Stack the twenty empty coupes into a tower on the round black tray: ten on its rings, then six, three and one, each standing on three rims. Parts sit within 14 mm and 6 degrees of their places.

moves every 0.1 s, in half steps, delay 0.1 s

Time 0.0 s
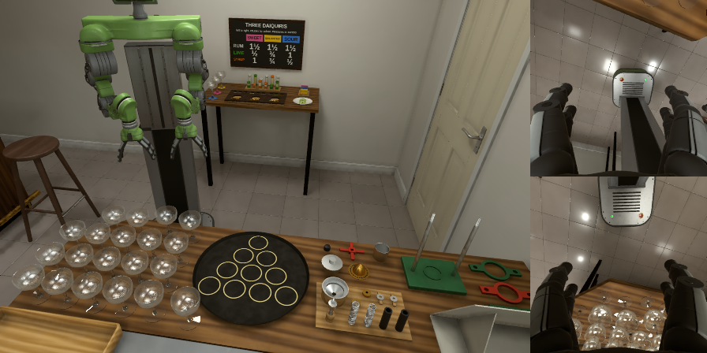C534 R353693576500600500599500516126t518426647i518574647m482574647r482426647e309655634 L414687575500600500401500484126t518574647i518426647m482426647r482574647e411651648

hold
B501502500
B502506500
R501500502 L501500502 B505511501
B507517501
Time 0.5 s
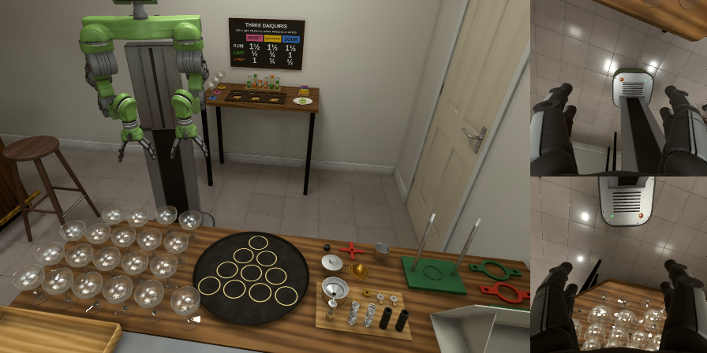C534 R354693576500600500599500516126t518426647i518574647m482574647r482426647e310655634 L415687575500600500401500484126t518574647i518426647m482426647r482574647e412651648

B510524501
B513529501
B515534502
B517539502
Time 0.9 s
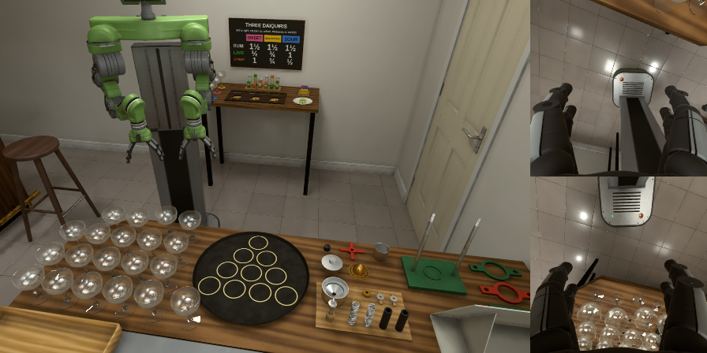C534 R363693574500600500599500516126t518426647i518574647m482574647r482426647e320655631 L424687573500600500401500484126t518574647i518426647m482426647r482574647e422651645

B519545503
B521549503
B522553503
B524557503
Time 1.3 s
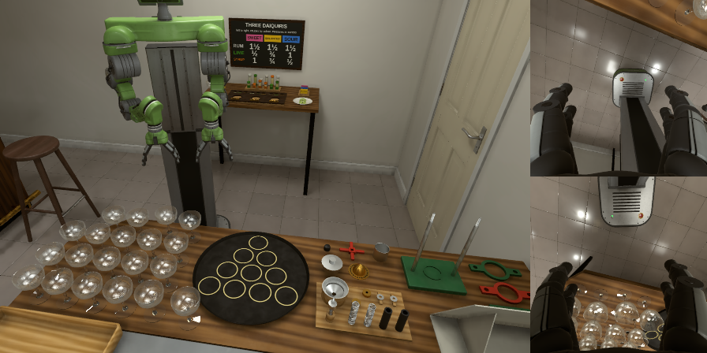C534 R386693569500600500599500517126t518426647i518574647m482574647r482426647e339655626 L447687568500600500401500483126t518574647i518426647m482426647r482574647e441651641

B525560503
B526562503
B527565503
B529567504
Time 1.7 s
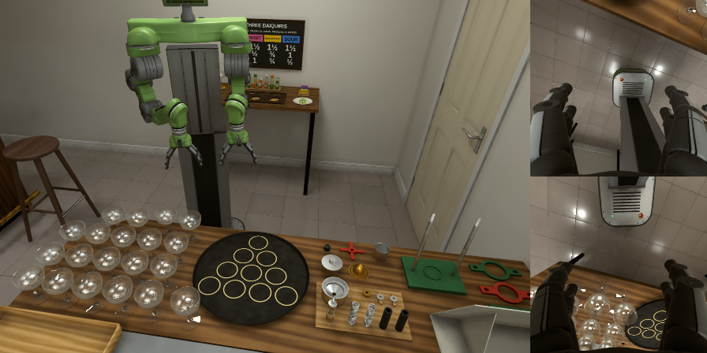C534 R410693563500600500598500518126t518426647i518574647m482574647r482426647e365655620 L471687563500600500402500482126t518574647i518426647m482426647r482574647e467651635

B530569504
B530569504
B529570503
B529570504
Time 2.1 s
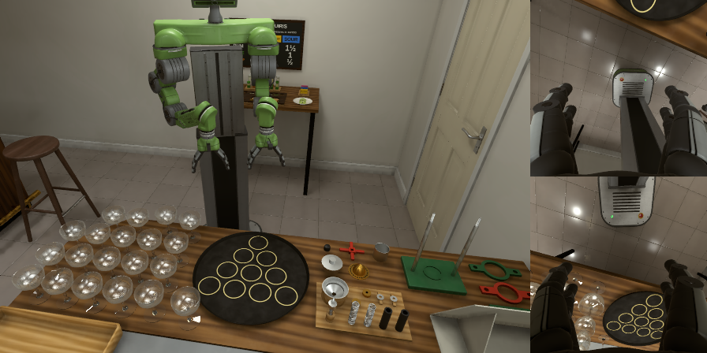C534 R445693555500600500598500519126t518426647i518574647m482574647r482426647e395655612 L506687556500600500402500481126t518574647i518426647m482426647r482574647e497651629

B529569504
R499498503 B529568504
B528566503
B527564503
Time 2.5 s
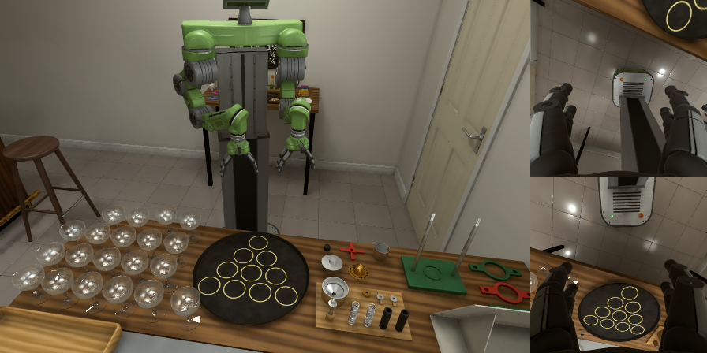C534 R473693550500600500598500520126t518426647i518574647m482574647r482426647e426655605 L534687551500600500402500480126t518574647i518426647m482426647r482574647e528651623

B526561503
B525558503
B523555503
B522551503
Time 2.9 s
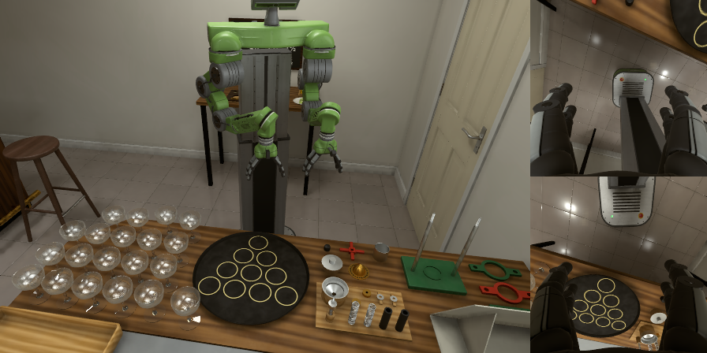C534 R505693543500600500598500521126t518426647i518574647m482574647r482426647e454655599 L566688545500600500402500479126t518574647i518426647m482426647r482574647e555651618

B520546503
L496498502 B518541502
B515537502
B513532502
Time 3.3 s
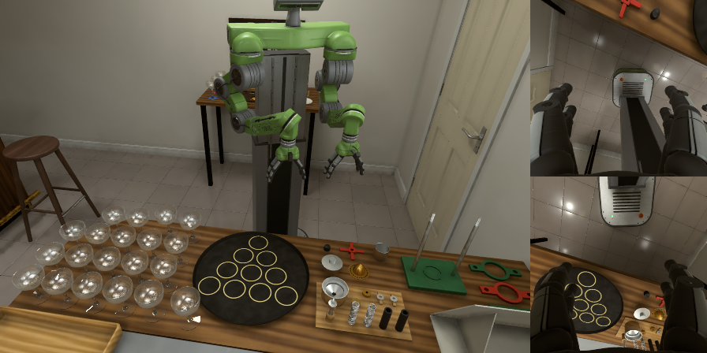C534 R526693539500600500598500521126t518426647i518574647m482574647r482426647e476655595 L587688542500600500402500478126t518574647i518426647m482426647r482574647e577651614

B511526502
B509520501
B507515500
B504509500
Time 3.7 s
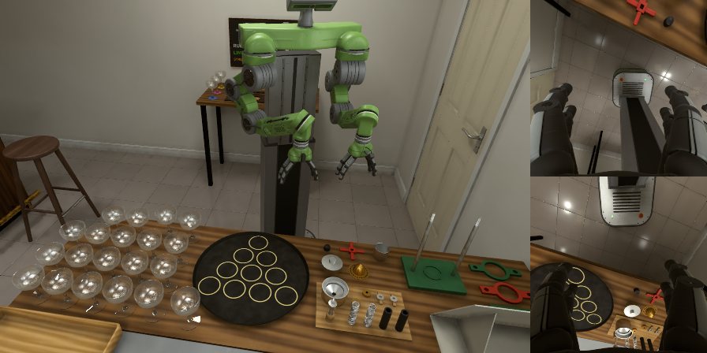C534 R537693537500600500598500522126t518426647i518574647m482574647r482426647e488655592 L598688540500600500402500478126t518574647i518426647m482426647r482574647e589651612

hold
hold
hold
hold
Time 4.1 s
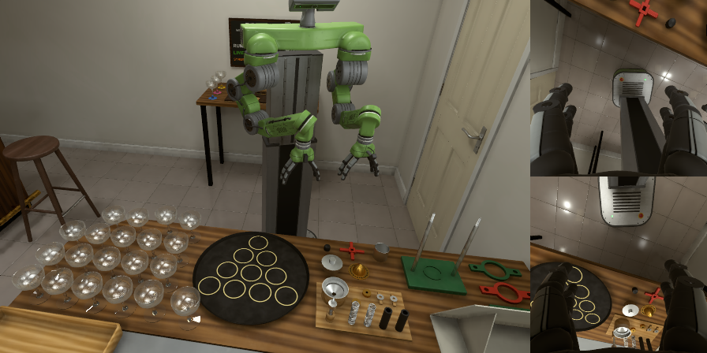C534 R538693537500600500598500522126t518426647i518574647m482574647r482426647e490655592 L599687540500600500402500478126t518574647i518426647m482426647r482574647e591651612

hold
hold
R498504490499498503500t500501500i500499500m500499500r500501500 L510504498501498497500
R488512479498494505500t500507500i500494500m500494500r500506500 L518510492503496492500
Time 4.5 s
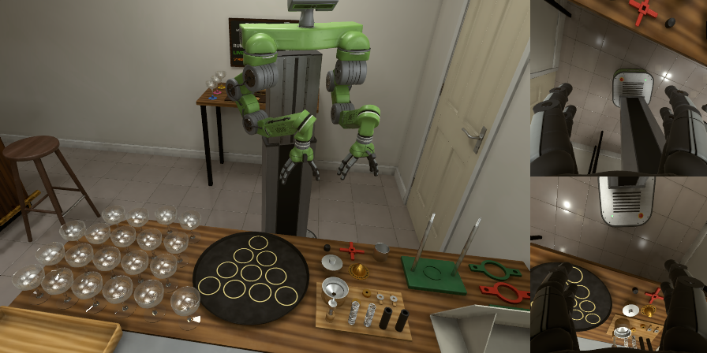C534 R538693537500600500598500522126t518426647i518574647m482574647r482426647e490655592 L599687540500600500402500478126t518574647i518426647m482426647r482574647e591651612

R475522461498490510500t500512500i500488500m500488500r500512500 L536516483505492487500e503512472
R461530443499484516500t500511500i500489500m500489500r500511500 L557518476505486482500e505516463
R448534429499480522500t500509499i500490499m500490499r500510499e527508468 L581516474505480478500e503508477
R438536423503476525500t500506500i500496500m500496500r500504500e526506462 L596512478505476478500
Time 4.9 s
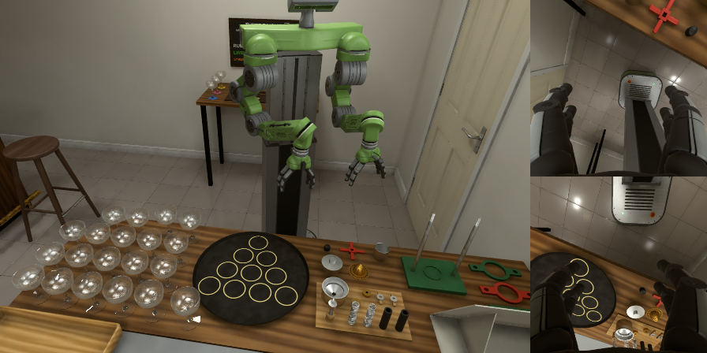C534 R532698528491600499595509531108t518438647i518562647m482562647r482438647e493655589 L609691536510599504405511471126t518574647i518426647m482426647r482574647e592653607

R428534425507476525500i500496500m500496500r500504500e523498459 L605506490502470481500
R418530430509474524500t500502502i500487501m500487501r500513501e513492476 L609500499498468486500e516520467
R409526440513472525500t500496500i500499500m500499500r500501500e515494460 L611496511495466489500e510518482
R404522449517472523500t500500499i500499500m500499500r500501500 L608492521494466492500
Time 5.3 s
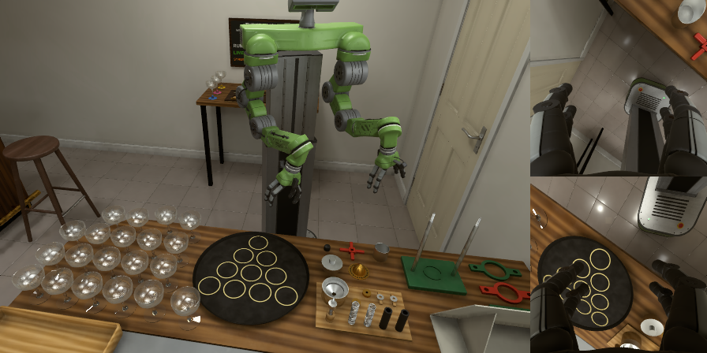C534 R516705512474597502585522548094t518443648i518553647m482553647r482447647e498655581 L631692534520598509415521452126t518574647i518426647m482426647r482574647e594653599

R399516456520474520500i500505499m500505499r500495499e507500457 L605490529491464495500e513498490
R396516464523474516500 L603492534488464497500
R391514473525474513500t500501500 L602490541486464498500
R390510480527474507500i500501500m500501500r500499500 L599490545487466500500
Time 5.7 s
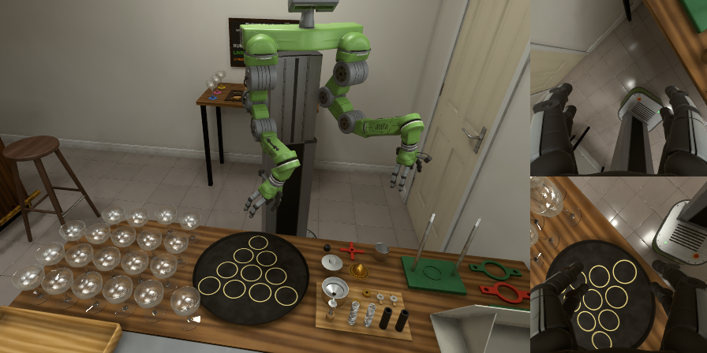C534 R495709503461592512571522567097t518443646i518556647m482556647r482444647e499654572 L653691540520598507431519430126t518574647i518426647m482426647r482574647e599654596

R387510488526474504500 L599490549485466500500
R386510495524474500500 L597492550482468499500
R384510502522474495500 L593490550479470498500
R384508506520476491500 L585490547480472500500
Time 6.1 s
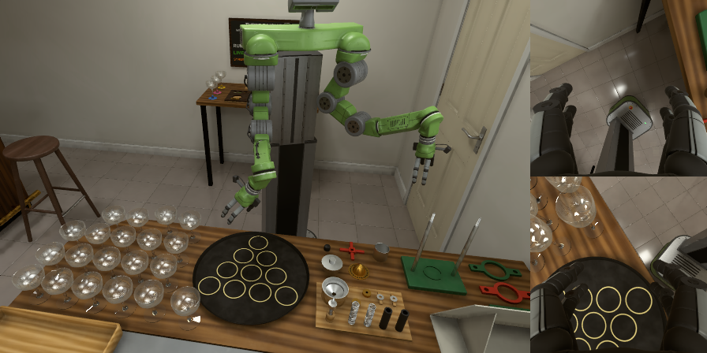C534 R471711501458588521558508581098t518443646i518557647m482557647r482443647e496653565 L674690549518598500449509414126t518574647i518426647m482426647r482574647e606655595

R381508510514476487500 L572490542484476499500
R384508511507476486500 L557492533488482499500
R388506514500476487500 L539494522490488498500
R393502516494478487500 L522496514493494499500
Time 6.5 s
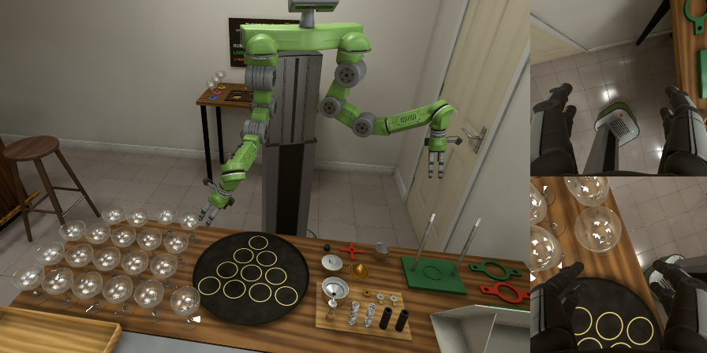C534 R448713503463590523543495590098t518443646i518557647m482557647r482443647e490653563 L688688557518598492463499407126t518574647i518426647m482426647r482574647e614657595

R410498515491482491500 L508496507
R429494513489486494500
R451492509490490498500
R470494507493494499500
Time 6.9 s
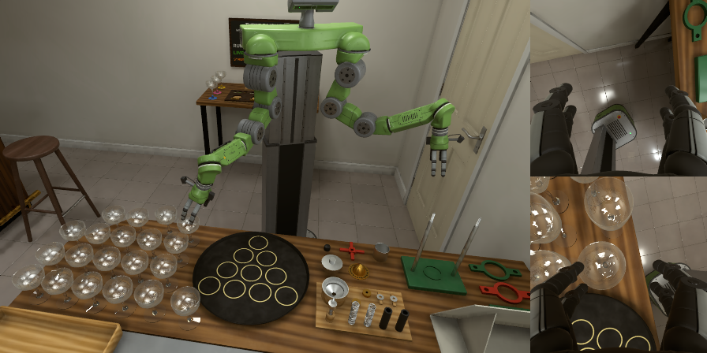C534 R430713505467594513532498595098t518443646i518557647m482557647r482443647e486654565 L690687558518598490465497406126t518574647i518426647m482426647r482574647e616657596

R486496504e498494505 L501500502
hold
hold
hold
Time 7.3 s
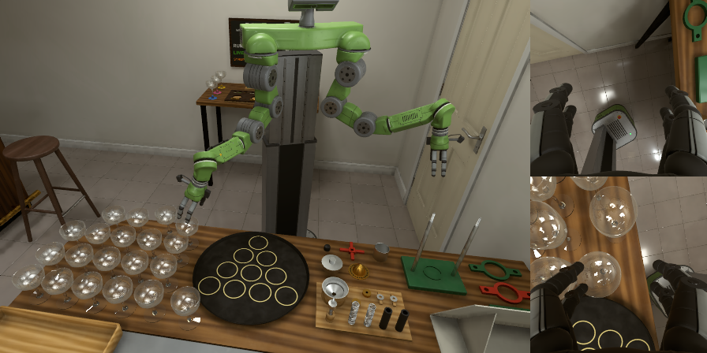C534 R428712505467594510530500595098t518443646i518557647m482557647r482443647e485653567 L690688558518598491465498406126t518574647i518426647m482426647r482574647e615656596

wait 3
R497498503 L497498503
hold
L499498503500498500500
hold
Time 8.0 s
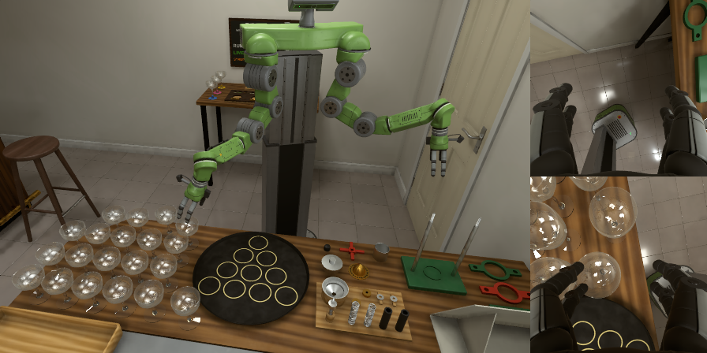C534 R428712506467594511530500595098t518443646i518557647m482557647r482443647e485653567 L690688558518598491465498406126t518574647i518426647m482426647r482574647e615656596

hold
R500500500500502500500
R499500498500506500500
R498500495500512500500
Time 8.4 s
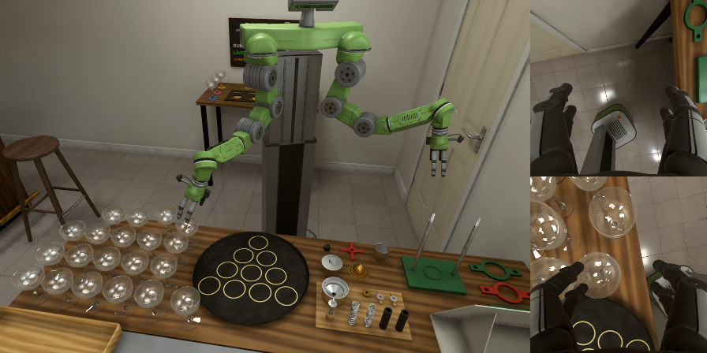C534 R428712506467594511530500595098t518443646i518557647m482557647r482443647e485653566 L690687558518598491466498406126t518574647i518426647m482426647r482574647e615656596

R497500493498520501500
R496498491498526501500
R498500490500532500500
R496498486500536500500
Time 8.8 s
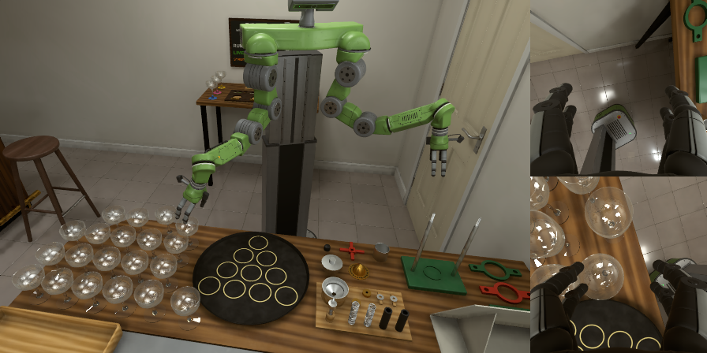C534 R427712504469594515543500590098t518443646i518557647m482557647r482443647e483653563 L690687558518598491466498406126t518574647i518426647m482426647r482574647e615656596

R494500487500538500500
R495498489499538498500
R496498491499540498500
R496498491500540500500
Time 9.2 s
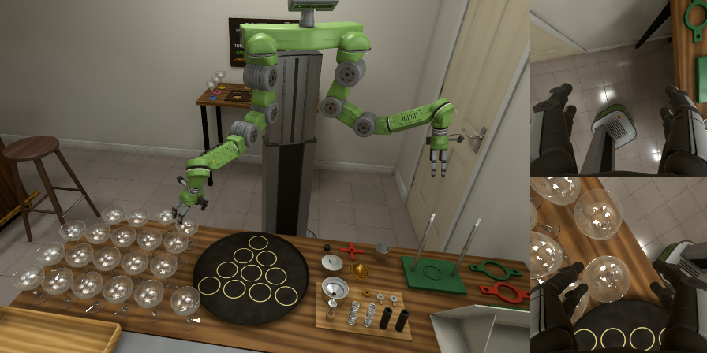C534 R427712501474594523565500576098t518443646i518557647m482557647r482443647e479651555 L690687558518598491466498406126t518574647i518426647m482426647r482574647e615656596

R495500489500538500500
R495500489498538501500
R497498488498540501500
R498498490500540500500
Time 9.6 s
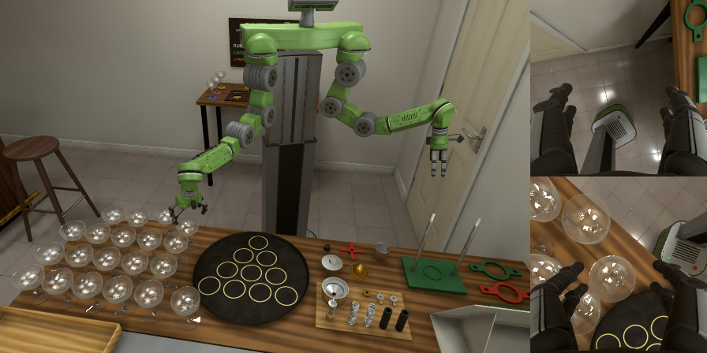C534 R426712499481594529584500554098t518443646i518557647m482557647r482443647e475649548 L690687558518598491466498406126t518574647i518426647m482426647r482574647e615656596

R495498489500538500500
R495500489500536500500
R496500491499534498500
R497500493497532499500
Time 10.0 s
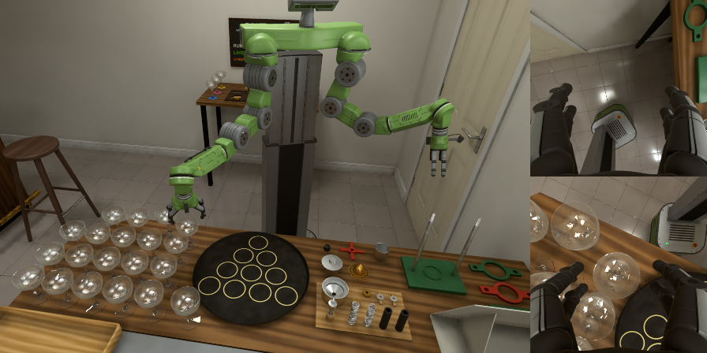C534 R425712496490594533596500528098t518443646i518557647m482557647r482443647e470647542 L690687558518598491466498406126t518574647i518426647m482426647r482574647e615656596

R497502493498528501500
R499504492500522500500
R499506492500516500500
R499524492
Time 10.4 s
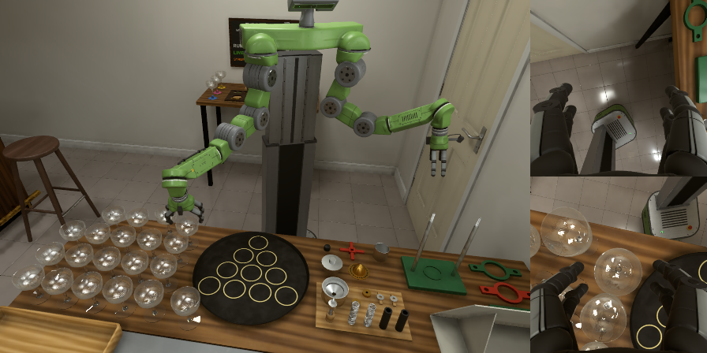C534 R425713494497594534600500508098t518443646i518557647m482557647r482443647e466646538 L690687558518598491466498406126t518574647i518426647m482426647r482574647e615656596

R499542492t500503500i500497500m500497500r500503500
R498546496t500509500i500492500m500492500r500508500
R500540500t500512500i500488500m500488500r500512500
R501528502i500488500m500488500r500512500
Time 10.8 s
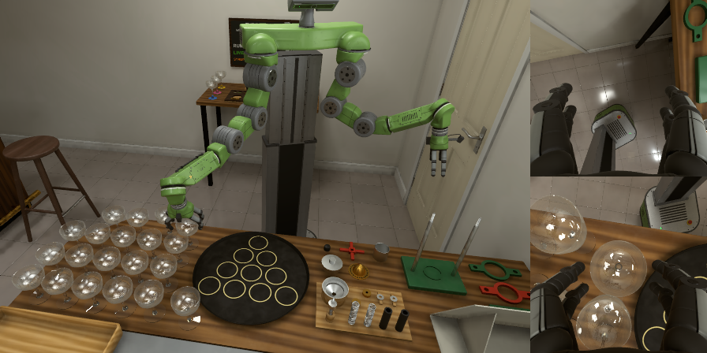C534 R425720492499594535600500504092t518446647i518554647m482554647r482446647e465649536 L690687558518598491466498406126t518574647i518426647m482426647r482574647e615656596

R501516502t500495500i500501500m500488500r500512500
R501508502i500501500m500488500r500512500
Rt500498500i500497500m500499500r500501500
Rt500508500i500488500m500494499r500506499
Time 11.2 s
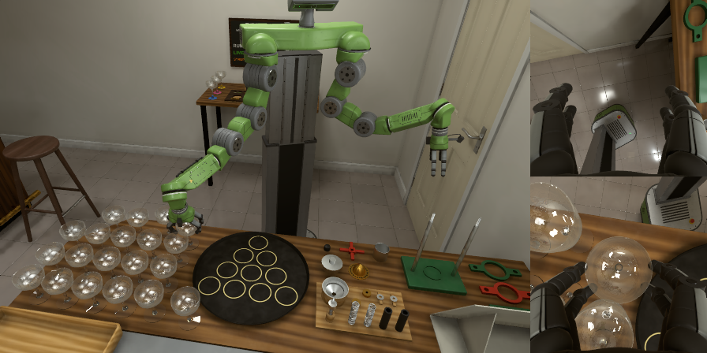C534 R425725492498594535600500505088t518447647i518550647m482540647r482460647e465651535 L690687558518598491466498406126t518574647i518426647m482426647r482574647e615656596

Rt500513500i500483499m500490498r500510498
Rt500513500i500482499m500486498r500514498
R500496504i500482499
R503488507m500489499r500511499
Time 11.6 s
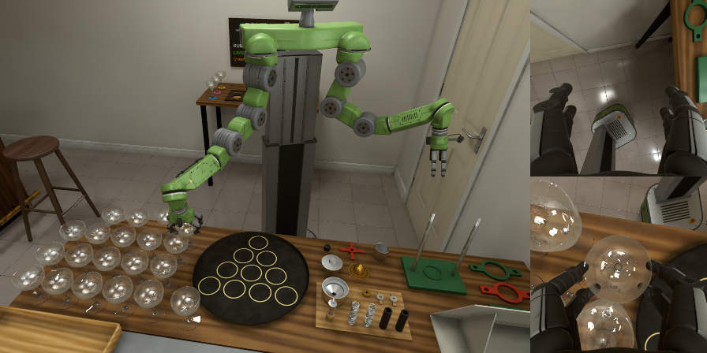C534 R425725492498594534600500505081t518450647i518547646m482536646r482464646e465651536 L690687558518598491466498406126t518574647i518426647m482426647r482574647e615656596

R511478510500496500500i500483499m500490499
R524466515500486500500
R539460518500476500500
R553460511500468500500
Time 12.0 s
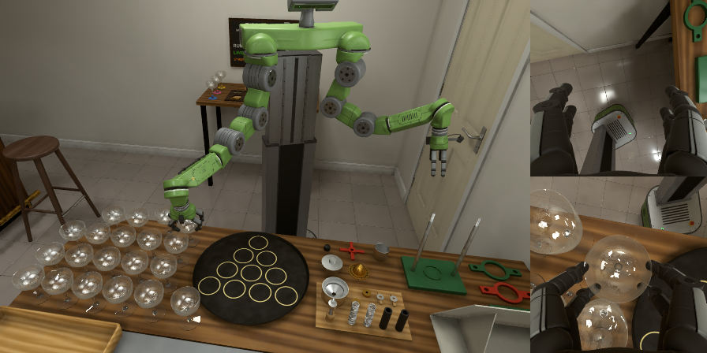C534 R427721494497594534600500509080t518450647i518547646m482536646r482464646e467651539 L689687558519598491466498406126t518574647i518426647m482426647r482574647e615656596

R561464503500462500500
R564470495502460499500
R562474487502460499500e539486513 Le502502499
R558480482502460499500e535486508 Le502504499
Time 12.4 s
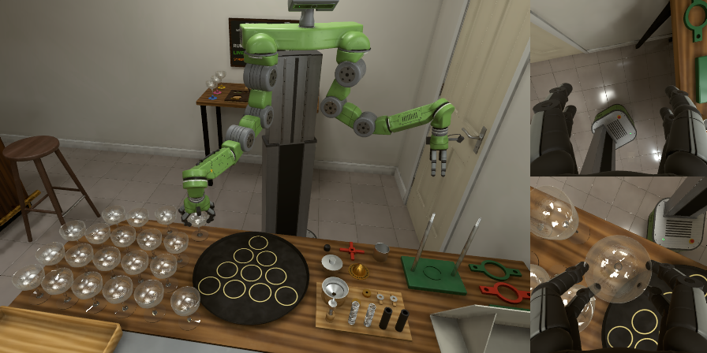C534 R438714494488594531594500534080t518450647i518547646m482536646r482464646e477651545 L690687558518598491466498406126t518574647i518426647m482426647r482574647e615656596

R554484480500460500500
R553486480500462500500
R552486479500462500500
R551488477500460500500
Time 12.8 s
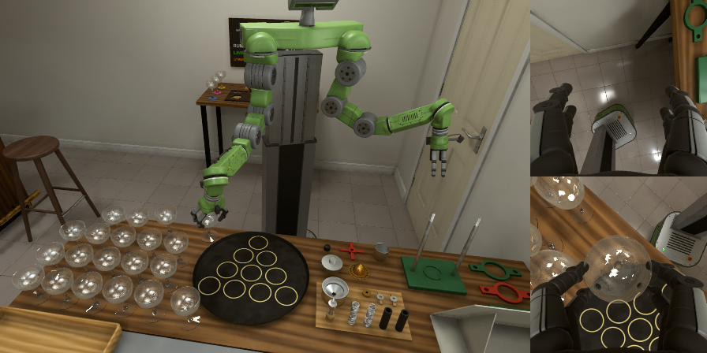C534 R450711490479594527580501559080t518450647i518547646m482536646r482464646e484649547 L690687558519598491466498406126t518574647i518426647m482426647r482574647e615657596

R548488476500460500500
R548490476502460499500
R546490475500460500500
R546492475499462498500
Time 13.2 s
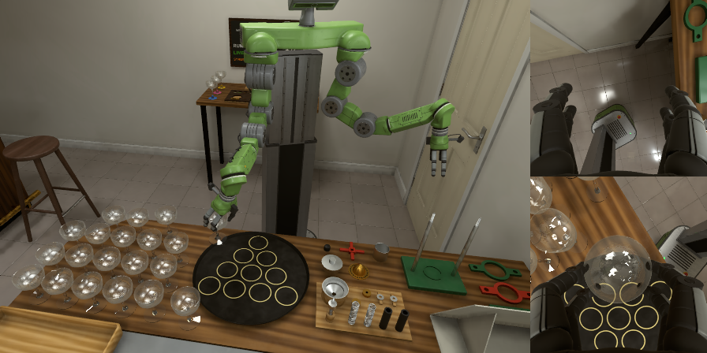C534 R460708484472594520560500580080t518450647i518547646m482536646r482464646e489649548 L690687558518598491466498406126t518574647i518426647m482426647r482574647e615657596

R544494476499462498500
R544494476500460500500
R544494476500460500500
R543494474500460500500
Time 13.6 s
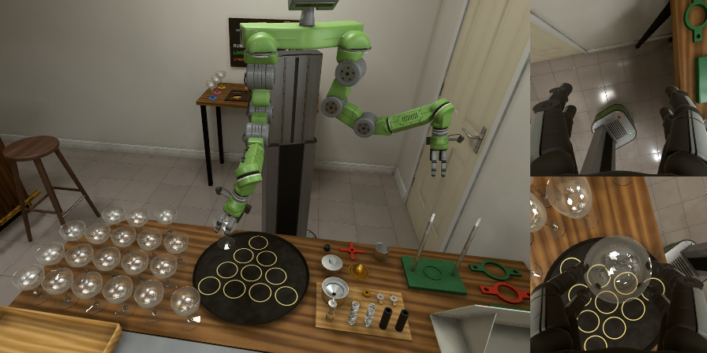C534 R469707479468594512535500594080t518450647i518547646m482536646r482464646e493649548 L690687558518598491466498406126t518574647i518426647m482426647r482574647e615657596

R542494472500460500500
R542496472499460498500
R541496475499462498500
R541498475500462500500
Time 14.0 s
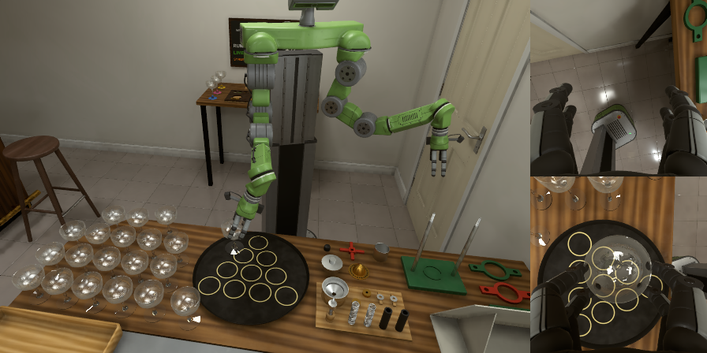C534 R479706472466594502506500600080t518450647i518547646m482536646r482464646e497649548 L690688558518598491466498406126t518574647i518426647m482426647r482574647e615657596

R540498473498460501500
R540498471498460501500
R541496470499460498500
R541498470499460498500
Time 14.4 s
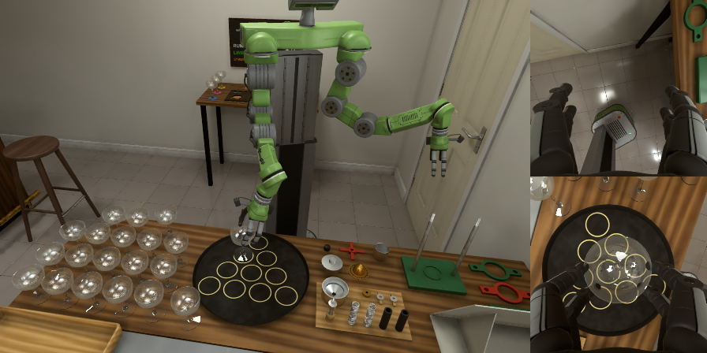C534 R487707466466594492478500598080t518450647i518547646m482536646r482464646e500649547 L690688558518598491466498406126t518574647i518426647m482426647r482574647e615657596

R541500470500460500500
R541500470500460500500
R543500469499460498500
R541504470499460498500
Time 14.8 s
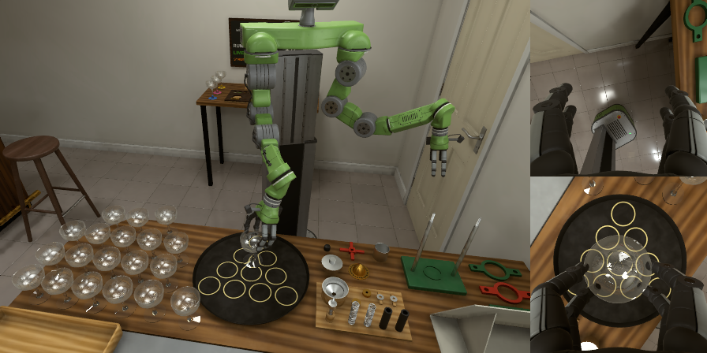C534 R495707460469594485454499589080t518450647i518547646m482536646r482464646e502649545 L690688558518598491466498406126t518574647i518426647m482426647r482574647e615657596

R544502467497460499500
R544504467498462501500
R545504464500462500500
R545508464499460498500
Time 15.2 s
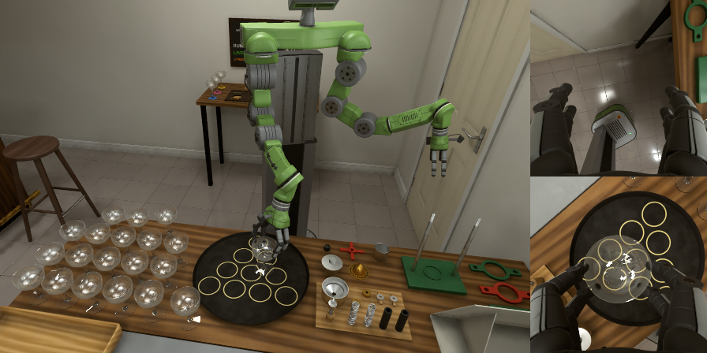C534 R505708452475594476430500572080t518450647i518547646m482536646r482464646e505649542 L690688558518598491466498406126t518574647i518426647m482426647r482574647e615657596

R547510463499460498500
R547516463497462499500
R548518465497464499500
R541524470499468498500
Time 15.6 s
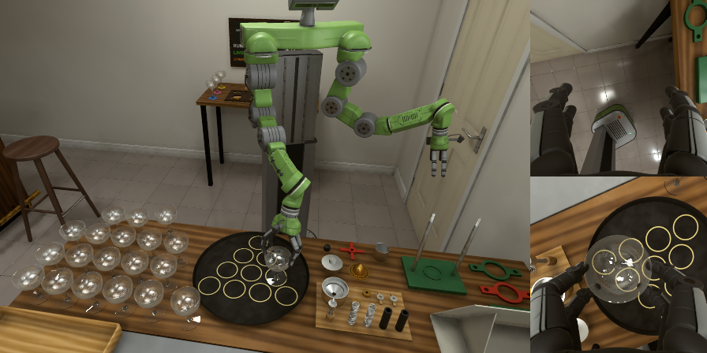C534 R517710443484594470412500547080t518450647i518547646m482536646r482464646e508647537 L690688558518598491466498406126t518574647i518426647m482426647r482574647e615657596

R531524477500476500500
R518522485500486500500
R509518491
hold
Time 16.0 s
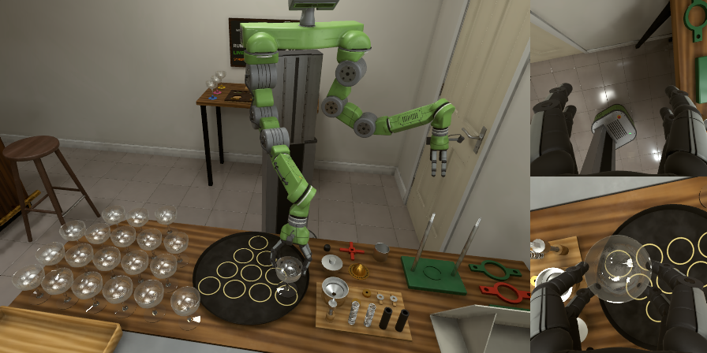C534 R524716437489594468405499530080t518450647i518547646m482536646r482464646e510646532 L690688558518598491466498406126t518574647i518426647m482426647r482574647e615657596

R499502503
R497498503497500499500
hold
hold
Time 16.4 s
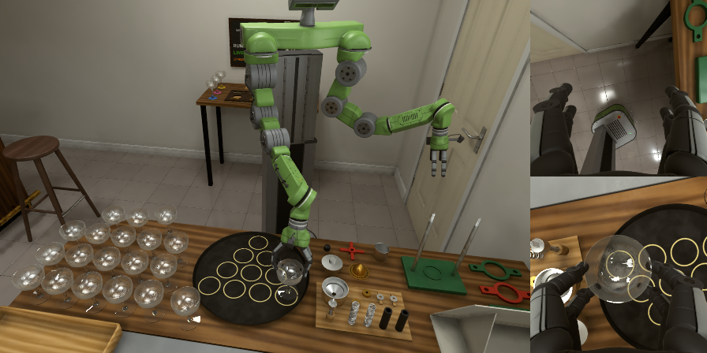C534 R525717437489594468405499530080t518450647i518547646m482536646r482464646e511647531 L690688558518598491466498406126t518574647i518426647m482426647r482574647e615657596

hold
hold
R496502502
R496508502
R496516502
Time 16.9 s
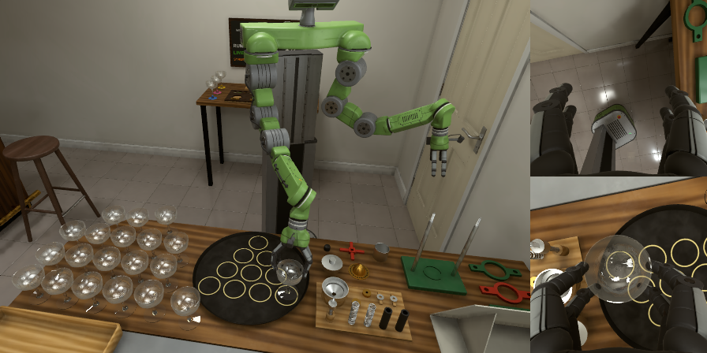C534 R524718437490594467405500530080t518450647i518547646m482536646r482464646e510647531 L690688558518598491466498406126t518574647i518426647m482426647r482574647e615657596

R496520502
R496520502
R497518503
R497510503
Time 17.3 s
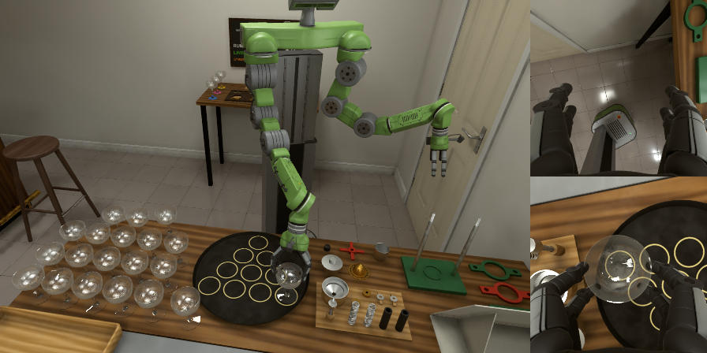C534 R524722436490594467405500530080t518450647i518547646m482536646r482464646e511648531 L690688558518598491466498406126t518574647i518426647m482426647r482574647e615657596

R497506503t500508500i500487499m500493499r500508499
R499500503500502500500t500503500i500496500m500497500r500503500
R499500503t500499500i500501500m500501500r500499500
Rt500499500i500501500m500501500r500499500
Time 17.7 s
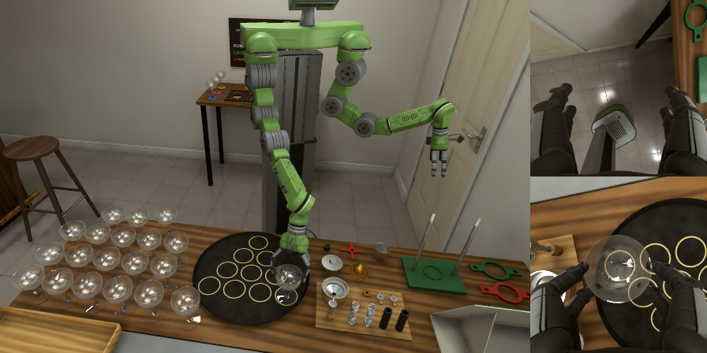C534 R524723437489594467405500531082t519450646i518548646m482537646r482463647e511649530 L690688558518598491466498406126t518574647i518426647m482426647r482574647e615657596

Rt500498500i500501500m500502500r500498500
Rt500497500i500502500m500502500r500497500
Rt500495500i500506500m500507500r500492500
Rt500495500i500507500m500514500r500486500
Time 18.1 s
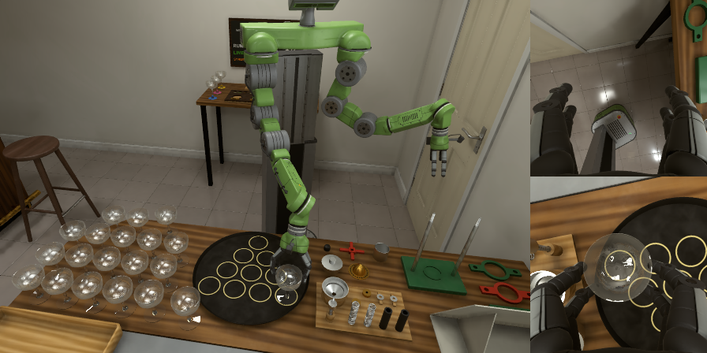C534 R524724437489594467405500531087t519447646i518550646m482539646r482461647e511649530 L690688558518598491466498406126t518574647i518426647m482426647r482574647e615657596

Rt500499500i500504500m500513500r500487500
Rt500502500i500500501
Rt500503500i500498500
hold
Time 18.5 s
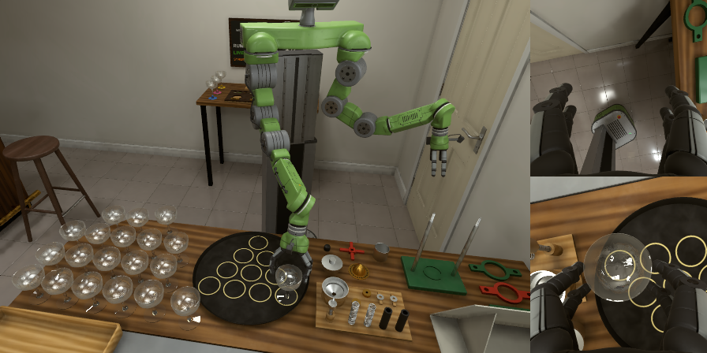C534 R524724437489594467405500531092t519446647i518554647m482552646r482448647e511649530 L690688558518598491466498406126t518574647i518426647m482426647r482574647e615657596

Rm500501500
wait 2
R498486505
R497472508
R490454511
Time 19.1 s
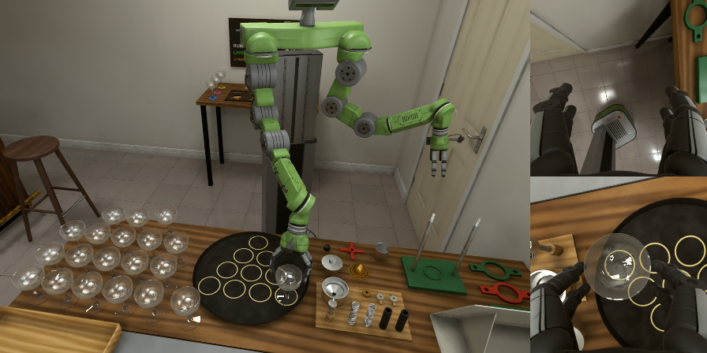C534 R524723437489594467405500531090t519447646i518553647m482553646r482447647e511649531 L690688558518598491466498406126t518574647i518426647m482426647r482574647e615657596

R477442517
R453440528
R430450539 L496498502
R412464549502500499500
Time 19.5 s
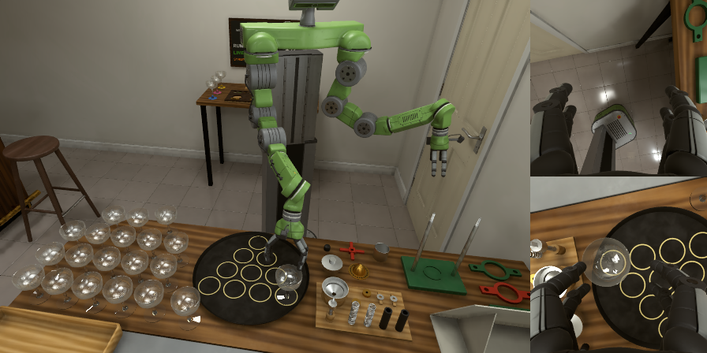C534 R518711441489594467405500530090t519447646i518553647m482553646r482447647e508648536 L690688558518598491466498406126t518574647i518426647m482426647r482574647e615657596

R403474553t500498500i500503500m500503500r500497500
R400482554502502499500t500496500i500504500m500504500r500496500
R400488556504504500500
R401492558506504499500t500498500
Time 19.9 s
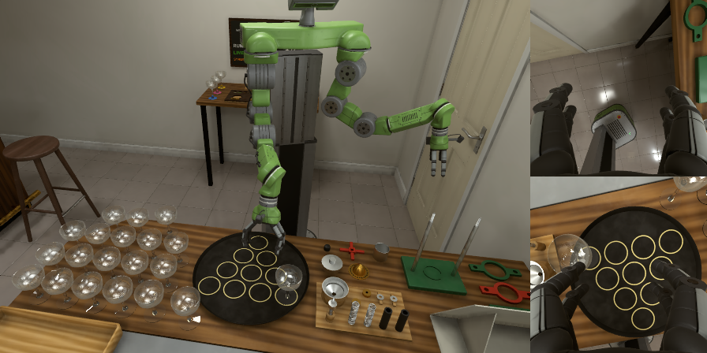C534 R498706452490594467405501531095t519444647i518555647m482555647r482444647e499651548 L690687558518598491466498406126t518574647i518426647m482426647r482574647e615657596

R401494558506504499500
R401496558506506499500
R401498558506506499500
R402500560506506499500
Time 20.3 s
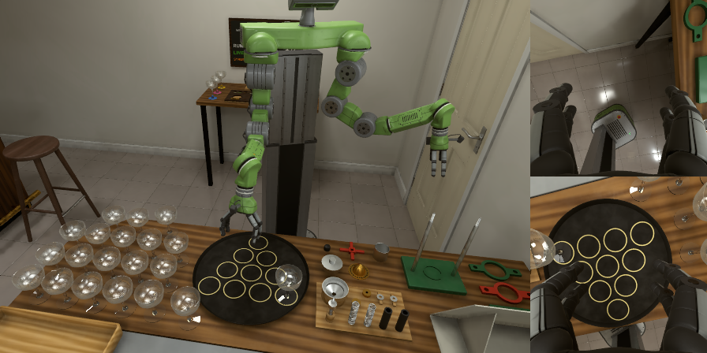C534 R478704464490595471406501534097t519443647i518556647m482556647r482444647e493651557 L690688558518598491466498406126t518574647i518426647m482426647r482574647e615657596

R402502560506506499500
R402502560506506499500e479508523
R405504561506506499500e480514518
R405504561506506499500e480514514 Le500496500
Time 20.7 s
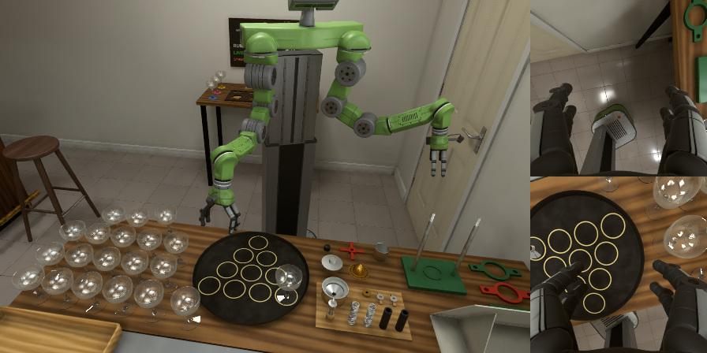C534 R458705476491596475407501538097t519443647i518556647m482556647r482444647e489652564 L690688558518598491466498406126t518574647i518426647m482426647r482574647e615657596

R405504561508506499500
R405508561507508497500
R407510562505506498500
R408510564506506499500
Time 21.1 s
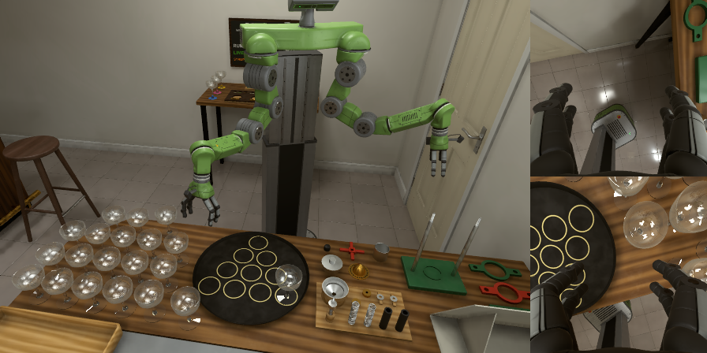C534 R439706488492598480409501542097t519443647i518556647m482556647r482443647e484653566 L690688558518598491466498406126t518574647i518426647m482426647r482574647e615657596

R406510565506506499500
R408514564504506500500
R410516563504504500500
R414518561
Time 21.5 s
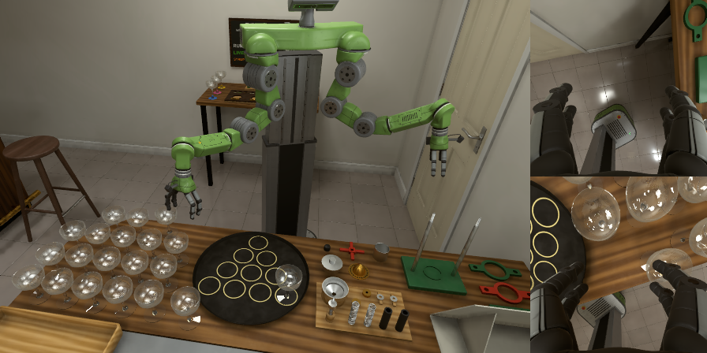C534 R419709502492598483411501545097t519443647i518556647m482556647r482443647e478653567 L690687558518598491466498406126t518574647i518426647m482426647r482574647e615657596

R419520559502502499500
R433520550
R448520541
R466516526
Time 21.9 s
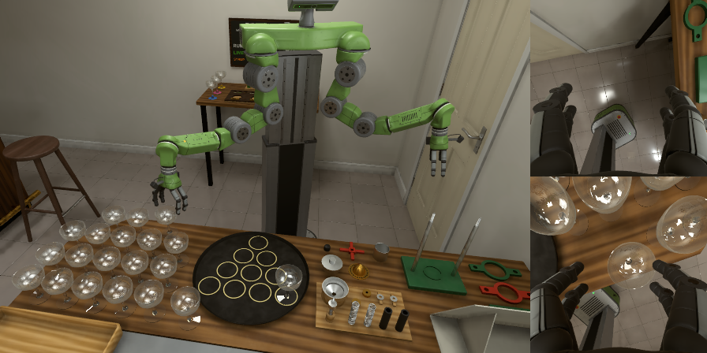C534 R404713513493599484411501546097t519443647i518556647m482556647r482443647e471653568 L690687558518598491466498406126t518574647i518426647m482426647r482574647e615657596

R481510515
R493504508501500502500
hold
hold
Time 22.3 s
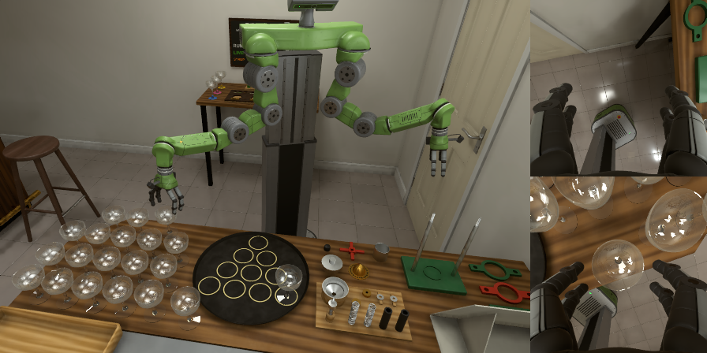C534 R400716515493599485411501546097t519443647i518556647m482556647r482443647e468653568 L690687558518598491466498406126t518574647i518426647m482426647r482574647e615657596

R501500502
hold
R502504504
R502510504
R502520504
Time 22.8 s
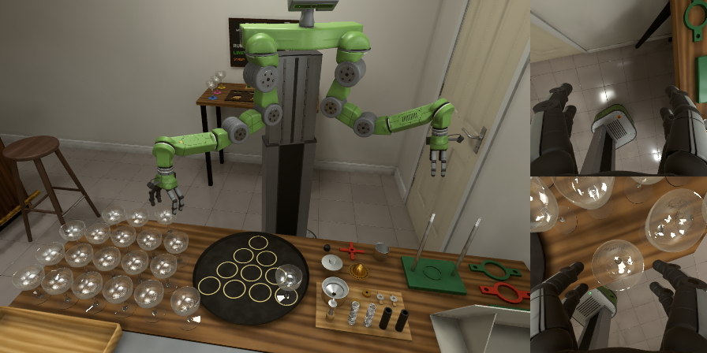C534 R400716515492599485411500546097t519443647i518556647m482556647r482443647e469654568 L690687558518598491466498406126t518574647i518426647m482426647r482574647e615657596

R502528504t500505500i500497500m500497500r500503500
R501530502t500510500i500492500m500491500r500508500
R501526502t500513500i500488500m500488500r500512500
R501518502t500509500i500488500m500488500r500512500
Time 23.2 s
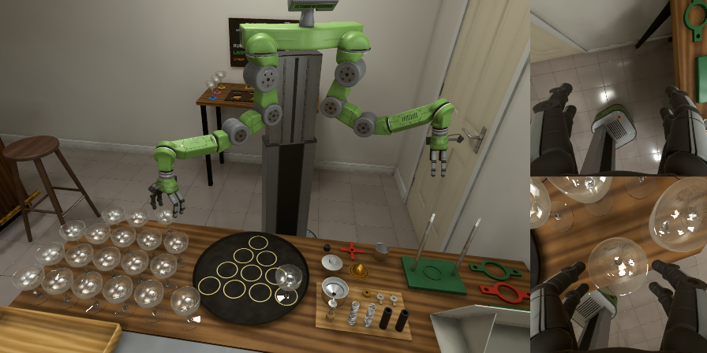C534 R400721516493599485411500546090t519448647i518554647m482554647r482446647e469656568 L690687558518598491466498406126t518574647i518426647m482426647r482574647e615657596

R501510502t500494500i500501500m500488500r500512500
Ri500501500m500488500r500512500
Rt500498500i500496500m500498500r500502500
Rt500506500i500489500m500496499r500504499
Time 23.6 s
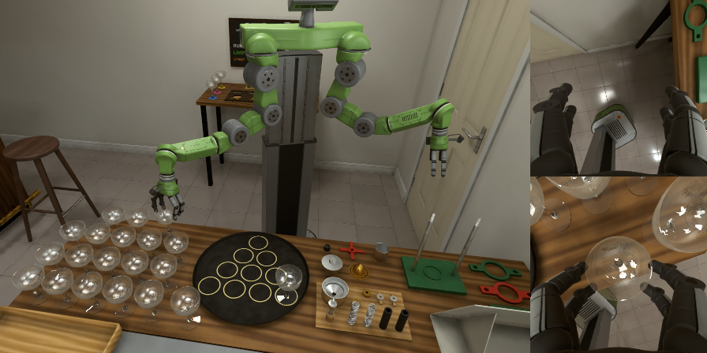C534 R401724516492599485411500546087t519447647i518551646m482539647r482460647e469657568 L690687558518598491466498406126t518574647i518426647m482426647r482574647e615657596

Rt500511500i500484500m500492499r500508499
Rt500509500i500485500m500490499r500510499
R501496502m500492499
R505488502
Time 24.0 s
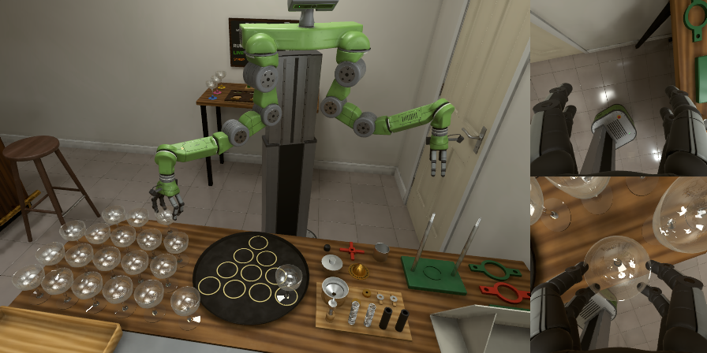C534 R401724516492599485411500546081t519450647i518546647m482536646r482463646e469657568 L690687558518598491466498406126t518574647i518426647m482426647r482574647e615657596

R513474500
R532456494
R555446486
R576446474500496500500
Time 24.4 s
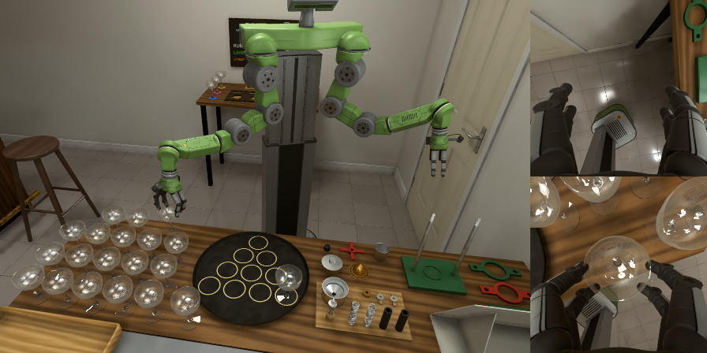C534 R405718514492598485411500546081t519450647i518546647m482536646r482463646e471656569 L689687558519598491466498406126t518574647i518426647m482426647r482574647e615657596

R592452460500488500500
R598462451500480500500
R598472445500474500500
R595480439499470498500
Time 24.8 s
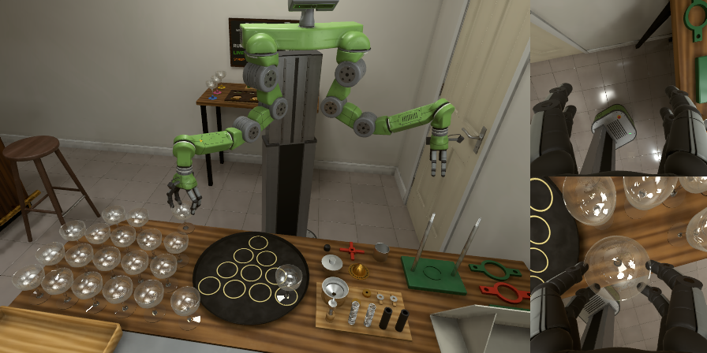C534 R421710507492598484408499539081t519450647i518546647m482536646r482463646e480654571 L690688558518598491466498406126t518574647i518426647m482426647r482574647e615657596

R594486435499468498500
R591492434501466497500
R589492431499464498500
R589494429499464498500
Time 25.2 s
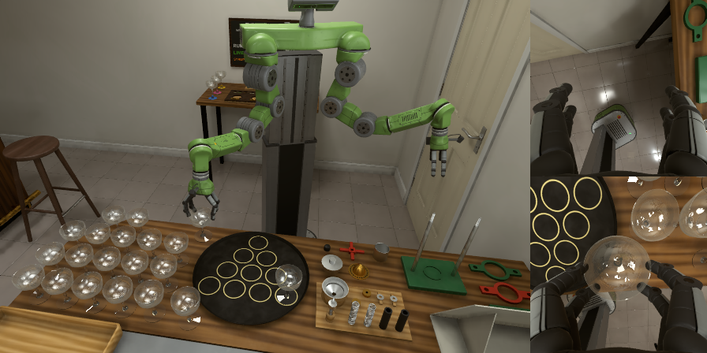C534 R441707494496599484402499518081t519450647i518546647m482536646r482463646e484653569 L690687558518598491466498406126t518574647i518426647m482426647r482574647e615657596

R588498427499464498500
R587502425499464498500
R583504423497464499500
R583506421497464499500
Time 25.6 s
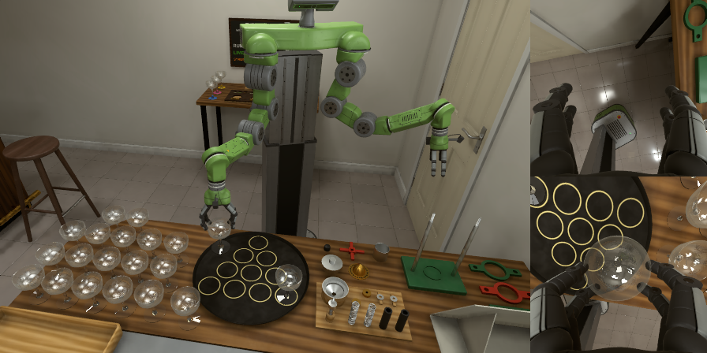C534 R462707476501599484401499489081t519450647i518546647m482536646r482463646e486652560 L690688558518598491466498406126t518574647i518426647m482426647r482574647e615657596

R580506420499464498500
R577508419499466498500
R576512417497466499500
R575516420497470499500
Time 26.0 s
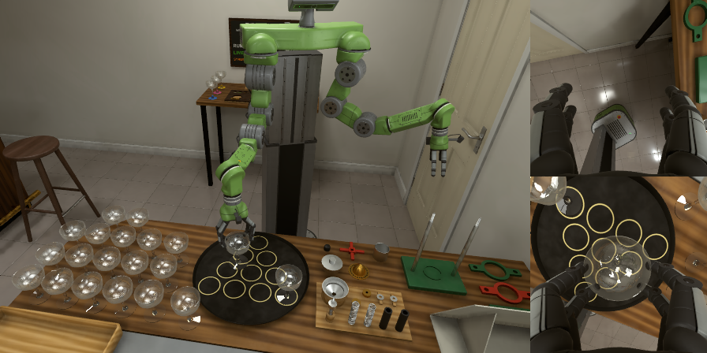C534 R479709459506599485407500464081t519450647i518546647m482536646r482463646e488650546 L690687558518598491466498406126t518574647i518426647m482426647r482574647e615657596

R571518424497474499500
R559520436497480499500
R544522451497486499500
R527520472497492499500
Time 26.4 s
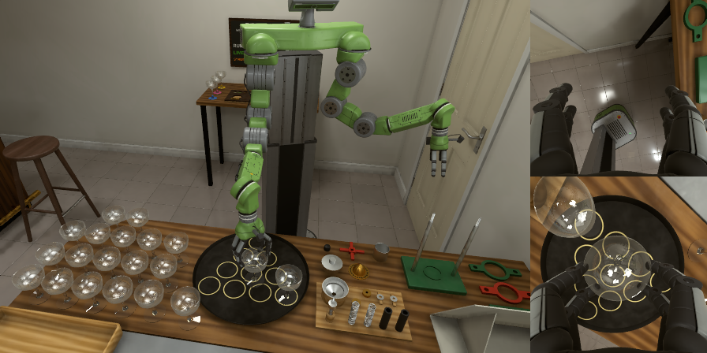C534 R493714444508599486414500448081t519450647i518546647m482536646r482463646e492646531 L690688558518598491466498406126t518574647i518426647m482426647r482574647e615657596

R513516485
hold
hold
hold
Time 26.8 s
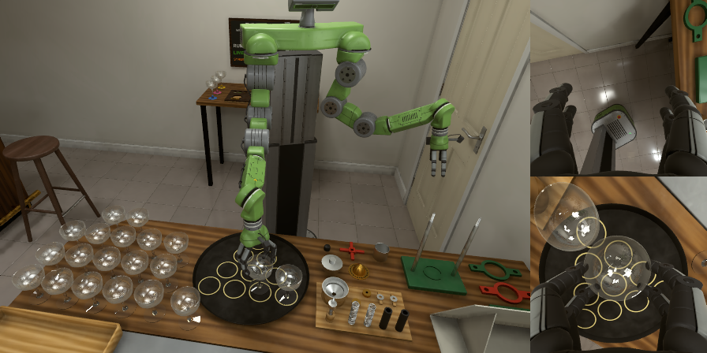C534 R496716441509599486416500446081t519450647i518546647m482536646r482463646e493645527 L690688558518598491466498406126t518574647i518426647m482426647r482574647e615657596

hold
R499504498
R503508497
R504514494
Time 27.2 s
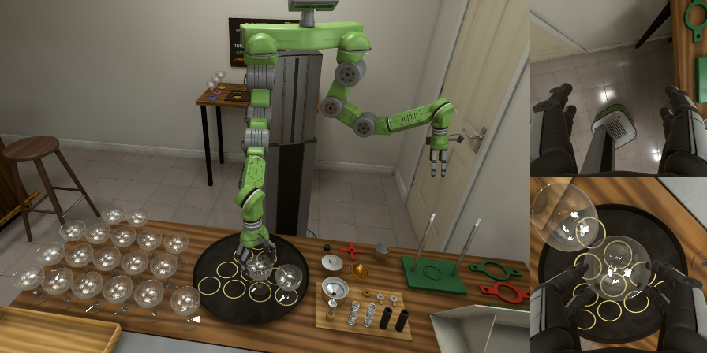C534 R496717440509599485416500446081t519450647i518546647m482536646r482463646e493645526 L690688558518598491466498406126t518574647i518426647m482426647r482574647e615657596

R502520495499500498500
R501522497
R500516500
R499510503
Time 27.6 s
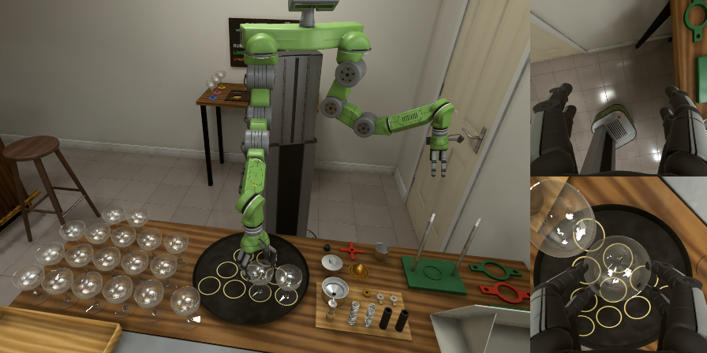C534 R497722439510598485416500446081t519450647i518546647m482536646r482463646e493645524 L690688558518598491466498406126t518574647i518426647m482426647r482574647e615657596

R499506503t500506500i500490499m500495499r500506499
Rt500502500i500497500m500498500r500502500
Rt500499500i500501500m500501500r500499500
Rt500499500i500501500m500501500r500499500
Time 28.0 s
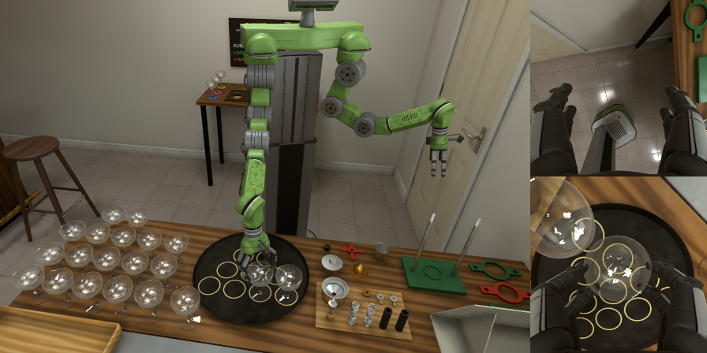C534 R497723439510598485416500447082t519449646i518547647m482536646r482462646e493646524 L690688558518598491466498406126t518574647i518426647m482426647r482574647e615657596

Rt500498500i500502500m500502500r500498500
Rt500497500i500502500m500503500r500497500
Rt500495500i500505500m500507500r500493500
Ri500506500m500514500r500487500
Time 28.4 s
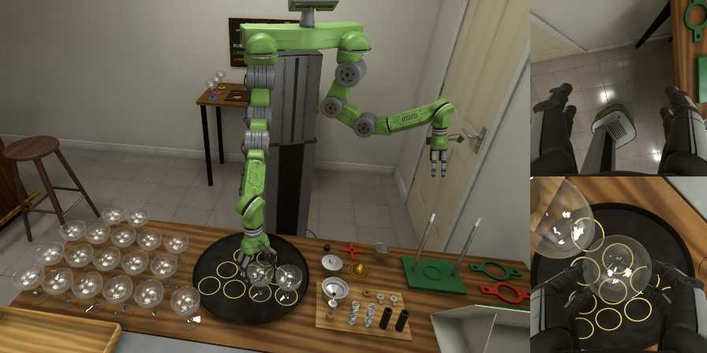C534 R497723439510598485416500447087t519447646i518549647m482539646r482460646e493646524 L690688558518598491466498406126t518574647i518426647m482426647r482574647e615657596

Rt500499500i500503500m500513500r500488500
Rt500502500
Rt500503500m500504500
hold
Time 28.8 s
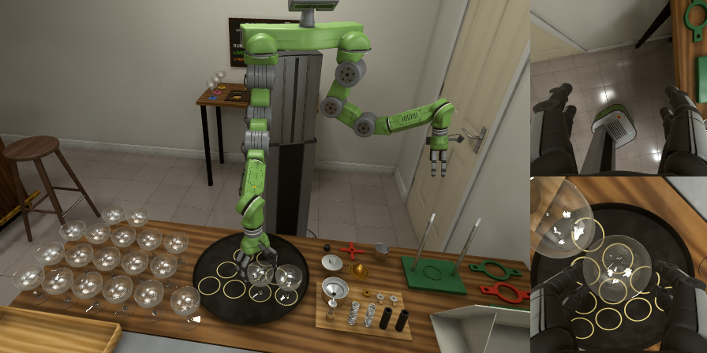C534 R497723439510598485416500447091t519446646i518553647m482552646r482447646e493646524 L690688558518598491466498406126t518574647i518426647m482426647r482574647e615657596

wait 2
R497488508
R494476516
R476466535500508500500
R456462553498518501500
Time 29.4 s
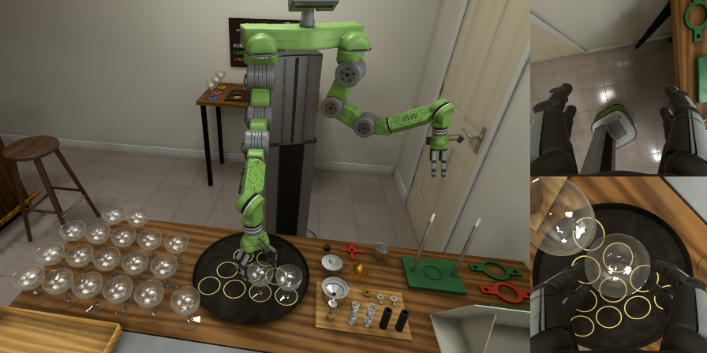C534 R496721440510598485416500446091t519447646i518553647m482553646r482447646e493646526 L690688558518598491466498406126t518574647i518426647m482426647r482574647e615657596

R435464565497526499500
R417468569497530499500
R405476567497534499500
R404482564497538499500t500498500i500502500m500503500r500498500
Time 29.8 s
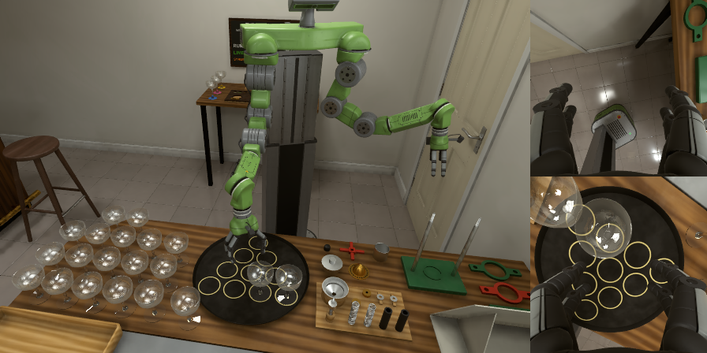C534 R484713452507598481408499461091t519447646i518553647m482553646r482447646e489651540 L690688558518598491466498406126t518574647i518426647m482426647r482574647e615657596

R403488562497538499500t500496500i500504500m500504500r500496500
R402490560497538499500m500504500
R403490557497540499500t500498500
R404490555497540499500
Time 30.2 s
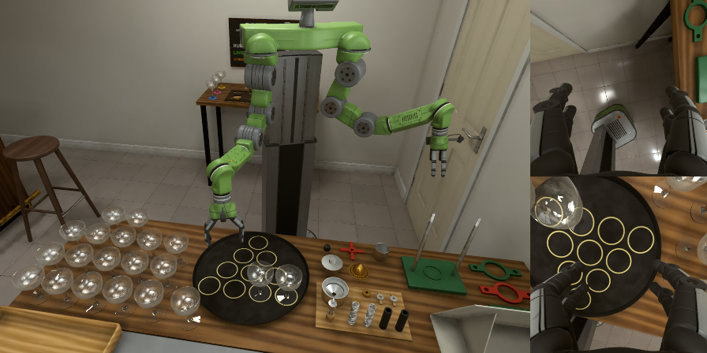C534 R464710464503597477401500487097t519443646i518556647m482556646r482444646e485654552 L690688558518598491466498406126t518574647i518426647m482426647r482574647e615657596

R406494554498540501500
R407496551496540502500
R409496550496540502500
R408496549496540502500
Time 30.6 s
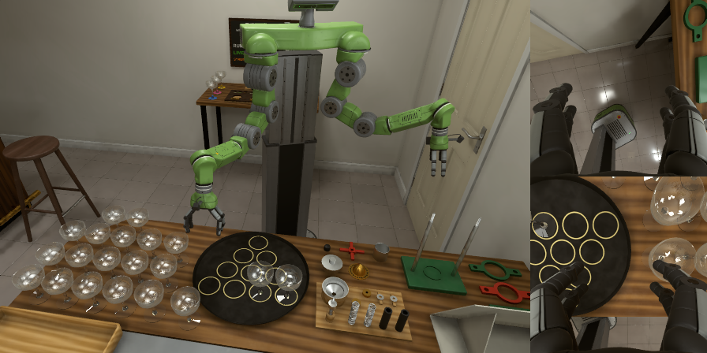C534 R445709475496597475401500516098t519443647i518557647m482557646r482444646e482656559 L690687558518598491466498406126t518574647i518426647m482426647r482574647e615657596

R408498549497538503500
R406498549497538503500
R406498549497538503500e480498509
R404500550497540503500e476496506
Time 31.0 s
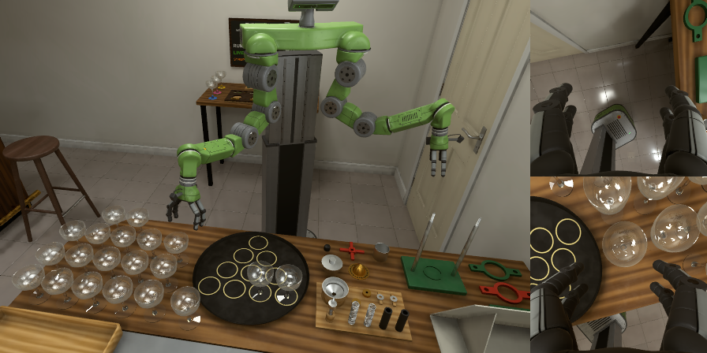C534 R425709485488596474409500543098t519443647i518557647m482557646r482444646e478657563 L690687558518598491466498406126t518574647i518426647m482426647r482574647e615657596

R402502551497540503500e473496503
R398504551497538503500
R398504551497536503500
R400506550497534503500
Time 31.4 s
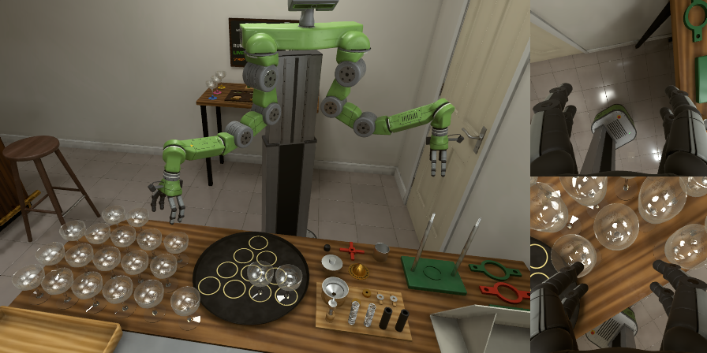C534 R404709495480595477425500566098t519443647i518557647m482557646r482444646e472656563 L690687558518598491466498406126t518574647i518426647m482426647r482574647e615657596

R402510549498532505500
R407512547498528505500
R423514539499520503500
R440514532499512503500
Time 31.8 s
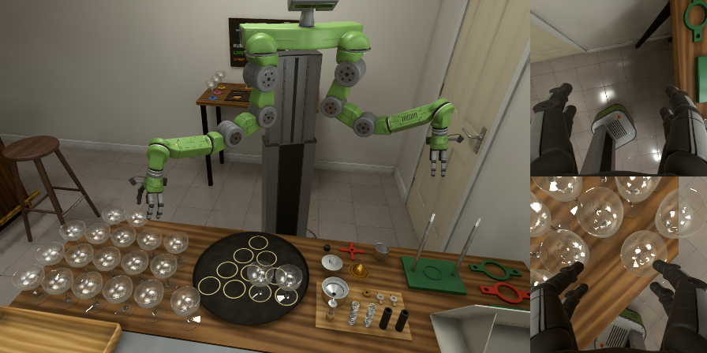C534 R386711504474594480440500580098t519443647i518557647m482557646r482444646e463655563 L690687558518598491466498406126t518574647i518426647m482426647r482574647e615657596

R462514522
R478510514
R490504507
hold
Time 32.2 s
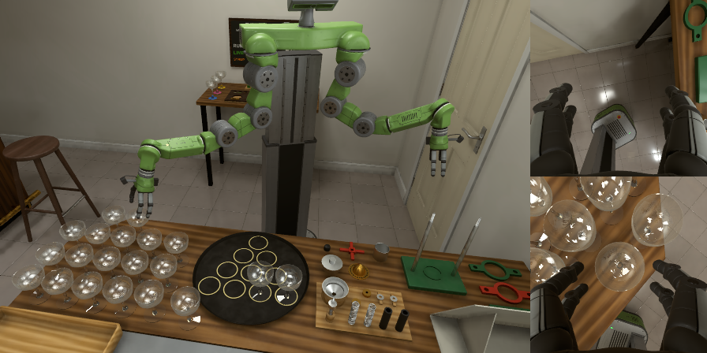C534 R374714510471594482447500585098t519443647i518557647m482557646r482444646e457655562 L689687558518598491466498406126t518574647i518426647m482426647r482574647e615657596

hold
hold
hold
R501504502
R501512502
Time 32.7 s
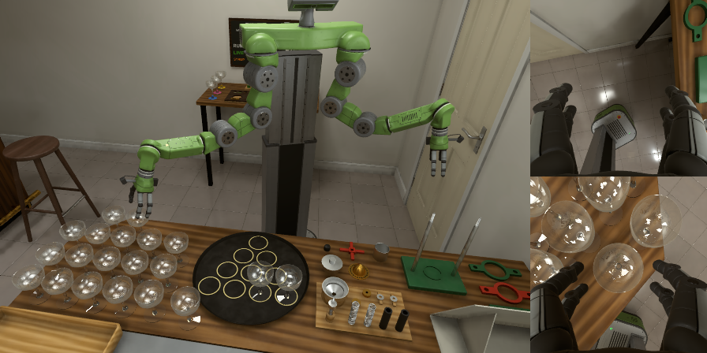C534 R373715510471594482446500584098t519443647i518557647m482557646r482444646e457655562 L690687558518598491466498406126t518574647i518426647m482426647r482574647e615657596

R501524502
R501532502t500505500i500498500m500497500r500503500
R502536504t500510500i500492500m500491500r500509500
R501530502t500513500i500488500m500488500r500513500
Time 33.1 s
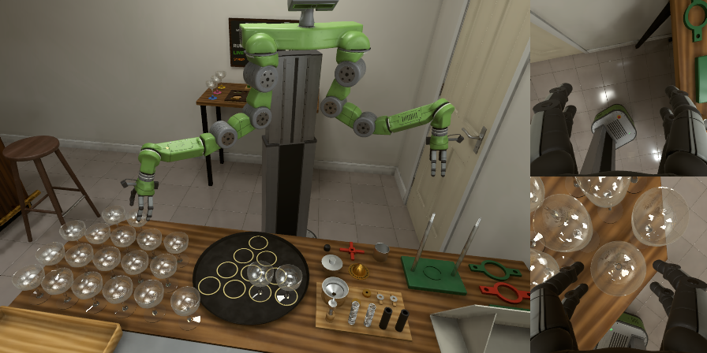C534 R373719510471594482447500584097t519444647i518557647m482556646r482444646e457656562 L690687558518598491466498406126t518574647i518426647m482426647r482574647e615657596

R501520502t500509500i500488500m500488500r500513500
R502512504t500494500i500501500m500488500r500512500
Ri500501500m500488500r500512500
Rt500498500i500496500m500498500r500502500
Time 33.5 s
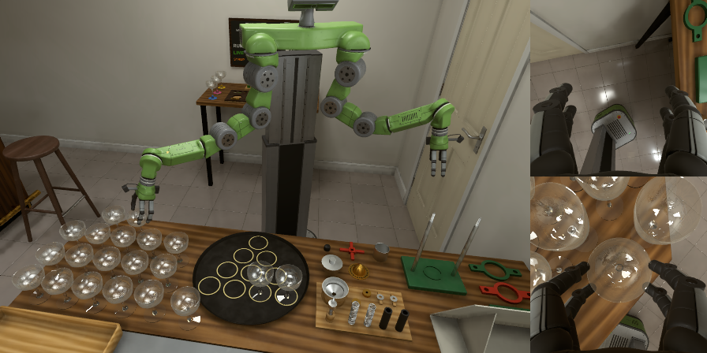C534 R373724510471594482446500584084t519451647i518550646m482543646r482458646e457658562 L690687558518598491466498406126t518574647i518426647m482426647r482574647e615657596

Rt500508500i500487500m500493499r500507499
Rt500513500i500481499m500489498r500511498
R501498502t500511500m500488498r500512498
Ri500484499m500490499
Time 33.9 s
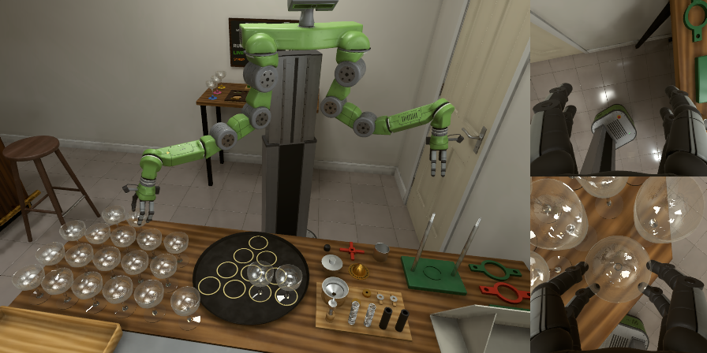C534 R373725510471594482446500584081t519450647i518547647m482536646r482463646e457658562 L689687558518598491466498406126t518574647i518426647m482426647r482574647e615657596

Rm500491499
R501496502
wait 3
R503486503
R508470503
R515446500
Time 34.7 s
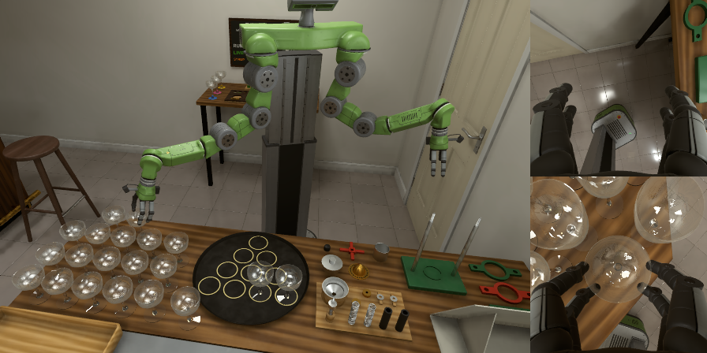C534 R374724510471594482446500584081t519451647i518547647m482536646r482463646e457658562 L689687558519598491466498406126t518574647i518426647m482426647r482574647e615657596

R522426495
R532408488
R543400483
R555402475
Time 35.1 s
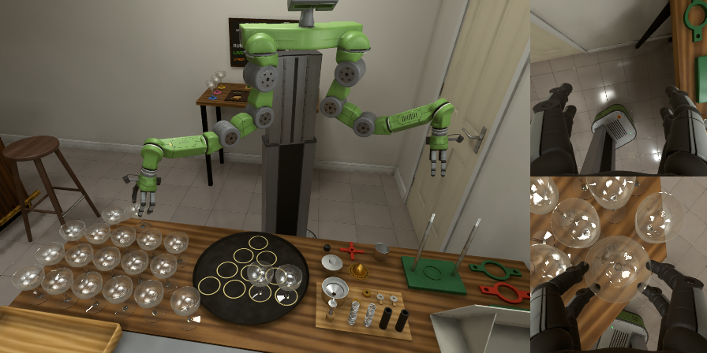C534 R378710509471594482446500584081t519451647i518547647m482536646r482463646e460655563 L689687558519598491466498406126t518574647i518426647m482426647r482574647e615657596

R566410470
R575420466
R584430462
R591444459e537478494 Le500502500
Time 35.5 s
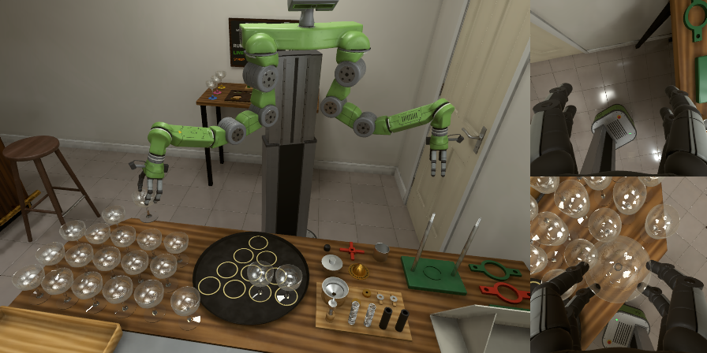C534 R389694504470594482446500584081t519451647i518547647m482536646r482463646e467651562 L690687558519598491466498406126t518574647i518426647m482426647r482574647e615657596

R596454459
R600464459499498498500
R603474460499496498500
R605484461501492497500e536510497
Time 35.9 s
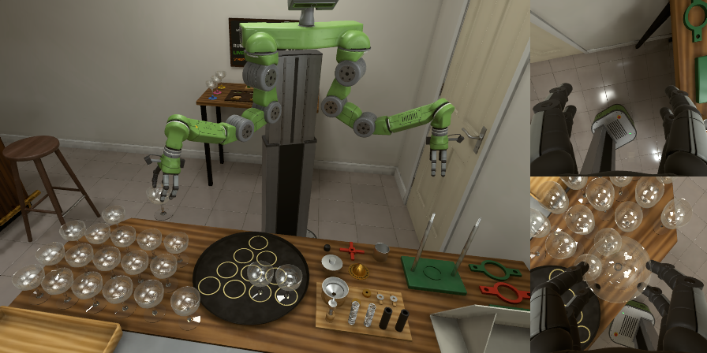C534 R407683495470594482446500584081t519451647i518547647m482536646r482463646e475648562 L690687558519598491466498406126t518574647i518426647m482426647r482574647e615657596

R606492463502486499500
R607498465500482500500
R607502465499480498500
R608510466499480498500
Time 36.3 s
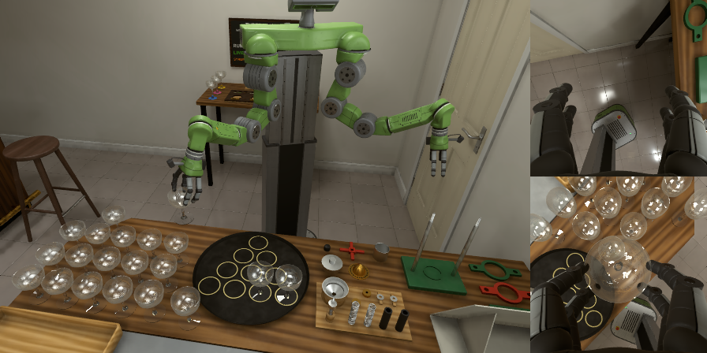C534 R432680485472594479439499579081t519451647i518547647m482536646r482463646e483650562 L690687558519598491466498406126t518574647i518426647m482426647r482574647e615657596

R607514469499478498500
R606518472499478498500
R604522473499478498500
R604526473500478500500
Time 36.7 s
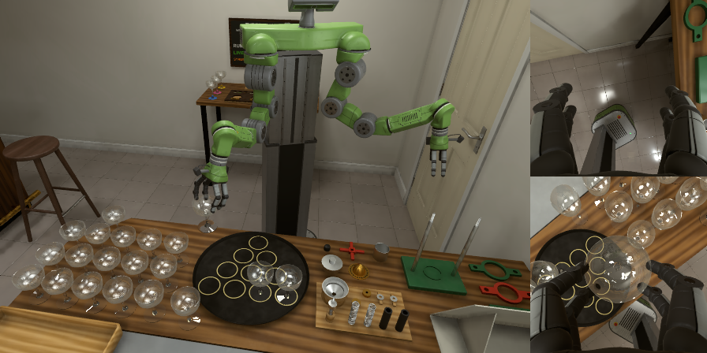C534 R455683478476594475428500569081t519451647i518547647m482536646r482463646e489652563 L690688558518598491466498406126t518574647i518426647m482426647r482574647e615657596

R603530475500476500500
R604532477499476498500
R602534478499476498500
R600538479499478498500
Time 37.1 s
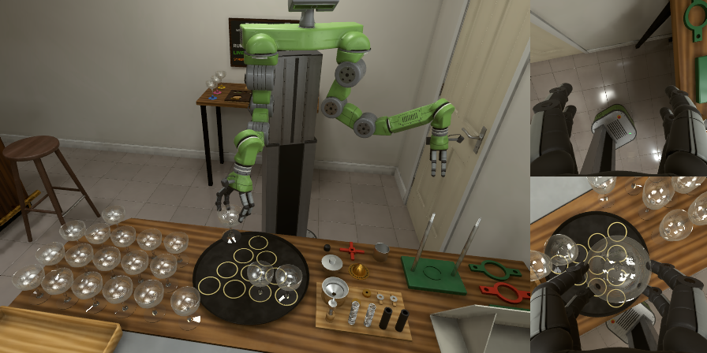C534 R477689473480594472417499556081t519451647i518547647m482536646r482463646e494655563 L690688558518598491466498406126t518574647i518426647m482426647r482574647e615657596

R598542479499478498500
R597548478499478498500
R594550479499480498500
R585556479499482498500
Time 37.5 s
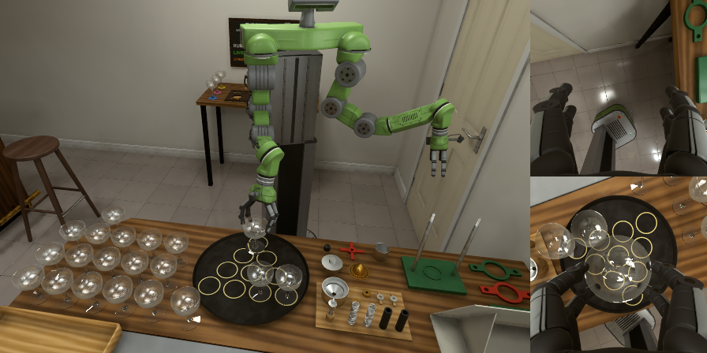C534 R498698467485594469409499542081t519451647i518547647m482536646r482463646e498658561 L690688558518598491466498406126t518574647i518426647m482426647r482574647e615657596

R576560479499484498500
R553560480499488498500
R532554483499490498500
R513540490
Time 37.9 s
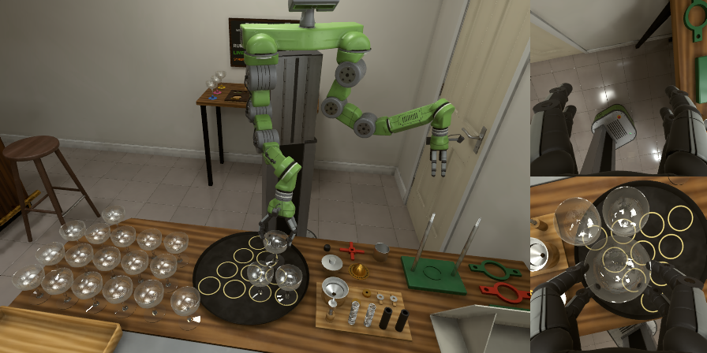C534 R514711463488594468405499532081t519451647i518547647m482536646r482463646e503661557 L690688558518598491466498406126t518574647i518426647m482426647r482574647e615657596

R502524495
R497510497497500499500
hold
hold
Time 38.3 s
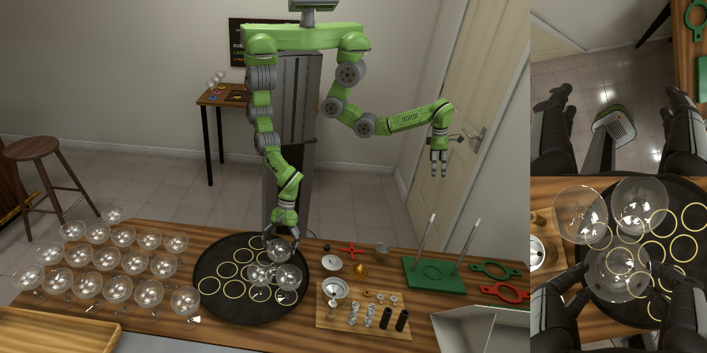C534 R516717461489594468405500530081t519451647i518547647m482536646r482463646e503663556 L690688558518598491466498406126t518574647i518426647m482426647r482574647e615657596

hold
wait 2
R496498502
hold
hold
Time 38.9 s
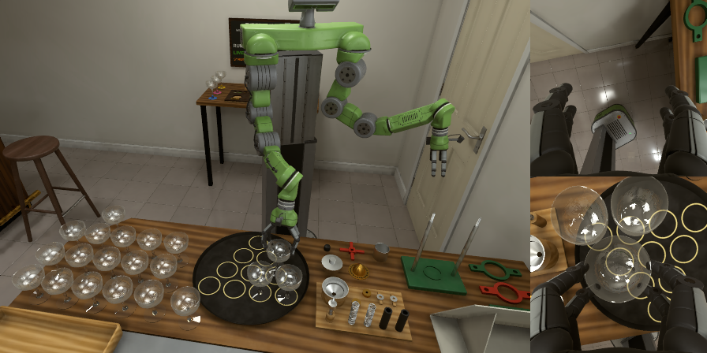C534 R516717461490594467405500530081t519451647i518547647m482536646r482463646e503663556 L690688558518598491466498406126t518574647i518426647m482426647r482574647e615657596

hold
R497504499
R496508495
R494514492
R494518492
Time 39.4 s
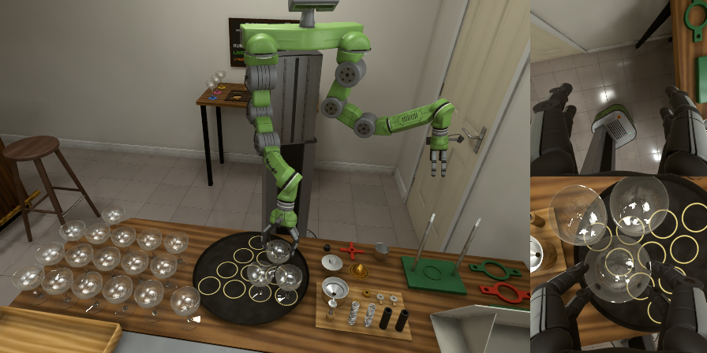C534 R516718460490594468405500530081t519451647i518547647m482536646r482463646e503663555 L690688558518598491466498406126t518574647i518426647m482426647r482574647e615657596

R494522496
R496518500
R498512501
R498506501t500507500i500488499m500493499r500508499
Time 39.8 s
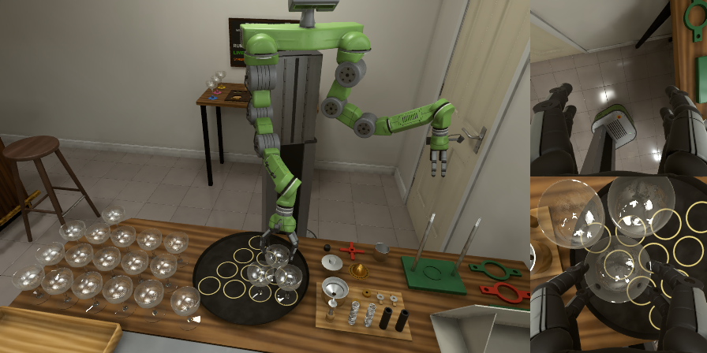C534 R515723459490594468405500530081t519451647i518547647m482536646r482463646e503664554 L690688558518598491466498406126t518574647i518426647m482426647r482574647e615657596

R499502503t500502500i500496500m500498500r500503500
Rt500499500i500501500m500501500r500499500
Rt500499500i500501500m500501500
Rt500498500i500502500m500502500r500498500
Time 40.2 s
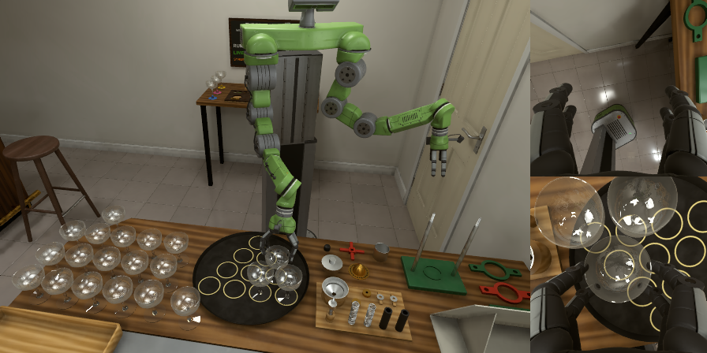C534 R515723459490594467405500530083t519449647i518549646m482538646r482462646e503664554 L690688558518598491466498406126t518574647i518426647m482426647r482574647e615657596

Rt500498500i500502500m500502500r500497500
Rt500495500i500505500m500507500r500493500
Ri500506500m500514500r500486500
Rt500498500i500503500
Rt500502500m500509500
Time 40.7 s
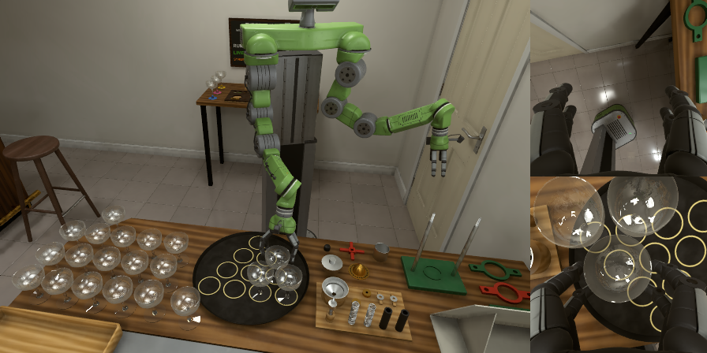C534 R515724459490594467405500530092t519445647i518553647m482544646r482456646e503664554 L690688558518598491466498406126t518574647i518426647m482426647r482574647e615657596

Ri500499500
hold
hold
hold
R499486503
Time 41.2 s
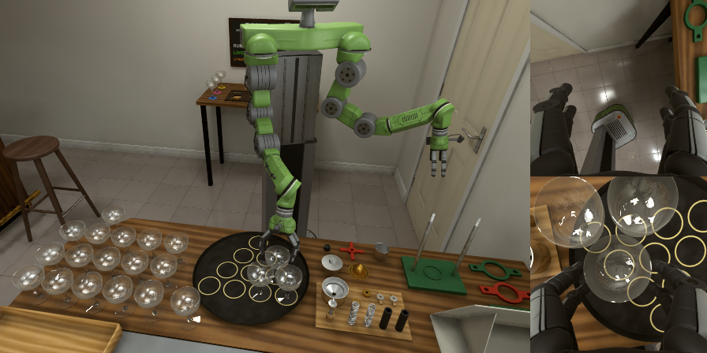C534 R515724459490594467405500530091t519447647i518554646m482553646r482448646e503664554 L690688558518598491466498406126t518574647i518426647m482426647r482574647e615657596

R496472506
R488454508
R473444508
R443446510
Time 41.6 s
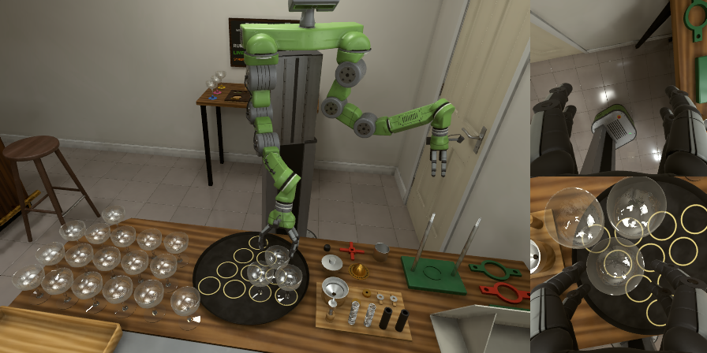C534 R514717460490594467405500530091t519447647i518554647m482553646r482447646e503663555 L690688558518598491466498406126t518574647i518426647m482426647r482574647e615657596

R415462517
R396478523502502499500
R387488527502506499500t500498500i500501500m500502500r500498500
R383496529504512500500t500496500i500503500m500504500r500496500
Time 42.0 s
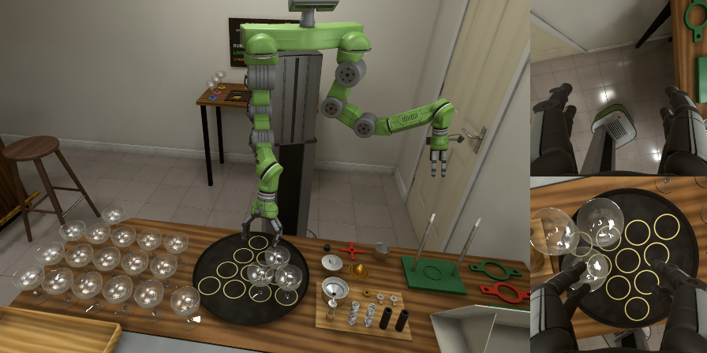C534 R496710463490594467405501530091t519447647i518554647m482553646r482447646e498662559 L690688558518598491466498406126t518574647i518426647m482426647r482574647e615657596

R385500528506518499500
R385504528508524499500m500503500
R385508528507528497500
R384508526507528497500i500501500
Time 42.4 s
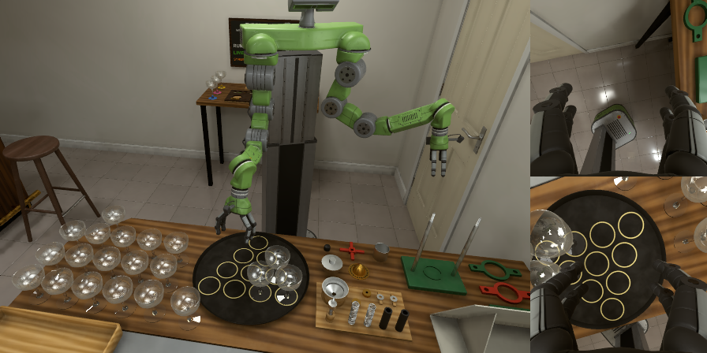C534 R472710469488596473410501543097t519443647i518556647m482556646r482444646e492662561 L690688558518598491466498406126t518574647i518426647m482426647r482574647e615657596

R384508526509528496500
R385508524509528496500e464484475
R385508522507528497500e458482471
R387508516507528497500e455482468
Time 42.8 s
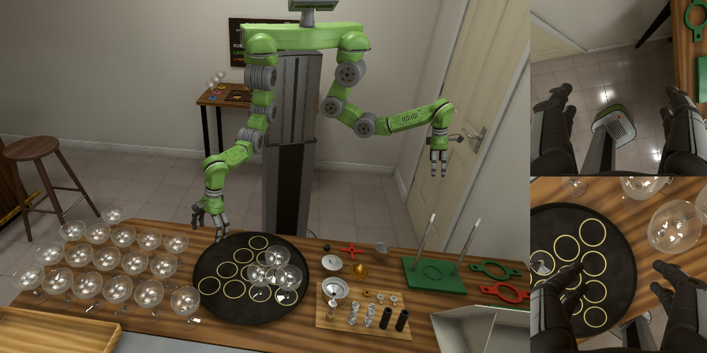C534 R451712473487597480419501558098t519443647i518557647m482557646r482444646e485660558 L690688558518598491466498406126t518574647i518426647m482426647r482574647e615657596

R392510514507524497500
R408508505505518498500
R428508500504514498500
R451506498
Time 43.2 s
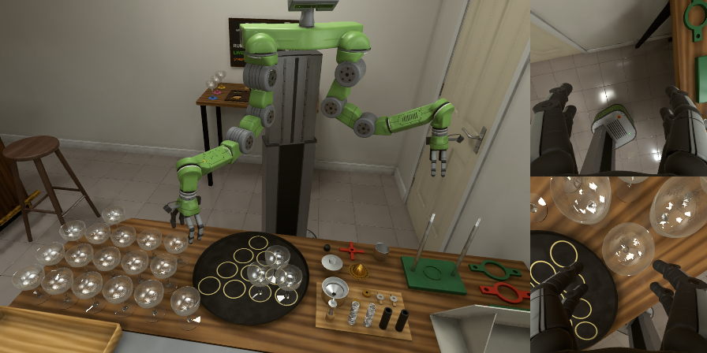C534 R427714476488599488431500572098t519443647i518557647m482557646r482444646e475656551 L690687558518598491466498406126t518574647i518426647m482426647r482574647e615657596

R471504498
R488500499498500501500
hold
R501496502
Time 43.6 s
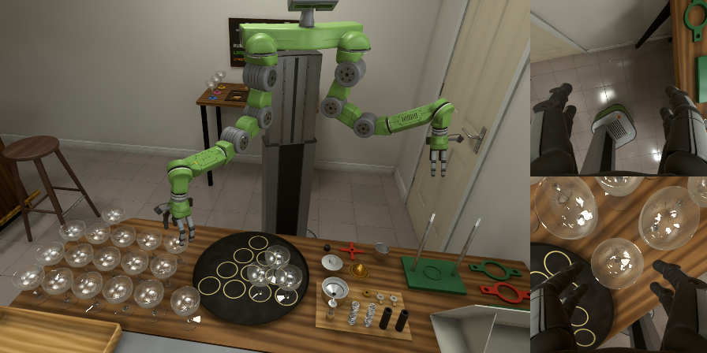C534 R422716475488599489433500574098t519443647i518557647m482557646r482444646e471655548 L690687558518598491466498406126t518574647i518426647m482426647r482574647e615657596

hold
hold
hold
R501500502
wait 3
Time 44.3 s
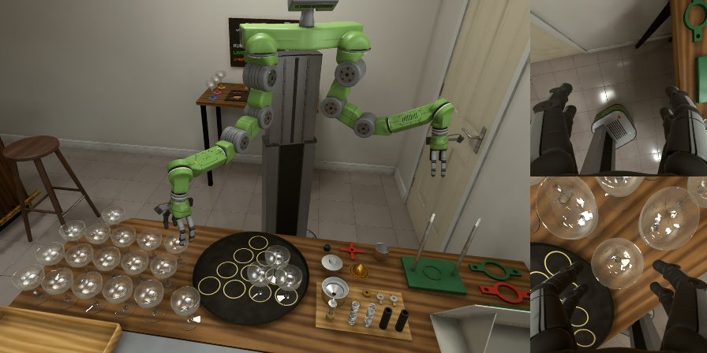C534 R422715475487599488433500574098t519443647i518557647m482557646r482444646e471655548 L690687558518598491466498406126t518574647i518426647m482426647r482574647e615657596

R501504502
R502510499
R502520499
R500528500t500504500i500497500m500497500r500504500
R501530502t500509500i500492500m500491500r500510500
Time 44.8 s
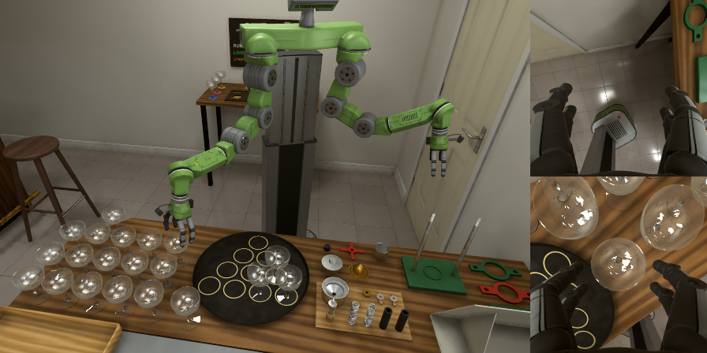C534 R422718475487599488433500574098t519443647i518557647m482557646r482444646e471655547 L690687558518598491466498406126t518574647i518426647m482426647r482574647e615657596

R501524502t500512500i500488500m500487500r500513500
R501518502i500488500m500487500r500513500
R501510502t500497500i500501500m500488500r500513500
R499506503t500493500m500488500r500511500
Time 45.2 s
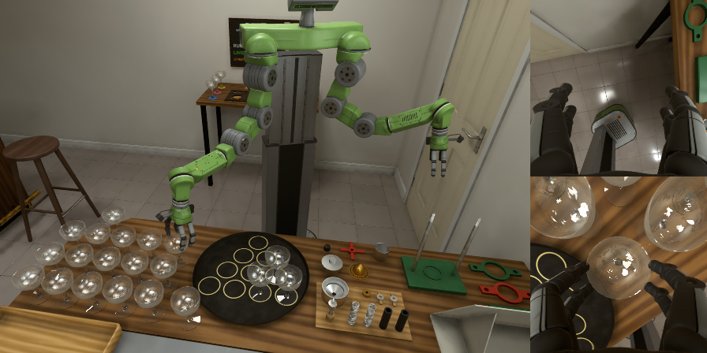C534 R422723475487599488433500574083t519451647i518550646m482545646r482456646e471657547 L690687558518598491466498406126t518574647i518426647m482426647r482574647e615657596

Rt500499500i500495500m500497500r500503500
Rt500505500i500487500m500495500r500505500
Rt500511501i500482500m500491499r500509499
Rt500508500r500510499
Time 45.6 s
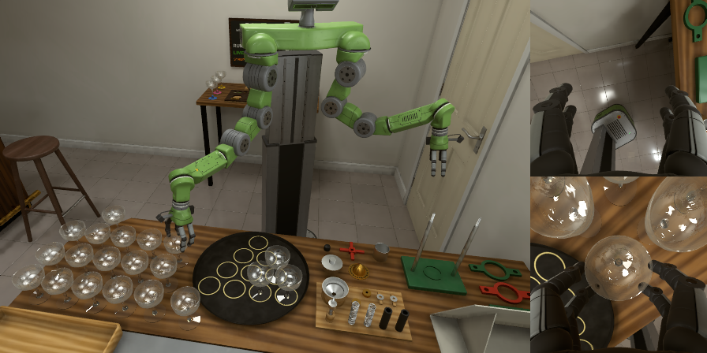C534 R422724475487599488433500574083t519449647i518549646m482538646r482462646e471657547 L690687558518598491466498406126t518574647i518426647m482426647r482574647e615657596

R501496502m500493499
R503486503500498500500m500494499
R509474505500494500500
R515458504501484502500
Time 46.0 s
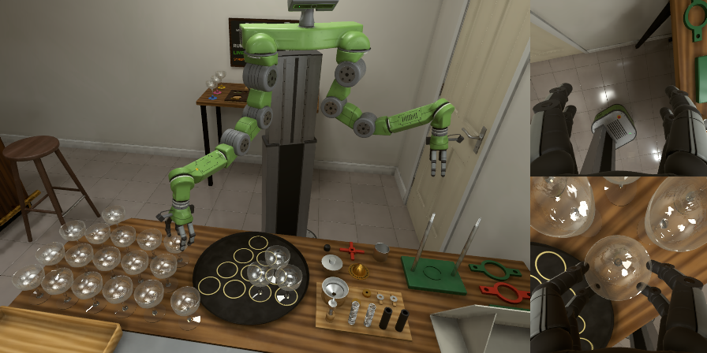C534 R422723475488599488432500574081t519451647i518547647m482535646r482463646e471657547 L690687558518598491466498406126t518574647i518426647m482426647r482574647e615657596

R525446502500472500500
R534440493500466500500
R544444485500462500500
R549456478500460500500
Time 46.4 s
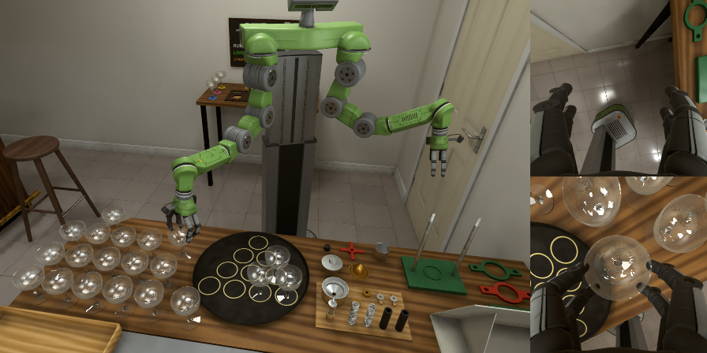C534 R427713474489598486421500561081t519451647i518547647m482535646r482463646e473655549 L690687558518598491466498406126t518574647i518426647m482426647r482574647e615657596

R549468473500460500500
R549476469502460499500
R547480468500460500500
R549486467499460498500
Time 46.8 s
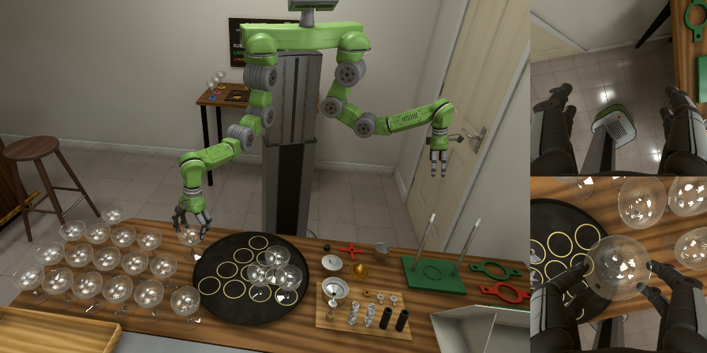C534 R437706469493598484407499536081t519451647i518547647m482535646r482463646e476652547 L690687558518598491466498406126t518574647i518426647m482426647r482574647e615657596

R549492467499460498500
R549496467500460500500
R549500467500460500500
R549504467499460498500
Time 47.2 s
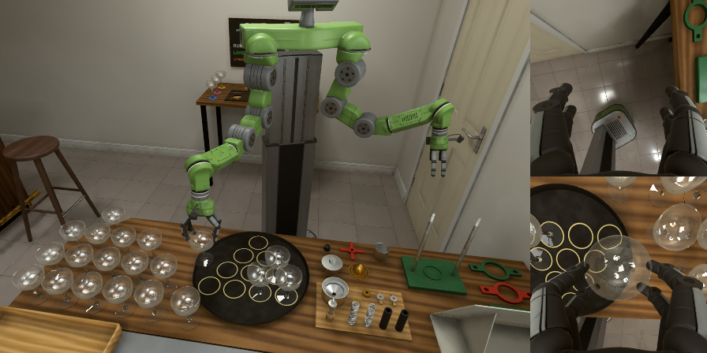C534 R449705460499599483400499503081t519451647i518547647m482535646r482463646e478650543 L690687558518598491466498406126t518574647i518426647m482426647r482574647e615657596

R548506465499460498500
R549512467500460500500
R550516466498460501500
R553522467497460499500
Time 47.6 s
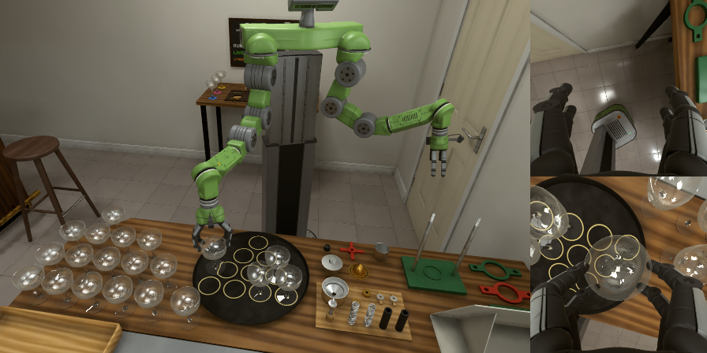C534 R459707453504599484403500474081t519451647i518547647m482535646r482463646e479647537 L690687558518598491466498406126t518574647i518426647m482426647r482574647e615657596

R551526468499464498500
R545528473499468498500
R537528479498474501500
R525522487498484501500
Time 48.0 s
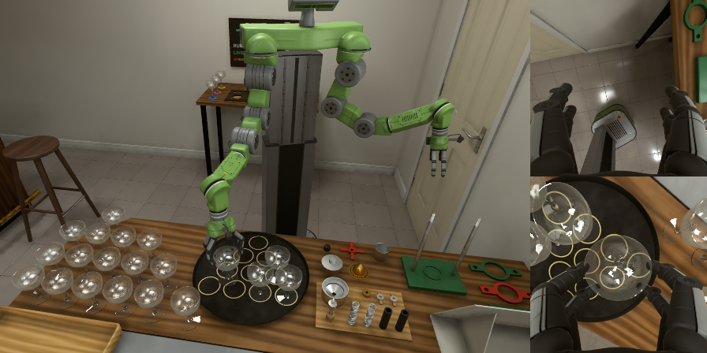C534 R470713446509599486413500451081t519451647i518547647m482535646r482463646e482646531 L690688558518598491466498406126t518574647i518426647m482426647r482574647e615657596

R516514493
R508506499
hold
hold
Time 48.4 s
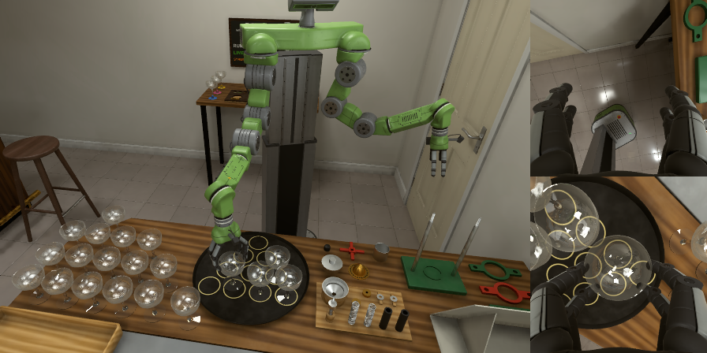C534 R473716444509599486415500447081t519451647i518547647m482535646r482463646e483646528 L690687558518598491466498406126t518574647i518426647m482426647r482574647e615657596

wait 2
R500502500
R503508497
R504514494499498498500
R504518494
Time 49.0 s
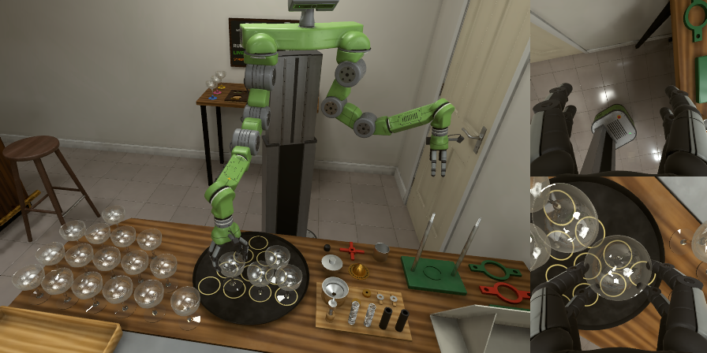C534 R473718444509599486415500447081t519451647i518547647m482535646r482463646e483647528 L690687558518598491466498406126t518574647i518426647m482426647r482574647e615657596

R501520497
R500516500
R500510500
R501506502t500505500i500489499m500496499r500507499
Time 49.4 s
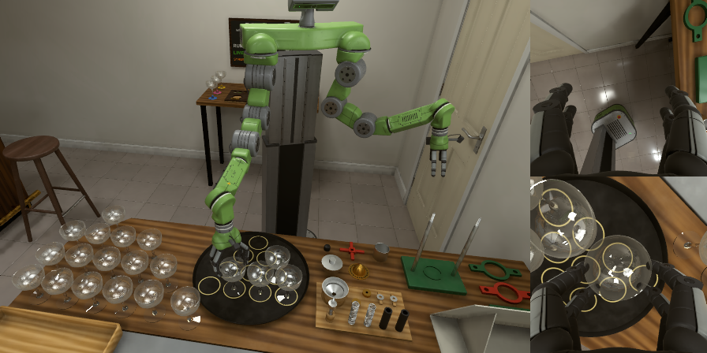C534 R473722442510598486416500446081t519451647i518547647m482535646r482463646e483647526 L690687558518598491466498406126t518574647i518426647m482426647r482574647e615657596

Rt500502500i500496500m500499500r500502500
R500500504t500499500i500501500m500501500r500499500
Rt500498500i500501500m500501500
Rt500498500i500501500m500502500r500498500
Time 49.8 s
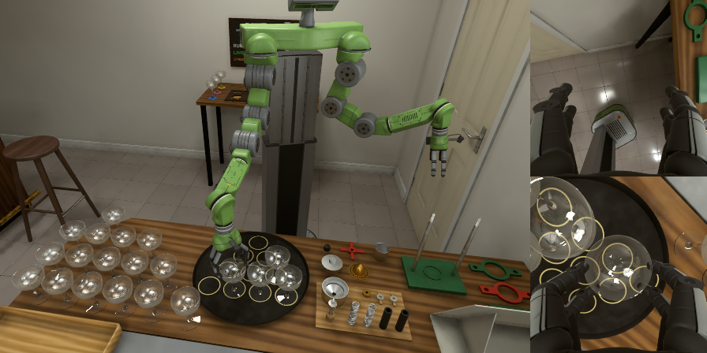C534 R473723442510598485416500446082t519450647i518549647m482536646r482462646e483647526 L690687558518598491466498406126t518574647i518426647m482426647r482574647e615657596

Rt500497500i500502500m500502500r500497500
Rt500495500i500506500m500507500r500492500
Ri500507500m500514500r500486500
Rt500499500i500504500m500514500r500488500
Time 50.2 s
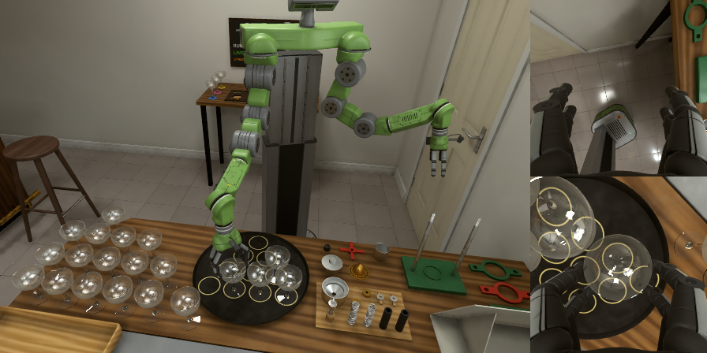C534 R473723442510598485416500446089t519447647i518551647m482539646r482459646e483647526 L690688558518598491466498406126t518574647i518426647m482426647r482574647e615657596

Rt500502500i500500499
Ri500498500
Ri500498500
hold
hold
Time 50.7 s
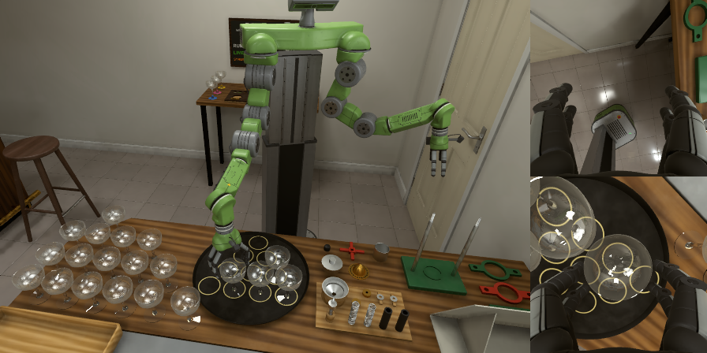C534 R473723442510598485416500446090t519447647i518553647m482552646r482447646e483647526 L690687558518598491466498406126t518574647i518426647m482426647r482574647e615657596

hold
R498486505
R496472511500502500500
R487452524498510501500
R475440538498518501500
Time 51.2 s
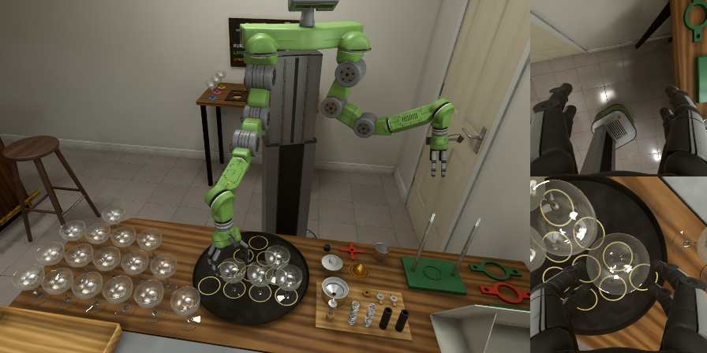C534 R473720443510598485416500446090t519447647i518553647m482552646r482447646e483647527 L690688558518598491466498406126t518574647i518426647m482426647r482574647e615657596

R455436551497526499500
R434444558499530498500e483496549 Le502502499
R416458562499534498500
R408470559499536498500t500497500i500502500m500503500r500497500
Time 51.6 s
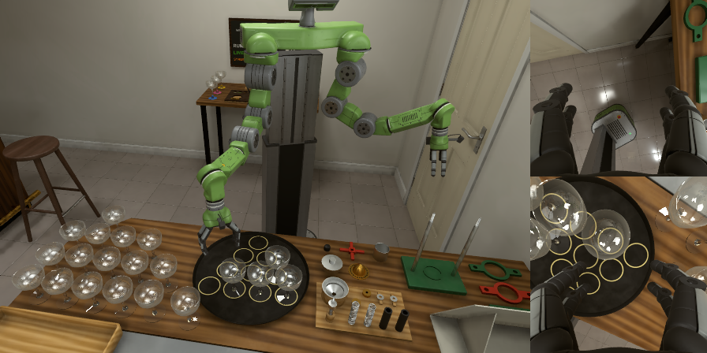C534 R462707454507598481407499464090t519447647i518553647m482552646r482447646e481649538 L690687558518598491466498406126t518574647i518426647m482426647r482574647e615657596

R403482557497538499500t500496500i500504500m500505500r500496500
R403486553497538499500m500504500
R405492552497540499500
R408496549496540502500
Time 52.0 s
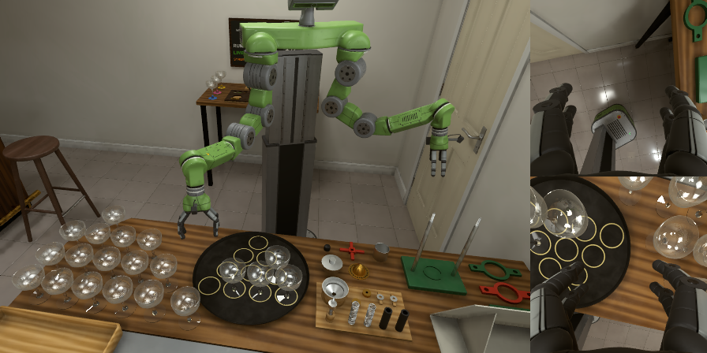C534 R442703465502597478400500491097t519443647i518556647m482556647r482444646e476650547 L690687558518598491466498406126t518574647i518426647m482426647r482574647e615657596

R410498548496538502500
R410498548496538502500
R409500546496540502500
R411504545496538502500
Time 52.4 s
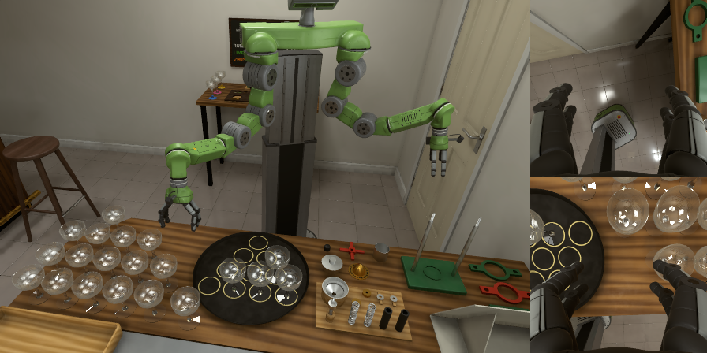C534 R425703473496597475401500515098t519443647i518557647m482557647r482444646e471651552 L690687558518598491466498406126t518574647i518426647m482426647r482574647e615657596

R412504544496538502500
R412504544496538502500
R412506544497540503500
R411506545497540503500
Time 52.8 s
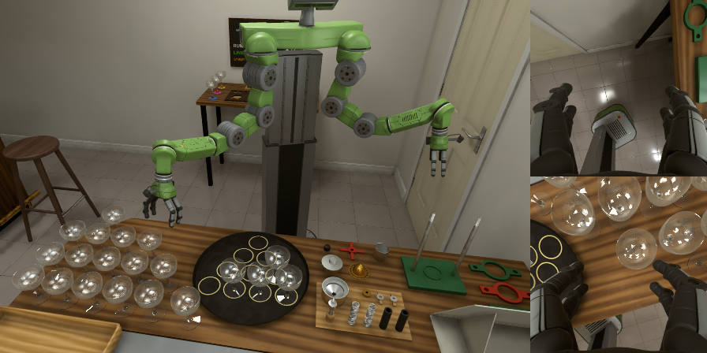C534 R404704483488596475411501545098t519443647i518557647m482557647r482444646e466652554 L690687558518598491466498406126t518574647i518426647m482426647r482574647e615657596

R409508546497538503500
R407508547497538503500
R406510549497538503500
R404512550497538503500e477498502 Le498492501
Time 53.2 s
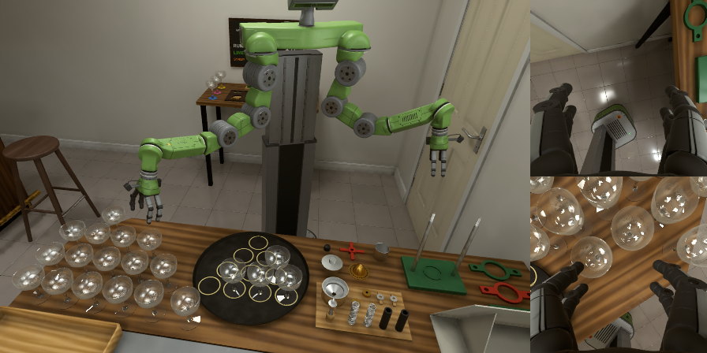C534 R385706493480595478427500568098t519443647i518557647m482557647r482444646e458652555 L690687558518598491466498406126t518574647i518426647m482426647r482574647e615657596

R403514553498538505500
R403514553498536505500
R408514553498534505500
R415516554499530503500
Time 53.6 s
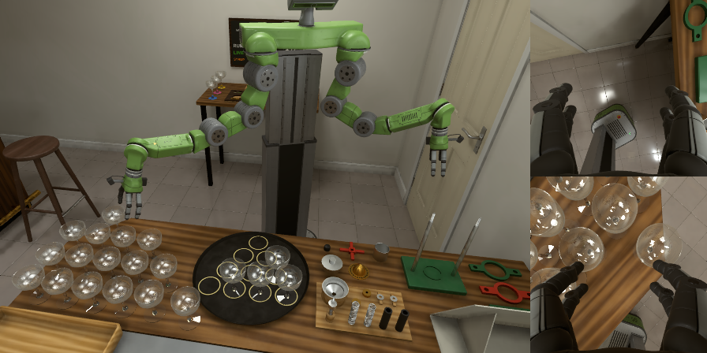C534 R367709502473595482445500584098t519443647i518557647m482557647r482444646e448650555 L689687558518598491466498406126t518574647i518426647m482426647r482574647e615656596

R429516548499524503500
R445516538499516503500
R466514526
R481508517
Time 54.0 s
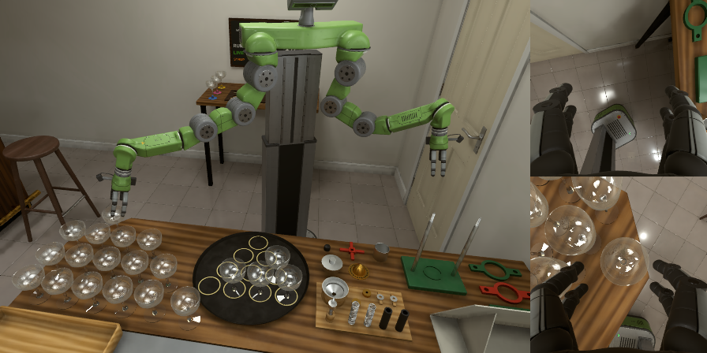C534 R350714512469594487462501592098t519443647i518557647m482557647r482444646e438645556 L689687558518598491466498406126t518574647i518426647m482426647r482574647e615656596

R495504509501500502500
R499498503
hold
hold
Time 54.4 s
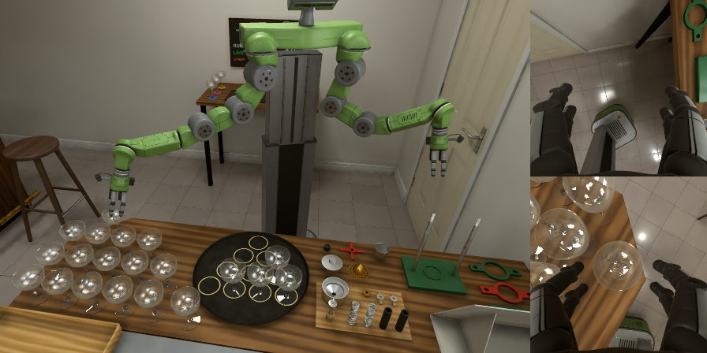C534 R348715514469594487462500592098t519443647i518557647m482557647r482444646e436644556 L689687558518598491466498406126t518574647i518426647m482426647r482574647e615656596

hold
hold
R502496504
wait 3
R503504503
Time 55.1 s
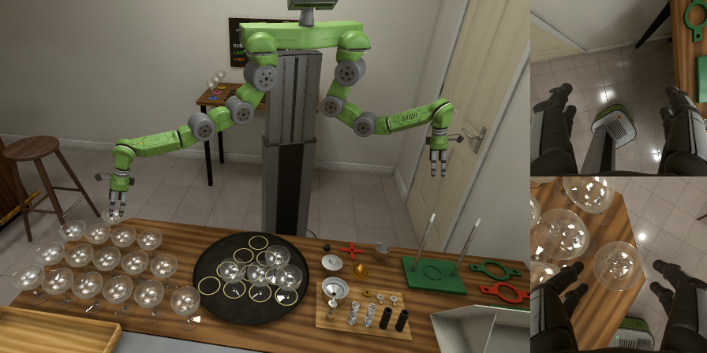C534 R348714514469594487462500592098t519443647i518557647m482557647r482444646e436644556 L689687558519598491466498406126t518574647i518426647m482426647r482574647e615656596

R503512503
R503524501
R501532502498500501500t500506500i500497500m500497500r500503500
R501534502t500511500i500492500m500491500r500509500
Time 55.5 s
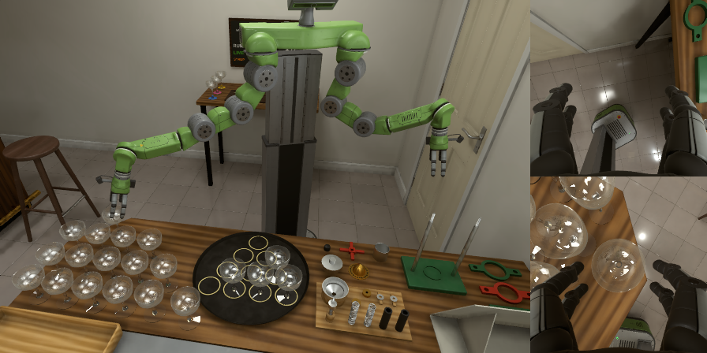C534 R348718513469594487462500592098t519443647i518557647m482557647r482444646e436645556 L689687558518598491466498406126t518574647i518426647m482426647r482574647e615656596

R502532504t500514500i500488500m500488500r500512500
R501520502t500509500i500488500m500488500r500512500
R502514504t500495500i500501500m500488500r500512500
Ri500501500m500488500r500512500
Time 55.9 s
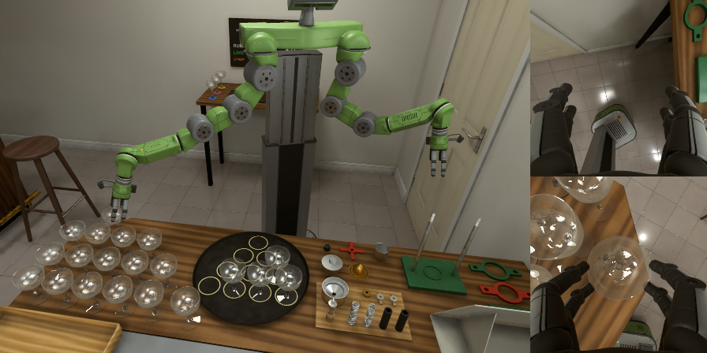C534 R348723513468594487462500592084t519451647i518551646m482546647r482454646e435646556 L689687558518598491466498406126t518574647i518426647m482426647r482574647e615656596

Rt500499500i500495500m500498500r500502500
Rt500508500i500486500m500493499r500507499
Rt500515500i500479499m500488498r500512498
R503494503
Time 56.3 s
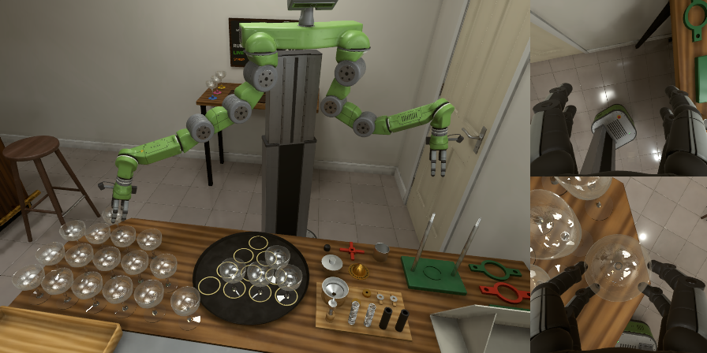C534 R348725514468594487462500592083t519449647i518549646m482536646r482464646e435646556 L689687558519598491466498406126t518574647i518426647m482426647r482574647e615656596

R510486502i500481499m500491499
R517472503i500482499m500492499r500508499
R536454506500492500500
R556438507500482500500
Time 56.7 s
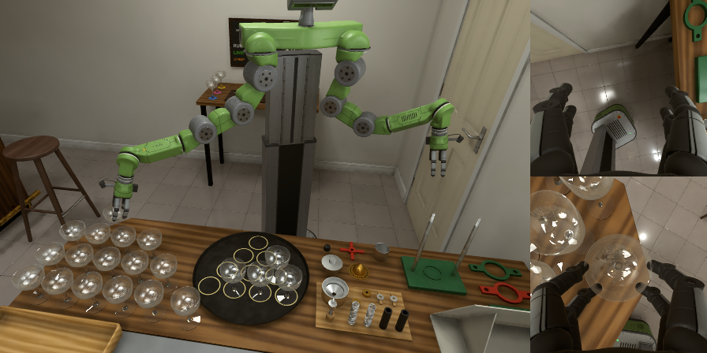C534 R351722514468594486461500592082t519450647i518548646m482534646r482466646e437647556 L689687558519598491466498406126t518574647i518426647m482426647r482574647e615656596

R577428505500474500500
R589426501500470500500
R597432496502466499500
R601442489502462499500
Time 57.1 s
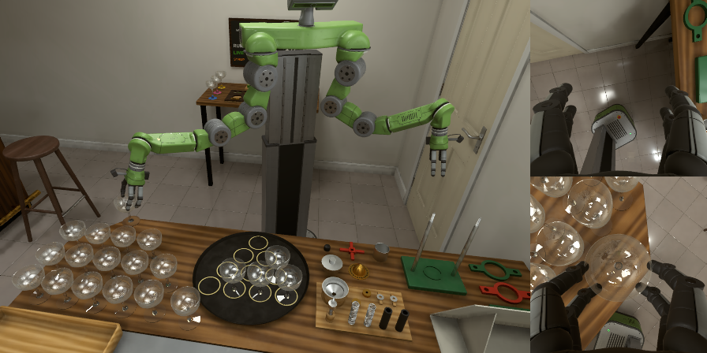C534 R367707514471594481445500583082t519450647i518548646m482534646r482466646e451654562 L690687558519598491466498406126t518574647i518426647m482426647r482574647e615656596

R604450481501460497500
R606456478499460498500
R607464474499460498500
R606472472501460497500
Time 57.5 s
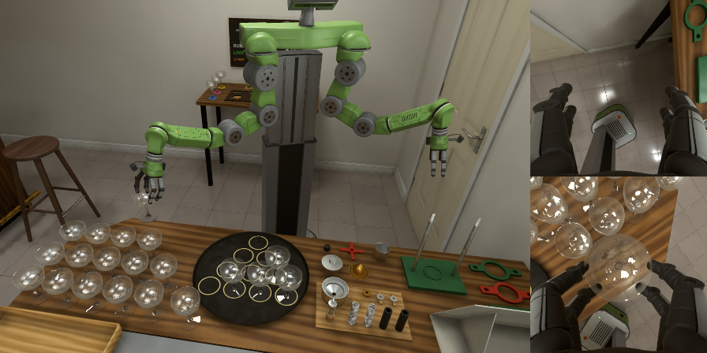C534 R388697509477594473424499565082t519450647i518548646m482534646r482466646e464656566 L689687558519598491466498406126t518574647i518426647m482426647r482574647e615656596

R603478466501458497500
R602482464499458498500
R601488461499458498500
R600494459501460497500
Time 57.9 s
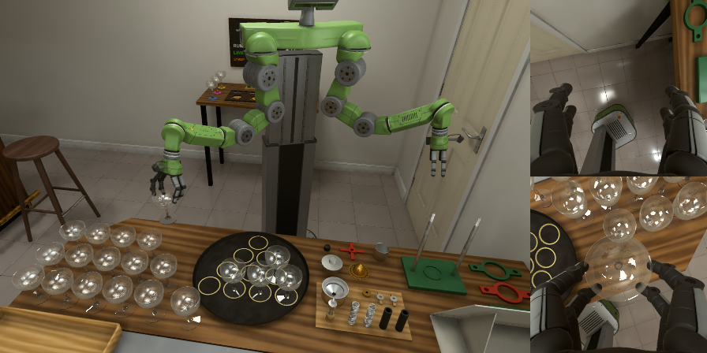C534 R410693502485594468408499540082t519450647i518548646m482534646r482466646e474656569 L690687558519598491466498406126t518574647i518426647m482426647r482574647e615656596

R602500458502460499500
R601502456500458500500
R602508454499458498500
R601510452499460498500
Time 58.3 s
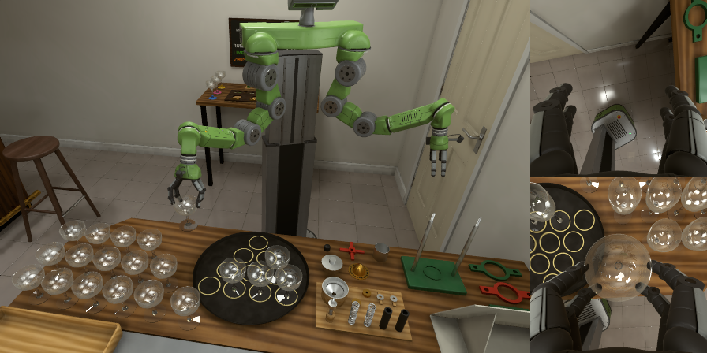C534 R431693493495594466401499512082t519450647i518548646m482534646r482466646e481657570 L690687558518598491466498406126t518574647i518426647m482426647r482574647e615656596

R601516452499462498500
R600520450499462498500
R600524450499462498500
R598526451499466498500
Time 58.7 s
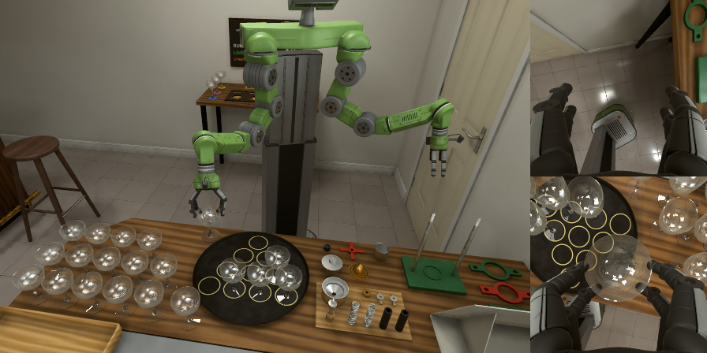C534 R453697482505594467401499484082t519450647i518548646m482534646r482466646e485658569 L690687558518598491466498406126t518574647i518426647m482426647r482574647e615656596

R598532451499468498500
R597538452499472498500
R592546456497482499500
R583548460
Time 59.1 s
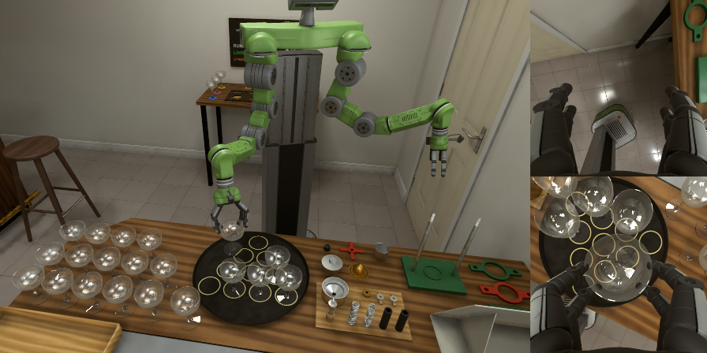C534 R471704473511594469406500465082t519450647i518548646m482534646r482466646e488660564 L690688558518598491466498406126t518574647i518426647m482426647r482574647e615656596

R567550469
R548546476
R528536485
R512522492
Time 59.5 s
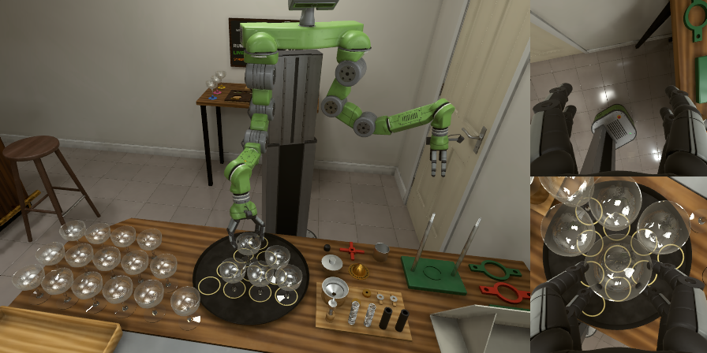C534 R487715465512594469408500462082t519450647i518548646m482534646r482466646e491663561 L690688558518598491466498406126t518574647i518426647m482426647r482574647e615656596

R504510498
hold
hold
hold
hold
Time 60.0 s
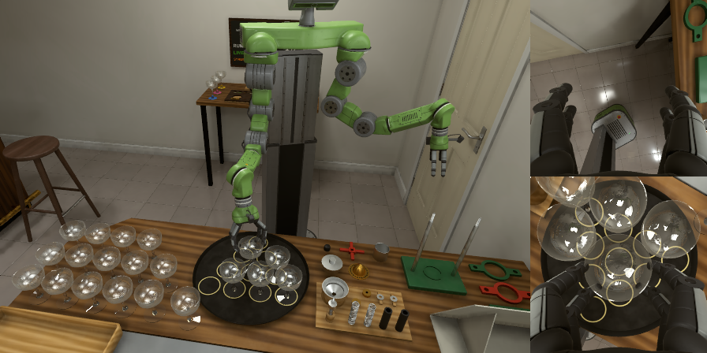C534 R488717464513594468407500462082t519450647i518548646m482534646r482466646e491664560 L690688558518598491466498406126t518574647i518426647m482426647r482574647e615656596

hold
R496500502
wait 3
R499500498
R500506496
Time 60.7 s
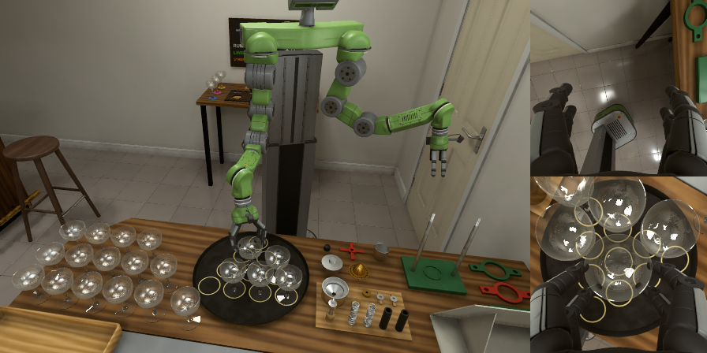C534 R488717464513594468407500462082t519450647i518548646m482534646r482466646e491664560 L690688558518598491466498406126t518574647i518426647m482426647r482574647e615656596

R501514493
R503518492
R503520497
R500516500
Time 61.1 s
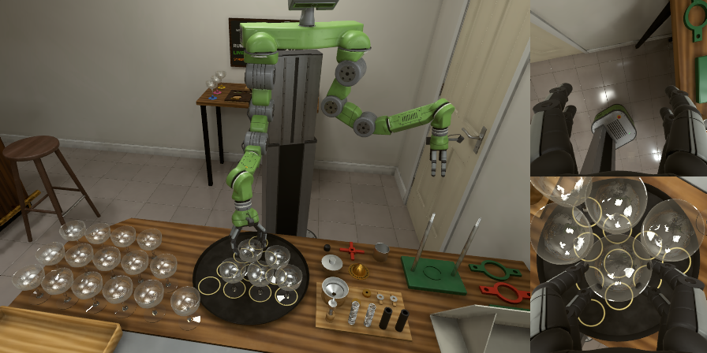C534 R488720462513594468407500462082t519450647i518548646m482534646r482466646e491664559 L690688558518598491466498406126t518574647i518426647m482426647r482574647e615656596

R499510503
R499506503t499509500i500486500m500494500r500506500
Rt500503500i500495500m500498500r500502500
Rt500499500i500501500m500501500r500499500
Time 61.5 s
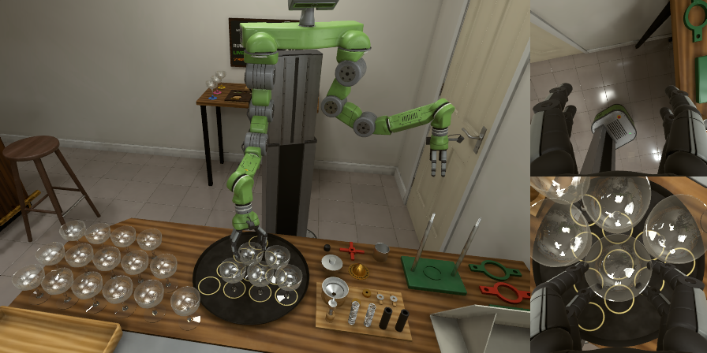C534 R488723462513594468407500462082t519450647i518548646m482534646r482466646e491665559 L690688558518598491466498406126t518574647i518426647m482426647r482574647e615656596

Ri500501500r500499500
Rt500498500i500502500m500502500r500498500
Rt500498500i500502500m500502500r500497500
Rt500494500i500505500m500508500r500493500
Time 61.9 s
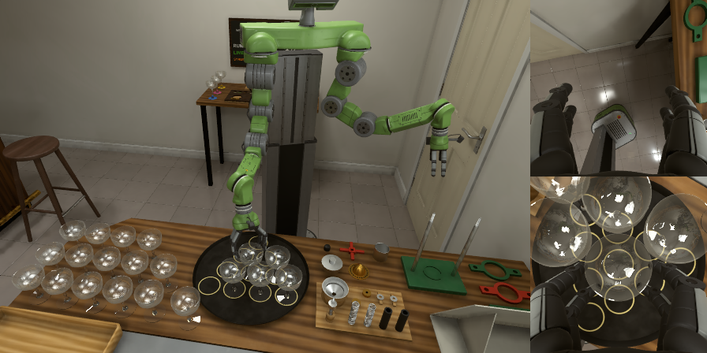C534 R488723462513594468407500462086t519448647i518551646m482535646r482464646e491665559 L690688558518598491466498406126t518574647i518426647m482426647r482574647e615656596

Ri500507500m500515500r500485500
Rt500498500i500505500m500515500r500485500
Rt500502500i500501500m500511500
R498500501t500504500i500497500
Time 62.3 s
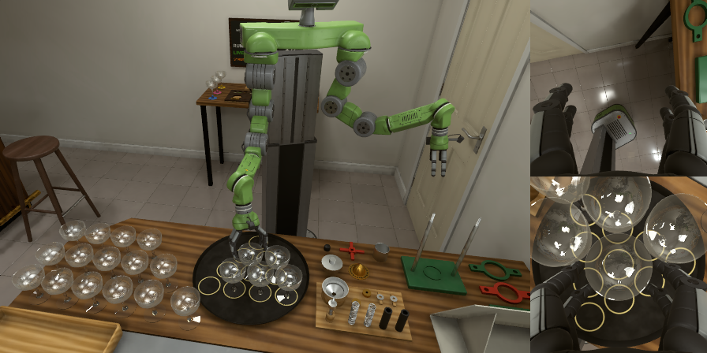C534 R488723462513594468407500462097t519443647i518556647m482545647r482455647e491665559 L690688558518598491466498406126t518574647i518426647m482426647r482574647e615656596

Ri500496500
hold
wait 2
R498492505502502499500
R499484507502506499500
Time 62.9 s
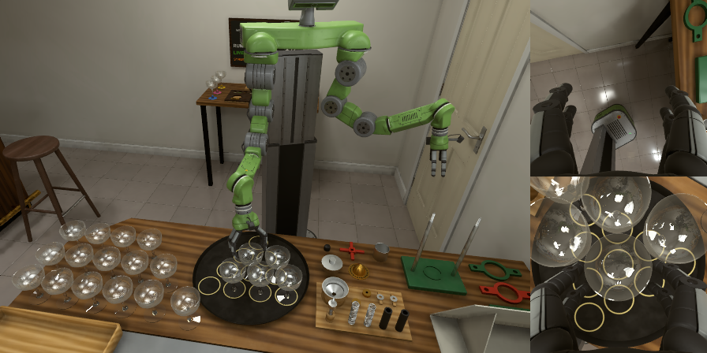C534 R488723462513594468407500462090t519447647i518553647m482553647r482447646e491665559 L690688558518598491466498406126t518574647i518426647m482426647r482574647e615656596

R498480510500514500500
R501480513503522501500
R500478515503530501500
R502478514504536500500
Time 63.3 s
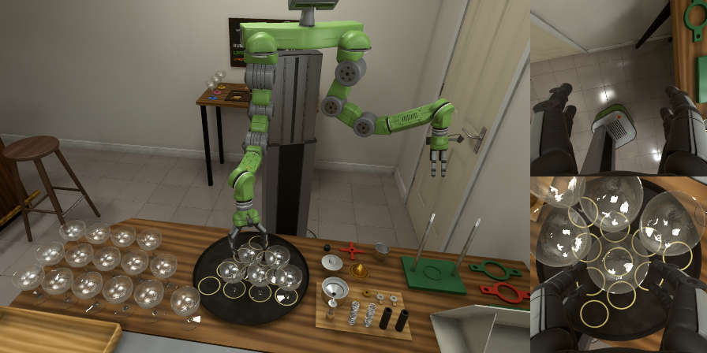C534 R488720464510594468404500471090t519447647i518553647m482553647r482447646e492665560 L690688558518598491466498406126t518574647i518426647m482426647r482574647e615656596

R500480515504538500500
R500480515504538500500t500497500i500503500m500503500r500497500
R500484515504536500500t500496500i500504500m500504500r500496500
R500484515504536500500m500504500
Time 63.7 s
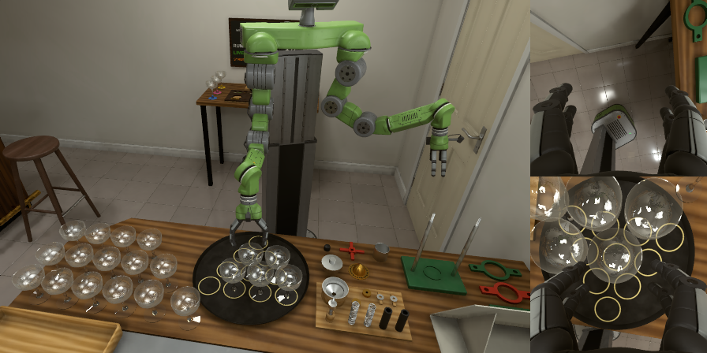C534 R488716467501595469400500497091t519447647i518553647m482553647r482447646e493664562 L690688558518598491466498406126t518574647i518426647m482426647r482574647e615656596

R502484514504538500500
R502484514504538500500
R502484514504538498500
R500482513504536498500
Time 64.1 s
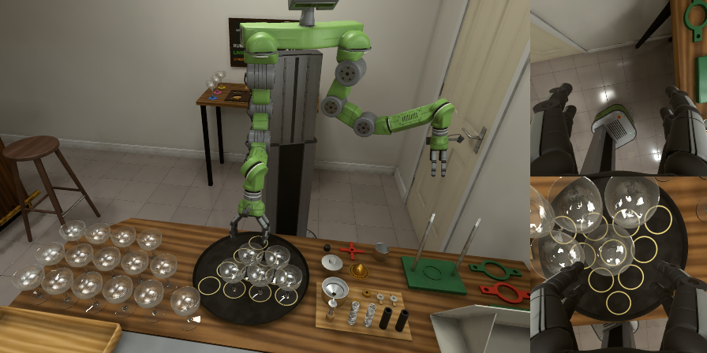C534 R489713470493596473403500524097t519443647i518557647m482557647r482444646e495664563 L690688558518598491466498406126t518574647i518426647m482426647r482574647e615656596

R500482513504536498500
R501484513505538498500
R502486514505538498500
R500486515504536498500
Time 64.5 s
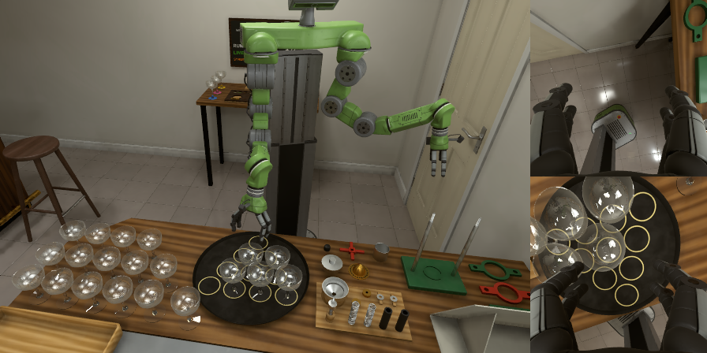C534 R489709472488597479413500550098t519443647i518557647m482557647r482444646e496662562 L690688558518598491466498406126t518574647i518426647m482426647r482574647e615656596

R500488520504536498500
R501490522503538497500
R501494522503538497500
R499498522503536497500
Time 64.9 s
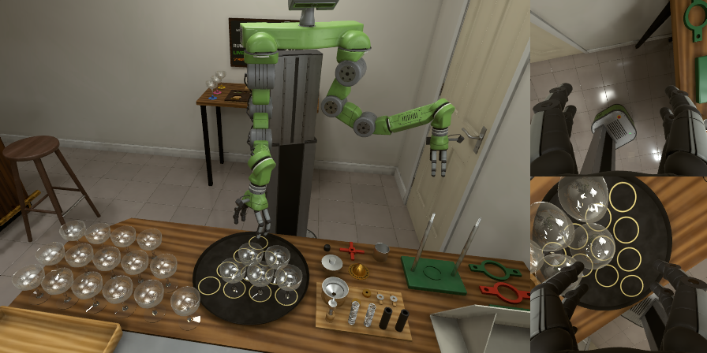C534 R489707476485598485430500571098t519443647i518557647m482557647r482444646e496661561 L690688558518598491466498406126t518574647i518426647m482426647r482574647e615656596

R499502522503536497500
R499504522503534497500
R500506520503528497500
R499506518501522497500
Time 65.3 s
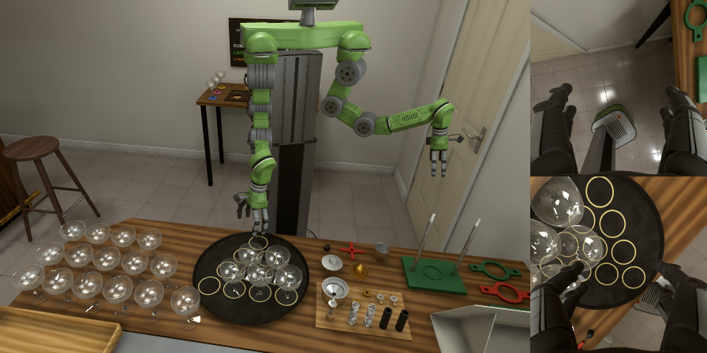C534 R489707480484598490451500587098t519443647i518557647m482557647r482444646e496661562 L690688558518598491466498406126t518574647i518426647m482426647r482574647e615656596

R499506516502514499500
R499504512502508499500
R499502507
hold
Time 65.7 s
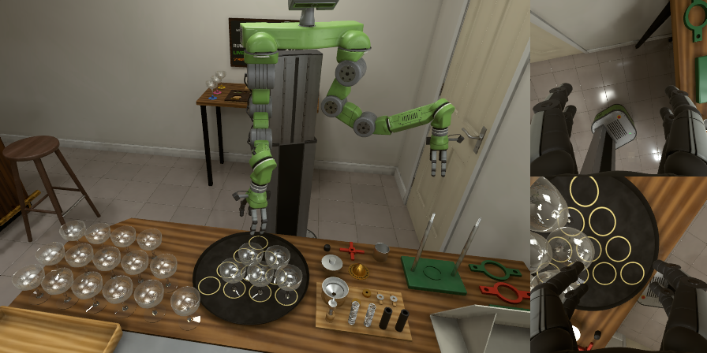C534 R490708483484598493461500592098t519443647i518557647m482557647r482444646e496662563 L690688558518598491466498406126t518574647i518426647m482426647r482574647e615656596

R498500501
hold
B500499500
B499495500
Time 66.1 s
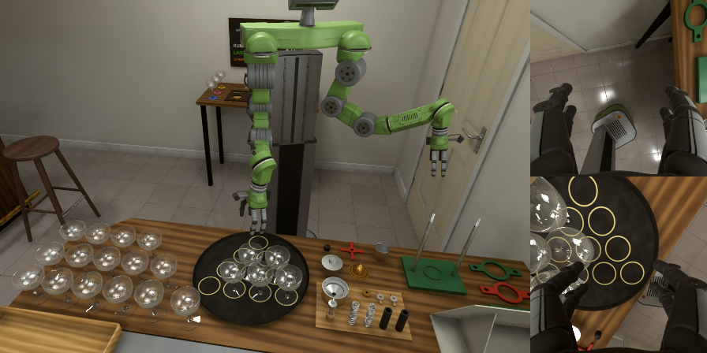C534 R490709484484599494461500592098t519443647i518557647m482557647r482444646e496662563 L690688558518598491466498406126t518574647i518426647m482426647r482574647e615656596

B498487500
B496477500
B495466499
B494457499
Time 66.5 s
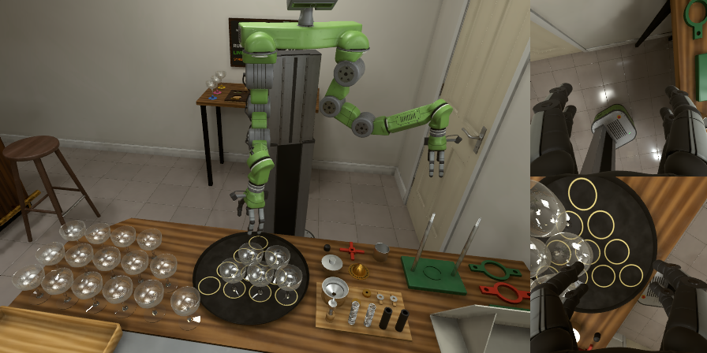C534 R487708483483598494461499592098t519443647i518557647m482557647r482444646e491662563 L688688558518598491466497406126t518574647i518426647m482426647r482574647e610656596

B493450499
B491444499
B491439498
B490436499
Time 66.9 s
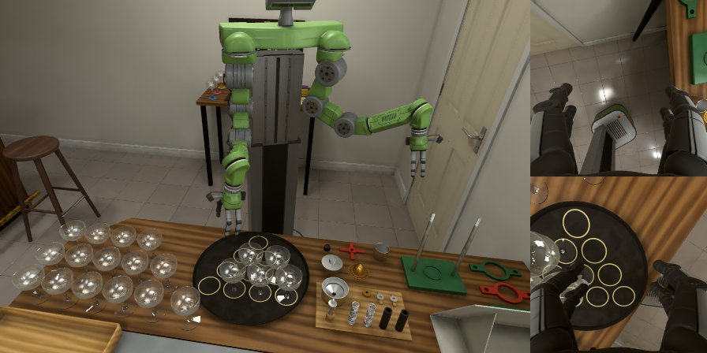C534 R467709482484599494462500592098t519443647i518557647m482557647r482444646e471662561 L667687556518598491465498406126t518574647i518426647m482426647r482574647e590656594

B490434499
B490433499
B490433498
B490436498
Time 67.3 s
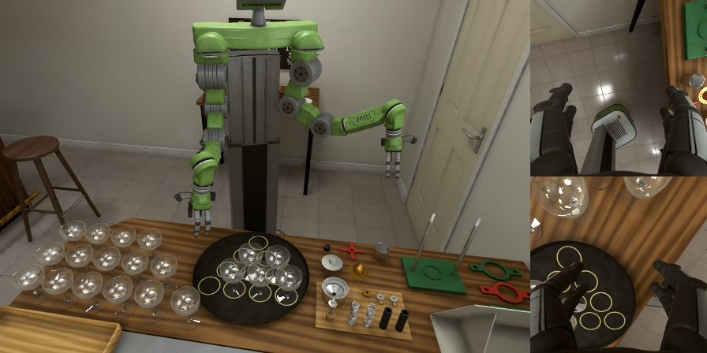C534 R436709480484598494462500592098t519443647i518557647m482557647r482444646e443662560 L637688553518598491465498406126t518574647i518426647m482426647r482574647e562656592

B491440499
B492446499
B493452499
B494461499
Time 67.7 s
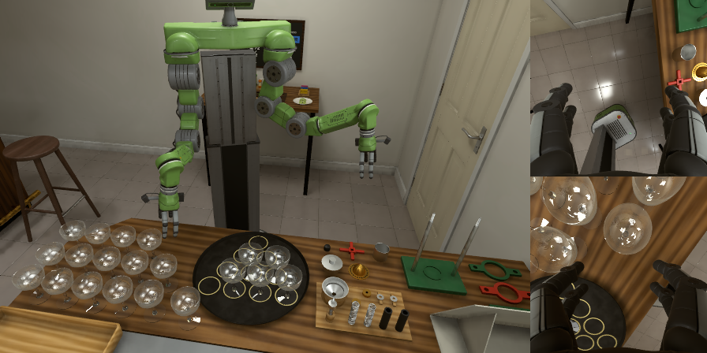C534 R409709479484599494462500593098t519443647i518557647m482557647r482444646e417662558 L610687551519598491465498406126t518574647i518426647m482426647r482574647e536656590

B495469500
B496479500
B498488500
hold
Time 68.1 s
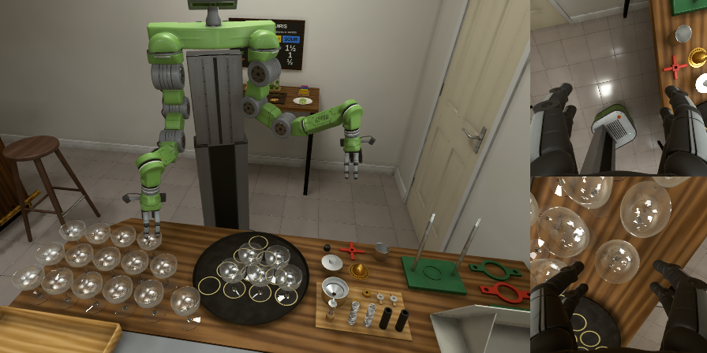C534 R395709478484599494462500593098t519443647i518557647m482557647r482444646e403662558 L596687550519598491465498407126t518574647i518426647m482426647r482574647e523656589

hold
hold
hold
hold
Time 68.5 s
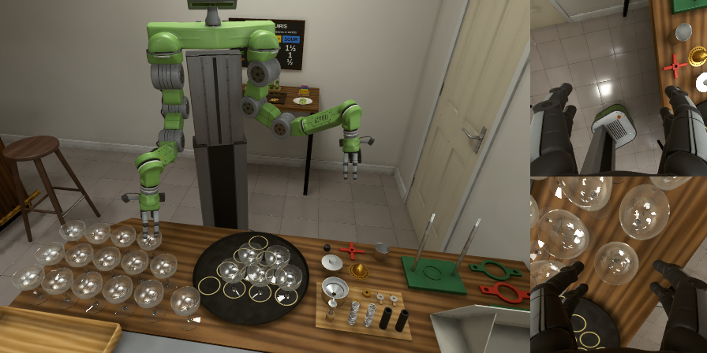C534 R395709478484598494462500593098t519443647i518557647m482557647r482444646e402662557 L596688550518598491465498407126t518574647i518426647m482426647r482574647e522656589

hold
hold
hold
hold
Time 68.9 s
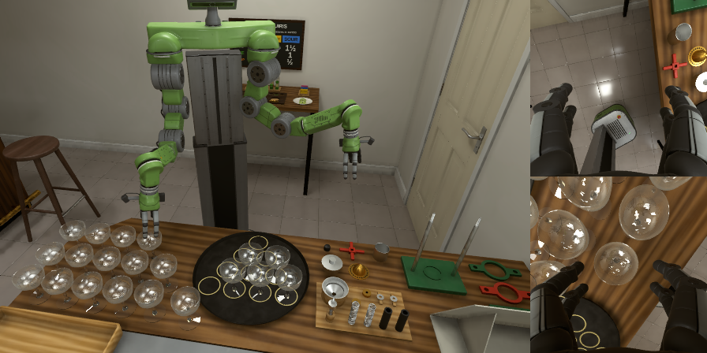C534 R394709478484599494462500593098t519443647i518557647m482557647r482444646e402662558 L596687550518598491464498407126t518574647i518426647m482426647r482574647e522656589

hold
R501504502
R503512501
R504526498
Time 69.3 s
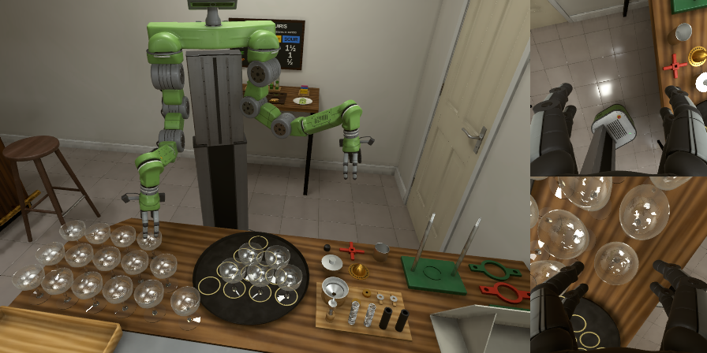C534 R395709478484598494462500593098t519443647i518557647m482557647r482444646e402662557 L596688550518598491465498407126t518574647i518426647m482426647r482574647e522656589

R504536498
R504544498498498501500
R504544500t499505500i500497500m500497500r500503500
R503540501t499511500i500492500m500492500r500509500
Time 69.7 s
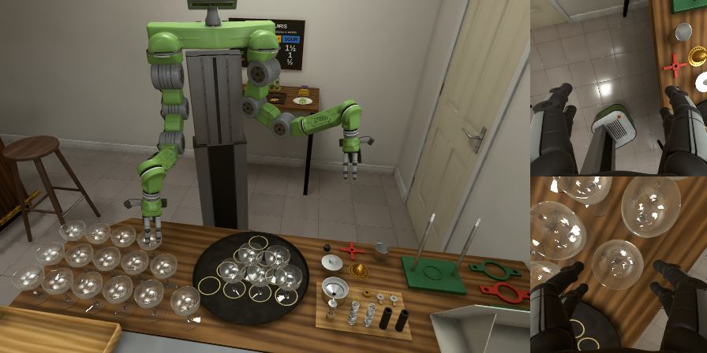C534 R396716477484598494462500592098t519443647i518557647m482557647r482444646e403665558 L596688550518598491465498407126t518574647i518426647m482426647r482574647e522656589

R499532503499500498500t500513500i500488500m500488500r500513500
R498520501t500509500i500488500m500488500r500513500
R499512503t500494500i500501500m500488500r500512500
R499506503i500501500m500488500r500512500
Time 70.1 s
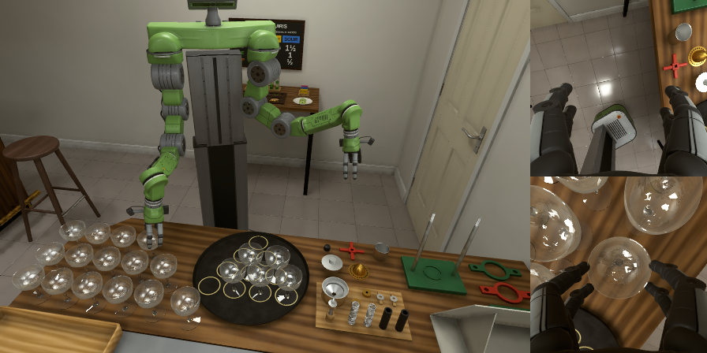C534 R396723477484598493462500592083t519452647i518551646m482546647r482455646e403667558 L596688550518598491465498407126t518574647i518426647m482426647r482574647e522656589

R499504503t500497500i500496500m500499500r500502500
Rt500508500i500487500m500494499r500506499
Rt500513500i500482500m500490499r500510499
Rt500512499i500482499m500487498r500513498
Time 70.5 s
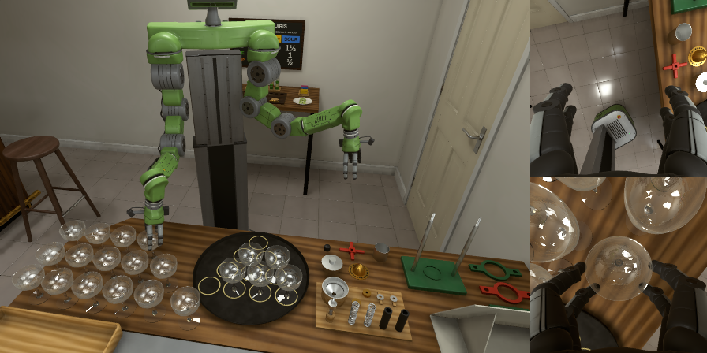C534 R396724477484598493462500592084t518449647i518549646m482539647r482462646e403668558 L596688550518598491465498407126t518574647i518426647m482426647r482574647e522656589

Rt500510500m500490499
R504488500
R513478499500496500500
R522472499500486500500
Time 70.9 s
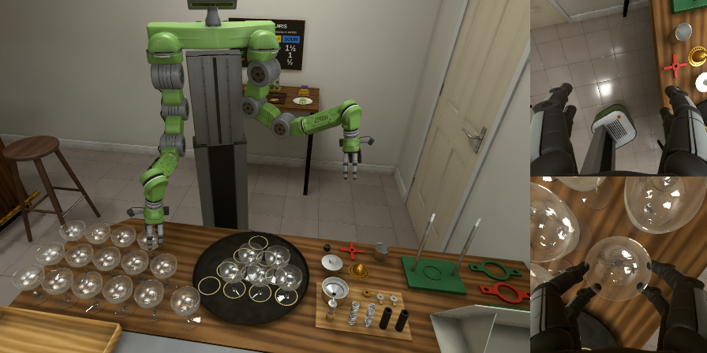C534 R396724477484599493462500592081t518451647i518548646m482536646r482464646e403667558 L596688550518598491465498407126t518574647i518426647m482426647r482574647e522656589

R530470498500476500500
R539466498500468500500
R544464500500464500500
R545468502500462500500
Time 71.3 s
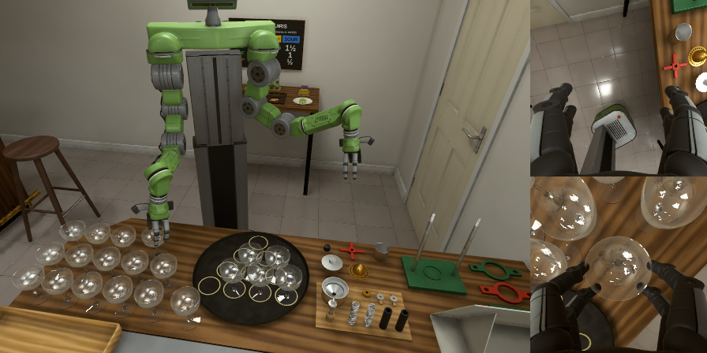C534 R402718476485598491451500587081t518451647i518548646m482536646r482464646e404665558 L596688550518598491465498407126t518574647i518426647m482426647r482574647e522656589

R542472501500460500500
R541474499500460500500
R539476500500462500500
R540478497500462500500
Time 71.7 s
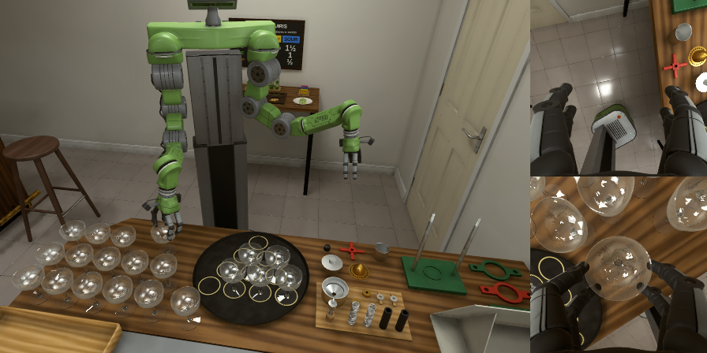C534 R411712476487598488428500570081t518451647i518548646m482536646r482464646e406663559 L596688550518598491465498407126t518574647i518426647m482426647r482574647e522656589

R540478495499460498500
R539480493499460498500
R538482492500460500500
R536484488500462500500
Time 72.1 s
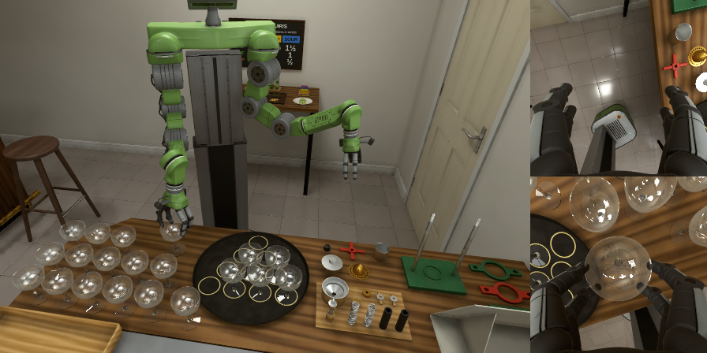C534 R421707475492598484410500544081t518451647i518548646m482536646r482464646e407661558 L596688550518598491465498407126t518574647i518426647m482426647r482574647e522656589

R536486483499462498500
R536490482499460498500
R534490478500460500500
R532494474500460500500
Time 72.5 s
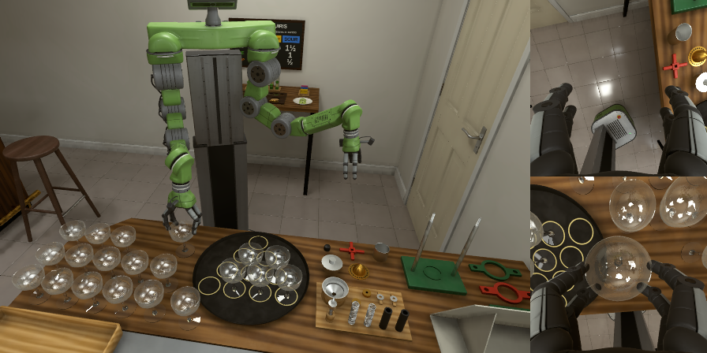C534 R428705472496598483402500520081t518451647i518548646m482536646r482464646e410659554 L596688550518598491465498407126t518574647i518426647m482426647r482574647e522656589

R531498473500460500500
R529502472499462498500
R527502468499462498500
R524506465499462498500
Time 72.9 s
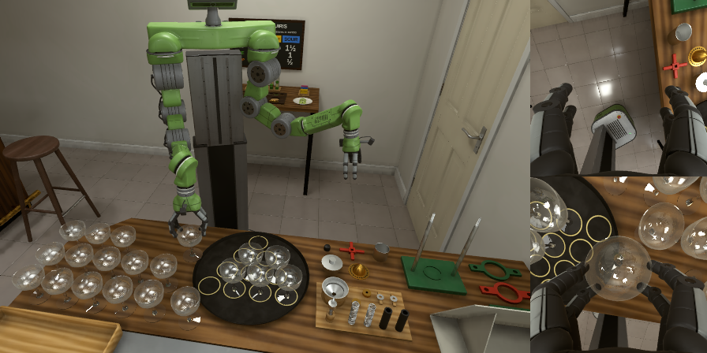C534 R436705465502599483401500488081t518451647i518548646m482536646r482464646e412657548 L596688550518598491465498407126t518574647i518426647m482426647r482574647e522656589

R525508464499460498500
R523512463499460498500
R522516461498460501500
R519522460498462501500
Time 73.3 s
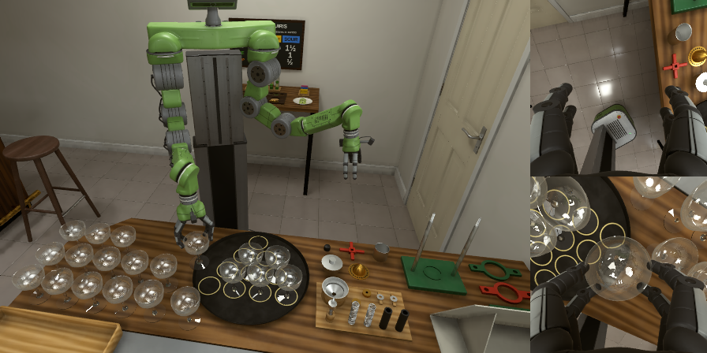C534 R442707457507599485408500460081t518451647i518548646m482536646r482464646e415654540 L596688550518598491465498407126t518574647i518426647m482426647r482574647e522656589

R518526463497464499500
R515526469499470498500
R510526478499476498500
R507522486497486499500
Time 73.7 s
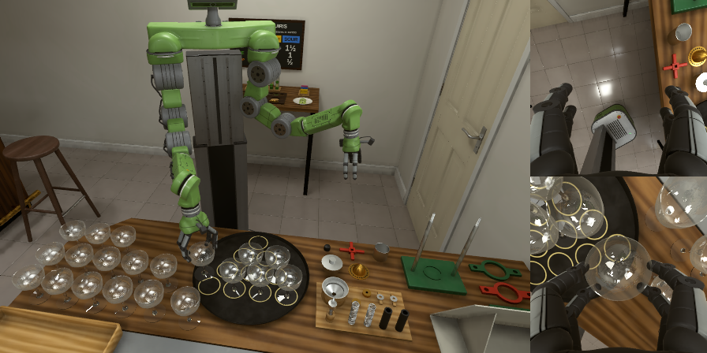C534 R446712450510599487420500440081t518451647i518548646m482536646r482464646e417652531 L596688550518598491464498407126t518574647i518426647m482426647r482574647e521656589

R503516492497494499500
hold
R498500501
hold
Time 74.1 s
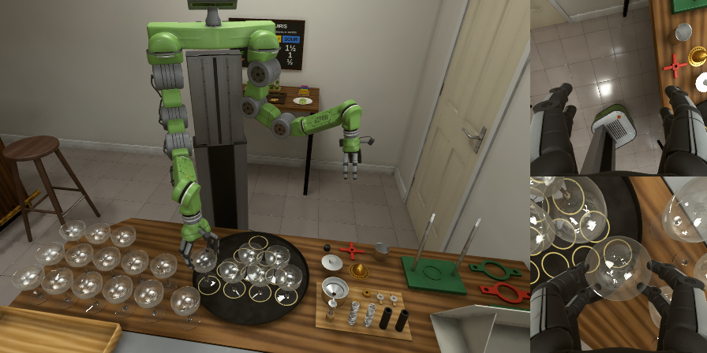C534 R448716447512598487426500433081t518451647i518548646m482536646r482464646e418651529 L596688550518598491465498407126t518574647i518426647m482426647r482574647e521656589

hold
R499502498
R503506497
R504514494
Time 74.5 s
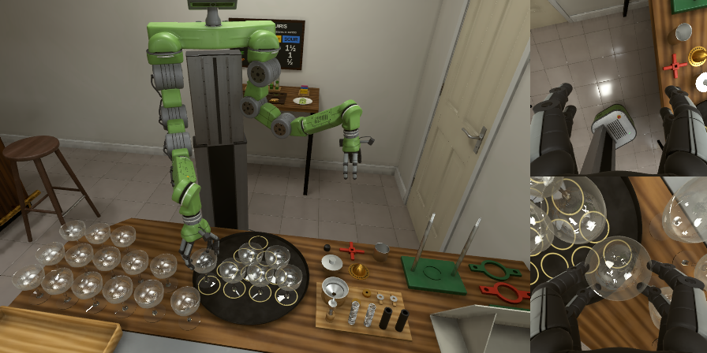C534 R448717446512598487426500433081t518451647i518548646m482536646r482464646e418651529 L596688550518598491465498407126t518574647i518426647m482426647r482574647e521656589

R504518494
R503520497
R500516500
R498510501
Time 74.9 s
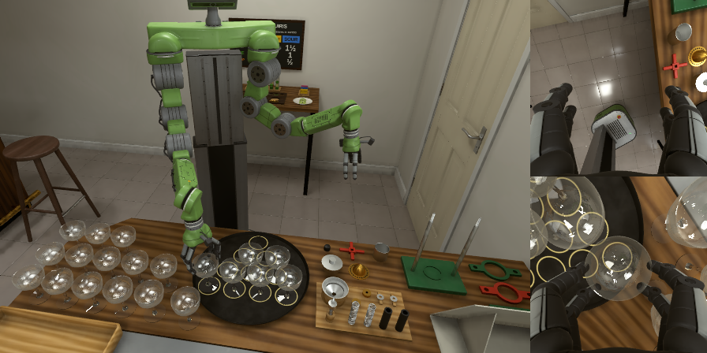C534 R449721445512598487426500433081t518451647i518548646m482536646r482464646e419651527 L596688550518598491465498407126t518574647i518426647m482426647r482574647e521656589

R498506501500498500500t500507500i500488500m500494499r500508499
Rt500502500i500496500m500498500r500503500
R499500503500500500500t500499500i500501500m500501500r500499500
R497500503t500499500i500501500m500501500
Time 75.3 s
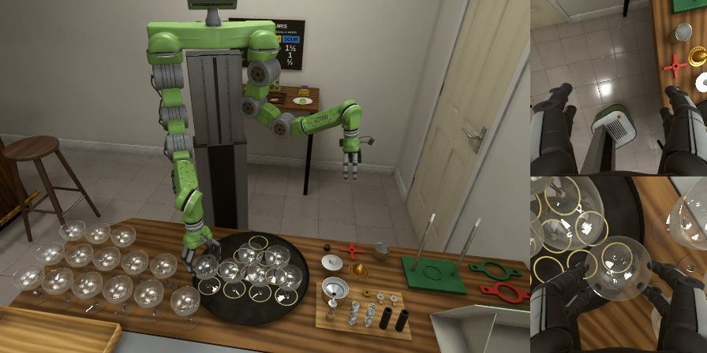C534 R449722445512599487427500432083t519450647i518549646m482536646r482464646e419651526 L596688550518598491465498407126t518574647i518426647m482426647r482574647e521656589

Rt500498500i500502500m500502500r500498500
Rt500498500i500502500m500502500r500497500
Rt500494500i500505500m500507500r500492500
Rt500494500i500506500m500514500r500486500
Rt500497500i500504500m500514500r500487500
Rt500501500i500499500
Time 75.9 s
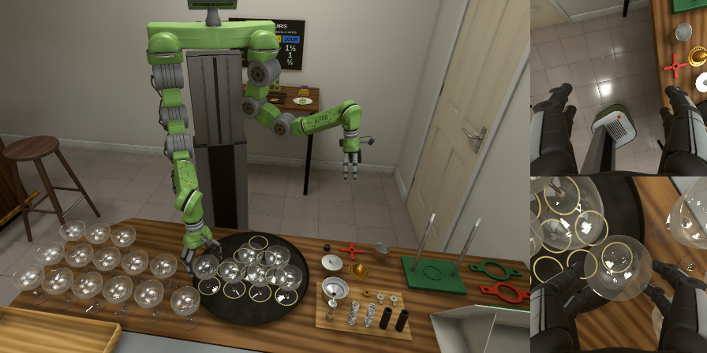C534 R449723445512599487426500432094t519444647i518554647m482543647r482456646e419652526 L596688550518598491465498407126t518574647i518426647m482426647r482574647e522656589

Rt500504500m500504500
Rt500503500
hold
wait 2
R495486504
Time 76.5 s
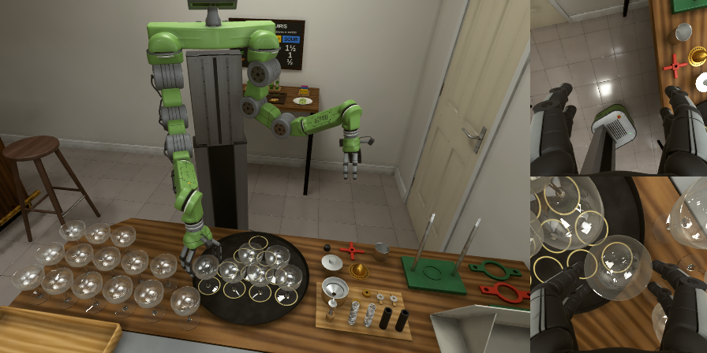C534 R449723445512599487426500432091t519447647i518554647m482553647r482448646e419652526 L596688550518598491465498407126t518574647i518426647m482426647r482574647e521656589

R493474510500504500500
R489456514500516500500
R484446523500526500500
R472442530500532500500
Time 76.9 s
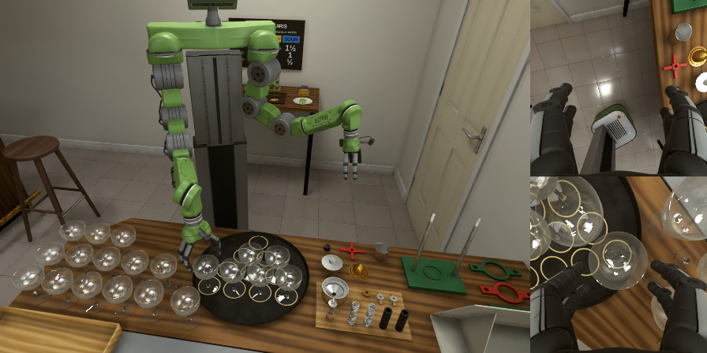C534 R448718446511599487423500436091t519447647i518554647m482553647r482448646e418652528 L596688550518598491465498407126t518574647i518426647m482426647r482574647e522656589

R461448535500538500500
R452460535500540500500
R448472535500540500500t500497500i500502500m500503500r500496500
R442482533503540501500t500496500i500503500m500504500r500495500
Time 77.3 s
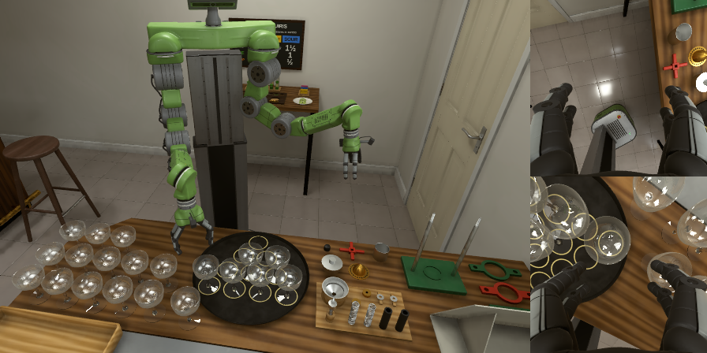C534 R441707453508598483409500457091t519447647i518554647m482553647r482448646e415654537 L596688550518598491465498407126t518574647i518426647m482426647r482574647e522656589

R442488531503540501500
R443494528502540499500i500502500r500498500
R442498526500540500500
R444500526501540502500
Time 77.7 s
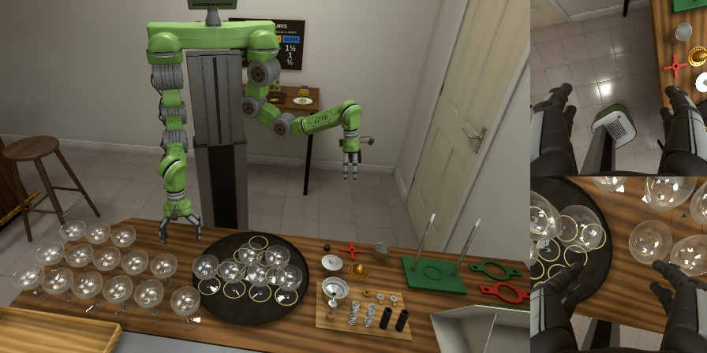C534 R430704459503598483401501485097t519443647i518556647m482556647r482443646e410656544 L596688550518598491465498407126t518574647i518426647m482426647r482574647e522656589

R444502526501538502500
R445504523500538500500
R444506521500540500500
R446508522500540500500
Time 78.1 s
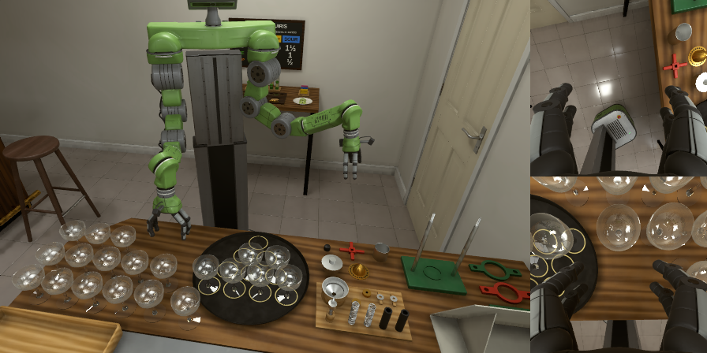C534 R418705464498598482401500513098t519443647i518556647m482556647r482443646e407659550 L596688550518598491465498407126t518574647i518426647m482426647r482574647e522656589

R445508523501540502500
R445508523501538502500
R444508521500538500500
R444512521502540499500
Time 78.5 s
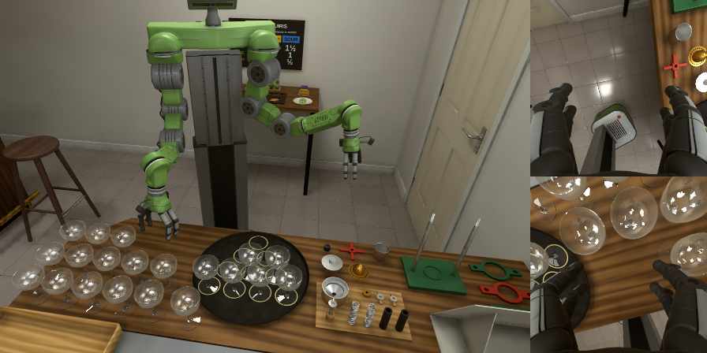C534 R407706468493598484409500541098t519443647i518556647m482556647r482443646e404660554 L596688550518598491465498407126t518574647i518426647m482426647r482574647e522656589

R443512519500540500500
R441512520501540502500
R439512521501538502500
R437512522500538500500
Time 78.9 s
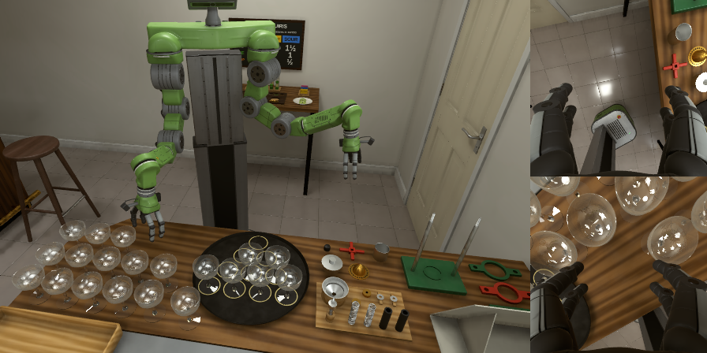C534 R393709473488598487427500568098t519443647i518556647m482556647r482443646e402662556 L596688550518598491465498407126t518574647i518426647m482426647r482574647e522656589

R436514523500538500500
R434514524500538500500
R434514524500536500500
R439514521501532502500
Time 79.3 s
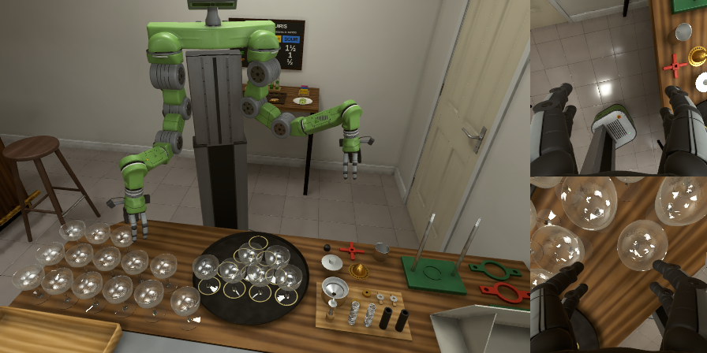C534 R380712477486599491448501585098t519443647i518556647m482556647r482443646e399664558 L596688550518598491465498407126t518574647i518426647m482426647r482574647e522656589

R449512519501524502500
R465508514500514500500
R476506509
R487504506
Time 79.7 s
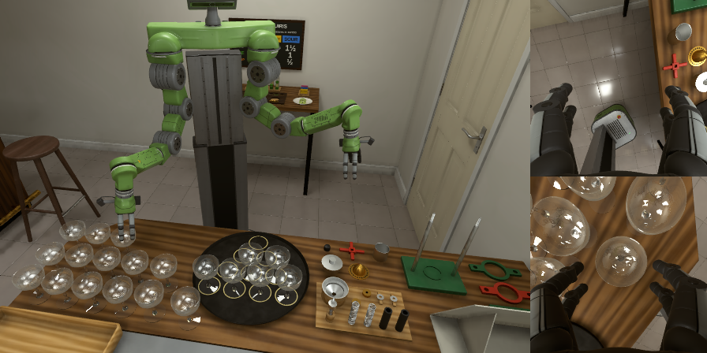C534 R371715480485599493462500592098t519443647i518556647m482556647r482443646e397665559 L596688550518598491465498407126t518574647i518426647m482426647r482574647e522656589

hold
hold
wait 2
R501504502
R501512502
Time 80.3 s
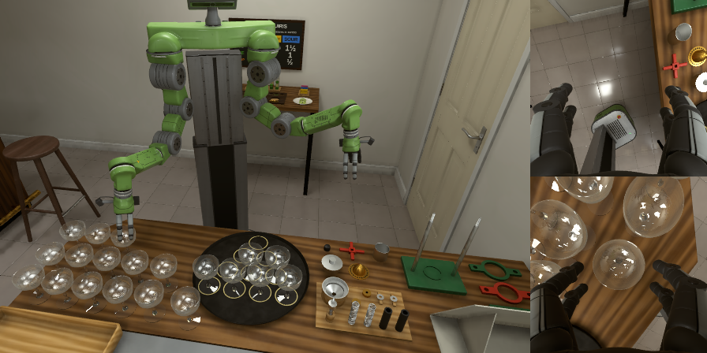C534 R370715481484599493462500592098t519443647i518556647m482556647r482443646e397665559 L596688550518598491465498407126t518574647i518426647m482426647r482574647e522656589

R501522502501500502500
R499528503t500505500i500497500m500497500r500503500
R499530503t500510500i500492500m500492500r500509500
R498526501t500513500i500488500m500488500r500513500
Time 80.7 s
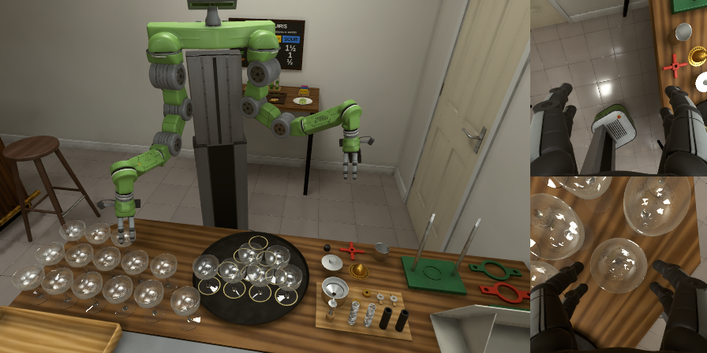C534 R370719481484598494462499592097t519444647i518556647m482556647r482443646e397666559 L596688550518598491465498407126t518574647i518426647m482426647r482574647e522656589

R498518501i500488500m500488500r500513500
R499510503t500494500i500501500m500488500r500512500
R499506503i500501500m500488500r500512500
Rt500498500i500496500m500498500r500502500
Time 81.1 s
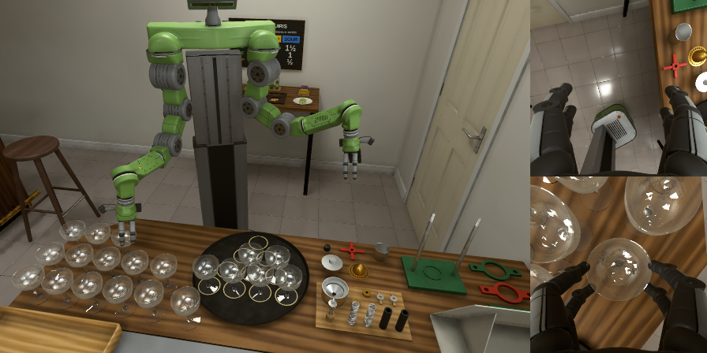C534 R370723481484598494462499592083t519451647i518550646m482543647r482458646e397668560 L596688550518598491465498407126t518574647i518426647m482426647r482574647e522656589

Rt500508500i500487500m500494499r500507499
Rt500513500i500482499m500490498r500511498
Rt500511500i500483499m500488498r500513498
R501496502i500483499m500491499
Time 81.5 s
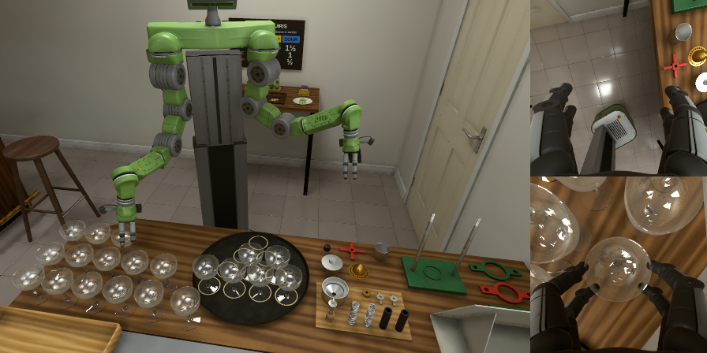C534 R370724481484598494462499592081t519451647i518548646m482536646r482463646e397668560 L596688550518598491465498407126t518574647i518426647m482426647r482574647e522656589

R505488502r500511499
R514478502497500499500
R535464499
R557454496
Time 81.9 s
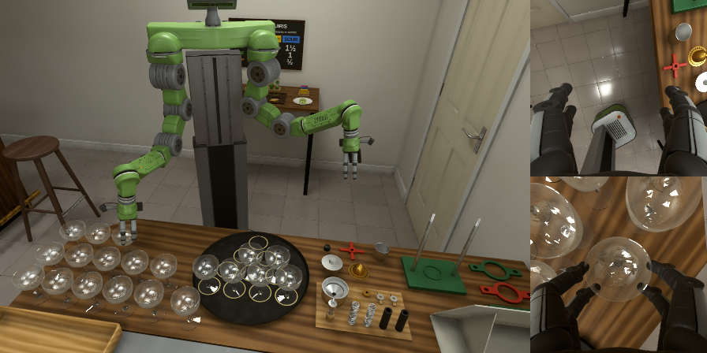C534 R371722481484598493462500592081t519451647i518548646m482536646r482463646e397667560 L596687550518598491465498407126t518574647i518426647m482426647r482574647e522656589

R577448491
R593454491
R602460493
R606466496
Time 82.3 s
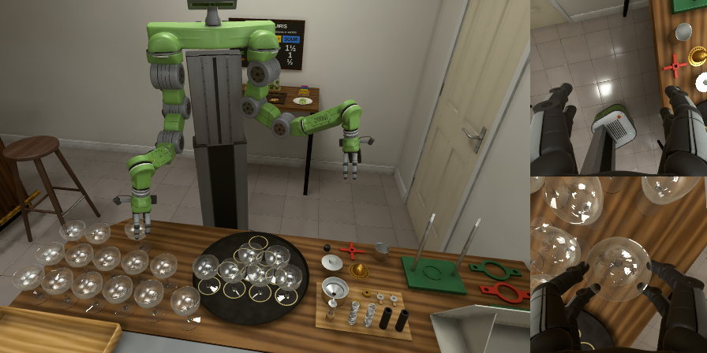C534 R389712479484598493462501592081t519451647i518548646m482536646r482463646e401665560 L596688550518598491465498407126t518574647i518426647m482426647r482574647e522656589

R607472499500496500500
R607478504500488500500
R607482508502480499500
R609484512501474497500
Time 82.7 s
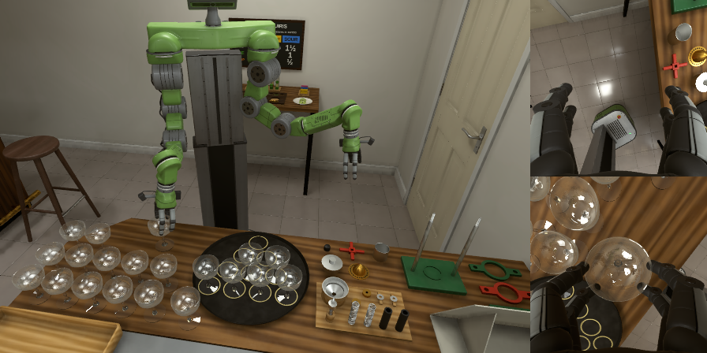C534 R409707479483598492458500591081t519451647i518548646m482536646r482463646e406662558 L596688550518598491465498407126t518574647i518426647m482426647r482574647e522656589

R608488515499470498500e526490499
R609492517499466498500e528490498
R608494519499464498500e529492496
R607498522501464497500e531496495
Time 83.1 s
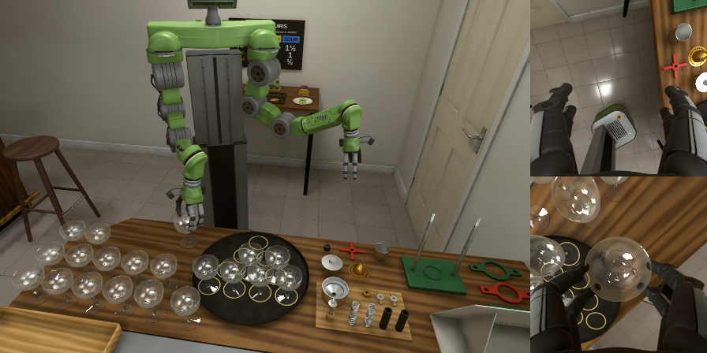C534 R435704481486598489438500578081t519451647i518548646m482536646r482463646e412660557 L596688550518598491464498407126t518574647i518426647m482426647r482574647e521656589

R607500522502464499500e534498493
R607502522500462500500e538496492
R607504522499462498500e538494492
R607504522499464498500
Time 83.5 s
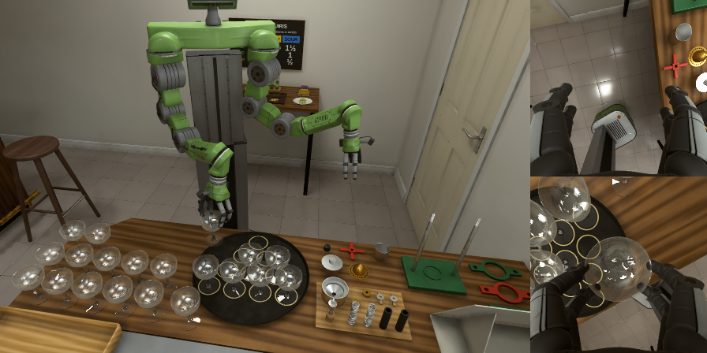C534 R458705486488598486419499559081t519451647i518548646m482536646r482463646e419659556 L596688550518598491465498407126t518574647i518426647m482426647r482574647e522656589

R606508520499466498500
R606510516501468497500
R604514512501472497500
R604518506499478498500
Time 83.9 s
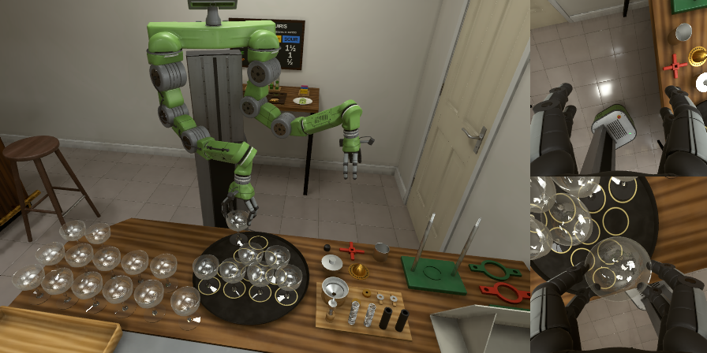C534 R481707489492598484408499538081t519451647i518548646m482536646r482463646e429658553 L596688550518598491465498407126t518574647i518426647m482426647r482574647e521656589

R600522494499486498500
R592524480
R571524472
R548524470
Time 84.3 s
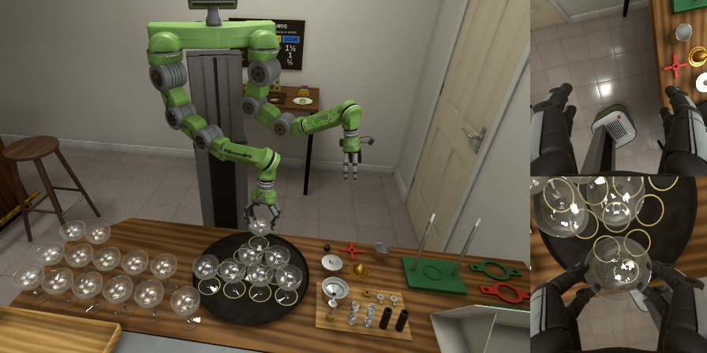C534 R501712487493598484405498530081t519451647i518548646m482536646r482463646e443653547 L596688550518598491465498407126t518574647i518426647m482426647r482574647e521656589

R524518476
R508512483
R499506492
hold
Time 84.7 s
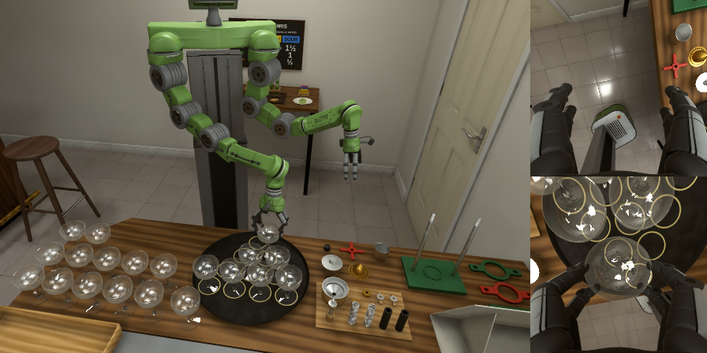C534 R507716483494598483405499530081t519451647i518548646m482536646r482463646e450649542 L596688550518598491464498407126t518574647i518426647m482426647r482574647e521656589

hold
R498498501499500498500
hold
R496498500
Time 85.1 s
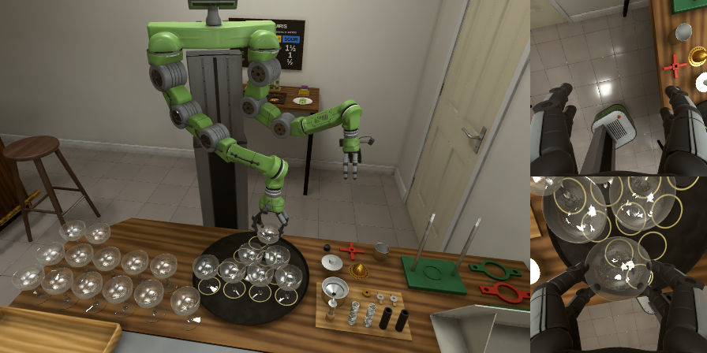C534 R507717483495598483405500530081t519451647i518548646m482536646r482463646e450649542 L596688550518598491465498407126t518574647i518426647m482426647r482574647e521656589

R495500498
R493506494
R494514492
R492520493
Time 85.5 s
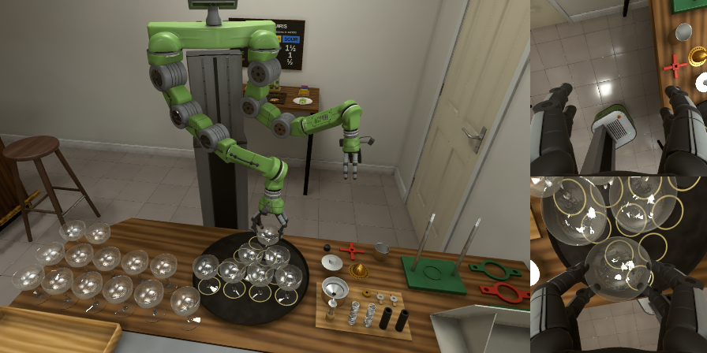C534 R507717482495598483405500530081t519451647i518548646m482536646r482463646e450649541 L596688550518598491465498407126t518574647i518426647m482426647r482574647e521656589

R496518495
R497514497
R496510502
R496506502t500506500i500488500m500494500r500508499
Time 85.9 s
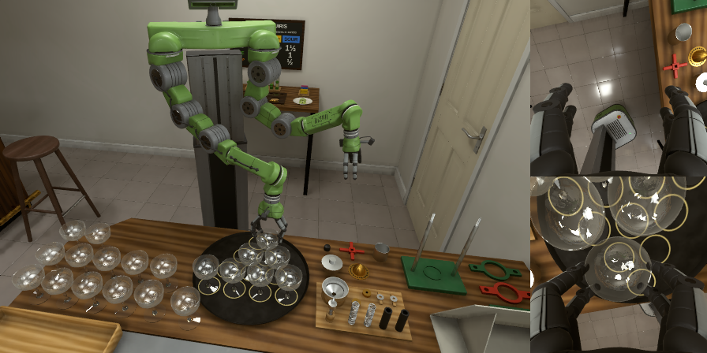C534 R506722480495598483405500530081t519451647i518548646m482536646r482463646e450650540 L596688550518598491465498407126t518574647i518426647m482426647r482574647e521656589

R497502503t500502500i500496500m500498500r500503500
Rt500499500i500501500m500501500r500499500
Rt500499500i500501500m500501500r500499500
Rt500498500i500502500m500502500r500498500
Rt500498500i500502500m500502500r500498500
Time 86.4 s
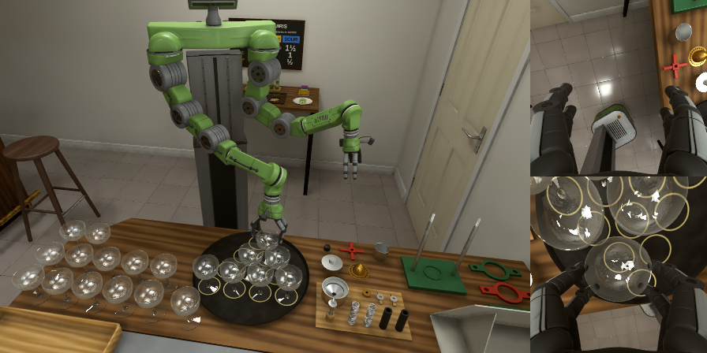C534 R506723480495598483405500530084t519449647i518549646m482538646r482462646e450650540 L596688550518598491465498407126t518574647i518426647m482426647r482574647e521656589

Rt500495500i500505500m500507500r500492500
Rt500493500i500506500m500514500r500486500
Rt500496500i500503500m500513500
Rt500501500i500499500
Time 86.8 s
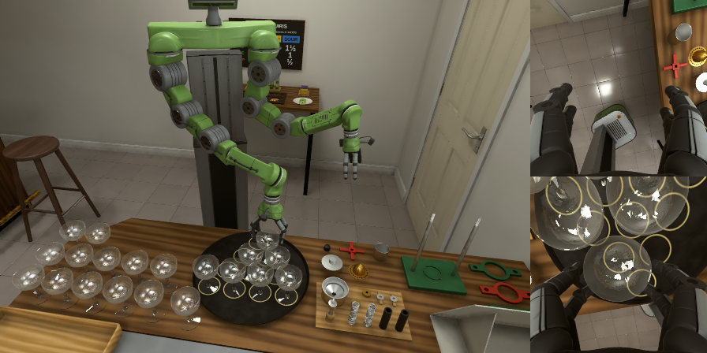C534 R506723480495598483405500530093t519444647i518554646m482544647r482455647e450650540 L596688550518598491465498407126t518574647i518426647m482426647r482574647e521656589

Rt500504500i500498500
hold
R498498501t500502500
hold
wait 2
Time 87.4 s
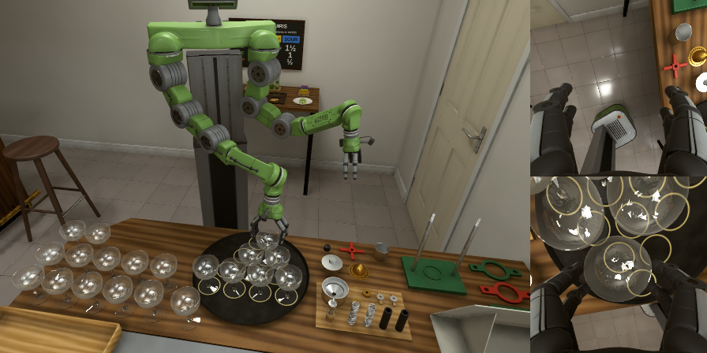C534 R506723480495598483405500530091t519447647i518553646m482552646r482447646e450650540 L596688550518598491465498407126t518574647i518426647m482426647r482574647e521656589

R497486503
R497474503
R494454501500504500500
R485438496498508501500
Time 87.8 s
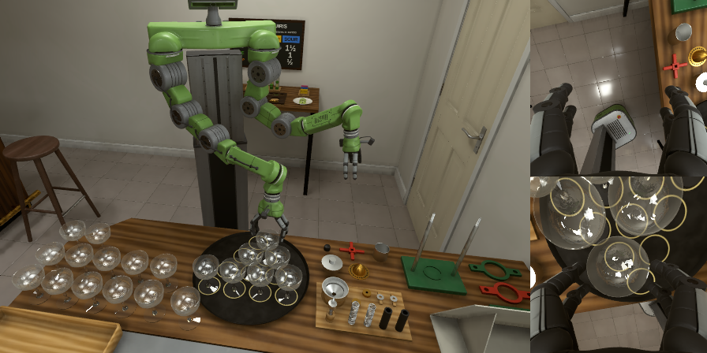C534 R506720481495598483405500530091t519447647i518553646m482552646r482447646e450650540 L596688550518598491465498407126t518574647i518426647m482426647r482574647e521656589

R465434485498514501500
R439444477496520502500
R418458469495526502500
R404472467495532502500t500498500i500502500m500503500r500497500
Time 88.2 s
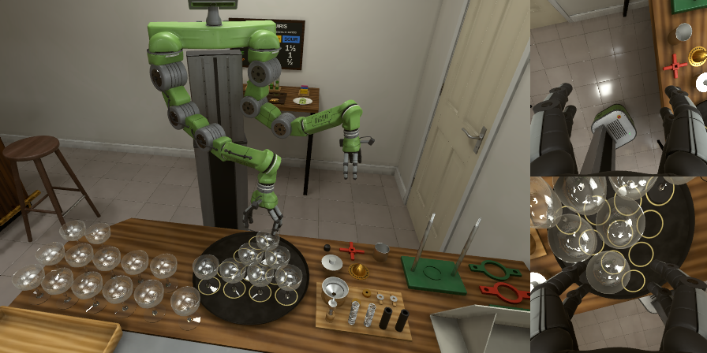C534 R497707477493598481409501541091t519447647i518553646m482552646r482447646e446649541 L596688550518598491465498407126t518574647i518426647m482426647r482574647e521656589

R395484467495534504500t500496500i500504500m500505500r500496500
R393492467496536506500m500504500r500496500
R394498469494536507500
R394504469494538507500
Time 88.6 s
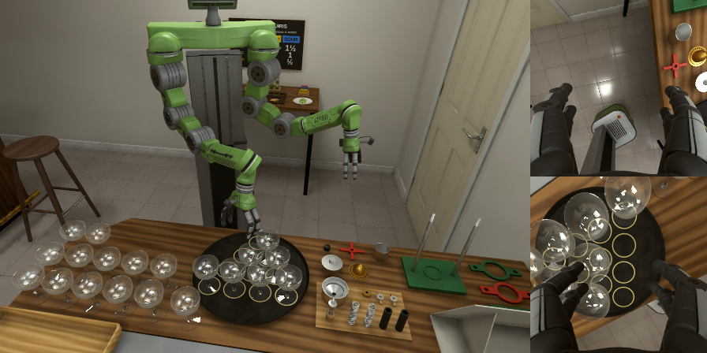C534 R479704470487597481419501559097t519443647i518556647m482556647r482444646e437652540 L596688550518598491464498407126t518574647i518426647m482426647r482574647e521656589

R394508469494536507500
R396508468496536506500
R394512469496536506500
R395514467496534506500
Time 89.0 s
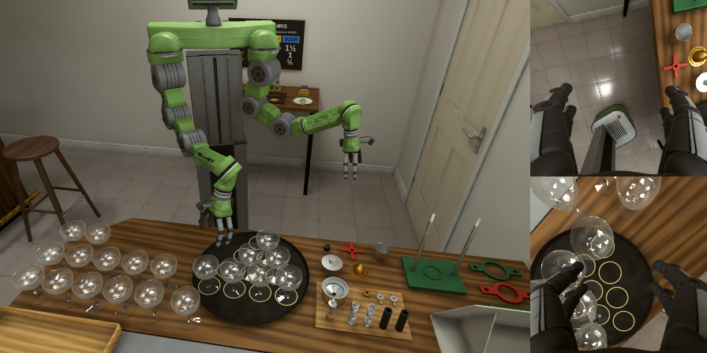C534 R455706463477596483440500580098t519443647i518557647m482556647r482443646e429654539 L596688550518598491465498407126t518574647i518426647m482426647r482574647e521656589

R397516466496530506500
R400518464496526506500
R406520462498520505500
R412520461499512503500
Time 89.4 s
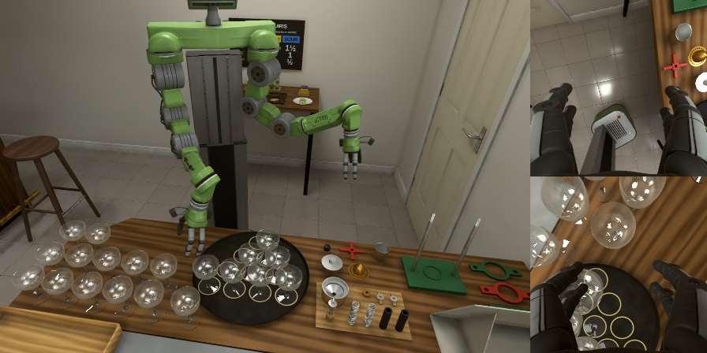C534 R436709456471595486457500590098t519443647i518557647m482556647r482443646e422655535 L596688550518598491464498407126t518574647i518426647m482426647r482574647e521656589

R429518464498506501500
R446518472
R465514481
R479508488
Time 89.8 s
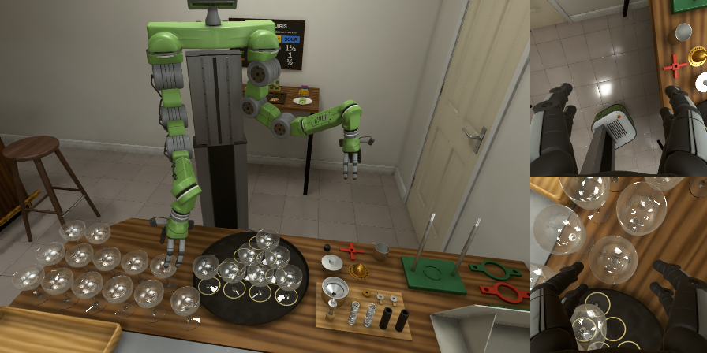C534 R421713449469594487462500593098t519443647i518557647m482556647r482443646e417655530 L596688550518598491465498407126t518574647i518426647m482426647r482574647e521656589

R489504496
hold
hold
hold
R502504499
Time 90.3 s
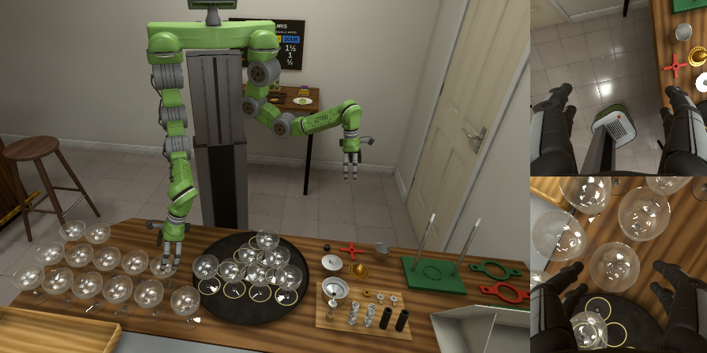C534 R418715447469594487462500593098t519443647i518557647m482556647r482443646e416656529 L596688550518598491465498407126t518574647i518426647m482426647r482574647e521656589

R503512497
R503524497
R503534497t500506500i500497500m500497500r500503500
R503534497t500512500i500491500m500491500r500509500
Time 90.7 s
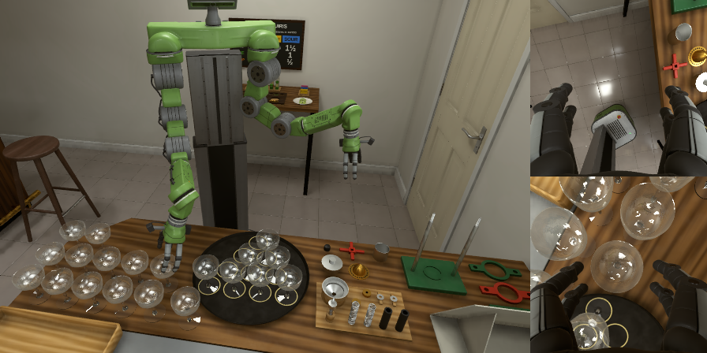C534 R419717446468594487462500593098t519443647i518557647m482556647r482443646e417656528 L596688550518598491465498407126t518574647i518426647m482426647r482574647e521656589

R500528500t500514500i500488500m500488500r500512500
R499520503t500509500i500488500m500488500r500512500
R498516505500498500500t500494500i500499500m500488500r500512500
R498514505m500488500r500512500
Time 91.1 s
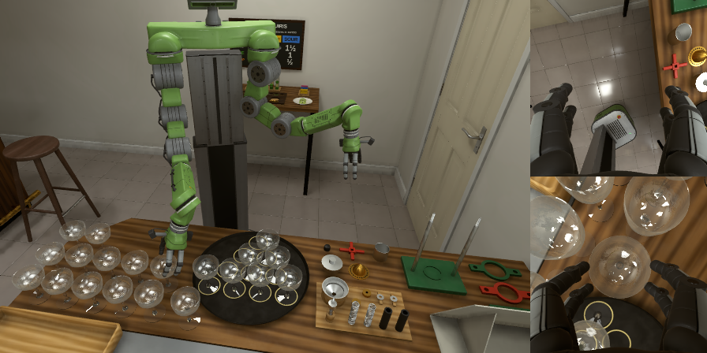C534 R419723445468594487462501593085t519452647i518553646m482546646r482454646e417656527 L596688550518598491464498407126t518574647i518426647m482426647r482574647e521656589

Rt499499500i500496501m500498500r500502500
Rt500508500i500487500m500493499r500507499
Rt500514499i500481499m500489498r500511498
R499496503t500513500i500482499m500487498r500513498
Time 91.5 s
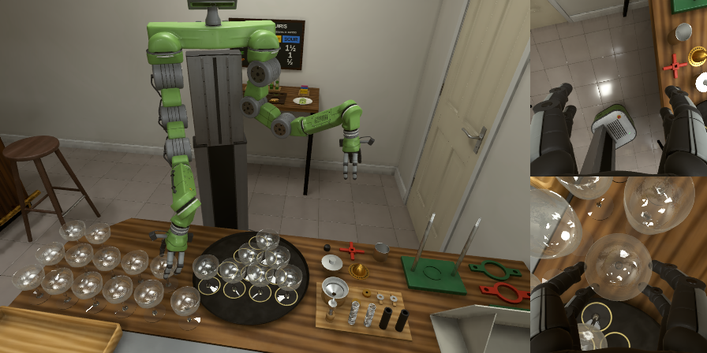C534 R419725445468594487462500592085t518449647i518550647m482538646r482462646e417657527 L596688550518598491464498407126t518574647i518426647m482426647r482574647e522656589

R499488503i500482499m500492499r500509499
R502476504500496500500r500507499
R506460508500486500500
R511450515500476500500
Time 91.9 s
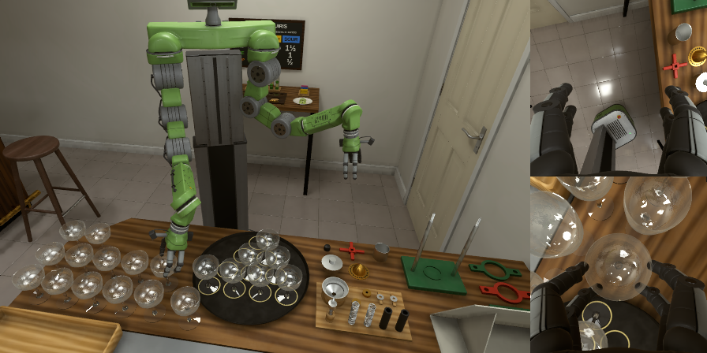C534 R420723446469594487461500592082t519450647i518549646m482533646r482467646e417657528 L596688550518598491465498407126t518574647i518426647m482426647r482574647e521656589

R515446528500468500500
R519450537500464500500
R520458544500462500500
R522468547500462500500
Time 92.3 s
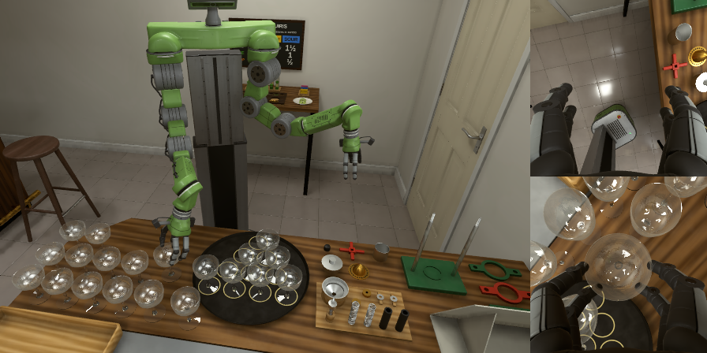C534 R423713450472594480442501581082t519450647i518549646m482533646r482467646e416659536 L596688550518598491465498407126t518574647i518426647m482426647r482574647e521656589

R522476549501464502500
R524482548501464502500
R525486546500462500500
R527490545502462499500
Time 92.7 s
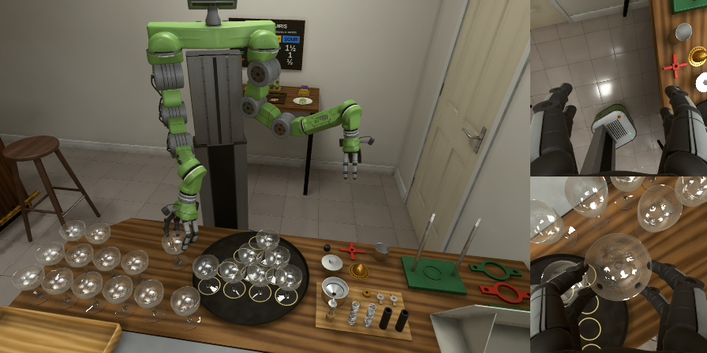C534 R428707459477594474424500565082t519450647i518549646m482533646r482467646e414662548 L596688550518598491465498407126t518574647i518426647m482426647r482574647e522656589

R527492545502464499500
R531494543500464500500
R532498541500462500500
R534500537500462500500
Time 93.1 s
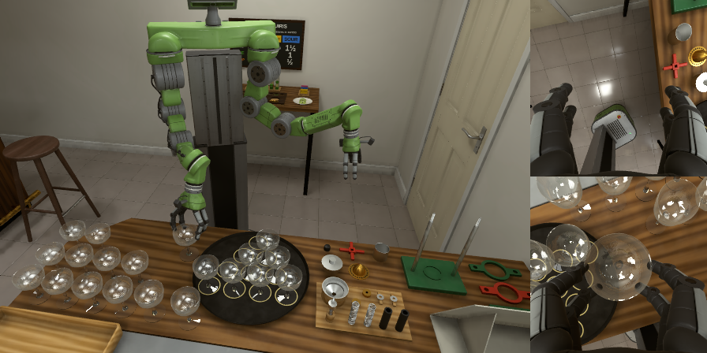C534 R434706468486594469409500542082t519450647i518549646m482533646r482467646e412664557 L596688550518598491465498407126t518574647i518426647m482426647r482574647e522656589

R537504534500462500500
R544506528500462500500
R547510521500462500500
R548512513500462500500
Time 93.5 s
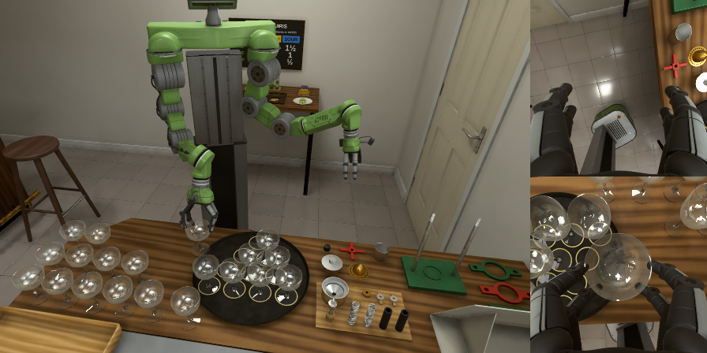C534 R442706475494594466401500516082t519450647i518549646m482533646r482467646e411665563 L596688550518598491465498407126t518574647i518426647m482426647r482574647e522656589

R548516500502464499500
R550518488502464499500
R547522477499464498500
R542522472499466498500
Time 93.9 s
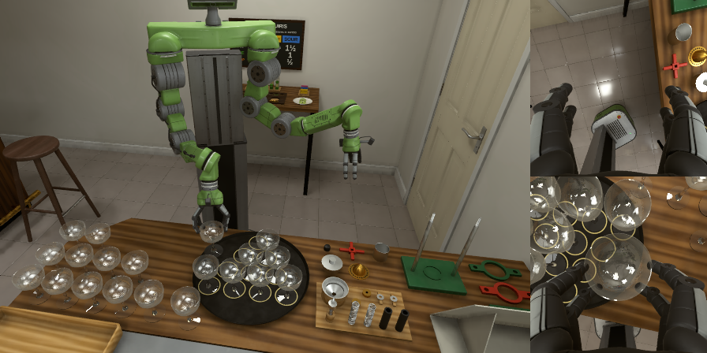C534 R455710476504594466401499486082t519450647i518549646m482533646r482467646e413665562 L596688550518598491465498407126t518574647i518426647m482426647r482574647e522656589

R532522470499470498500
R524520471499476498500
R515518480
R508512488499496498500
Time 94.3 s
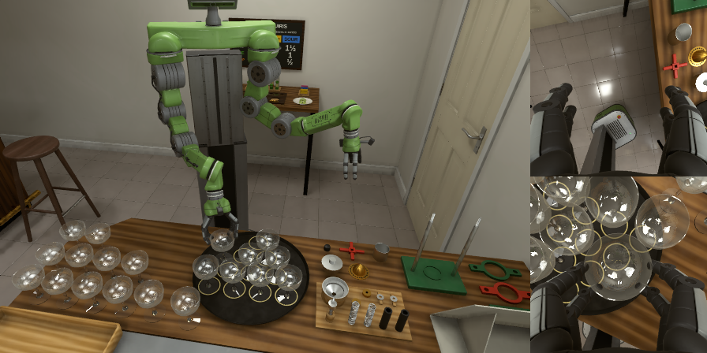C534 R463715469512594468407500464082t519450647i518549646m482533646r482467646e416665555 L596688550518598491464498407126t518574647i518426647m482426647r482574647e522656589

R501506497
R498500501
R496498502498500501500
hold
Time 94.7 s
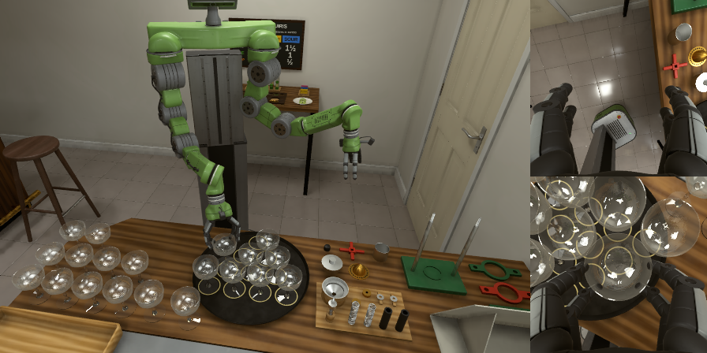C534 R464717468513594469407500463082t519450647i518549646m482533646r482467646e417665554 L596688550518598491465498407126t518574647i518426647m482426647r482574647e521656589

hold
R499502498
R500506496
R501514493
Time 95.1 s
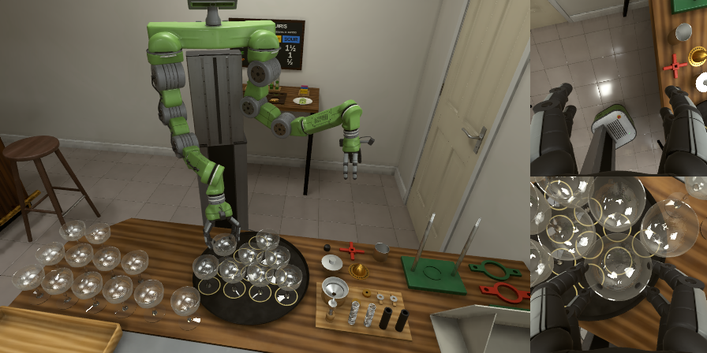C534 R464717467513594468407500462082t519450647i518549646m482533646r482467646e417665554 L596688550518598491465498407126t518574647i518426647m482426647r482574647e522656589

R501520493
R500520496
R499516498
R498510501
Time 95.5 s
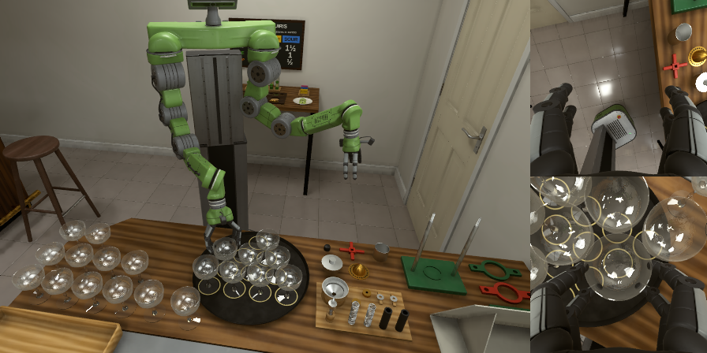C534 R465721466512594468407500462082t519450647i518549646m482533646r482467646e418666552 L596688550518598491465498407126t518574647i518426647m482426647r482574647e522656589

R497506503t500508500i500487500m500495500r500505500
R497502503t500503500i500496500m500498500r500502500
Rt500499500i500501500m500501500r500499500
Rt500499500i500501500m500501500r500499500
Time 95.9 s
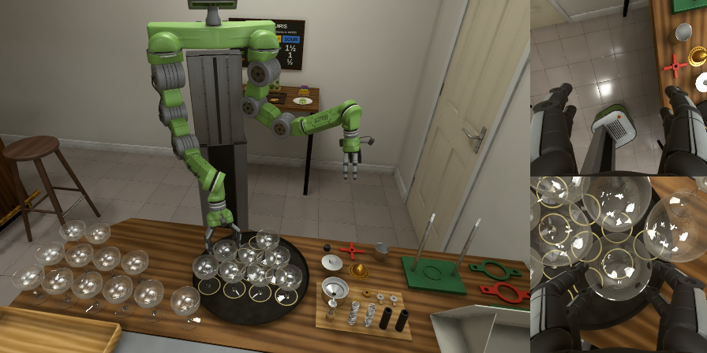C534 R465723466513594468407500463083t519450647i518549646m482533646r482466646e418666553 L596688550518598491465498407126t518574647i518426647m482426647r482574647e521656589

Rt500498500i500501500m500502500r500498500
Rt500498500i500502500m500502500r500497500
Rt500495500i500505500m500508500r500493500
Rt500495500i500507500m500515500r500485500
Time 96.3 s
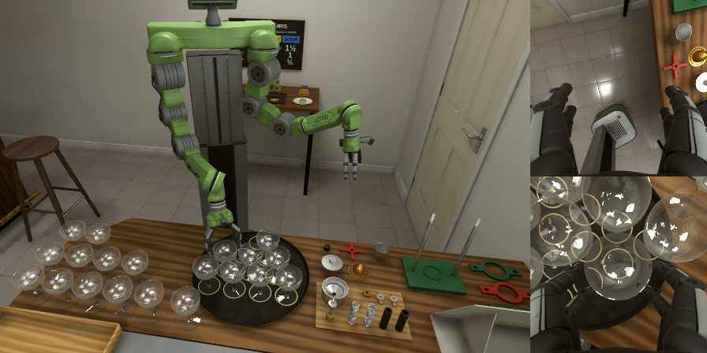C534 R465723466513594468407500463088t519447646i518552646m482535646r482464646e418666553 L596688550518598491465498407126t518574647i518426647m482426647r482574647e522656589

Rt500498500i500505500m500516500r500484500
Rt500501500i500501500m500512500r500488500
Rt500503500i500498500
Ri500496500
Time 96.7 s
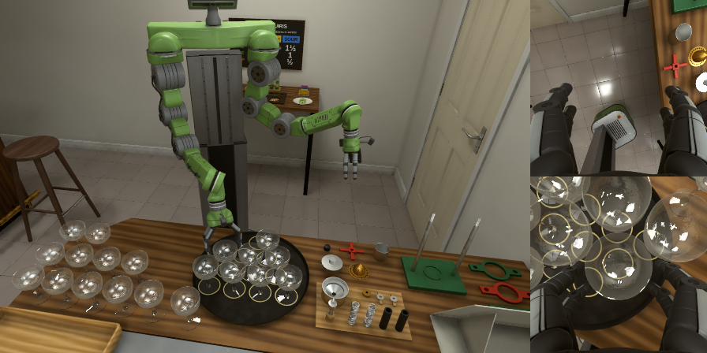C534 R465723466513594468407500462096t519445646i518557647m482551646r482448646e418666553 L596688550518598491465498407126t518574647i518426647m482426647r482574647e522656589

hold
Rt500501500
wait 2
R495488502
R490472502502502499500
R480448496501510497500
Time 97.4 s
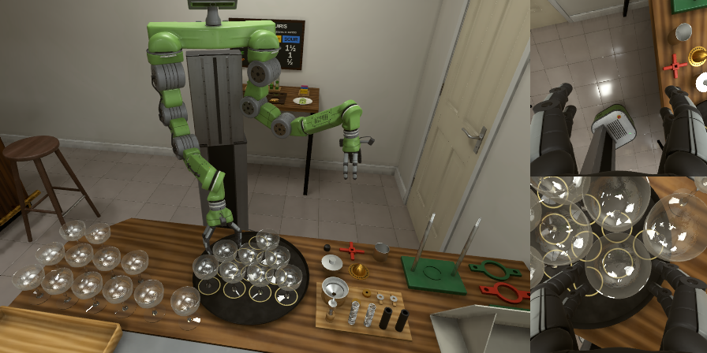C534 R465723466513594468407500462090t519447646i518553647m482552646r482447646e418666553 L596688550518598491465498407126t518574647i518426647m482426647r482574647e522656589

R466428489499522498500
R441426485500532500500
R419432482501538502500
R407448483501540502500e480480496 Le502502499
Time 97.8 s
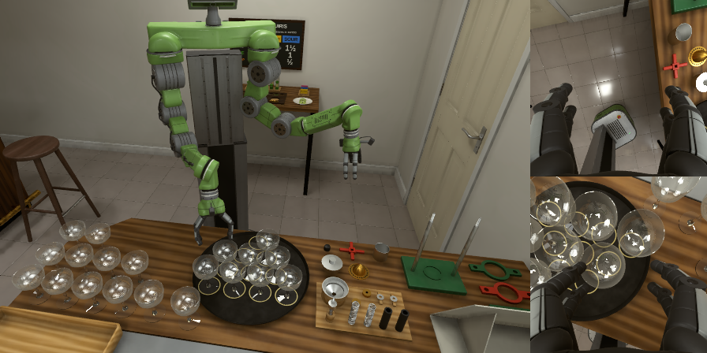C534 R455708463508594466402501479090t519447646i518553647m482553646r482447646e416663552 L596688550518598491465498407126t518574647i518426647m482426647r482574647e522656589

R402464487500540500500t500498500i500502500m500503500r500497500
R400478493500540500500t500496500i500504500m500504500r500496500
R400488497501540502500
R402494503501540502500
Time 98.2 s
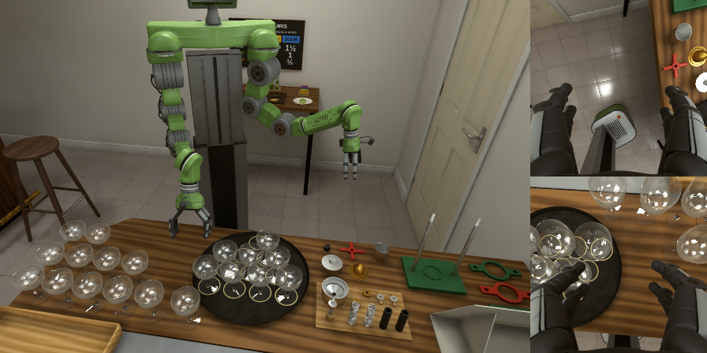C534 R435701461499594466400501507095t519444647i518555647m482555646r482445646e412661553 L596688550518598491465498407126t518574647i518426647m482426647r482574647e522657589

R405498504501540502500
R407502507501540502500m500501500
R407504509500540500500
R409508513500540500500
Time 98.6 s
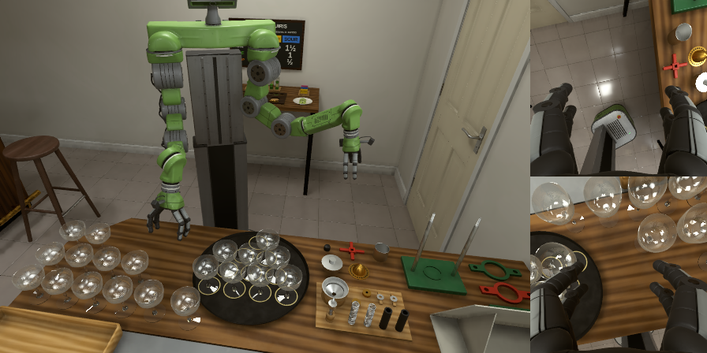C534 R415701461488594468407501536098t519443647i518557647m482556646r482444646e408661554 L596688550518598491465498407126t518574647i518426647m482426647r482574647e522657589

R410510515501540502500
R411510516501540502500
R412512518501540502500
R410514519501540502500
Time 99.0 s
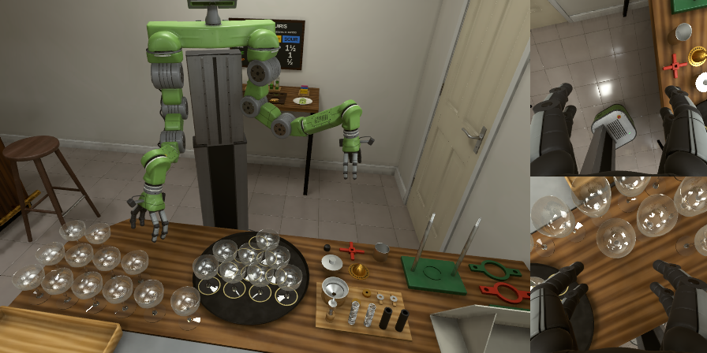C534 R399703464481594472418501558098t519443647i518557647m482557646r482444646e404663556 L596688550518598491465498407126t518574647i518426647m482426647r482574647e522657589

R409516522500540500500
R408516524498540501500
R408518529501540502500
R403520533501540502500
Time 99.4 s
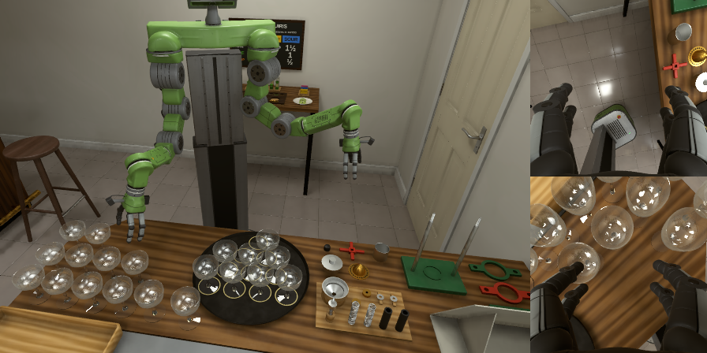C534 R380707468474594479439501579098t519443647i518557647m482557646r482444646e400664557 L596688550518598491464498407126t518574647i518426647m482426647r482574647e522657589

R402520536501540502500
R402522540501538502500
R405522543500536500500
R420518541498528501500
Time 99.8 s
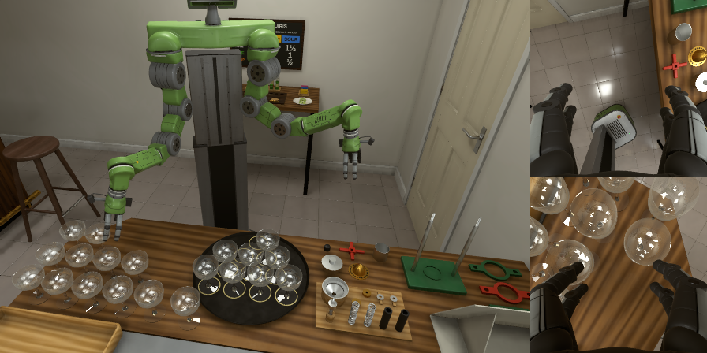C534 R357712477468594489467500594098t519443647i518557647m482557646r482444646e396665557 L596688550518598491464498407126t518574647i518426647m482426647r482574647e522657589

R437514535499518503500
R457510526501510502500
R474508516
R488504508
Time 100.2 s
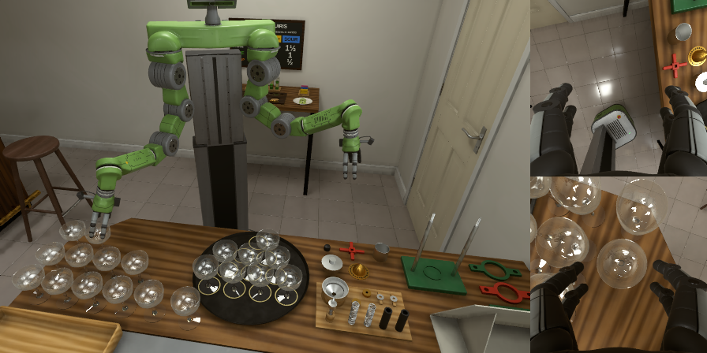C534 R346715483467594492478500598098t519443647i518557647m482557646r482444646e394666559 L596687550518598491465498407126t518574647i518426647m482426647r482574647e522657589

hold
hold
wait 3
R501498502
hold
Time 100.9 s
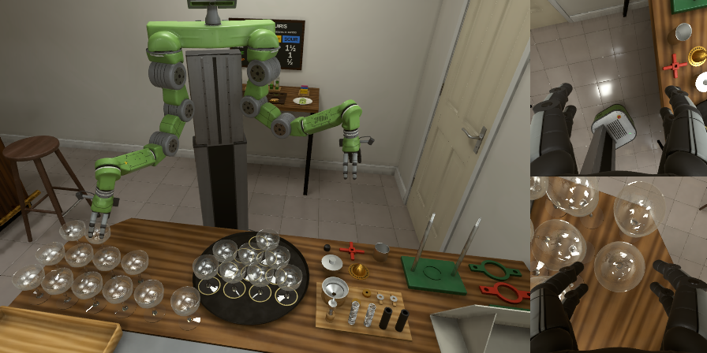C534 R344715484467594493478500598098t519443647i518557647m482557646r482444646e393666559 L596687550518598491465498407126t518574647i518426647m482426647r482574647e522657589

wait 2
R501506502e500514500
R499512503
R500524504
R499530503t500503500i500497500m500497500r500504500
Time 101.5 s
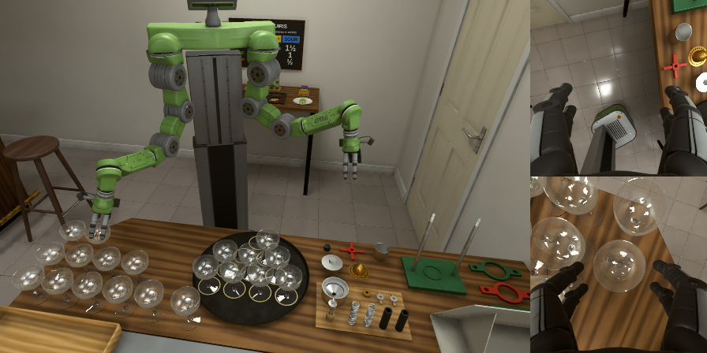C534 R345716484467594493478500598098t519443647i518557647m482557646r482444646e393668559 L596688550518598491464498407126t518574647i518426647m482426647r482574647e522658589

R500536504t500509500i500491500m500491500r500509500
R499528503t500512500i500488500m500487500r500513500
R501520502t500510500i500488500m500487500r500513500
R501512502t500495500i500500501m500487500r500513500
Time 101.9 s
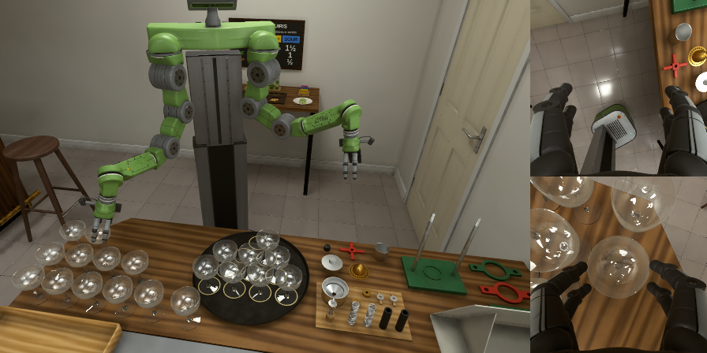C534 R345723484467594493478500598085t519450647i518551646m482549646r482451646e394670560 L596687550518598491464498407126t518574647i518426647m482426647r482574647e522657589

R499508503i500501500m500488500r500512500
Rt500499500i500495500m500497500r500503500
Rt500509500i500485499m500492499r500508499
Rt500514500i500480499m500489498r500511498
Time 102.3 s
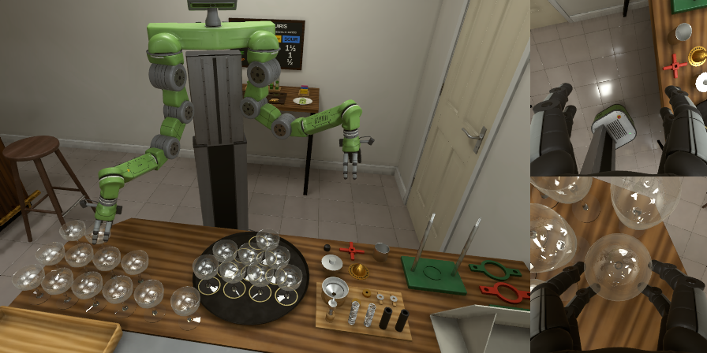C534 R345725484467594493478500598088t519446647i518550647m482536646r482464646e394671560 L596688550518598491465498407126t518574647i518426647m482426647r482574647e522657589

Rr500512498
R501496502i500482499m500493499r500510499
R503488501i500483499r500509499
R509474500
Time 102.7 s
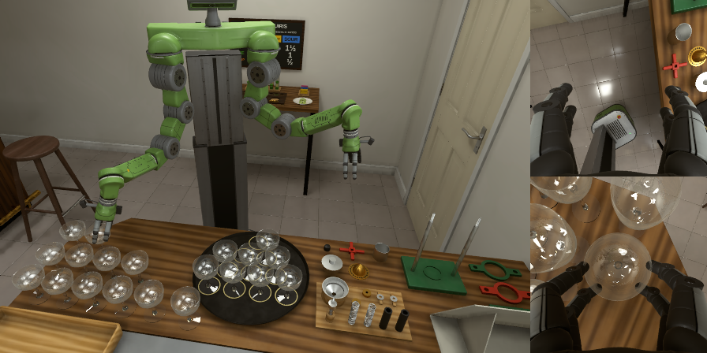C534 R345725484467594493478500598080t519451647i518547646m482533646r482466646e394671560 L596687550518598491465498407126t518574647i518426647m482426647r482574647e522657589

R519450498
R532430492
R544412485500494500500
R553406480500488500500
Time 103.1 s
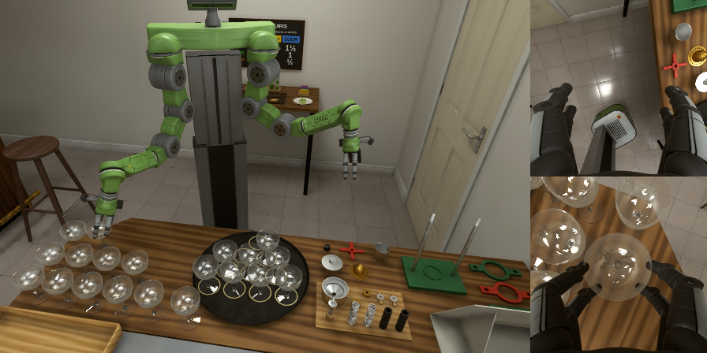C534 R347718484467594493478500598080t519451647i518547646m482533646r482466646e395668560 L596687550518598491465498407126t518574647i518426647m482426647r482574647e522657589

R561406479500480500500
R565408479500474500500
R571412481500470500500
R576418483502468499500
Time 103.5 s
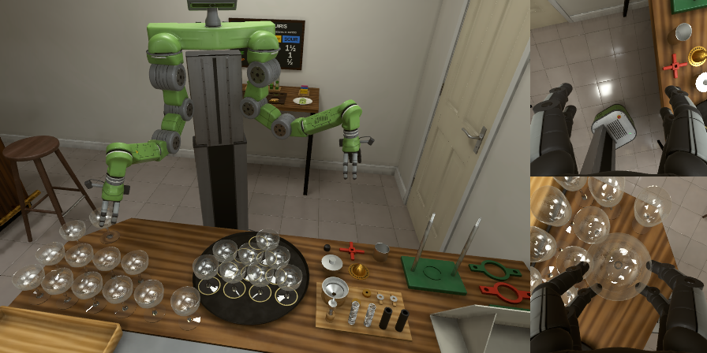C534 R361697479468594488466500594080t519451647i518547646m482533646r482466646e397662558 L596688550518598491465498407126t518574647i518426647m482426647r482574647e522657589

R582422487502466499500
R587428489499464498500
R592436494499462498500
R596444498500462500500
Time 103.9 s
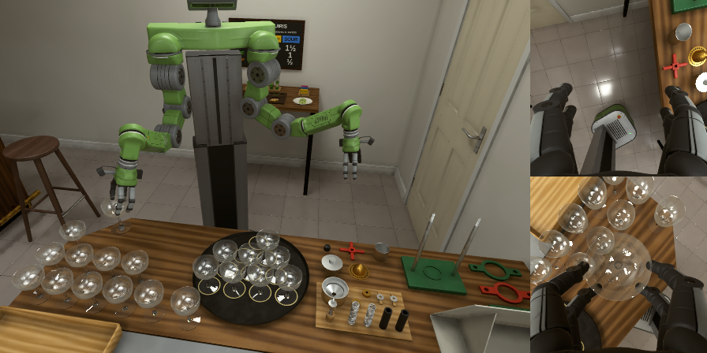C534 R375683475471594482447500585080t519451647i518547646m482533646r482466646e400655557 L596688550518598491465498407126t518574647i518426647m482426647r482574647e522657589

R601454505502462499500
R603464510502460499500
R603476515499460498500e522496510
R603486519499462498500e520512506 Le502502499
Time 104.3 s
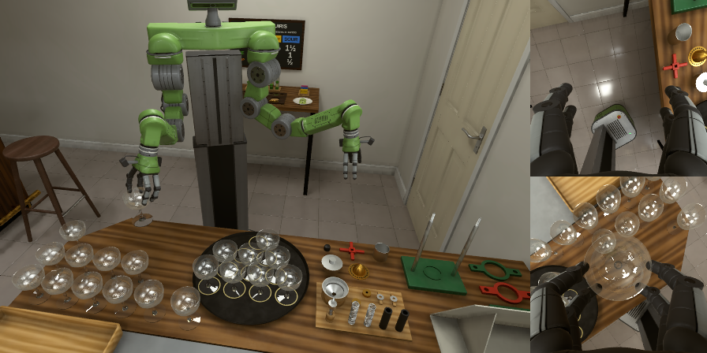C534 R399671475478594474423499564080t519451647i518547646m482533646r482466646e404650558 L596688550518598491465498407126t518574647i518426647m482426647r482574647e522657589

R601496524499462498500
R602504526500460500500
R599518530502460499500
R596528533501462497500
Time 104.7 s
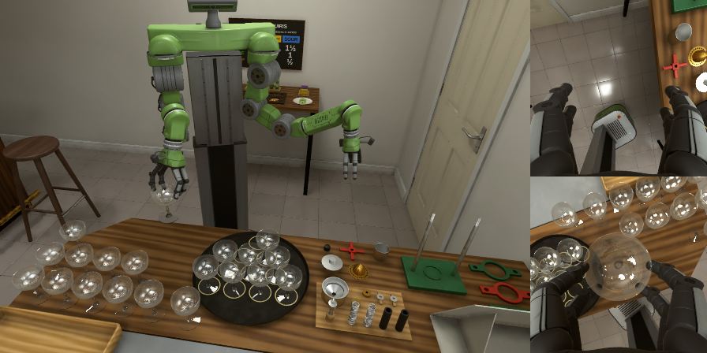C534 R421670479486594468408500540080t519451647i518547646m482533646r482466646e408652561 L596688550518598491465498407126t518574647i518426647m482426647r482574647e522658589

R595534534501462497500
R595542534499462498500
R592550533499462498500
R587556533499462498500
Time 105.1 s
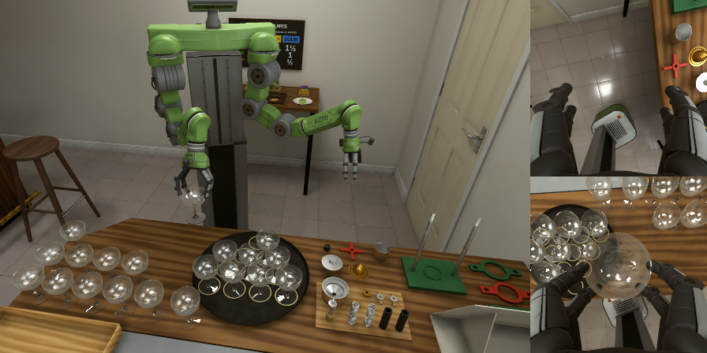C534 R442677486495594466401499514080t519451647i518547646m482533646r482466646e411657565 L596688550518598491465498407126t518574647i518426647m482426647r482574647e522658589

R583562528501464497500
R581568524501464497500
R578576517499466498500
R574580508499468498500
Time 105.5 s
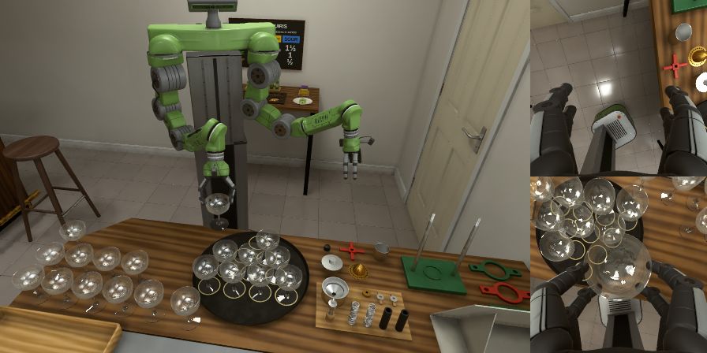C534 R460690491504594466401500487080t519451647i518547646m482533646r482466646e413663567 L596688550518598491465498407126t518574647i518426647m482426647r482574647e522658589

R566582494499470498500
R553580482499474498500
R538570476499482498500
R524556476499490498500
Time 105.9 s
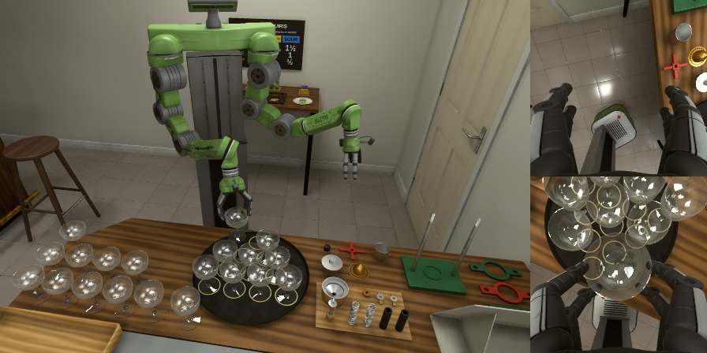C534 R475707491511594468406499466080t519451647i518547646m482533646r482466646e417669565 L596688550518598491465498407126t518574647i518426647m482426647r482574647e522658589

R511538482
R501524488
R498510495
R497502499499500498500
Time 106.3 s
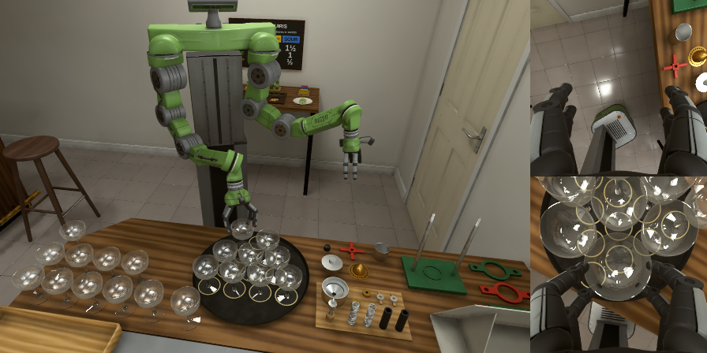C534 R479717487512594469407500462080t519451647i518547646m482533646r482466646e419670562 L596688550518598491464498407126t518574647i518426647m482426647r482574647e522658589

hold
hold
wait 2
R496498500
hold
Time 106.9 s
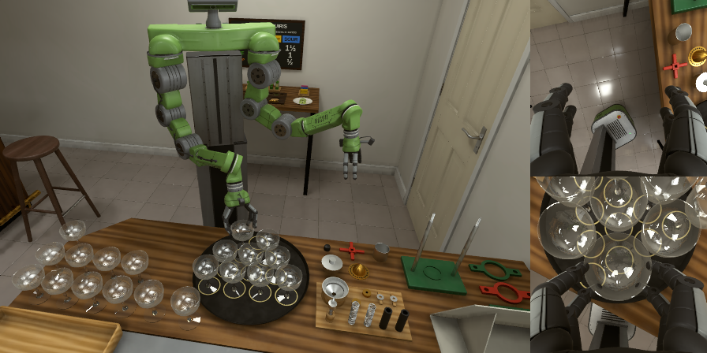C534 R479717487513594469407500462080t519451647i518547646m482533646r482466646e419671562 L596688550518598491465498407126t518574647i518426647m482426647r482574647e522658589

hold
hold
R497502499
R498506496
R499514494
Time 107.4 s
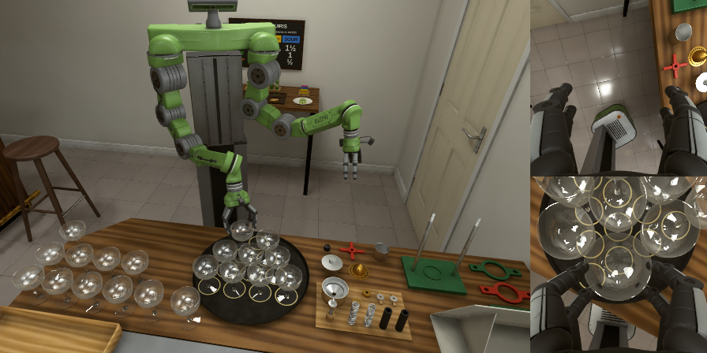C534 R479717486513594469407500462080t519451647i518547646m482533646r482466646e419671562 L596688550518598491465498407126t518574647i518426647m482426647r482574647e522658589

R500520491
R500520496
R497518499
R498510501
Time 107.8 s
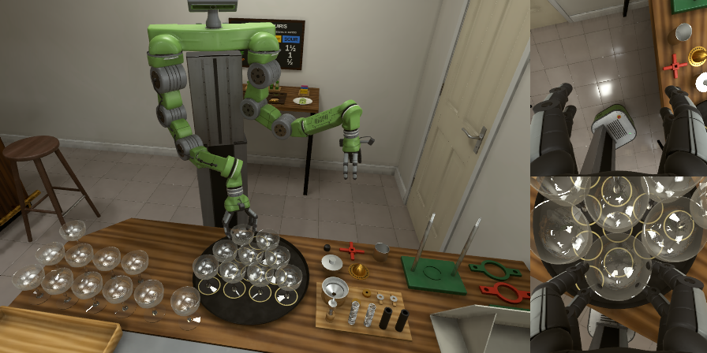C534 R479722485513594469407500462080t519451647i518547646m482533646r482466646e419671561 L596688550518598491465498407126t518574647i518426647m482426647r482574647e522658589

R498506501t500507500i500487499m500495499r500506499
Rt500502500i500496500m500498500r500502500
Rt500499500i500501500m500501500r500499500
Rt500499500i500501500m500501500r500499500
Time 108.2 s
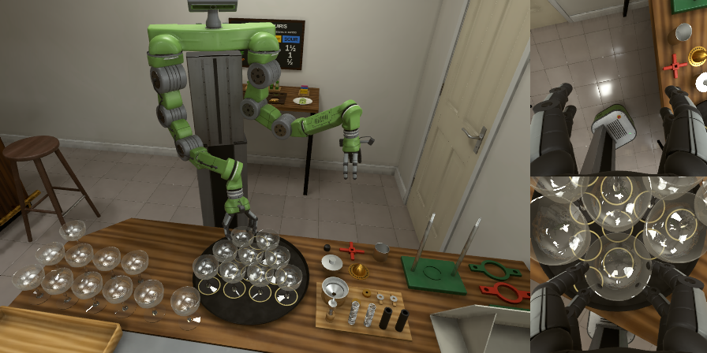C534 R479723484513594468407500462082t519450647i518548646m482533646r482465646e419672561 L596688550518598491465498407126t518574647i518426647m482426647r482574647e522658589

Rt500498500i500502500m500502500r500498500
R497500503t500498500i500502500m500503500r500497500
Rt500495500i500505500m500507500r500492500
Rt500494500i500507500m500515500r500485500
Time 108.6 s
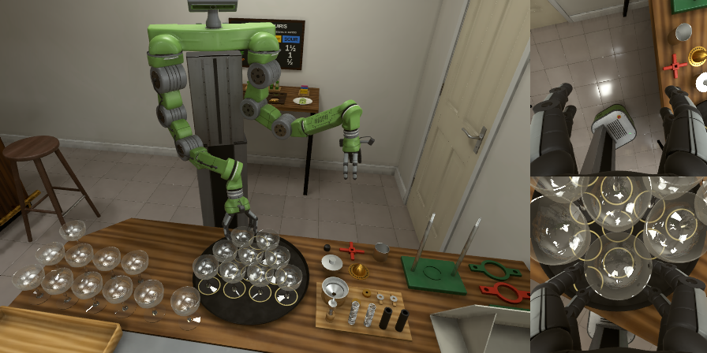C534 R479724485513594468407500462087t519448647i518550646m482536646r482463646e419672561 L596688550518598491465498407126t518574647i518426647m482426647r482574647e522658589

R498498501t500497500i500504500m500516500r500485500
Rt500501500i500501500m500512500
Rt500503500i500498500r500495500
hold
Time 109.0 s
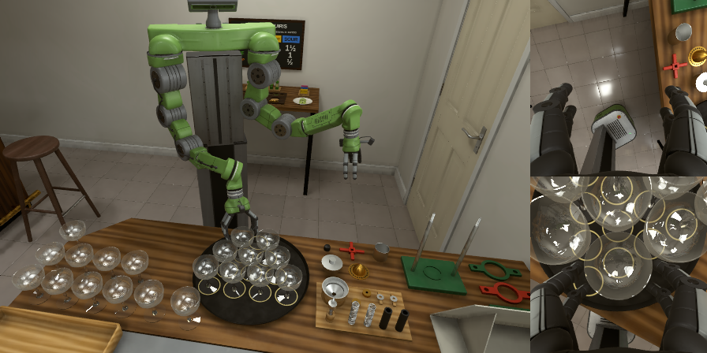C534 R479724485513594468407500462095t519445647i518555647m482552646r482448646e419672561 L596688550518598491465498407126t518574647i518426647m482426647r482574647e522658589

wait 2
R497486503
R494472505500502500500
R488452503497510499500
R477438497497518499500
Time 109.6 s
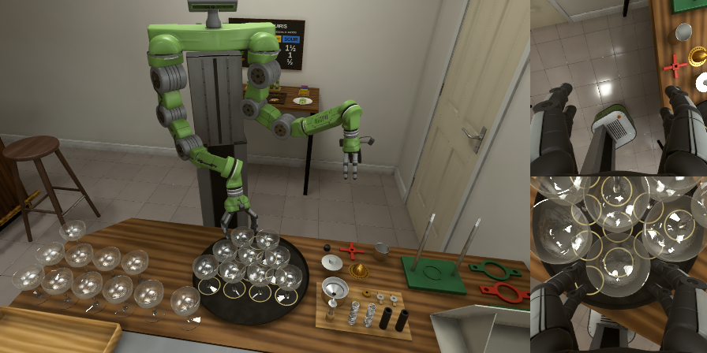C534 R479721485513594468407500463091t519446647i518554647m482553646r482447646e419671562 L596688550518598491465498407126t518574647i518426647m482426647r482574647e522658589

R457436482497526499500
R432446467496530500500
R415462457496534500500
R407476454496538500500t500499500i500501500m500502500r500498500
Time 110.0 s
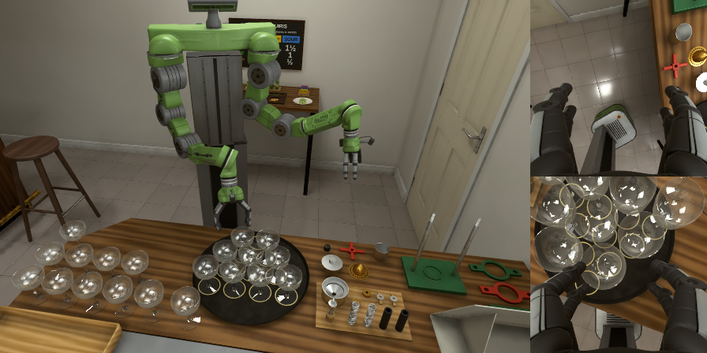C534 R470709481508593464402500478091t519446647i518554647m482553646r482447646e417669561 L596688550518598491465498407126t518574647i518426647m482426647r482574647e522658589

R407486454494540501500t500497500i500503500m500504500r500496500
R408492458494540501500
R409498460494538501500
R410500462495538502500
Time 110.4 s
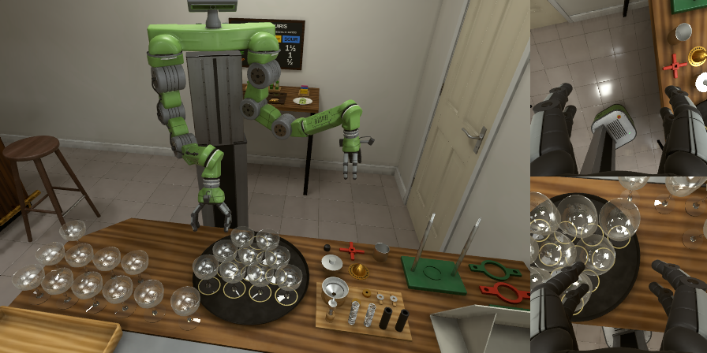C534 R451705472498592460400501506096t519444647i518556647m482555646r482444647e414669560 L596688550518598491464498407126t518574647i518426647m482426647r482574647e522658589

R411502464495538502500i500501500
R409504464495540502500
R407510465495540502500
R405510464493538503500
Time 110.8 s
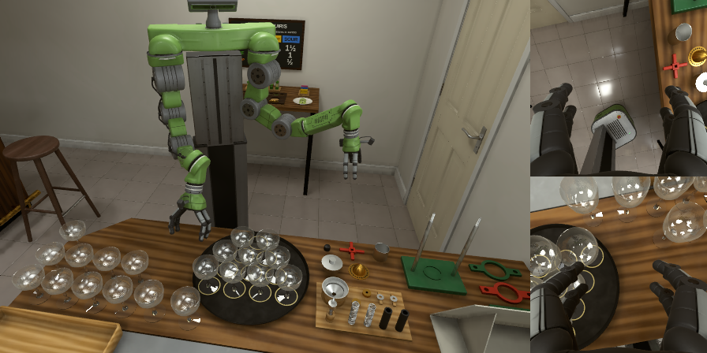C534 R432706463486590459406500533097t519444647i518557647m482556646r482444646e412669558 L596688550518598491465498407126t518574647i518426647m482426647r482574647e522658589

R402512463494538505500
R399514467495538504500
R400516469495536504500
R403518471495532504500
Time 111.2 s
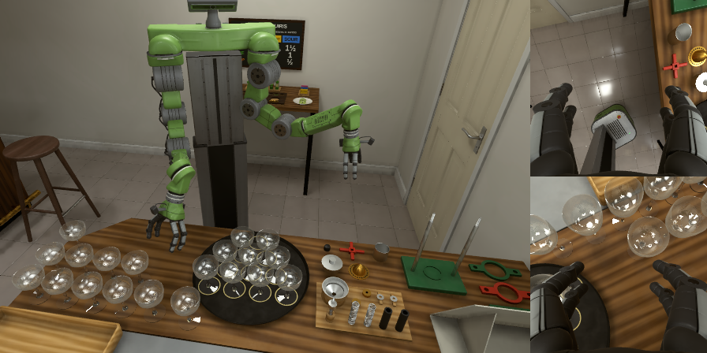C534 R412709456473588462419500558097t519444647i518557647m482556646r482444646e409670553 L596688550518598491465498407126t518574647i518426647m482426647r482574647e522658589

R419518476497526503500
R435516483496518502500
R456512489496510502500
R474510496
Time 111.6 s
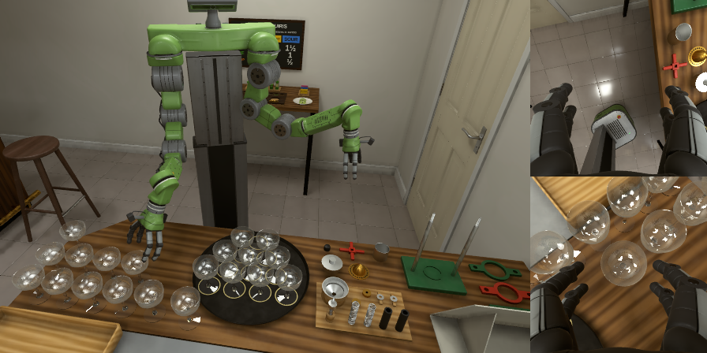C534 R396712451465587466430500572097t519444647i518557647m482556646r482443646e406669547 L596688550518598491464498407126t518574647i518426647m482426647r482574647e522658589

R488502499
R496500502500500500500
hold
hold
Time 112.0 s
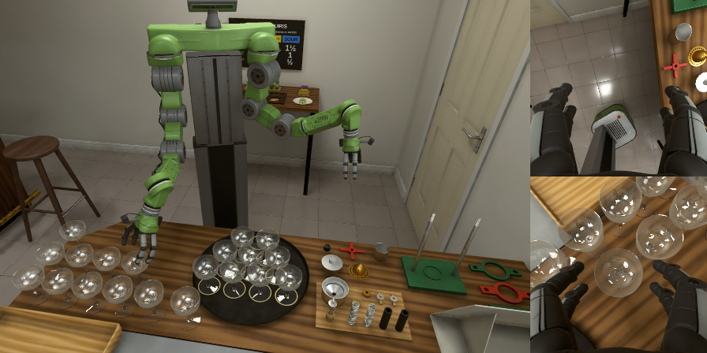C534 R391714450463587466433500574097t519444647i518557647m482556646r482443646e406670547 L596688550518598491465498407126t518574647i518426647m482426647r482574647e522658589

hold
hold
R499500503
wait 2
R501498502
hold
R499500503
R498506501
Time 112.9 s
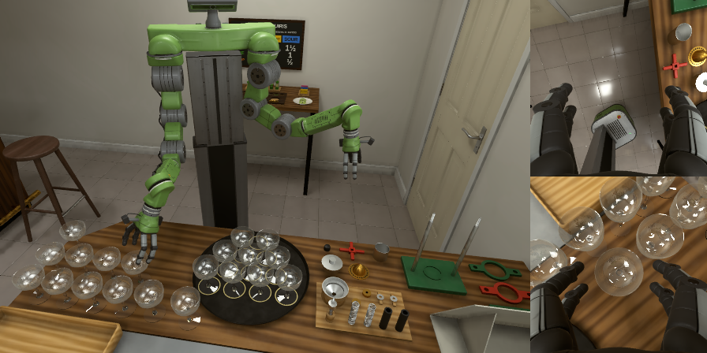C534 R392714450463587466433500574097t519444647i518557647m482556646r482443646e406670547 L596688550518598491465498407126t518574647i518426647m482426647r482574647e522658589

R499514503
R499528503
R499540503t500503500i500497500m500496500r500503500
R498540501t500509500i500492500m500491500r500509500
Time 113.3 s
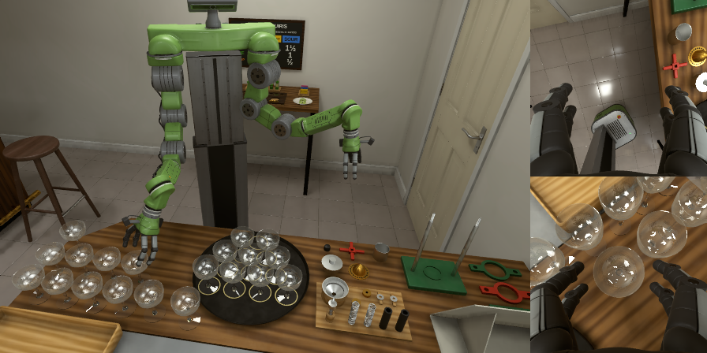C534 R392717450463587466433500574097t519444647i518557647m482556646r482443646e406670547 L596688550518598491465498407126t518574647i518426647m482426647r482574647e522658589

R499536503t500512500i500488500m500487500r500512500
R499524503i500488500m500487500r500512500
R499514503t500495500i500501500m500487500r500512500
R499508503i500501500m500488500r500512500
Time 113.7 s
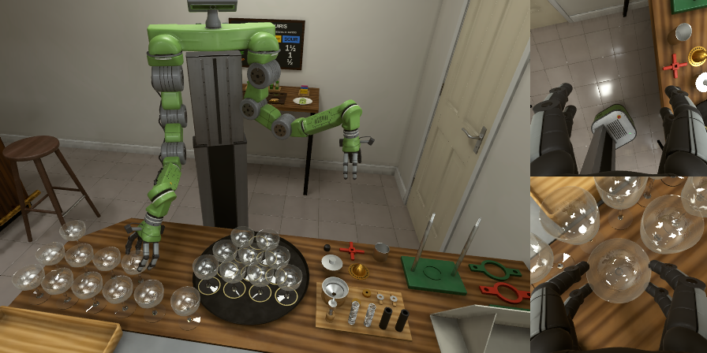C534 R392725450463587466433500574083t519451647i518550646m482545646r482454646e406672548 L596688550518598491464498407126t518574647i518426647m482426647r482574647e522658589

Rt499498500i500496500m500498500r500502500
Rt499508500i500487500m500493499r500507499
Rt500513500i500481499m500488498r500511498
R498498501t500511500r500513498
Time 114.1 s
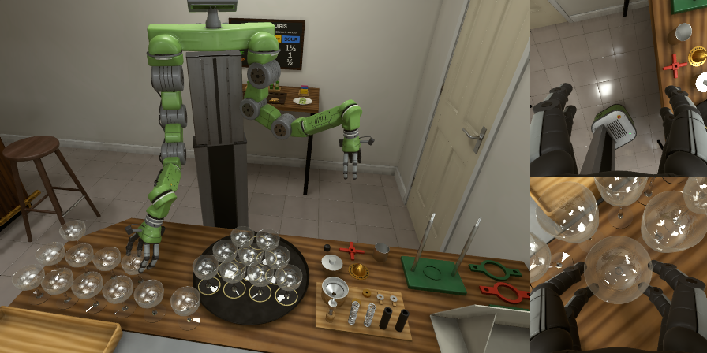C534 R392726450463587466433500574083t518449647i518548646m482537646r482461646e406672548 L596688550518598491465498407126t518574647i518426647m482426647r482574647e522658589

R498496501i500483499m500490499
R502488504
R510476508r500511499
R527462516
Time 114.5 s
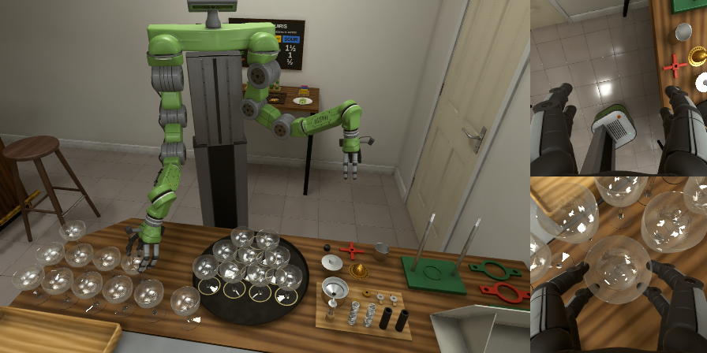C534 R392725450463587466433500574081t518451647i518547646m482535646r482462646e406672548 L596688550518598491465498407126t518574647i518426647m482426647r482574647e522658589

R544450528
R563448542
R576454556
R580464565503496501500
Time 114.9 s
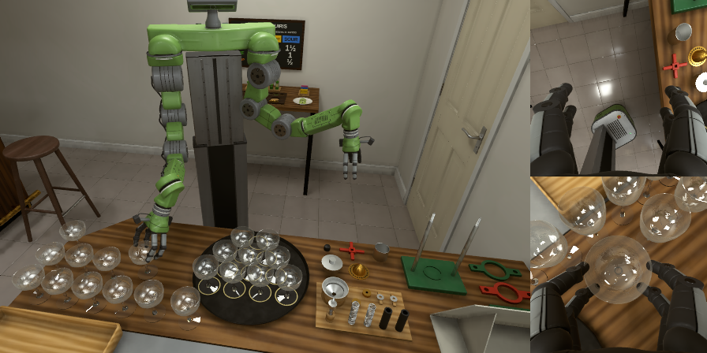C534 R398717454463586466433501574081t518451647i518547646m482535646r482462646e408671552 L596688550518598491465498407126t518574647i518426647m482426647r482574647e522658589

R582472568502492499500
R581478571500486500500
R580482575500480500500
R580486575502474499500
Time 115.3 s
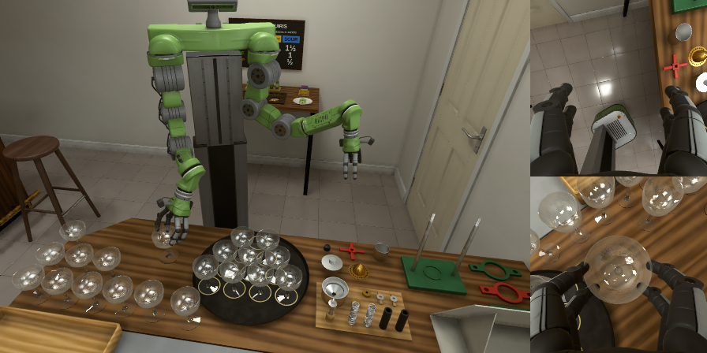C534 R418710468465586464428500570081t518451647i518547646m482535646r482462646e410671561 L596688550518598491465498407126t518574647i518426647m482426647r482574647e522658589

R580490575502472499500
R580492575502470499500
R580494575502470499500
R581496573500470500500
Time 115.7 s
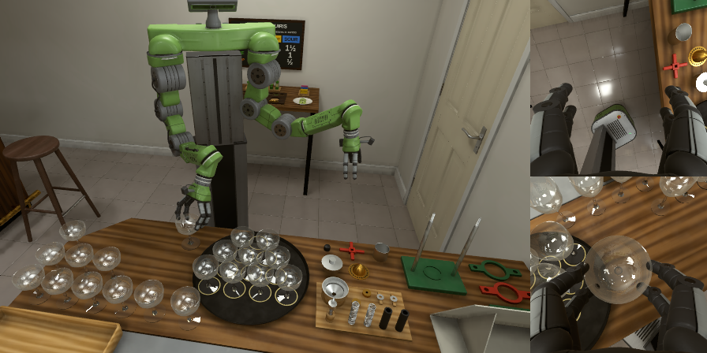C534 R435707484473586458416500555081t518451647i518547646m482535646r482462646e408672571 L596688550518598491465498407126t518574647i518426647m482426647r482574647e522658589

R583498572500468500500
R586500569502468499500
R589502565502468499500
R591504560502468499500
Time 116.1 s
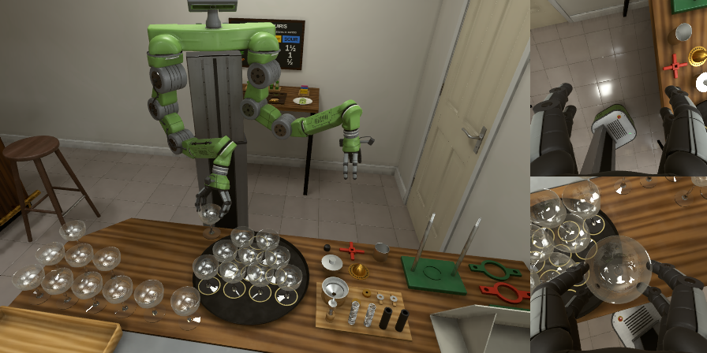C534 R453707498482586453406500535081t518451647i518547646m482535646r482462646e407672576 L596688550518598491464498407126t518574647i518426647m482426647r482574647e522658589

R594508556501468497500
R598512546501470497500
R599518534500472500500
R596522513500474500500
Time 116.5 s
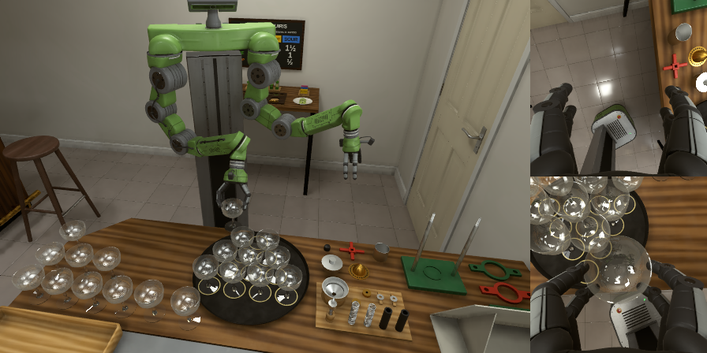C534 R470708508492586450401500516081t518451647i518547646m482535646r482462646e411672576 L596688550518598491464498407126t518574647i518426647m482426647r482574647e522658589

R591528496501478497500
R571528481501482497500
R548526474501488497500
R527522477
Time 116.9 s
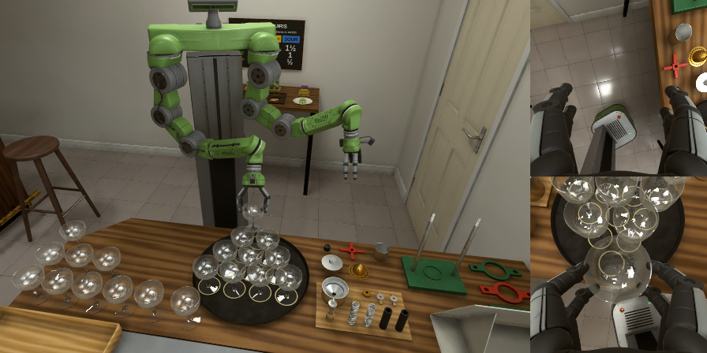C534 R491714509500587450400499498081t518451647i518547646m482535646r482462646e422672572 L596688550518598491465498407126t518574647i518426647m482426647r482574647e522658589

R513516485
R504508494499498498500
hold
hold
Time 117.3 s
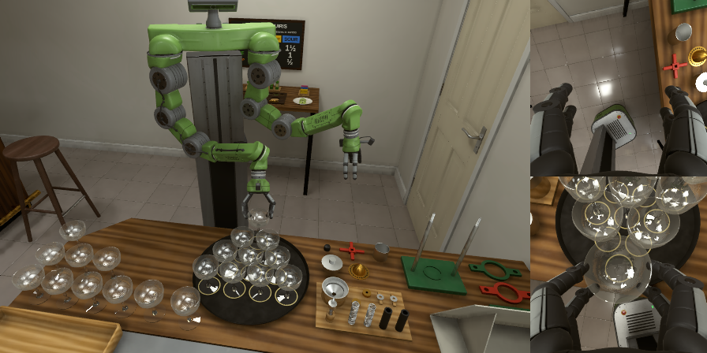C534 R495718505502587450400500496081t518451647i518547646m482535646r482462646e425672569 L596688550518598491464498407126t518574647i518426647m482426647r482574647e522658589

hold
R497502497
R497506493
R497514493
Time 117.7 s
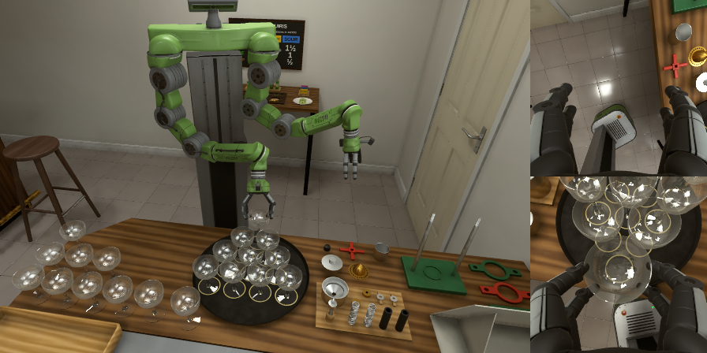C534 R495719505502587450400500496081t518451647i518547646m482535646r482462646e425673569 L596688550518598491465498407126t518574647i518426647m482426647r482574647e522658589

R497520493
R496522495
R497518499
R498510501
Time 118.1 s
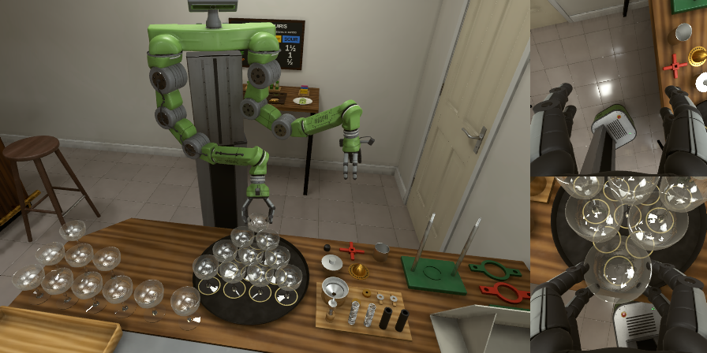C534 R495722503502587450400500495081t518451647i518547646m482535646r482462646e425673569 L596688550518598491464498407126t518574647i518426647m482426647r482574647e522658589

R498506501t500507500i500488499m500493499r500508499
Rt500502500i500496500m500498500r500503500
Rt500499500i500501500m500501500r500499500
Rt500499500i500501500m500501500
Rt500498500i500502500m500502500r500498500
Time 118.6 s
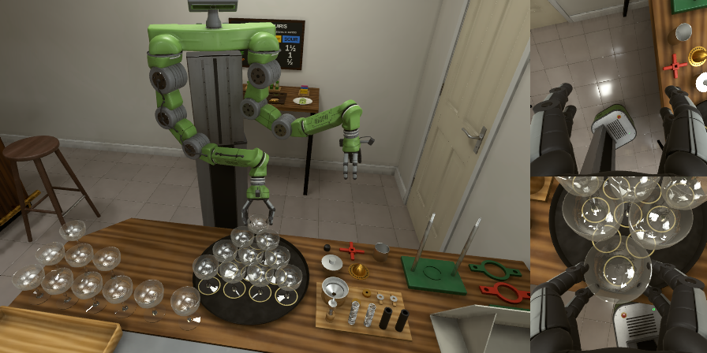C534 R495724503502587450400500495083t518450647i518549646m482536646r482462646e425674569 L596688550518598491465498407126t518574647i518426647m482426647r482574647e522658589

Rt500498500i500502500m500502500r500497500
Rt500494500i500505500m500507500r500492500
Ri500505500m500514500r500487500
Rt500498500i500503500m500514500
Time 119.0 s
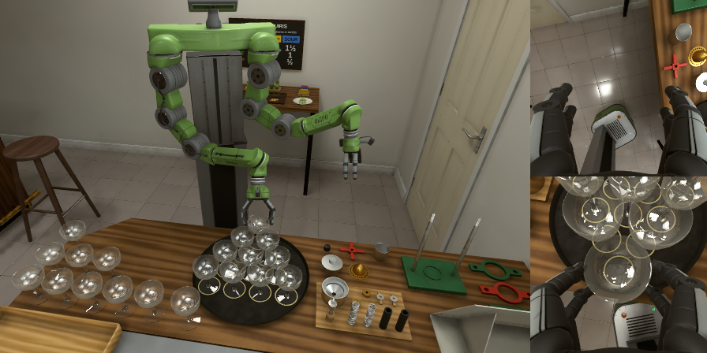C534 R495724503502587450400500495088t518447647i518551647m482539646r482458646e425674569 L596688550518598491464498407126t518574647i518426647m482426647r482574647e522658589

Rt500502500i500499500
Rt500503500i500499500
hold
hold
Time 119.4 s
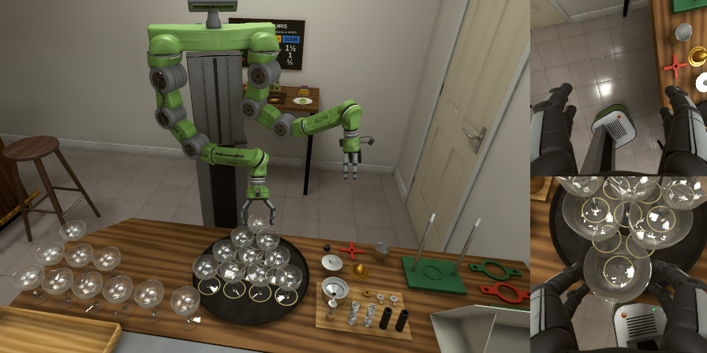C534 R495724503502587450400500495091t518447647i518553646m482553646r482447646e425674569 L596688550518598491465498407126t518574647i518426647m482426647r482574647e522658589

hold
R497488503
R497472503
R497450493
R491436476
R477436449
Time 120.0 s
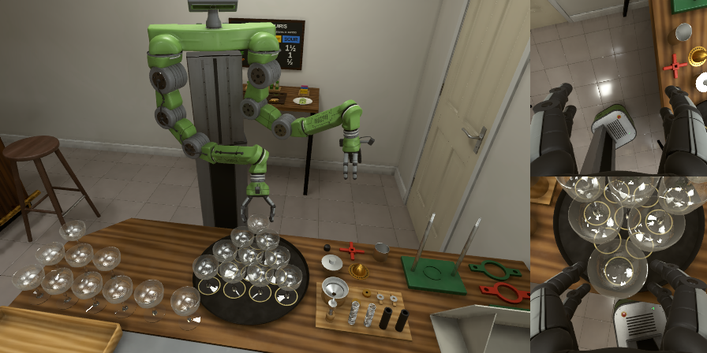C534 R495719503503587450400500495091t518447647i518553646m482553646r482447646e425673569 L596688550518598491465498407126t518574647i518426647m482426647r482574647e522658589

R463444424
R451458408
R446470401t500498500i500502500m500503500r500498500
R443484403498504501500t500496500i500504500m500504500r500496500
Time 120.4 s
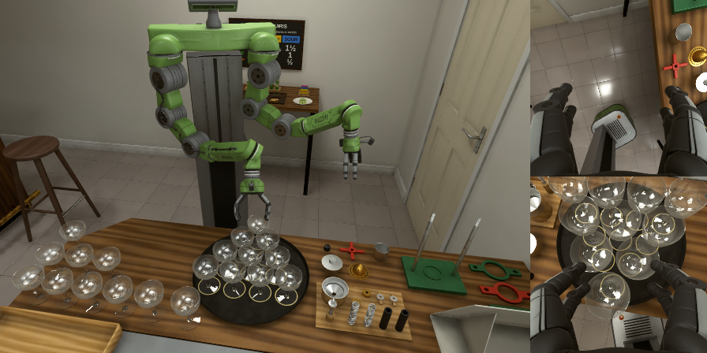C534 R489707488503587451400500495091t518447647i518553646m482553646r482447646e426669563 L596688550518598491465498407126t518574647i518426647m482426647r482574647e522658589

R438490403498506501500
R437496405498508501500t500498500
R436498404498510501500
R437502405498510501500
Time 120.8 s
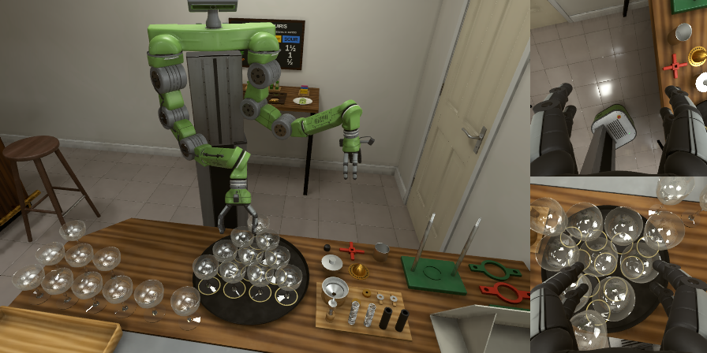C534 R477705467501587450400500499098t518443647i518557647m482556646r482444646e425667554 L596688550518598491465498407126t518574647i518426647m482426647r482574647e522658589

R436504404500510500500
R435508405499510498500
R435510406497510499500
R436514408497510499500
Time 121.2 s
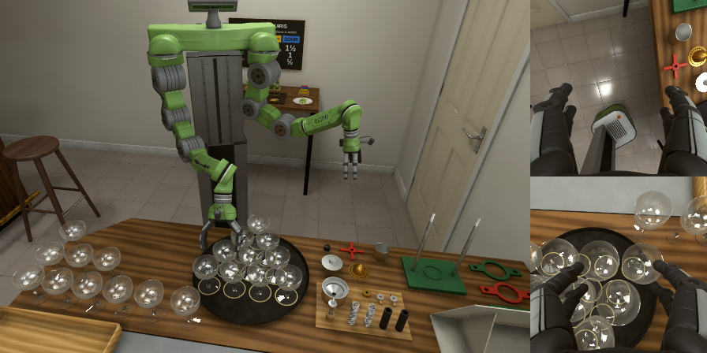C534 R465706449497587451400500505098t518443647i518557647m482556646r482444646e425664543 L596688550518598491465498407126t518574647i518426647m482426647r482574647e522658589

R438514407498510501500
R439516409
R443516414497504499500
R453516427
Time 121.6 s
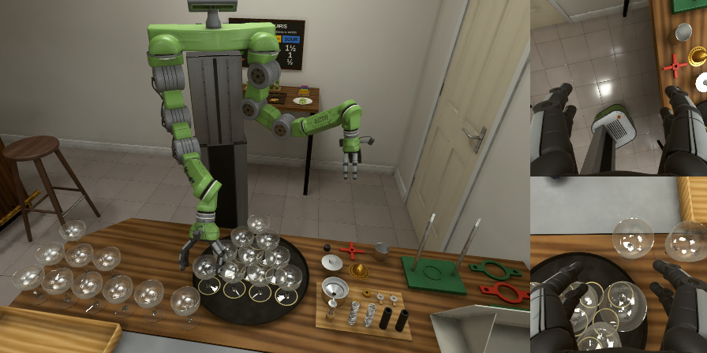C534 R451710427493587451401499512098t518443647i518557647m482556646r482444646e424658529 L596688550518598491465498407126t518574647i518426647m482426647r482574647e522658589

R463514442
R476510462
R486508480
R495504494500500500500
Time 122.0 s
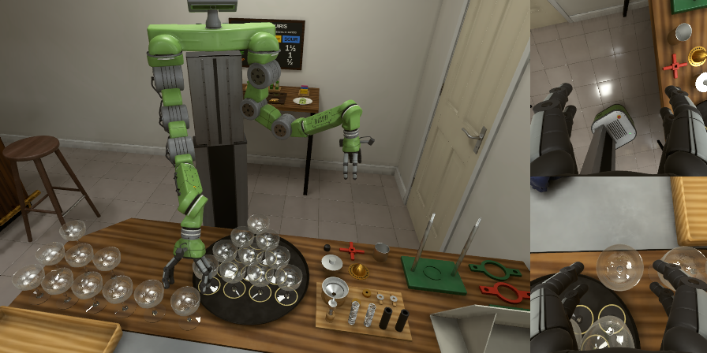C534 R443713414493587450401500513098t518443647i518557647m482556646r482444646e422651518 L596688550518598491464498407126t518574647i518426647m482426647r482574647e522658589

R496500500
hold
hold
R499504503
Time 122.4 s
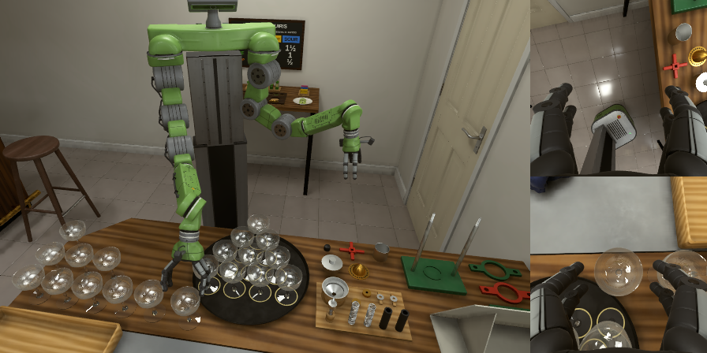C534 R442714413493587451401500513098t518443647i518557647m482556646r482444646e422649517 L596688550518598491465498407126t518574647i518426647m482426647r482574647e522658589

R499514503
R499528503
R499540503t500505500i500497500m500497500r500503500
R499540503t500510500i500491500m500491500r500509500e505484487
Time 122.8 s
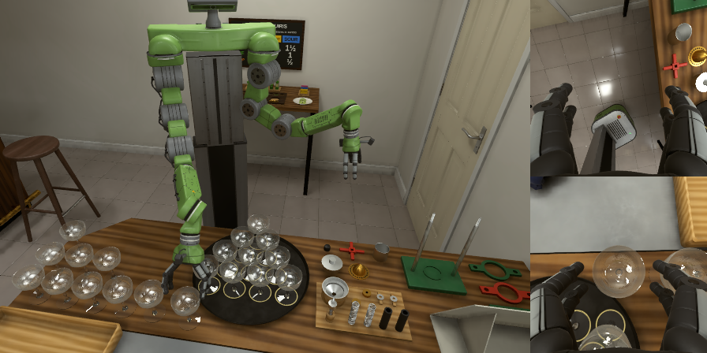C534 R442718412493587451401500514098t518443647i518557647m482556646r482444646e423649516 L596688550518598491464498407126t518574647i518426647m482426647r482574647e522658589

R498534501t500513500i500488500m500487500r500512500
R496522502t500509500i500488500m500487500r500512500
R496516506t500494500i500500501m500488500r500512500
R498508505i500501500m500488500r500512500
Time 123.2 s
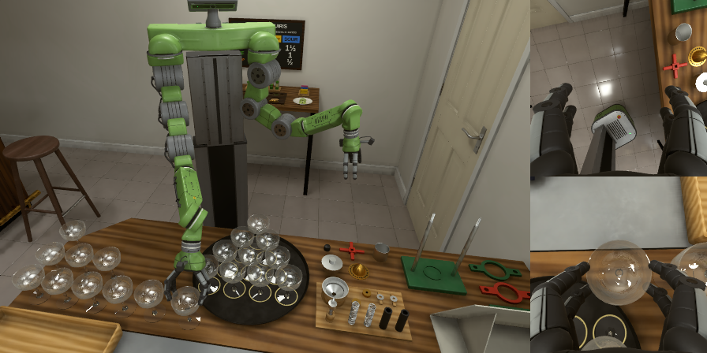C534 R442725412493586450401500513082t518452647i518550646m482543646r482456646e424646513 L596688550518598491464498407126t518574647i518426647m482426647r482574647e522657589

Rt500499500i500496500m500498500r500502500
Rt500506500i500489500m500495500r500505500
Rt500511500i500483500m500491499r500509499
Rr500510498
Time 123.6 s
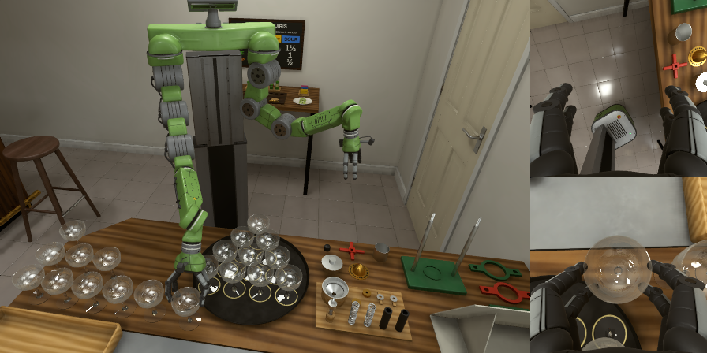C534 R442726412493587451401500514083t518449647i518548647m482537646r482462647e424646513 L596688550518598491465498407126t518574647i518426647m482426647r482574647e522657589

Ri500485499
R495494504r500509499
Rr500508499
hold
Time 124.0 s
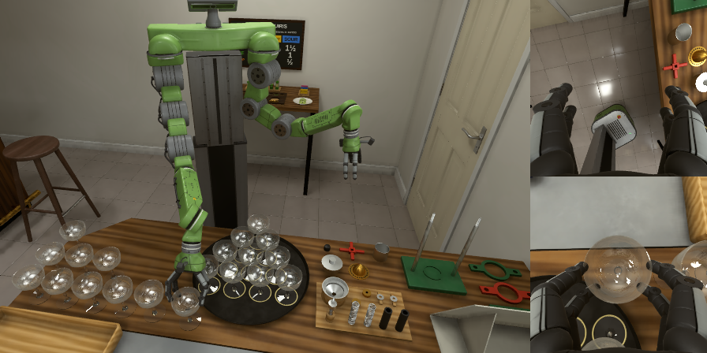C534 R442726412493587451401500513082t518449647i518547647m482535646r482463646e424647513 L596688550518598491465498407126t518574647i518426647m482426647r482574647e522657589

hold
hold
R497486503
R498470505
R502444505500498500500
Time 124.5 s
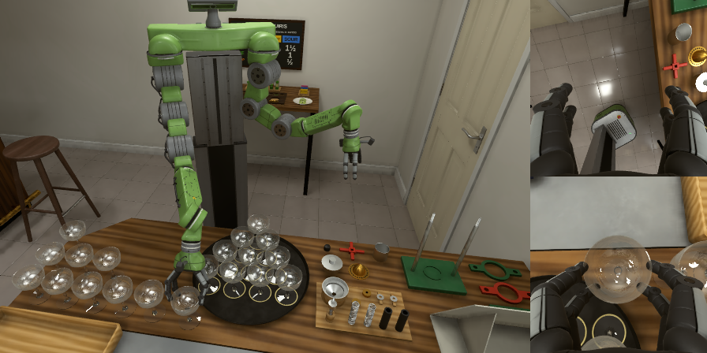C534 R442725412493587451401500513082t518449647i518547647m482535646r482463646e423647514 L596688550518598491465498407126t518574647i518426647m482426647r482574647e522657589

R508424503500494500500
R518404501498492501500
R530398499500490500500
R551404505500488500500
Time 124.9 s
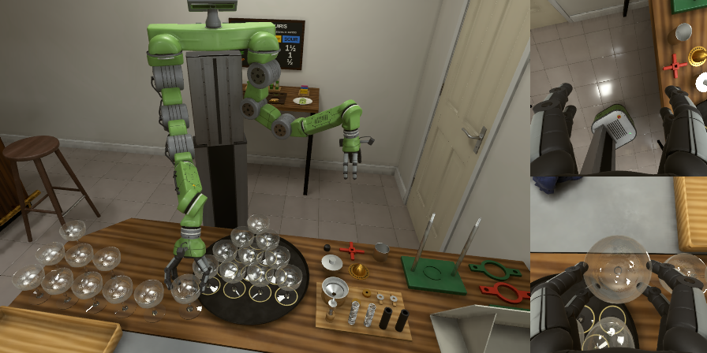C534 R444711413495586450401500510082t518449647i518547647m482535646r482463646e423648517 L596688550518598491465498407126t518574647i518426647m482426647r482574647e522657589

R569416517500486500500
R581436533500484500500
R587450546500484500500
R589466556500484500500
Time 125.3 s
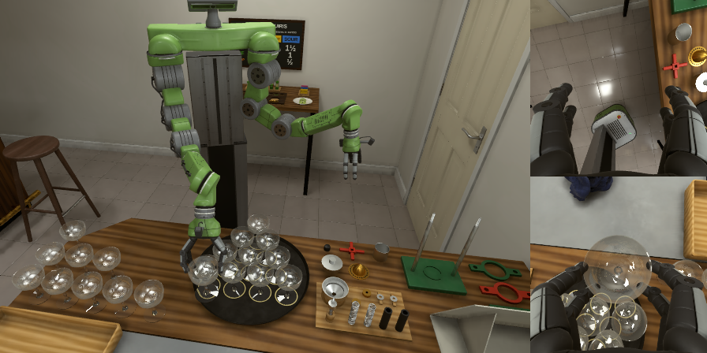C534 R460693417501586450400500499082t518449647i518547647m482535646r482463646e428644519 L596688550518598491465498407126t518574647i518426647m482426647r482574647e522657589

R589476561500486500500
R586484564500486500500
R587488566502486499500
R589492565502486499500
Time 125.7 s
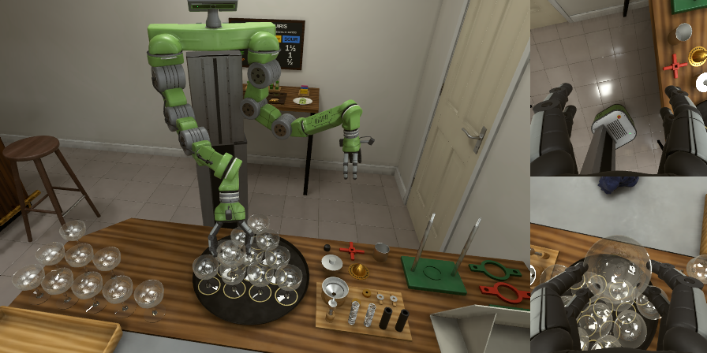C534 R479688429505586450401499488082t518449647i518547647m482535646r482463646e435645525 L596688550518598491465498407126t518574647i518426647m482426647r482574647e522657589

R590494562499486498500
R586498560499488498500
R583500552500492500500
R572500542
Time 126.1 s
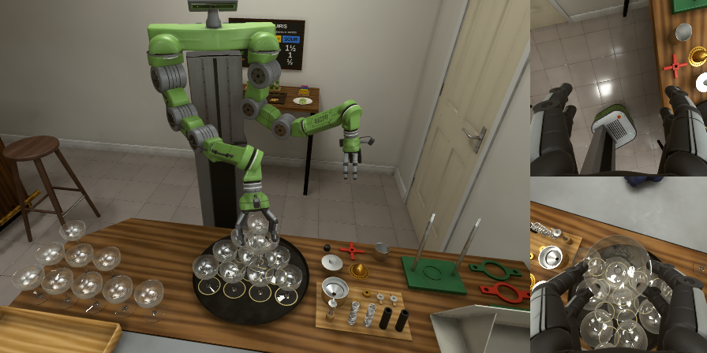C534 R498688442510586451402500479082t518449647i518547647m482535646r482463646e442645531 L596688550518598491465498407126t518574647i518426647m482426647r482574647e522657589

R560502530
R540502519
R522502510
R507502506
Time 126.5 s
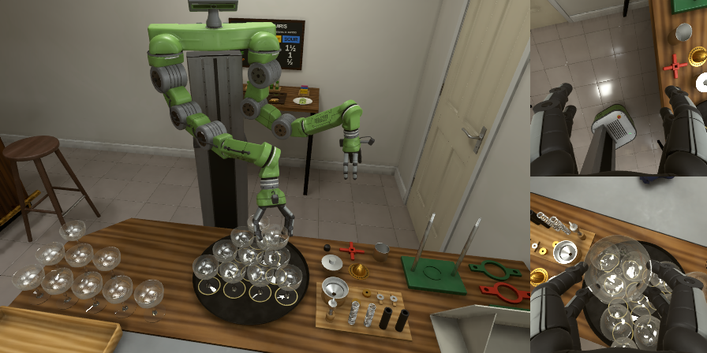C534 R510689447510587451402499479082t518449647i518547647m482535646r482463646e449642533 L596688550518598491464498407126t518574647i518426647m482426647r482574647e522657589

R499498503499498498500
hold
hold
R497500499
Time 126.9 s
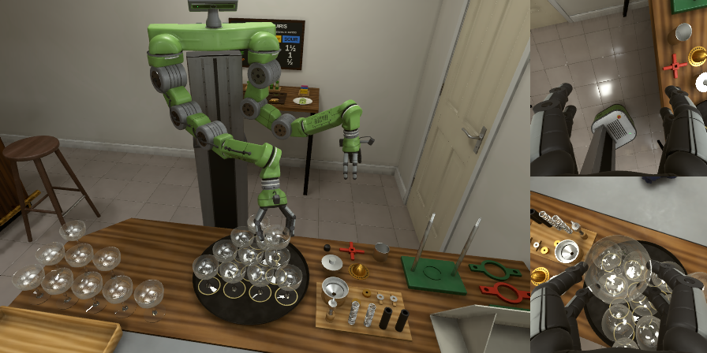C534 R511689447511586451402500478082t518449647i518547647m482535646r482463646e449642533 L596688550518598491464498407126t518574647i518426647m482426647r482574647e522657589

R498506495
R499514492
R499520492
R497522497
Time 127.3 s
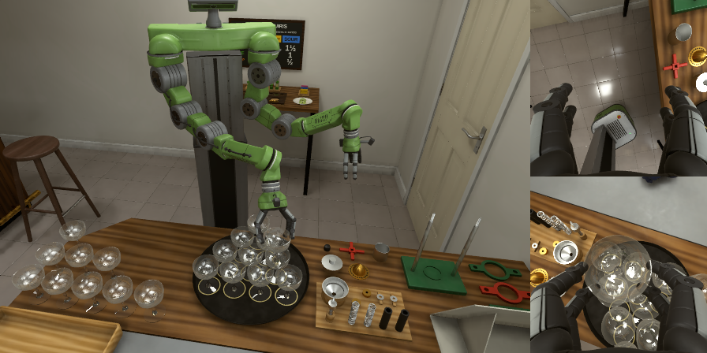C534 R511691446511586451402500478082t518449647i518547647m482535646r482463646e450642532 L596688550518598491465498407126t518574647i518426647m482426647r482574647e522657589

R496518500
R497512503
R499506503t500506500i500489499m500495499r500506499
Rt500502500i500496500m500498500r500502500
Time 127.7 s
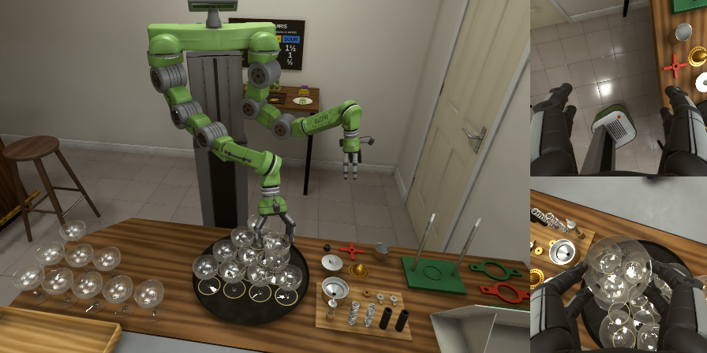C534 R511695445511586451402500478082t518449647i518547647m482535646r482463646e450643531 L596688550518598491465498407126t518574647i518426647m482426647r482574647e522657589

Rt500499500i500501500m500501500r500499500
Rt500499500i500501500m500501500r500499500
R496496502502502499500t500498500i500502500m500502500r500498500
Rt500498500i500502500m500503500r500497500
Rt500495500i500506500m500508500r500493500
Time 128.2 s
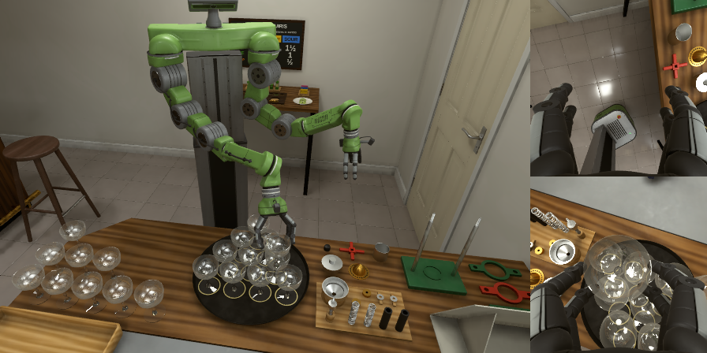C534 R511696445511587451402500478086t518447646i518550647m482537646r482461646e450642531 L596688550518598491465498407126t518574647i518426647m482426647r482574647e522657589

Rt500495500i500506500m500514500r500487500
Rt500498500i500503500m500514500r500488500
Rt500502500i500499500
Rt500504500
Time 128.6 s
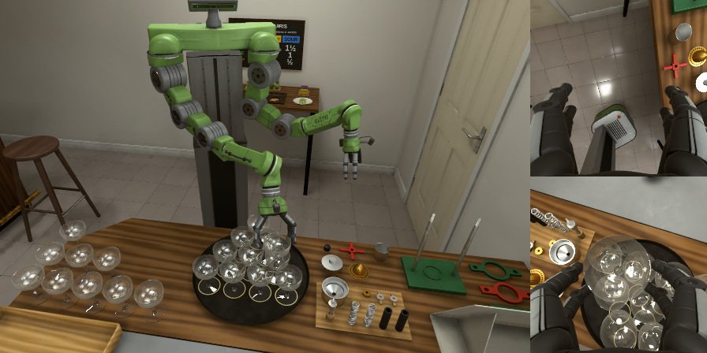C534 R511695445511587452402500479096t518443647i518555647m482549647r482451646e450642531 L596688550518598491465498407126t518574647i518426647m482426647r482574647e522657589

hold
Rt500502500
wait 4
R496500502
hold
hold
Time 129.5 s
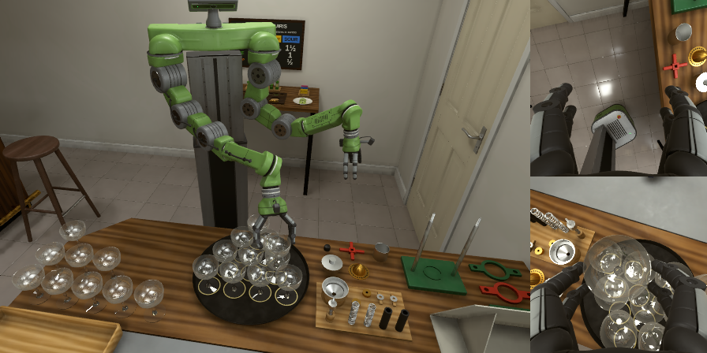C534 R511696445511587452402500479091t518447646i518553647m482553647r482447646e450642531 L596688550518598491465498407126t518574647i518426647m482426647r482574647e522657589

hold
R496486506
R492474510
R480456518
R462450524
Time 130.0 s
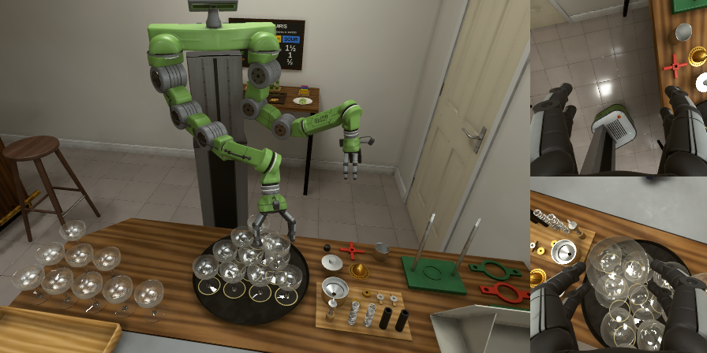C534 R511693446511587451402500479091t518447647i518553647m482553647r482447646e450642532 L596688550518598491465498407126t518574647i518426647m482426647r482574647e522657589

R434454524
R407470523
R390486519
R384496515501504502500t500497500i500503500m500503500r500497500e437544526 Le502498499
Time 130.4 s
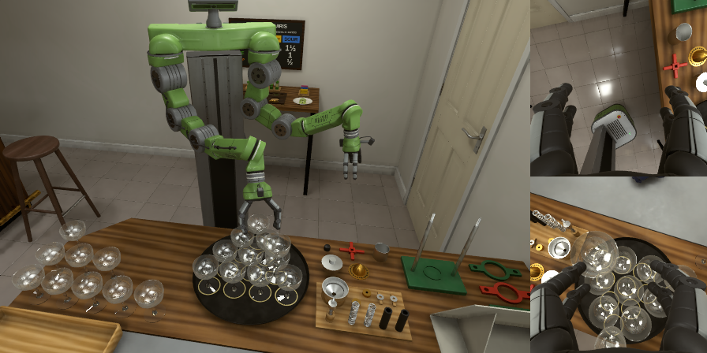C534 R499685450511587451402501478091t518447647i518553647m482553647r482447646e441648537 L596688550518598491465498407126t518574647i518426647m482426647r482574647e522657589

R381504510503512501500t500496500i500504500m500504500r500496500
R382508507503518503500
R383510509505522502500
R381512510505524502500
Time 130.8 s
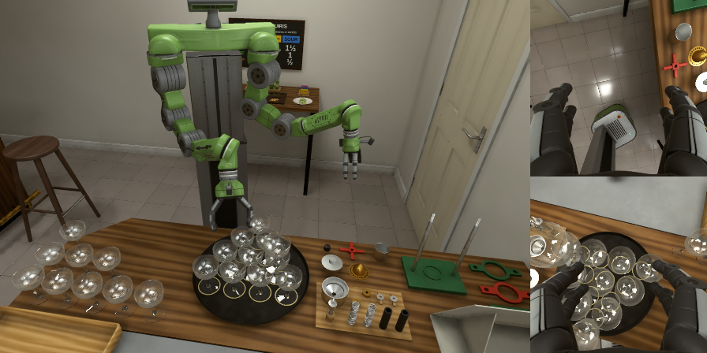C534 R475685453508587451401501485097t518443647i518556647m482556647r482444646e428656543 L596688550518598491464498407126t518574647i518426647m482426647r482574647e522657589

R381514510505526502500
R381516510505528502500
R381516510507528501500
R381518510507528501500
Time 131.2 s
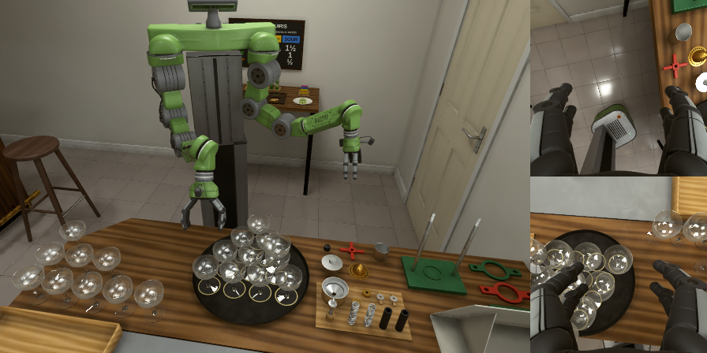C534 R448688455498589454400501505098t518443647i518557647m482557647r482444646e419660547 L596688550518598491465498407126t518574647i518426647m482426647r482574647e522657589

R384518511506530499500
R385518513506530499500
R385516513504530500500
R384518515504528500500
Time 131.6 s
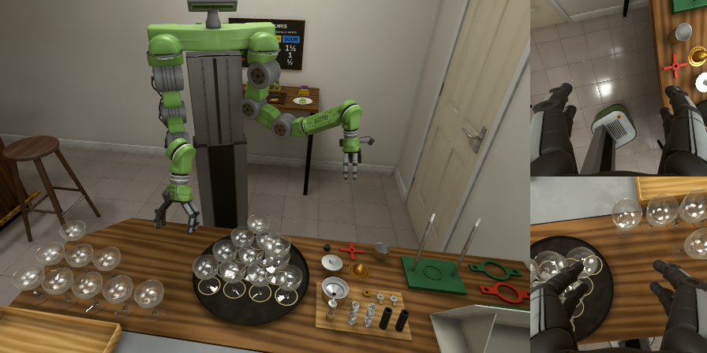C534 R424692457491591460403501525098t518443647i518557647m482557647r482444646e411663551 L596688550518598491465498407126t518574647i518426647m482426647r482574647e522657589

R387520516506528499500
R386520519506528499500
R387520518506526499500
R388518520504524498500
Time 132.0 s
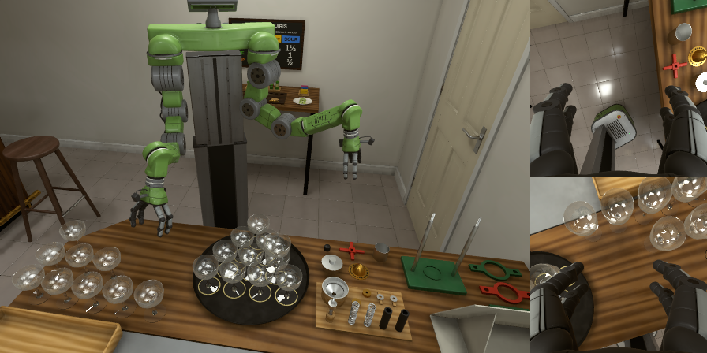C534 R401696461484593466410501544098t518443647i518557647m482557647r482444646e405664554 L596688550518598491464498407126t518574647i518426647m482426647r482574647e522657589

R387520523504524498500
R388520525504522500500
R389518526503516501500
R390518528502512499500
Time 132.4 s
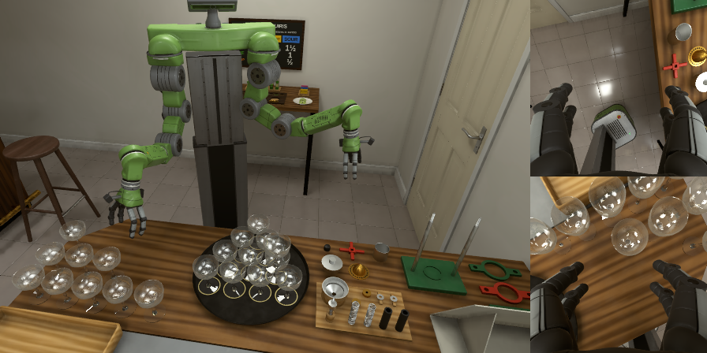C534 R378700465481594471418501558098t518443647i518557647m482557647r482444646e399665556 L596688550518598491464498407126t518574647i518426647m482426647r482574647e522657589

R389520531
R390520533
R391520536
R393520540
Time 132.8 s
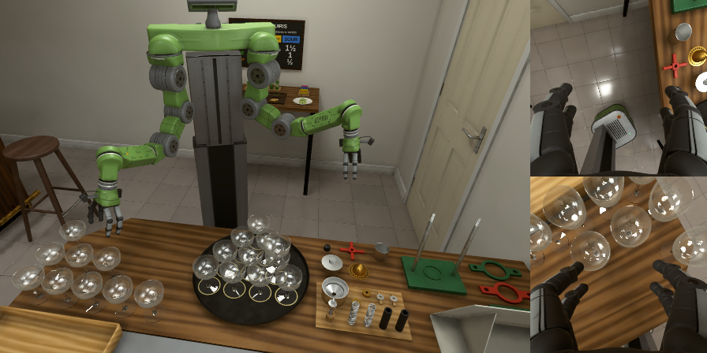C534 R354705471480594473421501561098t518443647i518557647m482557647r482444646e394666557 L596688550518598491464498407126t518574647i518426647m482426647r482574647e522657589

R395522544
R398522546
R401522547
R406522549
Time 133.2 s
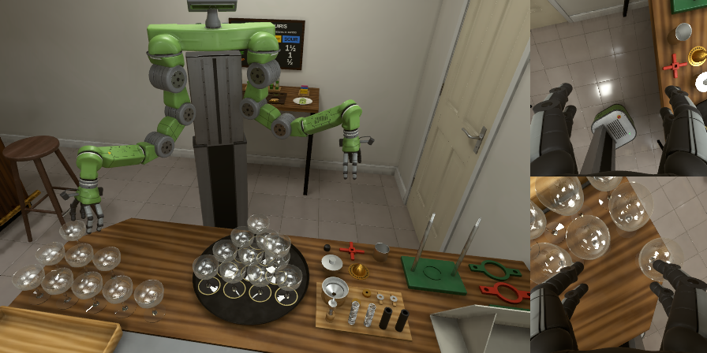C534 R333709480480594472420501561098t518443647i518557647m482557647r482444646e388667559 L596687550518598491464498407126t518574647i518426647m482426647r482574647e522657589

R424522546
R440520536
R461518525
R478512514
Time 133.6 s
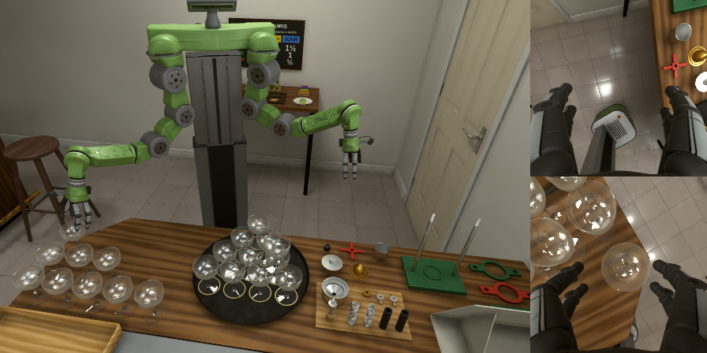C534 R318714488480594473421501561098t518443647i518557647m482557647r482444646e383668560 L596687550518598491465498407126t518574647i518426647m482426647r482574647e522657589

R492506506
hold
hold
hold
hold
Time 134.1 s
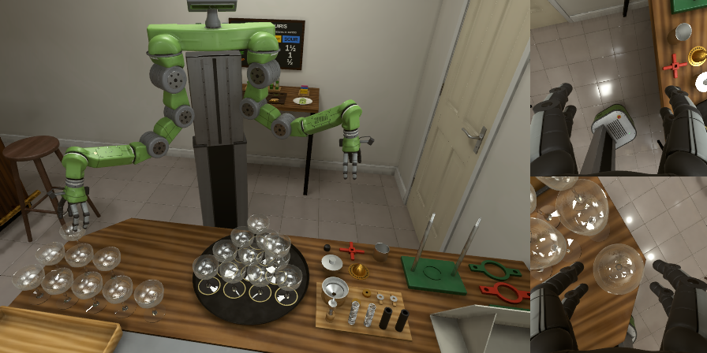C534 R316715489480594473421501561098t518443647i518557647m482557647r482444646e382668560 L596687550518598491464498407126t518574647i518426647m482426647r482574647e522657589

hold
R502500504
R503500503
hold
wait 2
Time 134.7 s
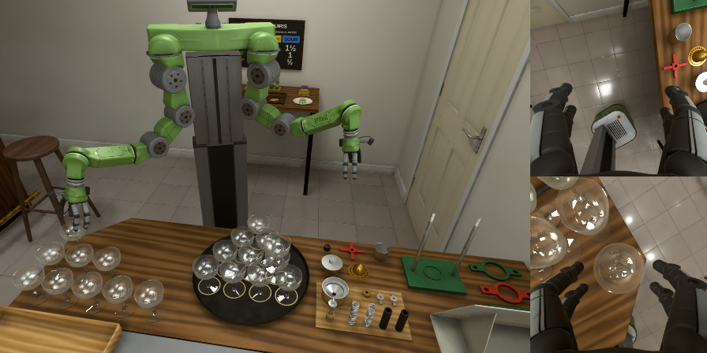C534 R316715489480594473421501561098t518443647i518557647m482557647r482444646e382668561 L596687550518598491465498407126t518574647i518426647m482426647r482574647e522657589

R499504503
R499512503501500502500
R499524503
R499532503t500506500i500498500m500497500r500504500
R500534504t500512500i500492500m500492500r500509500
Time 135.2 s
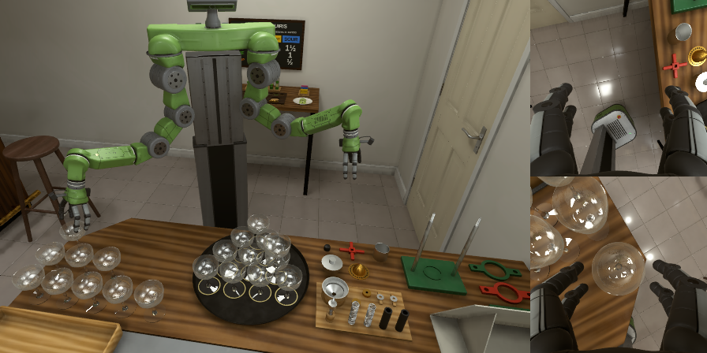C534 R316718489479594473421500561098t518443647i518557647m482557647r482444646e382669561 L596687550518598491465498407126t518574647i518426647m482426647r482574647e522657589

R501528502t500514500i500488500m500488500r500513500
R501520502t500509500i500488500m500488500r500513500
R499512503t500493500i500501500m500488500r500513500
Rm500488500r500512500
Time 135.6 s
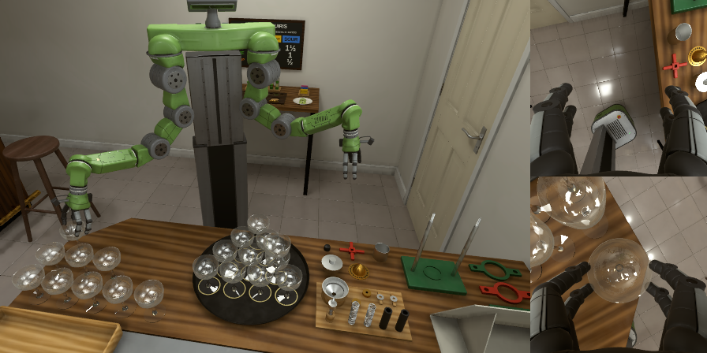C534 R316724489479594473421500561083t518453647i518551647m482548647r482453646e383670561 L596687550518598491465498407126t518574647i518426647m482426647r482574647e522657589

Rt500497500i500497500m500498500r500502500
R500498500t500505500i500489500m500496500r500504500
Rt500511500i500484500m500491499r500509499
Ri500485500m500490499r500510499
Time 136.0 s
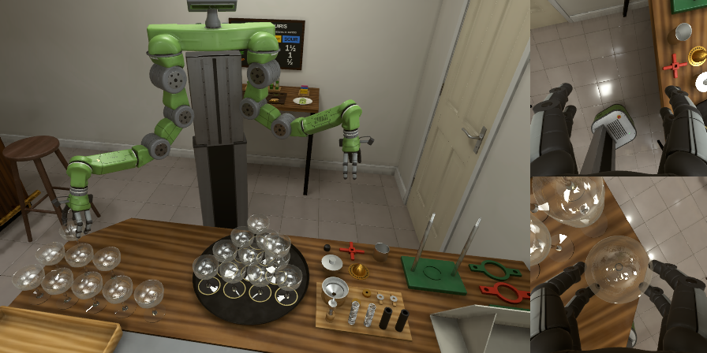C534 R316725490479594473421500561085t518448647i518549647m482539647r482462646e383671561 L596687550518598491464498407126t518574647i518426647m482426647r482574647e522657589

Rr500510498
R501492502i500485499m500493499
R503480503
R508460503498498501500r500509499
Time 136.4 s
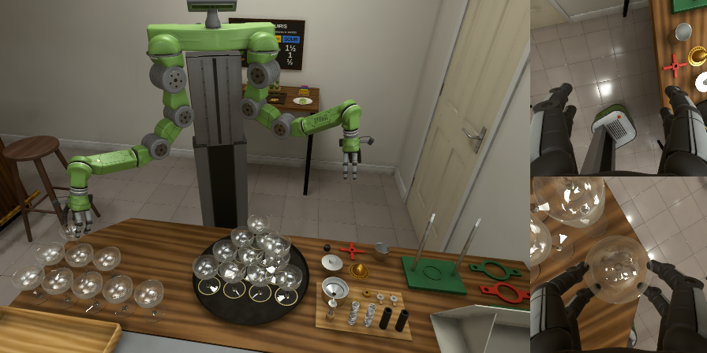C534 R316725489479594473421500561081t519451647i518548647m482536647r482464646e383671561 L596687550518598491465498407126t518574647i518426647m482426647r482574647e522657589

R517438503498492501500
R528418498500486500500
R542404492500480500500
R554404484500474500500
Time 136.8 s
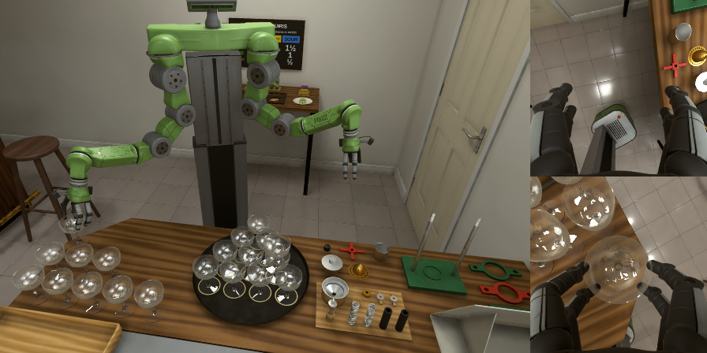C534 R320713489480594471418500557081t519451647i518548647m482536647r482464646e384668562 L596687550518598491465498407126t518574647i518426647m482426647r482574647e522657589

R565412479502472499500
R575422472501472497500
R585432470501470497500
R591442468499468498500
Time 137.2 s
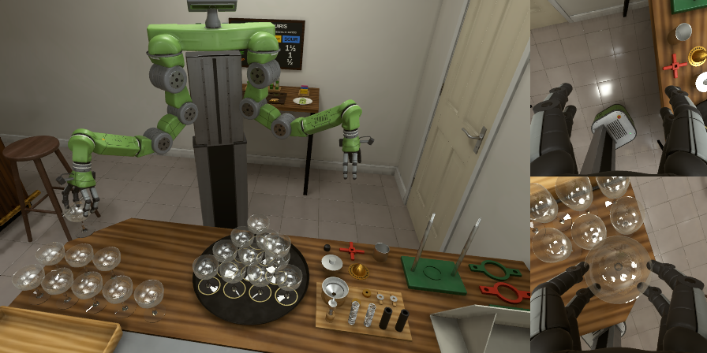C534 R333695485486594468408500540081t519451647i518548647m482536647r482464646e386663561 L596687550518598491465498407126t518574647i518426647m482426647r482574647e522657589

R594452466500468500500
R599460466500466500500
R601468467501466497500
R603474466501466497500
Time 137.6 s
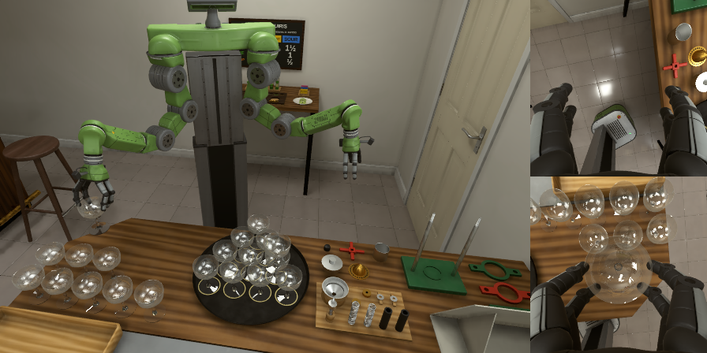C534 R352685477493594466402499518081t519451647i518548647m482536647r482464646e390660559 L596687550518598491465498407126t518574647i518426647m482426647r482574647e522657589

R603478466499466498500
R603482466499466498500
R604488468499466498500
R605492470499466498500
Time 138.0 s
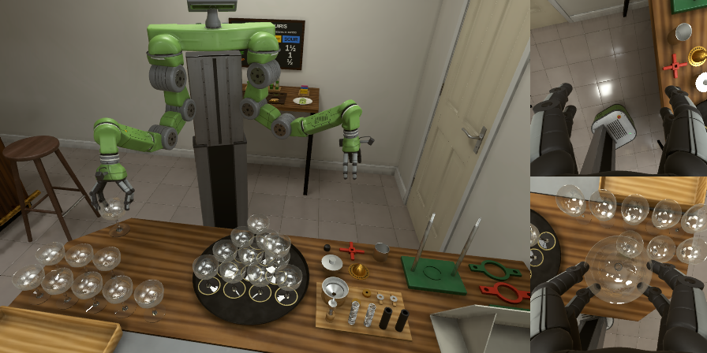C534 R374681470502594466400500494081t519451647i518548647m482536647r482464646e394657556 L596688550518598491465498407126t518574647i518426647m482426647r482574647e522657589

R606494472499466498500
R606496472499466498500
R607498474497466499500
R607502474497468499500
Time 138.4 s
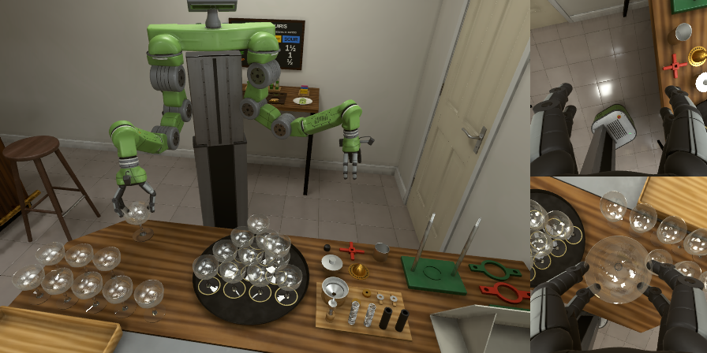C534 R397680463510594468405500470081t519451647i518548647m482536647r482464646e398656552 L596688550518598491465498407126t518574647i518426647m482426647r482574647e522657589

R605504474499470498500
R606506476500470500500
R606506478499472498500
R607508480499474498500
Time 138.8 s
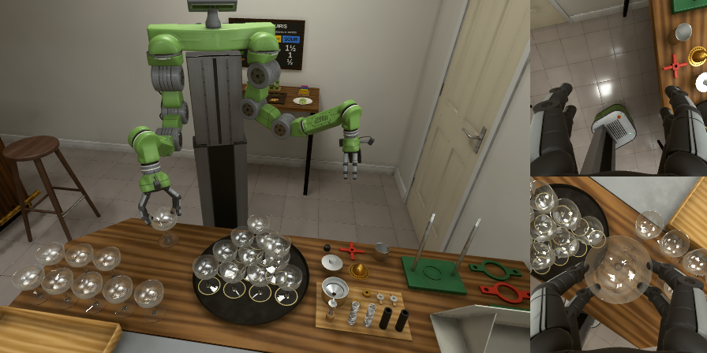C534 R420681458516594471414499449081t519451647i518548647m482536647r482464646e404654546 L596688550518598491465498407126t518574647i518426647m482426647r482574647e522657589

R607508480499474498500
R608508482499478498500
R607510484497486499500
R608510486497494499500
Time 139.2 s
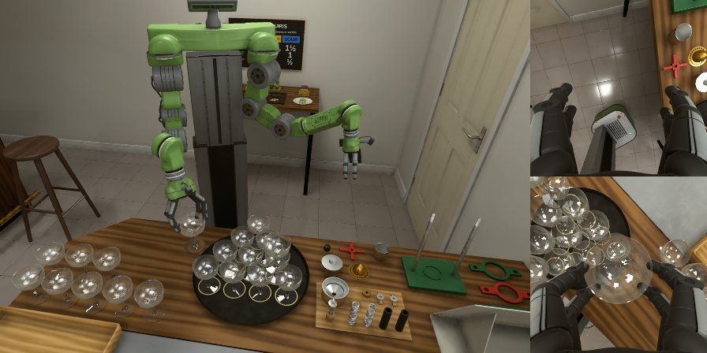C534 R443683453522594475424500435081t519451647i518548647m482536647r482464646e412653539 L596688550518598491465498407126t518574647i518426647m482426647r482574647e522657589

R607510489
R605510490
R601512491
R592510494
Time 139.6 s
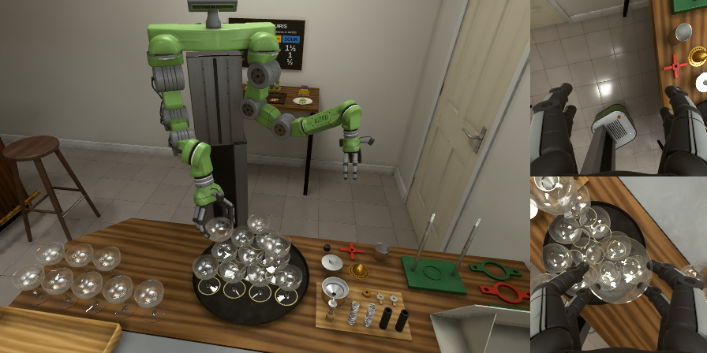C534 R466686451522594475426499432081t519451647i518548647m482536647r482464646e422650534 L596688550518598491465498407126t518574647i518426647m482426647r482574647e522657589

R574508495
R551504497498500496500
R531504497
R514502498499500498500
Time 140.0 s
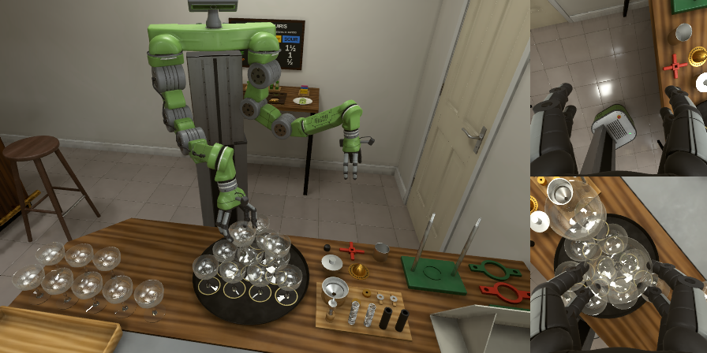C534 R483688449522594475426499432081t519451647i518548647m482536647r482464646e431648530 L596688550518598491465498407126t518574647i518426647m482426647r482574647e522657589

hold
hold
hold
hold
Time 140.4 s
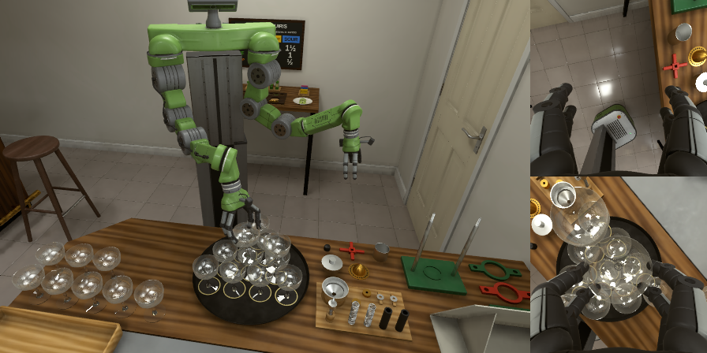C534 R485689449523594475426500432081t519451647i518548647m482536647r482464646e432647530 L596688550518598491464498407126t518574647i518426647m482426647r482574647e522657589

hold
hold
R495498502
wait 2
R496496502
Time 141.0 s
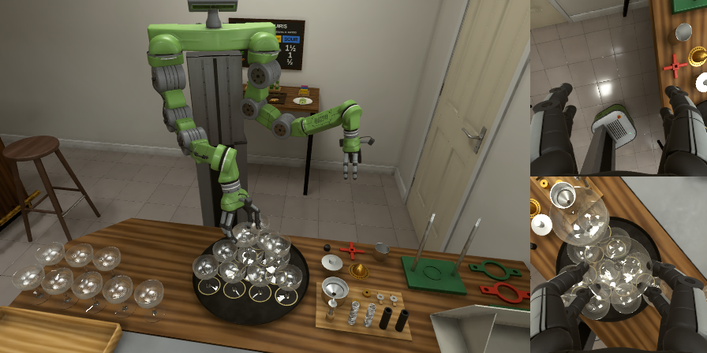C534 R485689449523594475426500432081t519451647i518548647m482536647r482464646e432647530 L596688550518598491465498407126t518574647i518426647m482426647r482574647e522657589

hold
R498498501
R500502500
R501506497
R502514495
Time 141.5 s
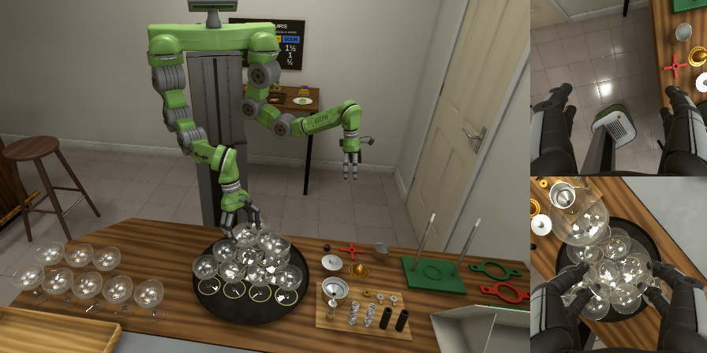C534 R485689448523594475426500432081t519451647i518548647m482536647r482464646e432647529 L596688550518598491465498407126t518574647i518426647m482426647r482574647e522657589

R504520494
R503520497
R500516500
R496510502
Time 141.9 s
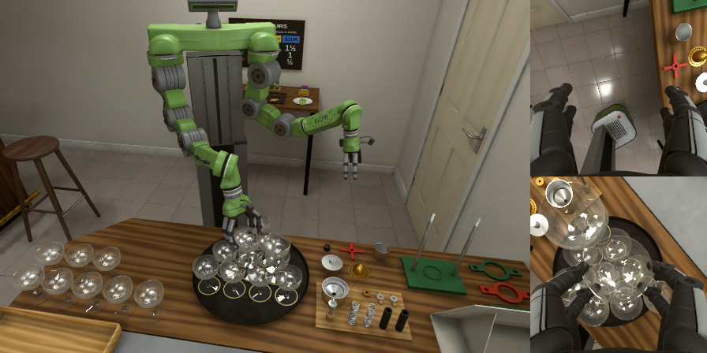C534 R486693447523594475426500432081t519451647i518548647m482536647r482464646e433648529 L596688550518598491465498407126t518574647i518426647m482426647r482574647e522657589

R496506502t500505500i500489500m500495499r500507499
R496502502t500502500i500496500m500498500r500502500
Rt500499500i500501500m500501500r500499500
Ri500501500m500502500r500499500
Rt500498500i500502500m500502500r500498500
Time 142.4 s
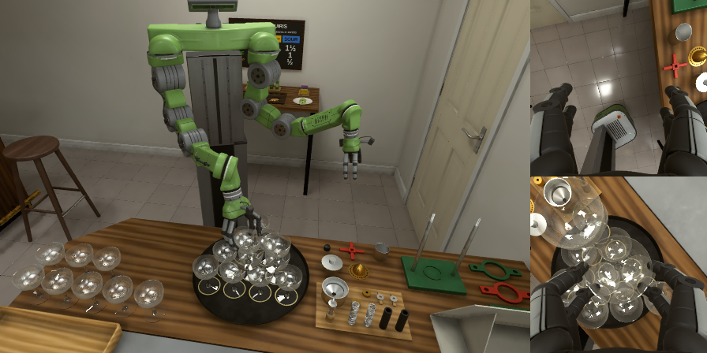C534 R486695447523594475426500432084t519450646i518549647m482537647r482462646e432648529 L596688550518598491465498407126t518574647i518426647m482426647r482574647e522657589

Rt500498500i500502500m500503500r500498500
Rt500494500i500506500m500507500r500492500
Rt500494500i500507500m500514500r500486500
Rt500496500i500504500m500513500
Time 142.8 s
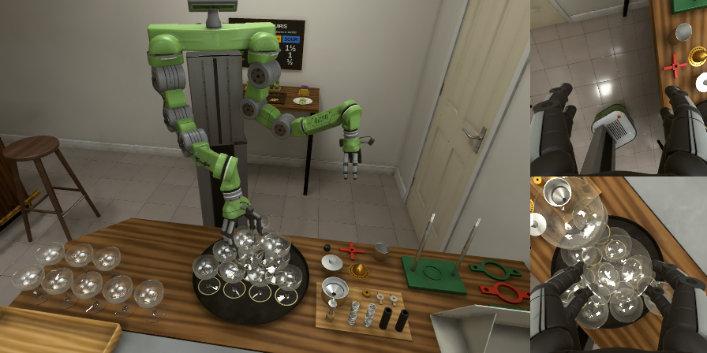C534 R486695447523594475426500432092t519445647i518553647m482542647r482458646e432648529 L596688550518598491465498407126t518574647i518426647m482426647r482574647e522657589

Rt500501500i500499500
Rt500504500i500497500
hold
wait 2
R496488506
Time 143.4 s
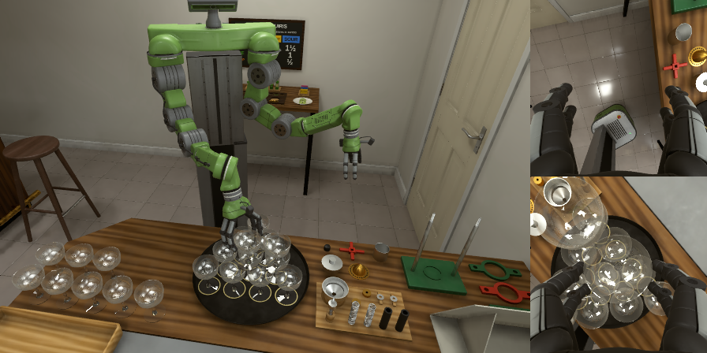C534 R486695447523594475426500432091t519447647i518554647m482553647r482448646e432648529 L596688550518598491465498407126t518574647i518426647m482426647r482574647e522657589

R491476509500502500500
R476462515499508498500
R457454522499518498500
R429460523497526499500
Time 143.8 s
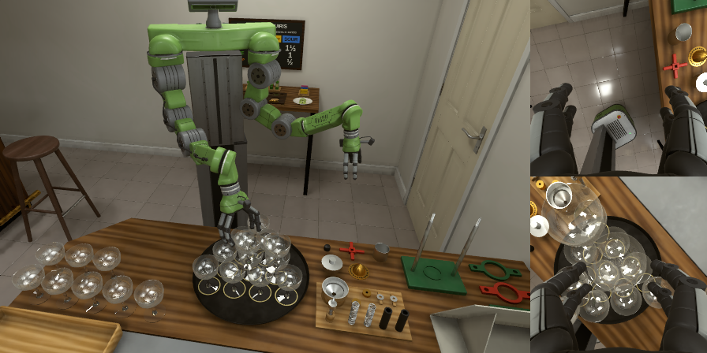C534 R484691448523594474425500434091t519447647i518553647m482553647r482448646e431649530 L596688550518598491465498407126t518574647i518426647m482426647r482574647e522657589

R408476520497530499500
R396494517497536499500
R395504510497538499500t500498500i500502500m500503500r500497500
R398512507497538499500t500496500i500504500m500504500r500495500
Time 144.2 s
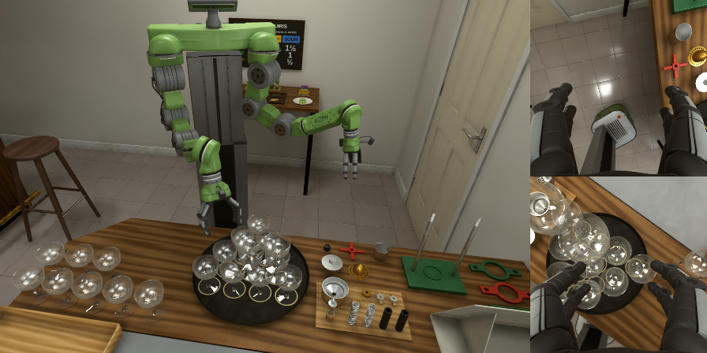C534 R464685452517593466411500454091t519447647i518553647m482553647r482448646e423654537 L596688550518598491465498407126t518574647i518426647m482426647r482574647e522657589

R401516503497538499500
R405520504497538499500t500498500i500502500
R409522504496538500500
R411522503496538500500
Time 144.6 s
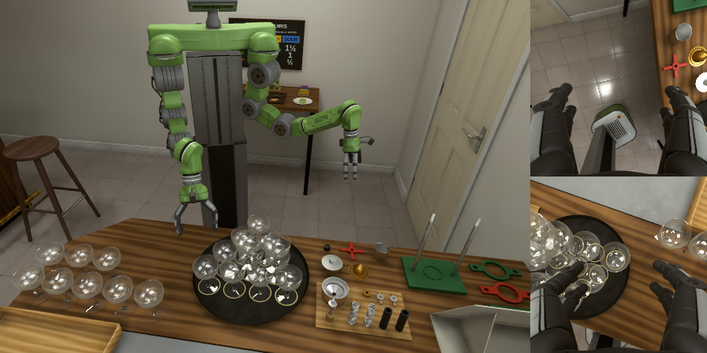C534 R446688453510592462403501477098t519443647i518557647m482556647r482443646e415659544 L596688550518598491465498407126t518574647i518426647m482426647r482574647e522657589

R413522502496538500500
R412524500496538502500
R412526500496538502500
R414524500496538502500
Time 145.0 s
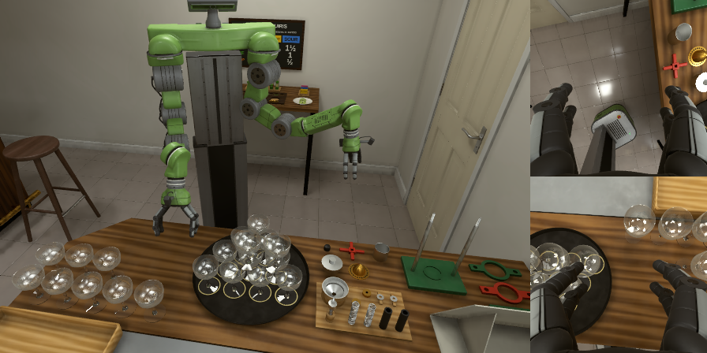C534 R428693453499591458400500504098t519443647i518557647m482556647r482443646e410664549 L596688550518598491465498407126t518574647i518426647m482426647r482574647e522657589

R415526501496538502500
R415526501496538502500
R412528500495538502500
R410530499495538502500
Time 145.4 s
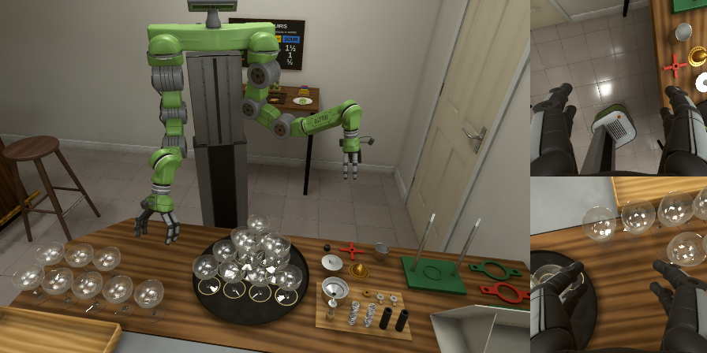C534 R408699452485589457406501534098t519443647i518557647m482556647r482443646e407667552 L596688550518598491464498407126t518574647i518426647m482426647r482574647e522657589

R406530501496538502500
R404532502497536503500
R402532501497536503500
R402532501497534503500
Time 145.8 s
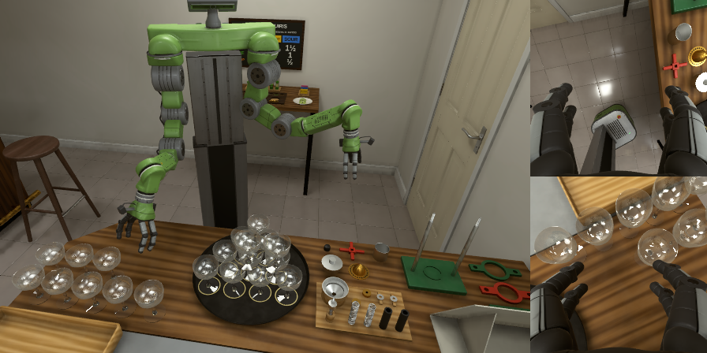C534 R388706452473588461418500558098t519443647i518557647m482556647r482443646e403669552 L596688550518598491465498407126t518574647i518426647m482426647r482574647e522657589

R408530505497530503500
R422526507497522503500
R437520507498514501500
R458514504498506501500
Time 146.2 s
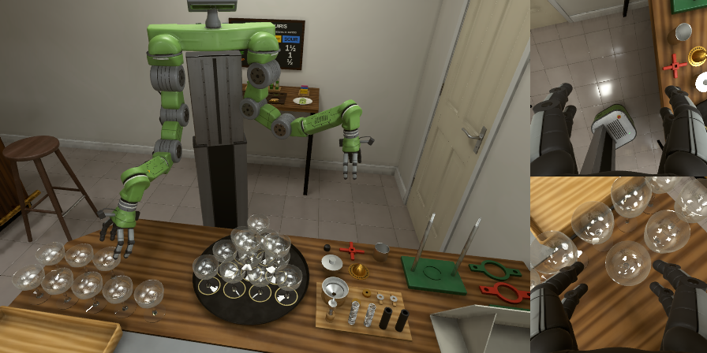C534 R370712453464587466431500573098t519443647i518557647m482556647r482443646e399670550 L596688550518598491464498407126t518574647i518426647m482426647r482574647e522657589

R475508503
R489504505
hold
hold
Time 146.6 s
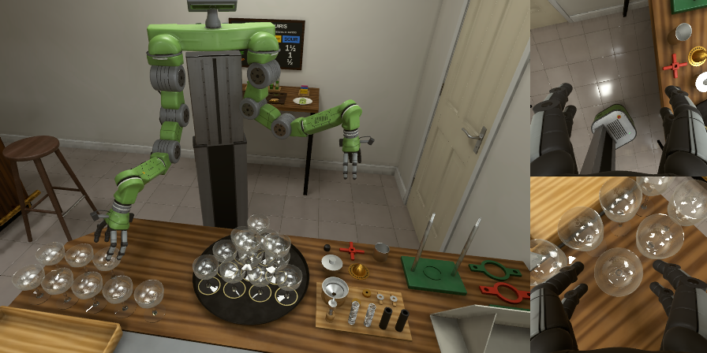C534 R365714453463587466432500574098t519443647i518557647m482556647r482443646e398671550 L596688550518598491465498407126t518574647i518426647m482426647r482574647e522657589

hold
hold
hold
R501500502
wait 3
R500506500
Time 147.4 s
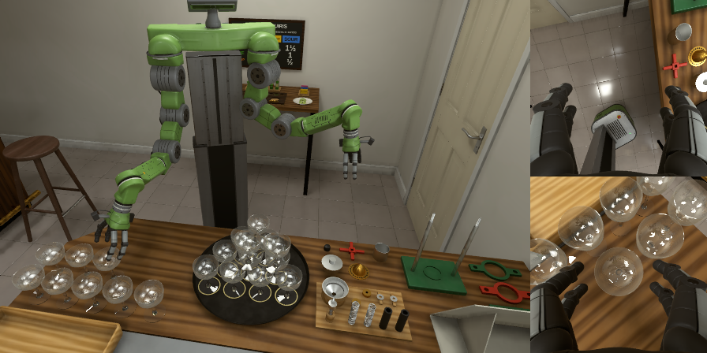C534 R365714453463587466432500574098t519443647i518557647m482556647r482443646e398671551 L596688550518598491465498407126t518574647i518426647m482426647r482574647e522657589

R498514501
R498528501
R498538501500502500500t500505500i500498500m500497500r500504500
R499540503t500510500i500492500m500492500r500509500
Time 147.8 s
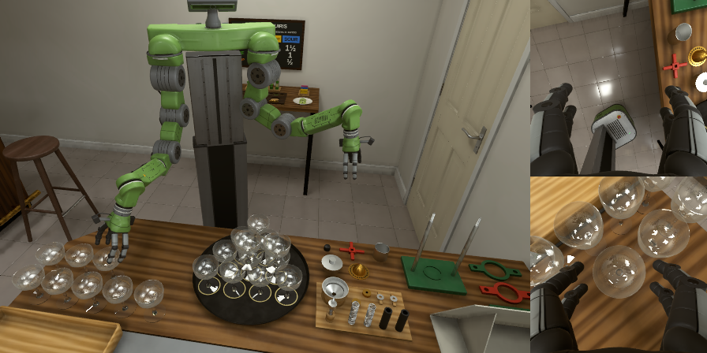C534 R365718453463587466432500574098t519443647i518557647m482556647r482443646e398671551 L596688550518598491465498407126t518574647i518426647m482426647r482574647e522657589

R499534503t500513500i500488500m500488500r500513500
R499524503t500509500i500488500m500488500r500513500
R499516503t500494500i500501500m500488500r500513500
R499510503m500488500r500512500
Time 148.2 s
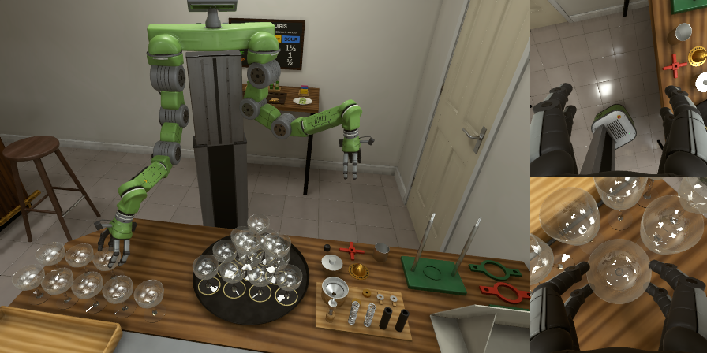C534 R365725453463586466433500574083t519452647i518551646m482545647r482456646e398673551 L596688550518598491465498407126t518574647i518426647m482426647r482574647e522657589

Rt500498500i500497500m500499500r500502500
Rt500507500i500488500m500495500r500506500
Rt500512500i500483500m500490499r500510499
Rt500511500i500483499m500488498r500513498
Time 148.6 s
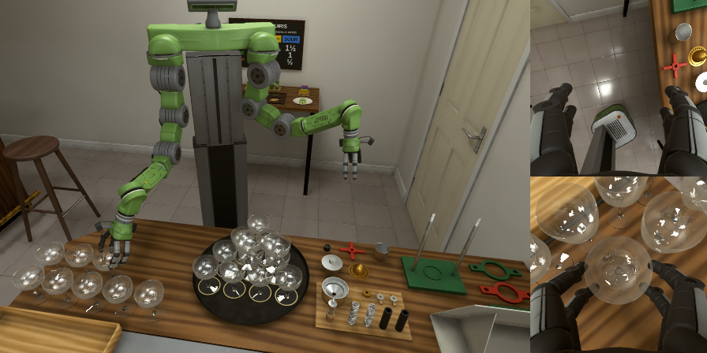C534 R365726453463587466433500574082t519450647i518549647m482538647r482462646e398673551 L596688550518598491465498407126t518574647i518426647m482426647r482574647e522657589

R501496502
R506488504t500508500i500484499
R517476503
R537460505
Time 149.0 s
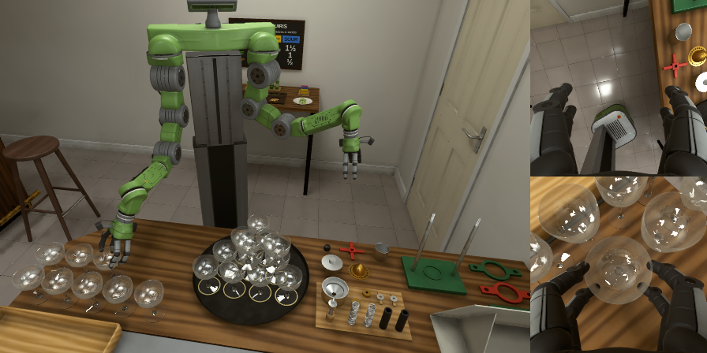C534 R366725453463587466433500574081t519451647i518548647m482537646r482463646e398673551 L596688550518598491465498407126t518574647i518426647m482426647r482574647e522657589

R558446507
R577436509
R591434511
R597440515500496500500
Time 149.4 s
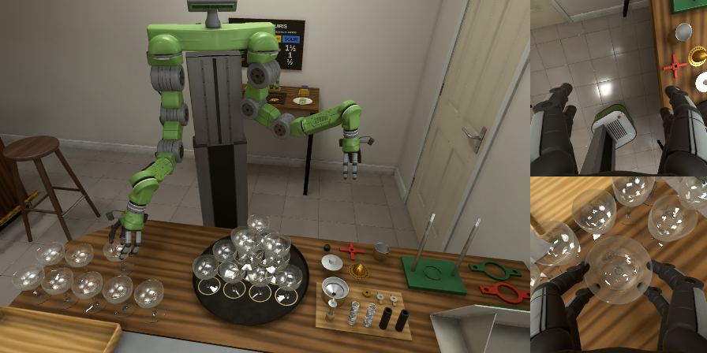C534 R379713455463586466433500574081t519451647i518548647m482537646r482463646e401671552 L596687550518598491465498407126t518574647i518426647m482426647r482574647e522657589

R600444518500492500500
R603450523502486499500
R604452525502484499500
R604456530502482499500
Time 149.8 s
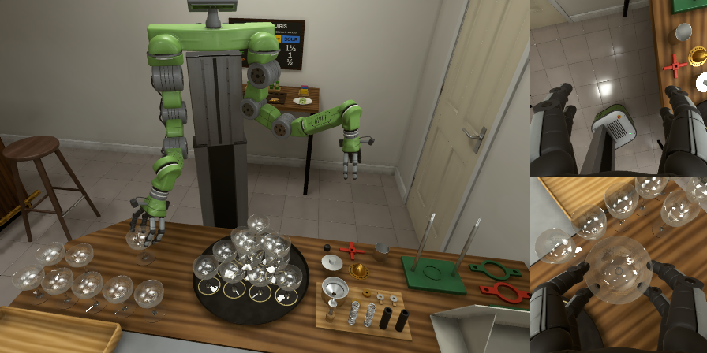C534 R400702458465586464428500569081t519451647i518548647m482536646r482463646e407669554 L596688550518598491465498407126t518574647i518426647m482426647r482574647e522657589

R604460530500480500500
R607464533500478500500
R607468533501478497500
R606472535501478497500
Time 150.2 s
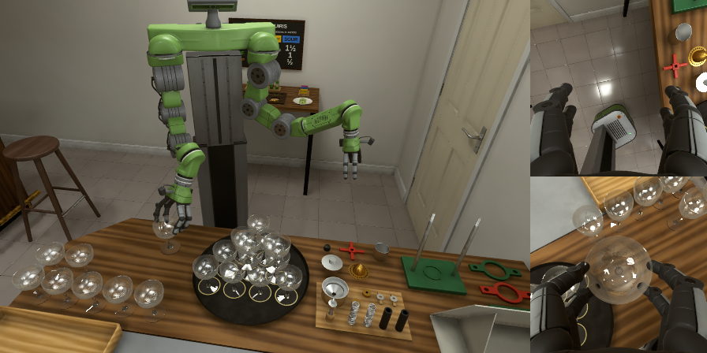C534 R420695464469586460420500560081t519451647i518548647m482536646r482463646e411667557 L596688550518598491465498407126t518574647i518426647m482426647r482574647e522657589

R604474536500478500500
R606476535500476500500
R608480534502476499500
R607482533501478497500
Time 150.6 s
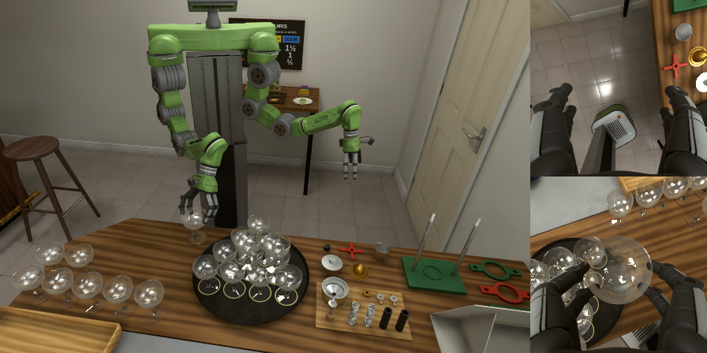C534 R442690471476586455411499546081t519451647i518548647m482536646r482463646e417665558 L596688550518598491465498407126t518574647i518426647m482426647r482574647e522657589

R606486531499478498500
R609488527499478498500
R609492523502478499500
R611494513502480499500
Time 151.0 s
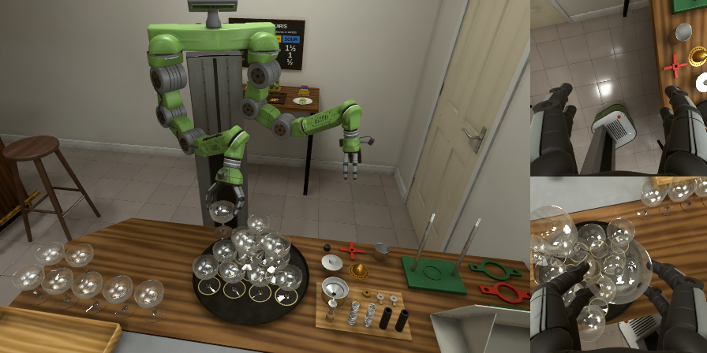C534 R469687477485586452404499530081t519451647i518548647m482536646r482463646e425662557 L596688550518598491465498407126t518574647i518426647m482426647r482574647e522657589

R612498504499480498500
R605500490499482498500
R597504476499484498500
R576504465499490498500
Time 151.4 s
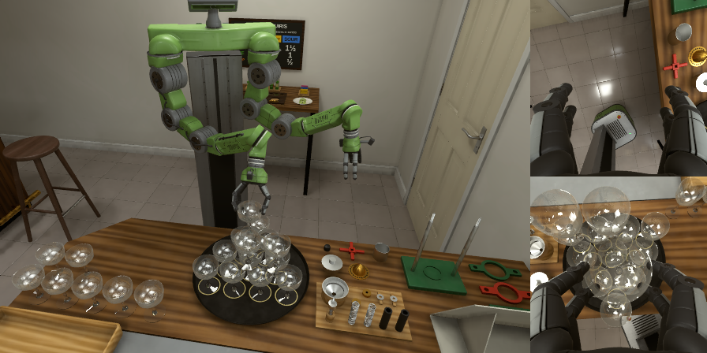C534 R489687477490587451402499518081t519451647i518548647m482536646r482463646e438657553 L596688550518598491465498407126t518574647i518426647m482426647r482574647e522657589

R556506464
R532506470498498496500
R517504479
hold
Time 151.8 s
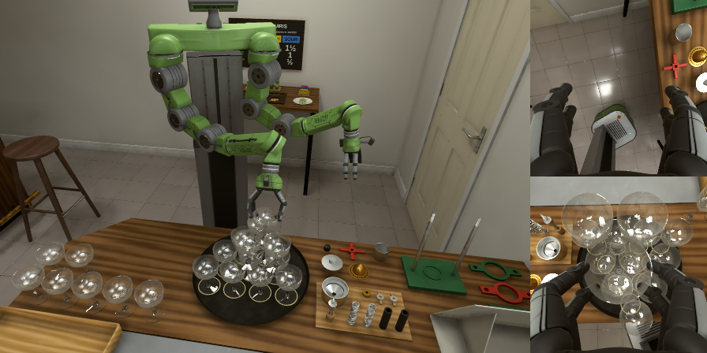C534 R503689470492587451401499514081t519451647i518548647m482536646r482463646e447652547 L596688550518598491464498407126t518574647i518426647m482426647r482574647e522657589

R497498499
hold
hold
hold
hold
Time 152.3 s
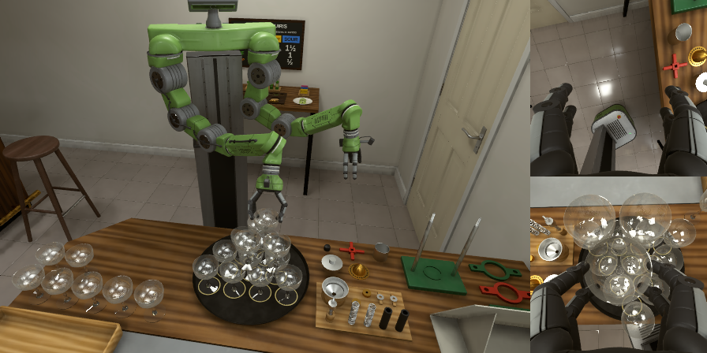C534 R504689469493586450401500513081t519451647i518548647m482536646r482463646e448652546 L596688550518598491465498407126t518574647i518426647m482426647r482574647e522657589

hold
R496498500
hold
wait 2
R497500499
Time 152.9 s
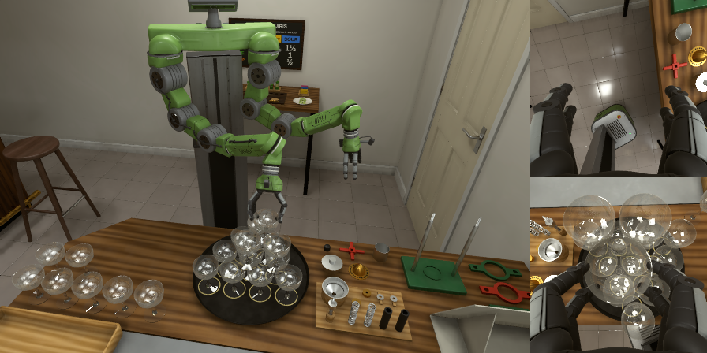C534 R504690469493586450401500513081t519451647i518548647m482536646r482463646e448652546 L596688550518598491465498407126t518574647i518426647m482426647r482574647e522657589

R497506497
R496514495
R496520495
R497518497
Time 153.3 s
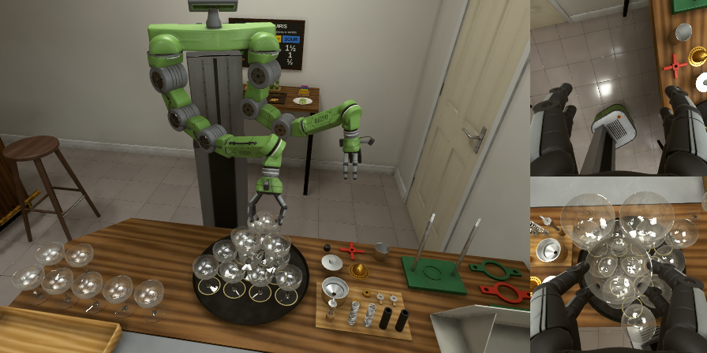C534 R504692468493587450401500513081t519451647i518548647m482536646r482463646e448652545 L596688550518598491465498407126t518574647i518426647m482426647r482574647e522657589

R496514502
R496510502
R496506502t500506500i500488500m500494500r500509499
Rt500502500i500496500m500498500r500503500
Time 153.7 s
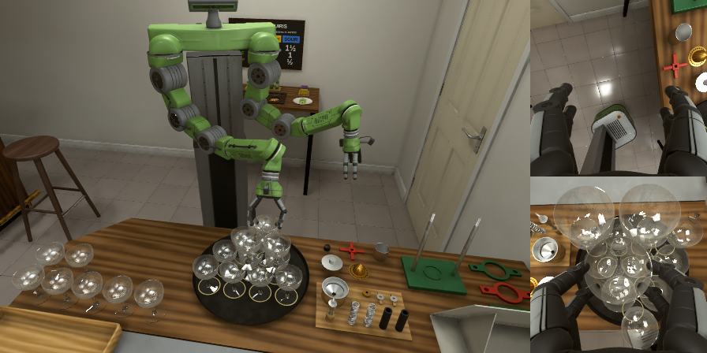C534 R503695467493586450401500513081t519451647i518548647m482536646r482463646e447653545 L596688550518598491465498407126t518574647i518426647m482426647r482574647e522657589

Rt500499500i500501500m500501500r500499500
Rt500498500i500501500m500501500
Rt500498500i500502500m500502500r500498500
Rt500498500i500502500m500502500r500498500
Rt500495500i500505500m500507500r500493500
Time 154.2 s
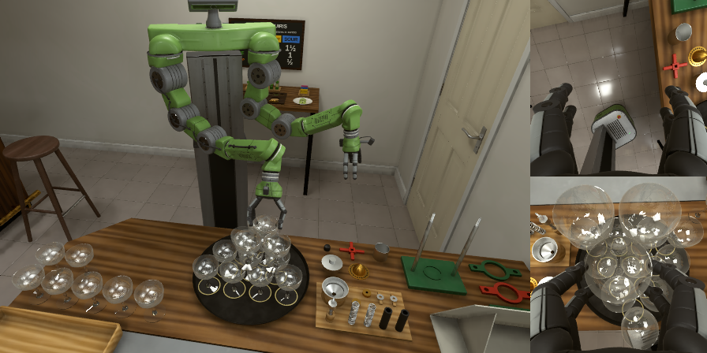C534 R503695467493586450401500513085t519449647i518550647m482538647r482461646e447653545 L596688550518598491465498407126t518574647i518426647m482426647r482574647e522657589

Ri500506500m500514500r500486500
Rt500498500i500504500r500488500
Rt500501500i500501500
Ri500498500
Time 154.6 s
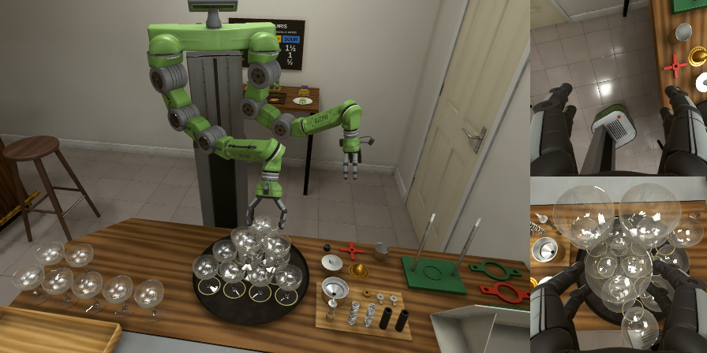C534 R503695467493586450401500513095t519445647i518556647m482550647r482450647e447653545 L596688550518598491465498407126t518574647i518426647m482426647r482574647e522657589

Ri500497500
hold
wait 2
R498488505
R495474509
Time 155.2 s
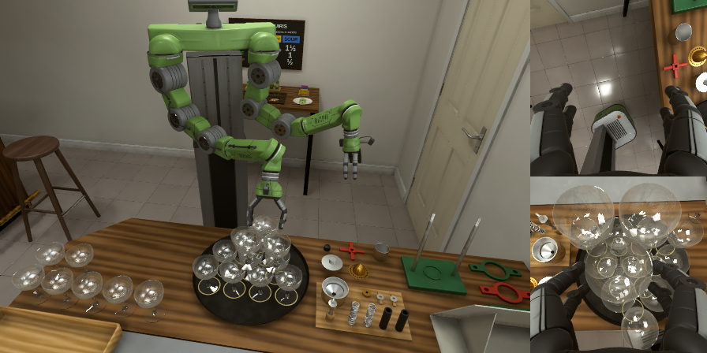C534 R503695467493586450401500513091t519447647i518553647m482553647r482448646e447653545 L596688550518598491465498407126t518574647i518426647m482426647r482574647e522657589

R483452512
R466436513
R442436507
R421446494
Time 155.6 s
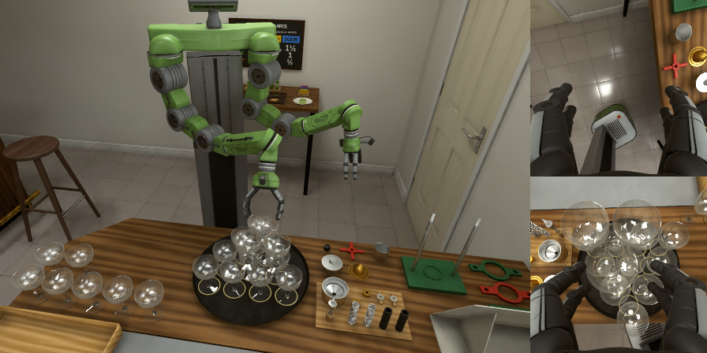C534 R499685469494586450401500513091t519447647i518553647m482553647r482448646e445652547 L596688550518598491465498407126t518574647i518426647m482426647r482574647e522657589

R403464480503506501500
R394482469501514502500t500498500i500503500m500503500r500497500
R391500459501524502500t500497500i500504500m500504500r500495500
R396510455501530502500t500497500r500496500
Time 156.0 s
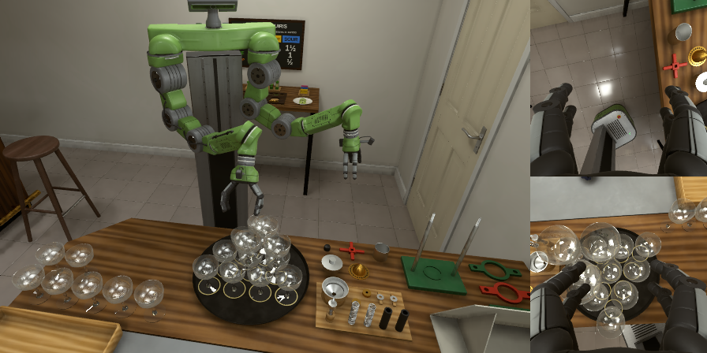C534 R479679465491587451402500519092t519446647i518554647m482554647r482446647e436654547 L596688550518598491464498407126t518574647i518426647m482426647r482574647e522657589

R401518451500532500500
R403524450500532500500
R403530447498534501500
R407532446499534503500
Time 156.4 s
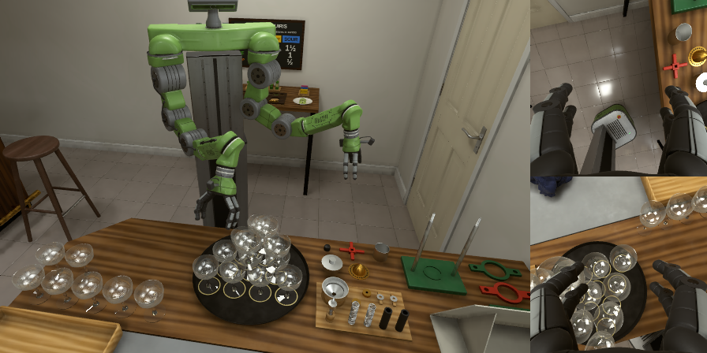C534 R459683454480587455409500541097t519443647i518557647m482556647r482444647e430655542 L596688550518598491465498407126t518574647i518426647m482426647r482574647e522657589

R411538444501530502500
R413540443500526500500
R414544442498518501500
R418546441498508501500
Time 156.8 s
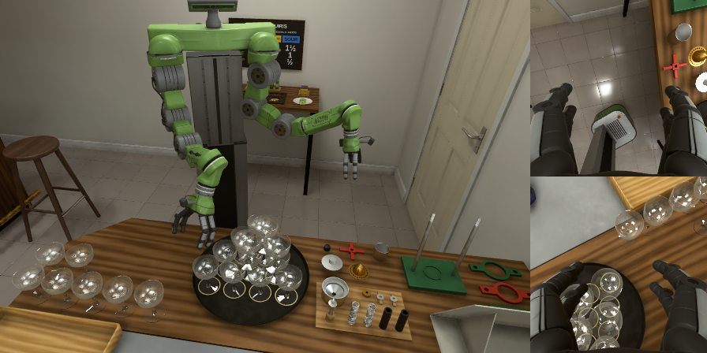C534 R440692442470587461419499559097t519443647i518557647m482556647r482443647e426655535 L596688550518598491464498407126t518574647i518426647m482426647r482574647e522657589

R420550440
R424552438
R429554440
R436554441
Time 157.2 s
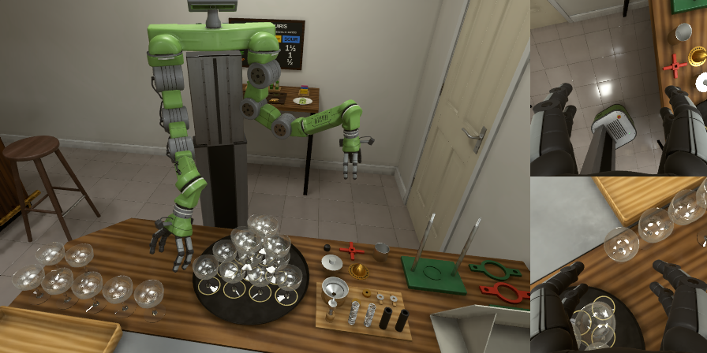C534 R424703429469587461421499561097t519443647i518557647m482556647r482443647e420656527 L596688550518598490464498407126t518574647i518426647m482426647r482574647e522657589

R449548451
R463540462
R478530477
R488518488
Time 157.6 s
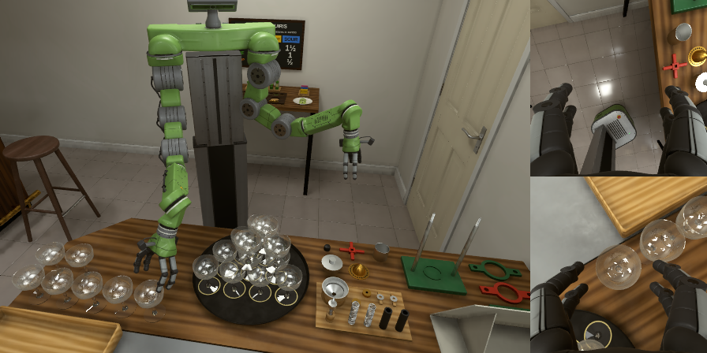C534 R414713419469587461421499561097t519443647i518557647m482556647r482443647e416653519 L596688550518598491464498407126t518574647i518426647m482426647r482574647e522657589

R494508496
hold
hold
hold
hold
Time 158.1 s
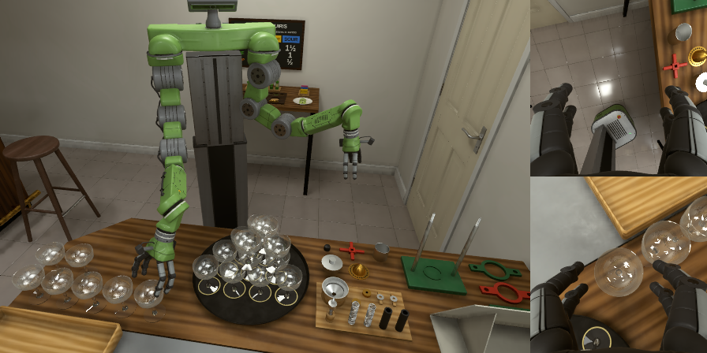C534 R413714418469587461420499561097t519443647i518557647m482556647r482443647e416652518 L596688550518598491465498407126t518574647i518426647m482426647r482574647e522657589

R499498503
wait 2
R499504503
R499514503499500498500
R497528503
R497538503t500505500i500498500m500498500r500503500
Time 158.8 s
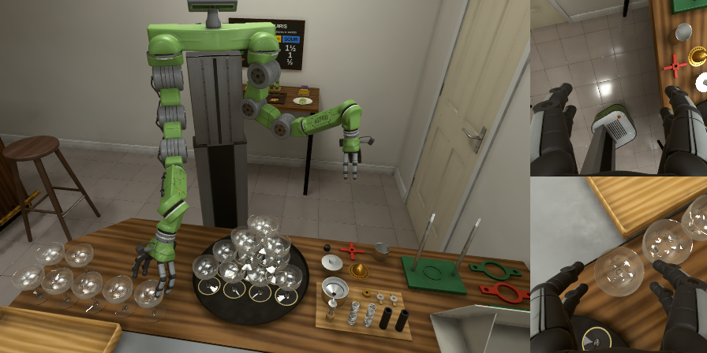C534 R414716418470587461420500561097t519443647i518557647m482556647r482443647e416652518 L596688550518598491465498407126t518574647i518426647m482426647r482574647e522657589

R497538503t500511500i500492500m500492500r500509500
R499534503t500513500i500488500m500488500r500512500e504486489
R499524503i500488500m500488500r500512500e504486489
R498516505t500494500i500501500m500488500r500512500e503492492
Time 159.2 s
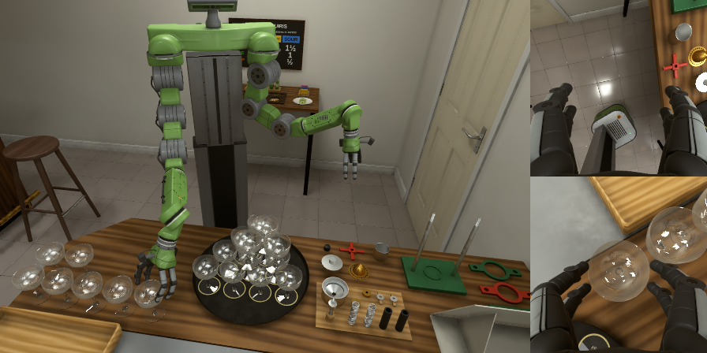C534 R413723418470587460420500561084t519451647i518552647m482550647r482451647e416652516 L596688550518598491465498407126t518574647i518426647m482426647r482574647e522657589

Ri500501500m500488500r500512500e500500496
Rt500498500i500497500m500499500r500502500
Rt500507500i500488500m500494499r500506499
Rt500512500i500482500m500490499r500510499
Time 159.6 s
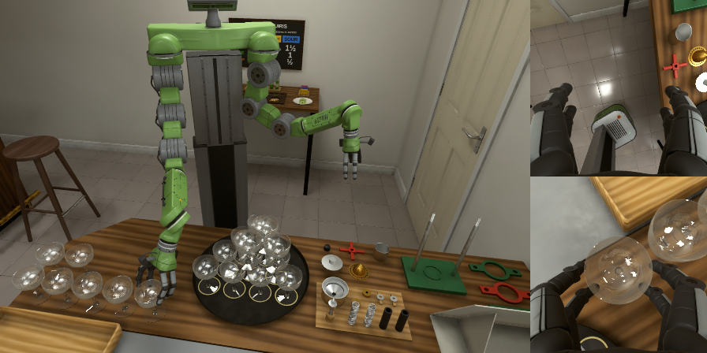C534 R413726418470587460420500561089t519447647i518551647m482539647r482462647e416651516 L596688550518598491465498407126t518574647i518426647m482426647r482574647e522657589

Rt500511499i500483499m500487498r500513498
Rt500510500i500483499m500490499
hold
R498494501i500484499
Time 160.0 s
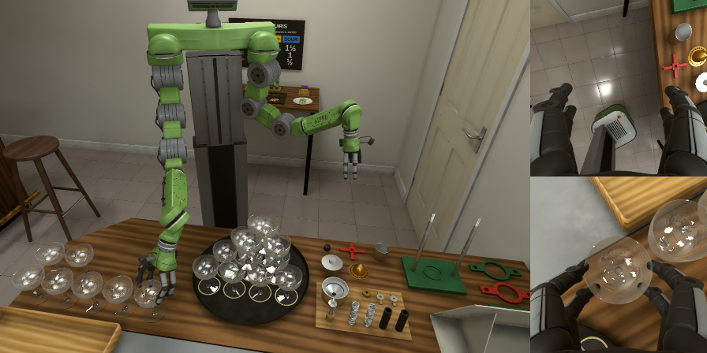C534 R413726418470587461420500561082t519451646i518548647m482537646r482463646e416651516 L596688550518598491465498407126t518574647i518426647m482426647r482574647e522657589

Rr500510499
R497496503
hold
hold
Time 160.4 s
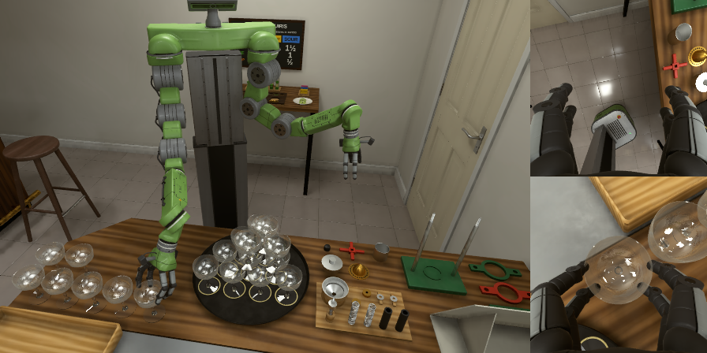C534 R413725418470587460420500561082t519451647i518548647m482536646r482463646e416651516 L596688550518598491465498407126t518574647i518426647m482426647r482574647e522657589

R502486505
R506472508500496500500
R512448512500484500500
R517430519500474500500
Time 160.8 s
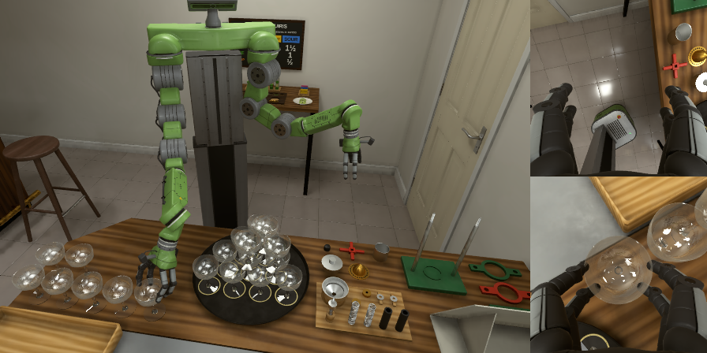C534 R414723418470587460420500560082t519451647i518548647m482536646r482463646e416652518 L596688550518598491465498407126t518574647i518426647m482426647r482574647e522657589

R523418522498466501500
R528416523500462500500
R532422523500460500500
R535428524500460500500
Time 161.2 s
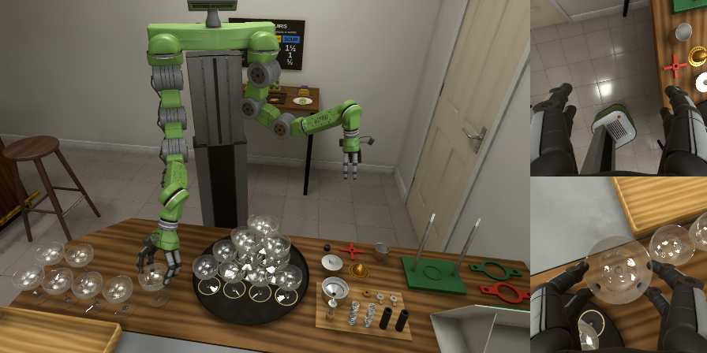C534 R419708422480587454408500540082t519451647i518548647m482536646r482463646e414656526 L596688550518598491465498407126t518574647i518426647m482426647r482574647e522657589

R538436526500460500500e499504522
R540440530500460500500e498502519
R544450535500460500500e502504519
R549456539500460500500
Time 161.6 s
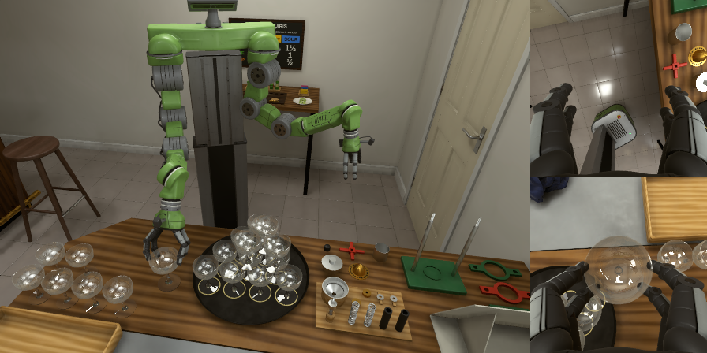C534 R428694427494586450401500513082t519451647i518548647m482536646r482463646e414657532 L596688550518598491465498407126t518574647i518426647m482426647r482574647e522657589

R553468544502460499500
R554474546502460499500
R558486550500460500500
R561492551500460500500
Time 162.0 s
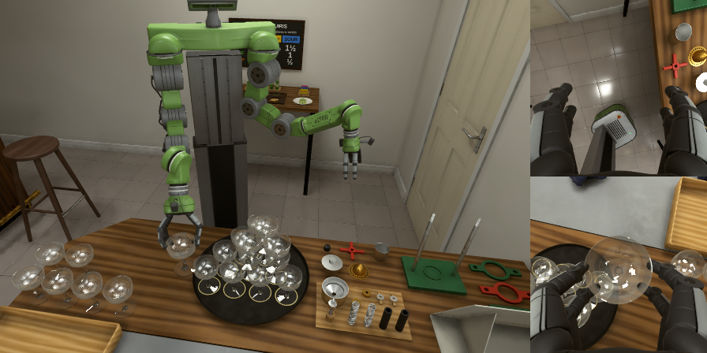C534 R439687436508587451401500484082t519451647i518548647m482536646r482463646e414658537 L596688550518598491465498407126t518574647i518426647m482426647r482574647e522657589

R562500553500462500500
R563504552502464499500
R559508548502468499500
R550508539500476500500
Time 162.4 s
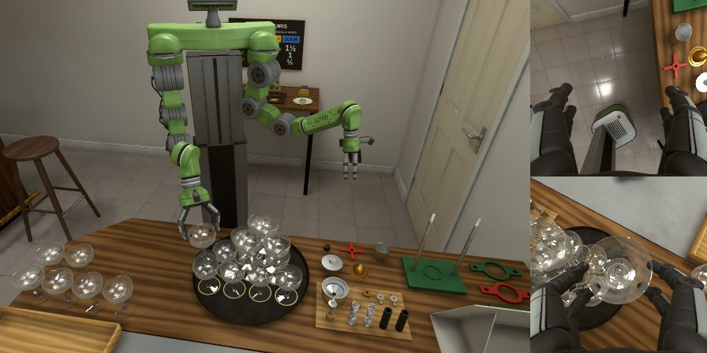C534 R453687447521587455409500457082t519451647i518548647m482536646r482463646e415660543 L596688550518598491465498407126t518574647i518426647m482426647r482574647e522657589

R536506525499486498500
R521506517499494498500
R508502507
R502500504
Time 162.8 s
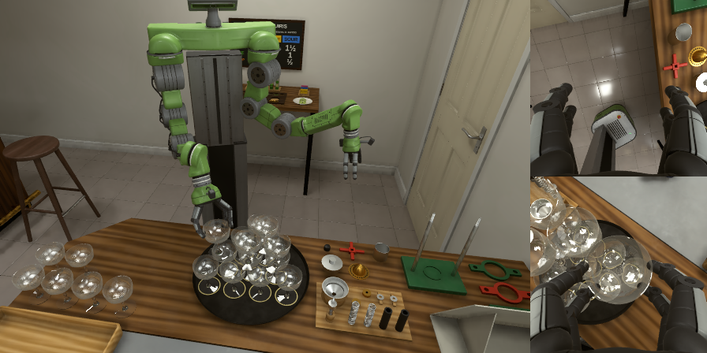C534 R461689452526586457415500447082t519451647i518548647m482536646r482463646e416662546 L596688550518598491465498407126t518574647i518426647m482426647r482574647e522657589

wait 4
R496498502
hold
hold
hold
R499504498
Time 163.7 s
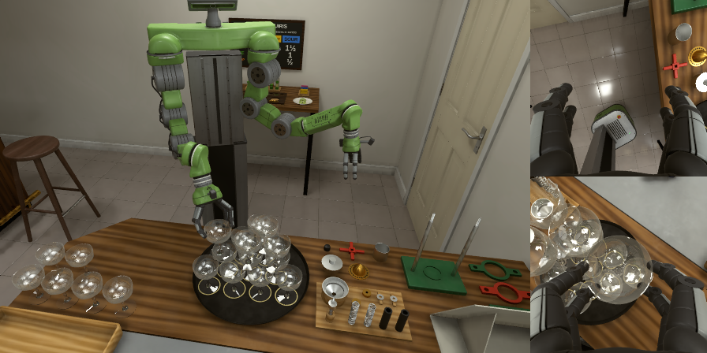C534 R462689453527586457415500447082t519451647i518548647m482536646r482463646e417662546 L596688550518598491465498407126t518574647i518426647m482426647r482574647e522657589

R500508496500498500500
R500516496
R500520496
R501522497
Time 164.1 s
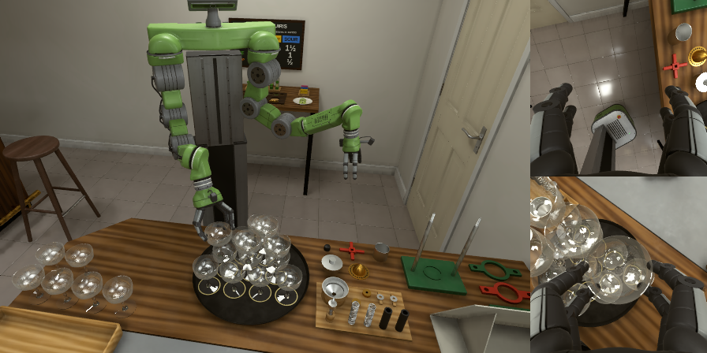C534 R462692451527587458416500446082t519451647i518548647m482536646r482463646e417662545 L596688550518598491465498407126t518574647i518426647m482426647r482574647e522657589

R500518500
R498512501
R496506502500500500500t500507500i500488499m500493499r500508499
Rt500502500i500496500m500498500r500503500
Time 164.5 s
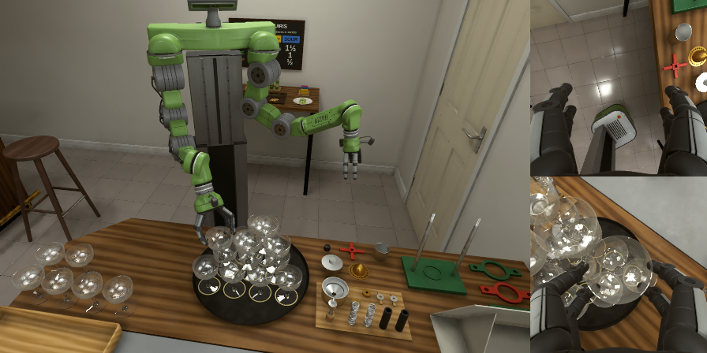C534 R463695451527587458416500446082t519451647i518548647m482536646r482463646e417663545 L596688550518598491465498407126t518574647i518426647m482426647r482574647e522657589

Rt500499500i500501500m500501500r500499500
Rt500499500i500501500m500501500
Rt500498500i500502500m500502500r500498500
Rt500498500i500502500m500502500r500497500
Rt500494500i500505500m500507500r500492500
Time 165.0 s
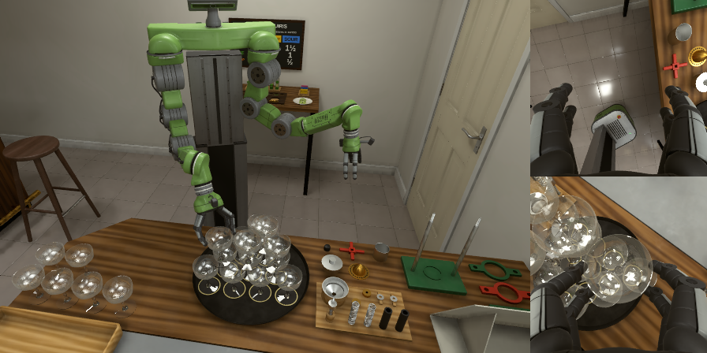C534 R462696451527587458416500446087t519448646i518551646m482538646r482462646e417663545 L596688550518598491465498407126t518574647i518426647m482426647r482574647e522657589

Rt500495500i500506500m500514500r500486500
Rt499499500i500504500m500513500
Rt499503500i500499500
Ri500497500
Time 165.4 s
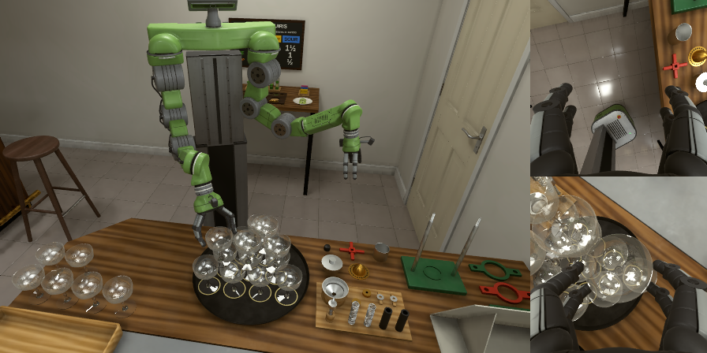C534 R462696451527587458416500446096t519444646i518556647m482551647r482449647e417663545 L596688550518598491465498407126t518574647i518426647m482426647r482574647e522657589

Rt500502500
Rr500499500
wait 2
R496488506
R493474508
R480458514500502500500
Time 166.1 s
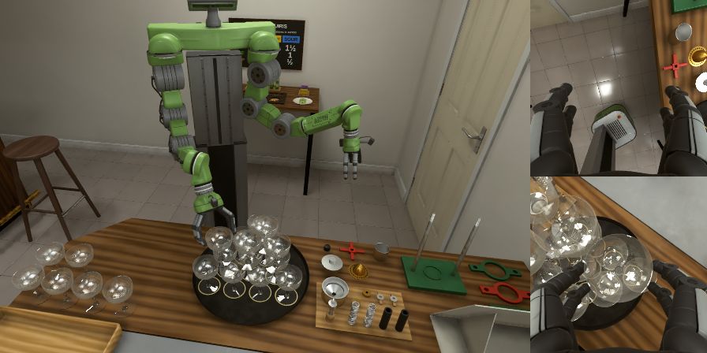C534 R462695451527587458416500446090t518447646i518553647m482552647r482447647e417663546 L596688550518598491465498407126t518574647i518426647m482426647r482574647e522657589

R462452517500506500500
R434458515500514500500
R409472508502522499500
R394488504502528499500
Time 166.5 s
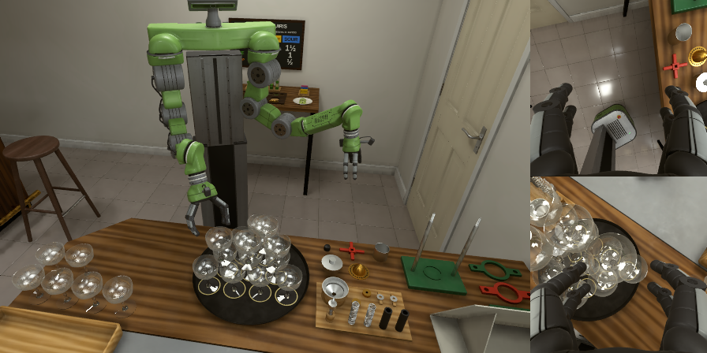C534 R455687454525587456413500450090t518447646i518553647m482552647r482447647e414662548 L596688550518598491465498407126t518574647i518426647m482426647r482574647e522657589

R388502500500532500500t500497500i500502500m500503500r500497500
R387512499500534500500t500496500i500504500m500504500r500496500
R388518496501536502500m500504500r500496500
R388522496501538502500
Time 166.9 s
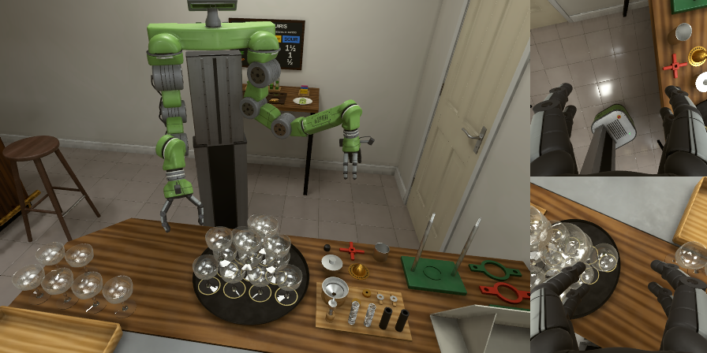C534 R435686454517586453406501467092t518446647i518554647m482554647r482446647e408664552 L596688550518598491465498407126t518574647i518426647m482426647r482574647e522657589

R390524495501538502500
R393524496500538500500
R393526496498538501500
R394528498499540503500
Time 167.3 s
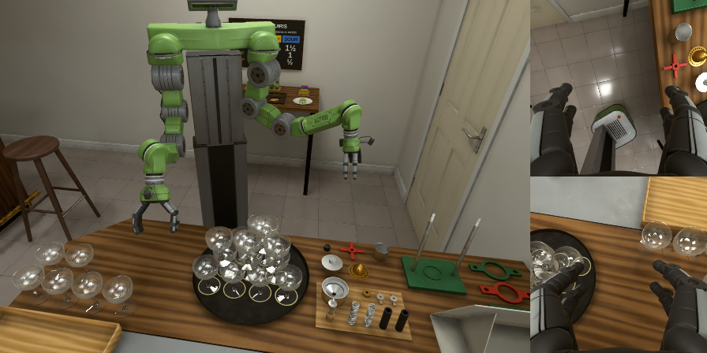C534 R409691452502587450400501497098t518443646i518557647m482557647r482443647e403666554 L596688550518598491465498407126t518574647i518426647m482426647r482574647e522657589

R394530498501540502500
R394530500501538502500
R395530502498538501500
R394532504498536501500
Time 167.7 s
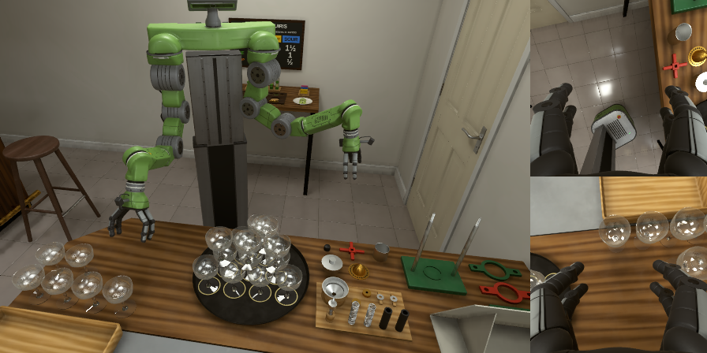C534 R387697452488587452403500525098t518443646i518557647m482557647r482443647e400668554 L596688550518598491465498407126t518574647i518426647m482426647r482574647e522657589

R395534506500536500500
R394532509501534502500
R396534512501530502500
R399532515499526503500
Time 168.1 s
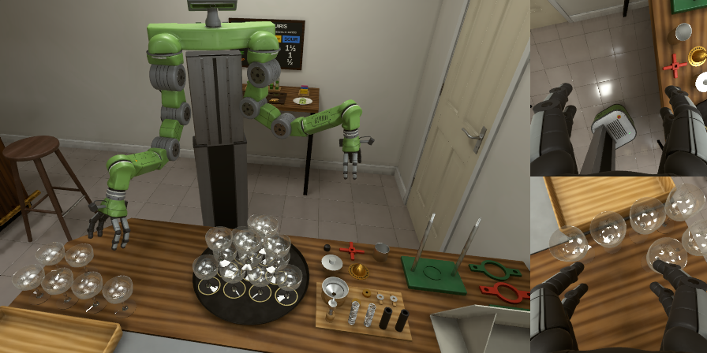C534 R367704452478587456411501546098t518443646i518557647m482557647r482443647e395669553 L596688550518598491464498407126t518574647i518426647m482426647r482574647e522657589

R405532519498520501500
R422528522500512500500
R439522521
R461518516
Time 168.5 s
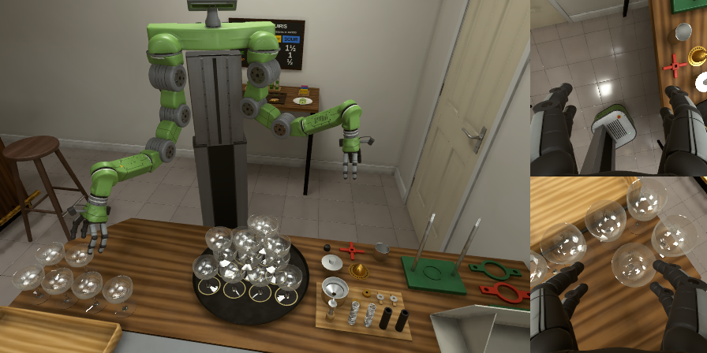C534 R345711456470587461421501561098t518443646i518557647m482557647r482443647e391670552 L596687550518598491464498407126t518574647i518426647m482426647r482574647e522657589

R476512511
R489504505
hold
hold
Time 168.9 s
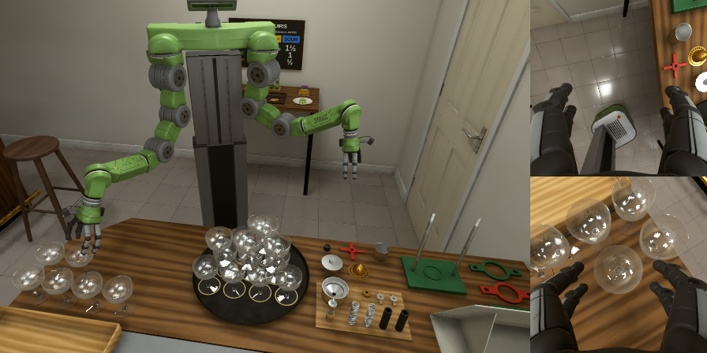C534 R339714458470587461421500561098t518443646i518557647m482557647r482443647e389670552 L596687550518598491465498407126t518574647i518426647m482426647r482574647e522657589

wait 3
R501500502
hold
hold
R501498502
hold
hold
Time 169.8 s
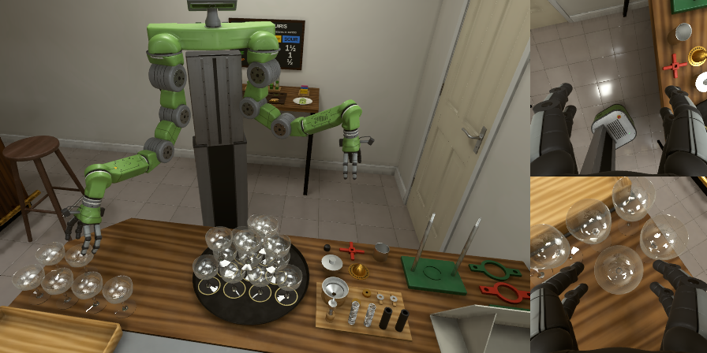C534 R339714458470587461421500561098t518443646i518557647m482557647r482443647e389670552 L596687550518598491465498407126t518574647i518426647m482426647r482574647e522657589

R499506503
R499514503
R499528503498500501500
R498536501t500506500i500497500m500497500r500503500
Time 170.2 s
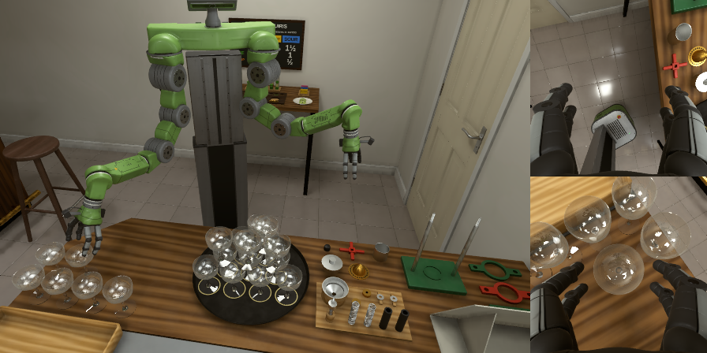C534 R339716458470587461421500561098t518443646i518557647m482557647r482443647e389671552 L596687550518598491465498407126t518574647i518426647m482426647r482574647e522657589

R501540502t500511500i500492500m500492500r500508500
R501534502t500514500i500488500m500488500r500512500
R502526504t500509500i500488500m500488500r500512500
R500518504t500494500i500500501m500488500r500512500
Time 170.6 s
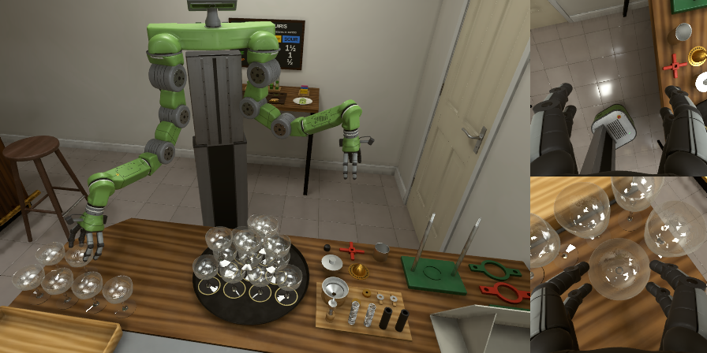C534 R339723458469586460421500561085t519451646i518552646m482548647r482452647e390672553 L596687550518598491465498407126t518574647i518426647m482426647r482574647e522657589

Rm500488500r500512500
Rt500499500i500496500m500498500r500502500
Rt500508500i500488499m500494499r500506499
Rt500514500i500481499m500490499r500510499
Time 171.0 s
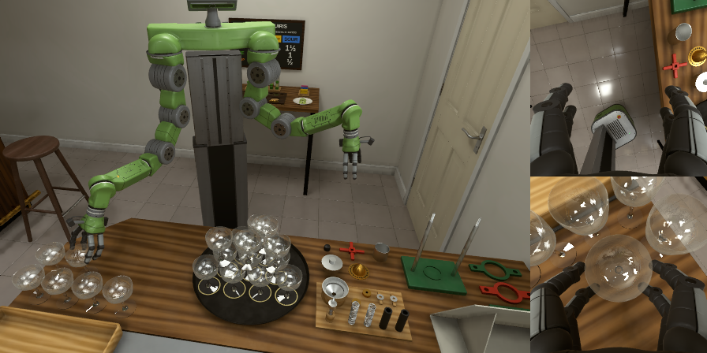C534 R339726458470586460421500561087t519447647i518550647m482538647r482462647e390673553 L596687550518598491465498407126t518574647i518426647m482426647r482574647e522657589

R501496502t500513500i500482499m500487498r500513498
R506486504m500490499r500510499
R516474501m500492499
R532456494
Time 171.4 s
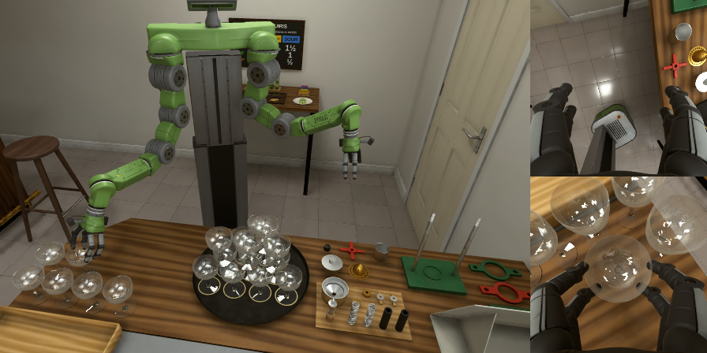C534 R340724458470586460421500561082t519450647i518548646m482535646r482465646e390673554 L596687550518598491465498407126t518574647i518426647m482426647r482574647e522657589

R550440488
R569428482
R581428481
R590428481
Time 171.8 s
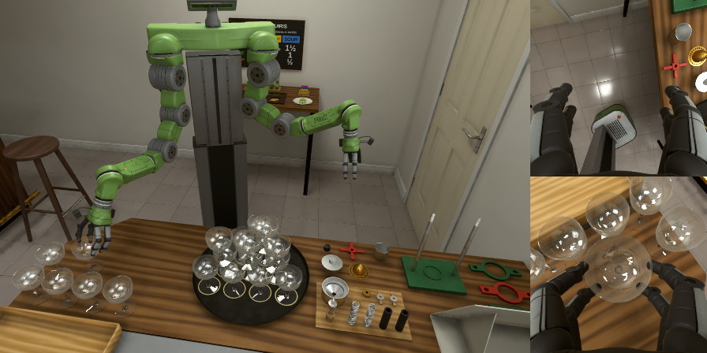C534 R351712455469586460421500561082t519450647i518548646m482535646r482465646e393671553 L596687550518598491465498407126t518574647i518426647m482426647r482574647e522657589

R595432486
R598438493
R600442498
R602446506500496500500
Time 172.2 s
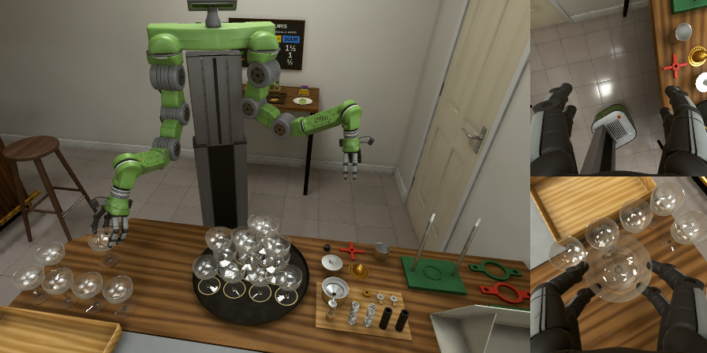C534 R371699452469586460421500561082t519450647i518548646m482535646r482465646e398668551 L596688550518598491465498407126t518574647i518426647m482426647r482574647e522657589

R602450513500492500500
R603456519502484499500
R606458524502476499500
R604462532502468499500
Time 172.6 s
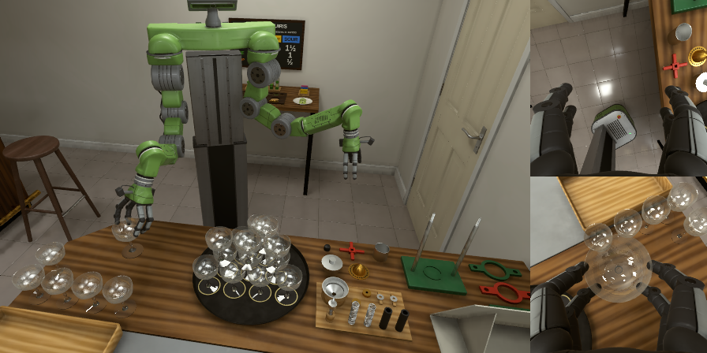C534 R393689455472586458416500555082t519450647i518548646m482535646r482465646e404665552 L596688550518598491465498407126t518574647i518426647m482426647r482574647e522657589

R604466536500466500500
R601470540499464498500
R603474543501464497500
R602480546502462499500
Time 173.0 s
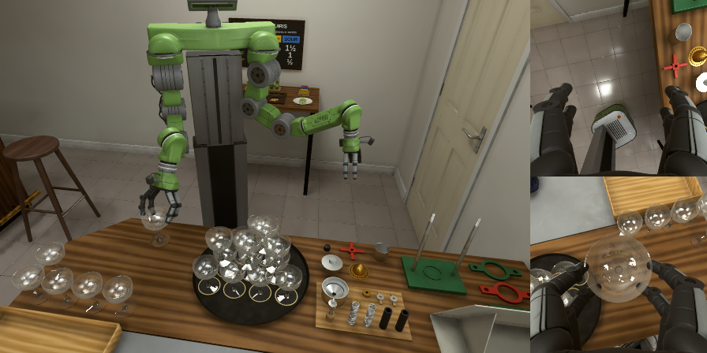C534 R415682462483586452406500533082t519450647i518548646m482535646r482465646e408664557 L596688550518598491465498407126t518574647i518426647m482426647r482574647e522657589

R600482547502460499500
R599486549502460499500
R602490550500462500500
R601494548499462498500
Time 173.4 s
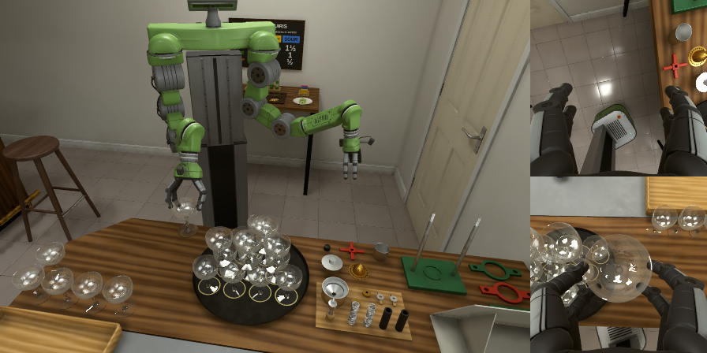C534 R434679470495587450400499509082t519450647i518548646m482535646r482465646e410664562 L596688550518598491465498407126t518574647i518426647m482426647r482574647e522657589

R602498546501462497500
R603504539502464499500
R605512529500466500500
R596522507499470498500
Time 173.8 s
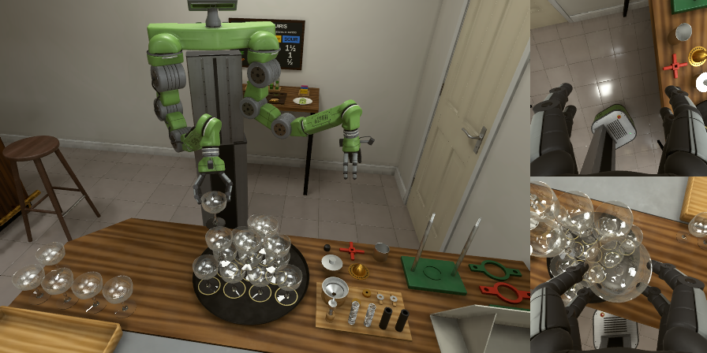C534 R460679480509587451402499480082t519450647i518548646m482535646r482465646e413664564 L596688550518598491465498407126t518574647i518426647m482426647r482574647e522657589

R579528486501474497500
R556534468501480497500
R535534460499486498500
R516528468499492498500
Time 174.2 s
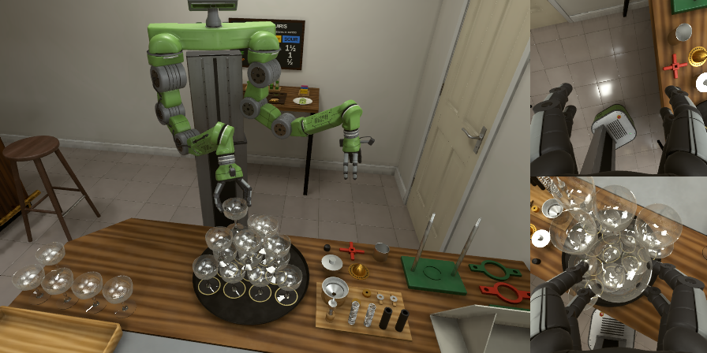C534 R475686477517587454407499464082t519450647i518548646m482535646r482465646e419664560 L596688550518598491465498407126t518574647i518426647m482426647r482574647e522657589

R505520482
R499510492
hold
R496498502
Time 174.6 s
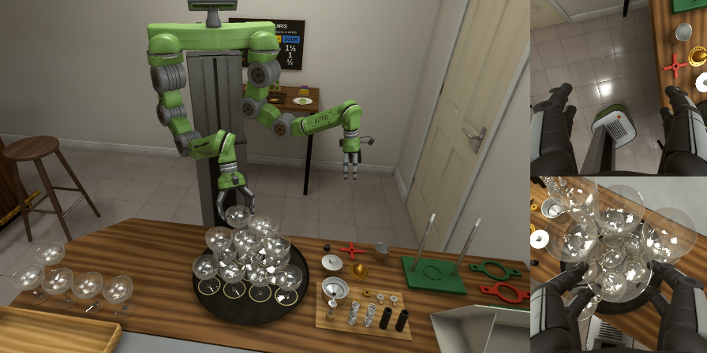C534 R477689473519587454408500462082t519450647i518548646m482535646r482465646e421665557 L596688550518598491464498407126t518574647i518426647m482426647r482574647e522657589

hold
hold
hold
R496498500
R494498501
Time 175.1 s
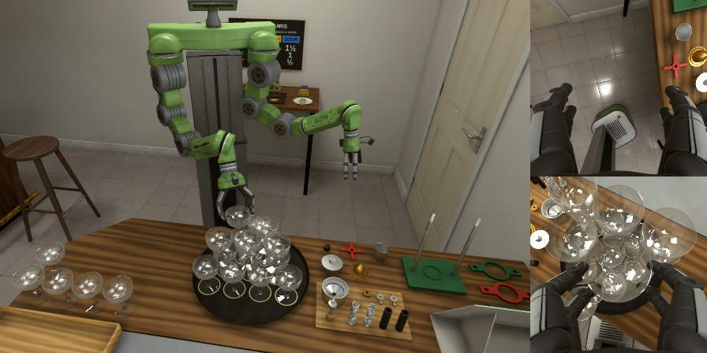C534 R477690473519587454408500462082t519450647i518548646m482535646r482465646e421665557 L596688550518598491465498407126t518574647i518426647m482426647r482574647e522657589

hold
hold
hold
R499502498
R500506496
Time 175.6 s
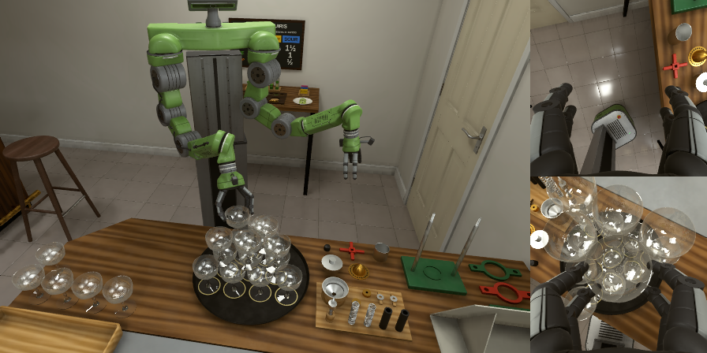C534 R477690473519587454408500462082t519450647i518548646m482535646r482465646e420665557 L596688550518598491465498407126t518574647i518426647m482426647r482574647e522657589

R501512493
R500518491
R499520494
R499518498
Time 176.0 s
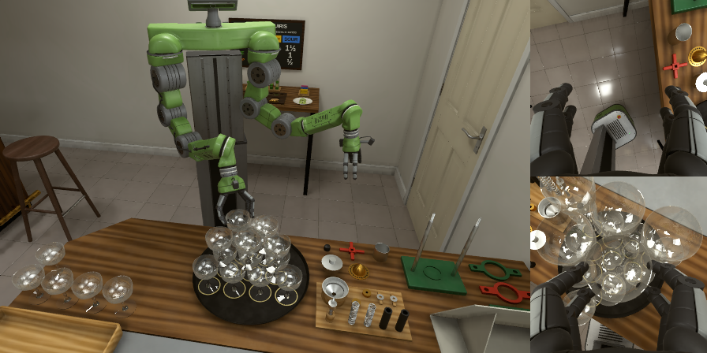C534 R477693471519587454408500462082t519450647i518548646m482535646r482465646e421665556 L596688550518598491465498407126t518574647i518426647m482426647r482574647e522657589

R498512501
R497506503t500508500i500487500m500494499r500506499
Rt500503500i500496500m500498500r500502500
R497500503t500499500i500501500m500501500r500499500
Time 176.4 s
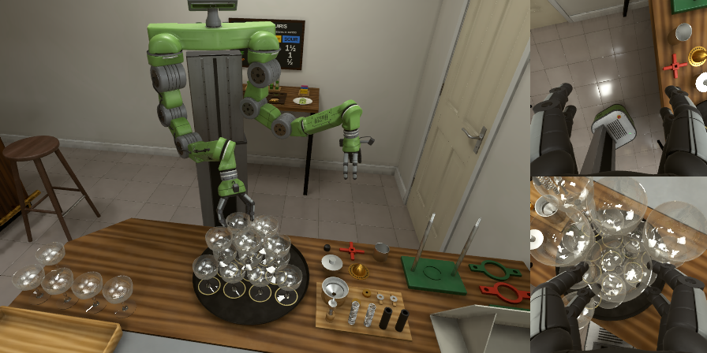C534 R478695471519587454407500462082t519450647i518548646m482535646r482465646e421666557 L596688550518598491465498407126t518574647i518426647m482426647r482574647e522657589

R498500501t500499500i500501500m500501500r500499500
Rt500498500i500502500m500502500r500498500
Rt500498500i500502500m500502500r500497500
Rt500495500i500505500m500508500r500493500
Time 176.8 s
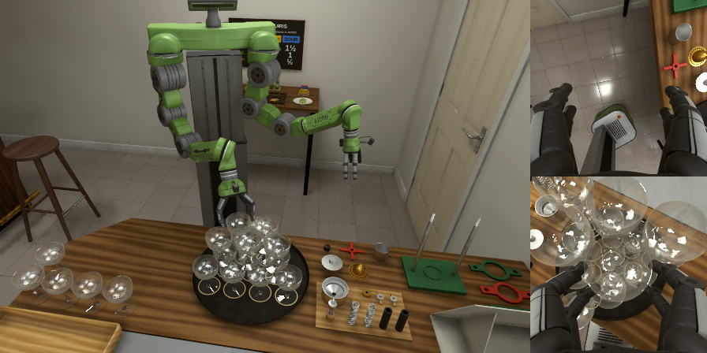C534 R478696471519587454407500462087t519448647i518551646m482537646r482463646e421666557 L596688550518598491465498407126t518574647i518426647m482426647r482574647e522657589

Rt500495500i500506500m500515500r500485500
Rt500498500i500504500m500515500r500486500
Rt500502500i500500501m500510500
Rt500503500i500497500
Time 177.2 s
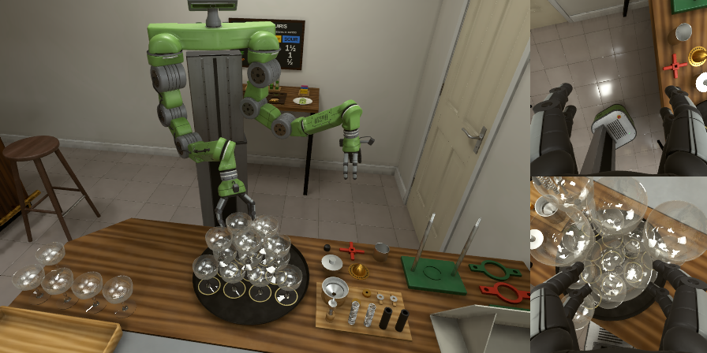C534 R478696471519587454407500462096t519444647i518556647m482550647r482450647e421666557 L596688550518598491465498407126t518574647i518426647m482426647r482574647e522657589

hold
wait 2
R495488504
R490474507
R478454510500504500500
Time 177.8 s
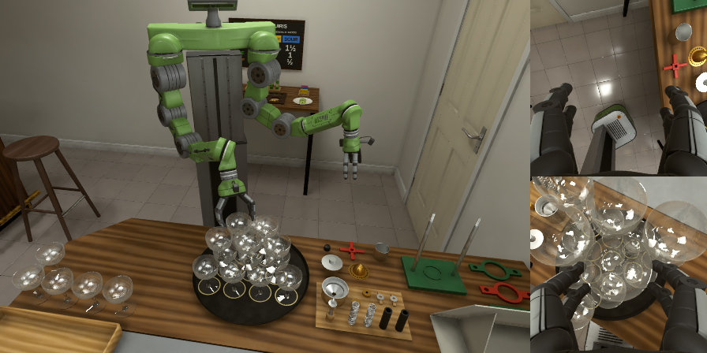C534 R477695471519587454407500462090t519447647i518553647m482553647r482447646e420666557 L596688550518598491465498407126t518574647i518426647m482426647r482574647e522657589

R465442509500506500500
R444442501500512500500
R422456494500520500500
R408474480500528500500
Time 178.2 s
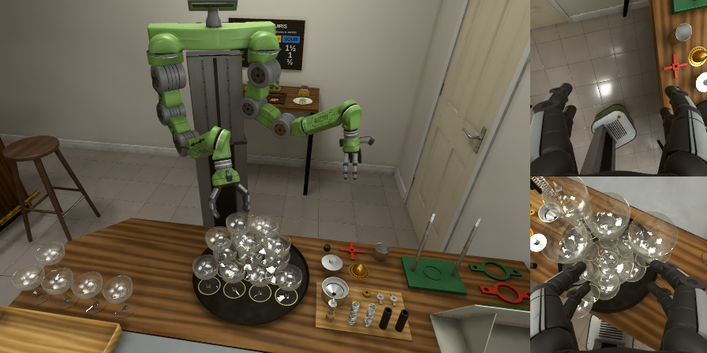C534 R471684472517587453406500466090t519447647i518553647m482553647r482447646e419664557 L596688550518598491465498407126t518574647i518426647m482426647r482574647e522657589

R400492469500532500500t500498500i500503500m500503500r500497500
R400508460500532500500t500497500i500504500m500504500r500496500
R401520455501534502500t500497500m500504500r500496500
R404528453501536502500
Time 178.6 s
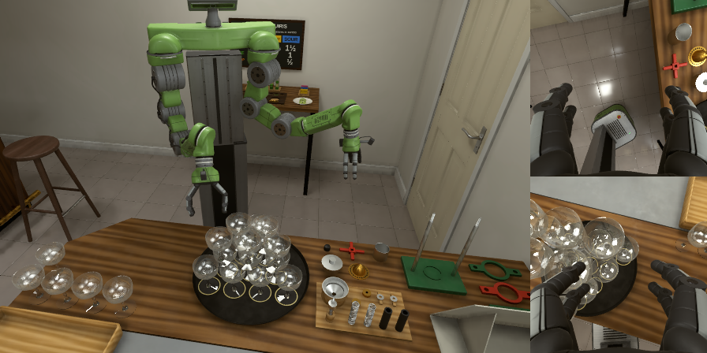C534 R454681467509586451401501484092t519446647i518554647m482554647r482446646e414664557 L596688550518598491465498407126t518574647i518426647m482426647r482574647e522657589

R410530451498538501500
R411534448498538501500
R412536446498536501500
R413538445498536501500
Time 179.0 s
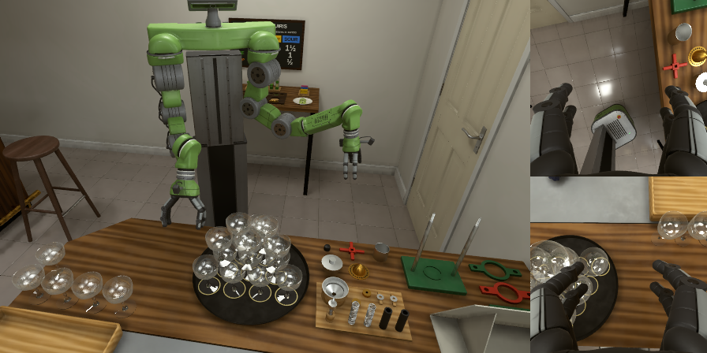C534 R432689455494587451401500513097t519443647i518556647m482557647r482443646e412665553 L596688550518598491464498407126t518574647i518426647m482426647r482574647e522657589

R416540446498536501500
R417542443500536500500
R421542442500534500500
R422542439498532501500
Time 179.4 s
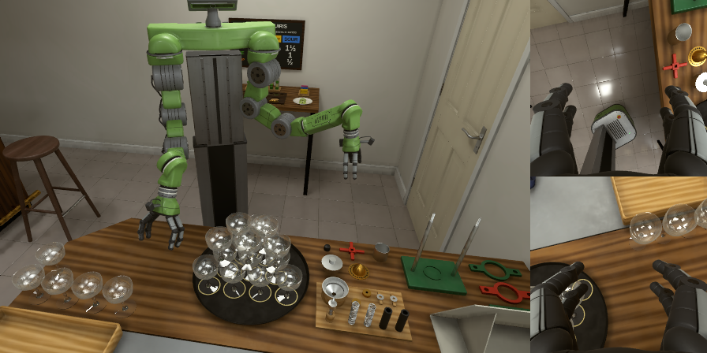C534 R414697443481587454407500538097t519443647i518556647m482557647r482443646e410665544 L596688550518598491464498407126t518574647i518426647m482426647r482574647e522657589

R422544439498530501500
R426542439498526501500
R432540443498520501500
R445534452
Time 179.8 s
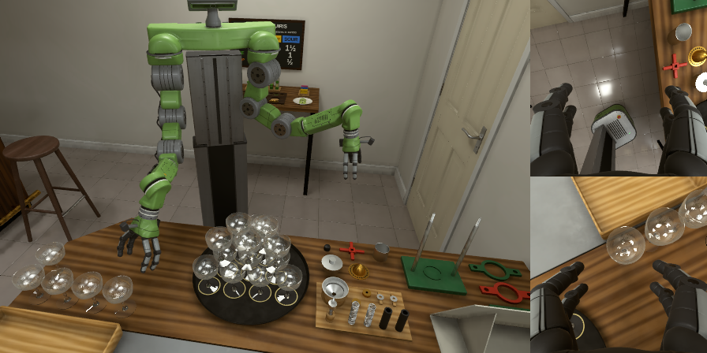C534 R397707430472587460418500557097t519443647i518556647m482557647r482443646e407661532 L596688550518598491464498407126t518574647i518426647m482426647r482574647e522657589

R457528464
R472520477497500499500
R483514488
R494506496
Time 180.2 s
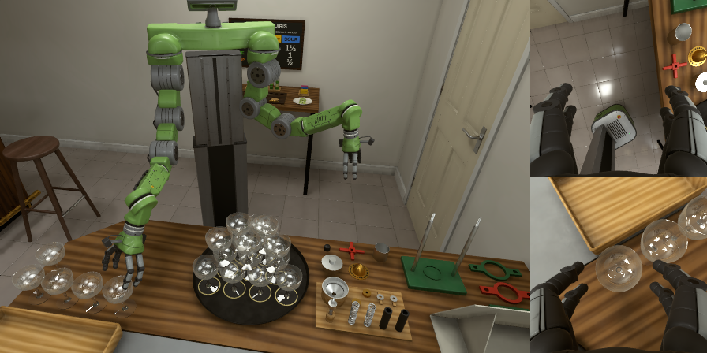C534 R388713422470587461421500561097t519443647i518556647m482557647r482443646e404658524 L596688550518598491464498407126t518574647i518426647m482426647r482574647e522657589

hold
hold
hold
hold
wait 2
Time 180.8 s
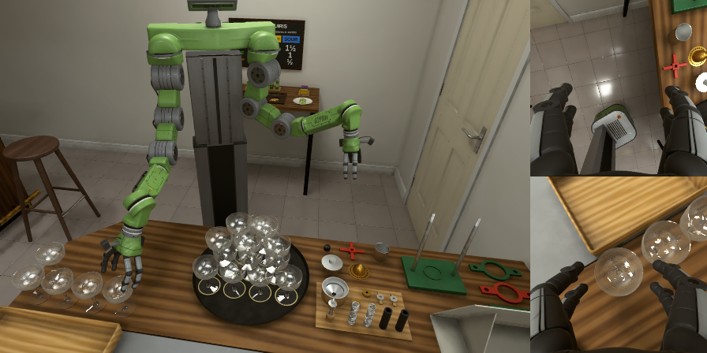C534 R387714421470587460421500561097t519443647i518556647m482557647r482443646e403658524 L596688550518598491465498407126t518574647i518426647m482426647r482574647e522657589

R501506502501502502500
R501514502501506502500
R501526502500512500500
R500534500499514498500t500506500i500497500m500497500r500503500
R500538500500510500500t500511500i500492500m500492500r500509500
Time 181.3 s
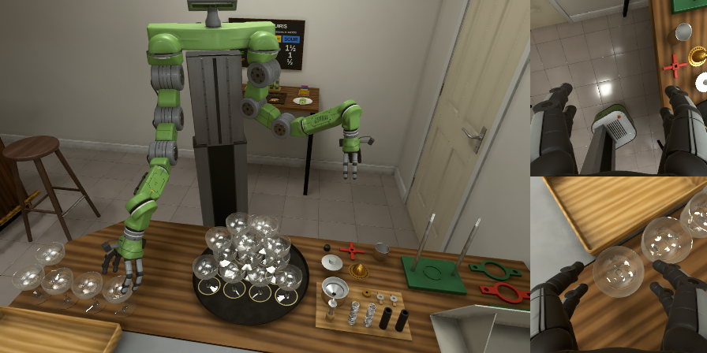C534 R387717421468587462423500564097t519443647i518556647m482557647r482443646e404657522 L596688550518598491465498407126t518574647i518426647m482426647r482574647e522657589

R501536502t500513500i500488500m500488500r500512500
R499528503i500488500m500488500r500512500
R500518504t500493500i500500501m500488500r500512500
R499516507i500499500m500488500r500512500
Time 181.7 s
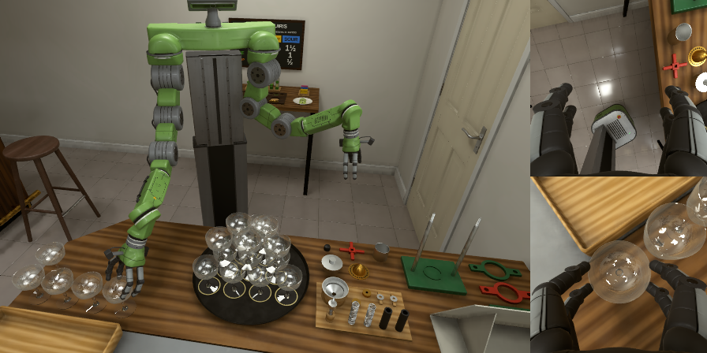C534 R387724421465586463426500568083t519452647i518552646m482546647r482454646e405656520 L596688550518598491464498407126t518574647i518426647m482426647r482574647e522657589

R499506503t500498500i500497500m500498500r500502500
Rt500505500i500491500m500496500r500504500
Rt500510500i500485500m500492499r500509499
Rt500509500i500484500m500490499r500511499
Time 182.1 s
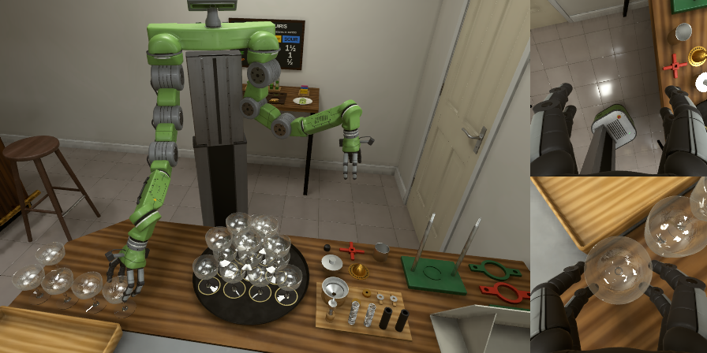C534 R387726421466587463426499568085t519449647i518550646m482539647r482460647e405657520 L596688550518598491465498407126t518574647i518426647m482426647r482574647e522657589

R499496503
R505490506m500493499
R513478514
R526462528
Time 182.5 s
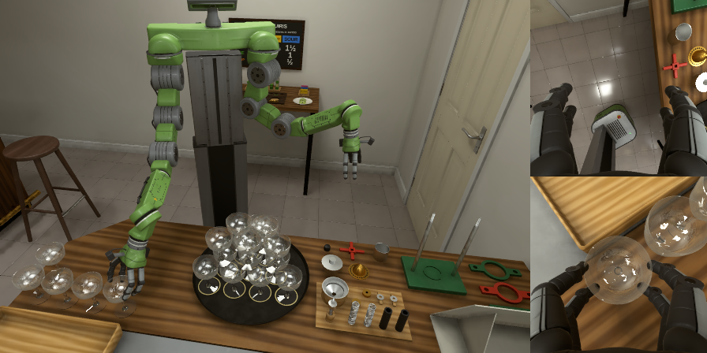C534 R388725422466587463426500568082t519450647i518549647m482536647r482462647e405657521 L596688550518598491465498407126t518574647i518426647m482426647r482574647e522657589

R539448542
R552444557499496498500
R562440569500490500500
R565444576500488500500
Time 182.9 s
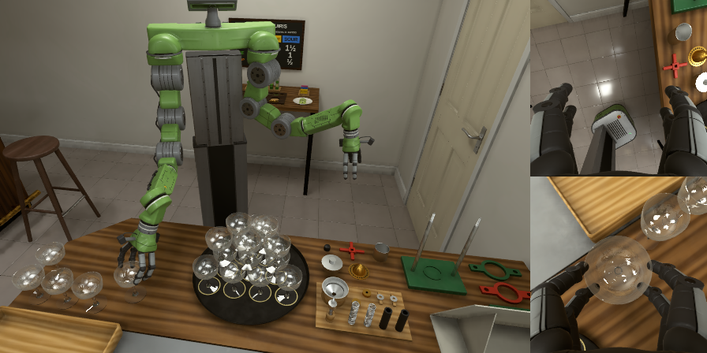C534 R396716429467587462425500567082t519450647i518549647m482536647r482462647e408662530 L596688550518598491465498407126t518574647i518426647m482426647r482574647e522657589

R566448578500486500500
R567454579500486500500
R569458579503486501500
R570462580503484501500
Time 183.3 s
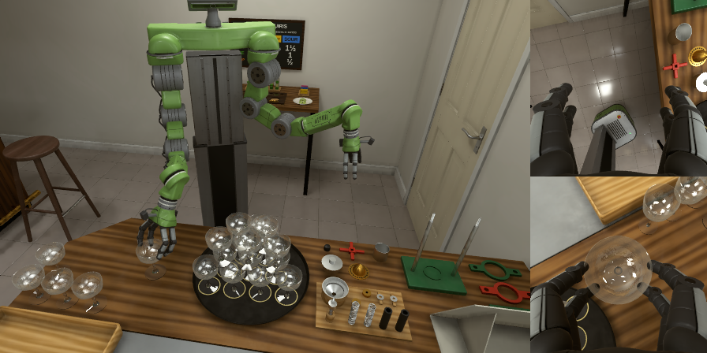C534 R411704447471586458418501558082t519450647i518549647m482536646r482462647e410666545 L596688550518598491465498407126t518574647i518426647m482426647r482574647e522657589

R570464580502484499500
R572468581502482499500
R572470581500482500500
R574472581500482500500
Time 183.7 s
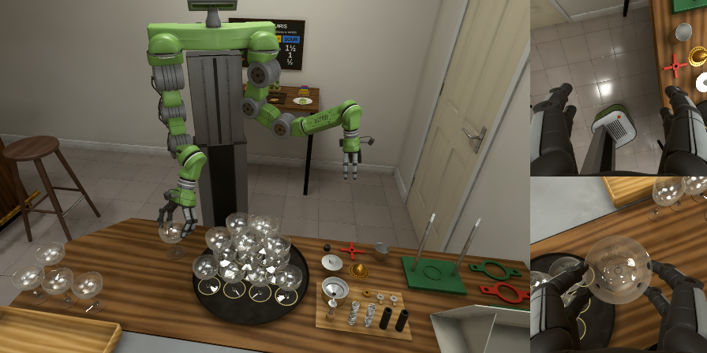C534 R425698461476586456413500549082t519450647i518549647m482536646r482462647e412668557 L596688550518598491465498407126t518574647i518426647m482426647r482574647e522657589

R576474580502482499500
R579476578502482499500
R580478575502482499500
R584480574500482500500
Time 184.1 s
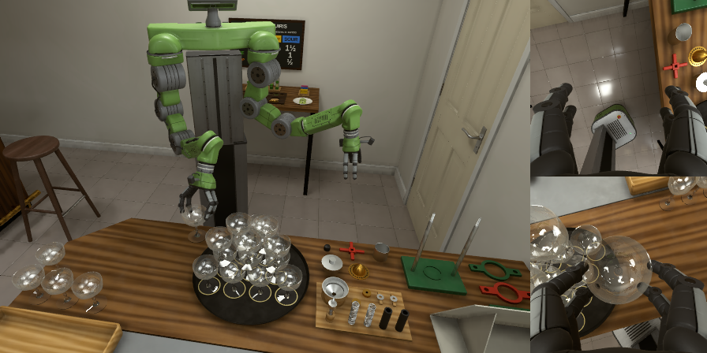C534 R441693477481586453407500537082t519450647i518549647m482536646r482462647e412668566 L596688550518598491465498407126t518574647i518426647m482426647r482574647e522657589

R585484571500484500500
R589486565502484499500
R595488558502484499500
R600490547502484499500
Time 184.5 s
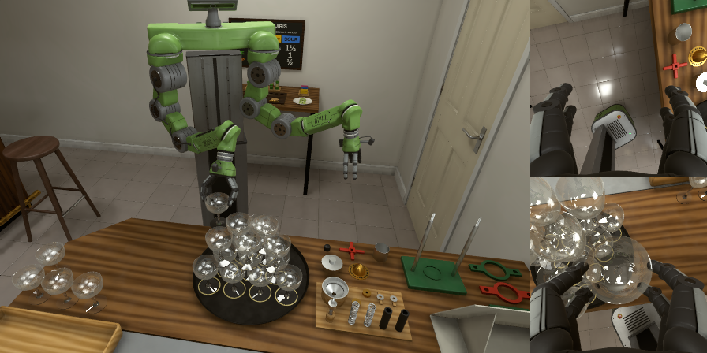C534 R461689493488586451403500524082t519450647i518549647m482536646r482462647e414666569 L596688550518598491465498407126t518574647i518426647m482426647r482574647e522657589

R603492532502486499500
R602496511502488499500
R595498492499490498500
R579500475
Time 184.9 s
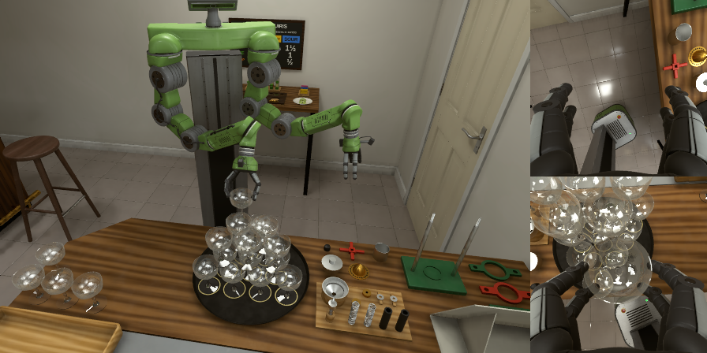C534 R483688498492587451401499515082t519450647i518549647m482536646r482462647e425663566 L596688550518598491465498407126t518574647i518426647m482426647r482574647e522657589

R556502468499496498500
R533502472
R516502482
R504500489
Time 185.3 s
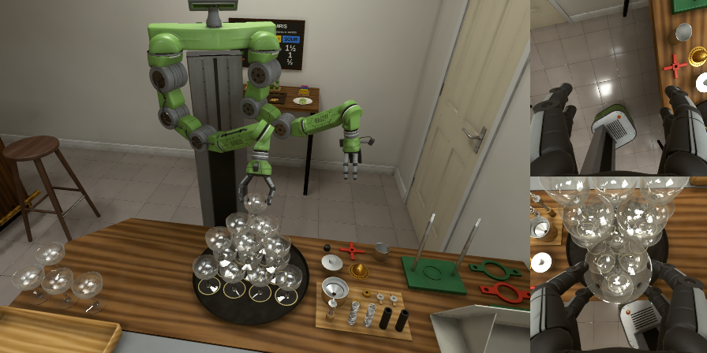C534 R494689493493587451401499513082t519450647i518549647m482536646r482462647e435660561 L596688550518598491465498407126t518574647i518426647m482426647r482574647e522657589

hold
hold
hold
hold
hold
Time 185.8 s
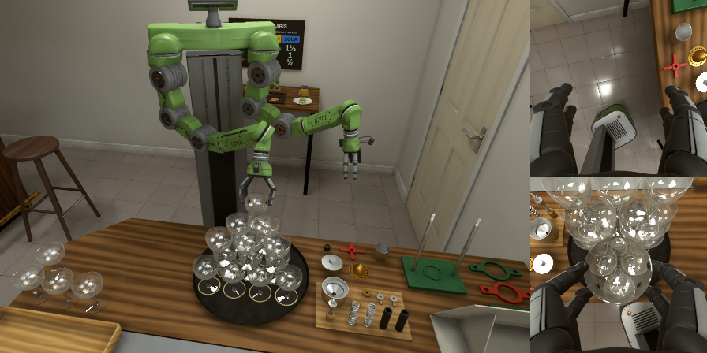C534 R495689491493587450401500513082t519450647i518549647m482536646r482462647e436660560 L596688550518598491465498407126t518574647i518426647m482426647r482574647e522657589

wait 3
R496502500
R494506496
R495514494
R495520494
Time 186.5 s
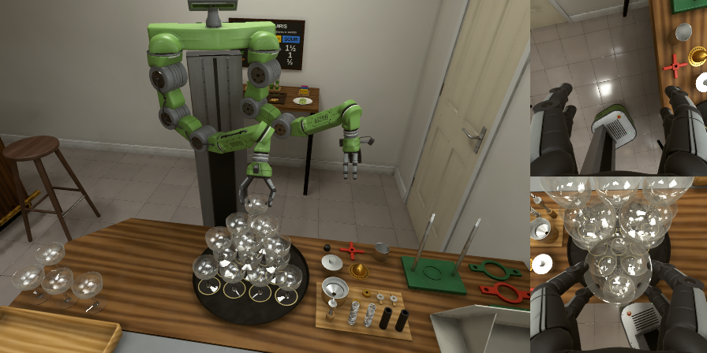C534 R494690491493586450401500513082t519450647i518549647m482536646r482462647e436661560 L596688550518598491465498407126t518574647i518426647m482426647r482574647e522657589

R497522497
R497516499
R496510502
R496506502t500506500i500489499m500495499r500507499
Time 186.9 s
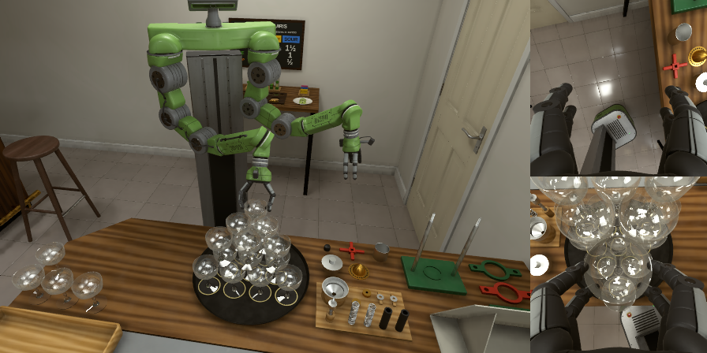C534 R494695489493586450401500513082t519450647i518549647m482536646r482462647e435662560 L596688550518598491465498407126t518574647i518426647m482426647r482574647e522657589

Rt500502500i500496500m500498500r500502500
Rt500499500i500501500m500501500r500499500
Rt500498500i500501500m500501500r500498500
Rt500498500i500502500m500502500r500498500
Rt500498500i500502500m500503500r500497500
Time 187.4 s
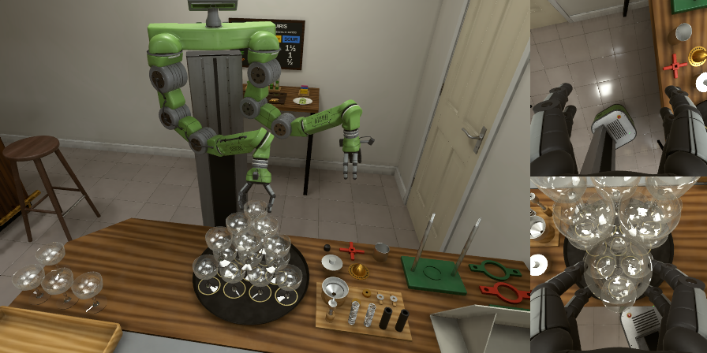C534 R494695489493586450401500513086t519449646i518550647m482538647r482461647e435662560 L596688550518598491465498407126t518574647i518426647m482426647r482574647e522657589

Rt500495500i500506500m500507500r500493500
Ri500506500m500514500r500487500
Rt500498500i500503500m500513500
Rt500502500i500499500
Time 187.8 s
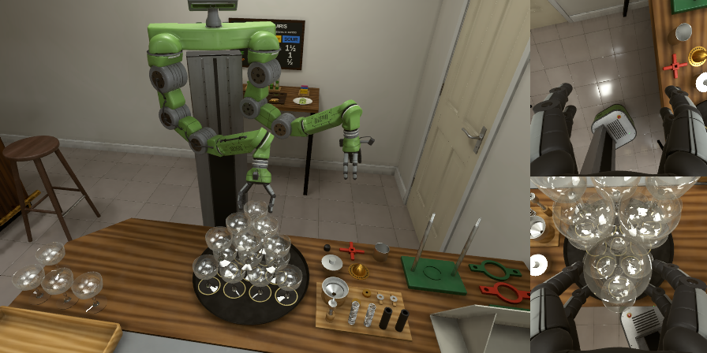C534 R494696489493586450401500513095t519444647i518555647m482544647r482454647e435662560 L596688550518598491465498407126t518574647i518426647m482426647r482574647e522657589

Rt499503500i500497500
hold
hold
Rt500501500
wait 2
R498488505
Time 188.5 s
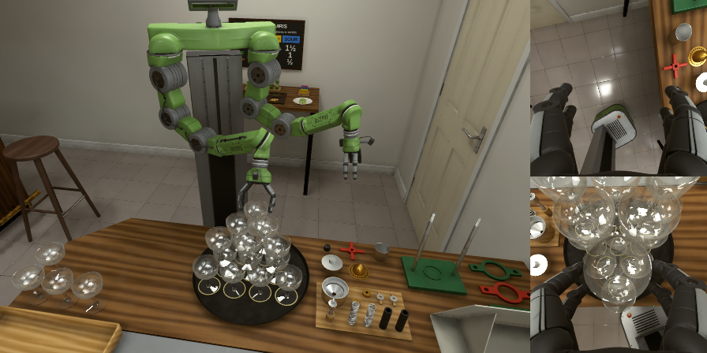C534 R494695489493586450401500513091t518447646i518553647m482553647r482447647e435663560 L596688550518598491465498407126t518574647i518426647m482426647r482574647e522657589

R496472506
R487450501
R475436494
R451438478
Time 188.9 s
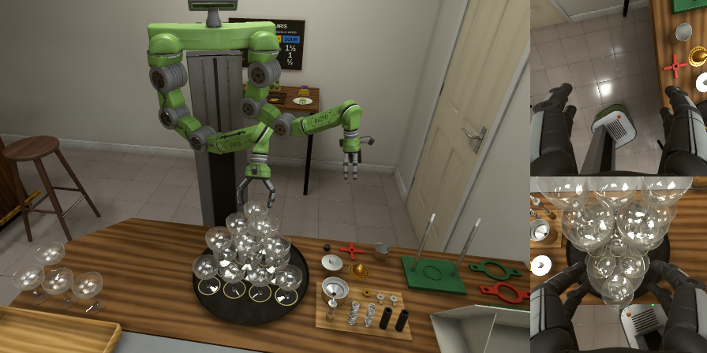C534 R493690490493586450401500513090t518447646i518553647m482553647r482447647e435661560 L596688550518598491465498407126t518574647i518426647m482426647r482574647e522657589

R424452464
R404470453
R394484451500502500500t500497500i500503500m500503500r500497500
R393496452500506500500t500496500i500504500m500504500r500496500
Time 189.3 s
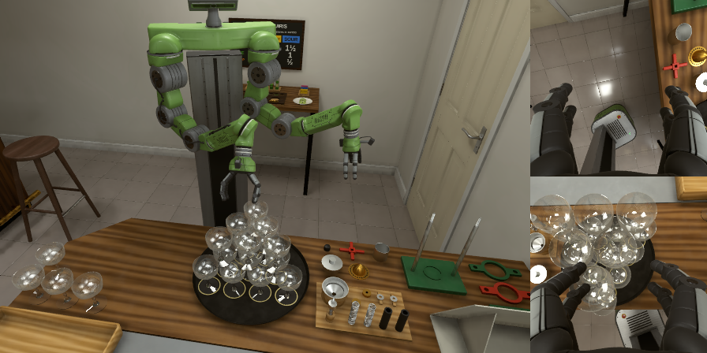C534 R477680482494587450401500513090t518447646i518553647m482553647r482447647e429659558 L596688550518598491464498407126t518574647i518426647m482426647r482574647e522657589

R392504455500510500500
R391510457501512502500
R392514461499514503500
R390516462498516501500
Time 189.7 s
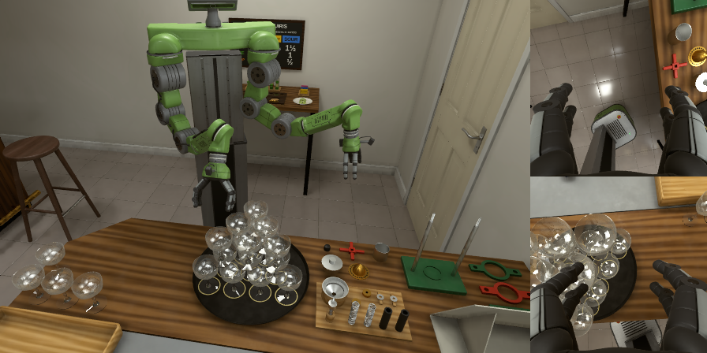C534 R455681472491587451402501519098t518443647i518557647m482556647r482444647e420661558 L596688550518598491465498407126t518574647i518426647m482426647r482574647e522657589

R389520465500516500500
R387520468500518500500
R387522470499518503500
R388522472499518503500
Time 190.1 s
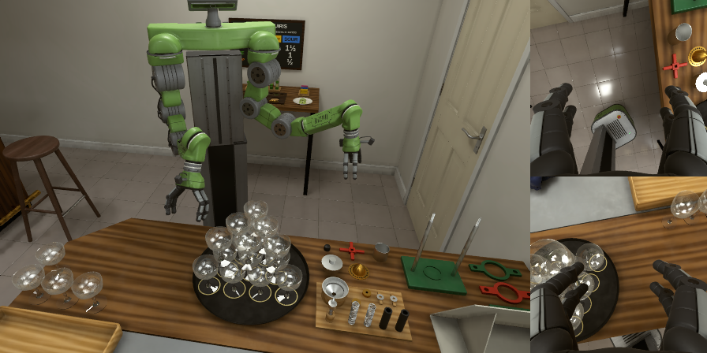C534 R432685464485587453405501531098t518443646i518557647m482557647r482443647e413664557 L596688550518598491465498407126t518574647i518426647m482426647r482574647e522657589

R389524474500518500500
R388522476500520500500
R390524480498520501500
R388526481498520501500
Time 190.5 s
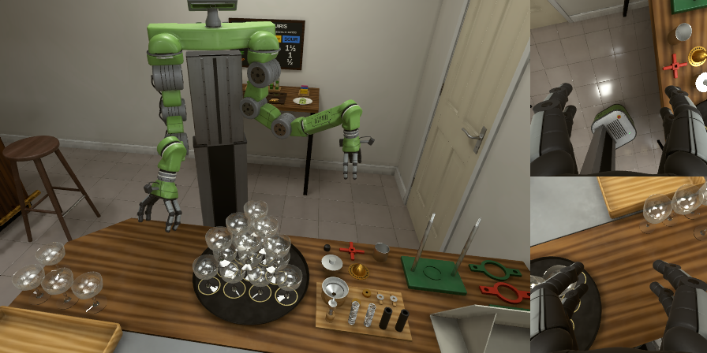C534 R408690459479587455410501543098t518443646i518557647m482557647r482443647e407666556 L596688550518598491465498407126t518574647i518426647m482426647r482574647e522657589

R387528483499520503500
R387526488501518502500
R386526490500518500500
R387524492498518501500
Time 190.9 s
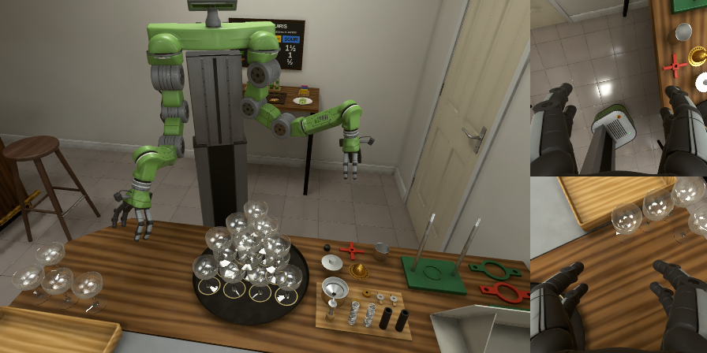C534 R385696455473587459416500555098t518443646i518557647m482557647r482443647e402667554 L596688550518598491464498407126t518574647i518426647m482426647r482574647e522657589

R387526494498518501500
R386526497499518503500
R386526501501516502500
R385524504500516500500
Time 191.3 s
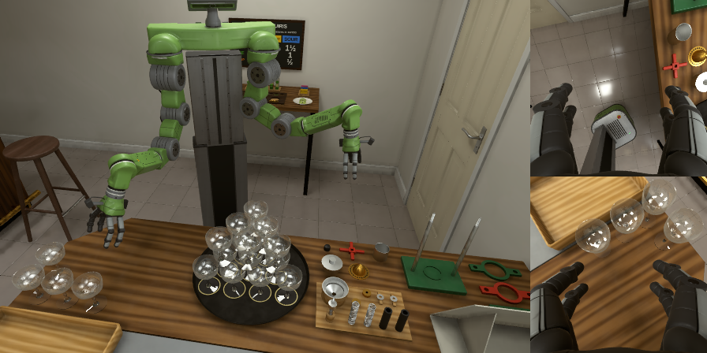C534 R364701454468587462423500564098t518443646i518557647m482557647r482443647e397668551 L596688550518598491464498407126t518574647i518426647m482426647r482574647e522657589

R386524506498516501500
R388526509498514501500
R388526514501510502500
R391524517501506502500
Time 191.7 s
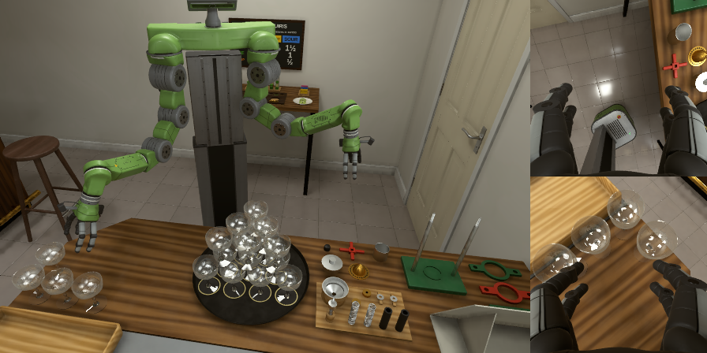C534 R337708455464587466431501573098t518443646i518557647m482557647r482443647e389667547 L596688550518598491464498407126t518574647i518426647m482426647r482574647e522657589

R396524519
R412522518498500501500
R431520514
R455514507
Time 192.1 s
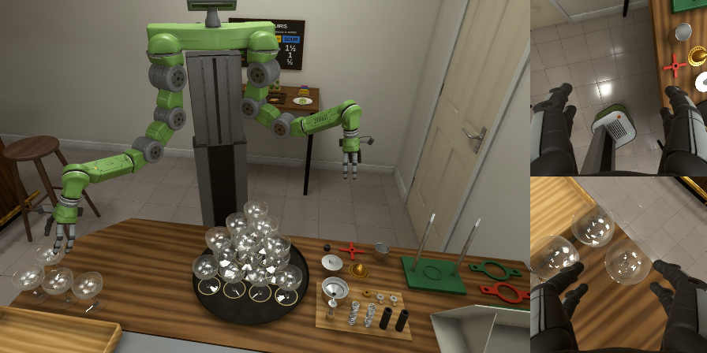C534 R317713458464587467433500574098t518443646i518557647m482557647r482443647e381666545 L596687550518598491464498407126t518574647i518426647m482426647r482574647e522657589

R473508503
R490504502
hold
R501498502
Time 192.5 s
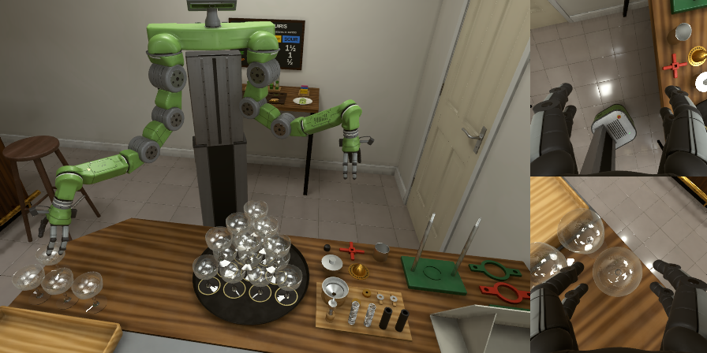C534 R312715459464587466433500574098t518443646i518557647m482557647r482443647e377665544 L596687550518598491465498407126t518574647i518426647m482426647r482574647e522657589

hold
hold
hold
R502500504
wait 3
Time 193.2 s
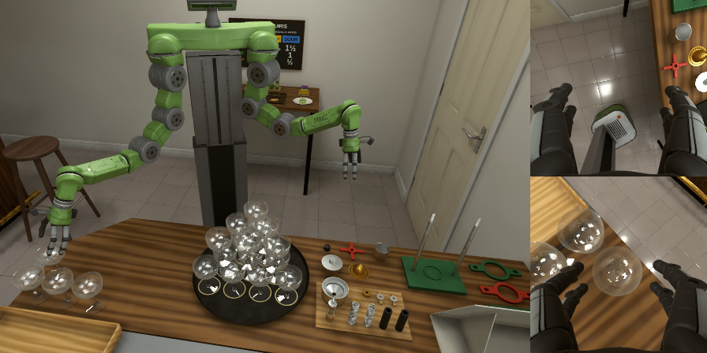C534 R312715459463587466433500574098t518443646i518557647m482557647r482443647e377665544 L596687550518598491465498407126t518574647i518426647m482426647r482574647e522657589

R501504502
R502512499
R502526499
R500536500t500506500i500497500m500497500r500503500
R500536500t500511500i500492500m500492500r500508500
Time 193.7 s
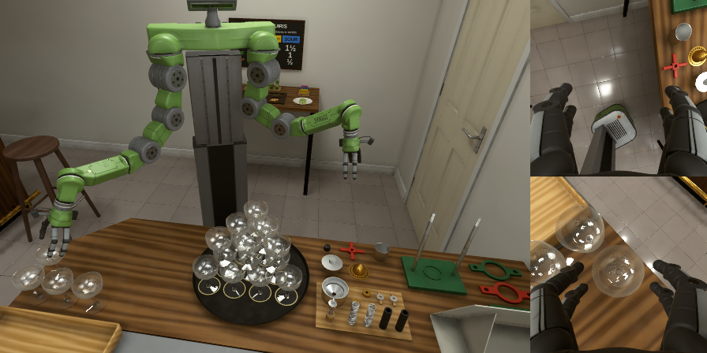C534 R312718458463587466433500574098t518443646i518557647m482557647r482443647e378666544 L596687550518598491465498407126t518574647i518426647m482426647r482574647e522657589

R500530500t500514500i500488500m500488500r500512500
R501522502t500509500i500488500m500488500r500512500
R502516504t500494500i500501500m500488500r500512500
Rm500488500r500512500
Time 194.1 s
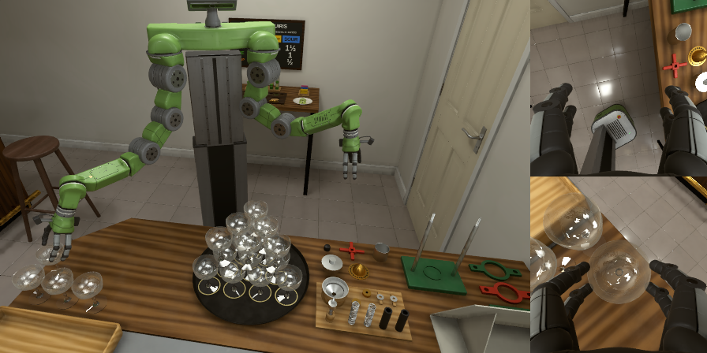C534 R312724458463587466433500574084t518452646i518552646m482546647r482454647e377667544 L596687550518598491465498407126t518574647i518426647m482426647r482574647e522657589

Rt500498500i500497500m500498500r500501500
Rt500507500i500488500m500494499r500506499
Rt500512500i500482499m500490498r500511498
Rt500511500i500482499m500488498r500513498
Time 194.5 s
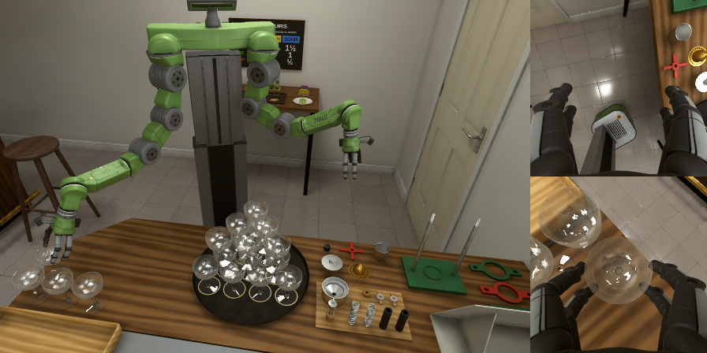C534 R312726458463587466433500574087t518448647i518551646m482539647r482460647e377667544 L596687550518598491465498407126t518574647i518426647m482426647r482574647e522657589

R501496502
R508490503
R518478505
R537464505
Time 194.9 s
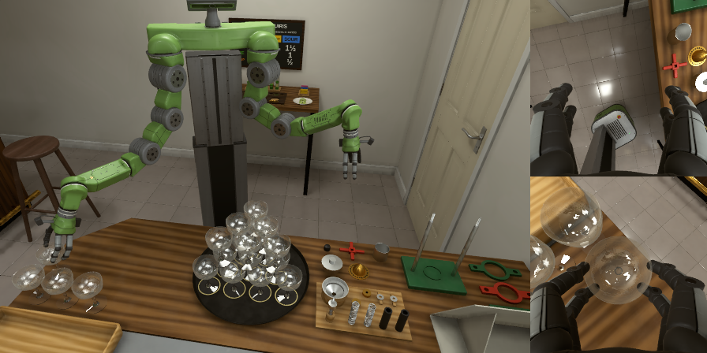C534 R313725458464587466433500574081t518452647i518548646m482536646r482462646e378667544 L596687550518598491465498407126t518574647i518426647m482426647r482574647e522657589

R559450504
R579442506
R590438505
R596438503
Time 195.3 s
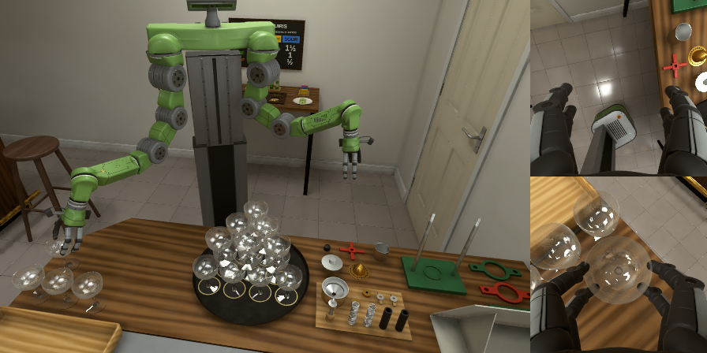C534 R324716459463587466433500574081t518451647i518548646m482536646r482462646e384668548 L596687550518598491465498407126t518574647i518426647m482426647r482574647e522657589

R597438500500498500500
R598442499500496500500
R598444499502494499500
R597444500502492499500
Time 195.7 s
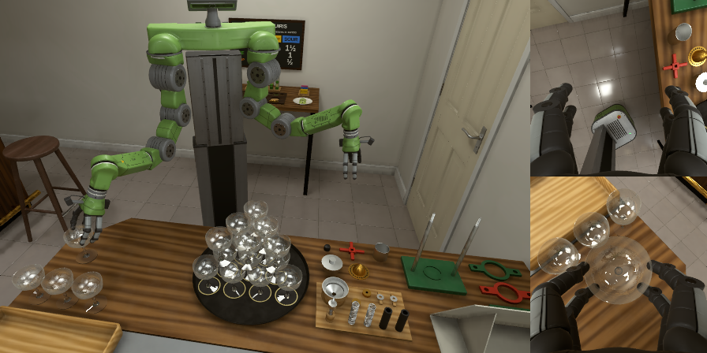C534 R346703459463586465431500573081t518451647i518548646m482536646r482462646e392668551 L596687550518598491465498407126t518574647i518426647m482426647r482574647e522657589

R598442499500490500500
R601444500499490498500
R600446498501490497500
R600448498502490499500
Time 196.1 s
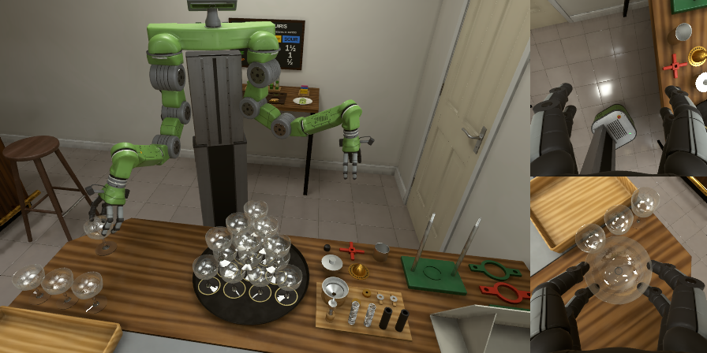C534 R367691459466586463427500568081t518451647i518548646m482536646r482462646e397666553 L596688550518598491465498407126t518574647i518426647m482426647r482574647e522657589

R600450498500490500500
R600450498500488500500
R602450498500488500500
R602452498499488498500
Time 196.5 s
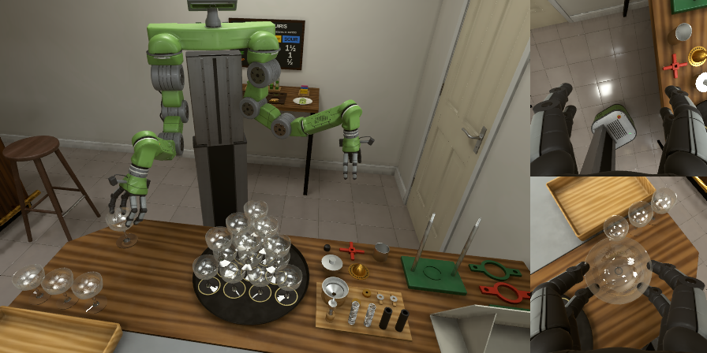C534 R388681458468586461421499562081t518451647i518548646m482536646r482462646e403662551 L596688550518598491465498407126t518574647i518426647m482426647r482574647e522657589

R602454498501488497500
R600456498502488499500
R602458498500488500500
R603460499499488498500
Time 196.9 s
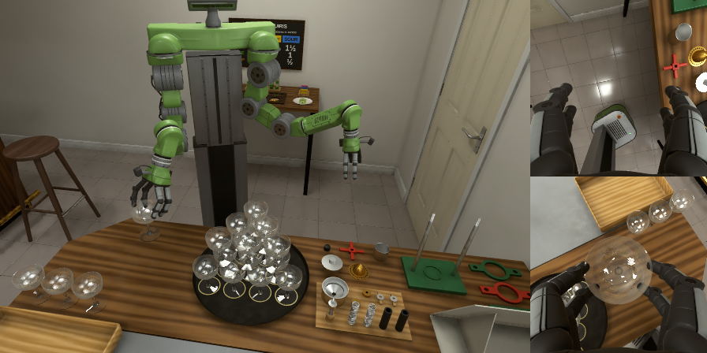C534 R407673457471587459417499556081t518451647i518548646m482536646r482462646e409657548 L596688550518598491465498407126t518574647i518426647m482426647r482574647e522657589

R603462499499488498500
R606464500499488498500
R606466500499488498500
R606468500500490500500
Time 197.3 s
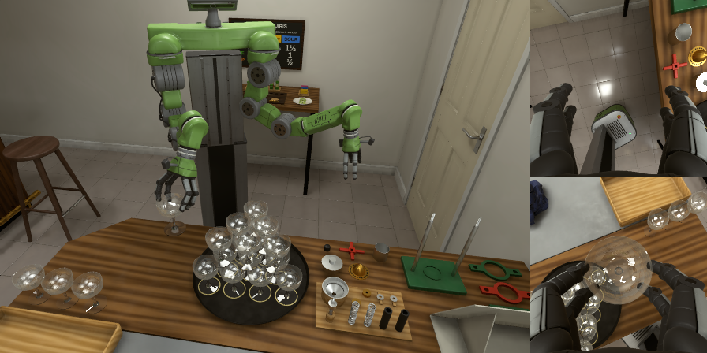C534 R432664456476586456412500548081t518451647i518548646m482536646r482462646e418651544 L596688550518598491465498407126t518574647i518426647m482426647r482574647e522657589

R606472500500490500500
R606476500499488498500
R606480500499488498500
R607482499499488498500
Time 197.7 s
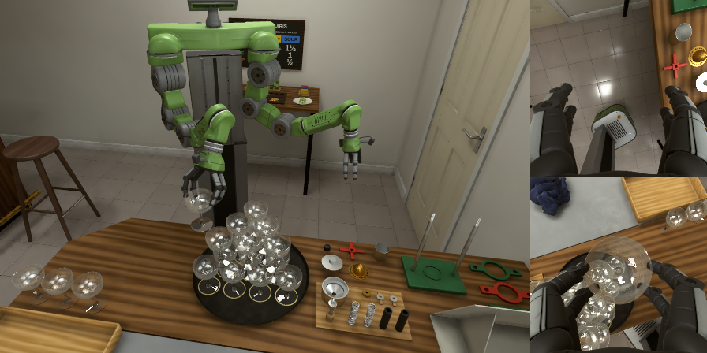C534 R455659456479587455409499541081t518451647i518548646m482536646r482462646e429644540 L596688550518598491465498407126t518574647i518426647m482426647r482574647e522657589

R608486501499490498500
R608492501499490498500
R608496501499490498500
R604502501499490498500m500492500r500511499
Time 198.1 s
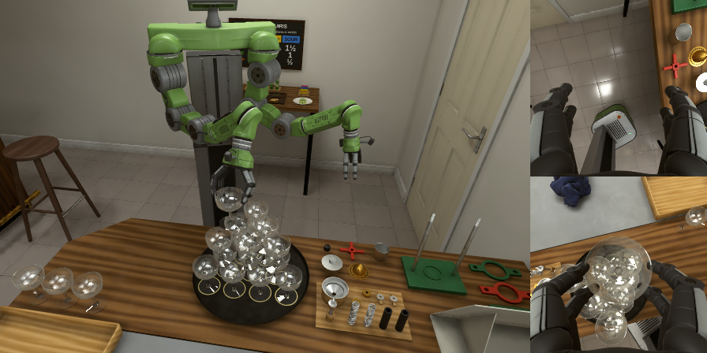C534 R479657455482587453406499535081t518451647i518548646m482536646r482462646e441638536 L596688550518598491465498407126t518574647i518426647m482426647r482574647e522657589

R597506502499492498500
R582510502499494498500
R564510501
R540510501
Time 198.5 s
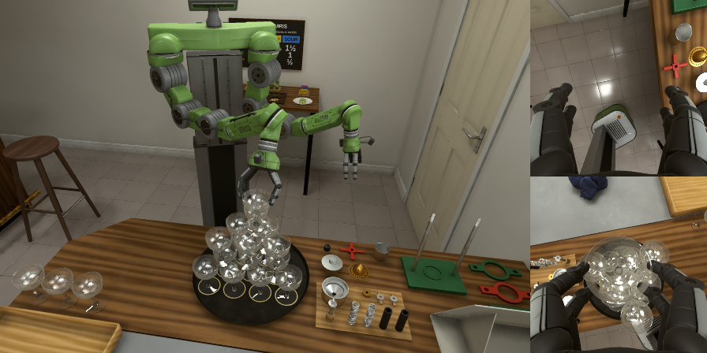C534 R498659455484587453405499531081t518451647i518548646m482536647r482462646e453631534 L596688550518598491465498407126t518574647i518426647m482426647r482574647e521657589

R522506499
R506504499
hold
hold
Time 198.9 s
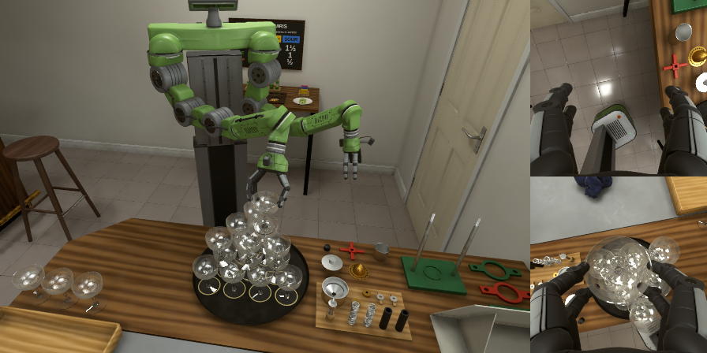C534 R503661455484587453405499530081t518451647i518548646m482536647r482462646e457629533 L596688550518598491465498407126t518574647i518426647m482426647r482574647e521657589

hold
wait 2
R495496502
hold
hold
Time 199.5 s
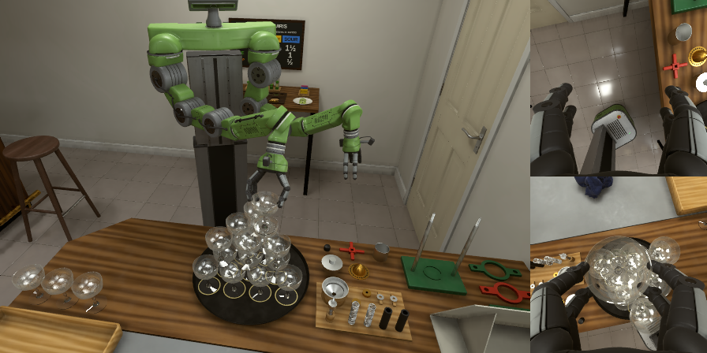C534 R503660455485587453405500530081t518451647i518548646m482536647r482462646e457629533 L596688550518598491465498407126t518574647i518426647m482426647r482574647e521657589

R495498502
hold
hold
R496502500
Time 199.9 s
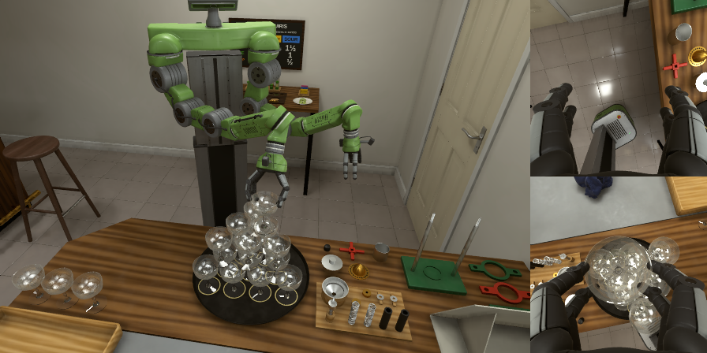C534 R503660455485587453405500530081t518451647i518548646m482536647r482462646e456629533 L596688550518598491465498407126t518574647i518426647m482426647r482574647e521657589

R495506498
R494514496
R493518494
R494520496
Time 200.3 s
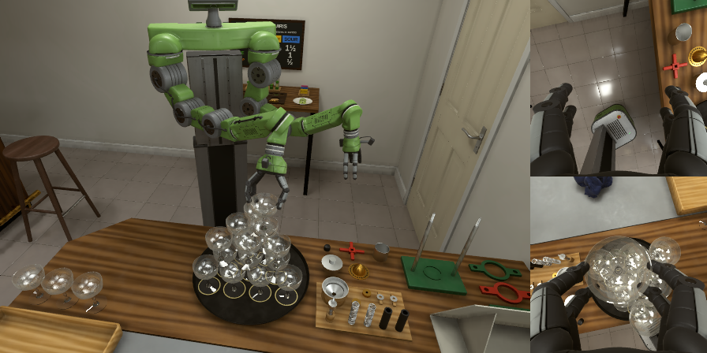C534 R503662454485587453405500530081t518451647i518548646m482536647r482462646e456630533 L596688550518598491465498407126t518574647i518426647m482426647r482574647e521657589

R496516500
R497512503
R497506503t500507500i500488500m500493499r500508499
Rt500502500i500496500m500498500r500503500
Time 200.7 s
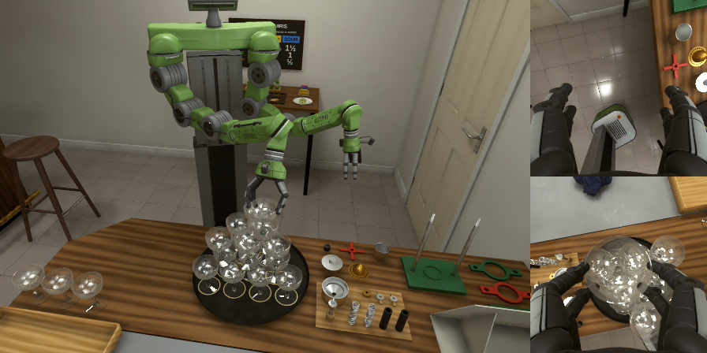C534 R502666453485587453405500530081t518451647i518548646m482536647r482462646e456632533 L596688550518598491465498407126t518574647i518426647m482426647r482574647e521657589

Rt500499500i500501500m500501500r500499500
R496500502t500499500i500501500m500501500
Rt500498500i500501500m500502500r500498500
Rt500497500i500502500m500502500r500497500
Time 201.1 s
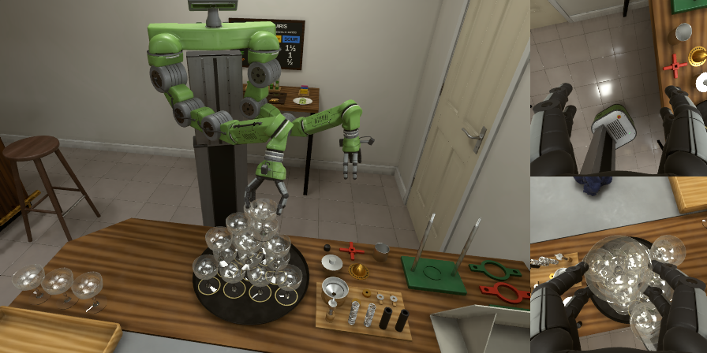C534 R502667454485587452405500530084t518450647i518550646m482538647r482461646e456632533 L596688550518598491465498407126t518574647i518426647m482426647r482574647e521657589

Rt500495500i500505500m500507500r500492500
Rt500495500i500506500m500514500r500487500
Rt500498500i500504500m500513500
Rt500501500i500500501
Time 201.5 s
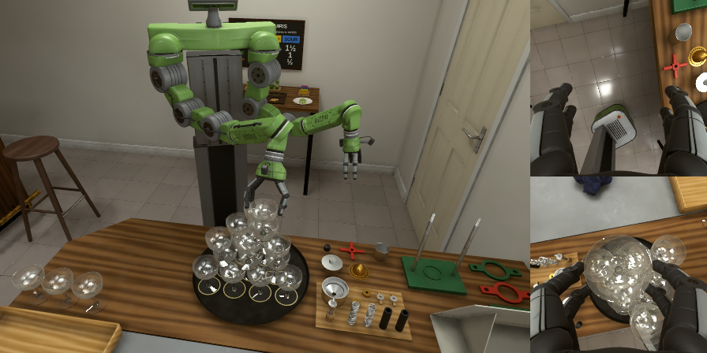C534 R502667453485587452405500530094t518445647i518555646m482547647r482451647e456632533 L596688550518598491465498407126t518574647i518426647m482426647r482574647e522657589

Rt500502500i500498500
Rt500502500
Ri500498500
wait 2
R497486503499500498500
R496472506
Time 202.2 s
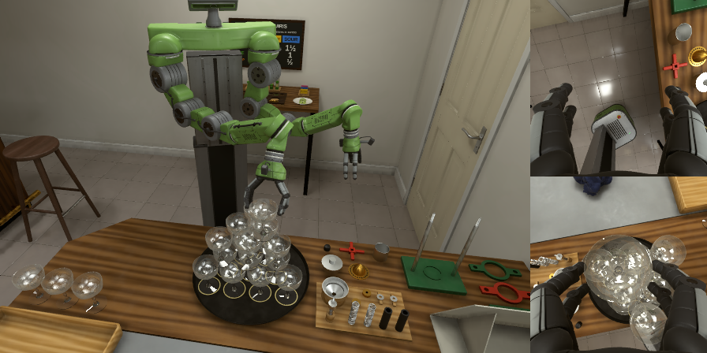C534 R502667453485587452405500530090t518447647i518553647m482552647r482447646e456632533 L596688550518598491465498407126t518574647i518426647m482426647r482574647e522657589

R486450504
R476436500
R452436491
R429450484
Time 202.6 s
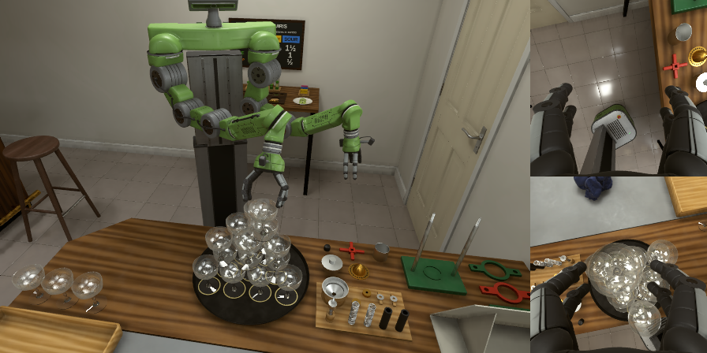C534 R500658453485586452405501530090t518447647i518553647m482552647r482447646e455629533 L596688550518598491465498407126t518574647i518426647m482426647r482574647e521657589

R407472479
R393490476t500497500i500503500m500503500r500497500
R388508476t500496500i500504500m500505500r500496500
R388518476m500504500
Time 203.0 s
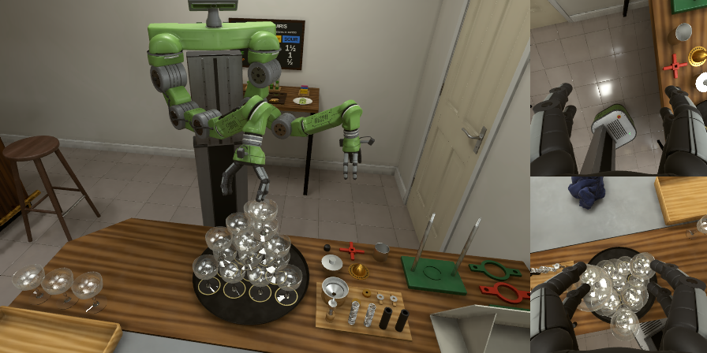C534 R483651449486587452405501530091t518447647i518553647m482553647r482447646e446631531 L596688550518598491464498407126t518574647i518426647m482426647r482574647e522657589

R392528479
R394532480
R396536479501510502500
R394540480500520500500
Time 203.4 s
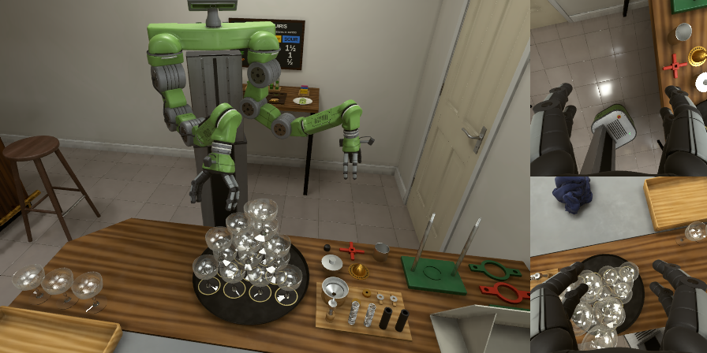C534 R461656444486587452405501530097t518443647i518556647m482556647r482444647e433639531 L596688550518598491465498407126t518574647i518426647m482426647r482574647e522657589

R397544481500528500500
R397546481500534500500
R399546480499538503500
R399548480499538503500
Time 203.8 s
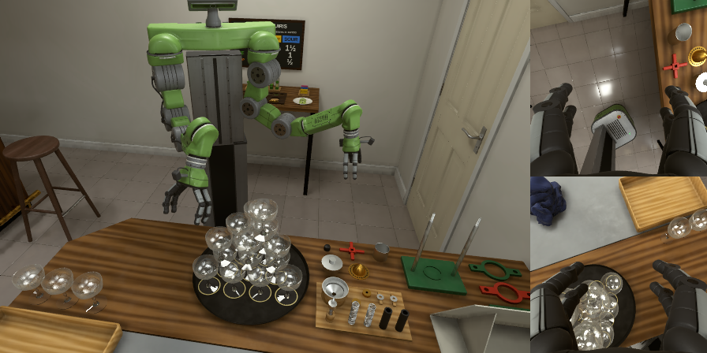C534 R442664440479587455410501544097t518443647i518557647m482556647r482443647e424645531 L596688550518598491465498407126t518574647i518426647m482426647r482574647e522657589

R401550481500536500500
R402552483500534500500
R402552483500526500500
R402554483500516500500
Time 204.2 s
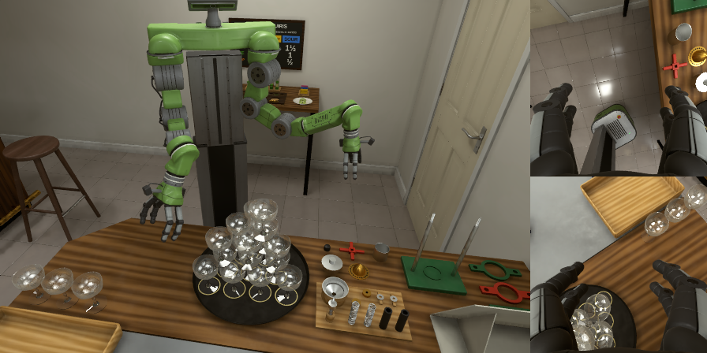C534 R418676436466587463427500568097t518443647i518557647m482557647r482443647e418649528 L596688550518598491464498407126t518574647i518426647m482426647r482574647e522657589

R402556483498508501500
R403556485
R403556485
R405558484
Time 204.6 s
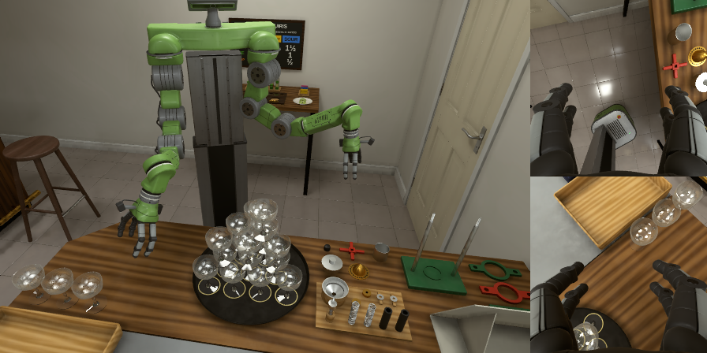C534 R401687432463587466433500574097t518443647i518557647m482557647r482443647e410653527 L596688550518598491464498407126t518574647i518426647m482426647r482574647e522657589

R405560484
R407560485
R412560485
R416558485
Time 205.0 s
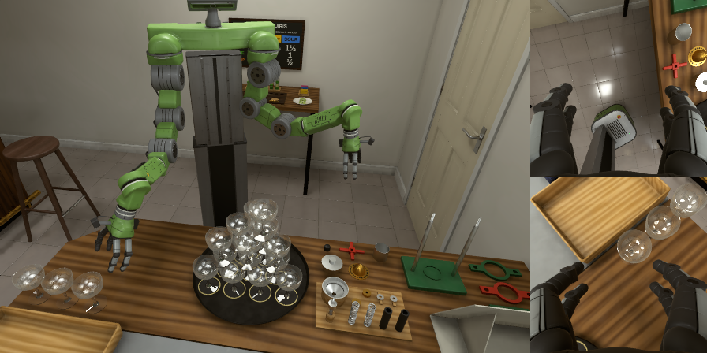C534 R379701428463587466433500574098t518443647i518557647m482557647r482443647e402657526 L596688550518598491465498407126t518574647i518426647m482426647r482574647e522657589

R431550488
R448540491
R467528495
R481518498
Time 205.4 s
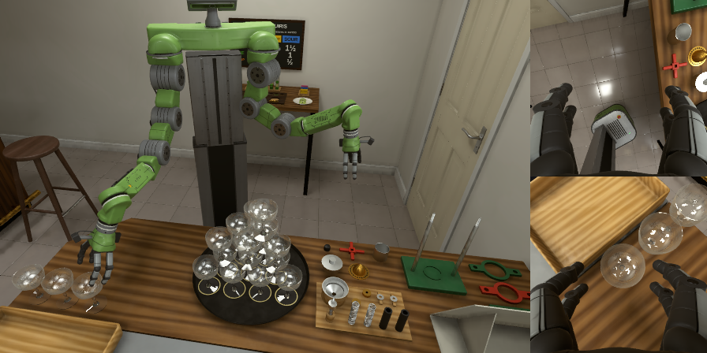C534 R365711425463587466433500574098t518443647i518557647m482557647r482443647e395657523 L596687550518598491464498407126t518574647i518426647m482426647r482574647e522657589

R491506500
R496500502
hold
hold
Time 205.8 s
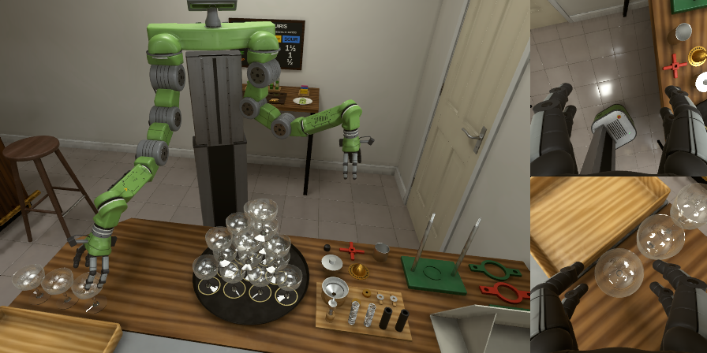C534 R361714424463587466432501574098t518443647i518557647m482557647r482443647e394656522 L596688550518598491465498407126t518574647i518426647m482426647r482574647e522657589

hold
hold
R501500502
R502500504
R502498504
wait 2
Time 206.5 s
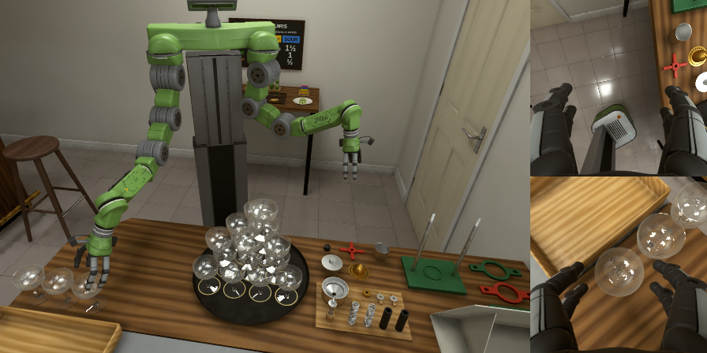C534 R362715424463586466432500574098t518443647i518557647m482557647r482443647e394657523 L596688550518598491465498407126t518574647i518426647m482426647r482574647e522657589

hold
R499506503
R499514503
R499528503
R496536502500500500500t500506500i500498500m500498500r500503500
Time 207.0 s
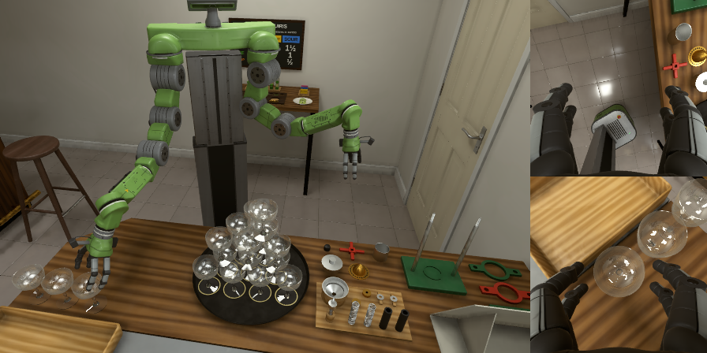C534 R361717424463587466432500574098t518443647i518557647m482557647r482443647e394657522 L596688550518598491465498407126t518574647i518426647m482426647r482574647e522657589

R497538503t500511500i500492500m500492500r500509500
R498532501t500514500i500489500m500489500r500512500
R501524502t500509500i500489500m500489500r500512500
R502514504t500494500i500501500m500489500r500512500
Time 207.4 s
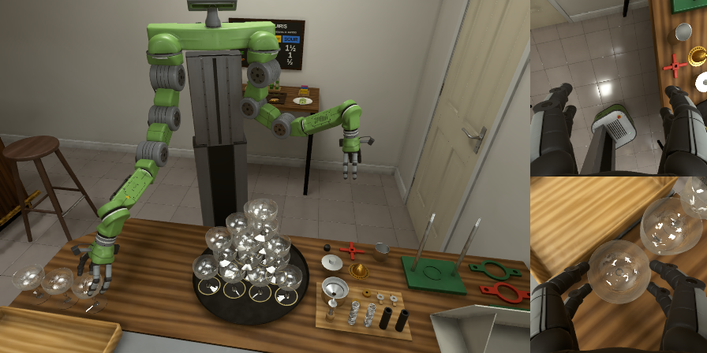C534 R361724424463587466433500574083t518452647i518552647m482549647r482452646e394657521 L596687550518598491465498407126t518574647i518426647m482426647r482574647e522657589

R500508504m500488500r500512500
Rt500496500i500499500m500493500r500506500
Rt500506500i500491500r500504500
Rt500511500i500485500m500492499r500509499
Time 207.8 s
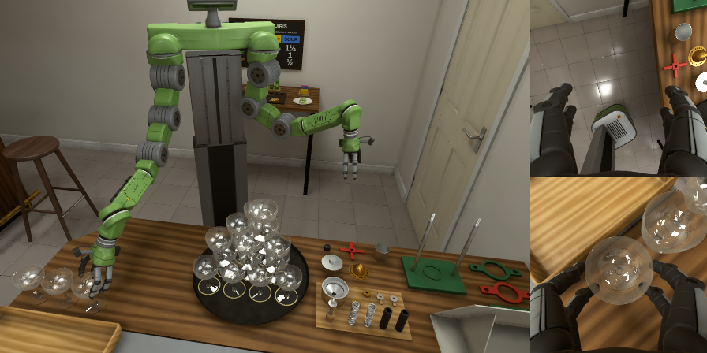C534 R361726424463587466432500574089t518447647i518552647m482539647r482462647e394657521 L596688550518598491465498407126t518574647i518426647m482426647r482574647e522657589

Rt500512500i500483499m500488498r500512498
R501496502i500484499
R504486505r500512498
R510472507500498500500m500491499
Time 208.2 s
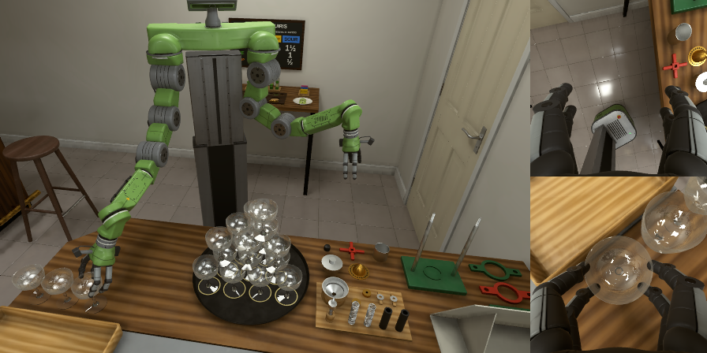C534 R361726424463587466432500574081t518452647i518548647m482537646r482463646e394657521 L596687550518598491465498407126t518574647i518426647m482426647r482574647e522657589

R520450511500492500500
R530432513500484500500
R545416517500476500500
R556408521500470500500
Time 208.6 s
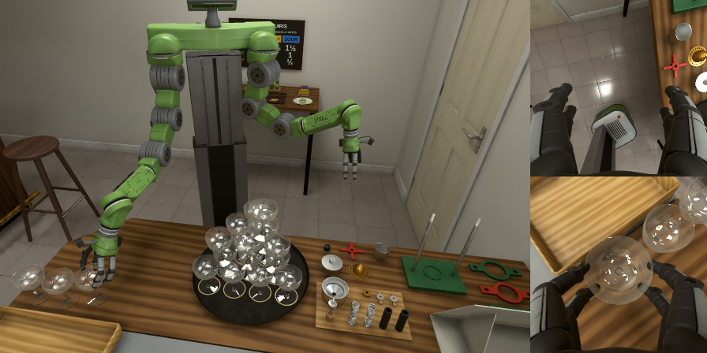C534 R365717426465587464428500570081t518452647i518549647m482537646r482463646e395659526 L596687550518598491465498407126t518574647i518426647m482426647r482574647e522657589

R565408523500466500500
R570414523500464500500
R574420523500462500500
R576422527502462499500
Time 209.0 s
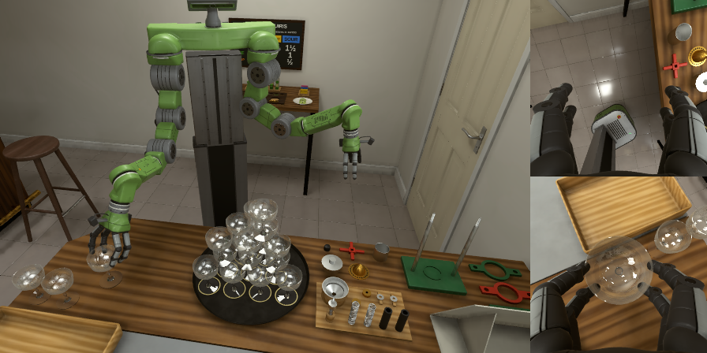C534 R380697431476586456412500548081t518452647i518549647m482537646r482463646e399661533 L596687550518598491465498407126t518574647i518426647m482426647r482574647e522657589

R579428528502462499500
R579432528500462500500
R579438530500460500500
R579442530502460499500
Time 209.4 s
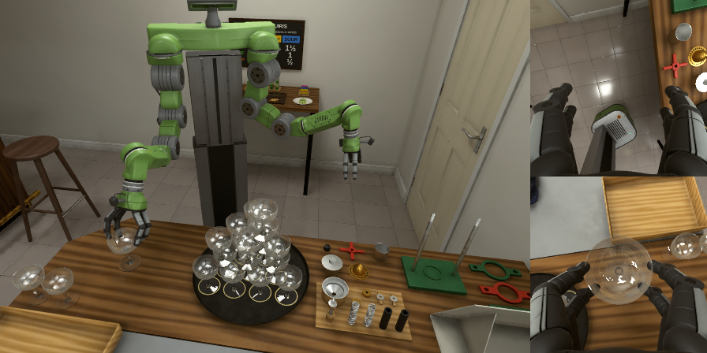C534 R395684435487586451404500526081t518452647i518548647m482537646r482463646e402659537 L596688550518598491465498407126t518574647i518426647m482426647r482574647e522657589

R581444529502460499500
R583448528502462499500
R585450532500462500500
R587452531499460498500
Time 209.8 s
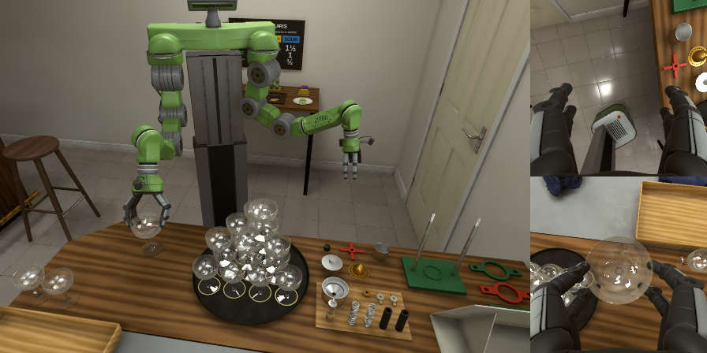C534 R414672442502587450400500496081t518452647i518548647m482537646r482463646e405656539 L596688550518598491465498407126t518574647i518426647m482426647r482574647e522657589

R589456532499460498500
R591460531502460499500
R596462531502462499500
R598466532500462500500
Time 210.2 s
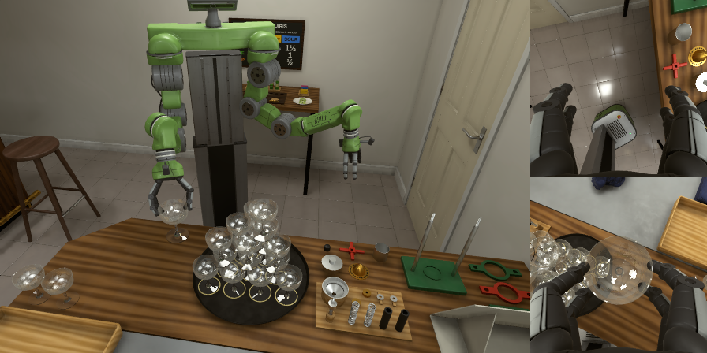C534 R431664447514587452404500471081t518452647i518549647m482537646r482463646e410653540 L596688550518598491465498407126t518574647i518426647m482426647r482574647e522657589

R600472531499464498500
R601476529501464497500
R599484525502468499500
R593494521500472500500
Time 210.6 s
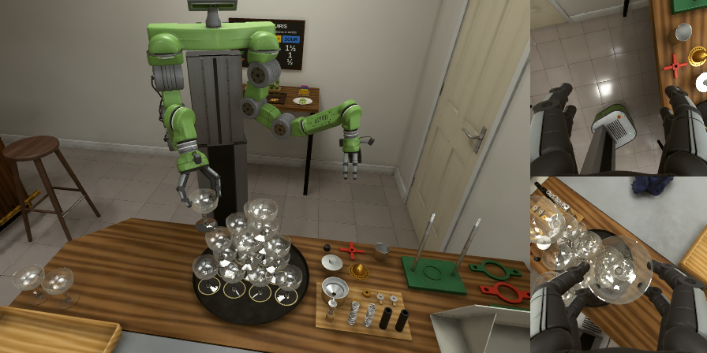C534 R456658454528587459417500444081t518452647i518549647m482537646r482463646e416649539 L596688550518598491465498407126t518574647i518426647m482426647r482574647e522657589

R580504516499478498500
R562508511499484498500
R539510509499492498500
R521508503
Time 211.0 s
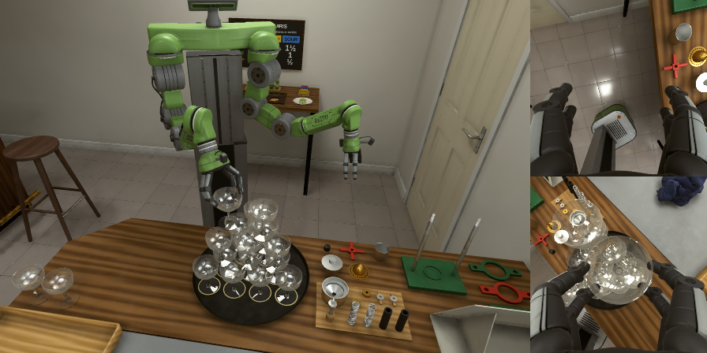C534 R472659457533587463426500433081t518452647i518548647m482537646r482463646e422647538 L596688550518598491465498407126t518574647i518426647m482426647r482574647e522657589

hold
R499500503
hold
hold
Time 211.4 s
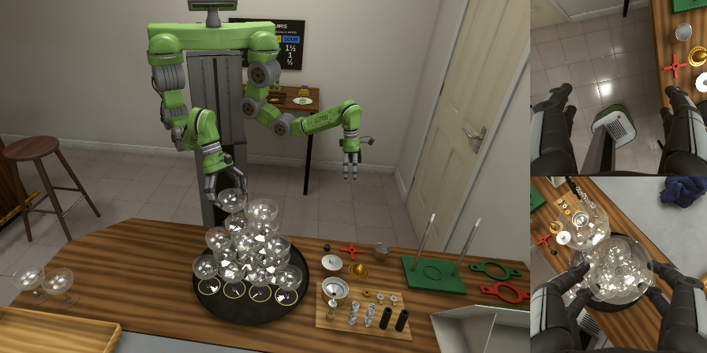C534 R474660457534587463426500433081t518452647i518549647m482537646r482463646e423648538 L596688550518598491465498407126t518574647i518426647m482426647r482574647e522657589

hold
hold
R494498501
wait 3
R498502501
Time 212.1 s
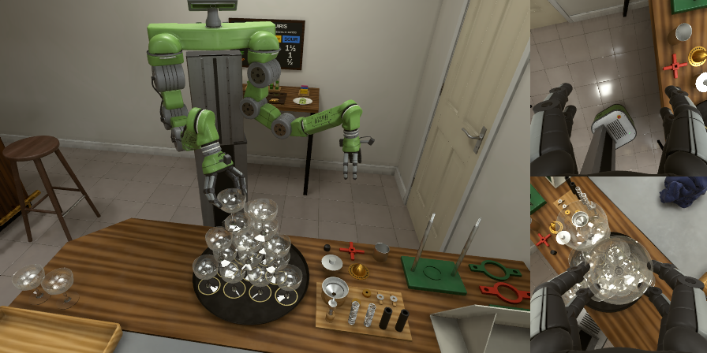C534 R474660457534587463426500433081t518452647i518549647m482537646r482463646e423648538 L596688550518598491465498407126t518574647i518426647m482426647r482574647e522657589

R502508499
R503516497500498500500
R503520497
R501520497
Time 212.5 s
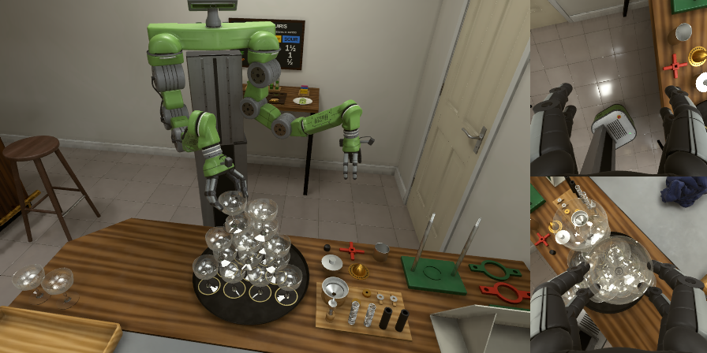C534 R474663456534587463426500432081t518452647i518549647m482537646r482463646e423649538 L596688550518598491465498407126t518574647i518426647m482426647r482574647e522657589

R500516500
R497512503
R497506503t500506500i500488500m500493499r500509499
Rt500502500i500496500m500498500r500503500
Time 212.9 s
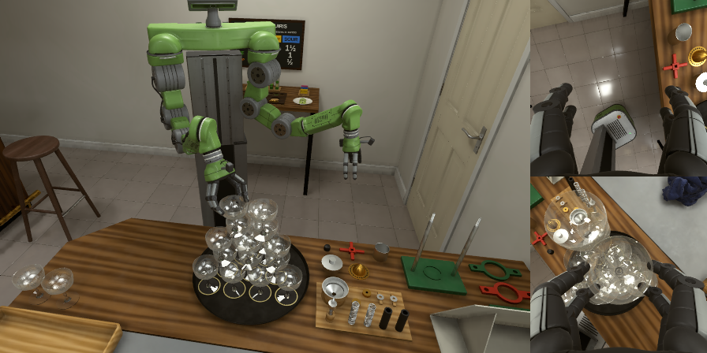C534 R475666456534587463427500432081t518452647i518549647m482537646r482463646e423651538 L596688550518598491465498407126t518574647i518426647m482426647r482574647e522657589

R496500502t500499500i500501500m500501500r500499500
Rt500499500i500501500m500501500r500499500
Rt500498500i500502500m500502500r500498500
Rt500497500i500502500m500502500r500498500
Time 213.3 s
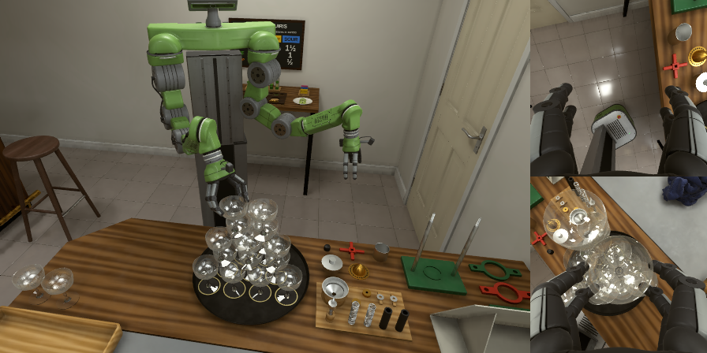C534 R475667456534587463426500432084t519451647i518551647m482539647r482462646e423651539 L596688550518598491465498407126t518574647i518426647m482426647r482574647e522657589

Rt500494500i500505500m500507500r500493500
Ri500506500m500514500r500486500
Rt500498500i500503500
Rt500501500i500499500m500508500
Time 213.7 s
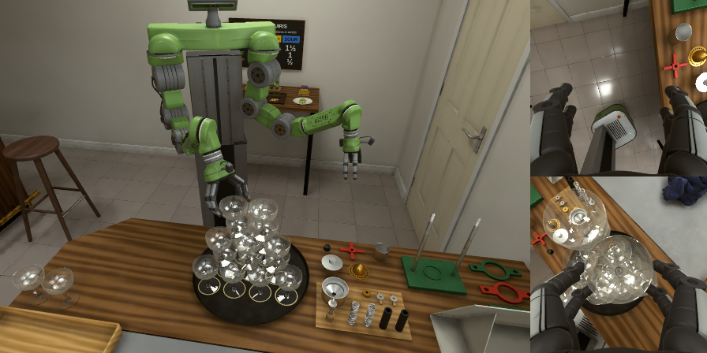C534 R475667456534587463426500432094t519445647i518555647m482548647r482453647e423651539 L596688550518598491465498407126t518574647i518426647m482426647r482574647e522657589

Rt500502500i500497500
hold
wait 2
R495486504
R489474509
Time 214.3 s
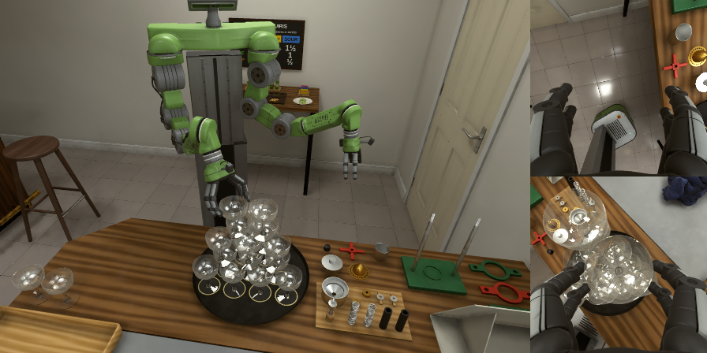C534 R475667456534587463426500432090t519447647i518553647m482552647r482447647e423651539 L596688550518598491465498407126t518574647i518426647m482426647r482574647e522657589

R474458516500504500500
R455452523500508500500
R430460521500516500500
R409480517500522500500
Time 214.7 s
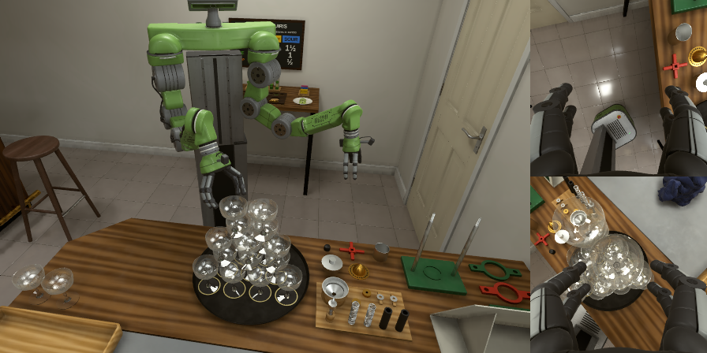C534 R470659458533586462425500434090t519447647i518553647m482552647r482447647e421649540 L596688550518598491465498407126t518574647i518426647m482426647r482574647e522657589

R394502504502528499500
R387520494502532499500t500497500i500502500m500503500r500497500
R388532485501536502500t500496500i500504500m500504500r500496500
R391538482501538502500m500504500
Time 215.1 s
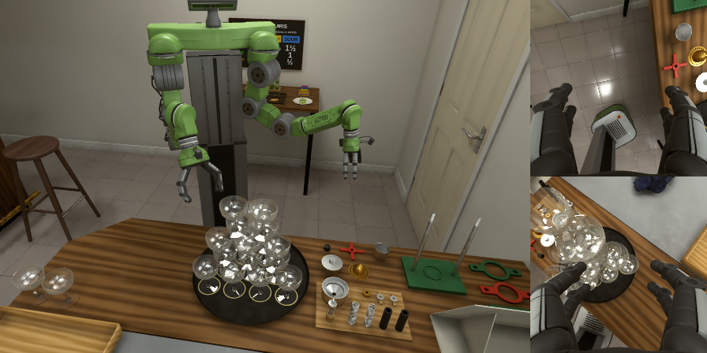C534 R450659459526586457414501449091t519446647i518553647m482553647r482447647e414652544 L596688550518598490465498407126t518574647i518426647m482426647r482574647e522657589

R393542478501538502500
R395544477501538502500
R399544476498540501500
R401546475498542501500
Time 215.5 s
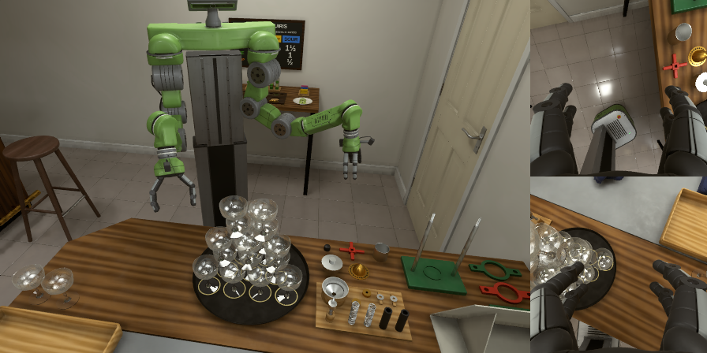C534 R427667454513587452403501474098t519443647i518557647m482556647r482444647e408657547 L596688550518598491464498407126t518574647i518426647m482426647r482574647e522657589

R403548474501540502500
R404548473501540502500
R406546472498540501500
R406548472498540501500
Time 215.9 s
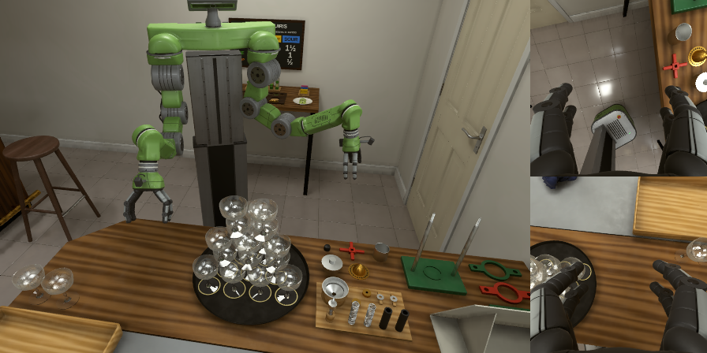C534 R407677449499587451400500503098t519443647i518557647m482557647r482444647e404661547 L596688550518598491465498407126t518574647i518426647m482426647r482574647e522657589

R405548471498540501500
R405550471500540500500
R404550469500540500500
R404550469499538503500
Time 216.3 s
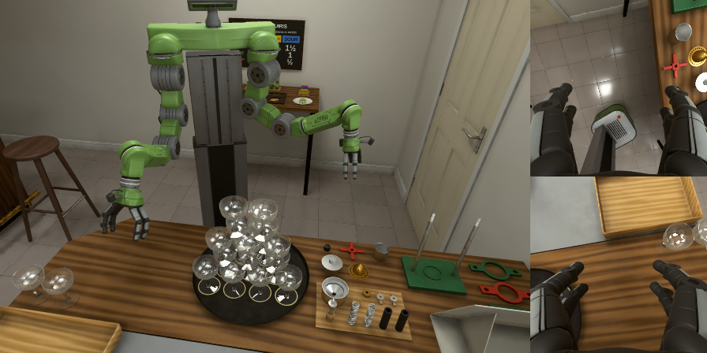C534 R389687443486587452404501528098t519443647i518557647m482557647r482444647e400663543 L596688550518598491464498407126t518574647i518426647m482426647r482574647e522657589

R402550468499538503500
R403550470498536501500
R403550470498534501500
R403550471498532501500
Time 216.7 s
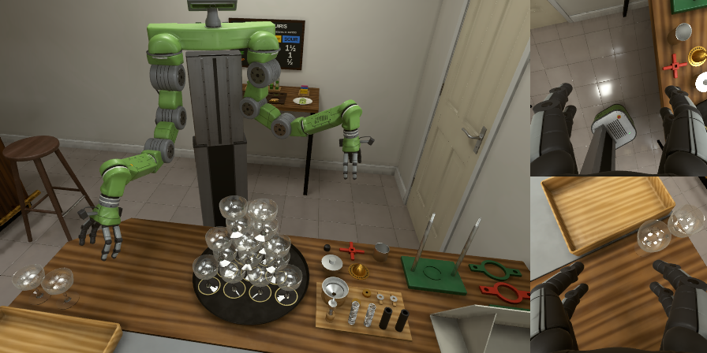C534 R366699435472587459417500556098t519443647i518557647m482557647r482444647e395662535 L596688550518598491464498407126t518574647i518426647m482426647r482574647e522657589

R404548473498528501500
R408544476498524501500
R420536484498514501500
R436528490
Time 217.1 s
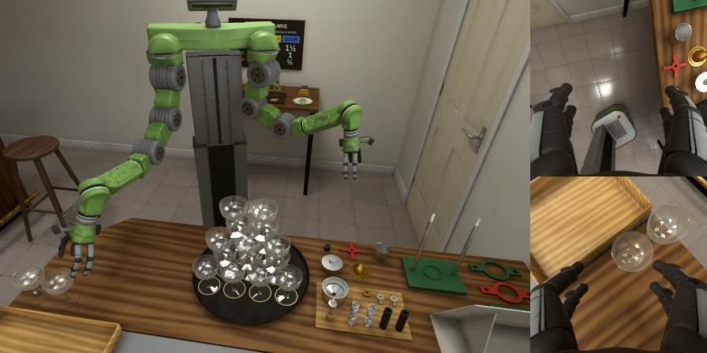C534 R346709430464587466431500572098t519443647i518557647m482557647r482444647e388657526 L596687550518598491464498407126t518574647i518426647m482426647r482574647e522657589

R456518496
R473508499
R487502501
hold
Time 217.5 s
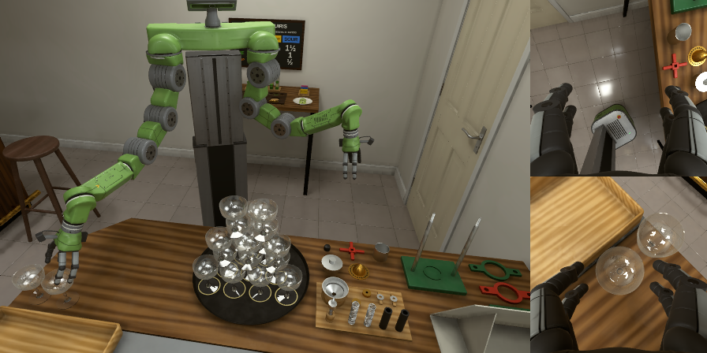C534 R335714428463587466433500574098t519443647i518557647m482557647r482444647e383655523 L596687550518598491464498407126t518574647i518426647m482426647r482574647e522657589

hold
hold
hold
R503498503
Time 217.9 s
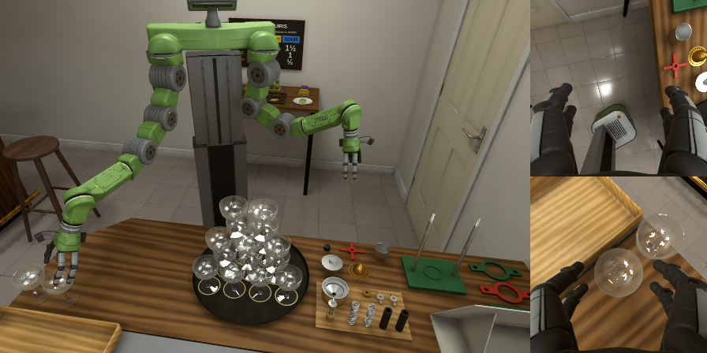C534 R335714428463587466432500574098t519443647i518557647m482557647r482444647e382655522 L596687550518598491465498407126t518574647i518426647m482426647r482574647e522657589

hold
R503498503
hold
R501498502
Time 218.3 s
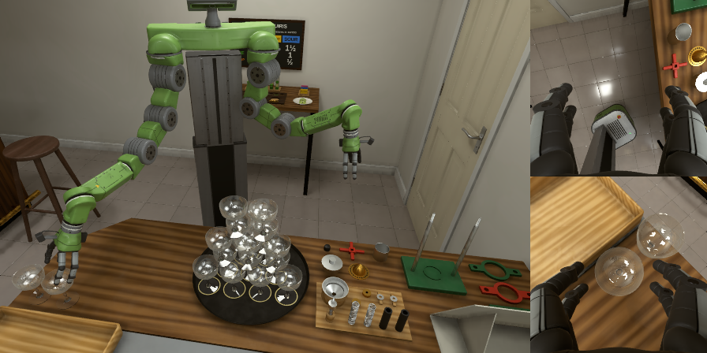C534 R335714428463587466432500574098t519443647i518557647m482557647r482444647e383655523 L596687550518598491465498407126t518574647i518426647m482426647r482574647e522657589

hold
R499502503
R499508503
R499520503
R496532502
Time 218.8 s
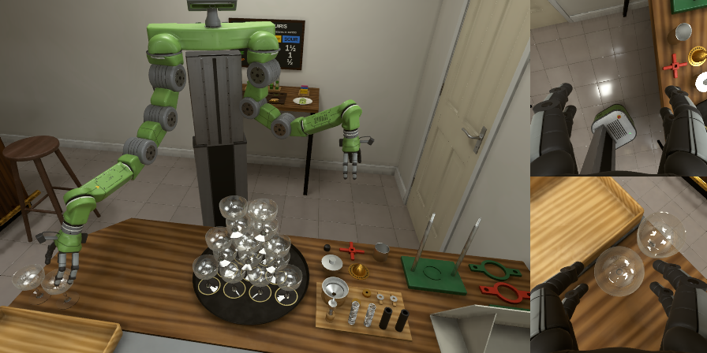C534 R335716428463587466432500574098t519443647i518557647m482557647r482444647e383655523 L596687550518598491465498407126t518574647i518426647m482426647r482574647e522657589

R497540503t500508500i500495500m500495500r500506500
R499538503t500514500i500489500m500490500r500511500
R501530502500500500500t500513500i500488500m500489500r500512500
R501518502t500504500i500488500m500489500r500512500
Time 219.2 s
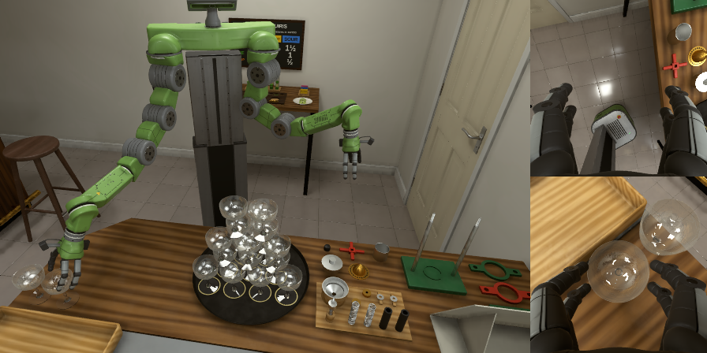C534 R335724428463587466432500574084t519451647i518551647m482551647r482451647e382655522 L596687550518598491465498407126t518574647i518426647m482426647r482574647e522657589

R500510504t500493500i500501500m500489500r500512500
Rm500488500r500512500
Rt500499500i500497500m500499500r500501500
Rt500506500i500490500m500497499r500504499
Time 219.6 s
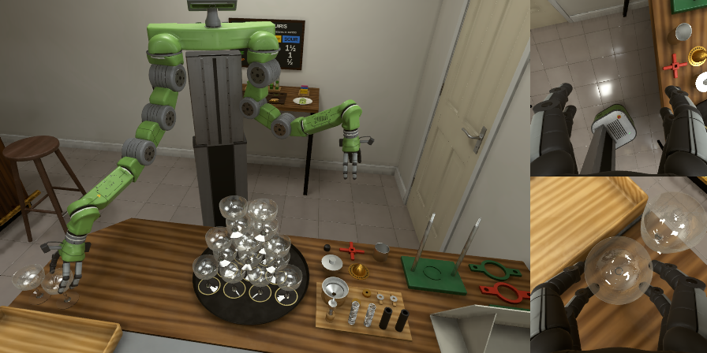C534 R335726428463587466432500574089t519446647i518551647m482539647r482462647e382655521 L596687550518598491465498407126t518574647i518426647m482426647r482574647e522657589

Rt500511500i500484500m500492499r500509499
Rt500510500i500484500m500489499r500512499
R503492503t500508500m500492499r500511499
R511482506
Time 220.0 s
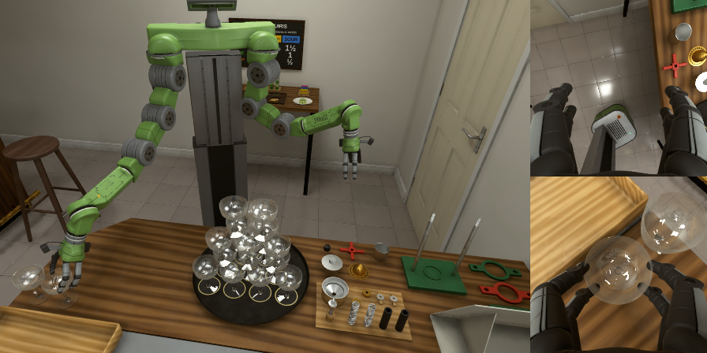C534 R335726428463587466432500574081t519451647i518548647m482537647r482463646e382655521 L596687550518598491464498407126t518574647i518426647m482426647r482574647e522657589

R525466513
R542448520
R557432529i500485499
R572422533
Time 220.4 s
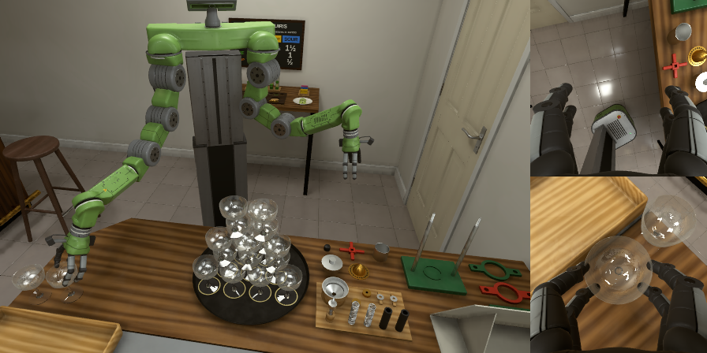C534 R341718431463587466432500574081t519451647i518548647m482537646r482463647e385658525 L596687550518598491465498407126t518574647i518426647m482426647r482574647e522657589

R579422539500498500500
R584424541500494500500
R585430543502492499500
R585434543502490499500
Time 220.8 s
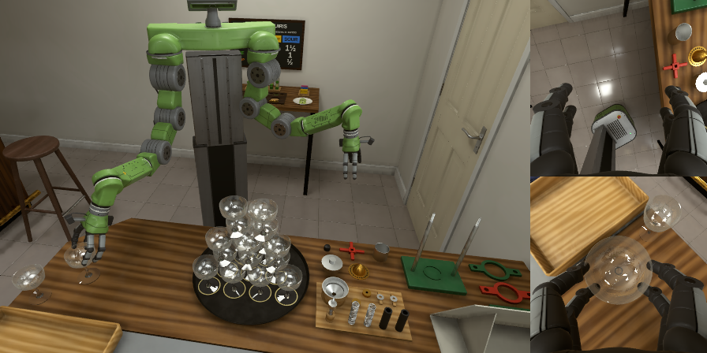C534 R358703439464586464430500571081t519451647i518548647m482537646r482463647e393662535 L596687550518598491465498407126t518574647i518426647m482426647r482574647e522657589

R589438545502488499500
R590440547502486499500
R592442548502486499500
R592444548500486500500
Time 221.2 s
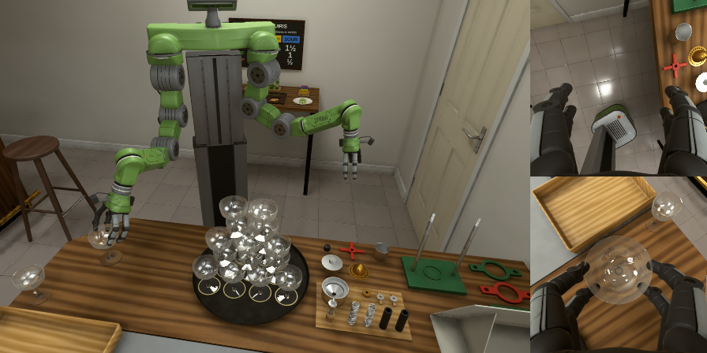C534 R376690448468587462424500565081t519451647i518548647m482537646r482463647e399663543 L596688550518598491465498407126t518574647i518426647m482426647r482574647e522657589

R592448548500486500500
R595450549502484499500
R595454549502484499500
R595456549502484499500
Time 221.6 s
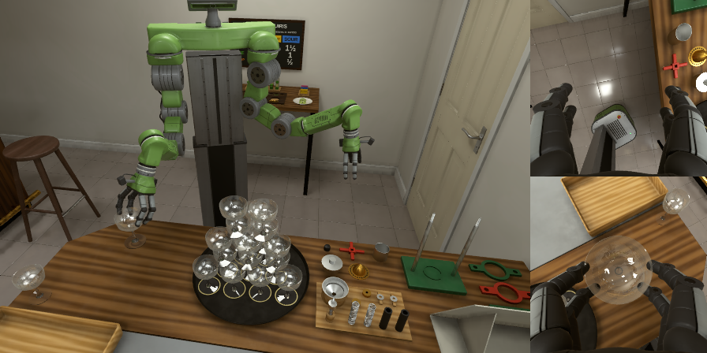C534 R396679457472586458417500556081t519451647i518548647m482537646r482463647e405662550 L596688550518598491465498407126t518574647i518426647m482426647r482574647e522657589

R597458548502484499500
R598460547502484499500
R598462547500482500500
R601466548500482500500
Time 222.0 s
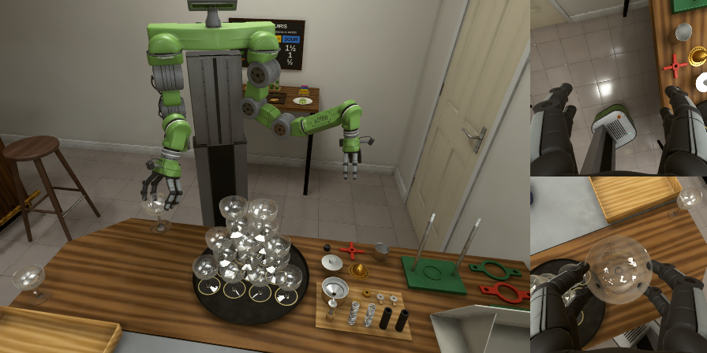C534 R414672466476587456412500548081t519451647i518548647m482537646r482463647e409659556 L596688550518598491465498407126t518574647i518426647m482426647r482574647e522657589

R601468548502484499500
R602470546502484499500
R603472543502484499500
R604474541502484499500
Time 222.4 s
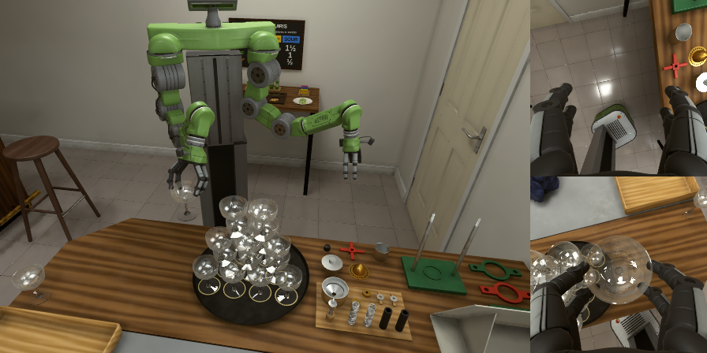C534 R435665475481587454407500537081t519451647i518548647m482537646r482463647e415655559 L596688550518598491465498407126t518574647i518426647m482426647r482574647e522657589

R605476538499484498500
R608480534499484498500
R609482527499486498500
R610484520501486497500
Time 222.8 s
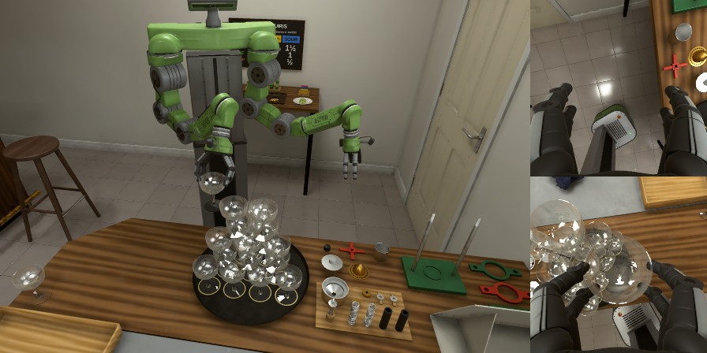C534 R461661484487587452403499525081t519451647i518548647m482537646r482463647e422651559 L596688550518598491465498407126t518574647i518426647m482426647r482574647e522657589

R609490508501486497500
R604494492499488498500
R590498476499490498500
R568502467499492498500
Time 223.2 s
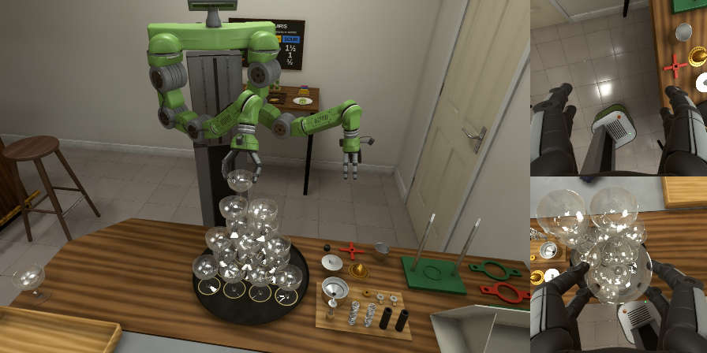C534 R484659484491587451401499517081t519451647i518548647m482537646r482463647e435646555 L596688550518598491465498407126t518574647i518426647m482426647r482574647e522657589

R543504465499494498500e537500470 Le502498499
R521504473
R506502484
hold
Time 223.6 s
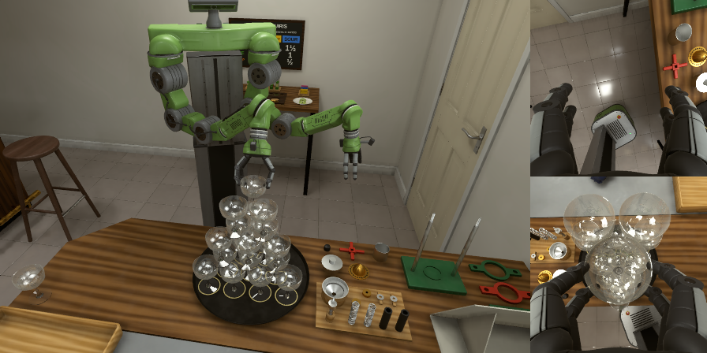C534 R493660477493587451401499514081t519451647i518548647m482537646r482463647e444644549 L596688550518598491464498407126t518574647i518426647m482426647r482574647e521657589

hold
R496498502
hold
hold
hold
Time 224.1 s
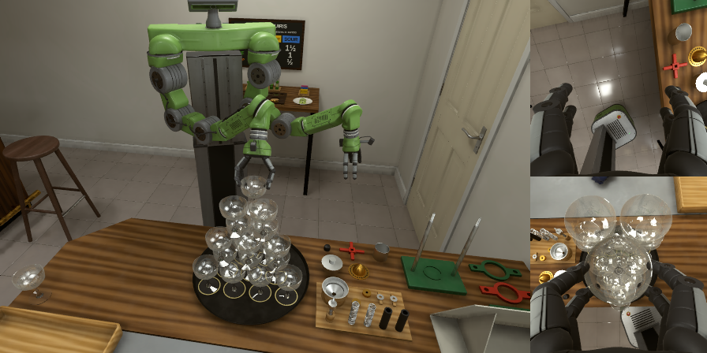C534 R493660477493587451401500513081t519451647i518548647m482537646r482463647e444644549 L596688550518598491465498407126t518574647i518426647m482426647r482574647e522657589

R494498501
R492498501
hold
hold
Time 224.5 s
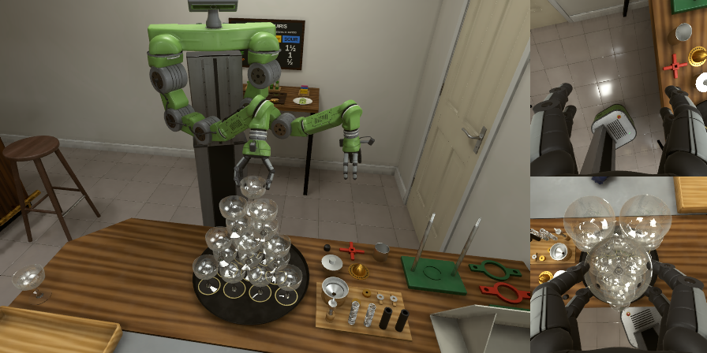C534 R492660477493587451401500513081t519451647i518548647m482537646r482463647e444645549 L596688550518598491465498407126t518574647i518426647m482426647r482574647e522657589

hold
R498504501
R499508498
R497516497
R497520497
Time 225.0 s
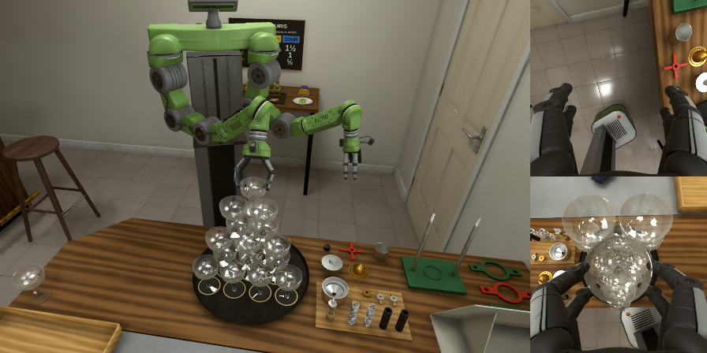C534 R493662477493587451401500514081t519451647i518548647m482537646r482463647e444645548 L596688550518598491465498407126t518574647i518426647m482426647r482574647e522657589

R497522497
R498516501
R496510502
R497506503t500505500i500489500m500495499r500508499
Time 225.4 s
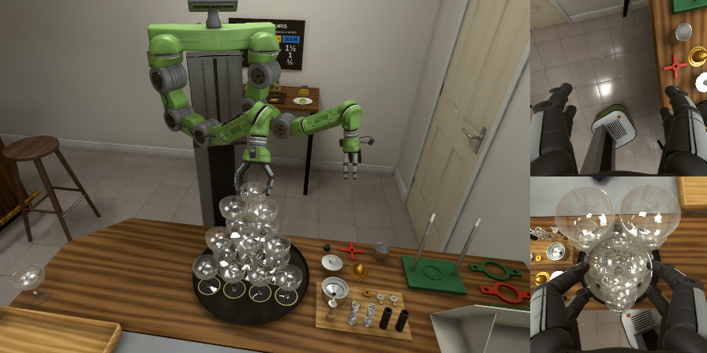C534 R493666476493587451401500513081t519451647i518548647m482537646r482463647e443648548 L596688550518598491465498407126t518574647i518426647m482426647r482574647e522657589

Rt500502500i500496500m500498500r500503500
Rt500499500i500501500m500501500r500499500
R496500502t500499500i500501500m500501500
Rt500498500i500502500m500502500r500498500
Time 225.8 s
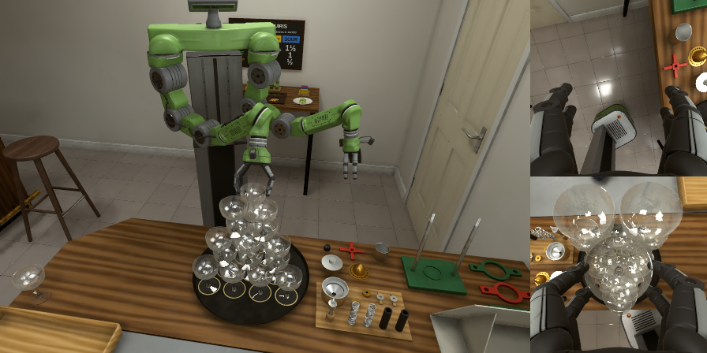C534 R493667476493587451401500514083t519450647i518550647m482538647r482462647e443648549 L596688550518598491465498407126t518574647i518426647m482426647r482574647e522657589

Rt500497500i500502500m500502500r500497500
Rt500494500i500505500m500507500r500493500
Ri500505500m500514500r500486500
Rt500498500i500503500r500488500
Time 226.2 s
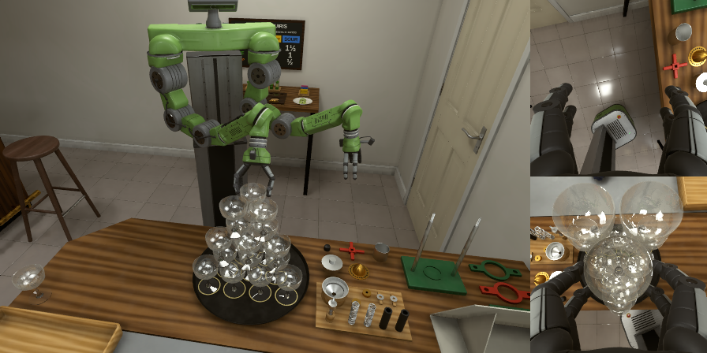C534 R493667476493587451401500513091t519446647i518553647m482542647r482457647e443648549 L596688550518598491465498407126t518574647i518426647m482426647r482574647e522657589

Rt500502500i500499500
hold
hold
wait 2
R497488503
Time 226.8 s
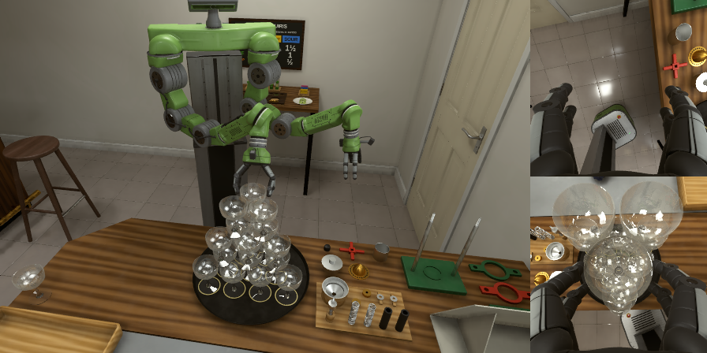C534 R493667476493587451401500513091t519447647i518553647m482552647r482447647e443648549 L596688550518598491465498407126t518574647i518426647m482426647r482574647e522657589

R494472507
R486450508
R473436508
R447438500
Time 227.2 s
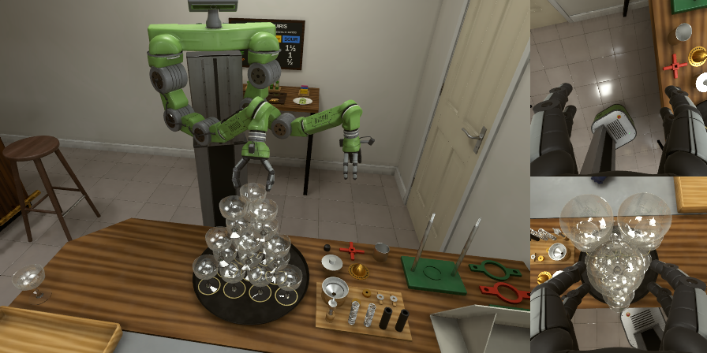C534 R492662476493587451401500513090t519447647i518553647m482552647r482447647e443646549 L596688550518598491465498407126t518574647i518426647m482426647r482574647e522657589

R420452493
R400472484500504500500
R390490480498508501500t500499500i500501500m500502500r500498500
R384504478496514502500t500496500i500504500m500504500r500496500
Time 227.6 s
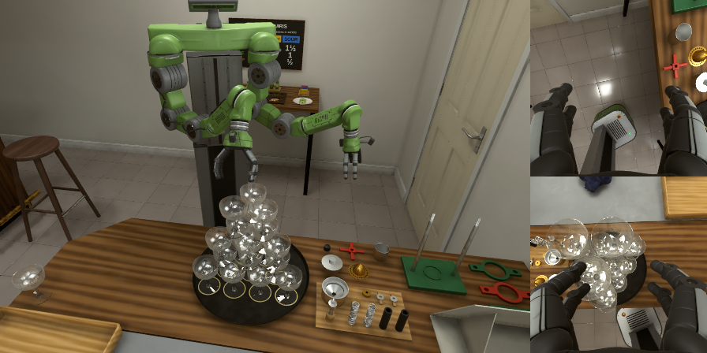C534 R477652475493587450401501514090t519447647i518553647m482553647r482447647e436643549 L596688550518598491465498407126t518574647i518426647m482426647r482574647e522657589

R386514477496518502500m500504500
R388520476496520502500
R391524477495520502500
R390530475495522504500
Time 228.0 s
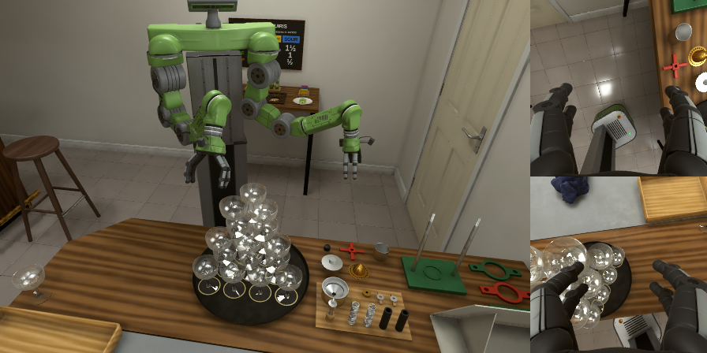C534 R451655469487585449404501527098t519443647i518557647m482556647r482444647e425648550 L596688550518598491465498407126t518574647i518426647m482426647r482574647e522657589

R390532475495522504500
R390534475495522502500
R393534476495524502500
R393536476494524505500
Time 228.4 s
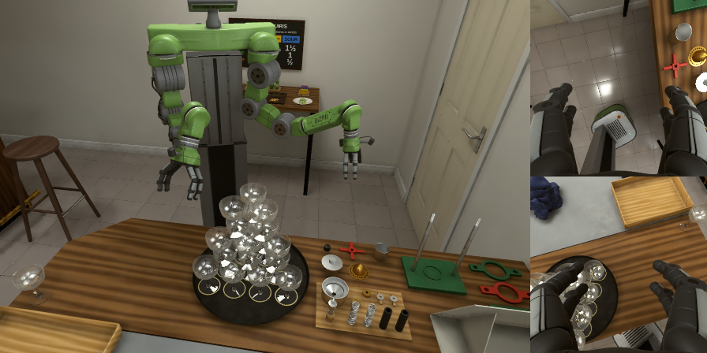C534 R428662464477583449409501541098t519443647i518557647m482556647r482443647e416654552 L596688550518598491465498407126t518574647i518426647m482426647r482574647e522657589

R394538476494522505500
R395540477495522504500
R397538477495522502500
R394540476495522504500
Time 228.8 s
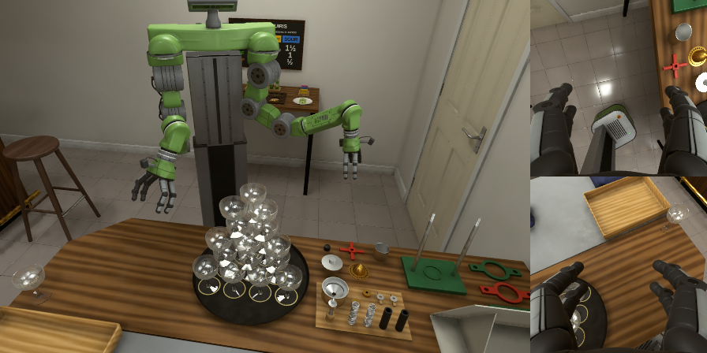C534 R406670458467581451417500556098t519443647i518557647m482556647r482443647e410660552 L596688550518598491465498407126t518574647i518426647m482426647r482574647e522657589

R394542476495522504500
R396542475495520504500
R398542474495518504500
R398542474495516504500
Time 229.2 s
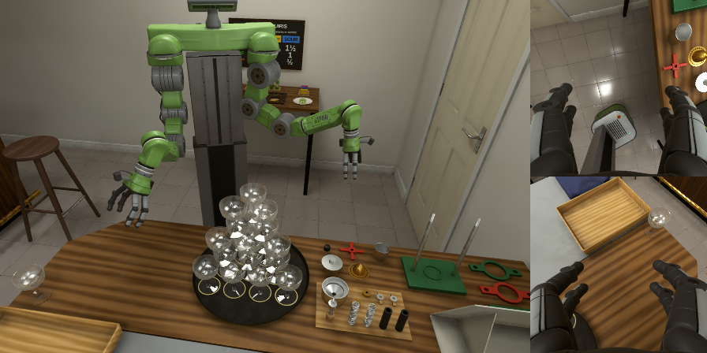C534 R387677454459579454425500566098t519443647i518557647m482556647r482443647e405664550 L596688550518598491464498407126t518574647i518426647m482426647r482574647e522657589

R398544474495514504500
R398544474496510502500
R396546475498504501500
R396544475
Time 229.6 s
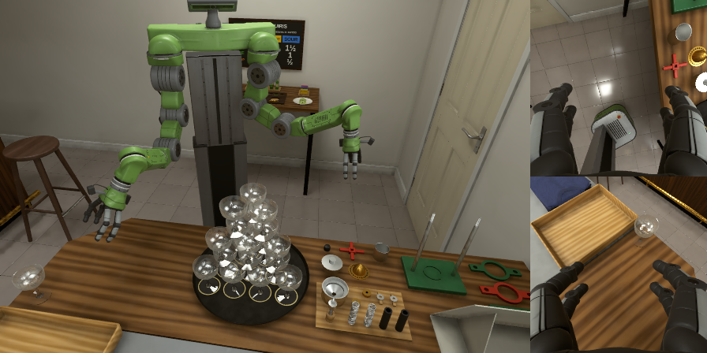C534 R363688447453577457433500574098t519443647i518557647m482556647r482443647e400666547 L596688550518598491464498407126t518574647i518426647m482426647r482574647e522657589

R398544474
R397544472
R400546473
R400546473
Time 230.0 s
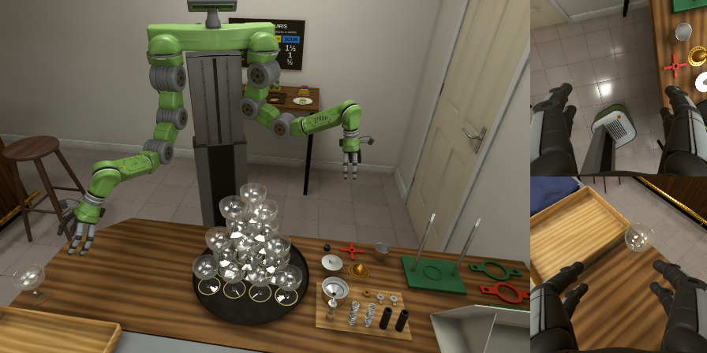C534 R342698441453577457433500574098t519443647i518557647m482556647r482443647e392666542 L596687550518598491464498407126t518574647i518426647m482426647r482574647e522657589

R402546472
R403544471
R408542472
R420534475
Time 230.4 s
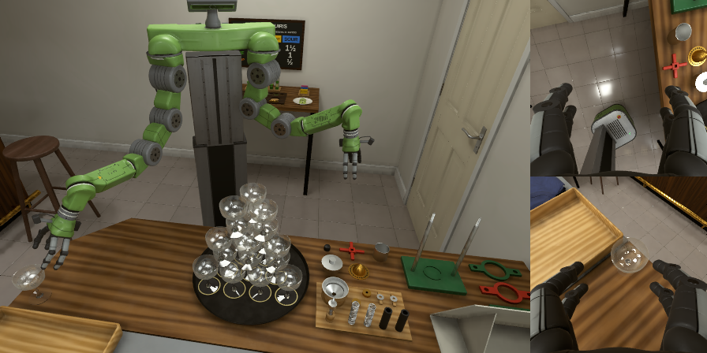C534 R321708435453577457433500574098t519443647i518557647m482556647r482443647e382663534 L596687550518598491464498407126t518574647i518426647m482426647r482574647e522657589

R438526480
R461516487
R479510492
hold
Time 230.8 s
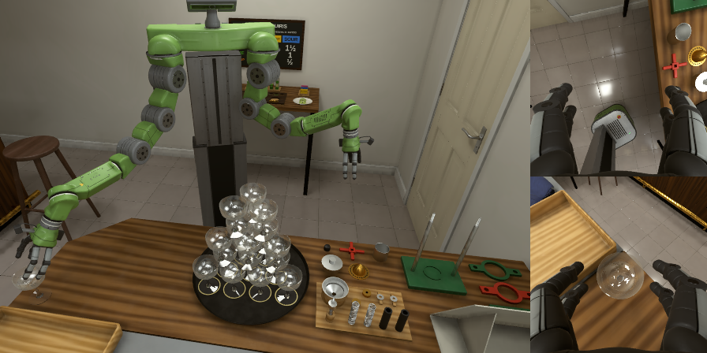C534 R309713431453577457433500574098t519443647i518557647m482556647r482443647e374657527 L595687550518598491464498407126t518574647i518426647m482426647r482574647e522657589

hold
hold
R501498502
hold
R499506503500498500500
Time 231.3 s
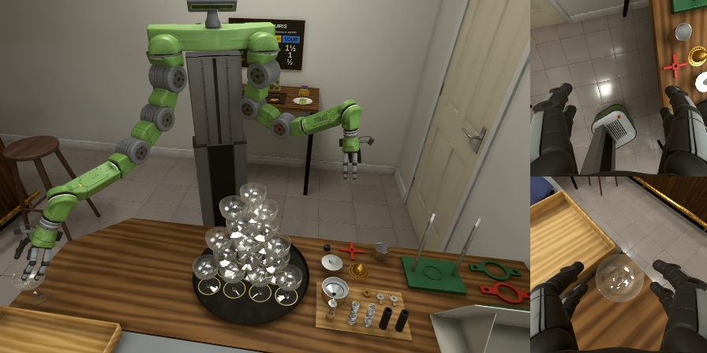C534 R308714431453577456432500574098t519443647i518557647m482556647r482443647e373656526 L596687550518598491465498407126t518574647i518426647m482426647r482574647e522657589

R500514504500494500500
R501528506500488500500
R501538506500486500500t500505500i500498500m500497500r500503500
R500542504500490500500t500511500i500492500m500492500r500508500
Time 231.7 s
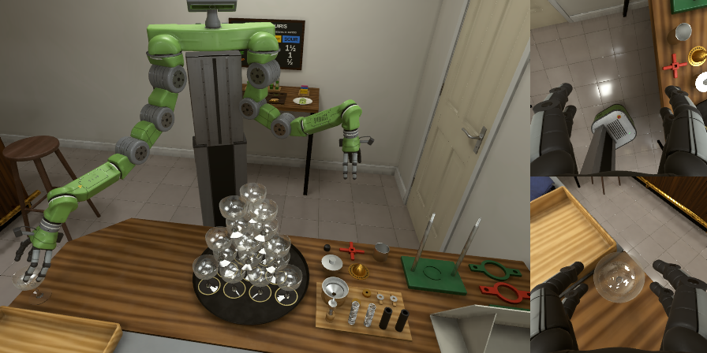C534 R308717431455577455429500571098t519443647i518557647m482556647r482443647e373657527 L596687550518598491464498407126t518574647i518426647m482426647r482574647e522657589

R499538503t500513500i500488500m500488500r500512500
R502530504i500488500m500488500r500512500
R502518504t500496500i500501500m500488500r500512500
Rt500493500i500501500m500488500r500512500
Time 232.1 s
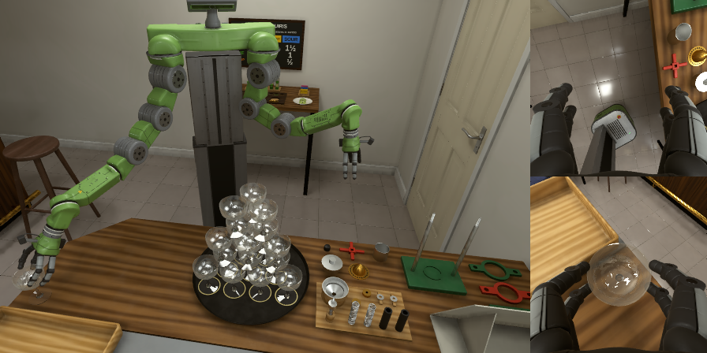C534 R308725431457576452426500567083t519452647i518551647m482546647r482454647e372657526 L596687550518598491465498407126t518574647i518426647m482426647r482574647e522657589

R501502502t500497500i500497500m500499500r500501500
Rt500504500i500490500m500495500r500505500
Rt500510500i500484500m500490499r500510499
Rt500509500i500484500m500488499r500512499
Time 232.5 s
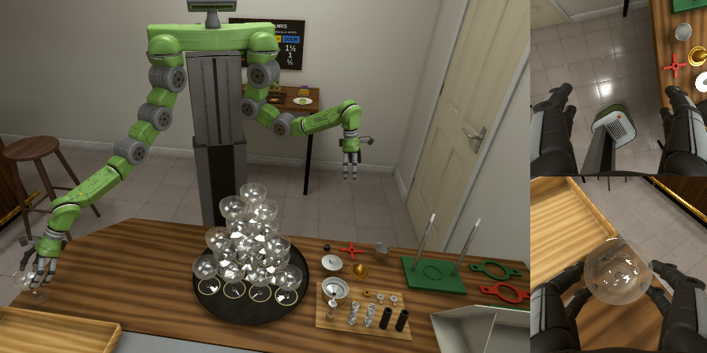C534 R308727431457577453426500567086t519448647i518550647m482541647r482459647e372657526 L596687550518598491464498407126t518574647i518426647m482426647r482574647e522657589

Rr500512498
R502496504m500491499
R504496505
hold
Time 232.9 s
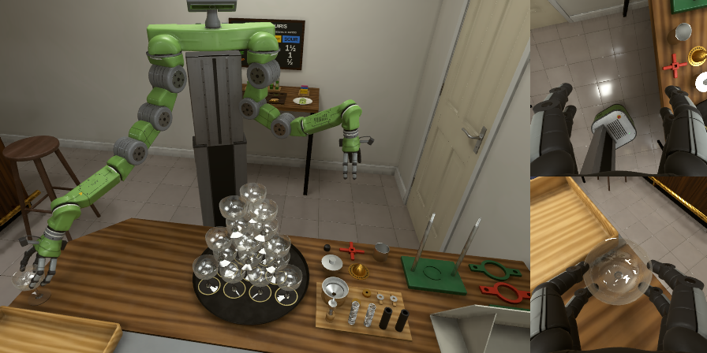C534 R309727431457577453426500567082t519451647i518548647m482538647r482461646e372657526 L596687550518598491465498407126t518574647i518426647m482426647r482574647e522657589

Ri500485499
hold
hold
R506486504
R516472506
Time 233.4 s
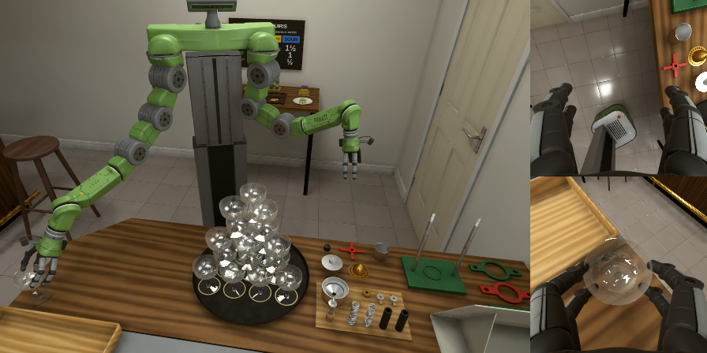C534 R309727432457577453426500567082t519451647i518548647m482538647r482461646e372657527 L596687550518598491465498407126t518574647i518426647m482426647r482574647e522657589

R535454510498498501500
R554440513498496501500
R573430515500492500500
R584424515500492500500
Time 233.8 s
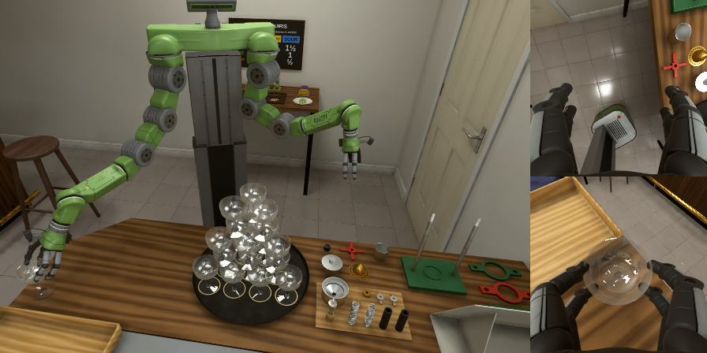C534 R315719433457576452425500566082t519451647i518548647m482538647r482461646e377662532 L595687550518598491465498407126t518574647i518426647m482426647r482574647e522657589

R589424517500490500500
R589426517500490500500
R592428518500490500500
R592428518502490499500
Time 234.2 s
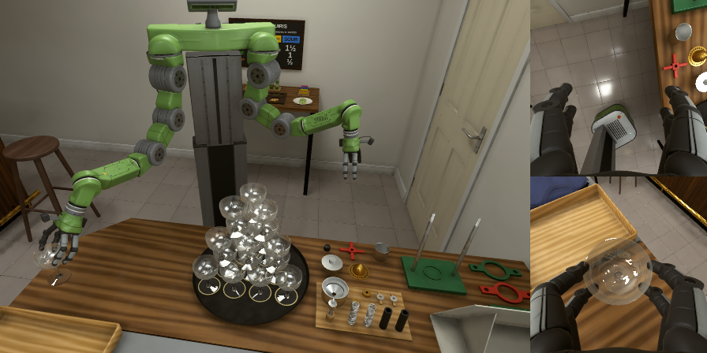C534 R331705436460576449422500562082t519451647i518548647m482538647r482461646e386666540 L596687550518598491465498407126t518574647i518426647m482426647r482574647e522657589

R592430520502488499500
R592430520500488500500
R593432521500488500500
R593432521502488499500
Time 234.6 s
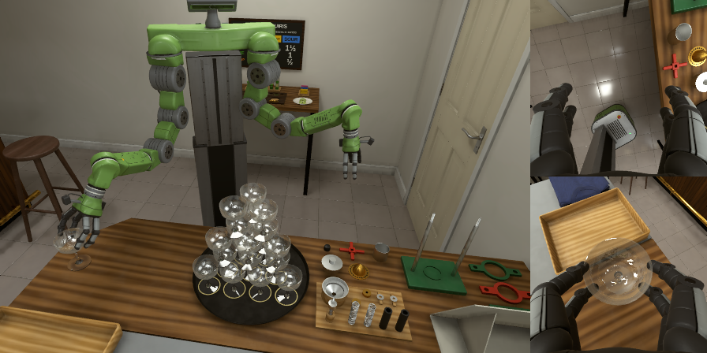C534 R352689440464576446416500555082t519451647i518548647m482538647r482461646e393666545 L596687550518598491465498407126t518574647i518426647m482426647r482574647e522657589

R594432523502488499500
R592434524500486500500
R594434523500486500500
R594436523502488499500
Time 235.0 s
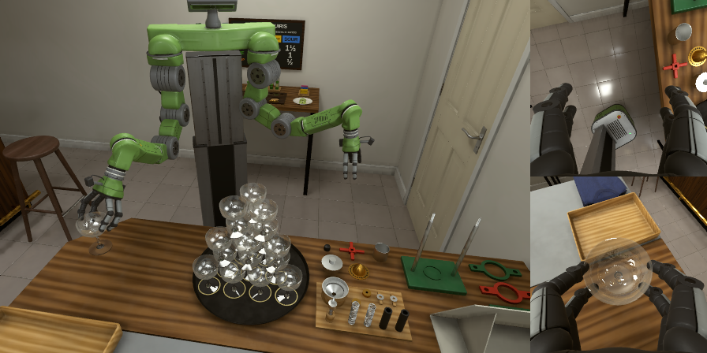C534 R372675444469576443412500547082t519451647i518548647m482538647r482461646e398664548 L596688550518598491465498407126t518574647i518426647m482426647r482574647e522657589

R596436522502488499500
R596438522499486498500
R597440524499486498500
R597440524502488499500
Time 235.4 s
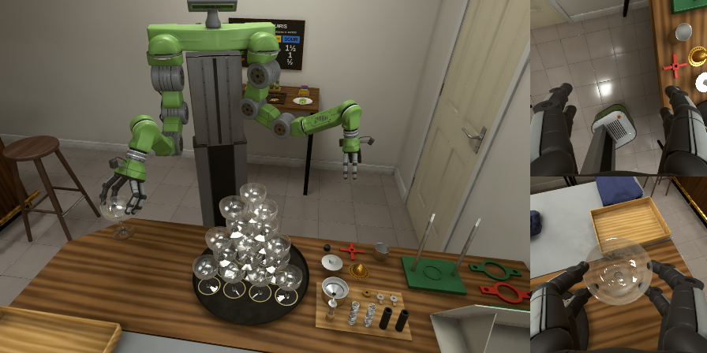C534 R392662449475576440408500539082t519451647i518548647m482538647r482461646e404660548 L596688550518598491465498407126t518574647i518426647m482426647r482574647e522657589

R598440523502488499500
R600444522500486500500
R600446522500488500500
R600448522500488500500
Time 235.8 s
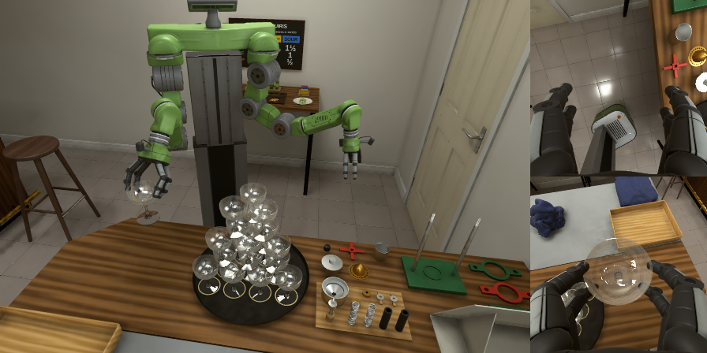C534 R413650453480576439405500531082t519451647i518548647m482538647r482461646e410654547 L596688550518598491465498407126t518574647i518426647m482426647r482574647e522657589

R600450522499488498500
R600454522499488498500
R602456522500488500500
R604460521502490499500
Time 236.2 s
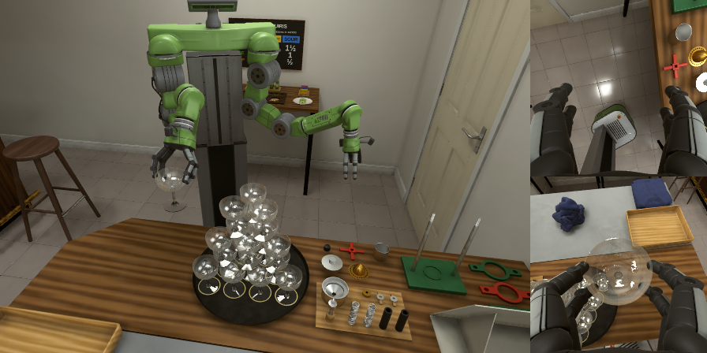C534 R434640458485576437403500523082t519451647i518548647m482538647r482461646e419647546 L596688550518598491465498407126t518574647i518426647m482426647r482574647e522657589

R606462520501490497500
R608468519499490498500
R609474517500492500500
R609480517500494500500
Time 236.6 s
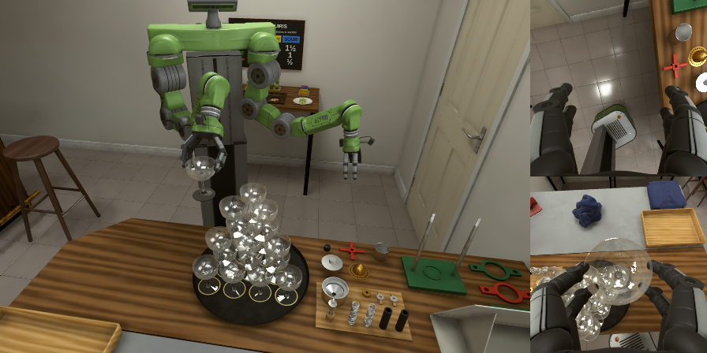C534 R457633461489577437401499516082t519451647i518548647m482538647r482461646e430639545 L596688550518598491465498407126t518574647i518426647m482426647r482574647e522657589

R607486513499496498500
R602496511
R585502508
R566508505
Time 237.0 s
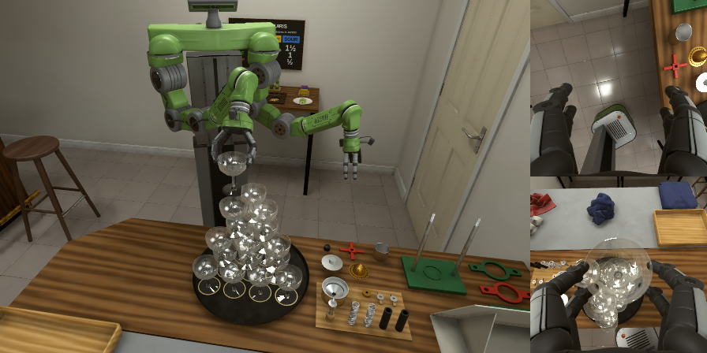C534 R478630463491577437401499514082t519451647i518548647m482538647r482461646e442632543 L596688550518598491465498407126t518574647i518426647m482426647r482574647e522657589

R544508504
R523508503
R507502501
R499500503
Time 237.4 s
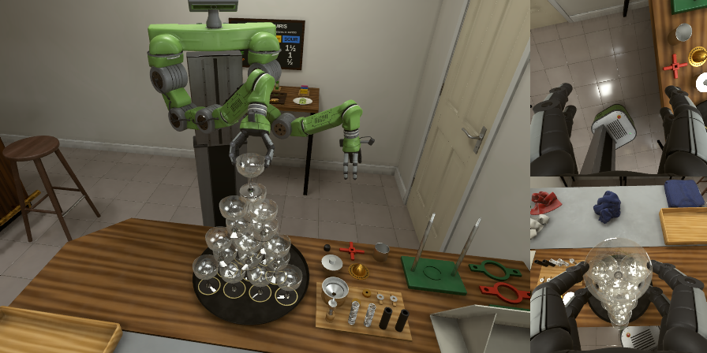C534 R491632464491577437401499513082t519451647i518548647m482538647r482461646e448630543 L596688550518598491465498407126t518574647i518426647m482426647r482574647e521657589

hold
hold
hold
hold
R496500502
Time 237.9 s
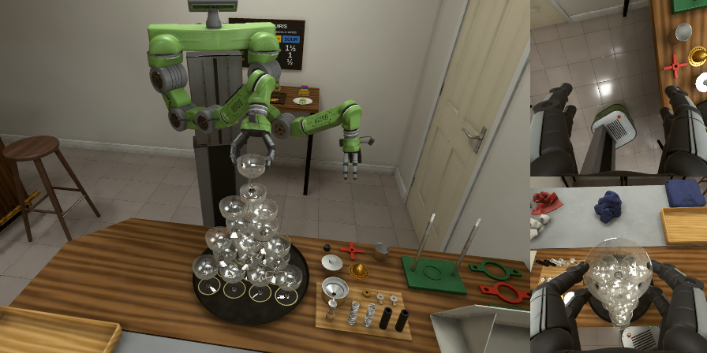C534 R492633464491577436401500513082t519451647i518548647m482538647r482461646e449630543 L596688550518598491465498407126t518574647i518426647m482426647r482574647e521657589

R494500501
hold
hold
hold
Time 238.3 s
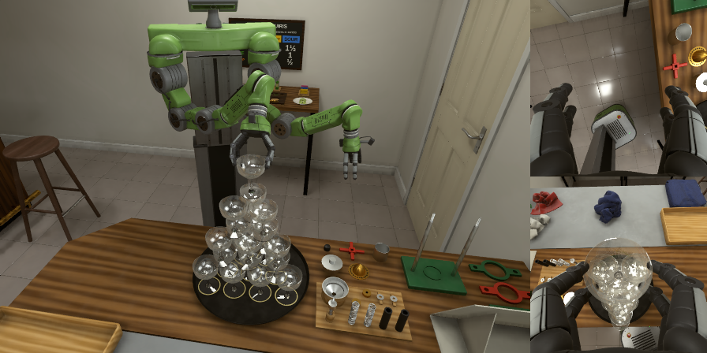C534 R491633464491577436401500513082t519451647i518548647m482538647r482461646e448631543 L596688550518598491465498407126t518574647i518426647m482426647r482574647e521657589

R496502500
R494506496
R492512493
R491518491
R493520494
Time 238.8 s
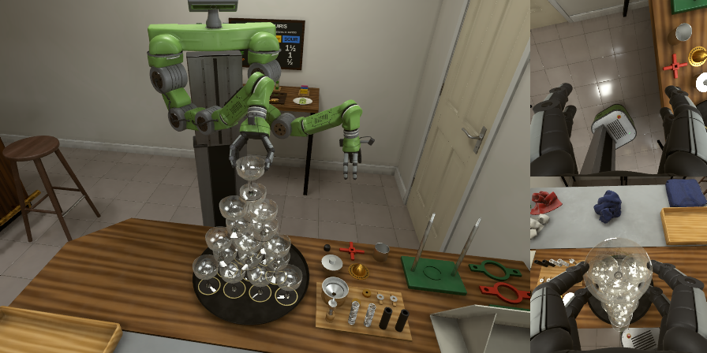C534 R491635463491577436401500513082t519451647i518548647m482538647r482461646e448632543 L596688550518598491465498407126t518574647i518426647m482426647r482574647e521657589

R495516498
R496510502
R497506503t500505500i500489499m500493499r500508499
R497502503t500502500i500496500m500498500r500503500
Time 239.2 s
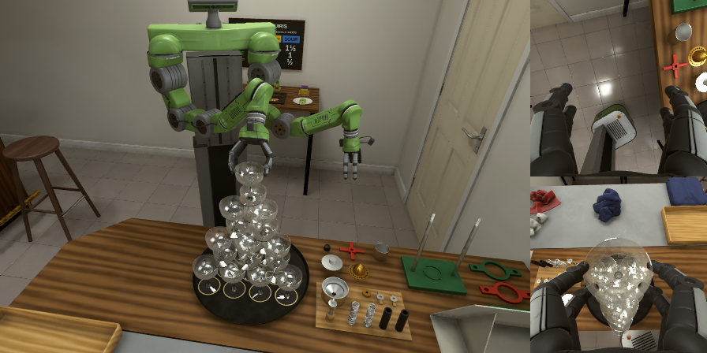C534 R490638462491577436401500513082t519451647i518548647m482538647r482461646e447634542 L596688550518598491464498407126t518574647i518426647m482426647r482574647e521657589

Rt500499500i500501500m500501500r500499500
Rt500499500i500501500m500501500r500499500
Rt500498500i500502500m500502500r500498500
Rt500497500i500502500m500503500r500497500
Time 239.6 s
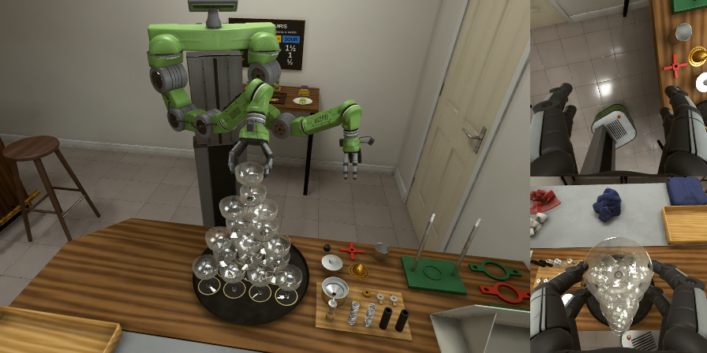C534 R490639462491577436401500513084t519449647i518550647m482539647r482459646e447635543 L596688550518598491465498407126t518574647i518426647m482426647r482574647e521657589

Rt500494500i500505500m500507500r500492500
Rt500496500m500513500r500489500
Rt500499500i500502500
Rt500502500i500499500r500494500
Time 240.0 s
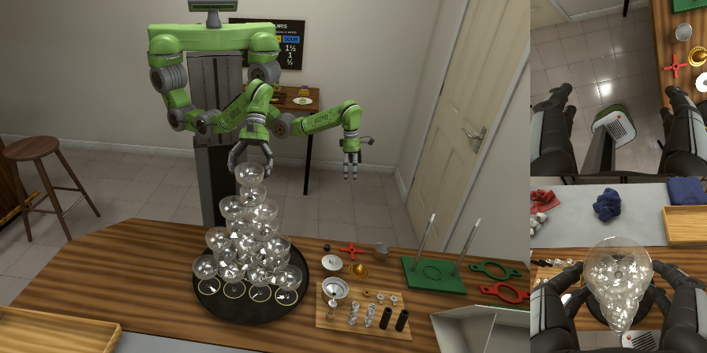C534 R490639462491577436401500513093t519444647i518554647m482546647r482453647e447635543 L596688550518598491465498407126t518574647i518426647m482426647r482574647e522657589

hold
hold
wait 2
R498492510
R498486521499498498500
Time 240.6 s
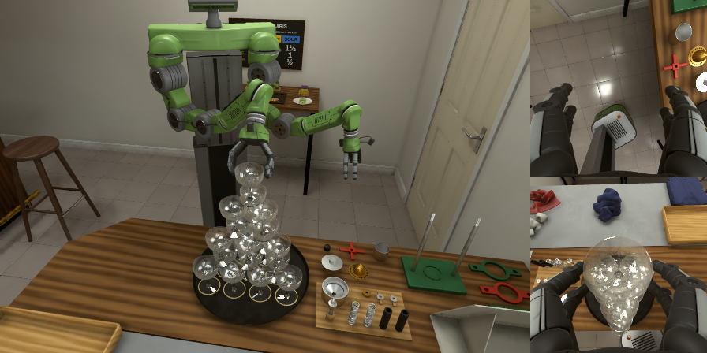C534 R490639462491577436401500513091t519446647i518553647m482553647r482447647e447635543 L596688550518598491465498407126t518574647i518426647m482426647r482574647e522657589

R500480539500492500500
R503476560500488500500
R508476580500484500500
R508476595500482500500
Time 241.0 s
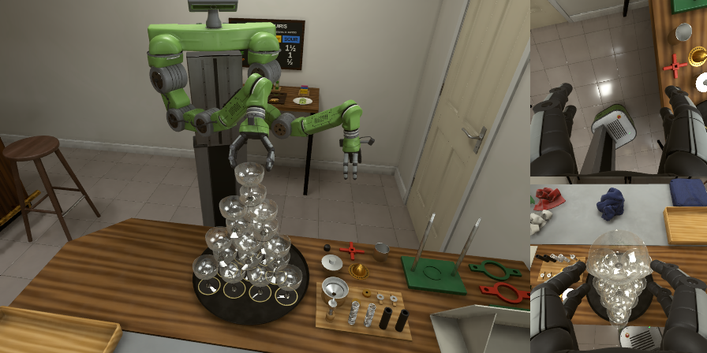C534 R491636467494576436400500509091t519446647i518553647m482553647r482447647e446635547 L596688550518598491465498407126t518574647i518426647m482426647r482574647e522657589

R509478601500482500500
R509482601501486502500t500499500i500502500m500502500r500498500e491504548 Le502498499
R506488596501492502500t500493500i500507500m500508500r500492500
R505494588t500488500i500513500m500513500r500487500
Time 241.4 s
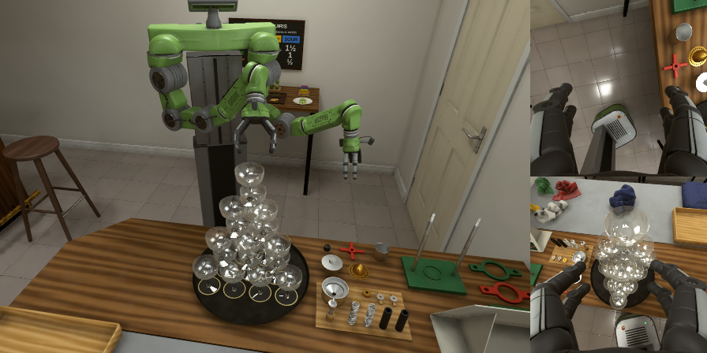C534 R494631486502576435400500497091t519446647i518553647m482553647r482447647e443636557 L596688550518598491465498407126t518574647i518426647m482426647r482574647e522656589

R500500572t499488500i500513500m500513500r500487500
R498504558
R499506540t500496500
R498504525t500499500
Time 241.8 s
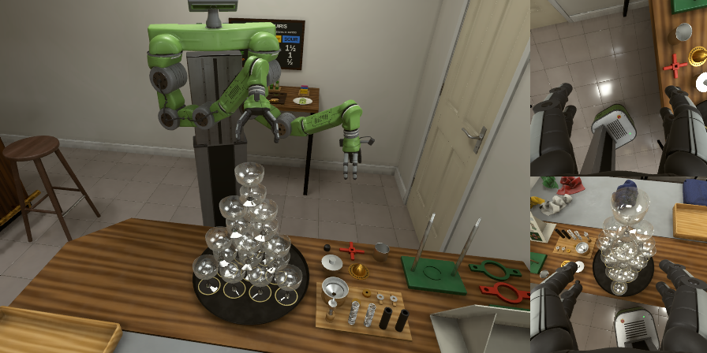C534 R495630503504576435400500494116t519434647i518566647m482566647r482434647e440636565 L596688550518598491464498407126t518574647i518426647m482426647r482574647e522656589

hold
R497500503
hold
hold
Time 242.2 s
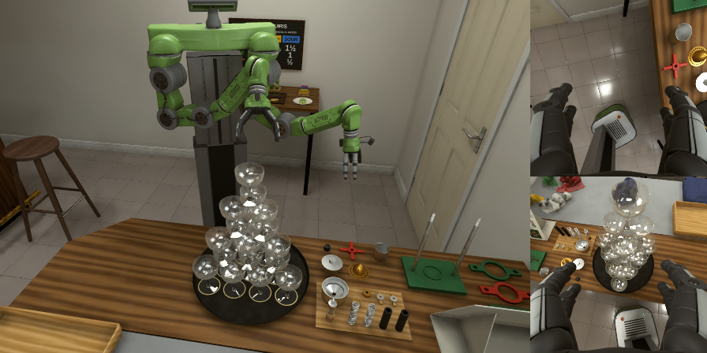C534 R495631507503576435400500495120t518432647i518568647m482568647r482432647e440636567 L596688550518598491464498407126t518574647i518426647m482426647r482574647e522656589

hold
hold
hold
hold
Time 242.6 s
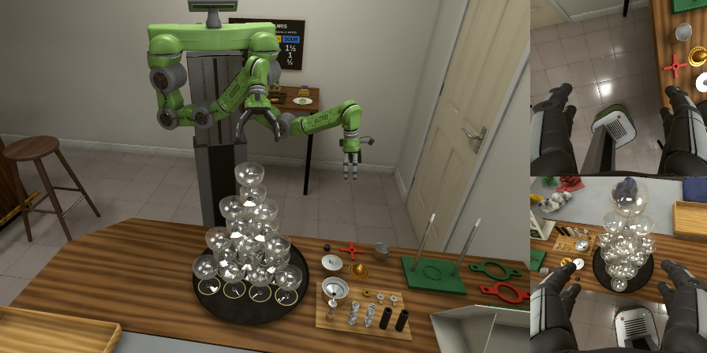C534 R495631507503576435400500495120t518432647i518568647m482568647r482432647e440636567 L596688550518598491465498407126t518574647i518426647m482426647r482574647e521656589

hold
hold
hold
hold
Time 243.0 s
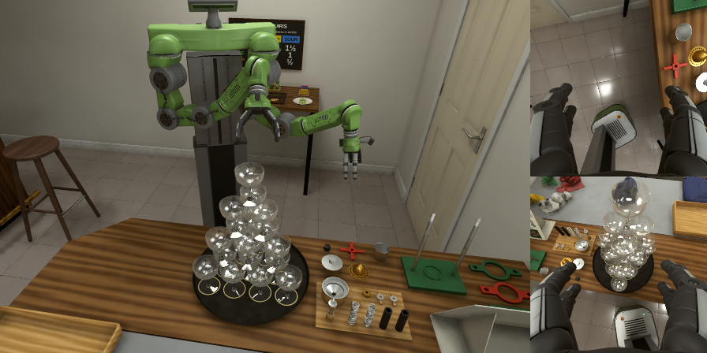C534 R495631507503576435400500495120t518432647i518568647m482568647r482432647e440636567 L596688550518598491465498407126t518574647i518426647m482426647r482574647e521656589

done
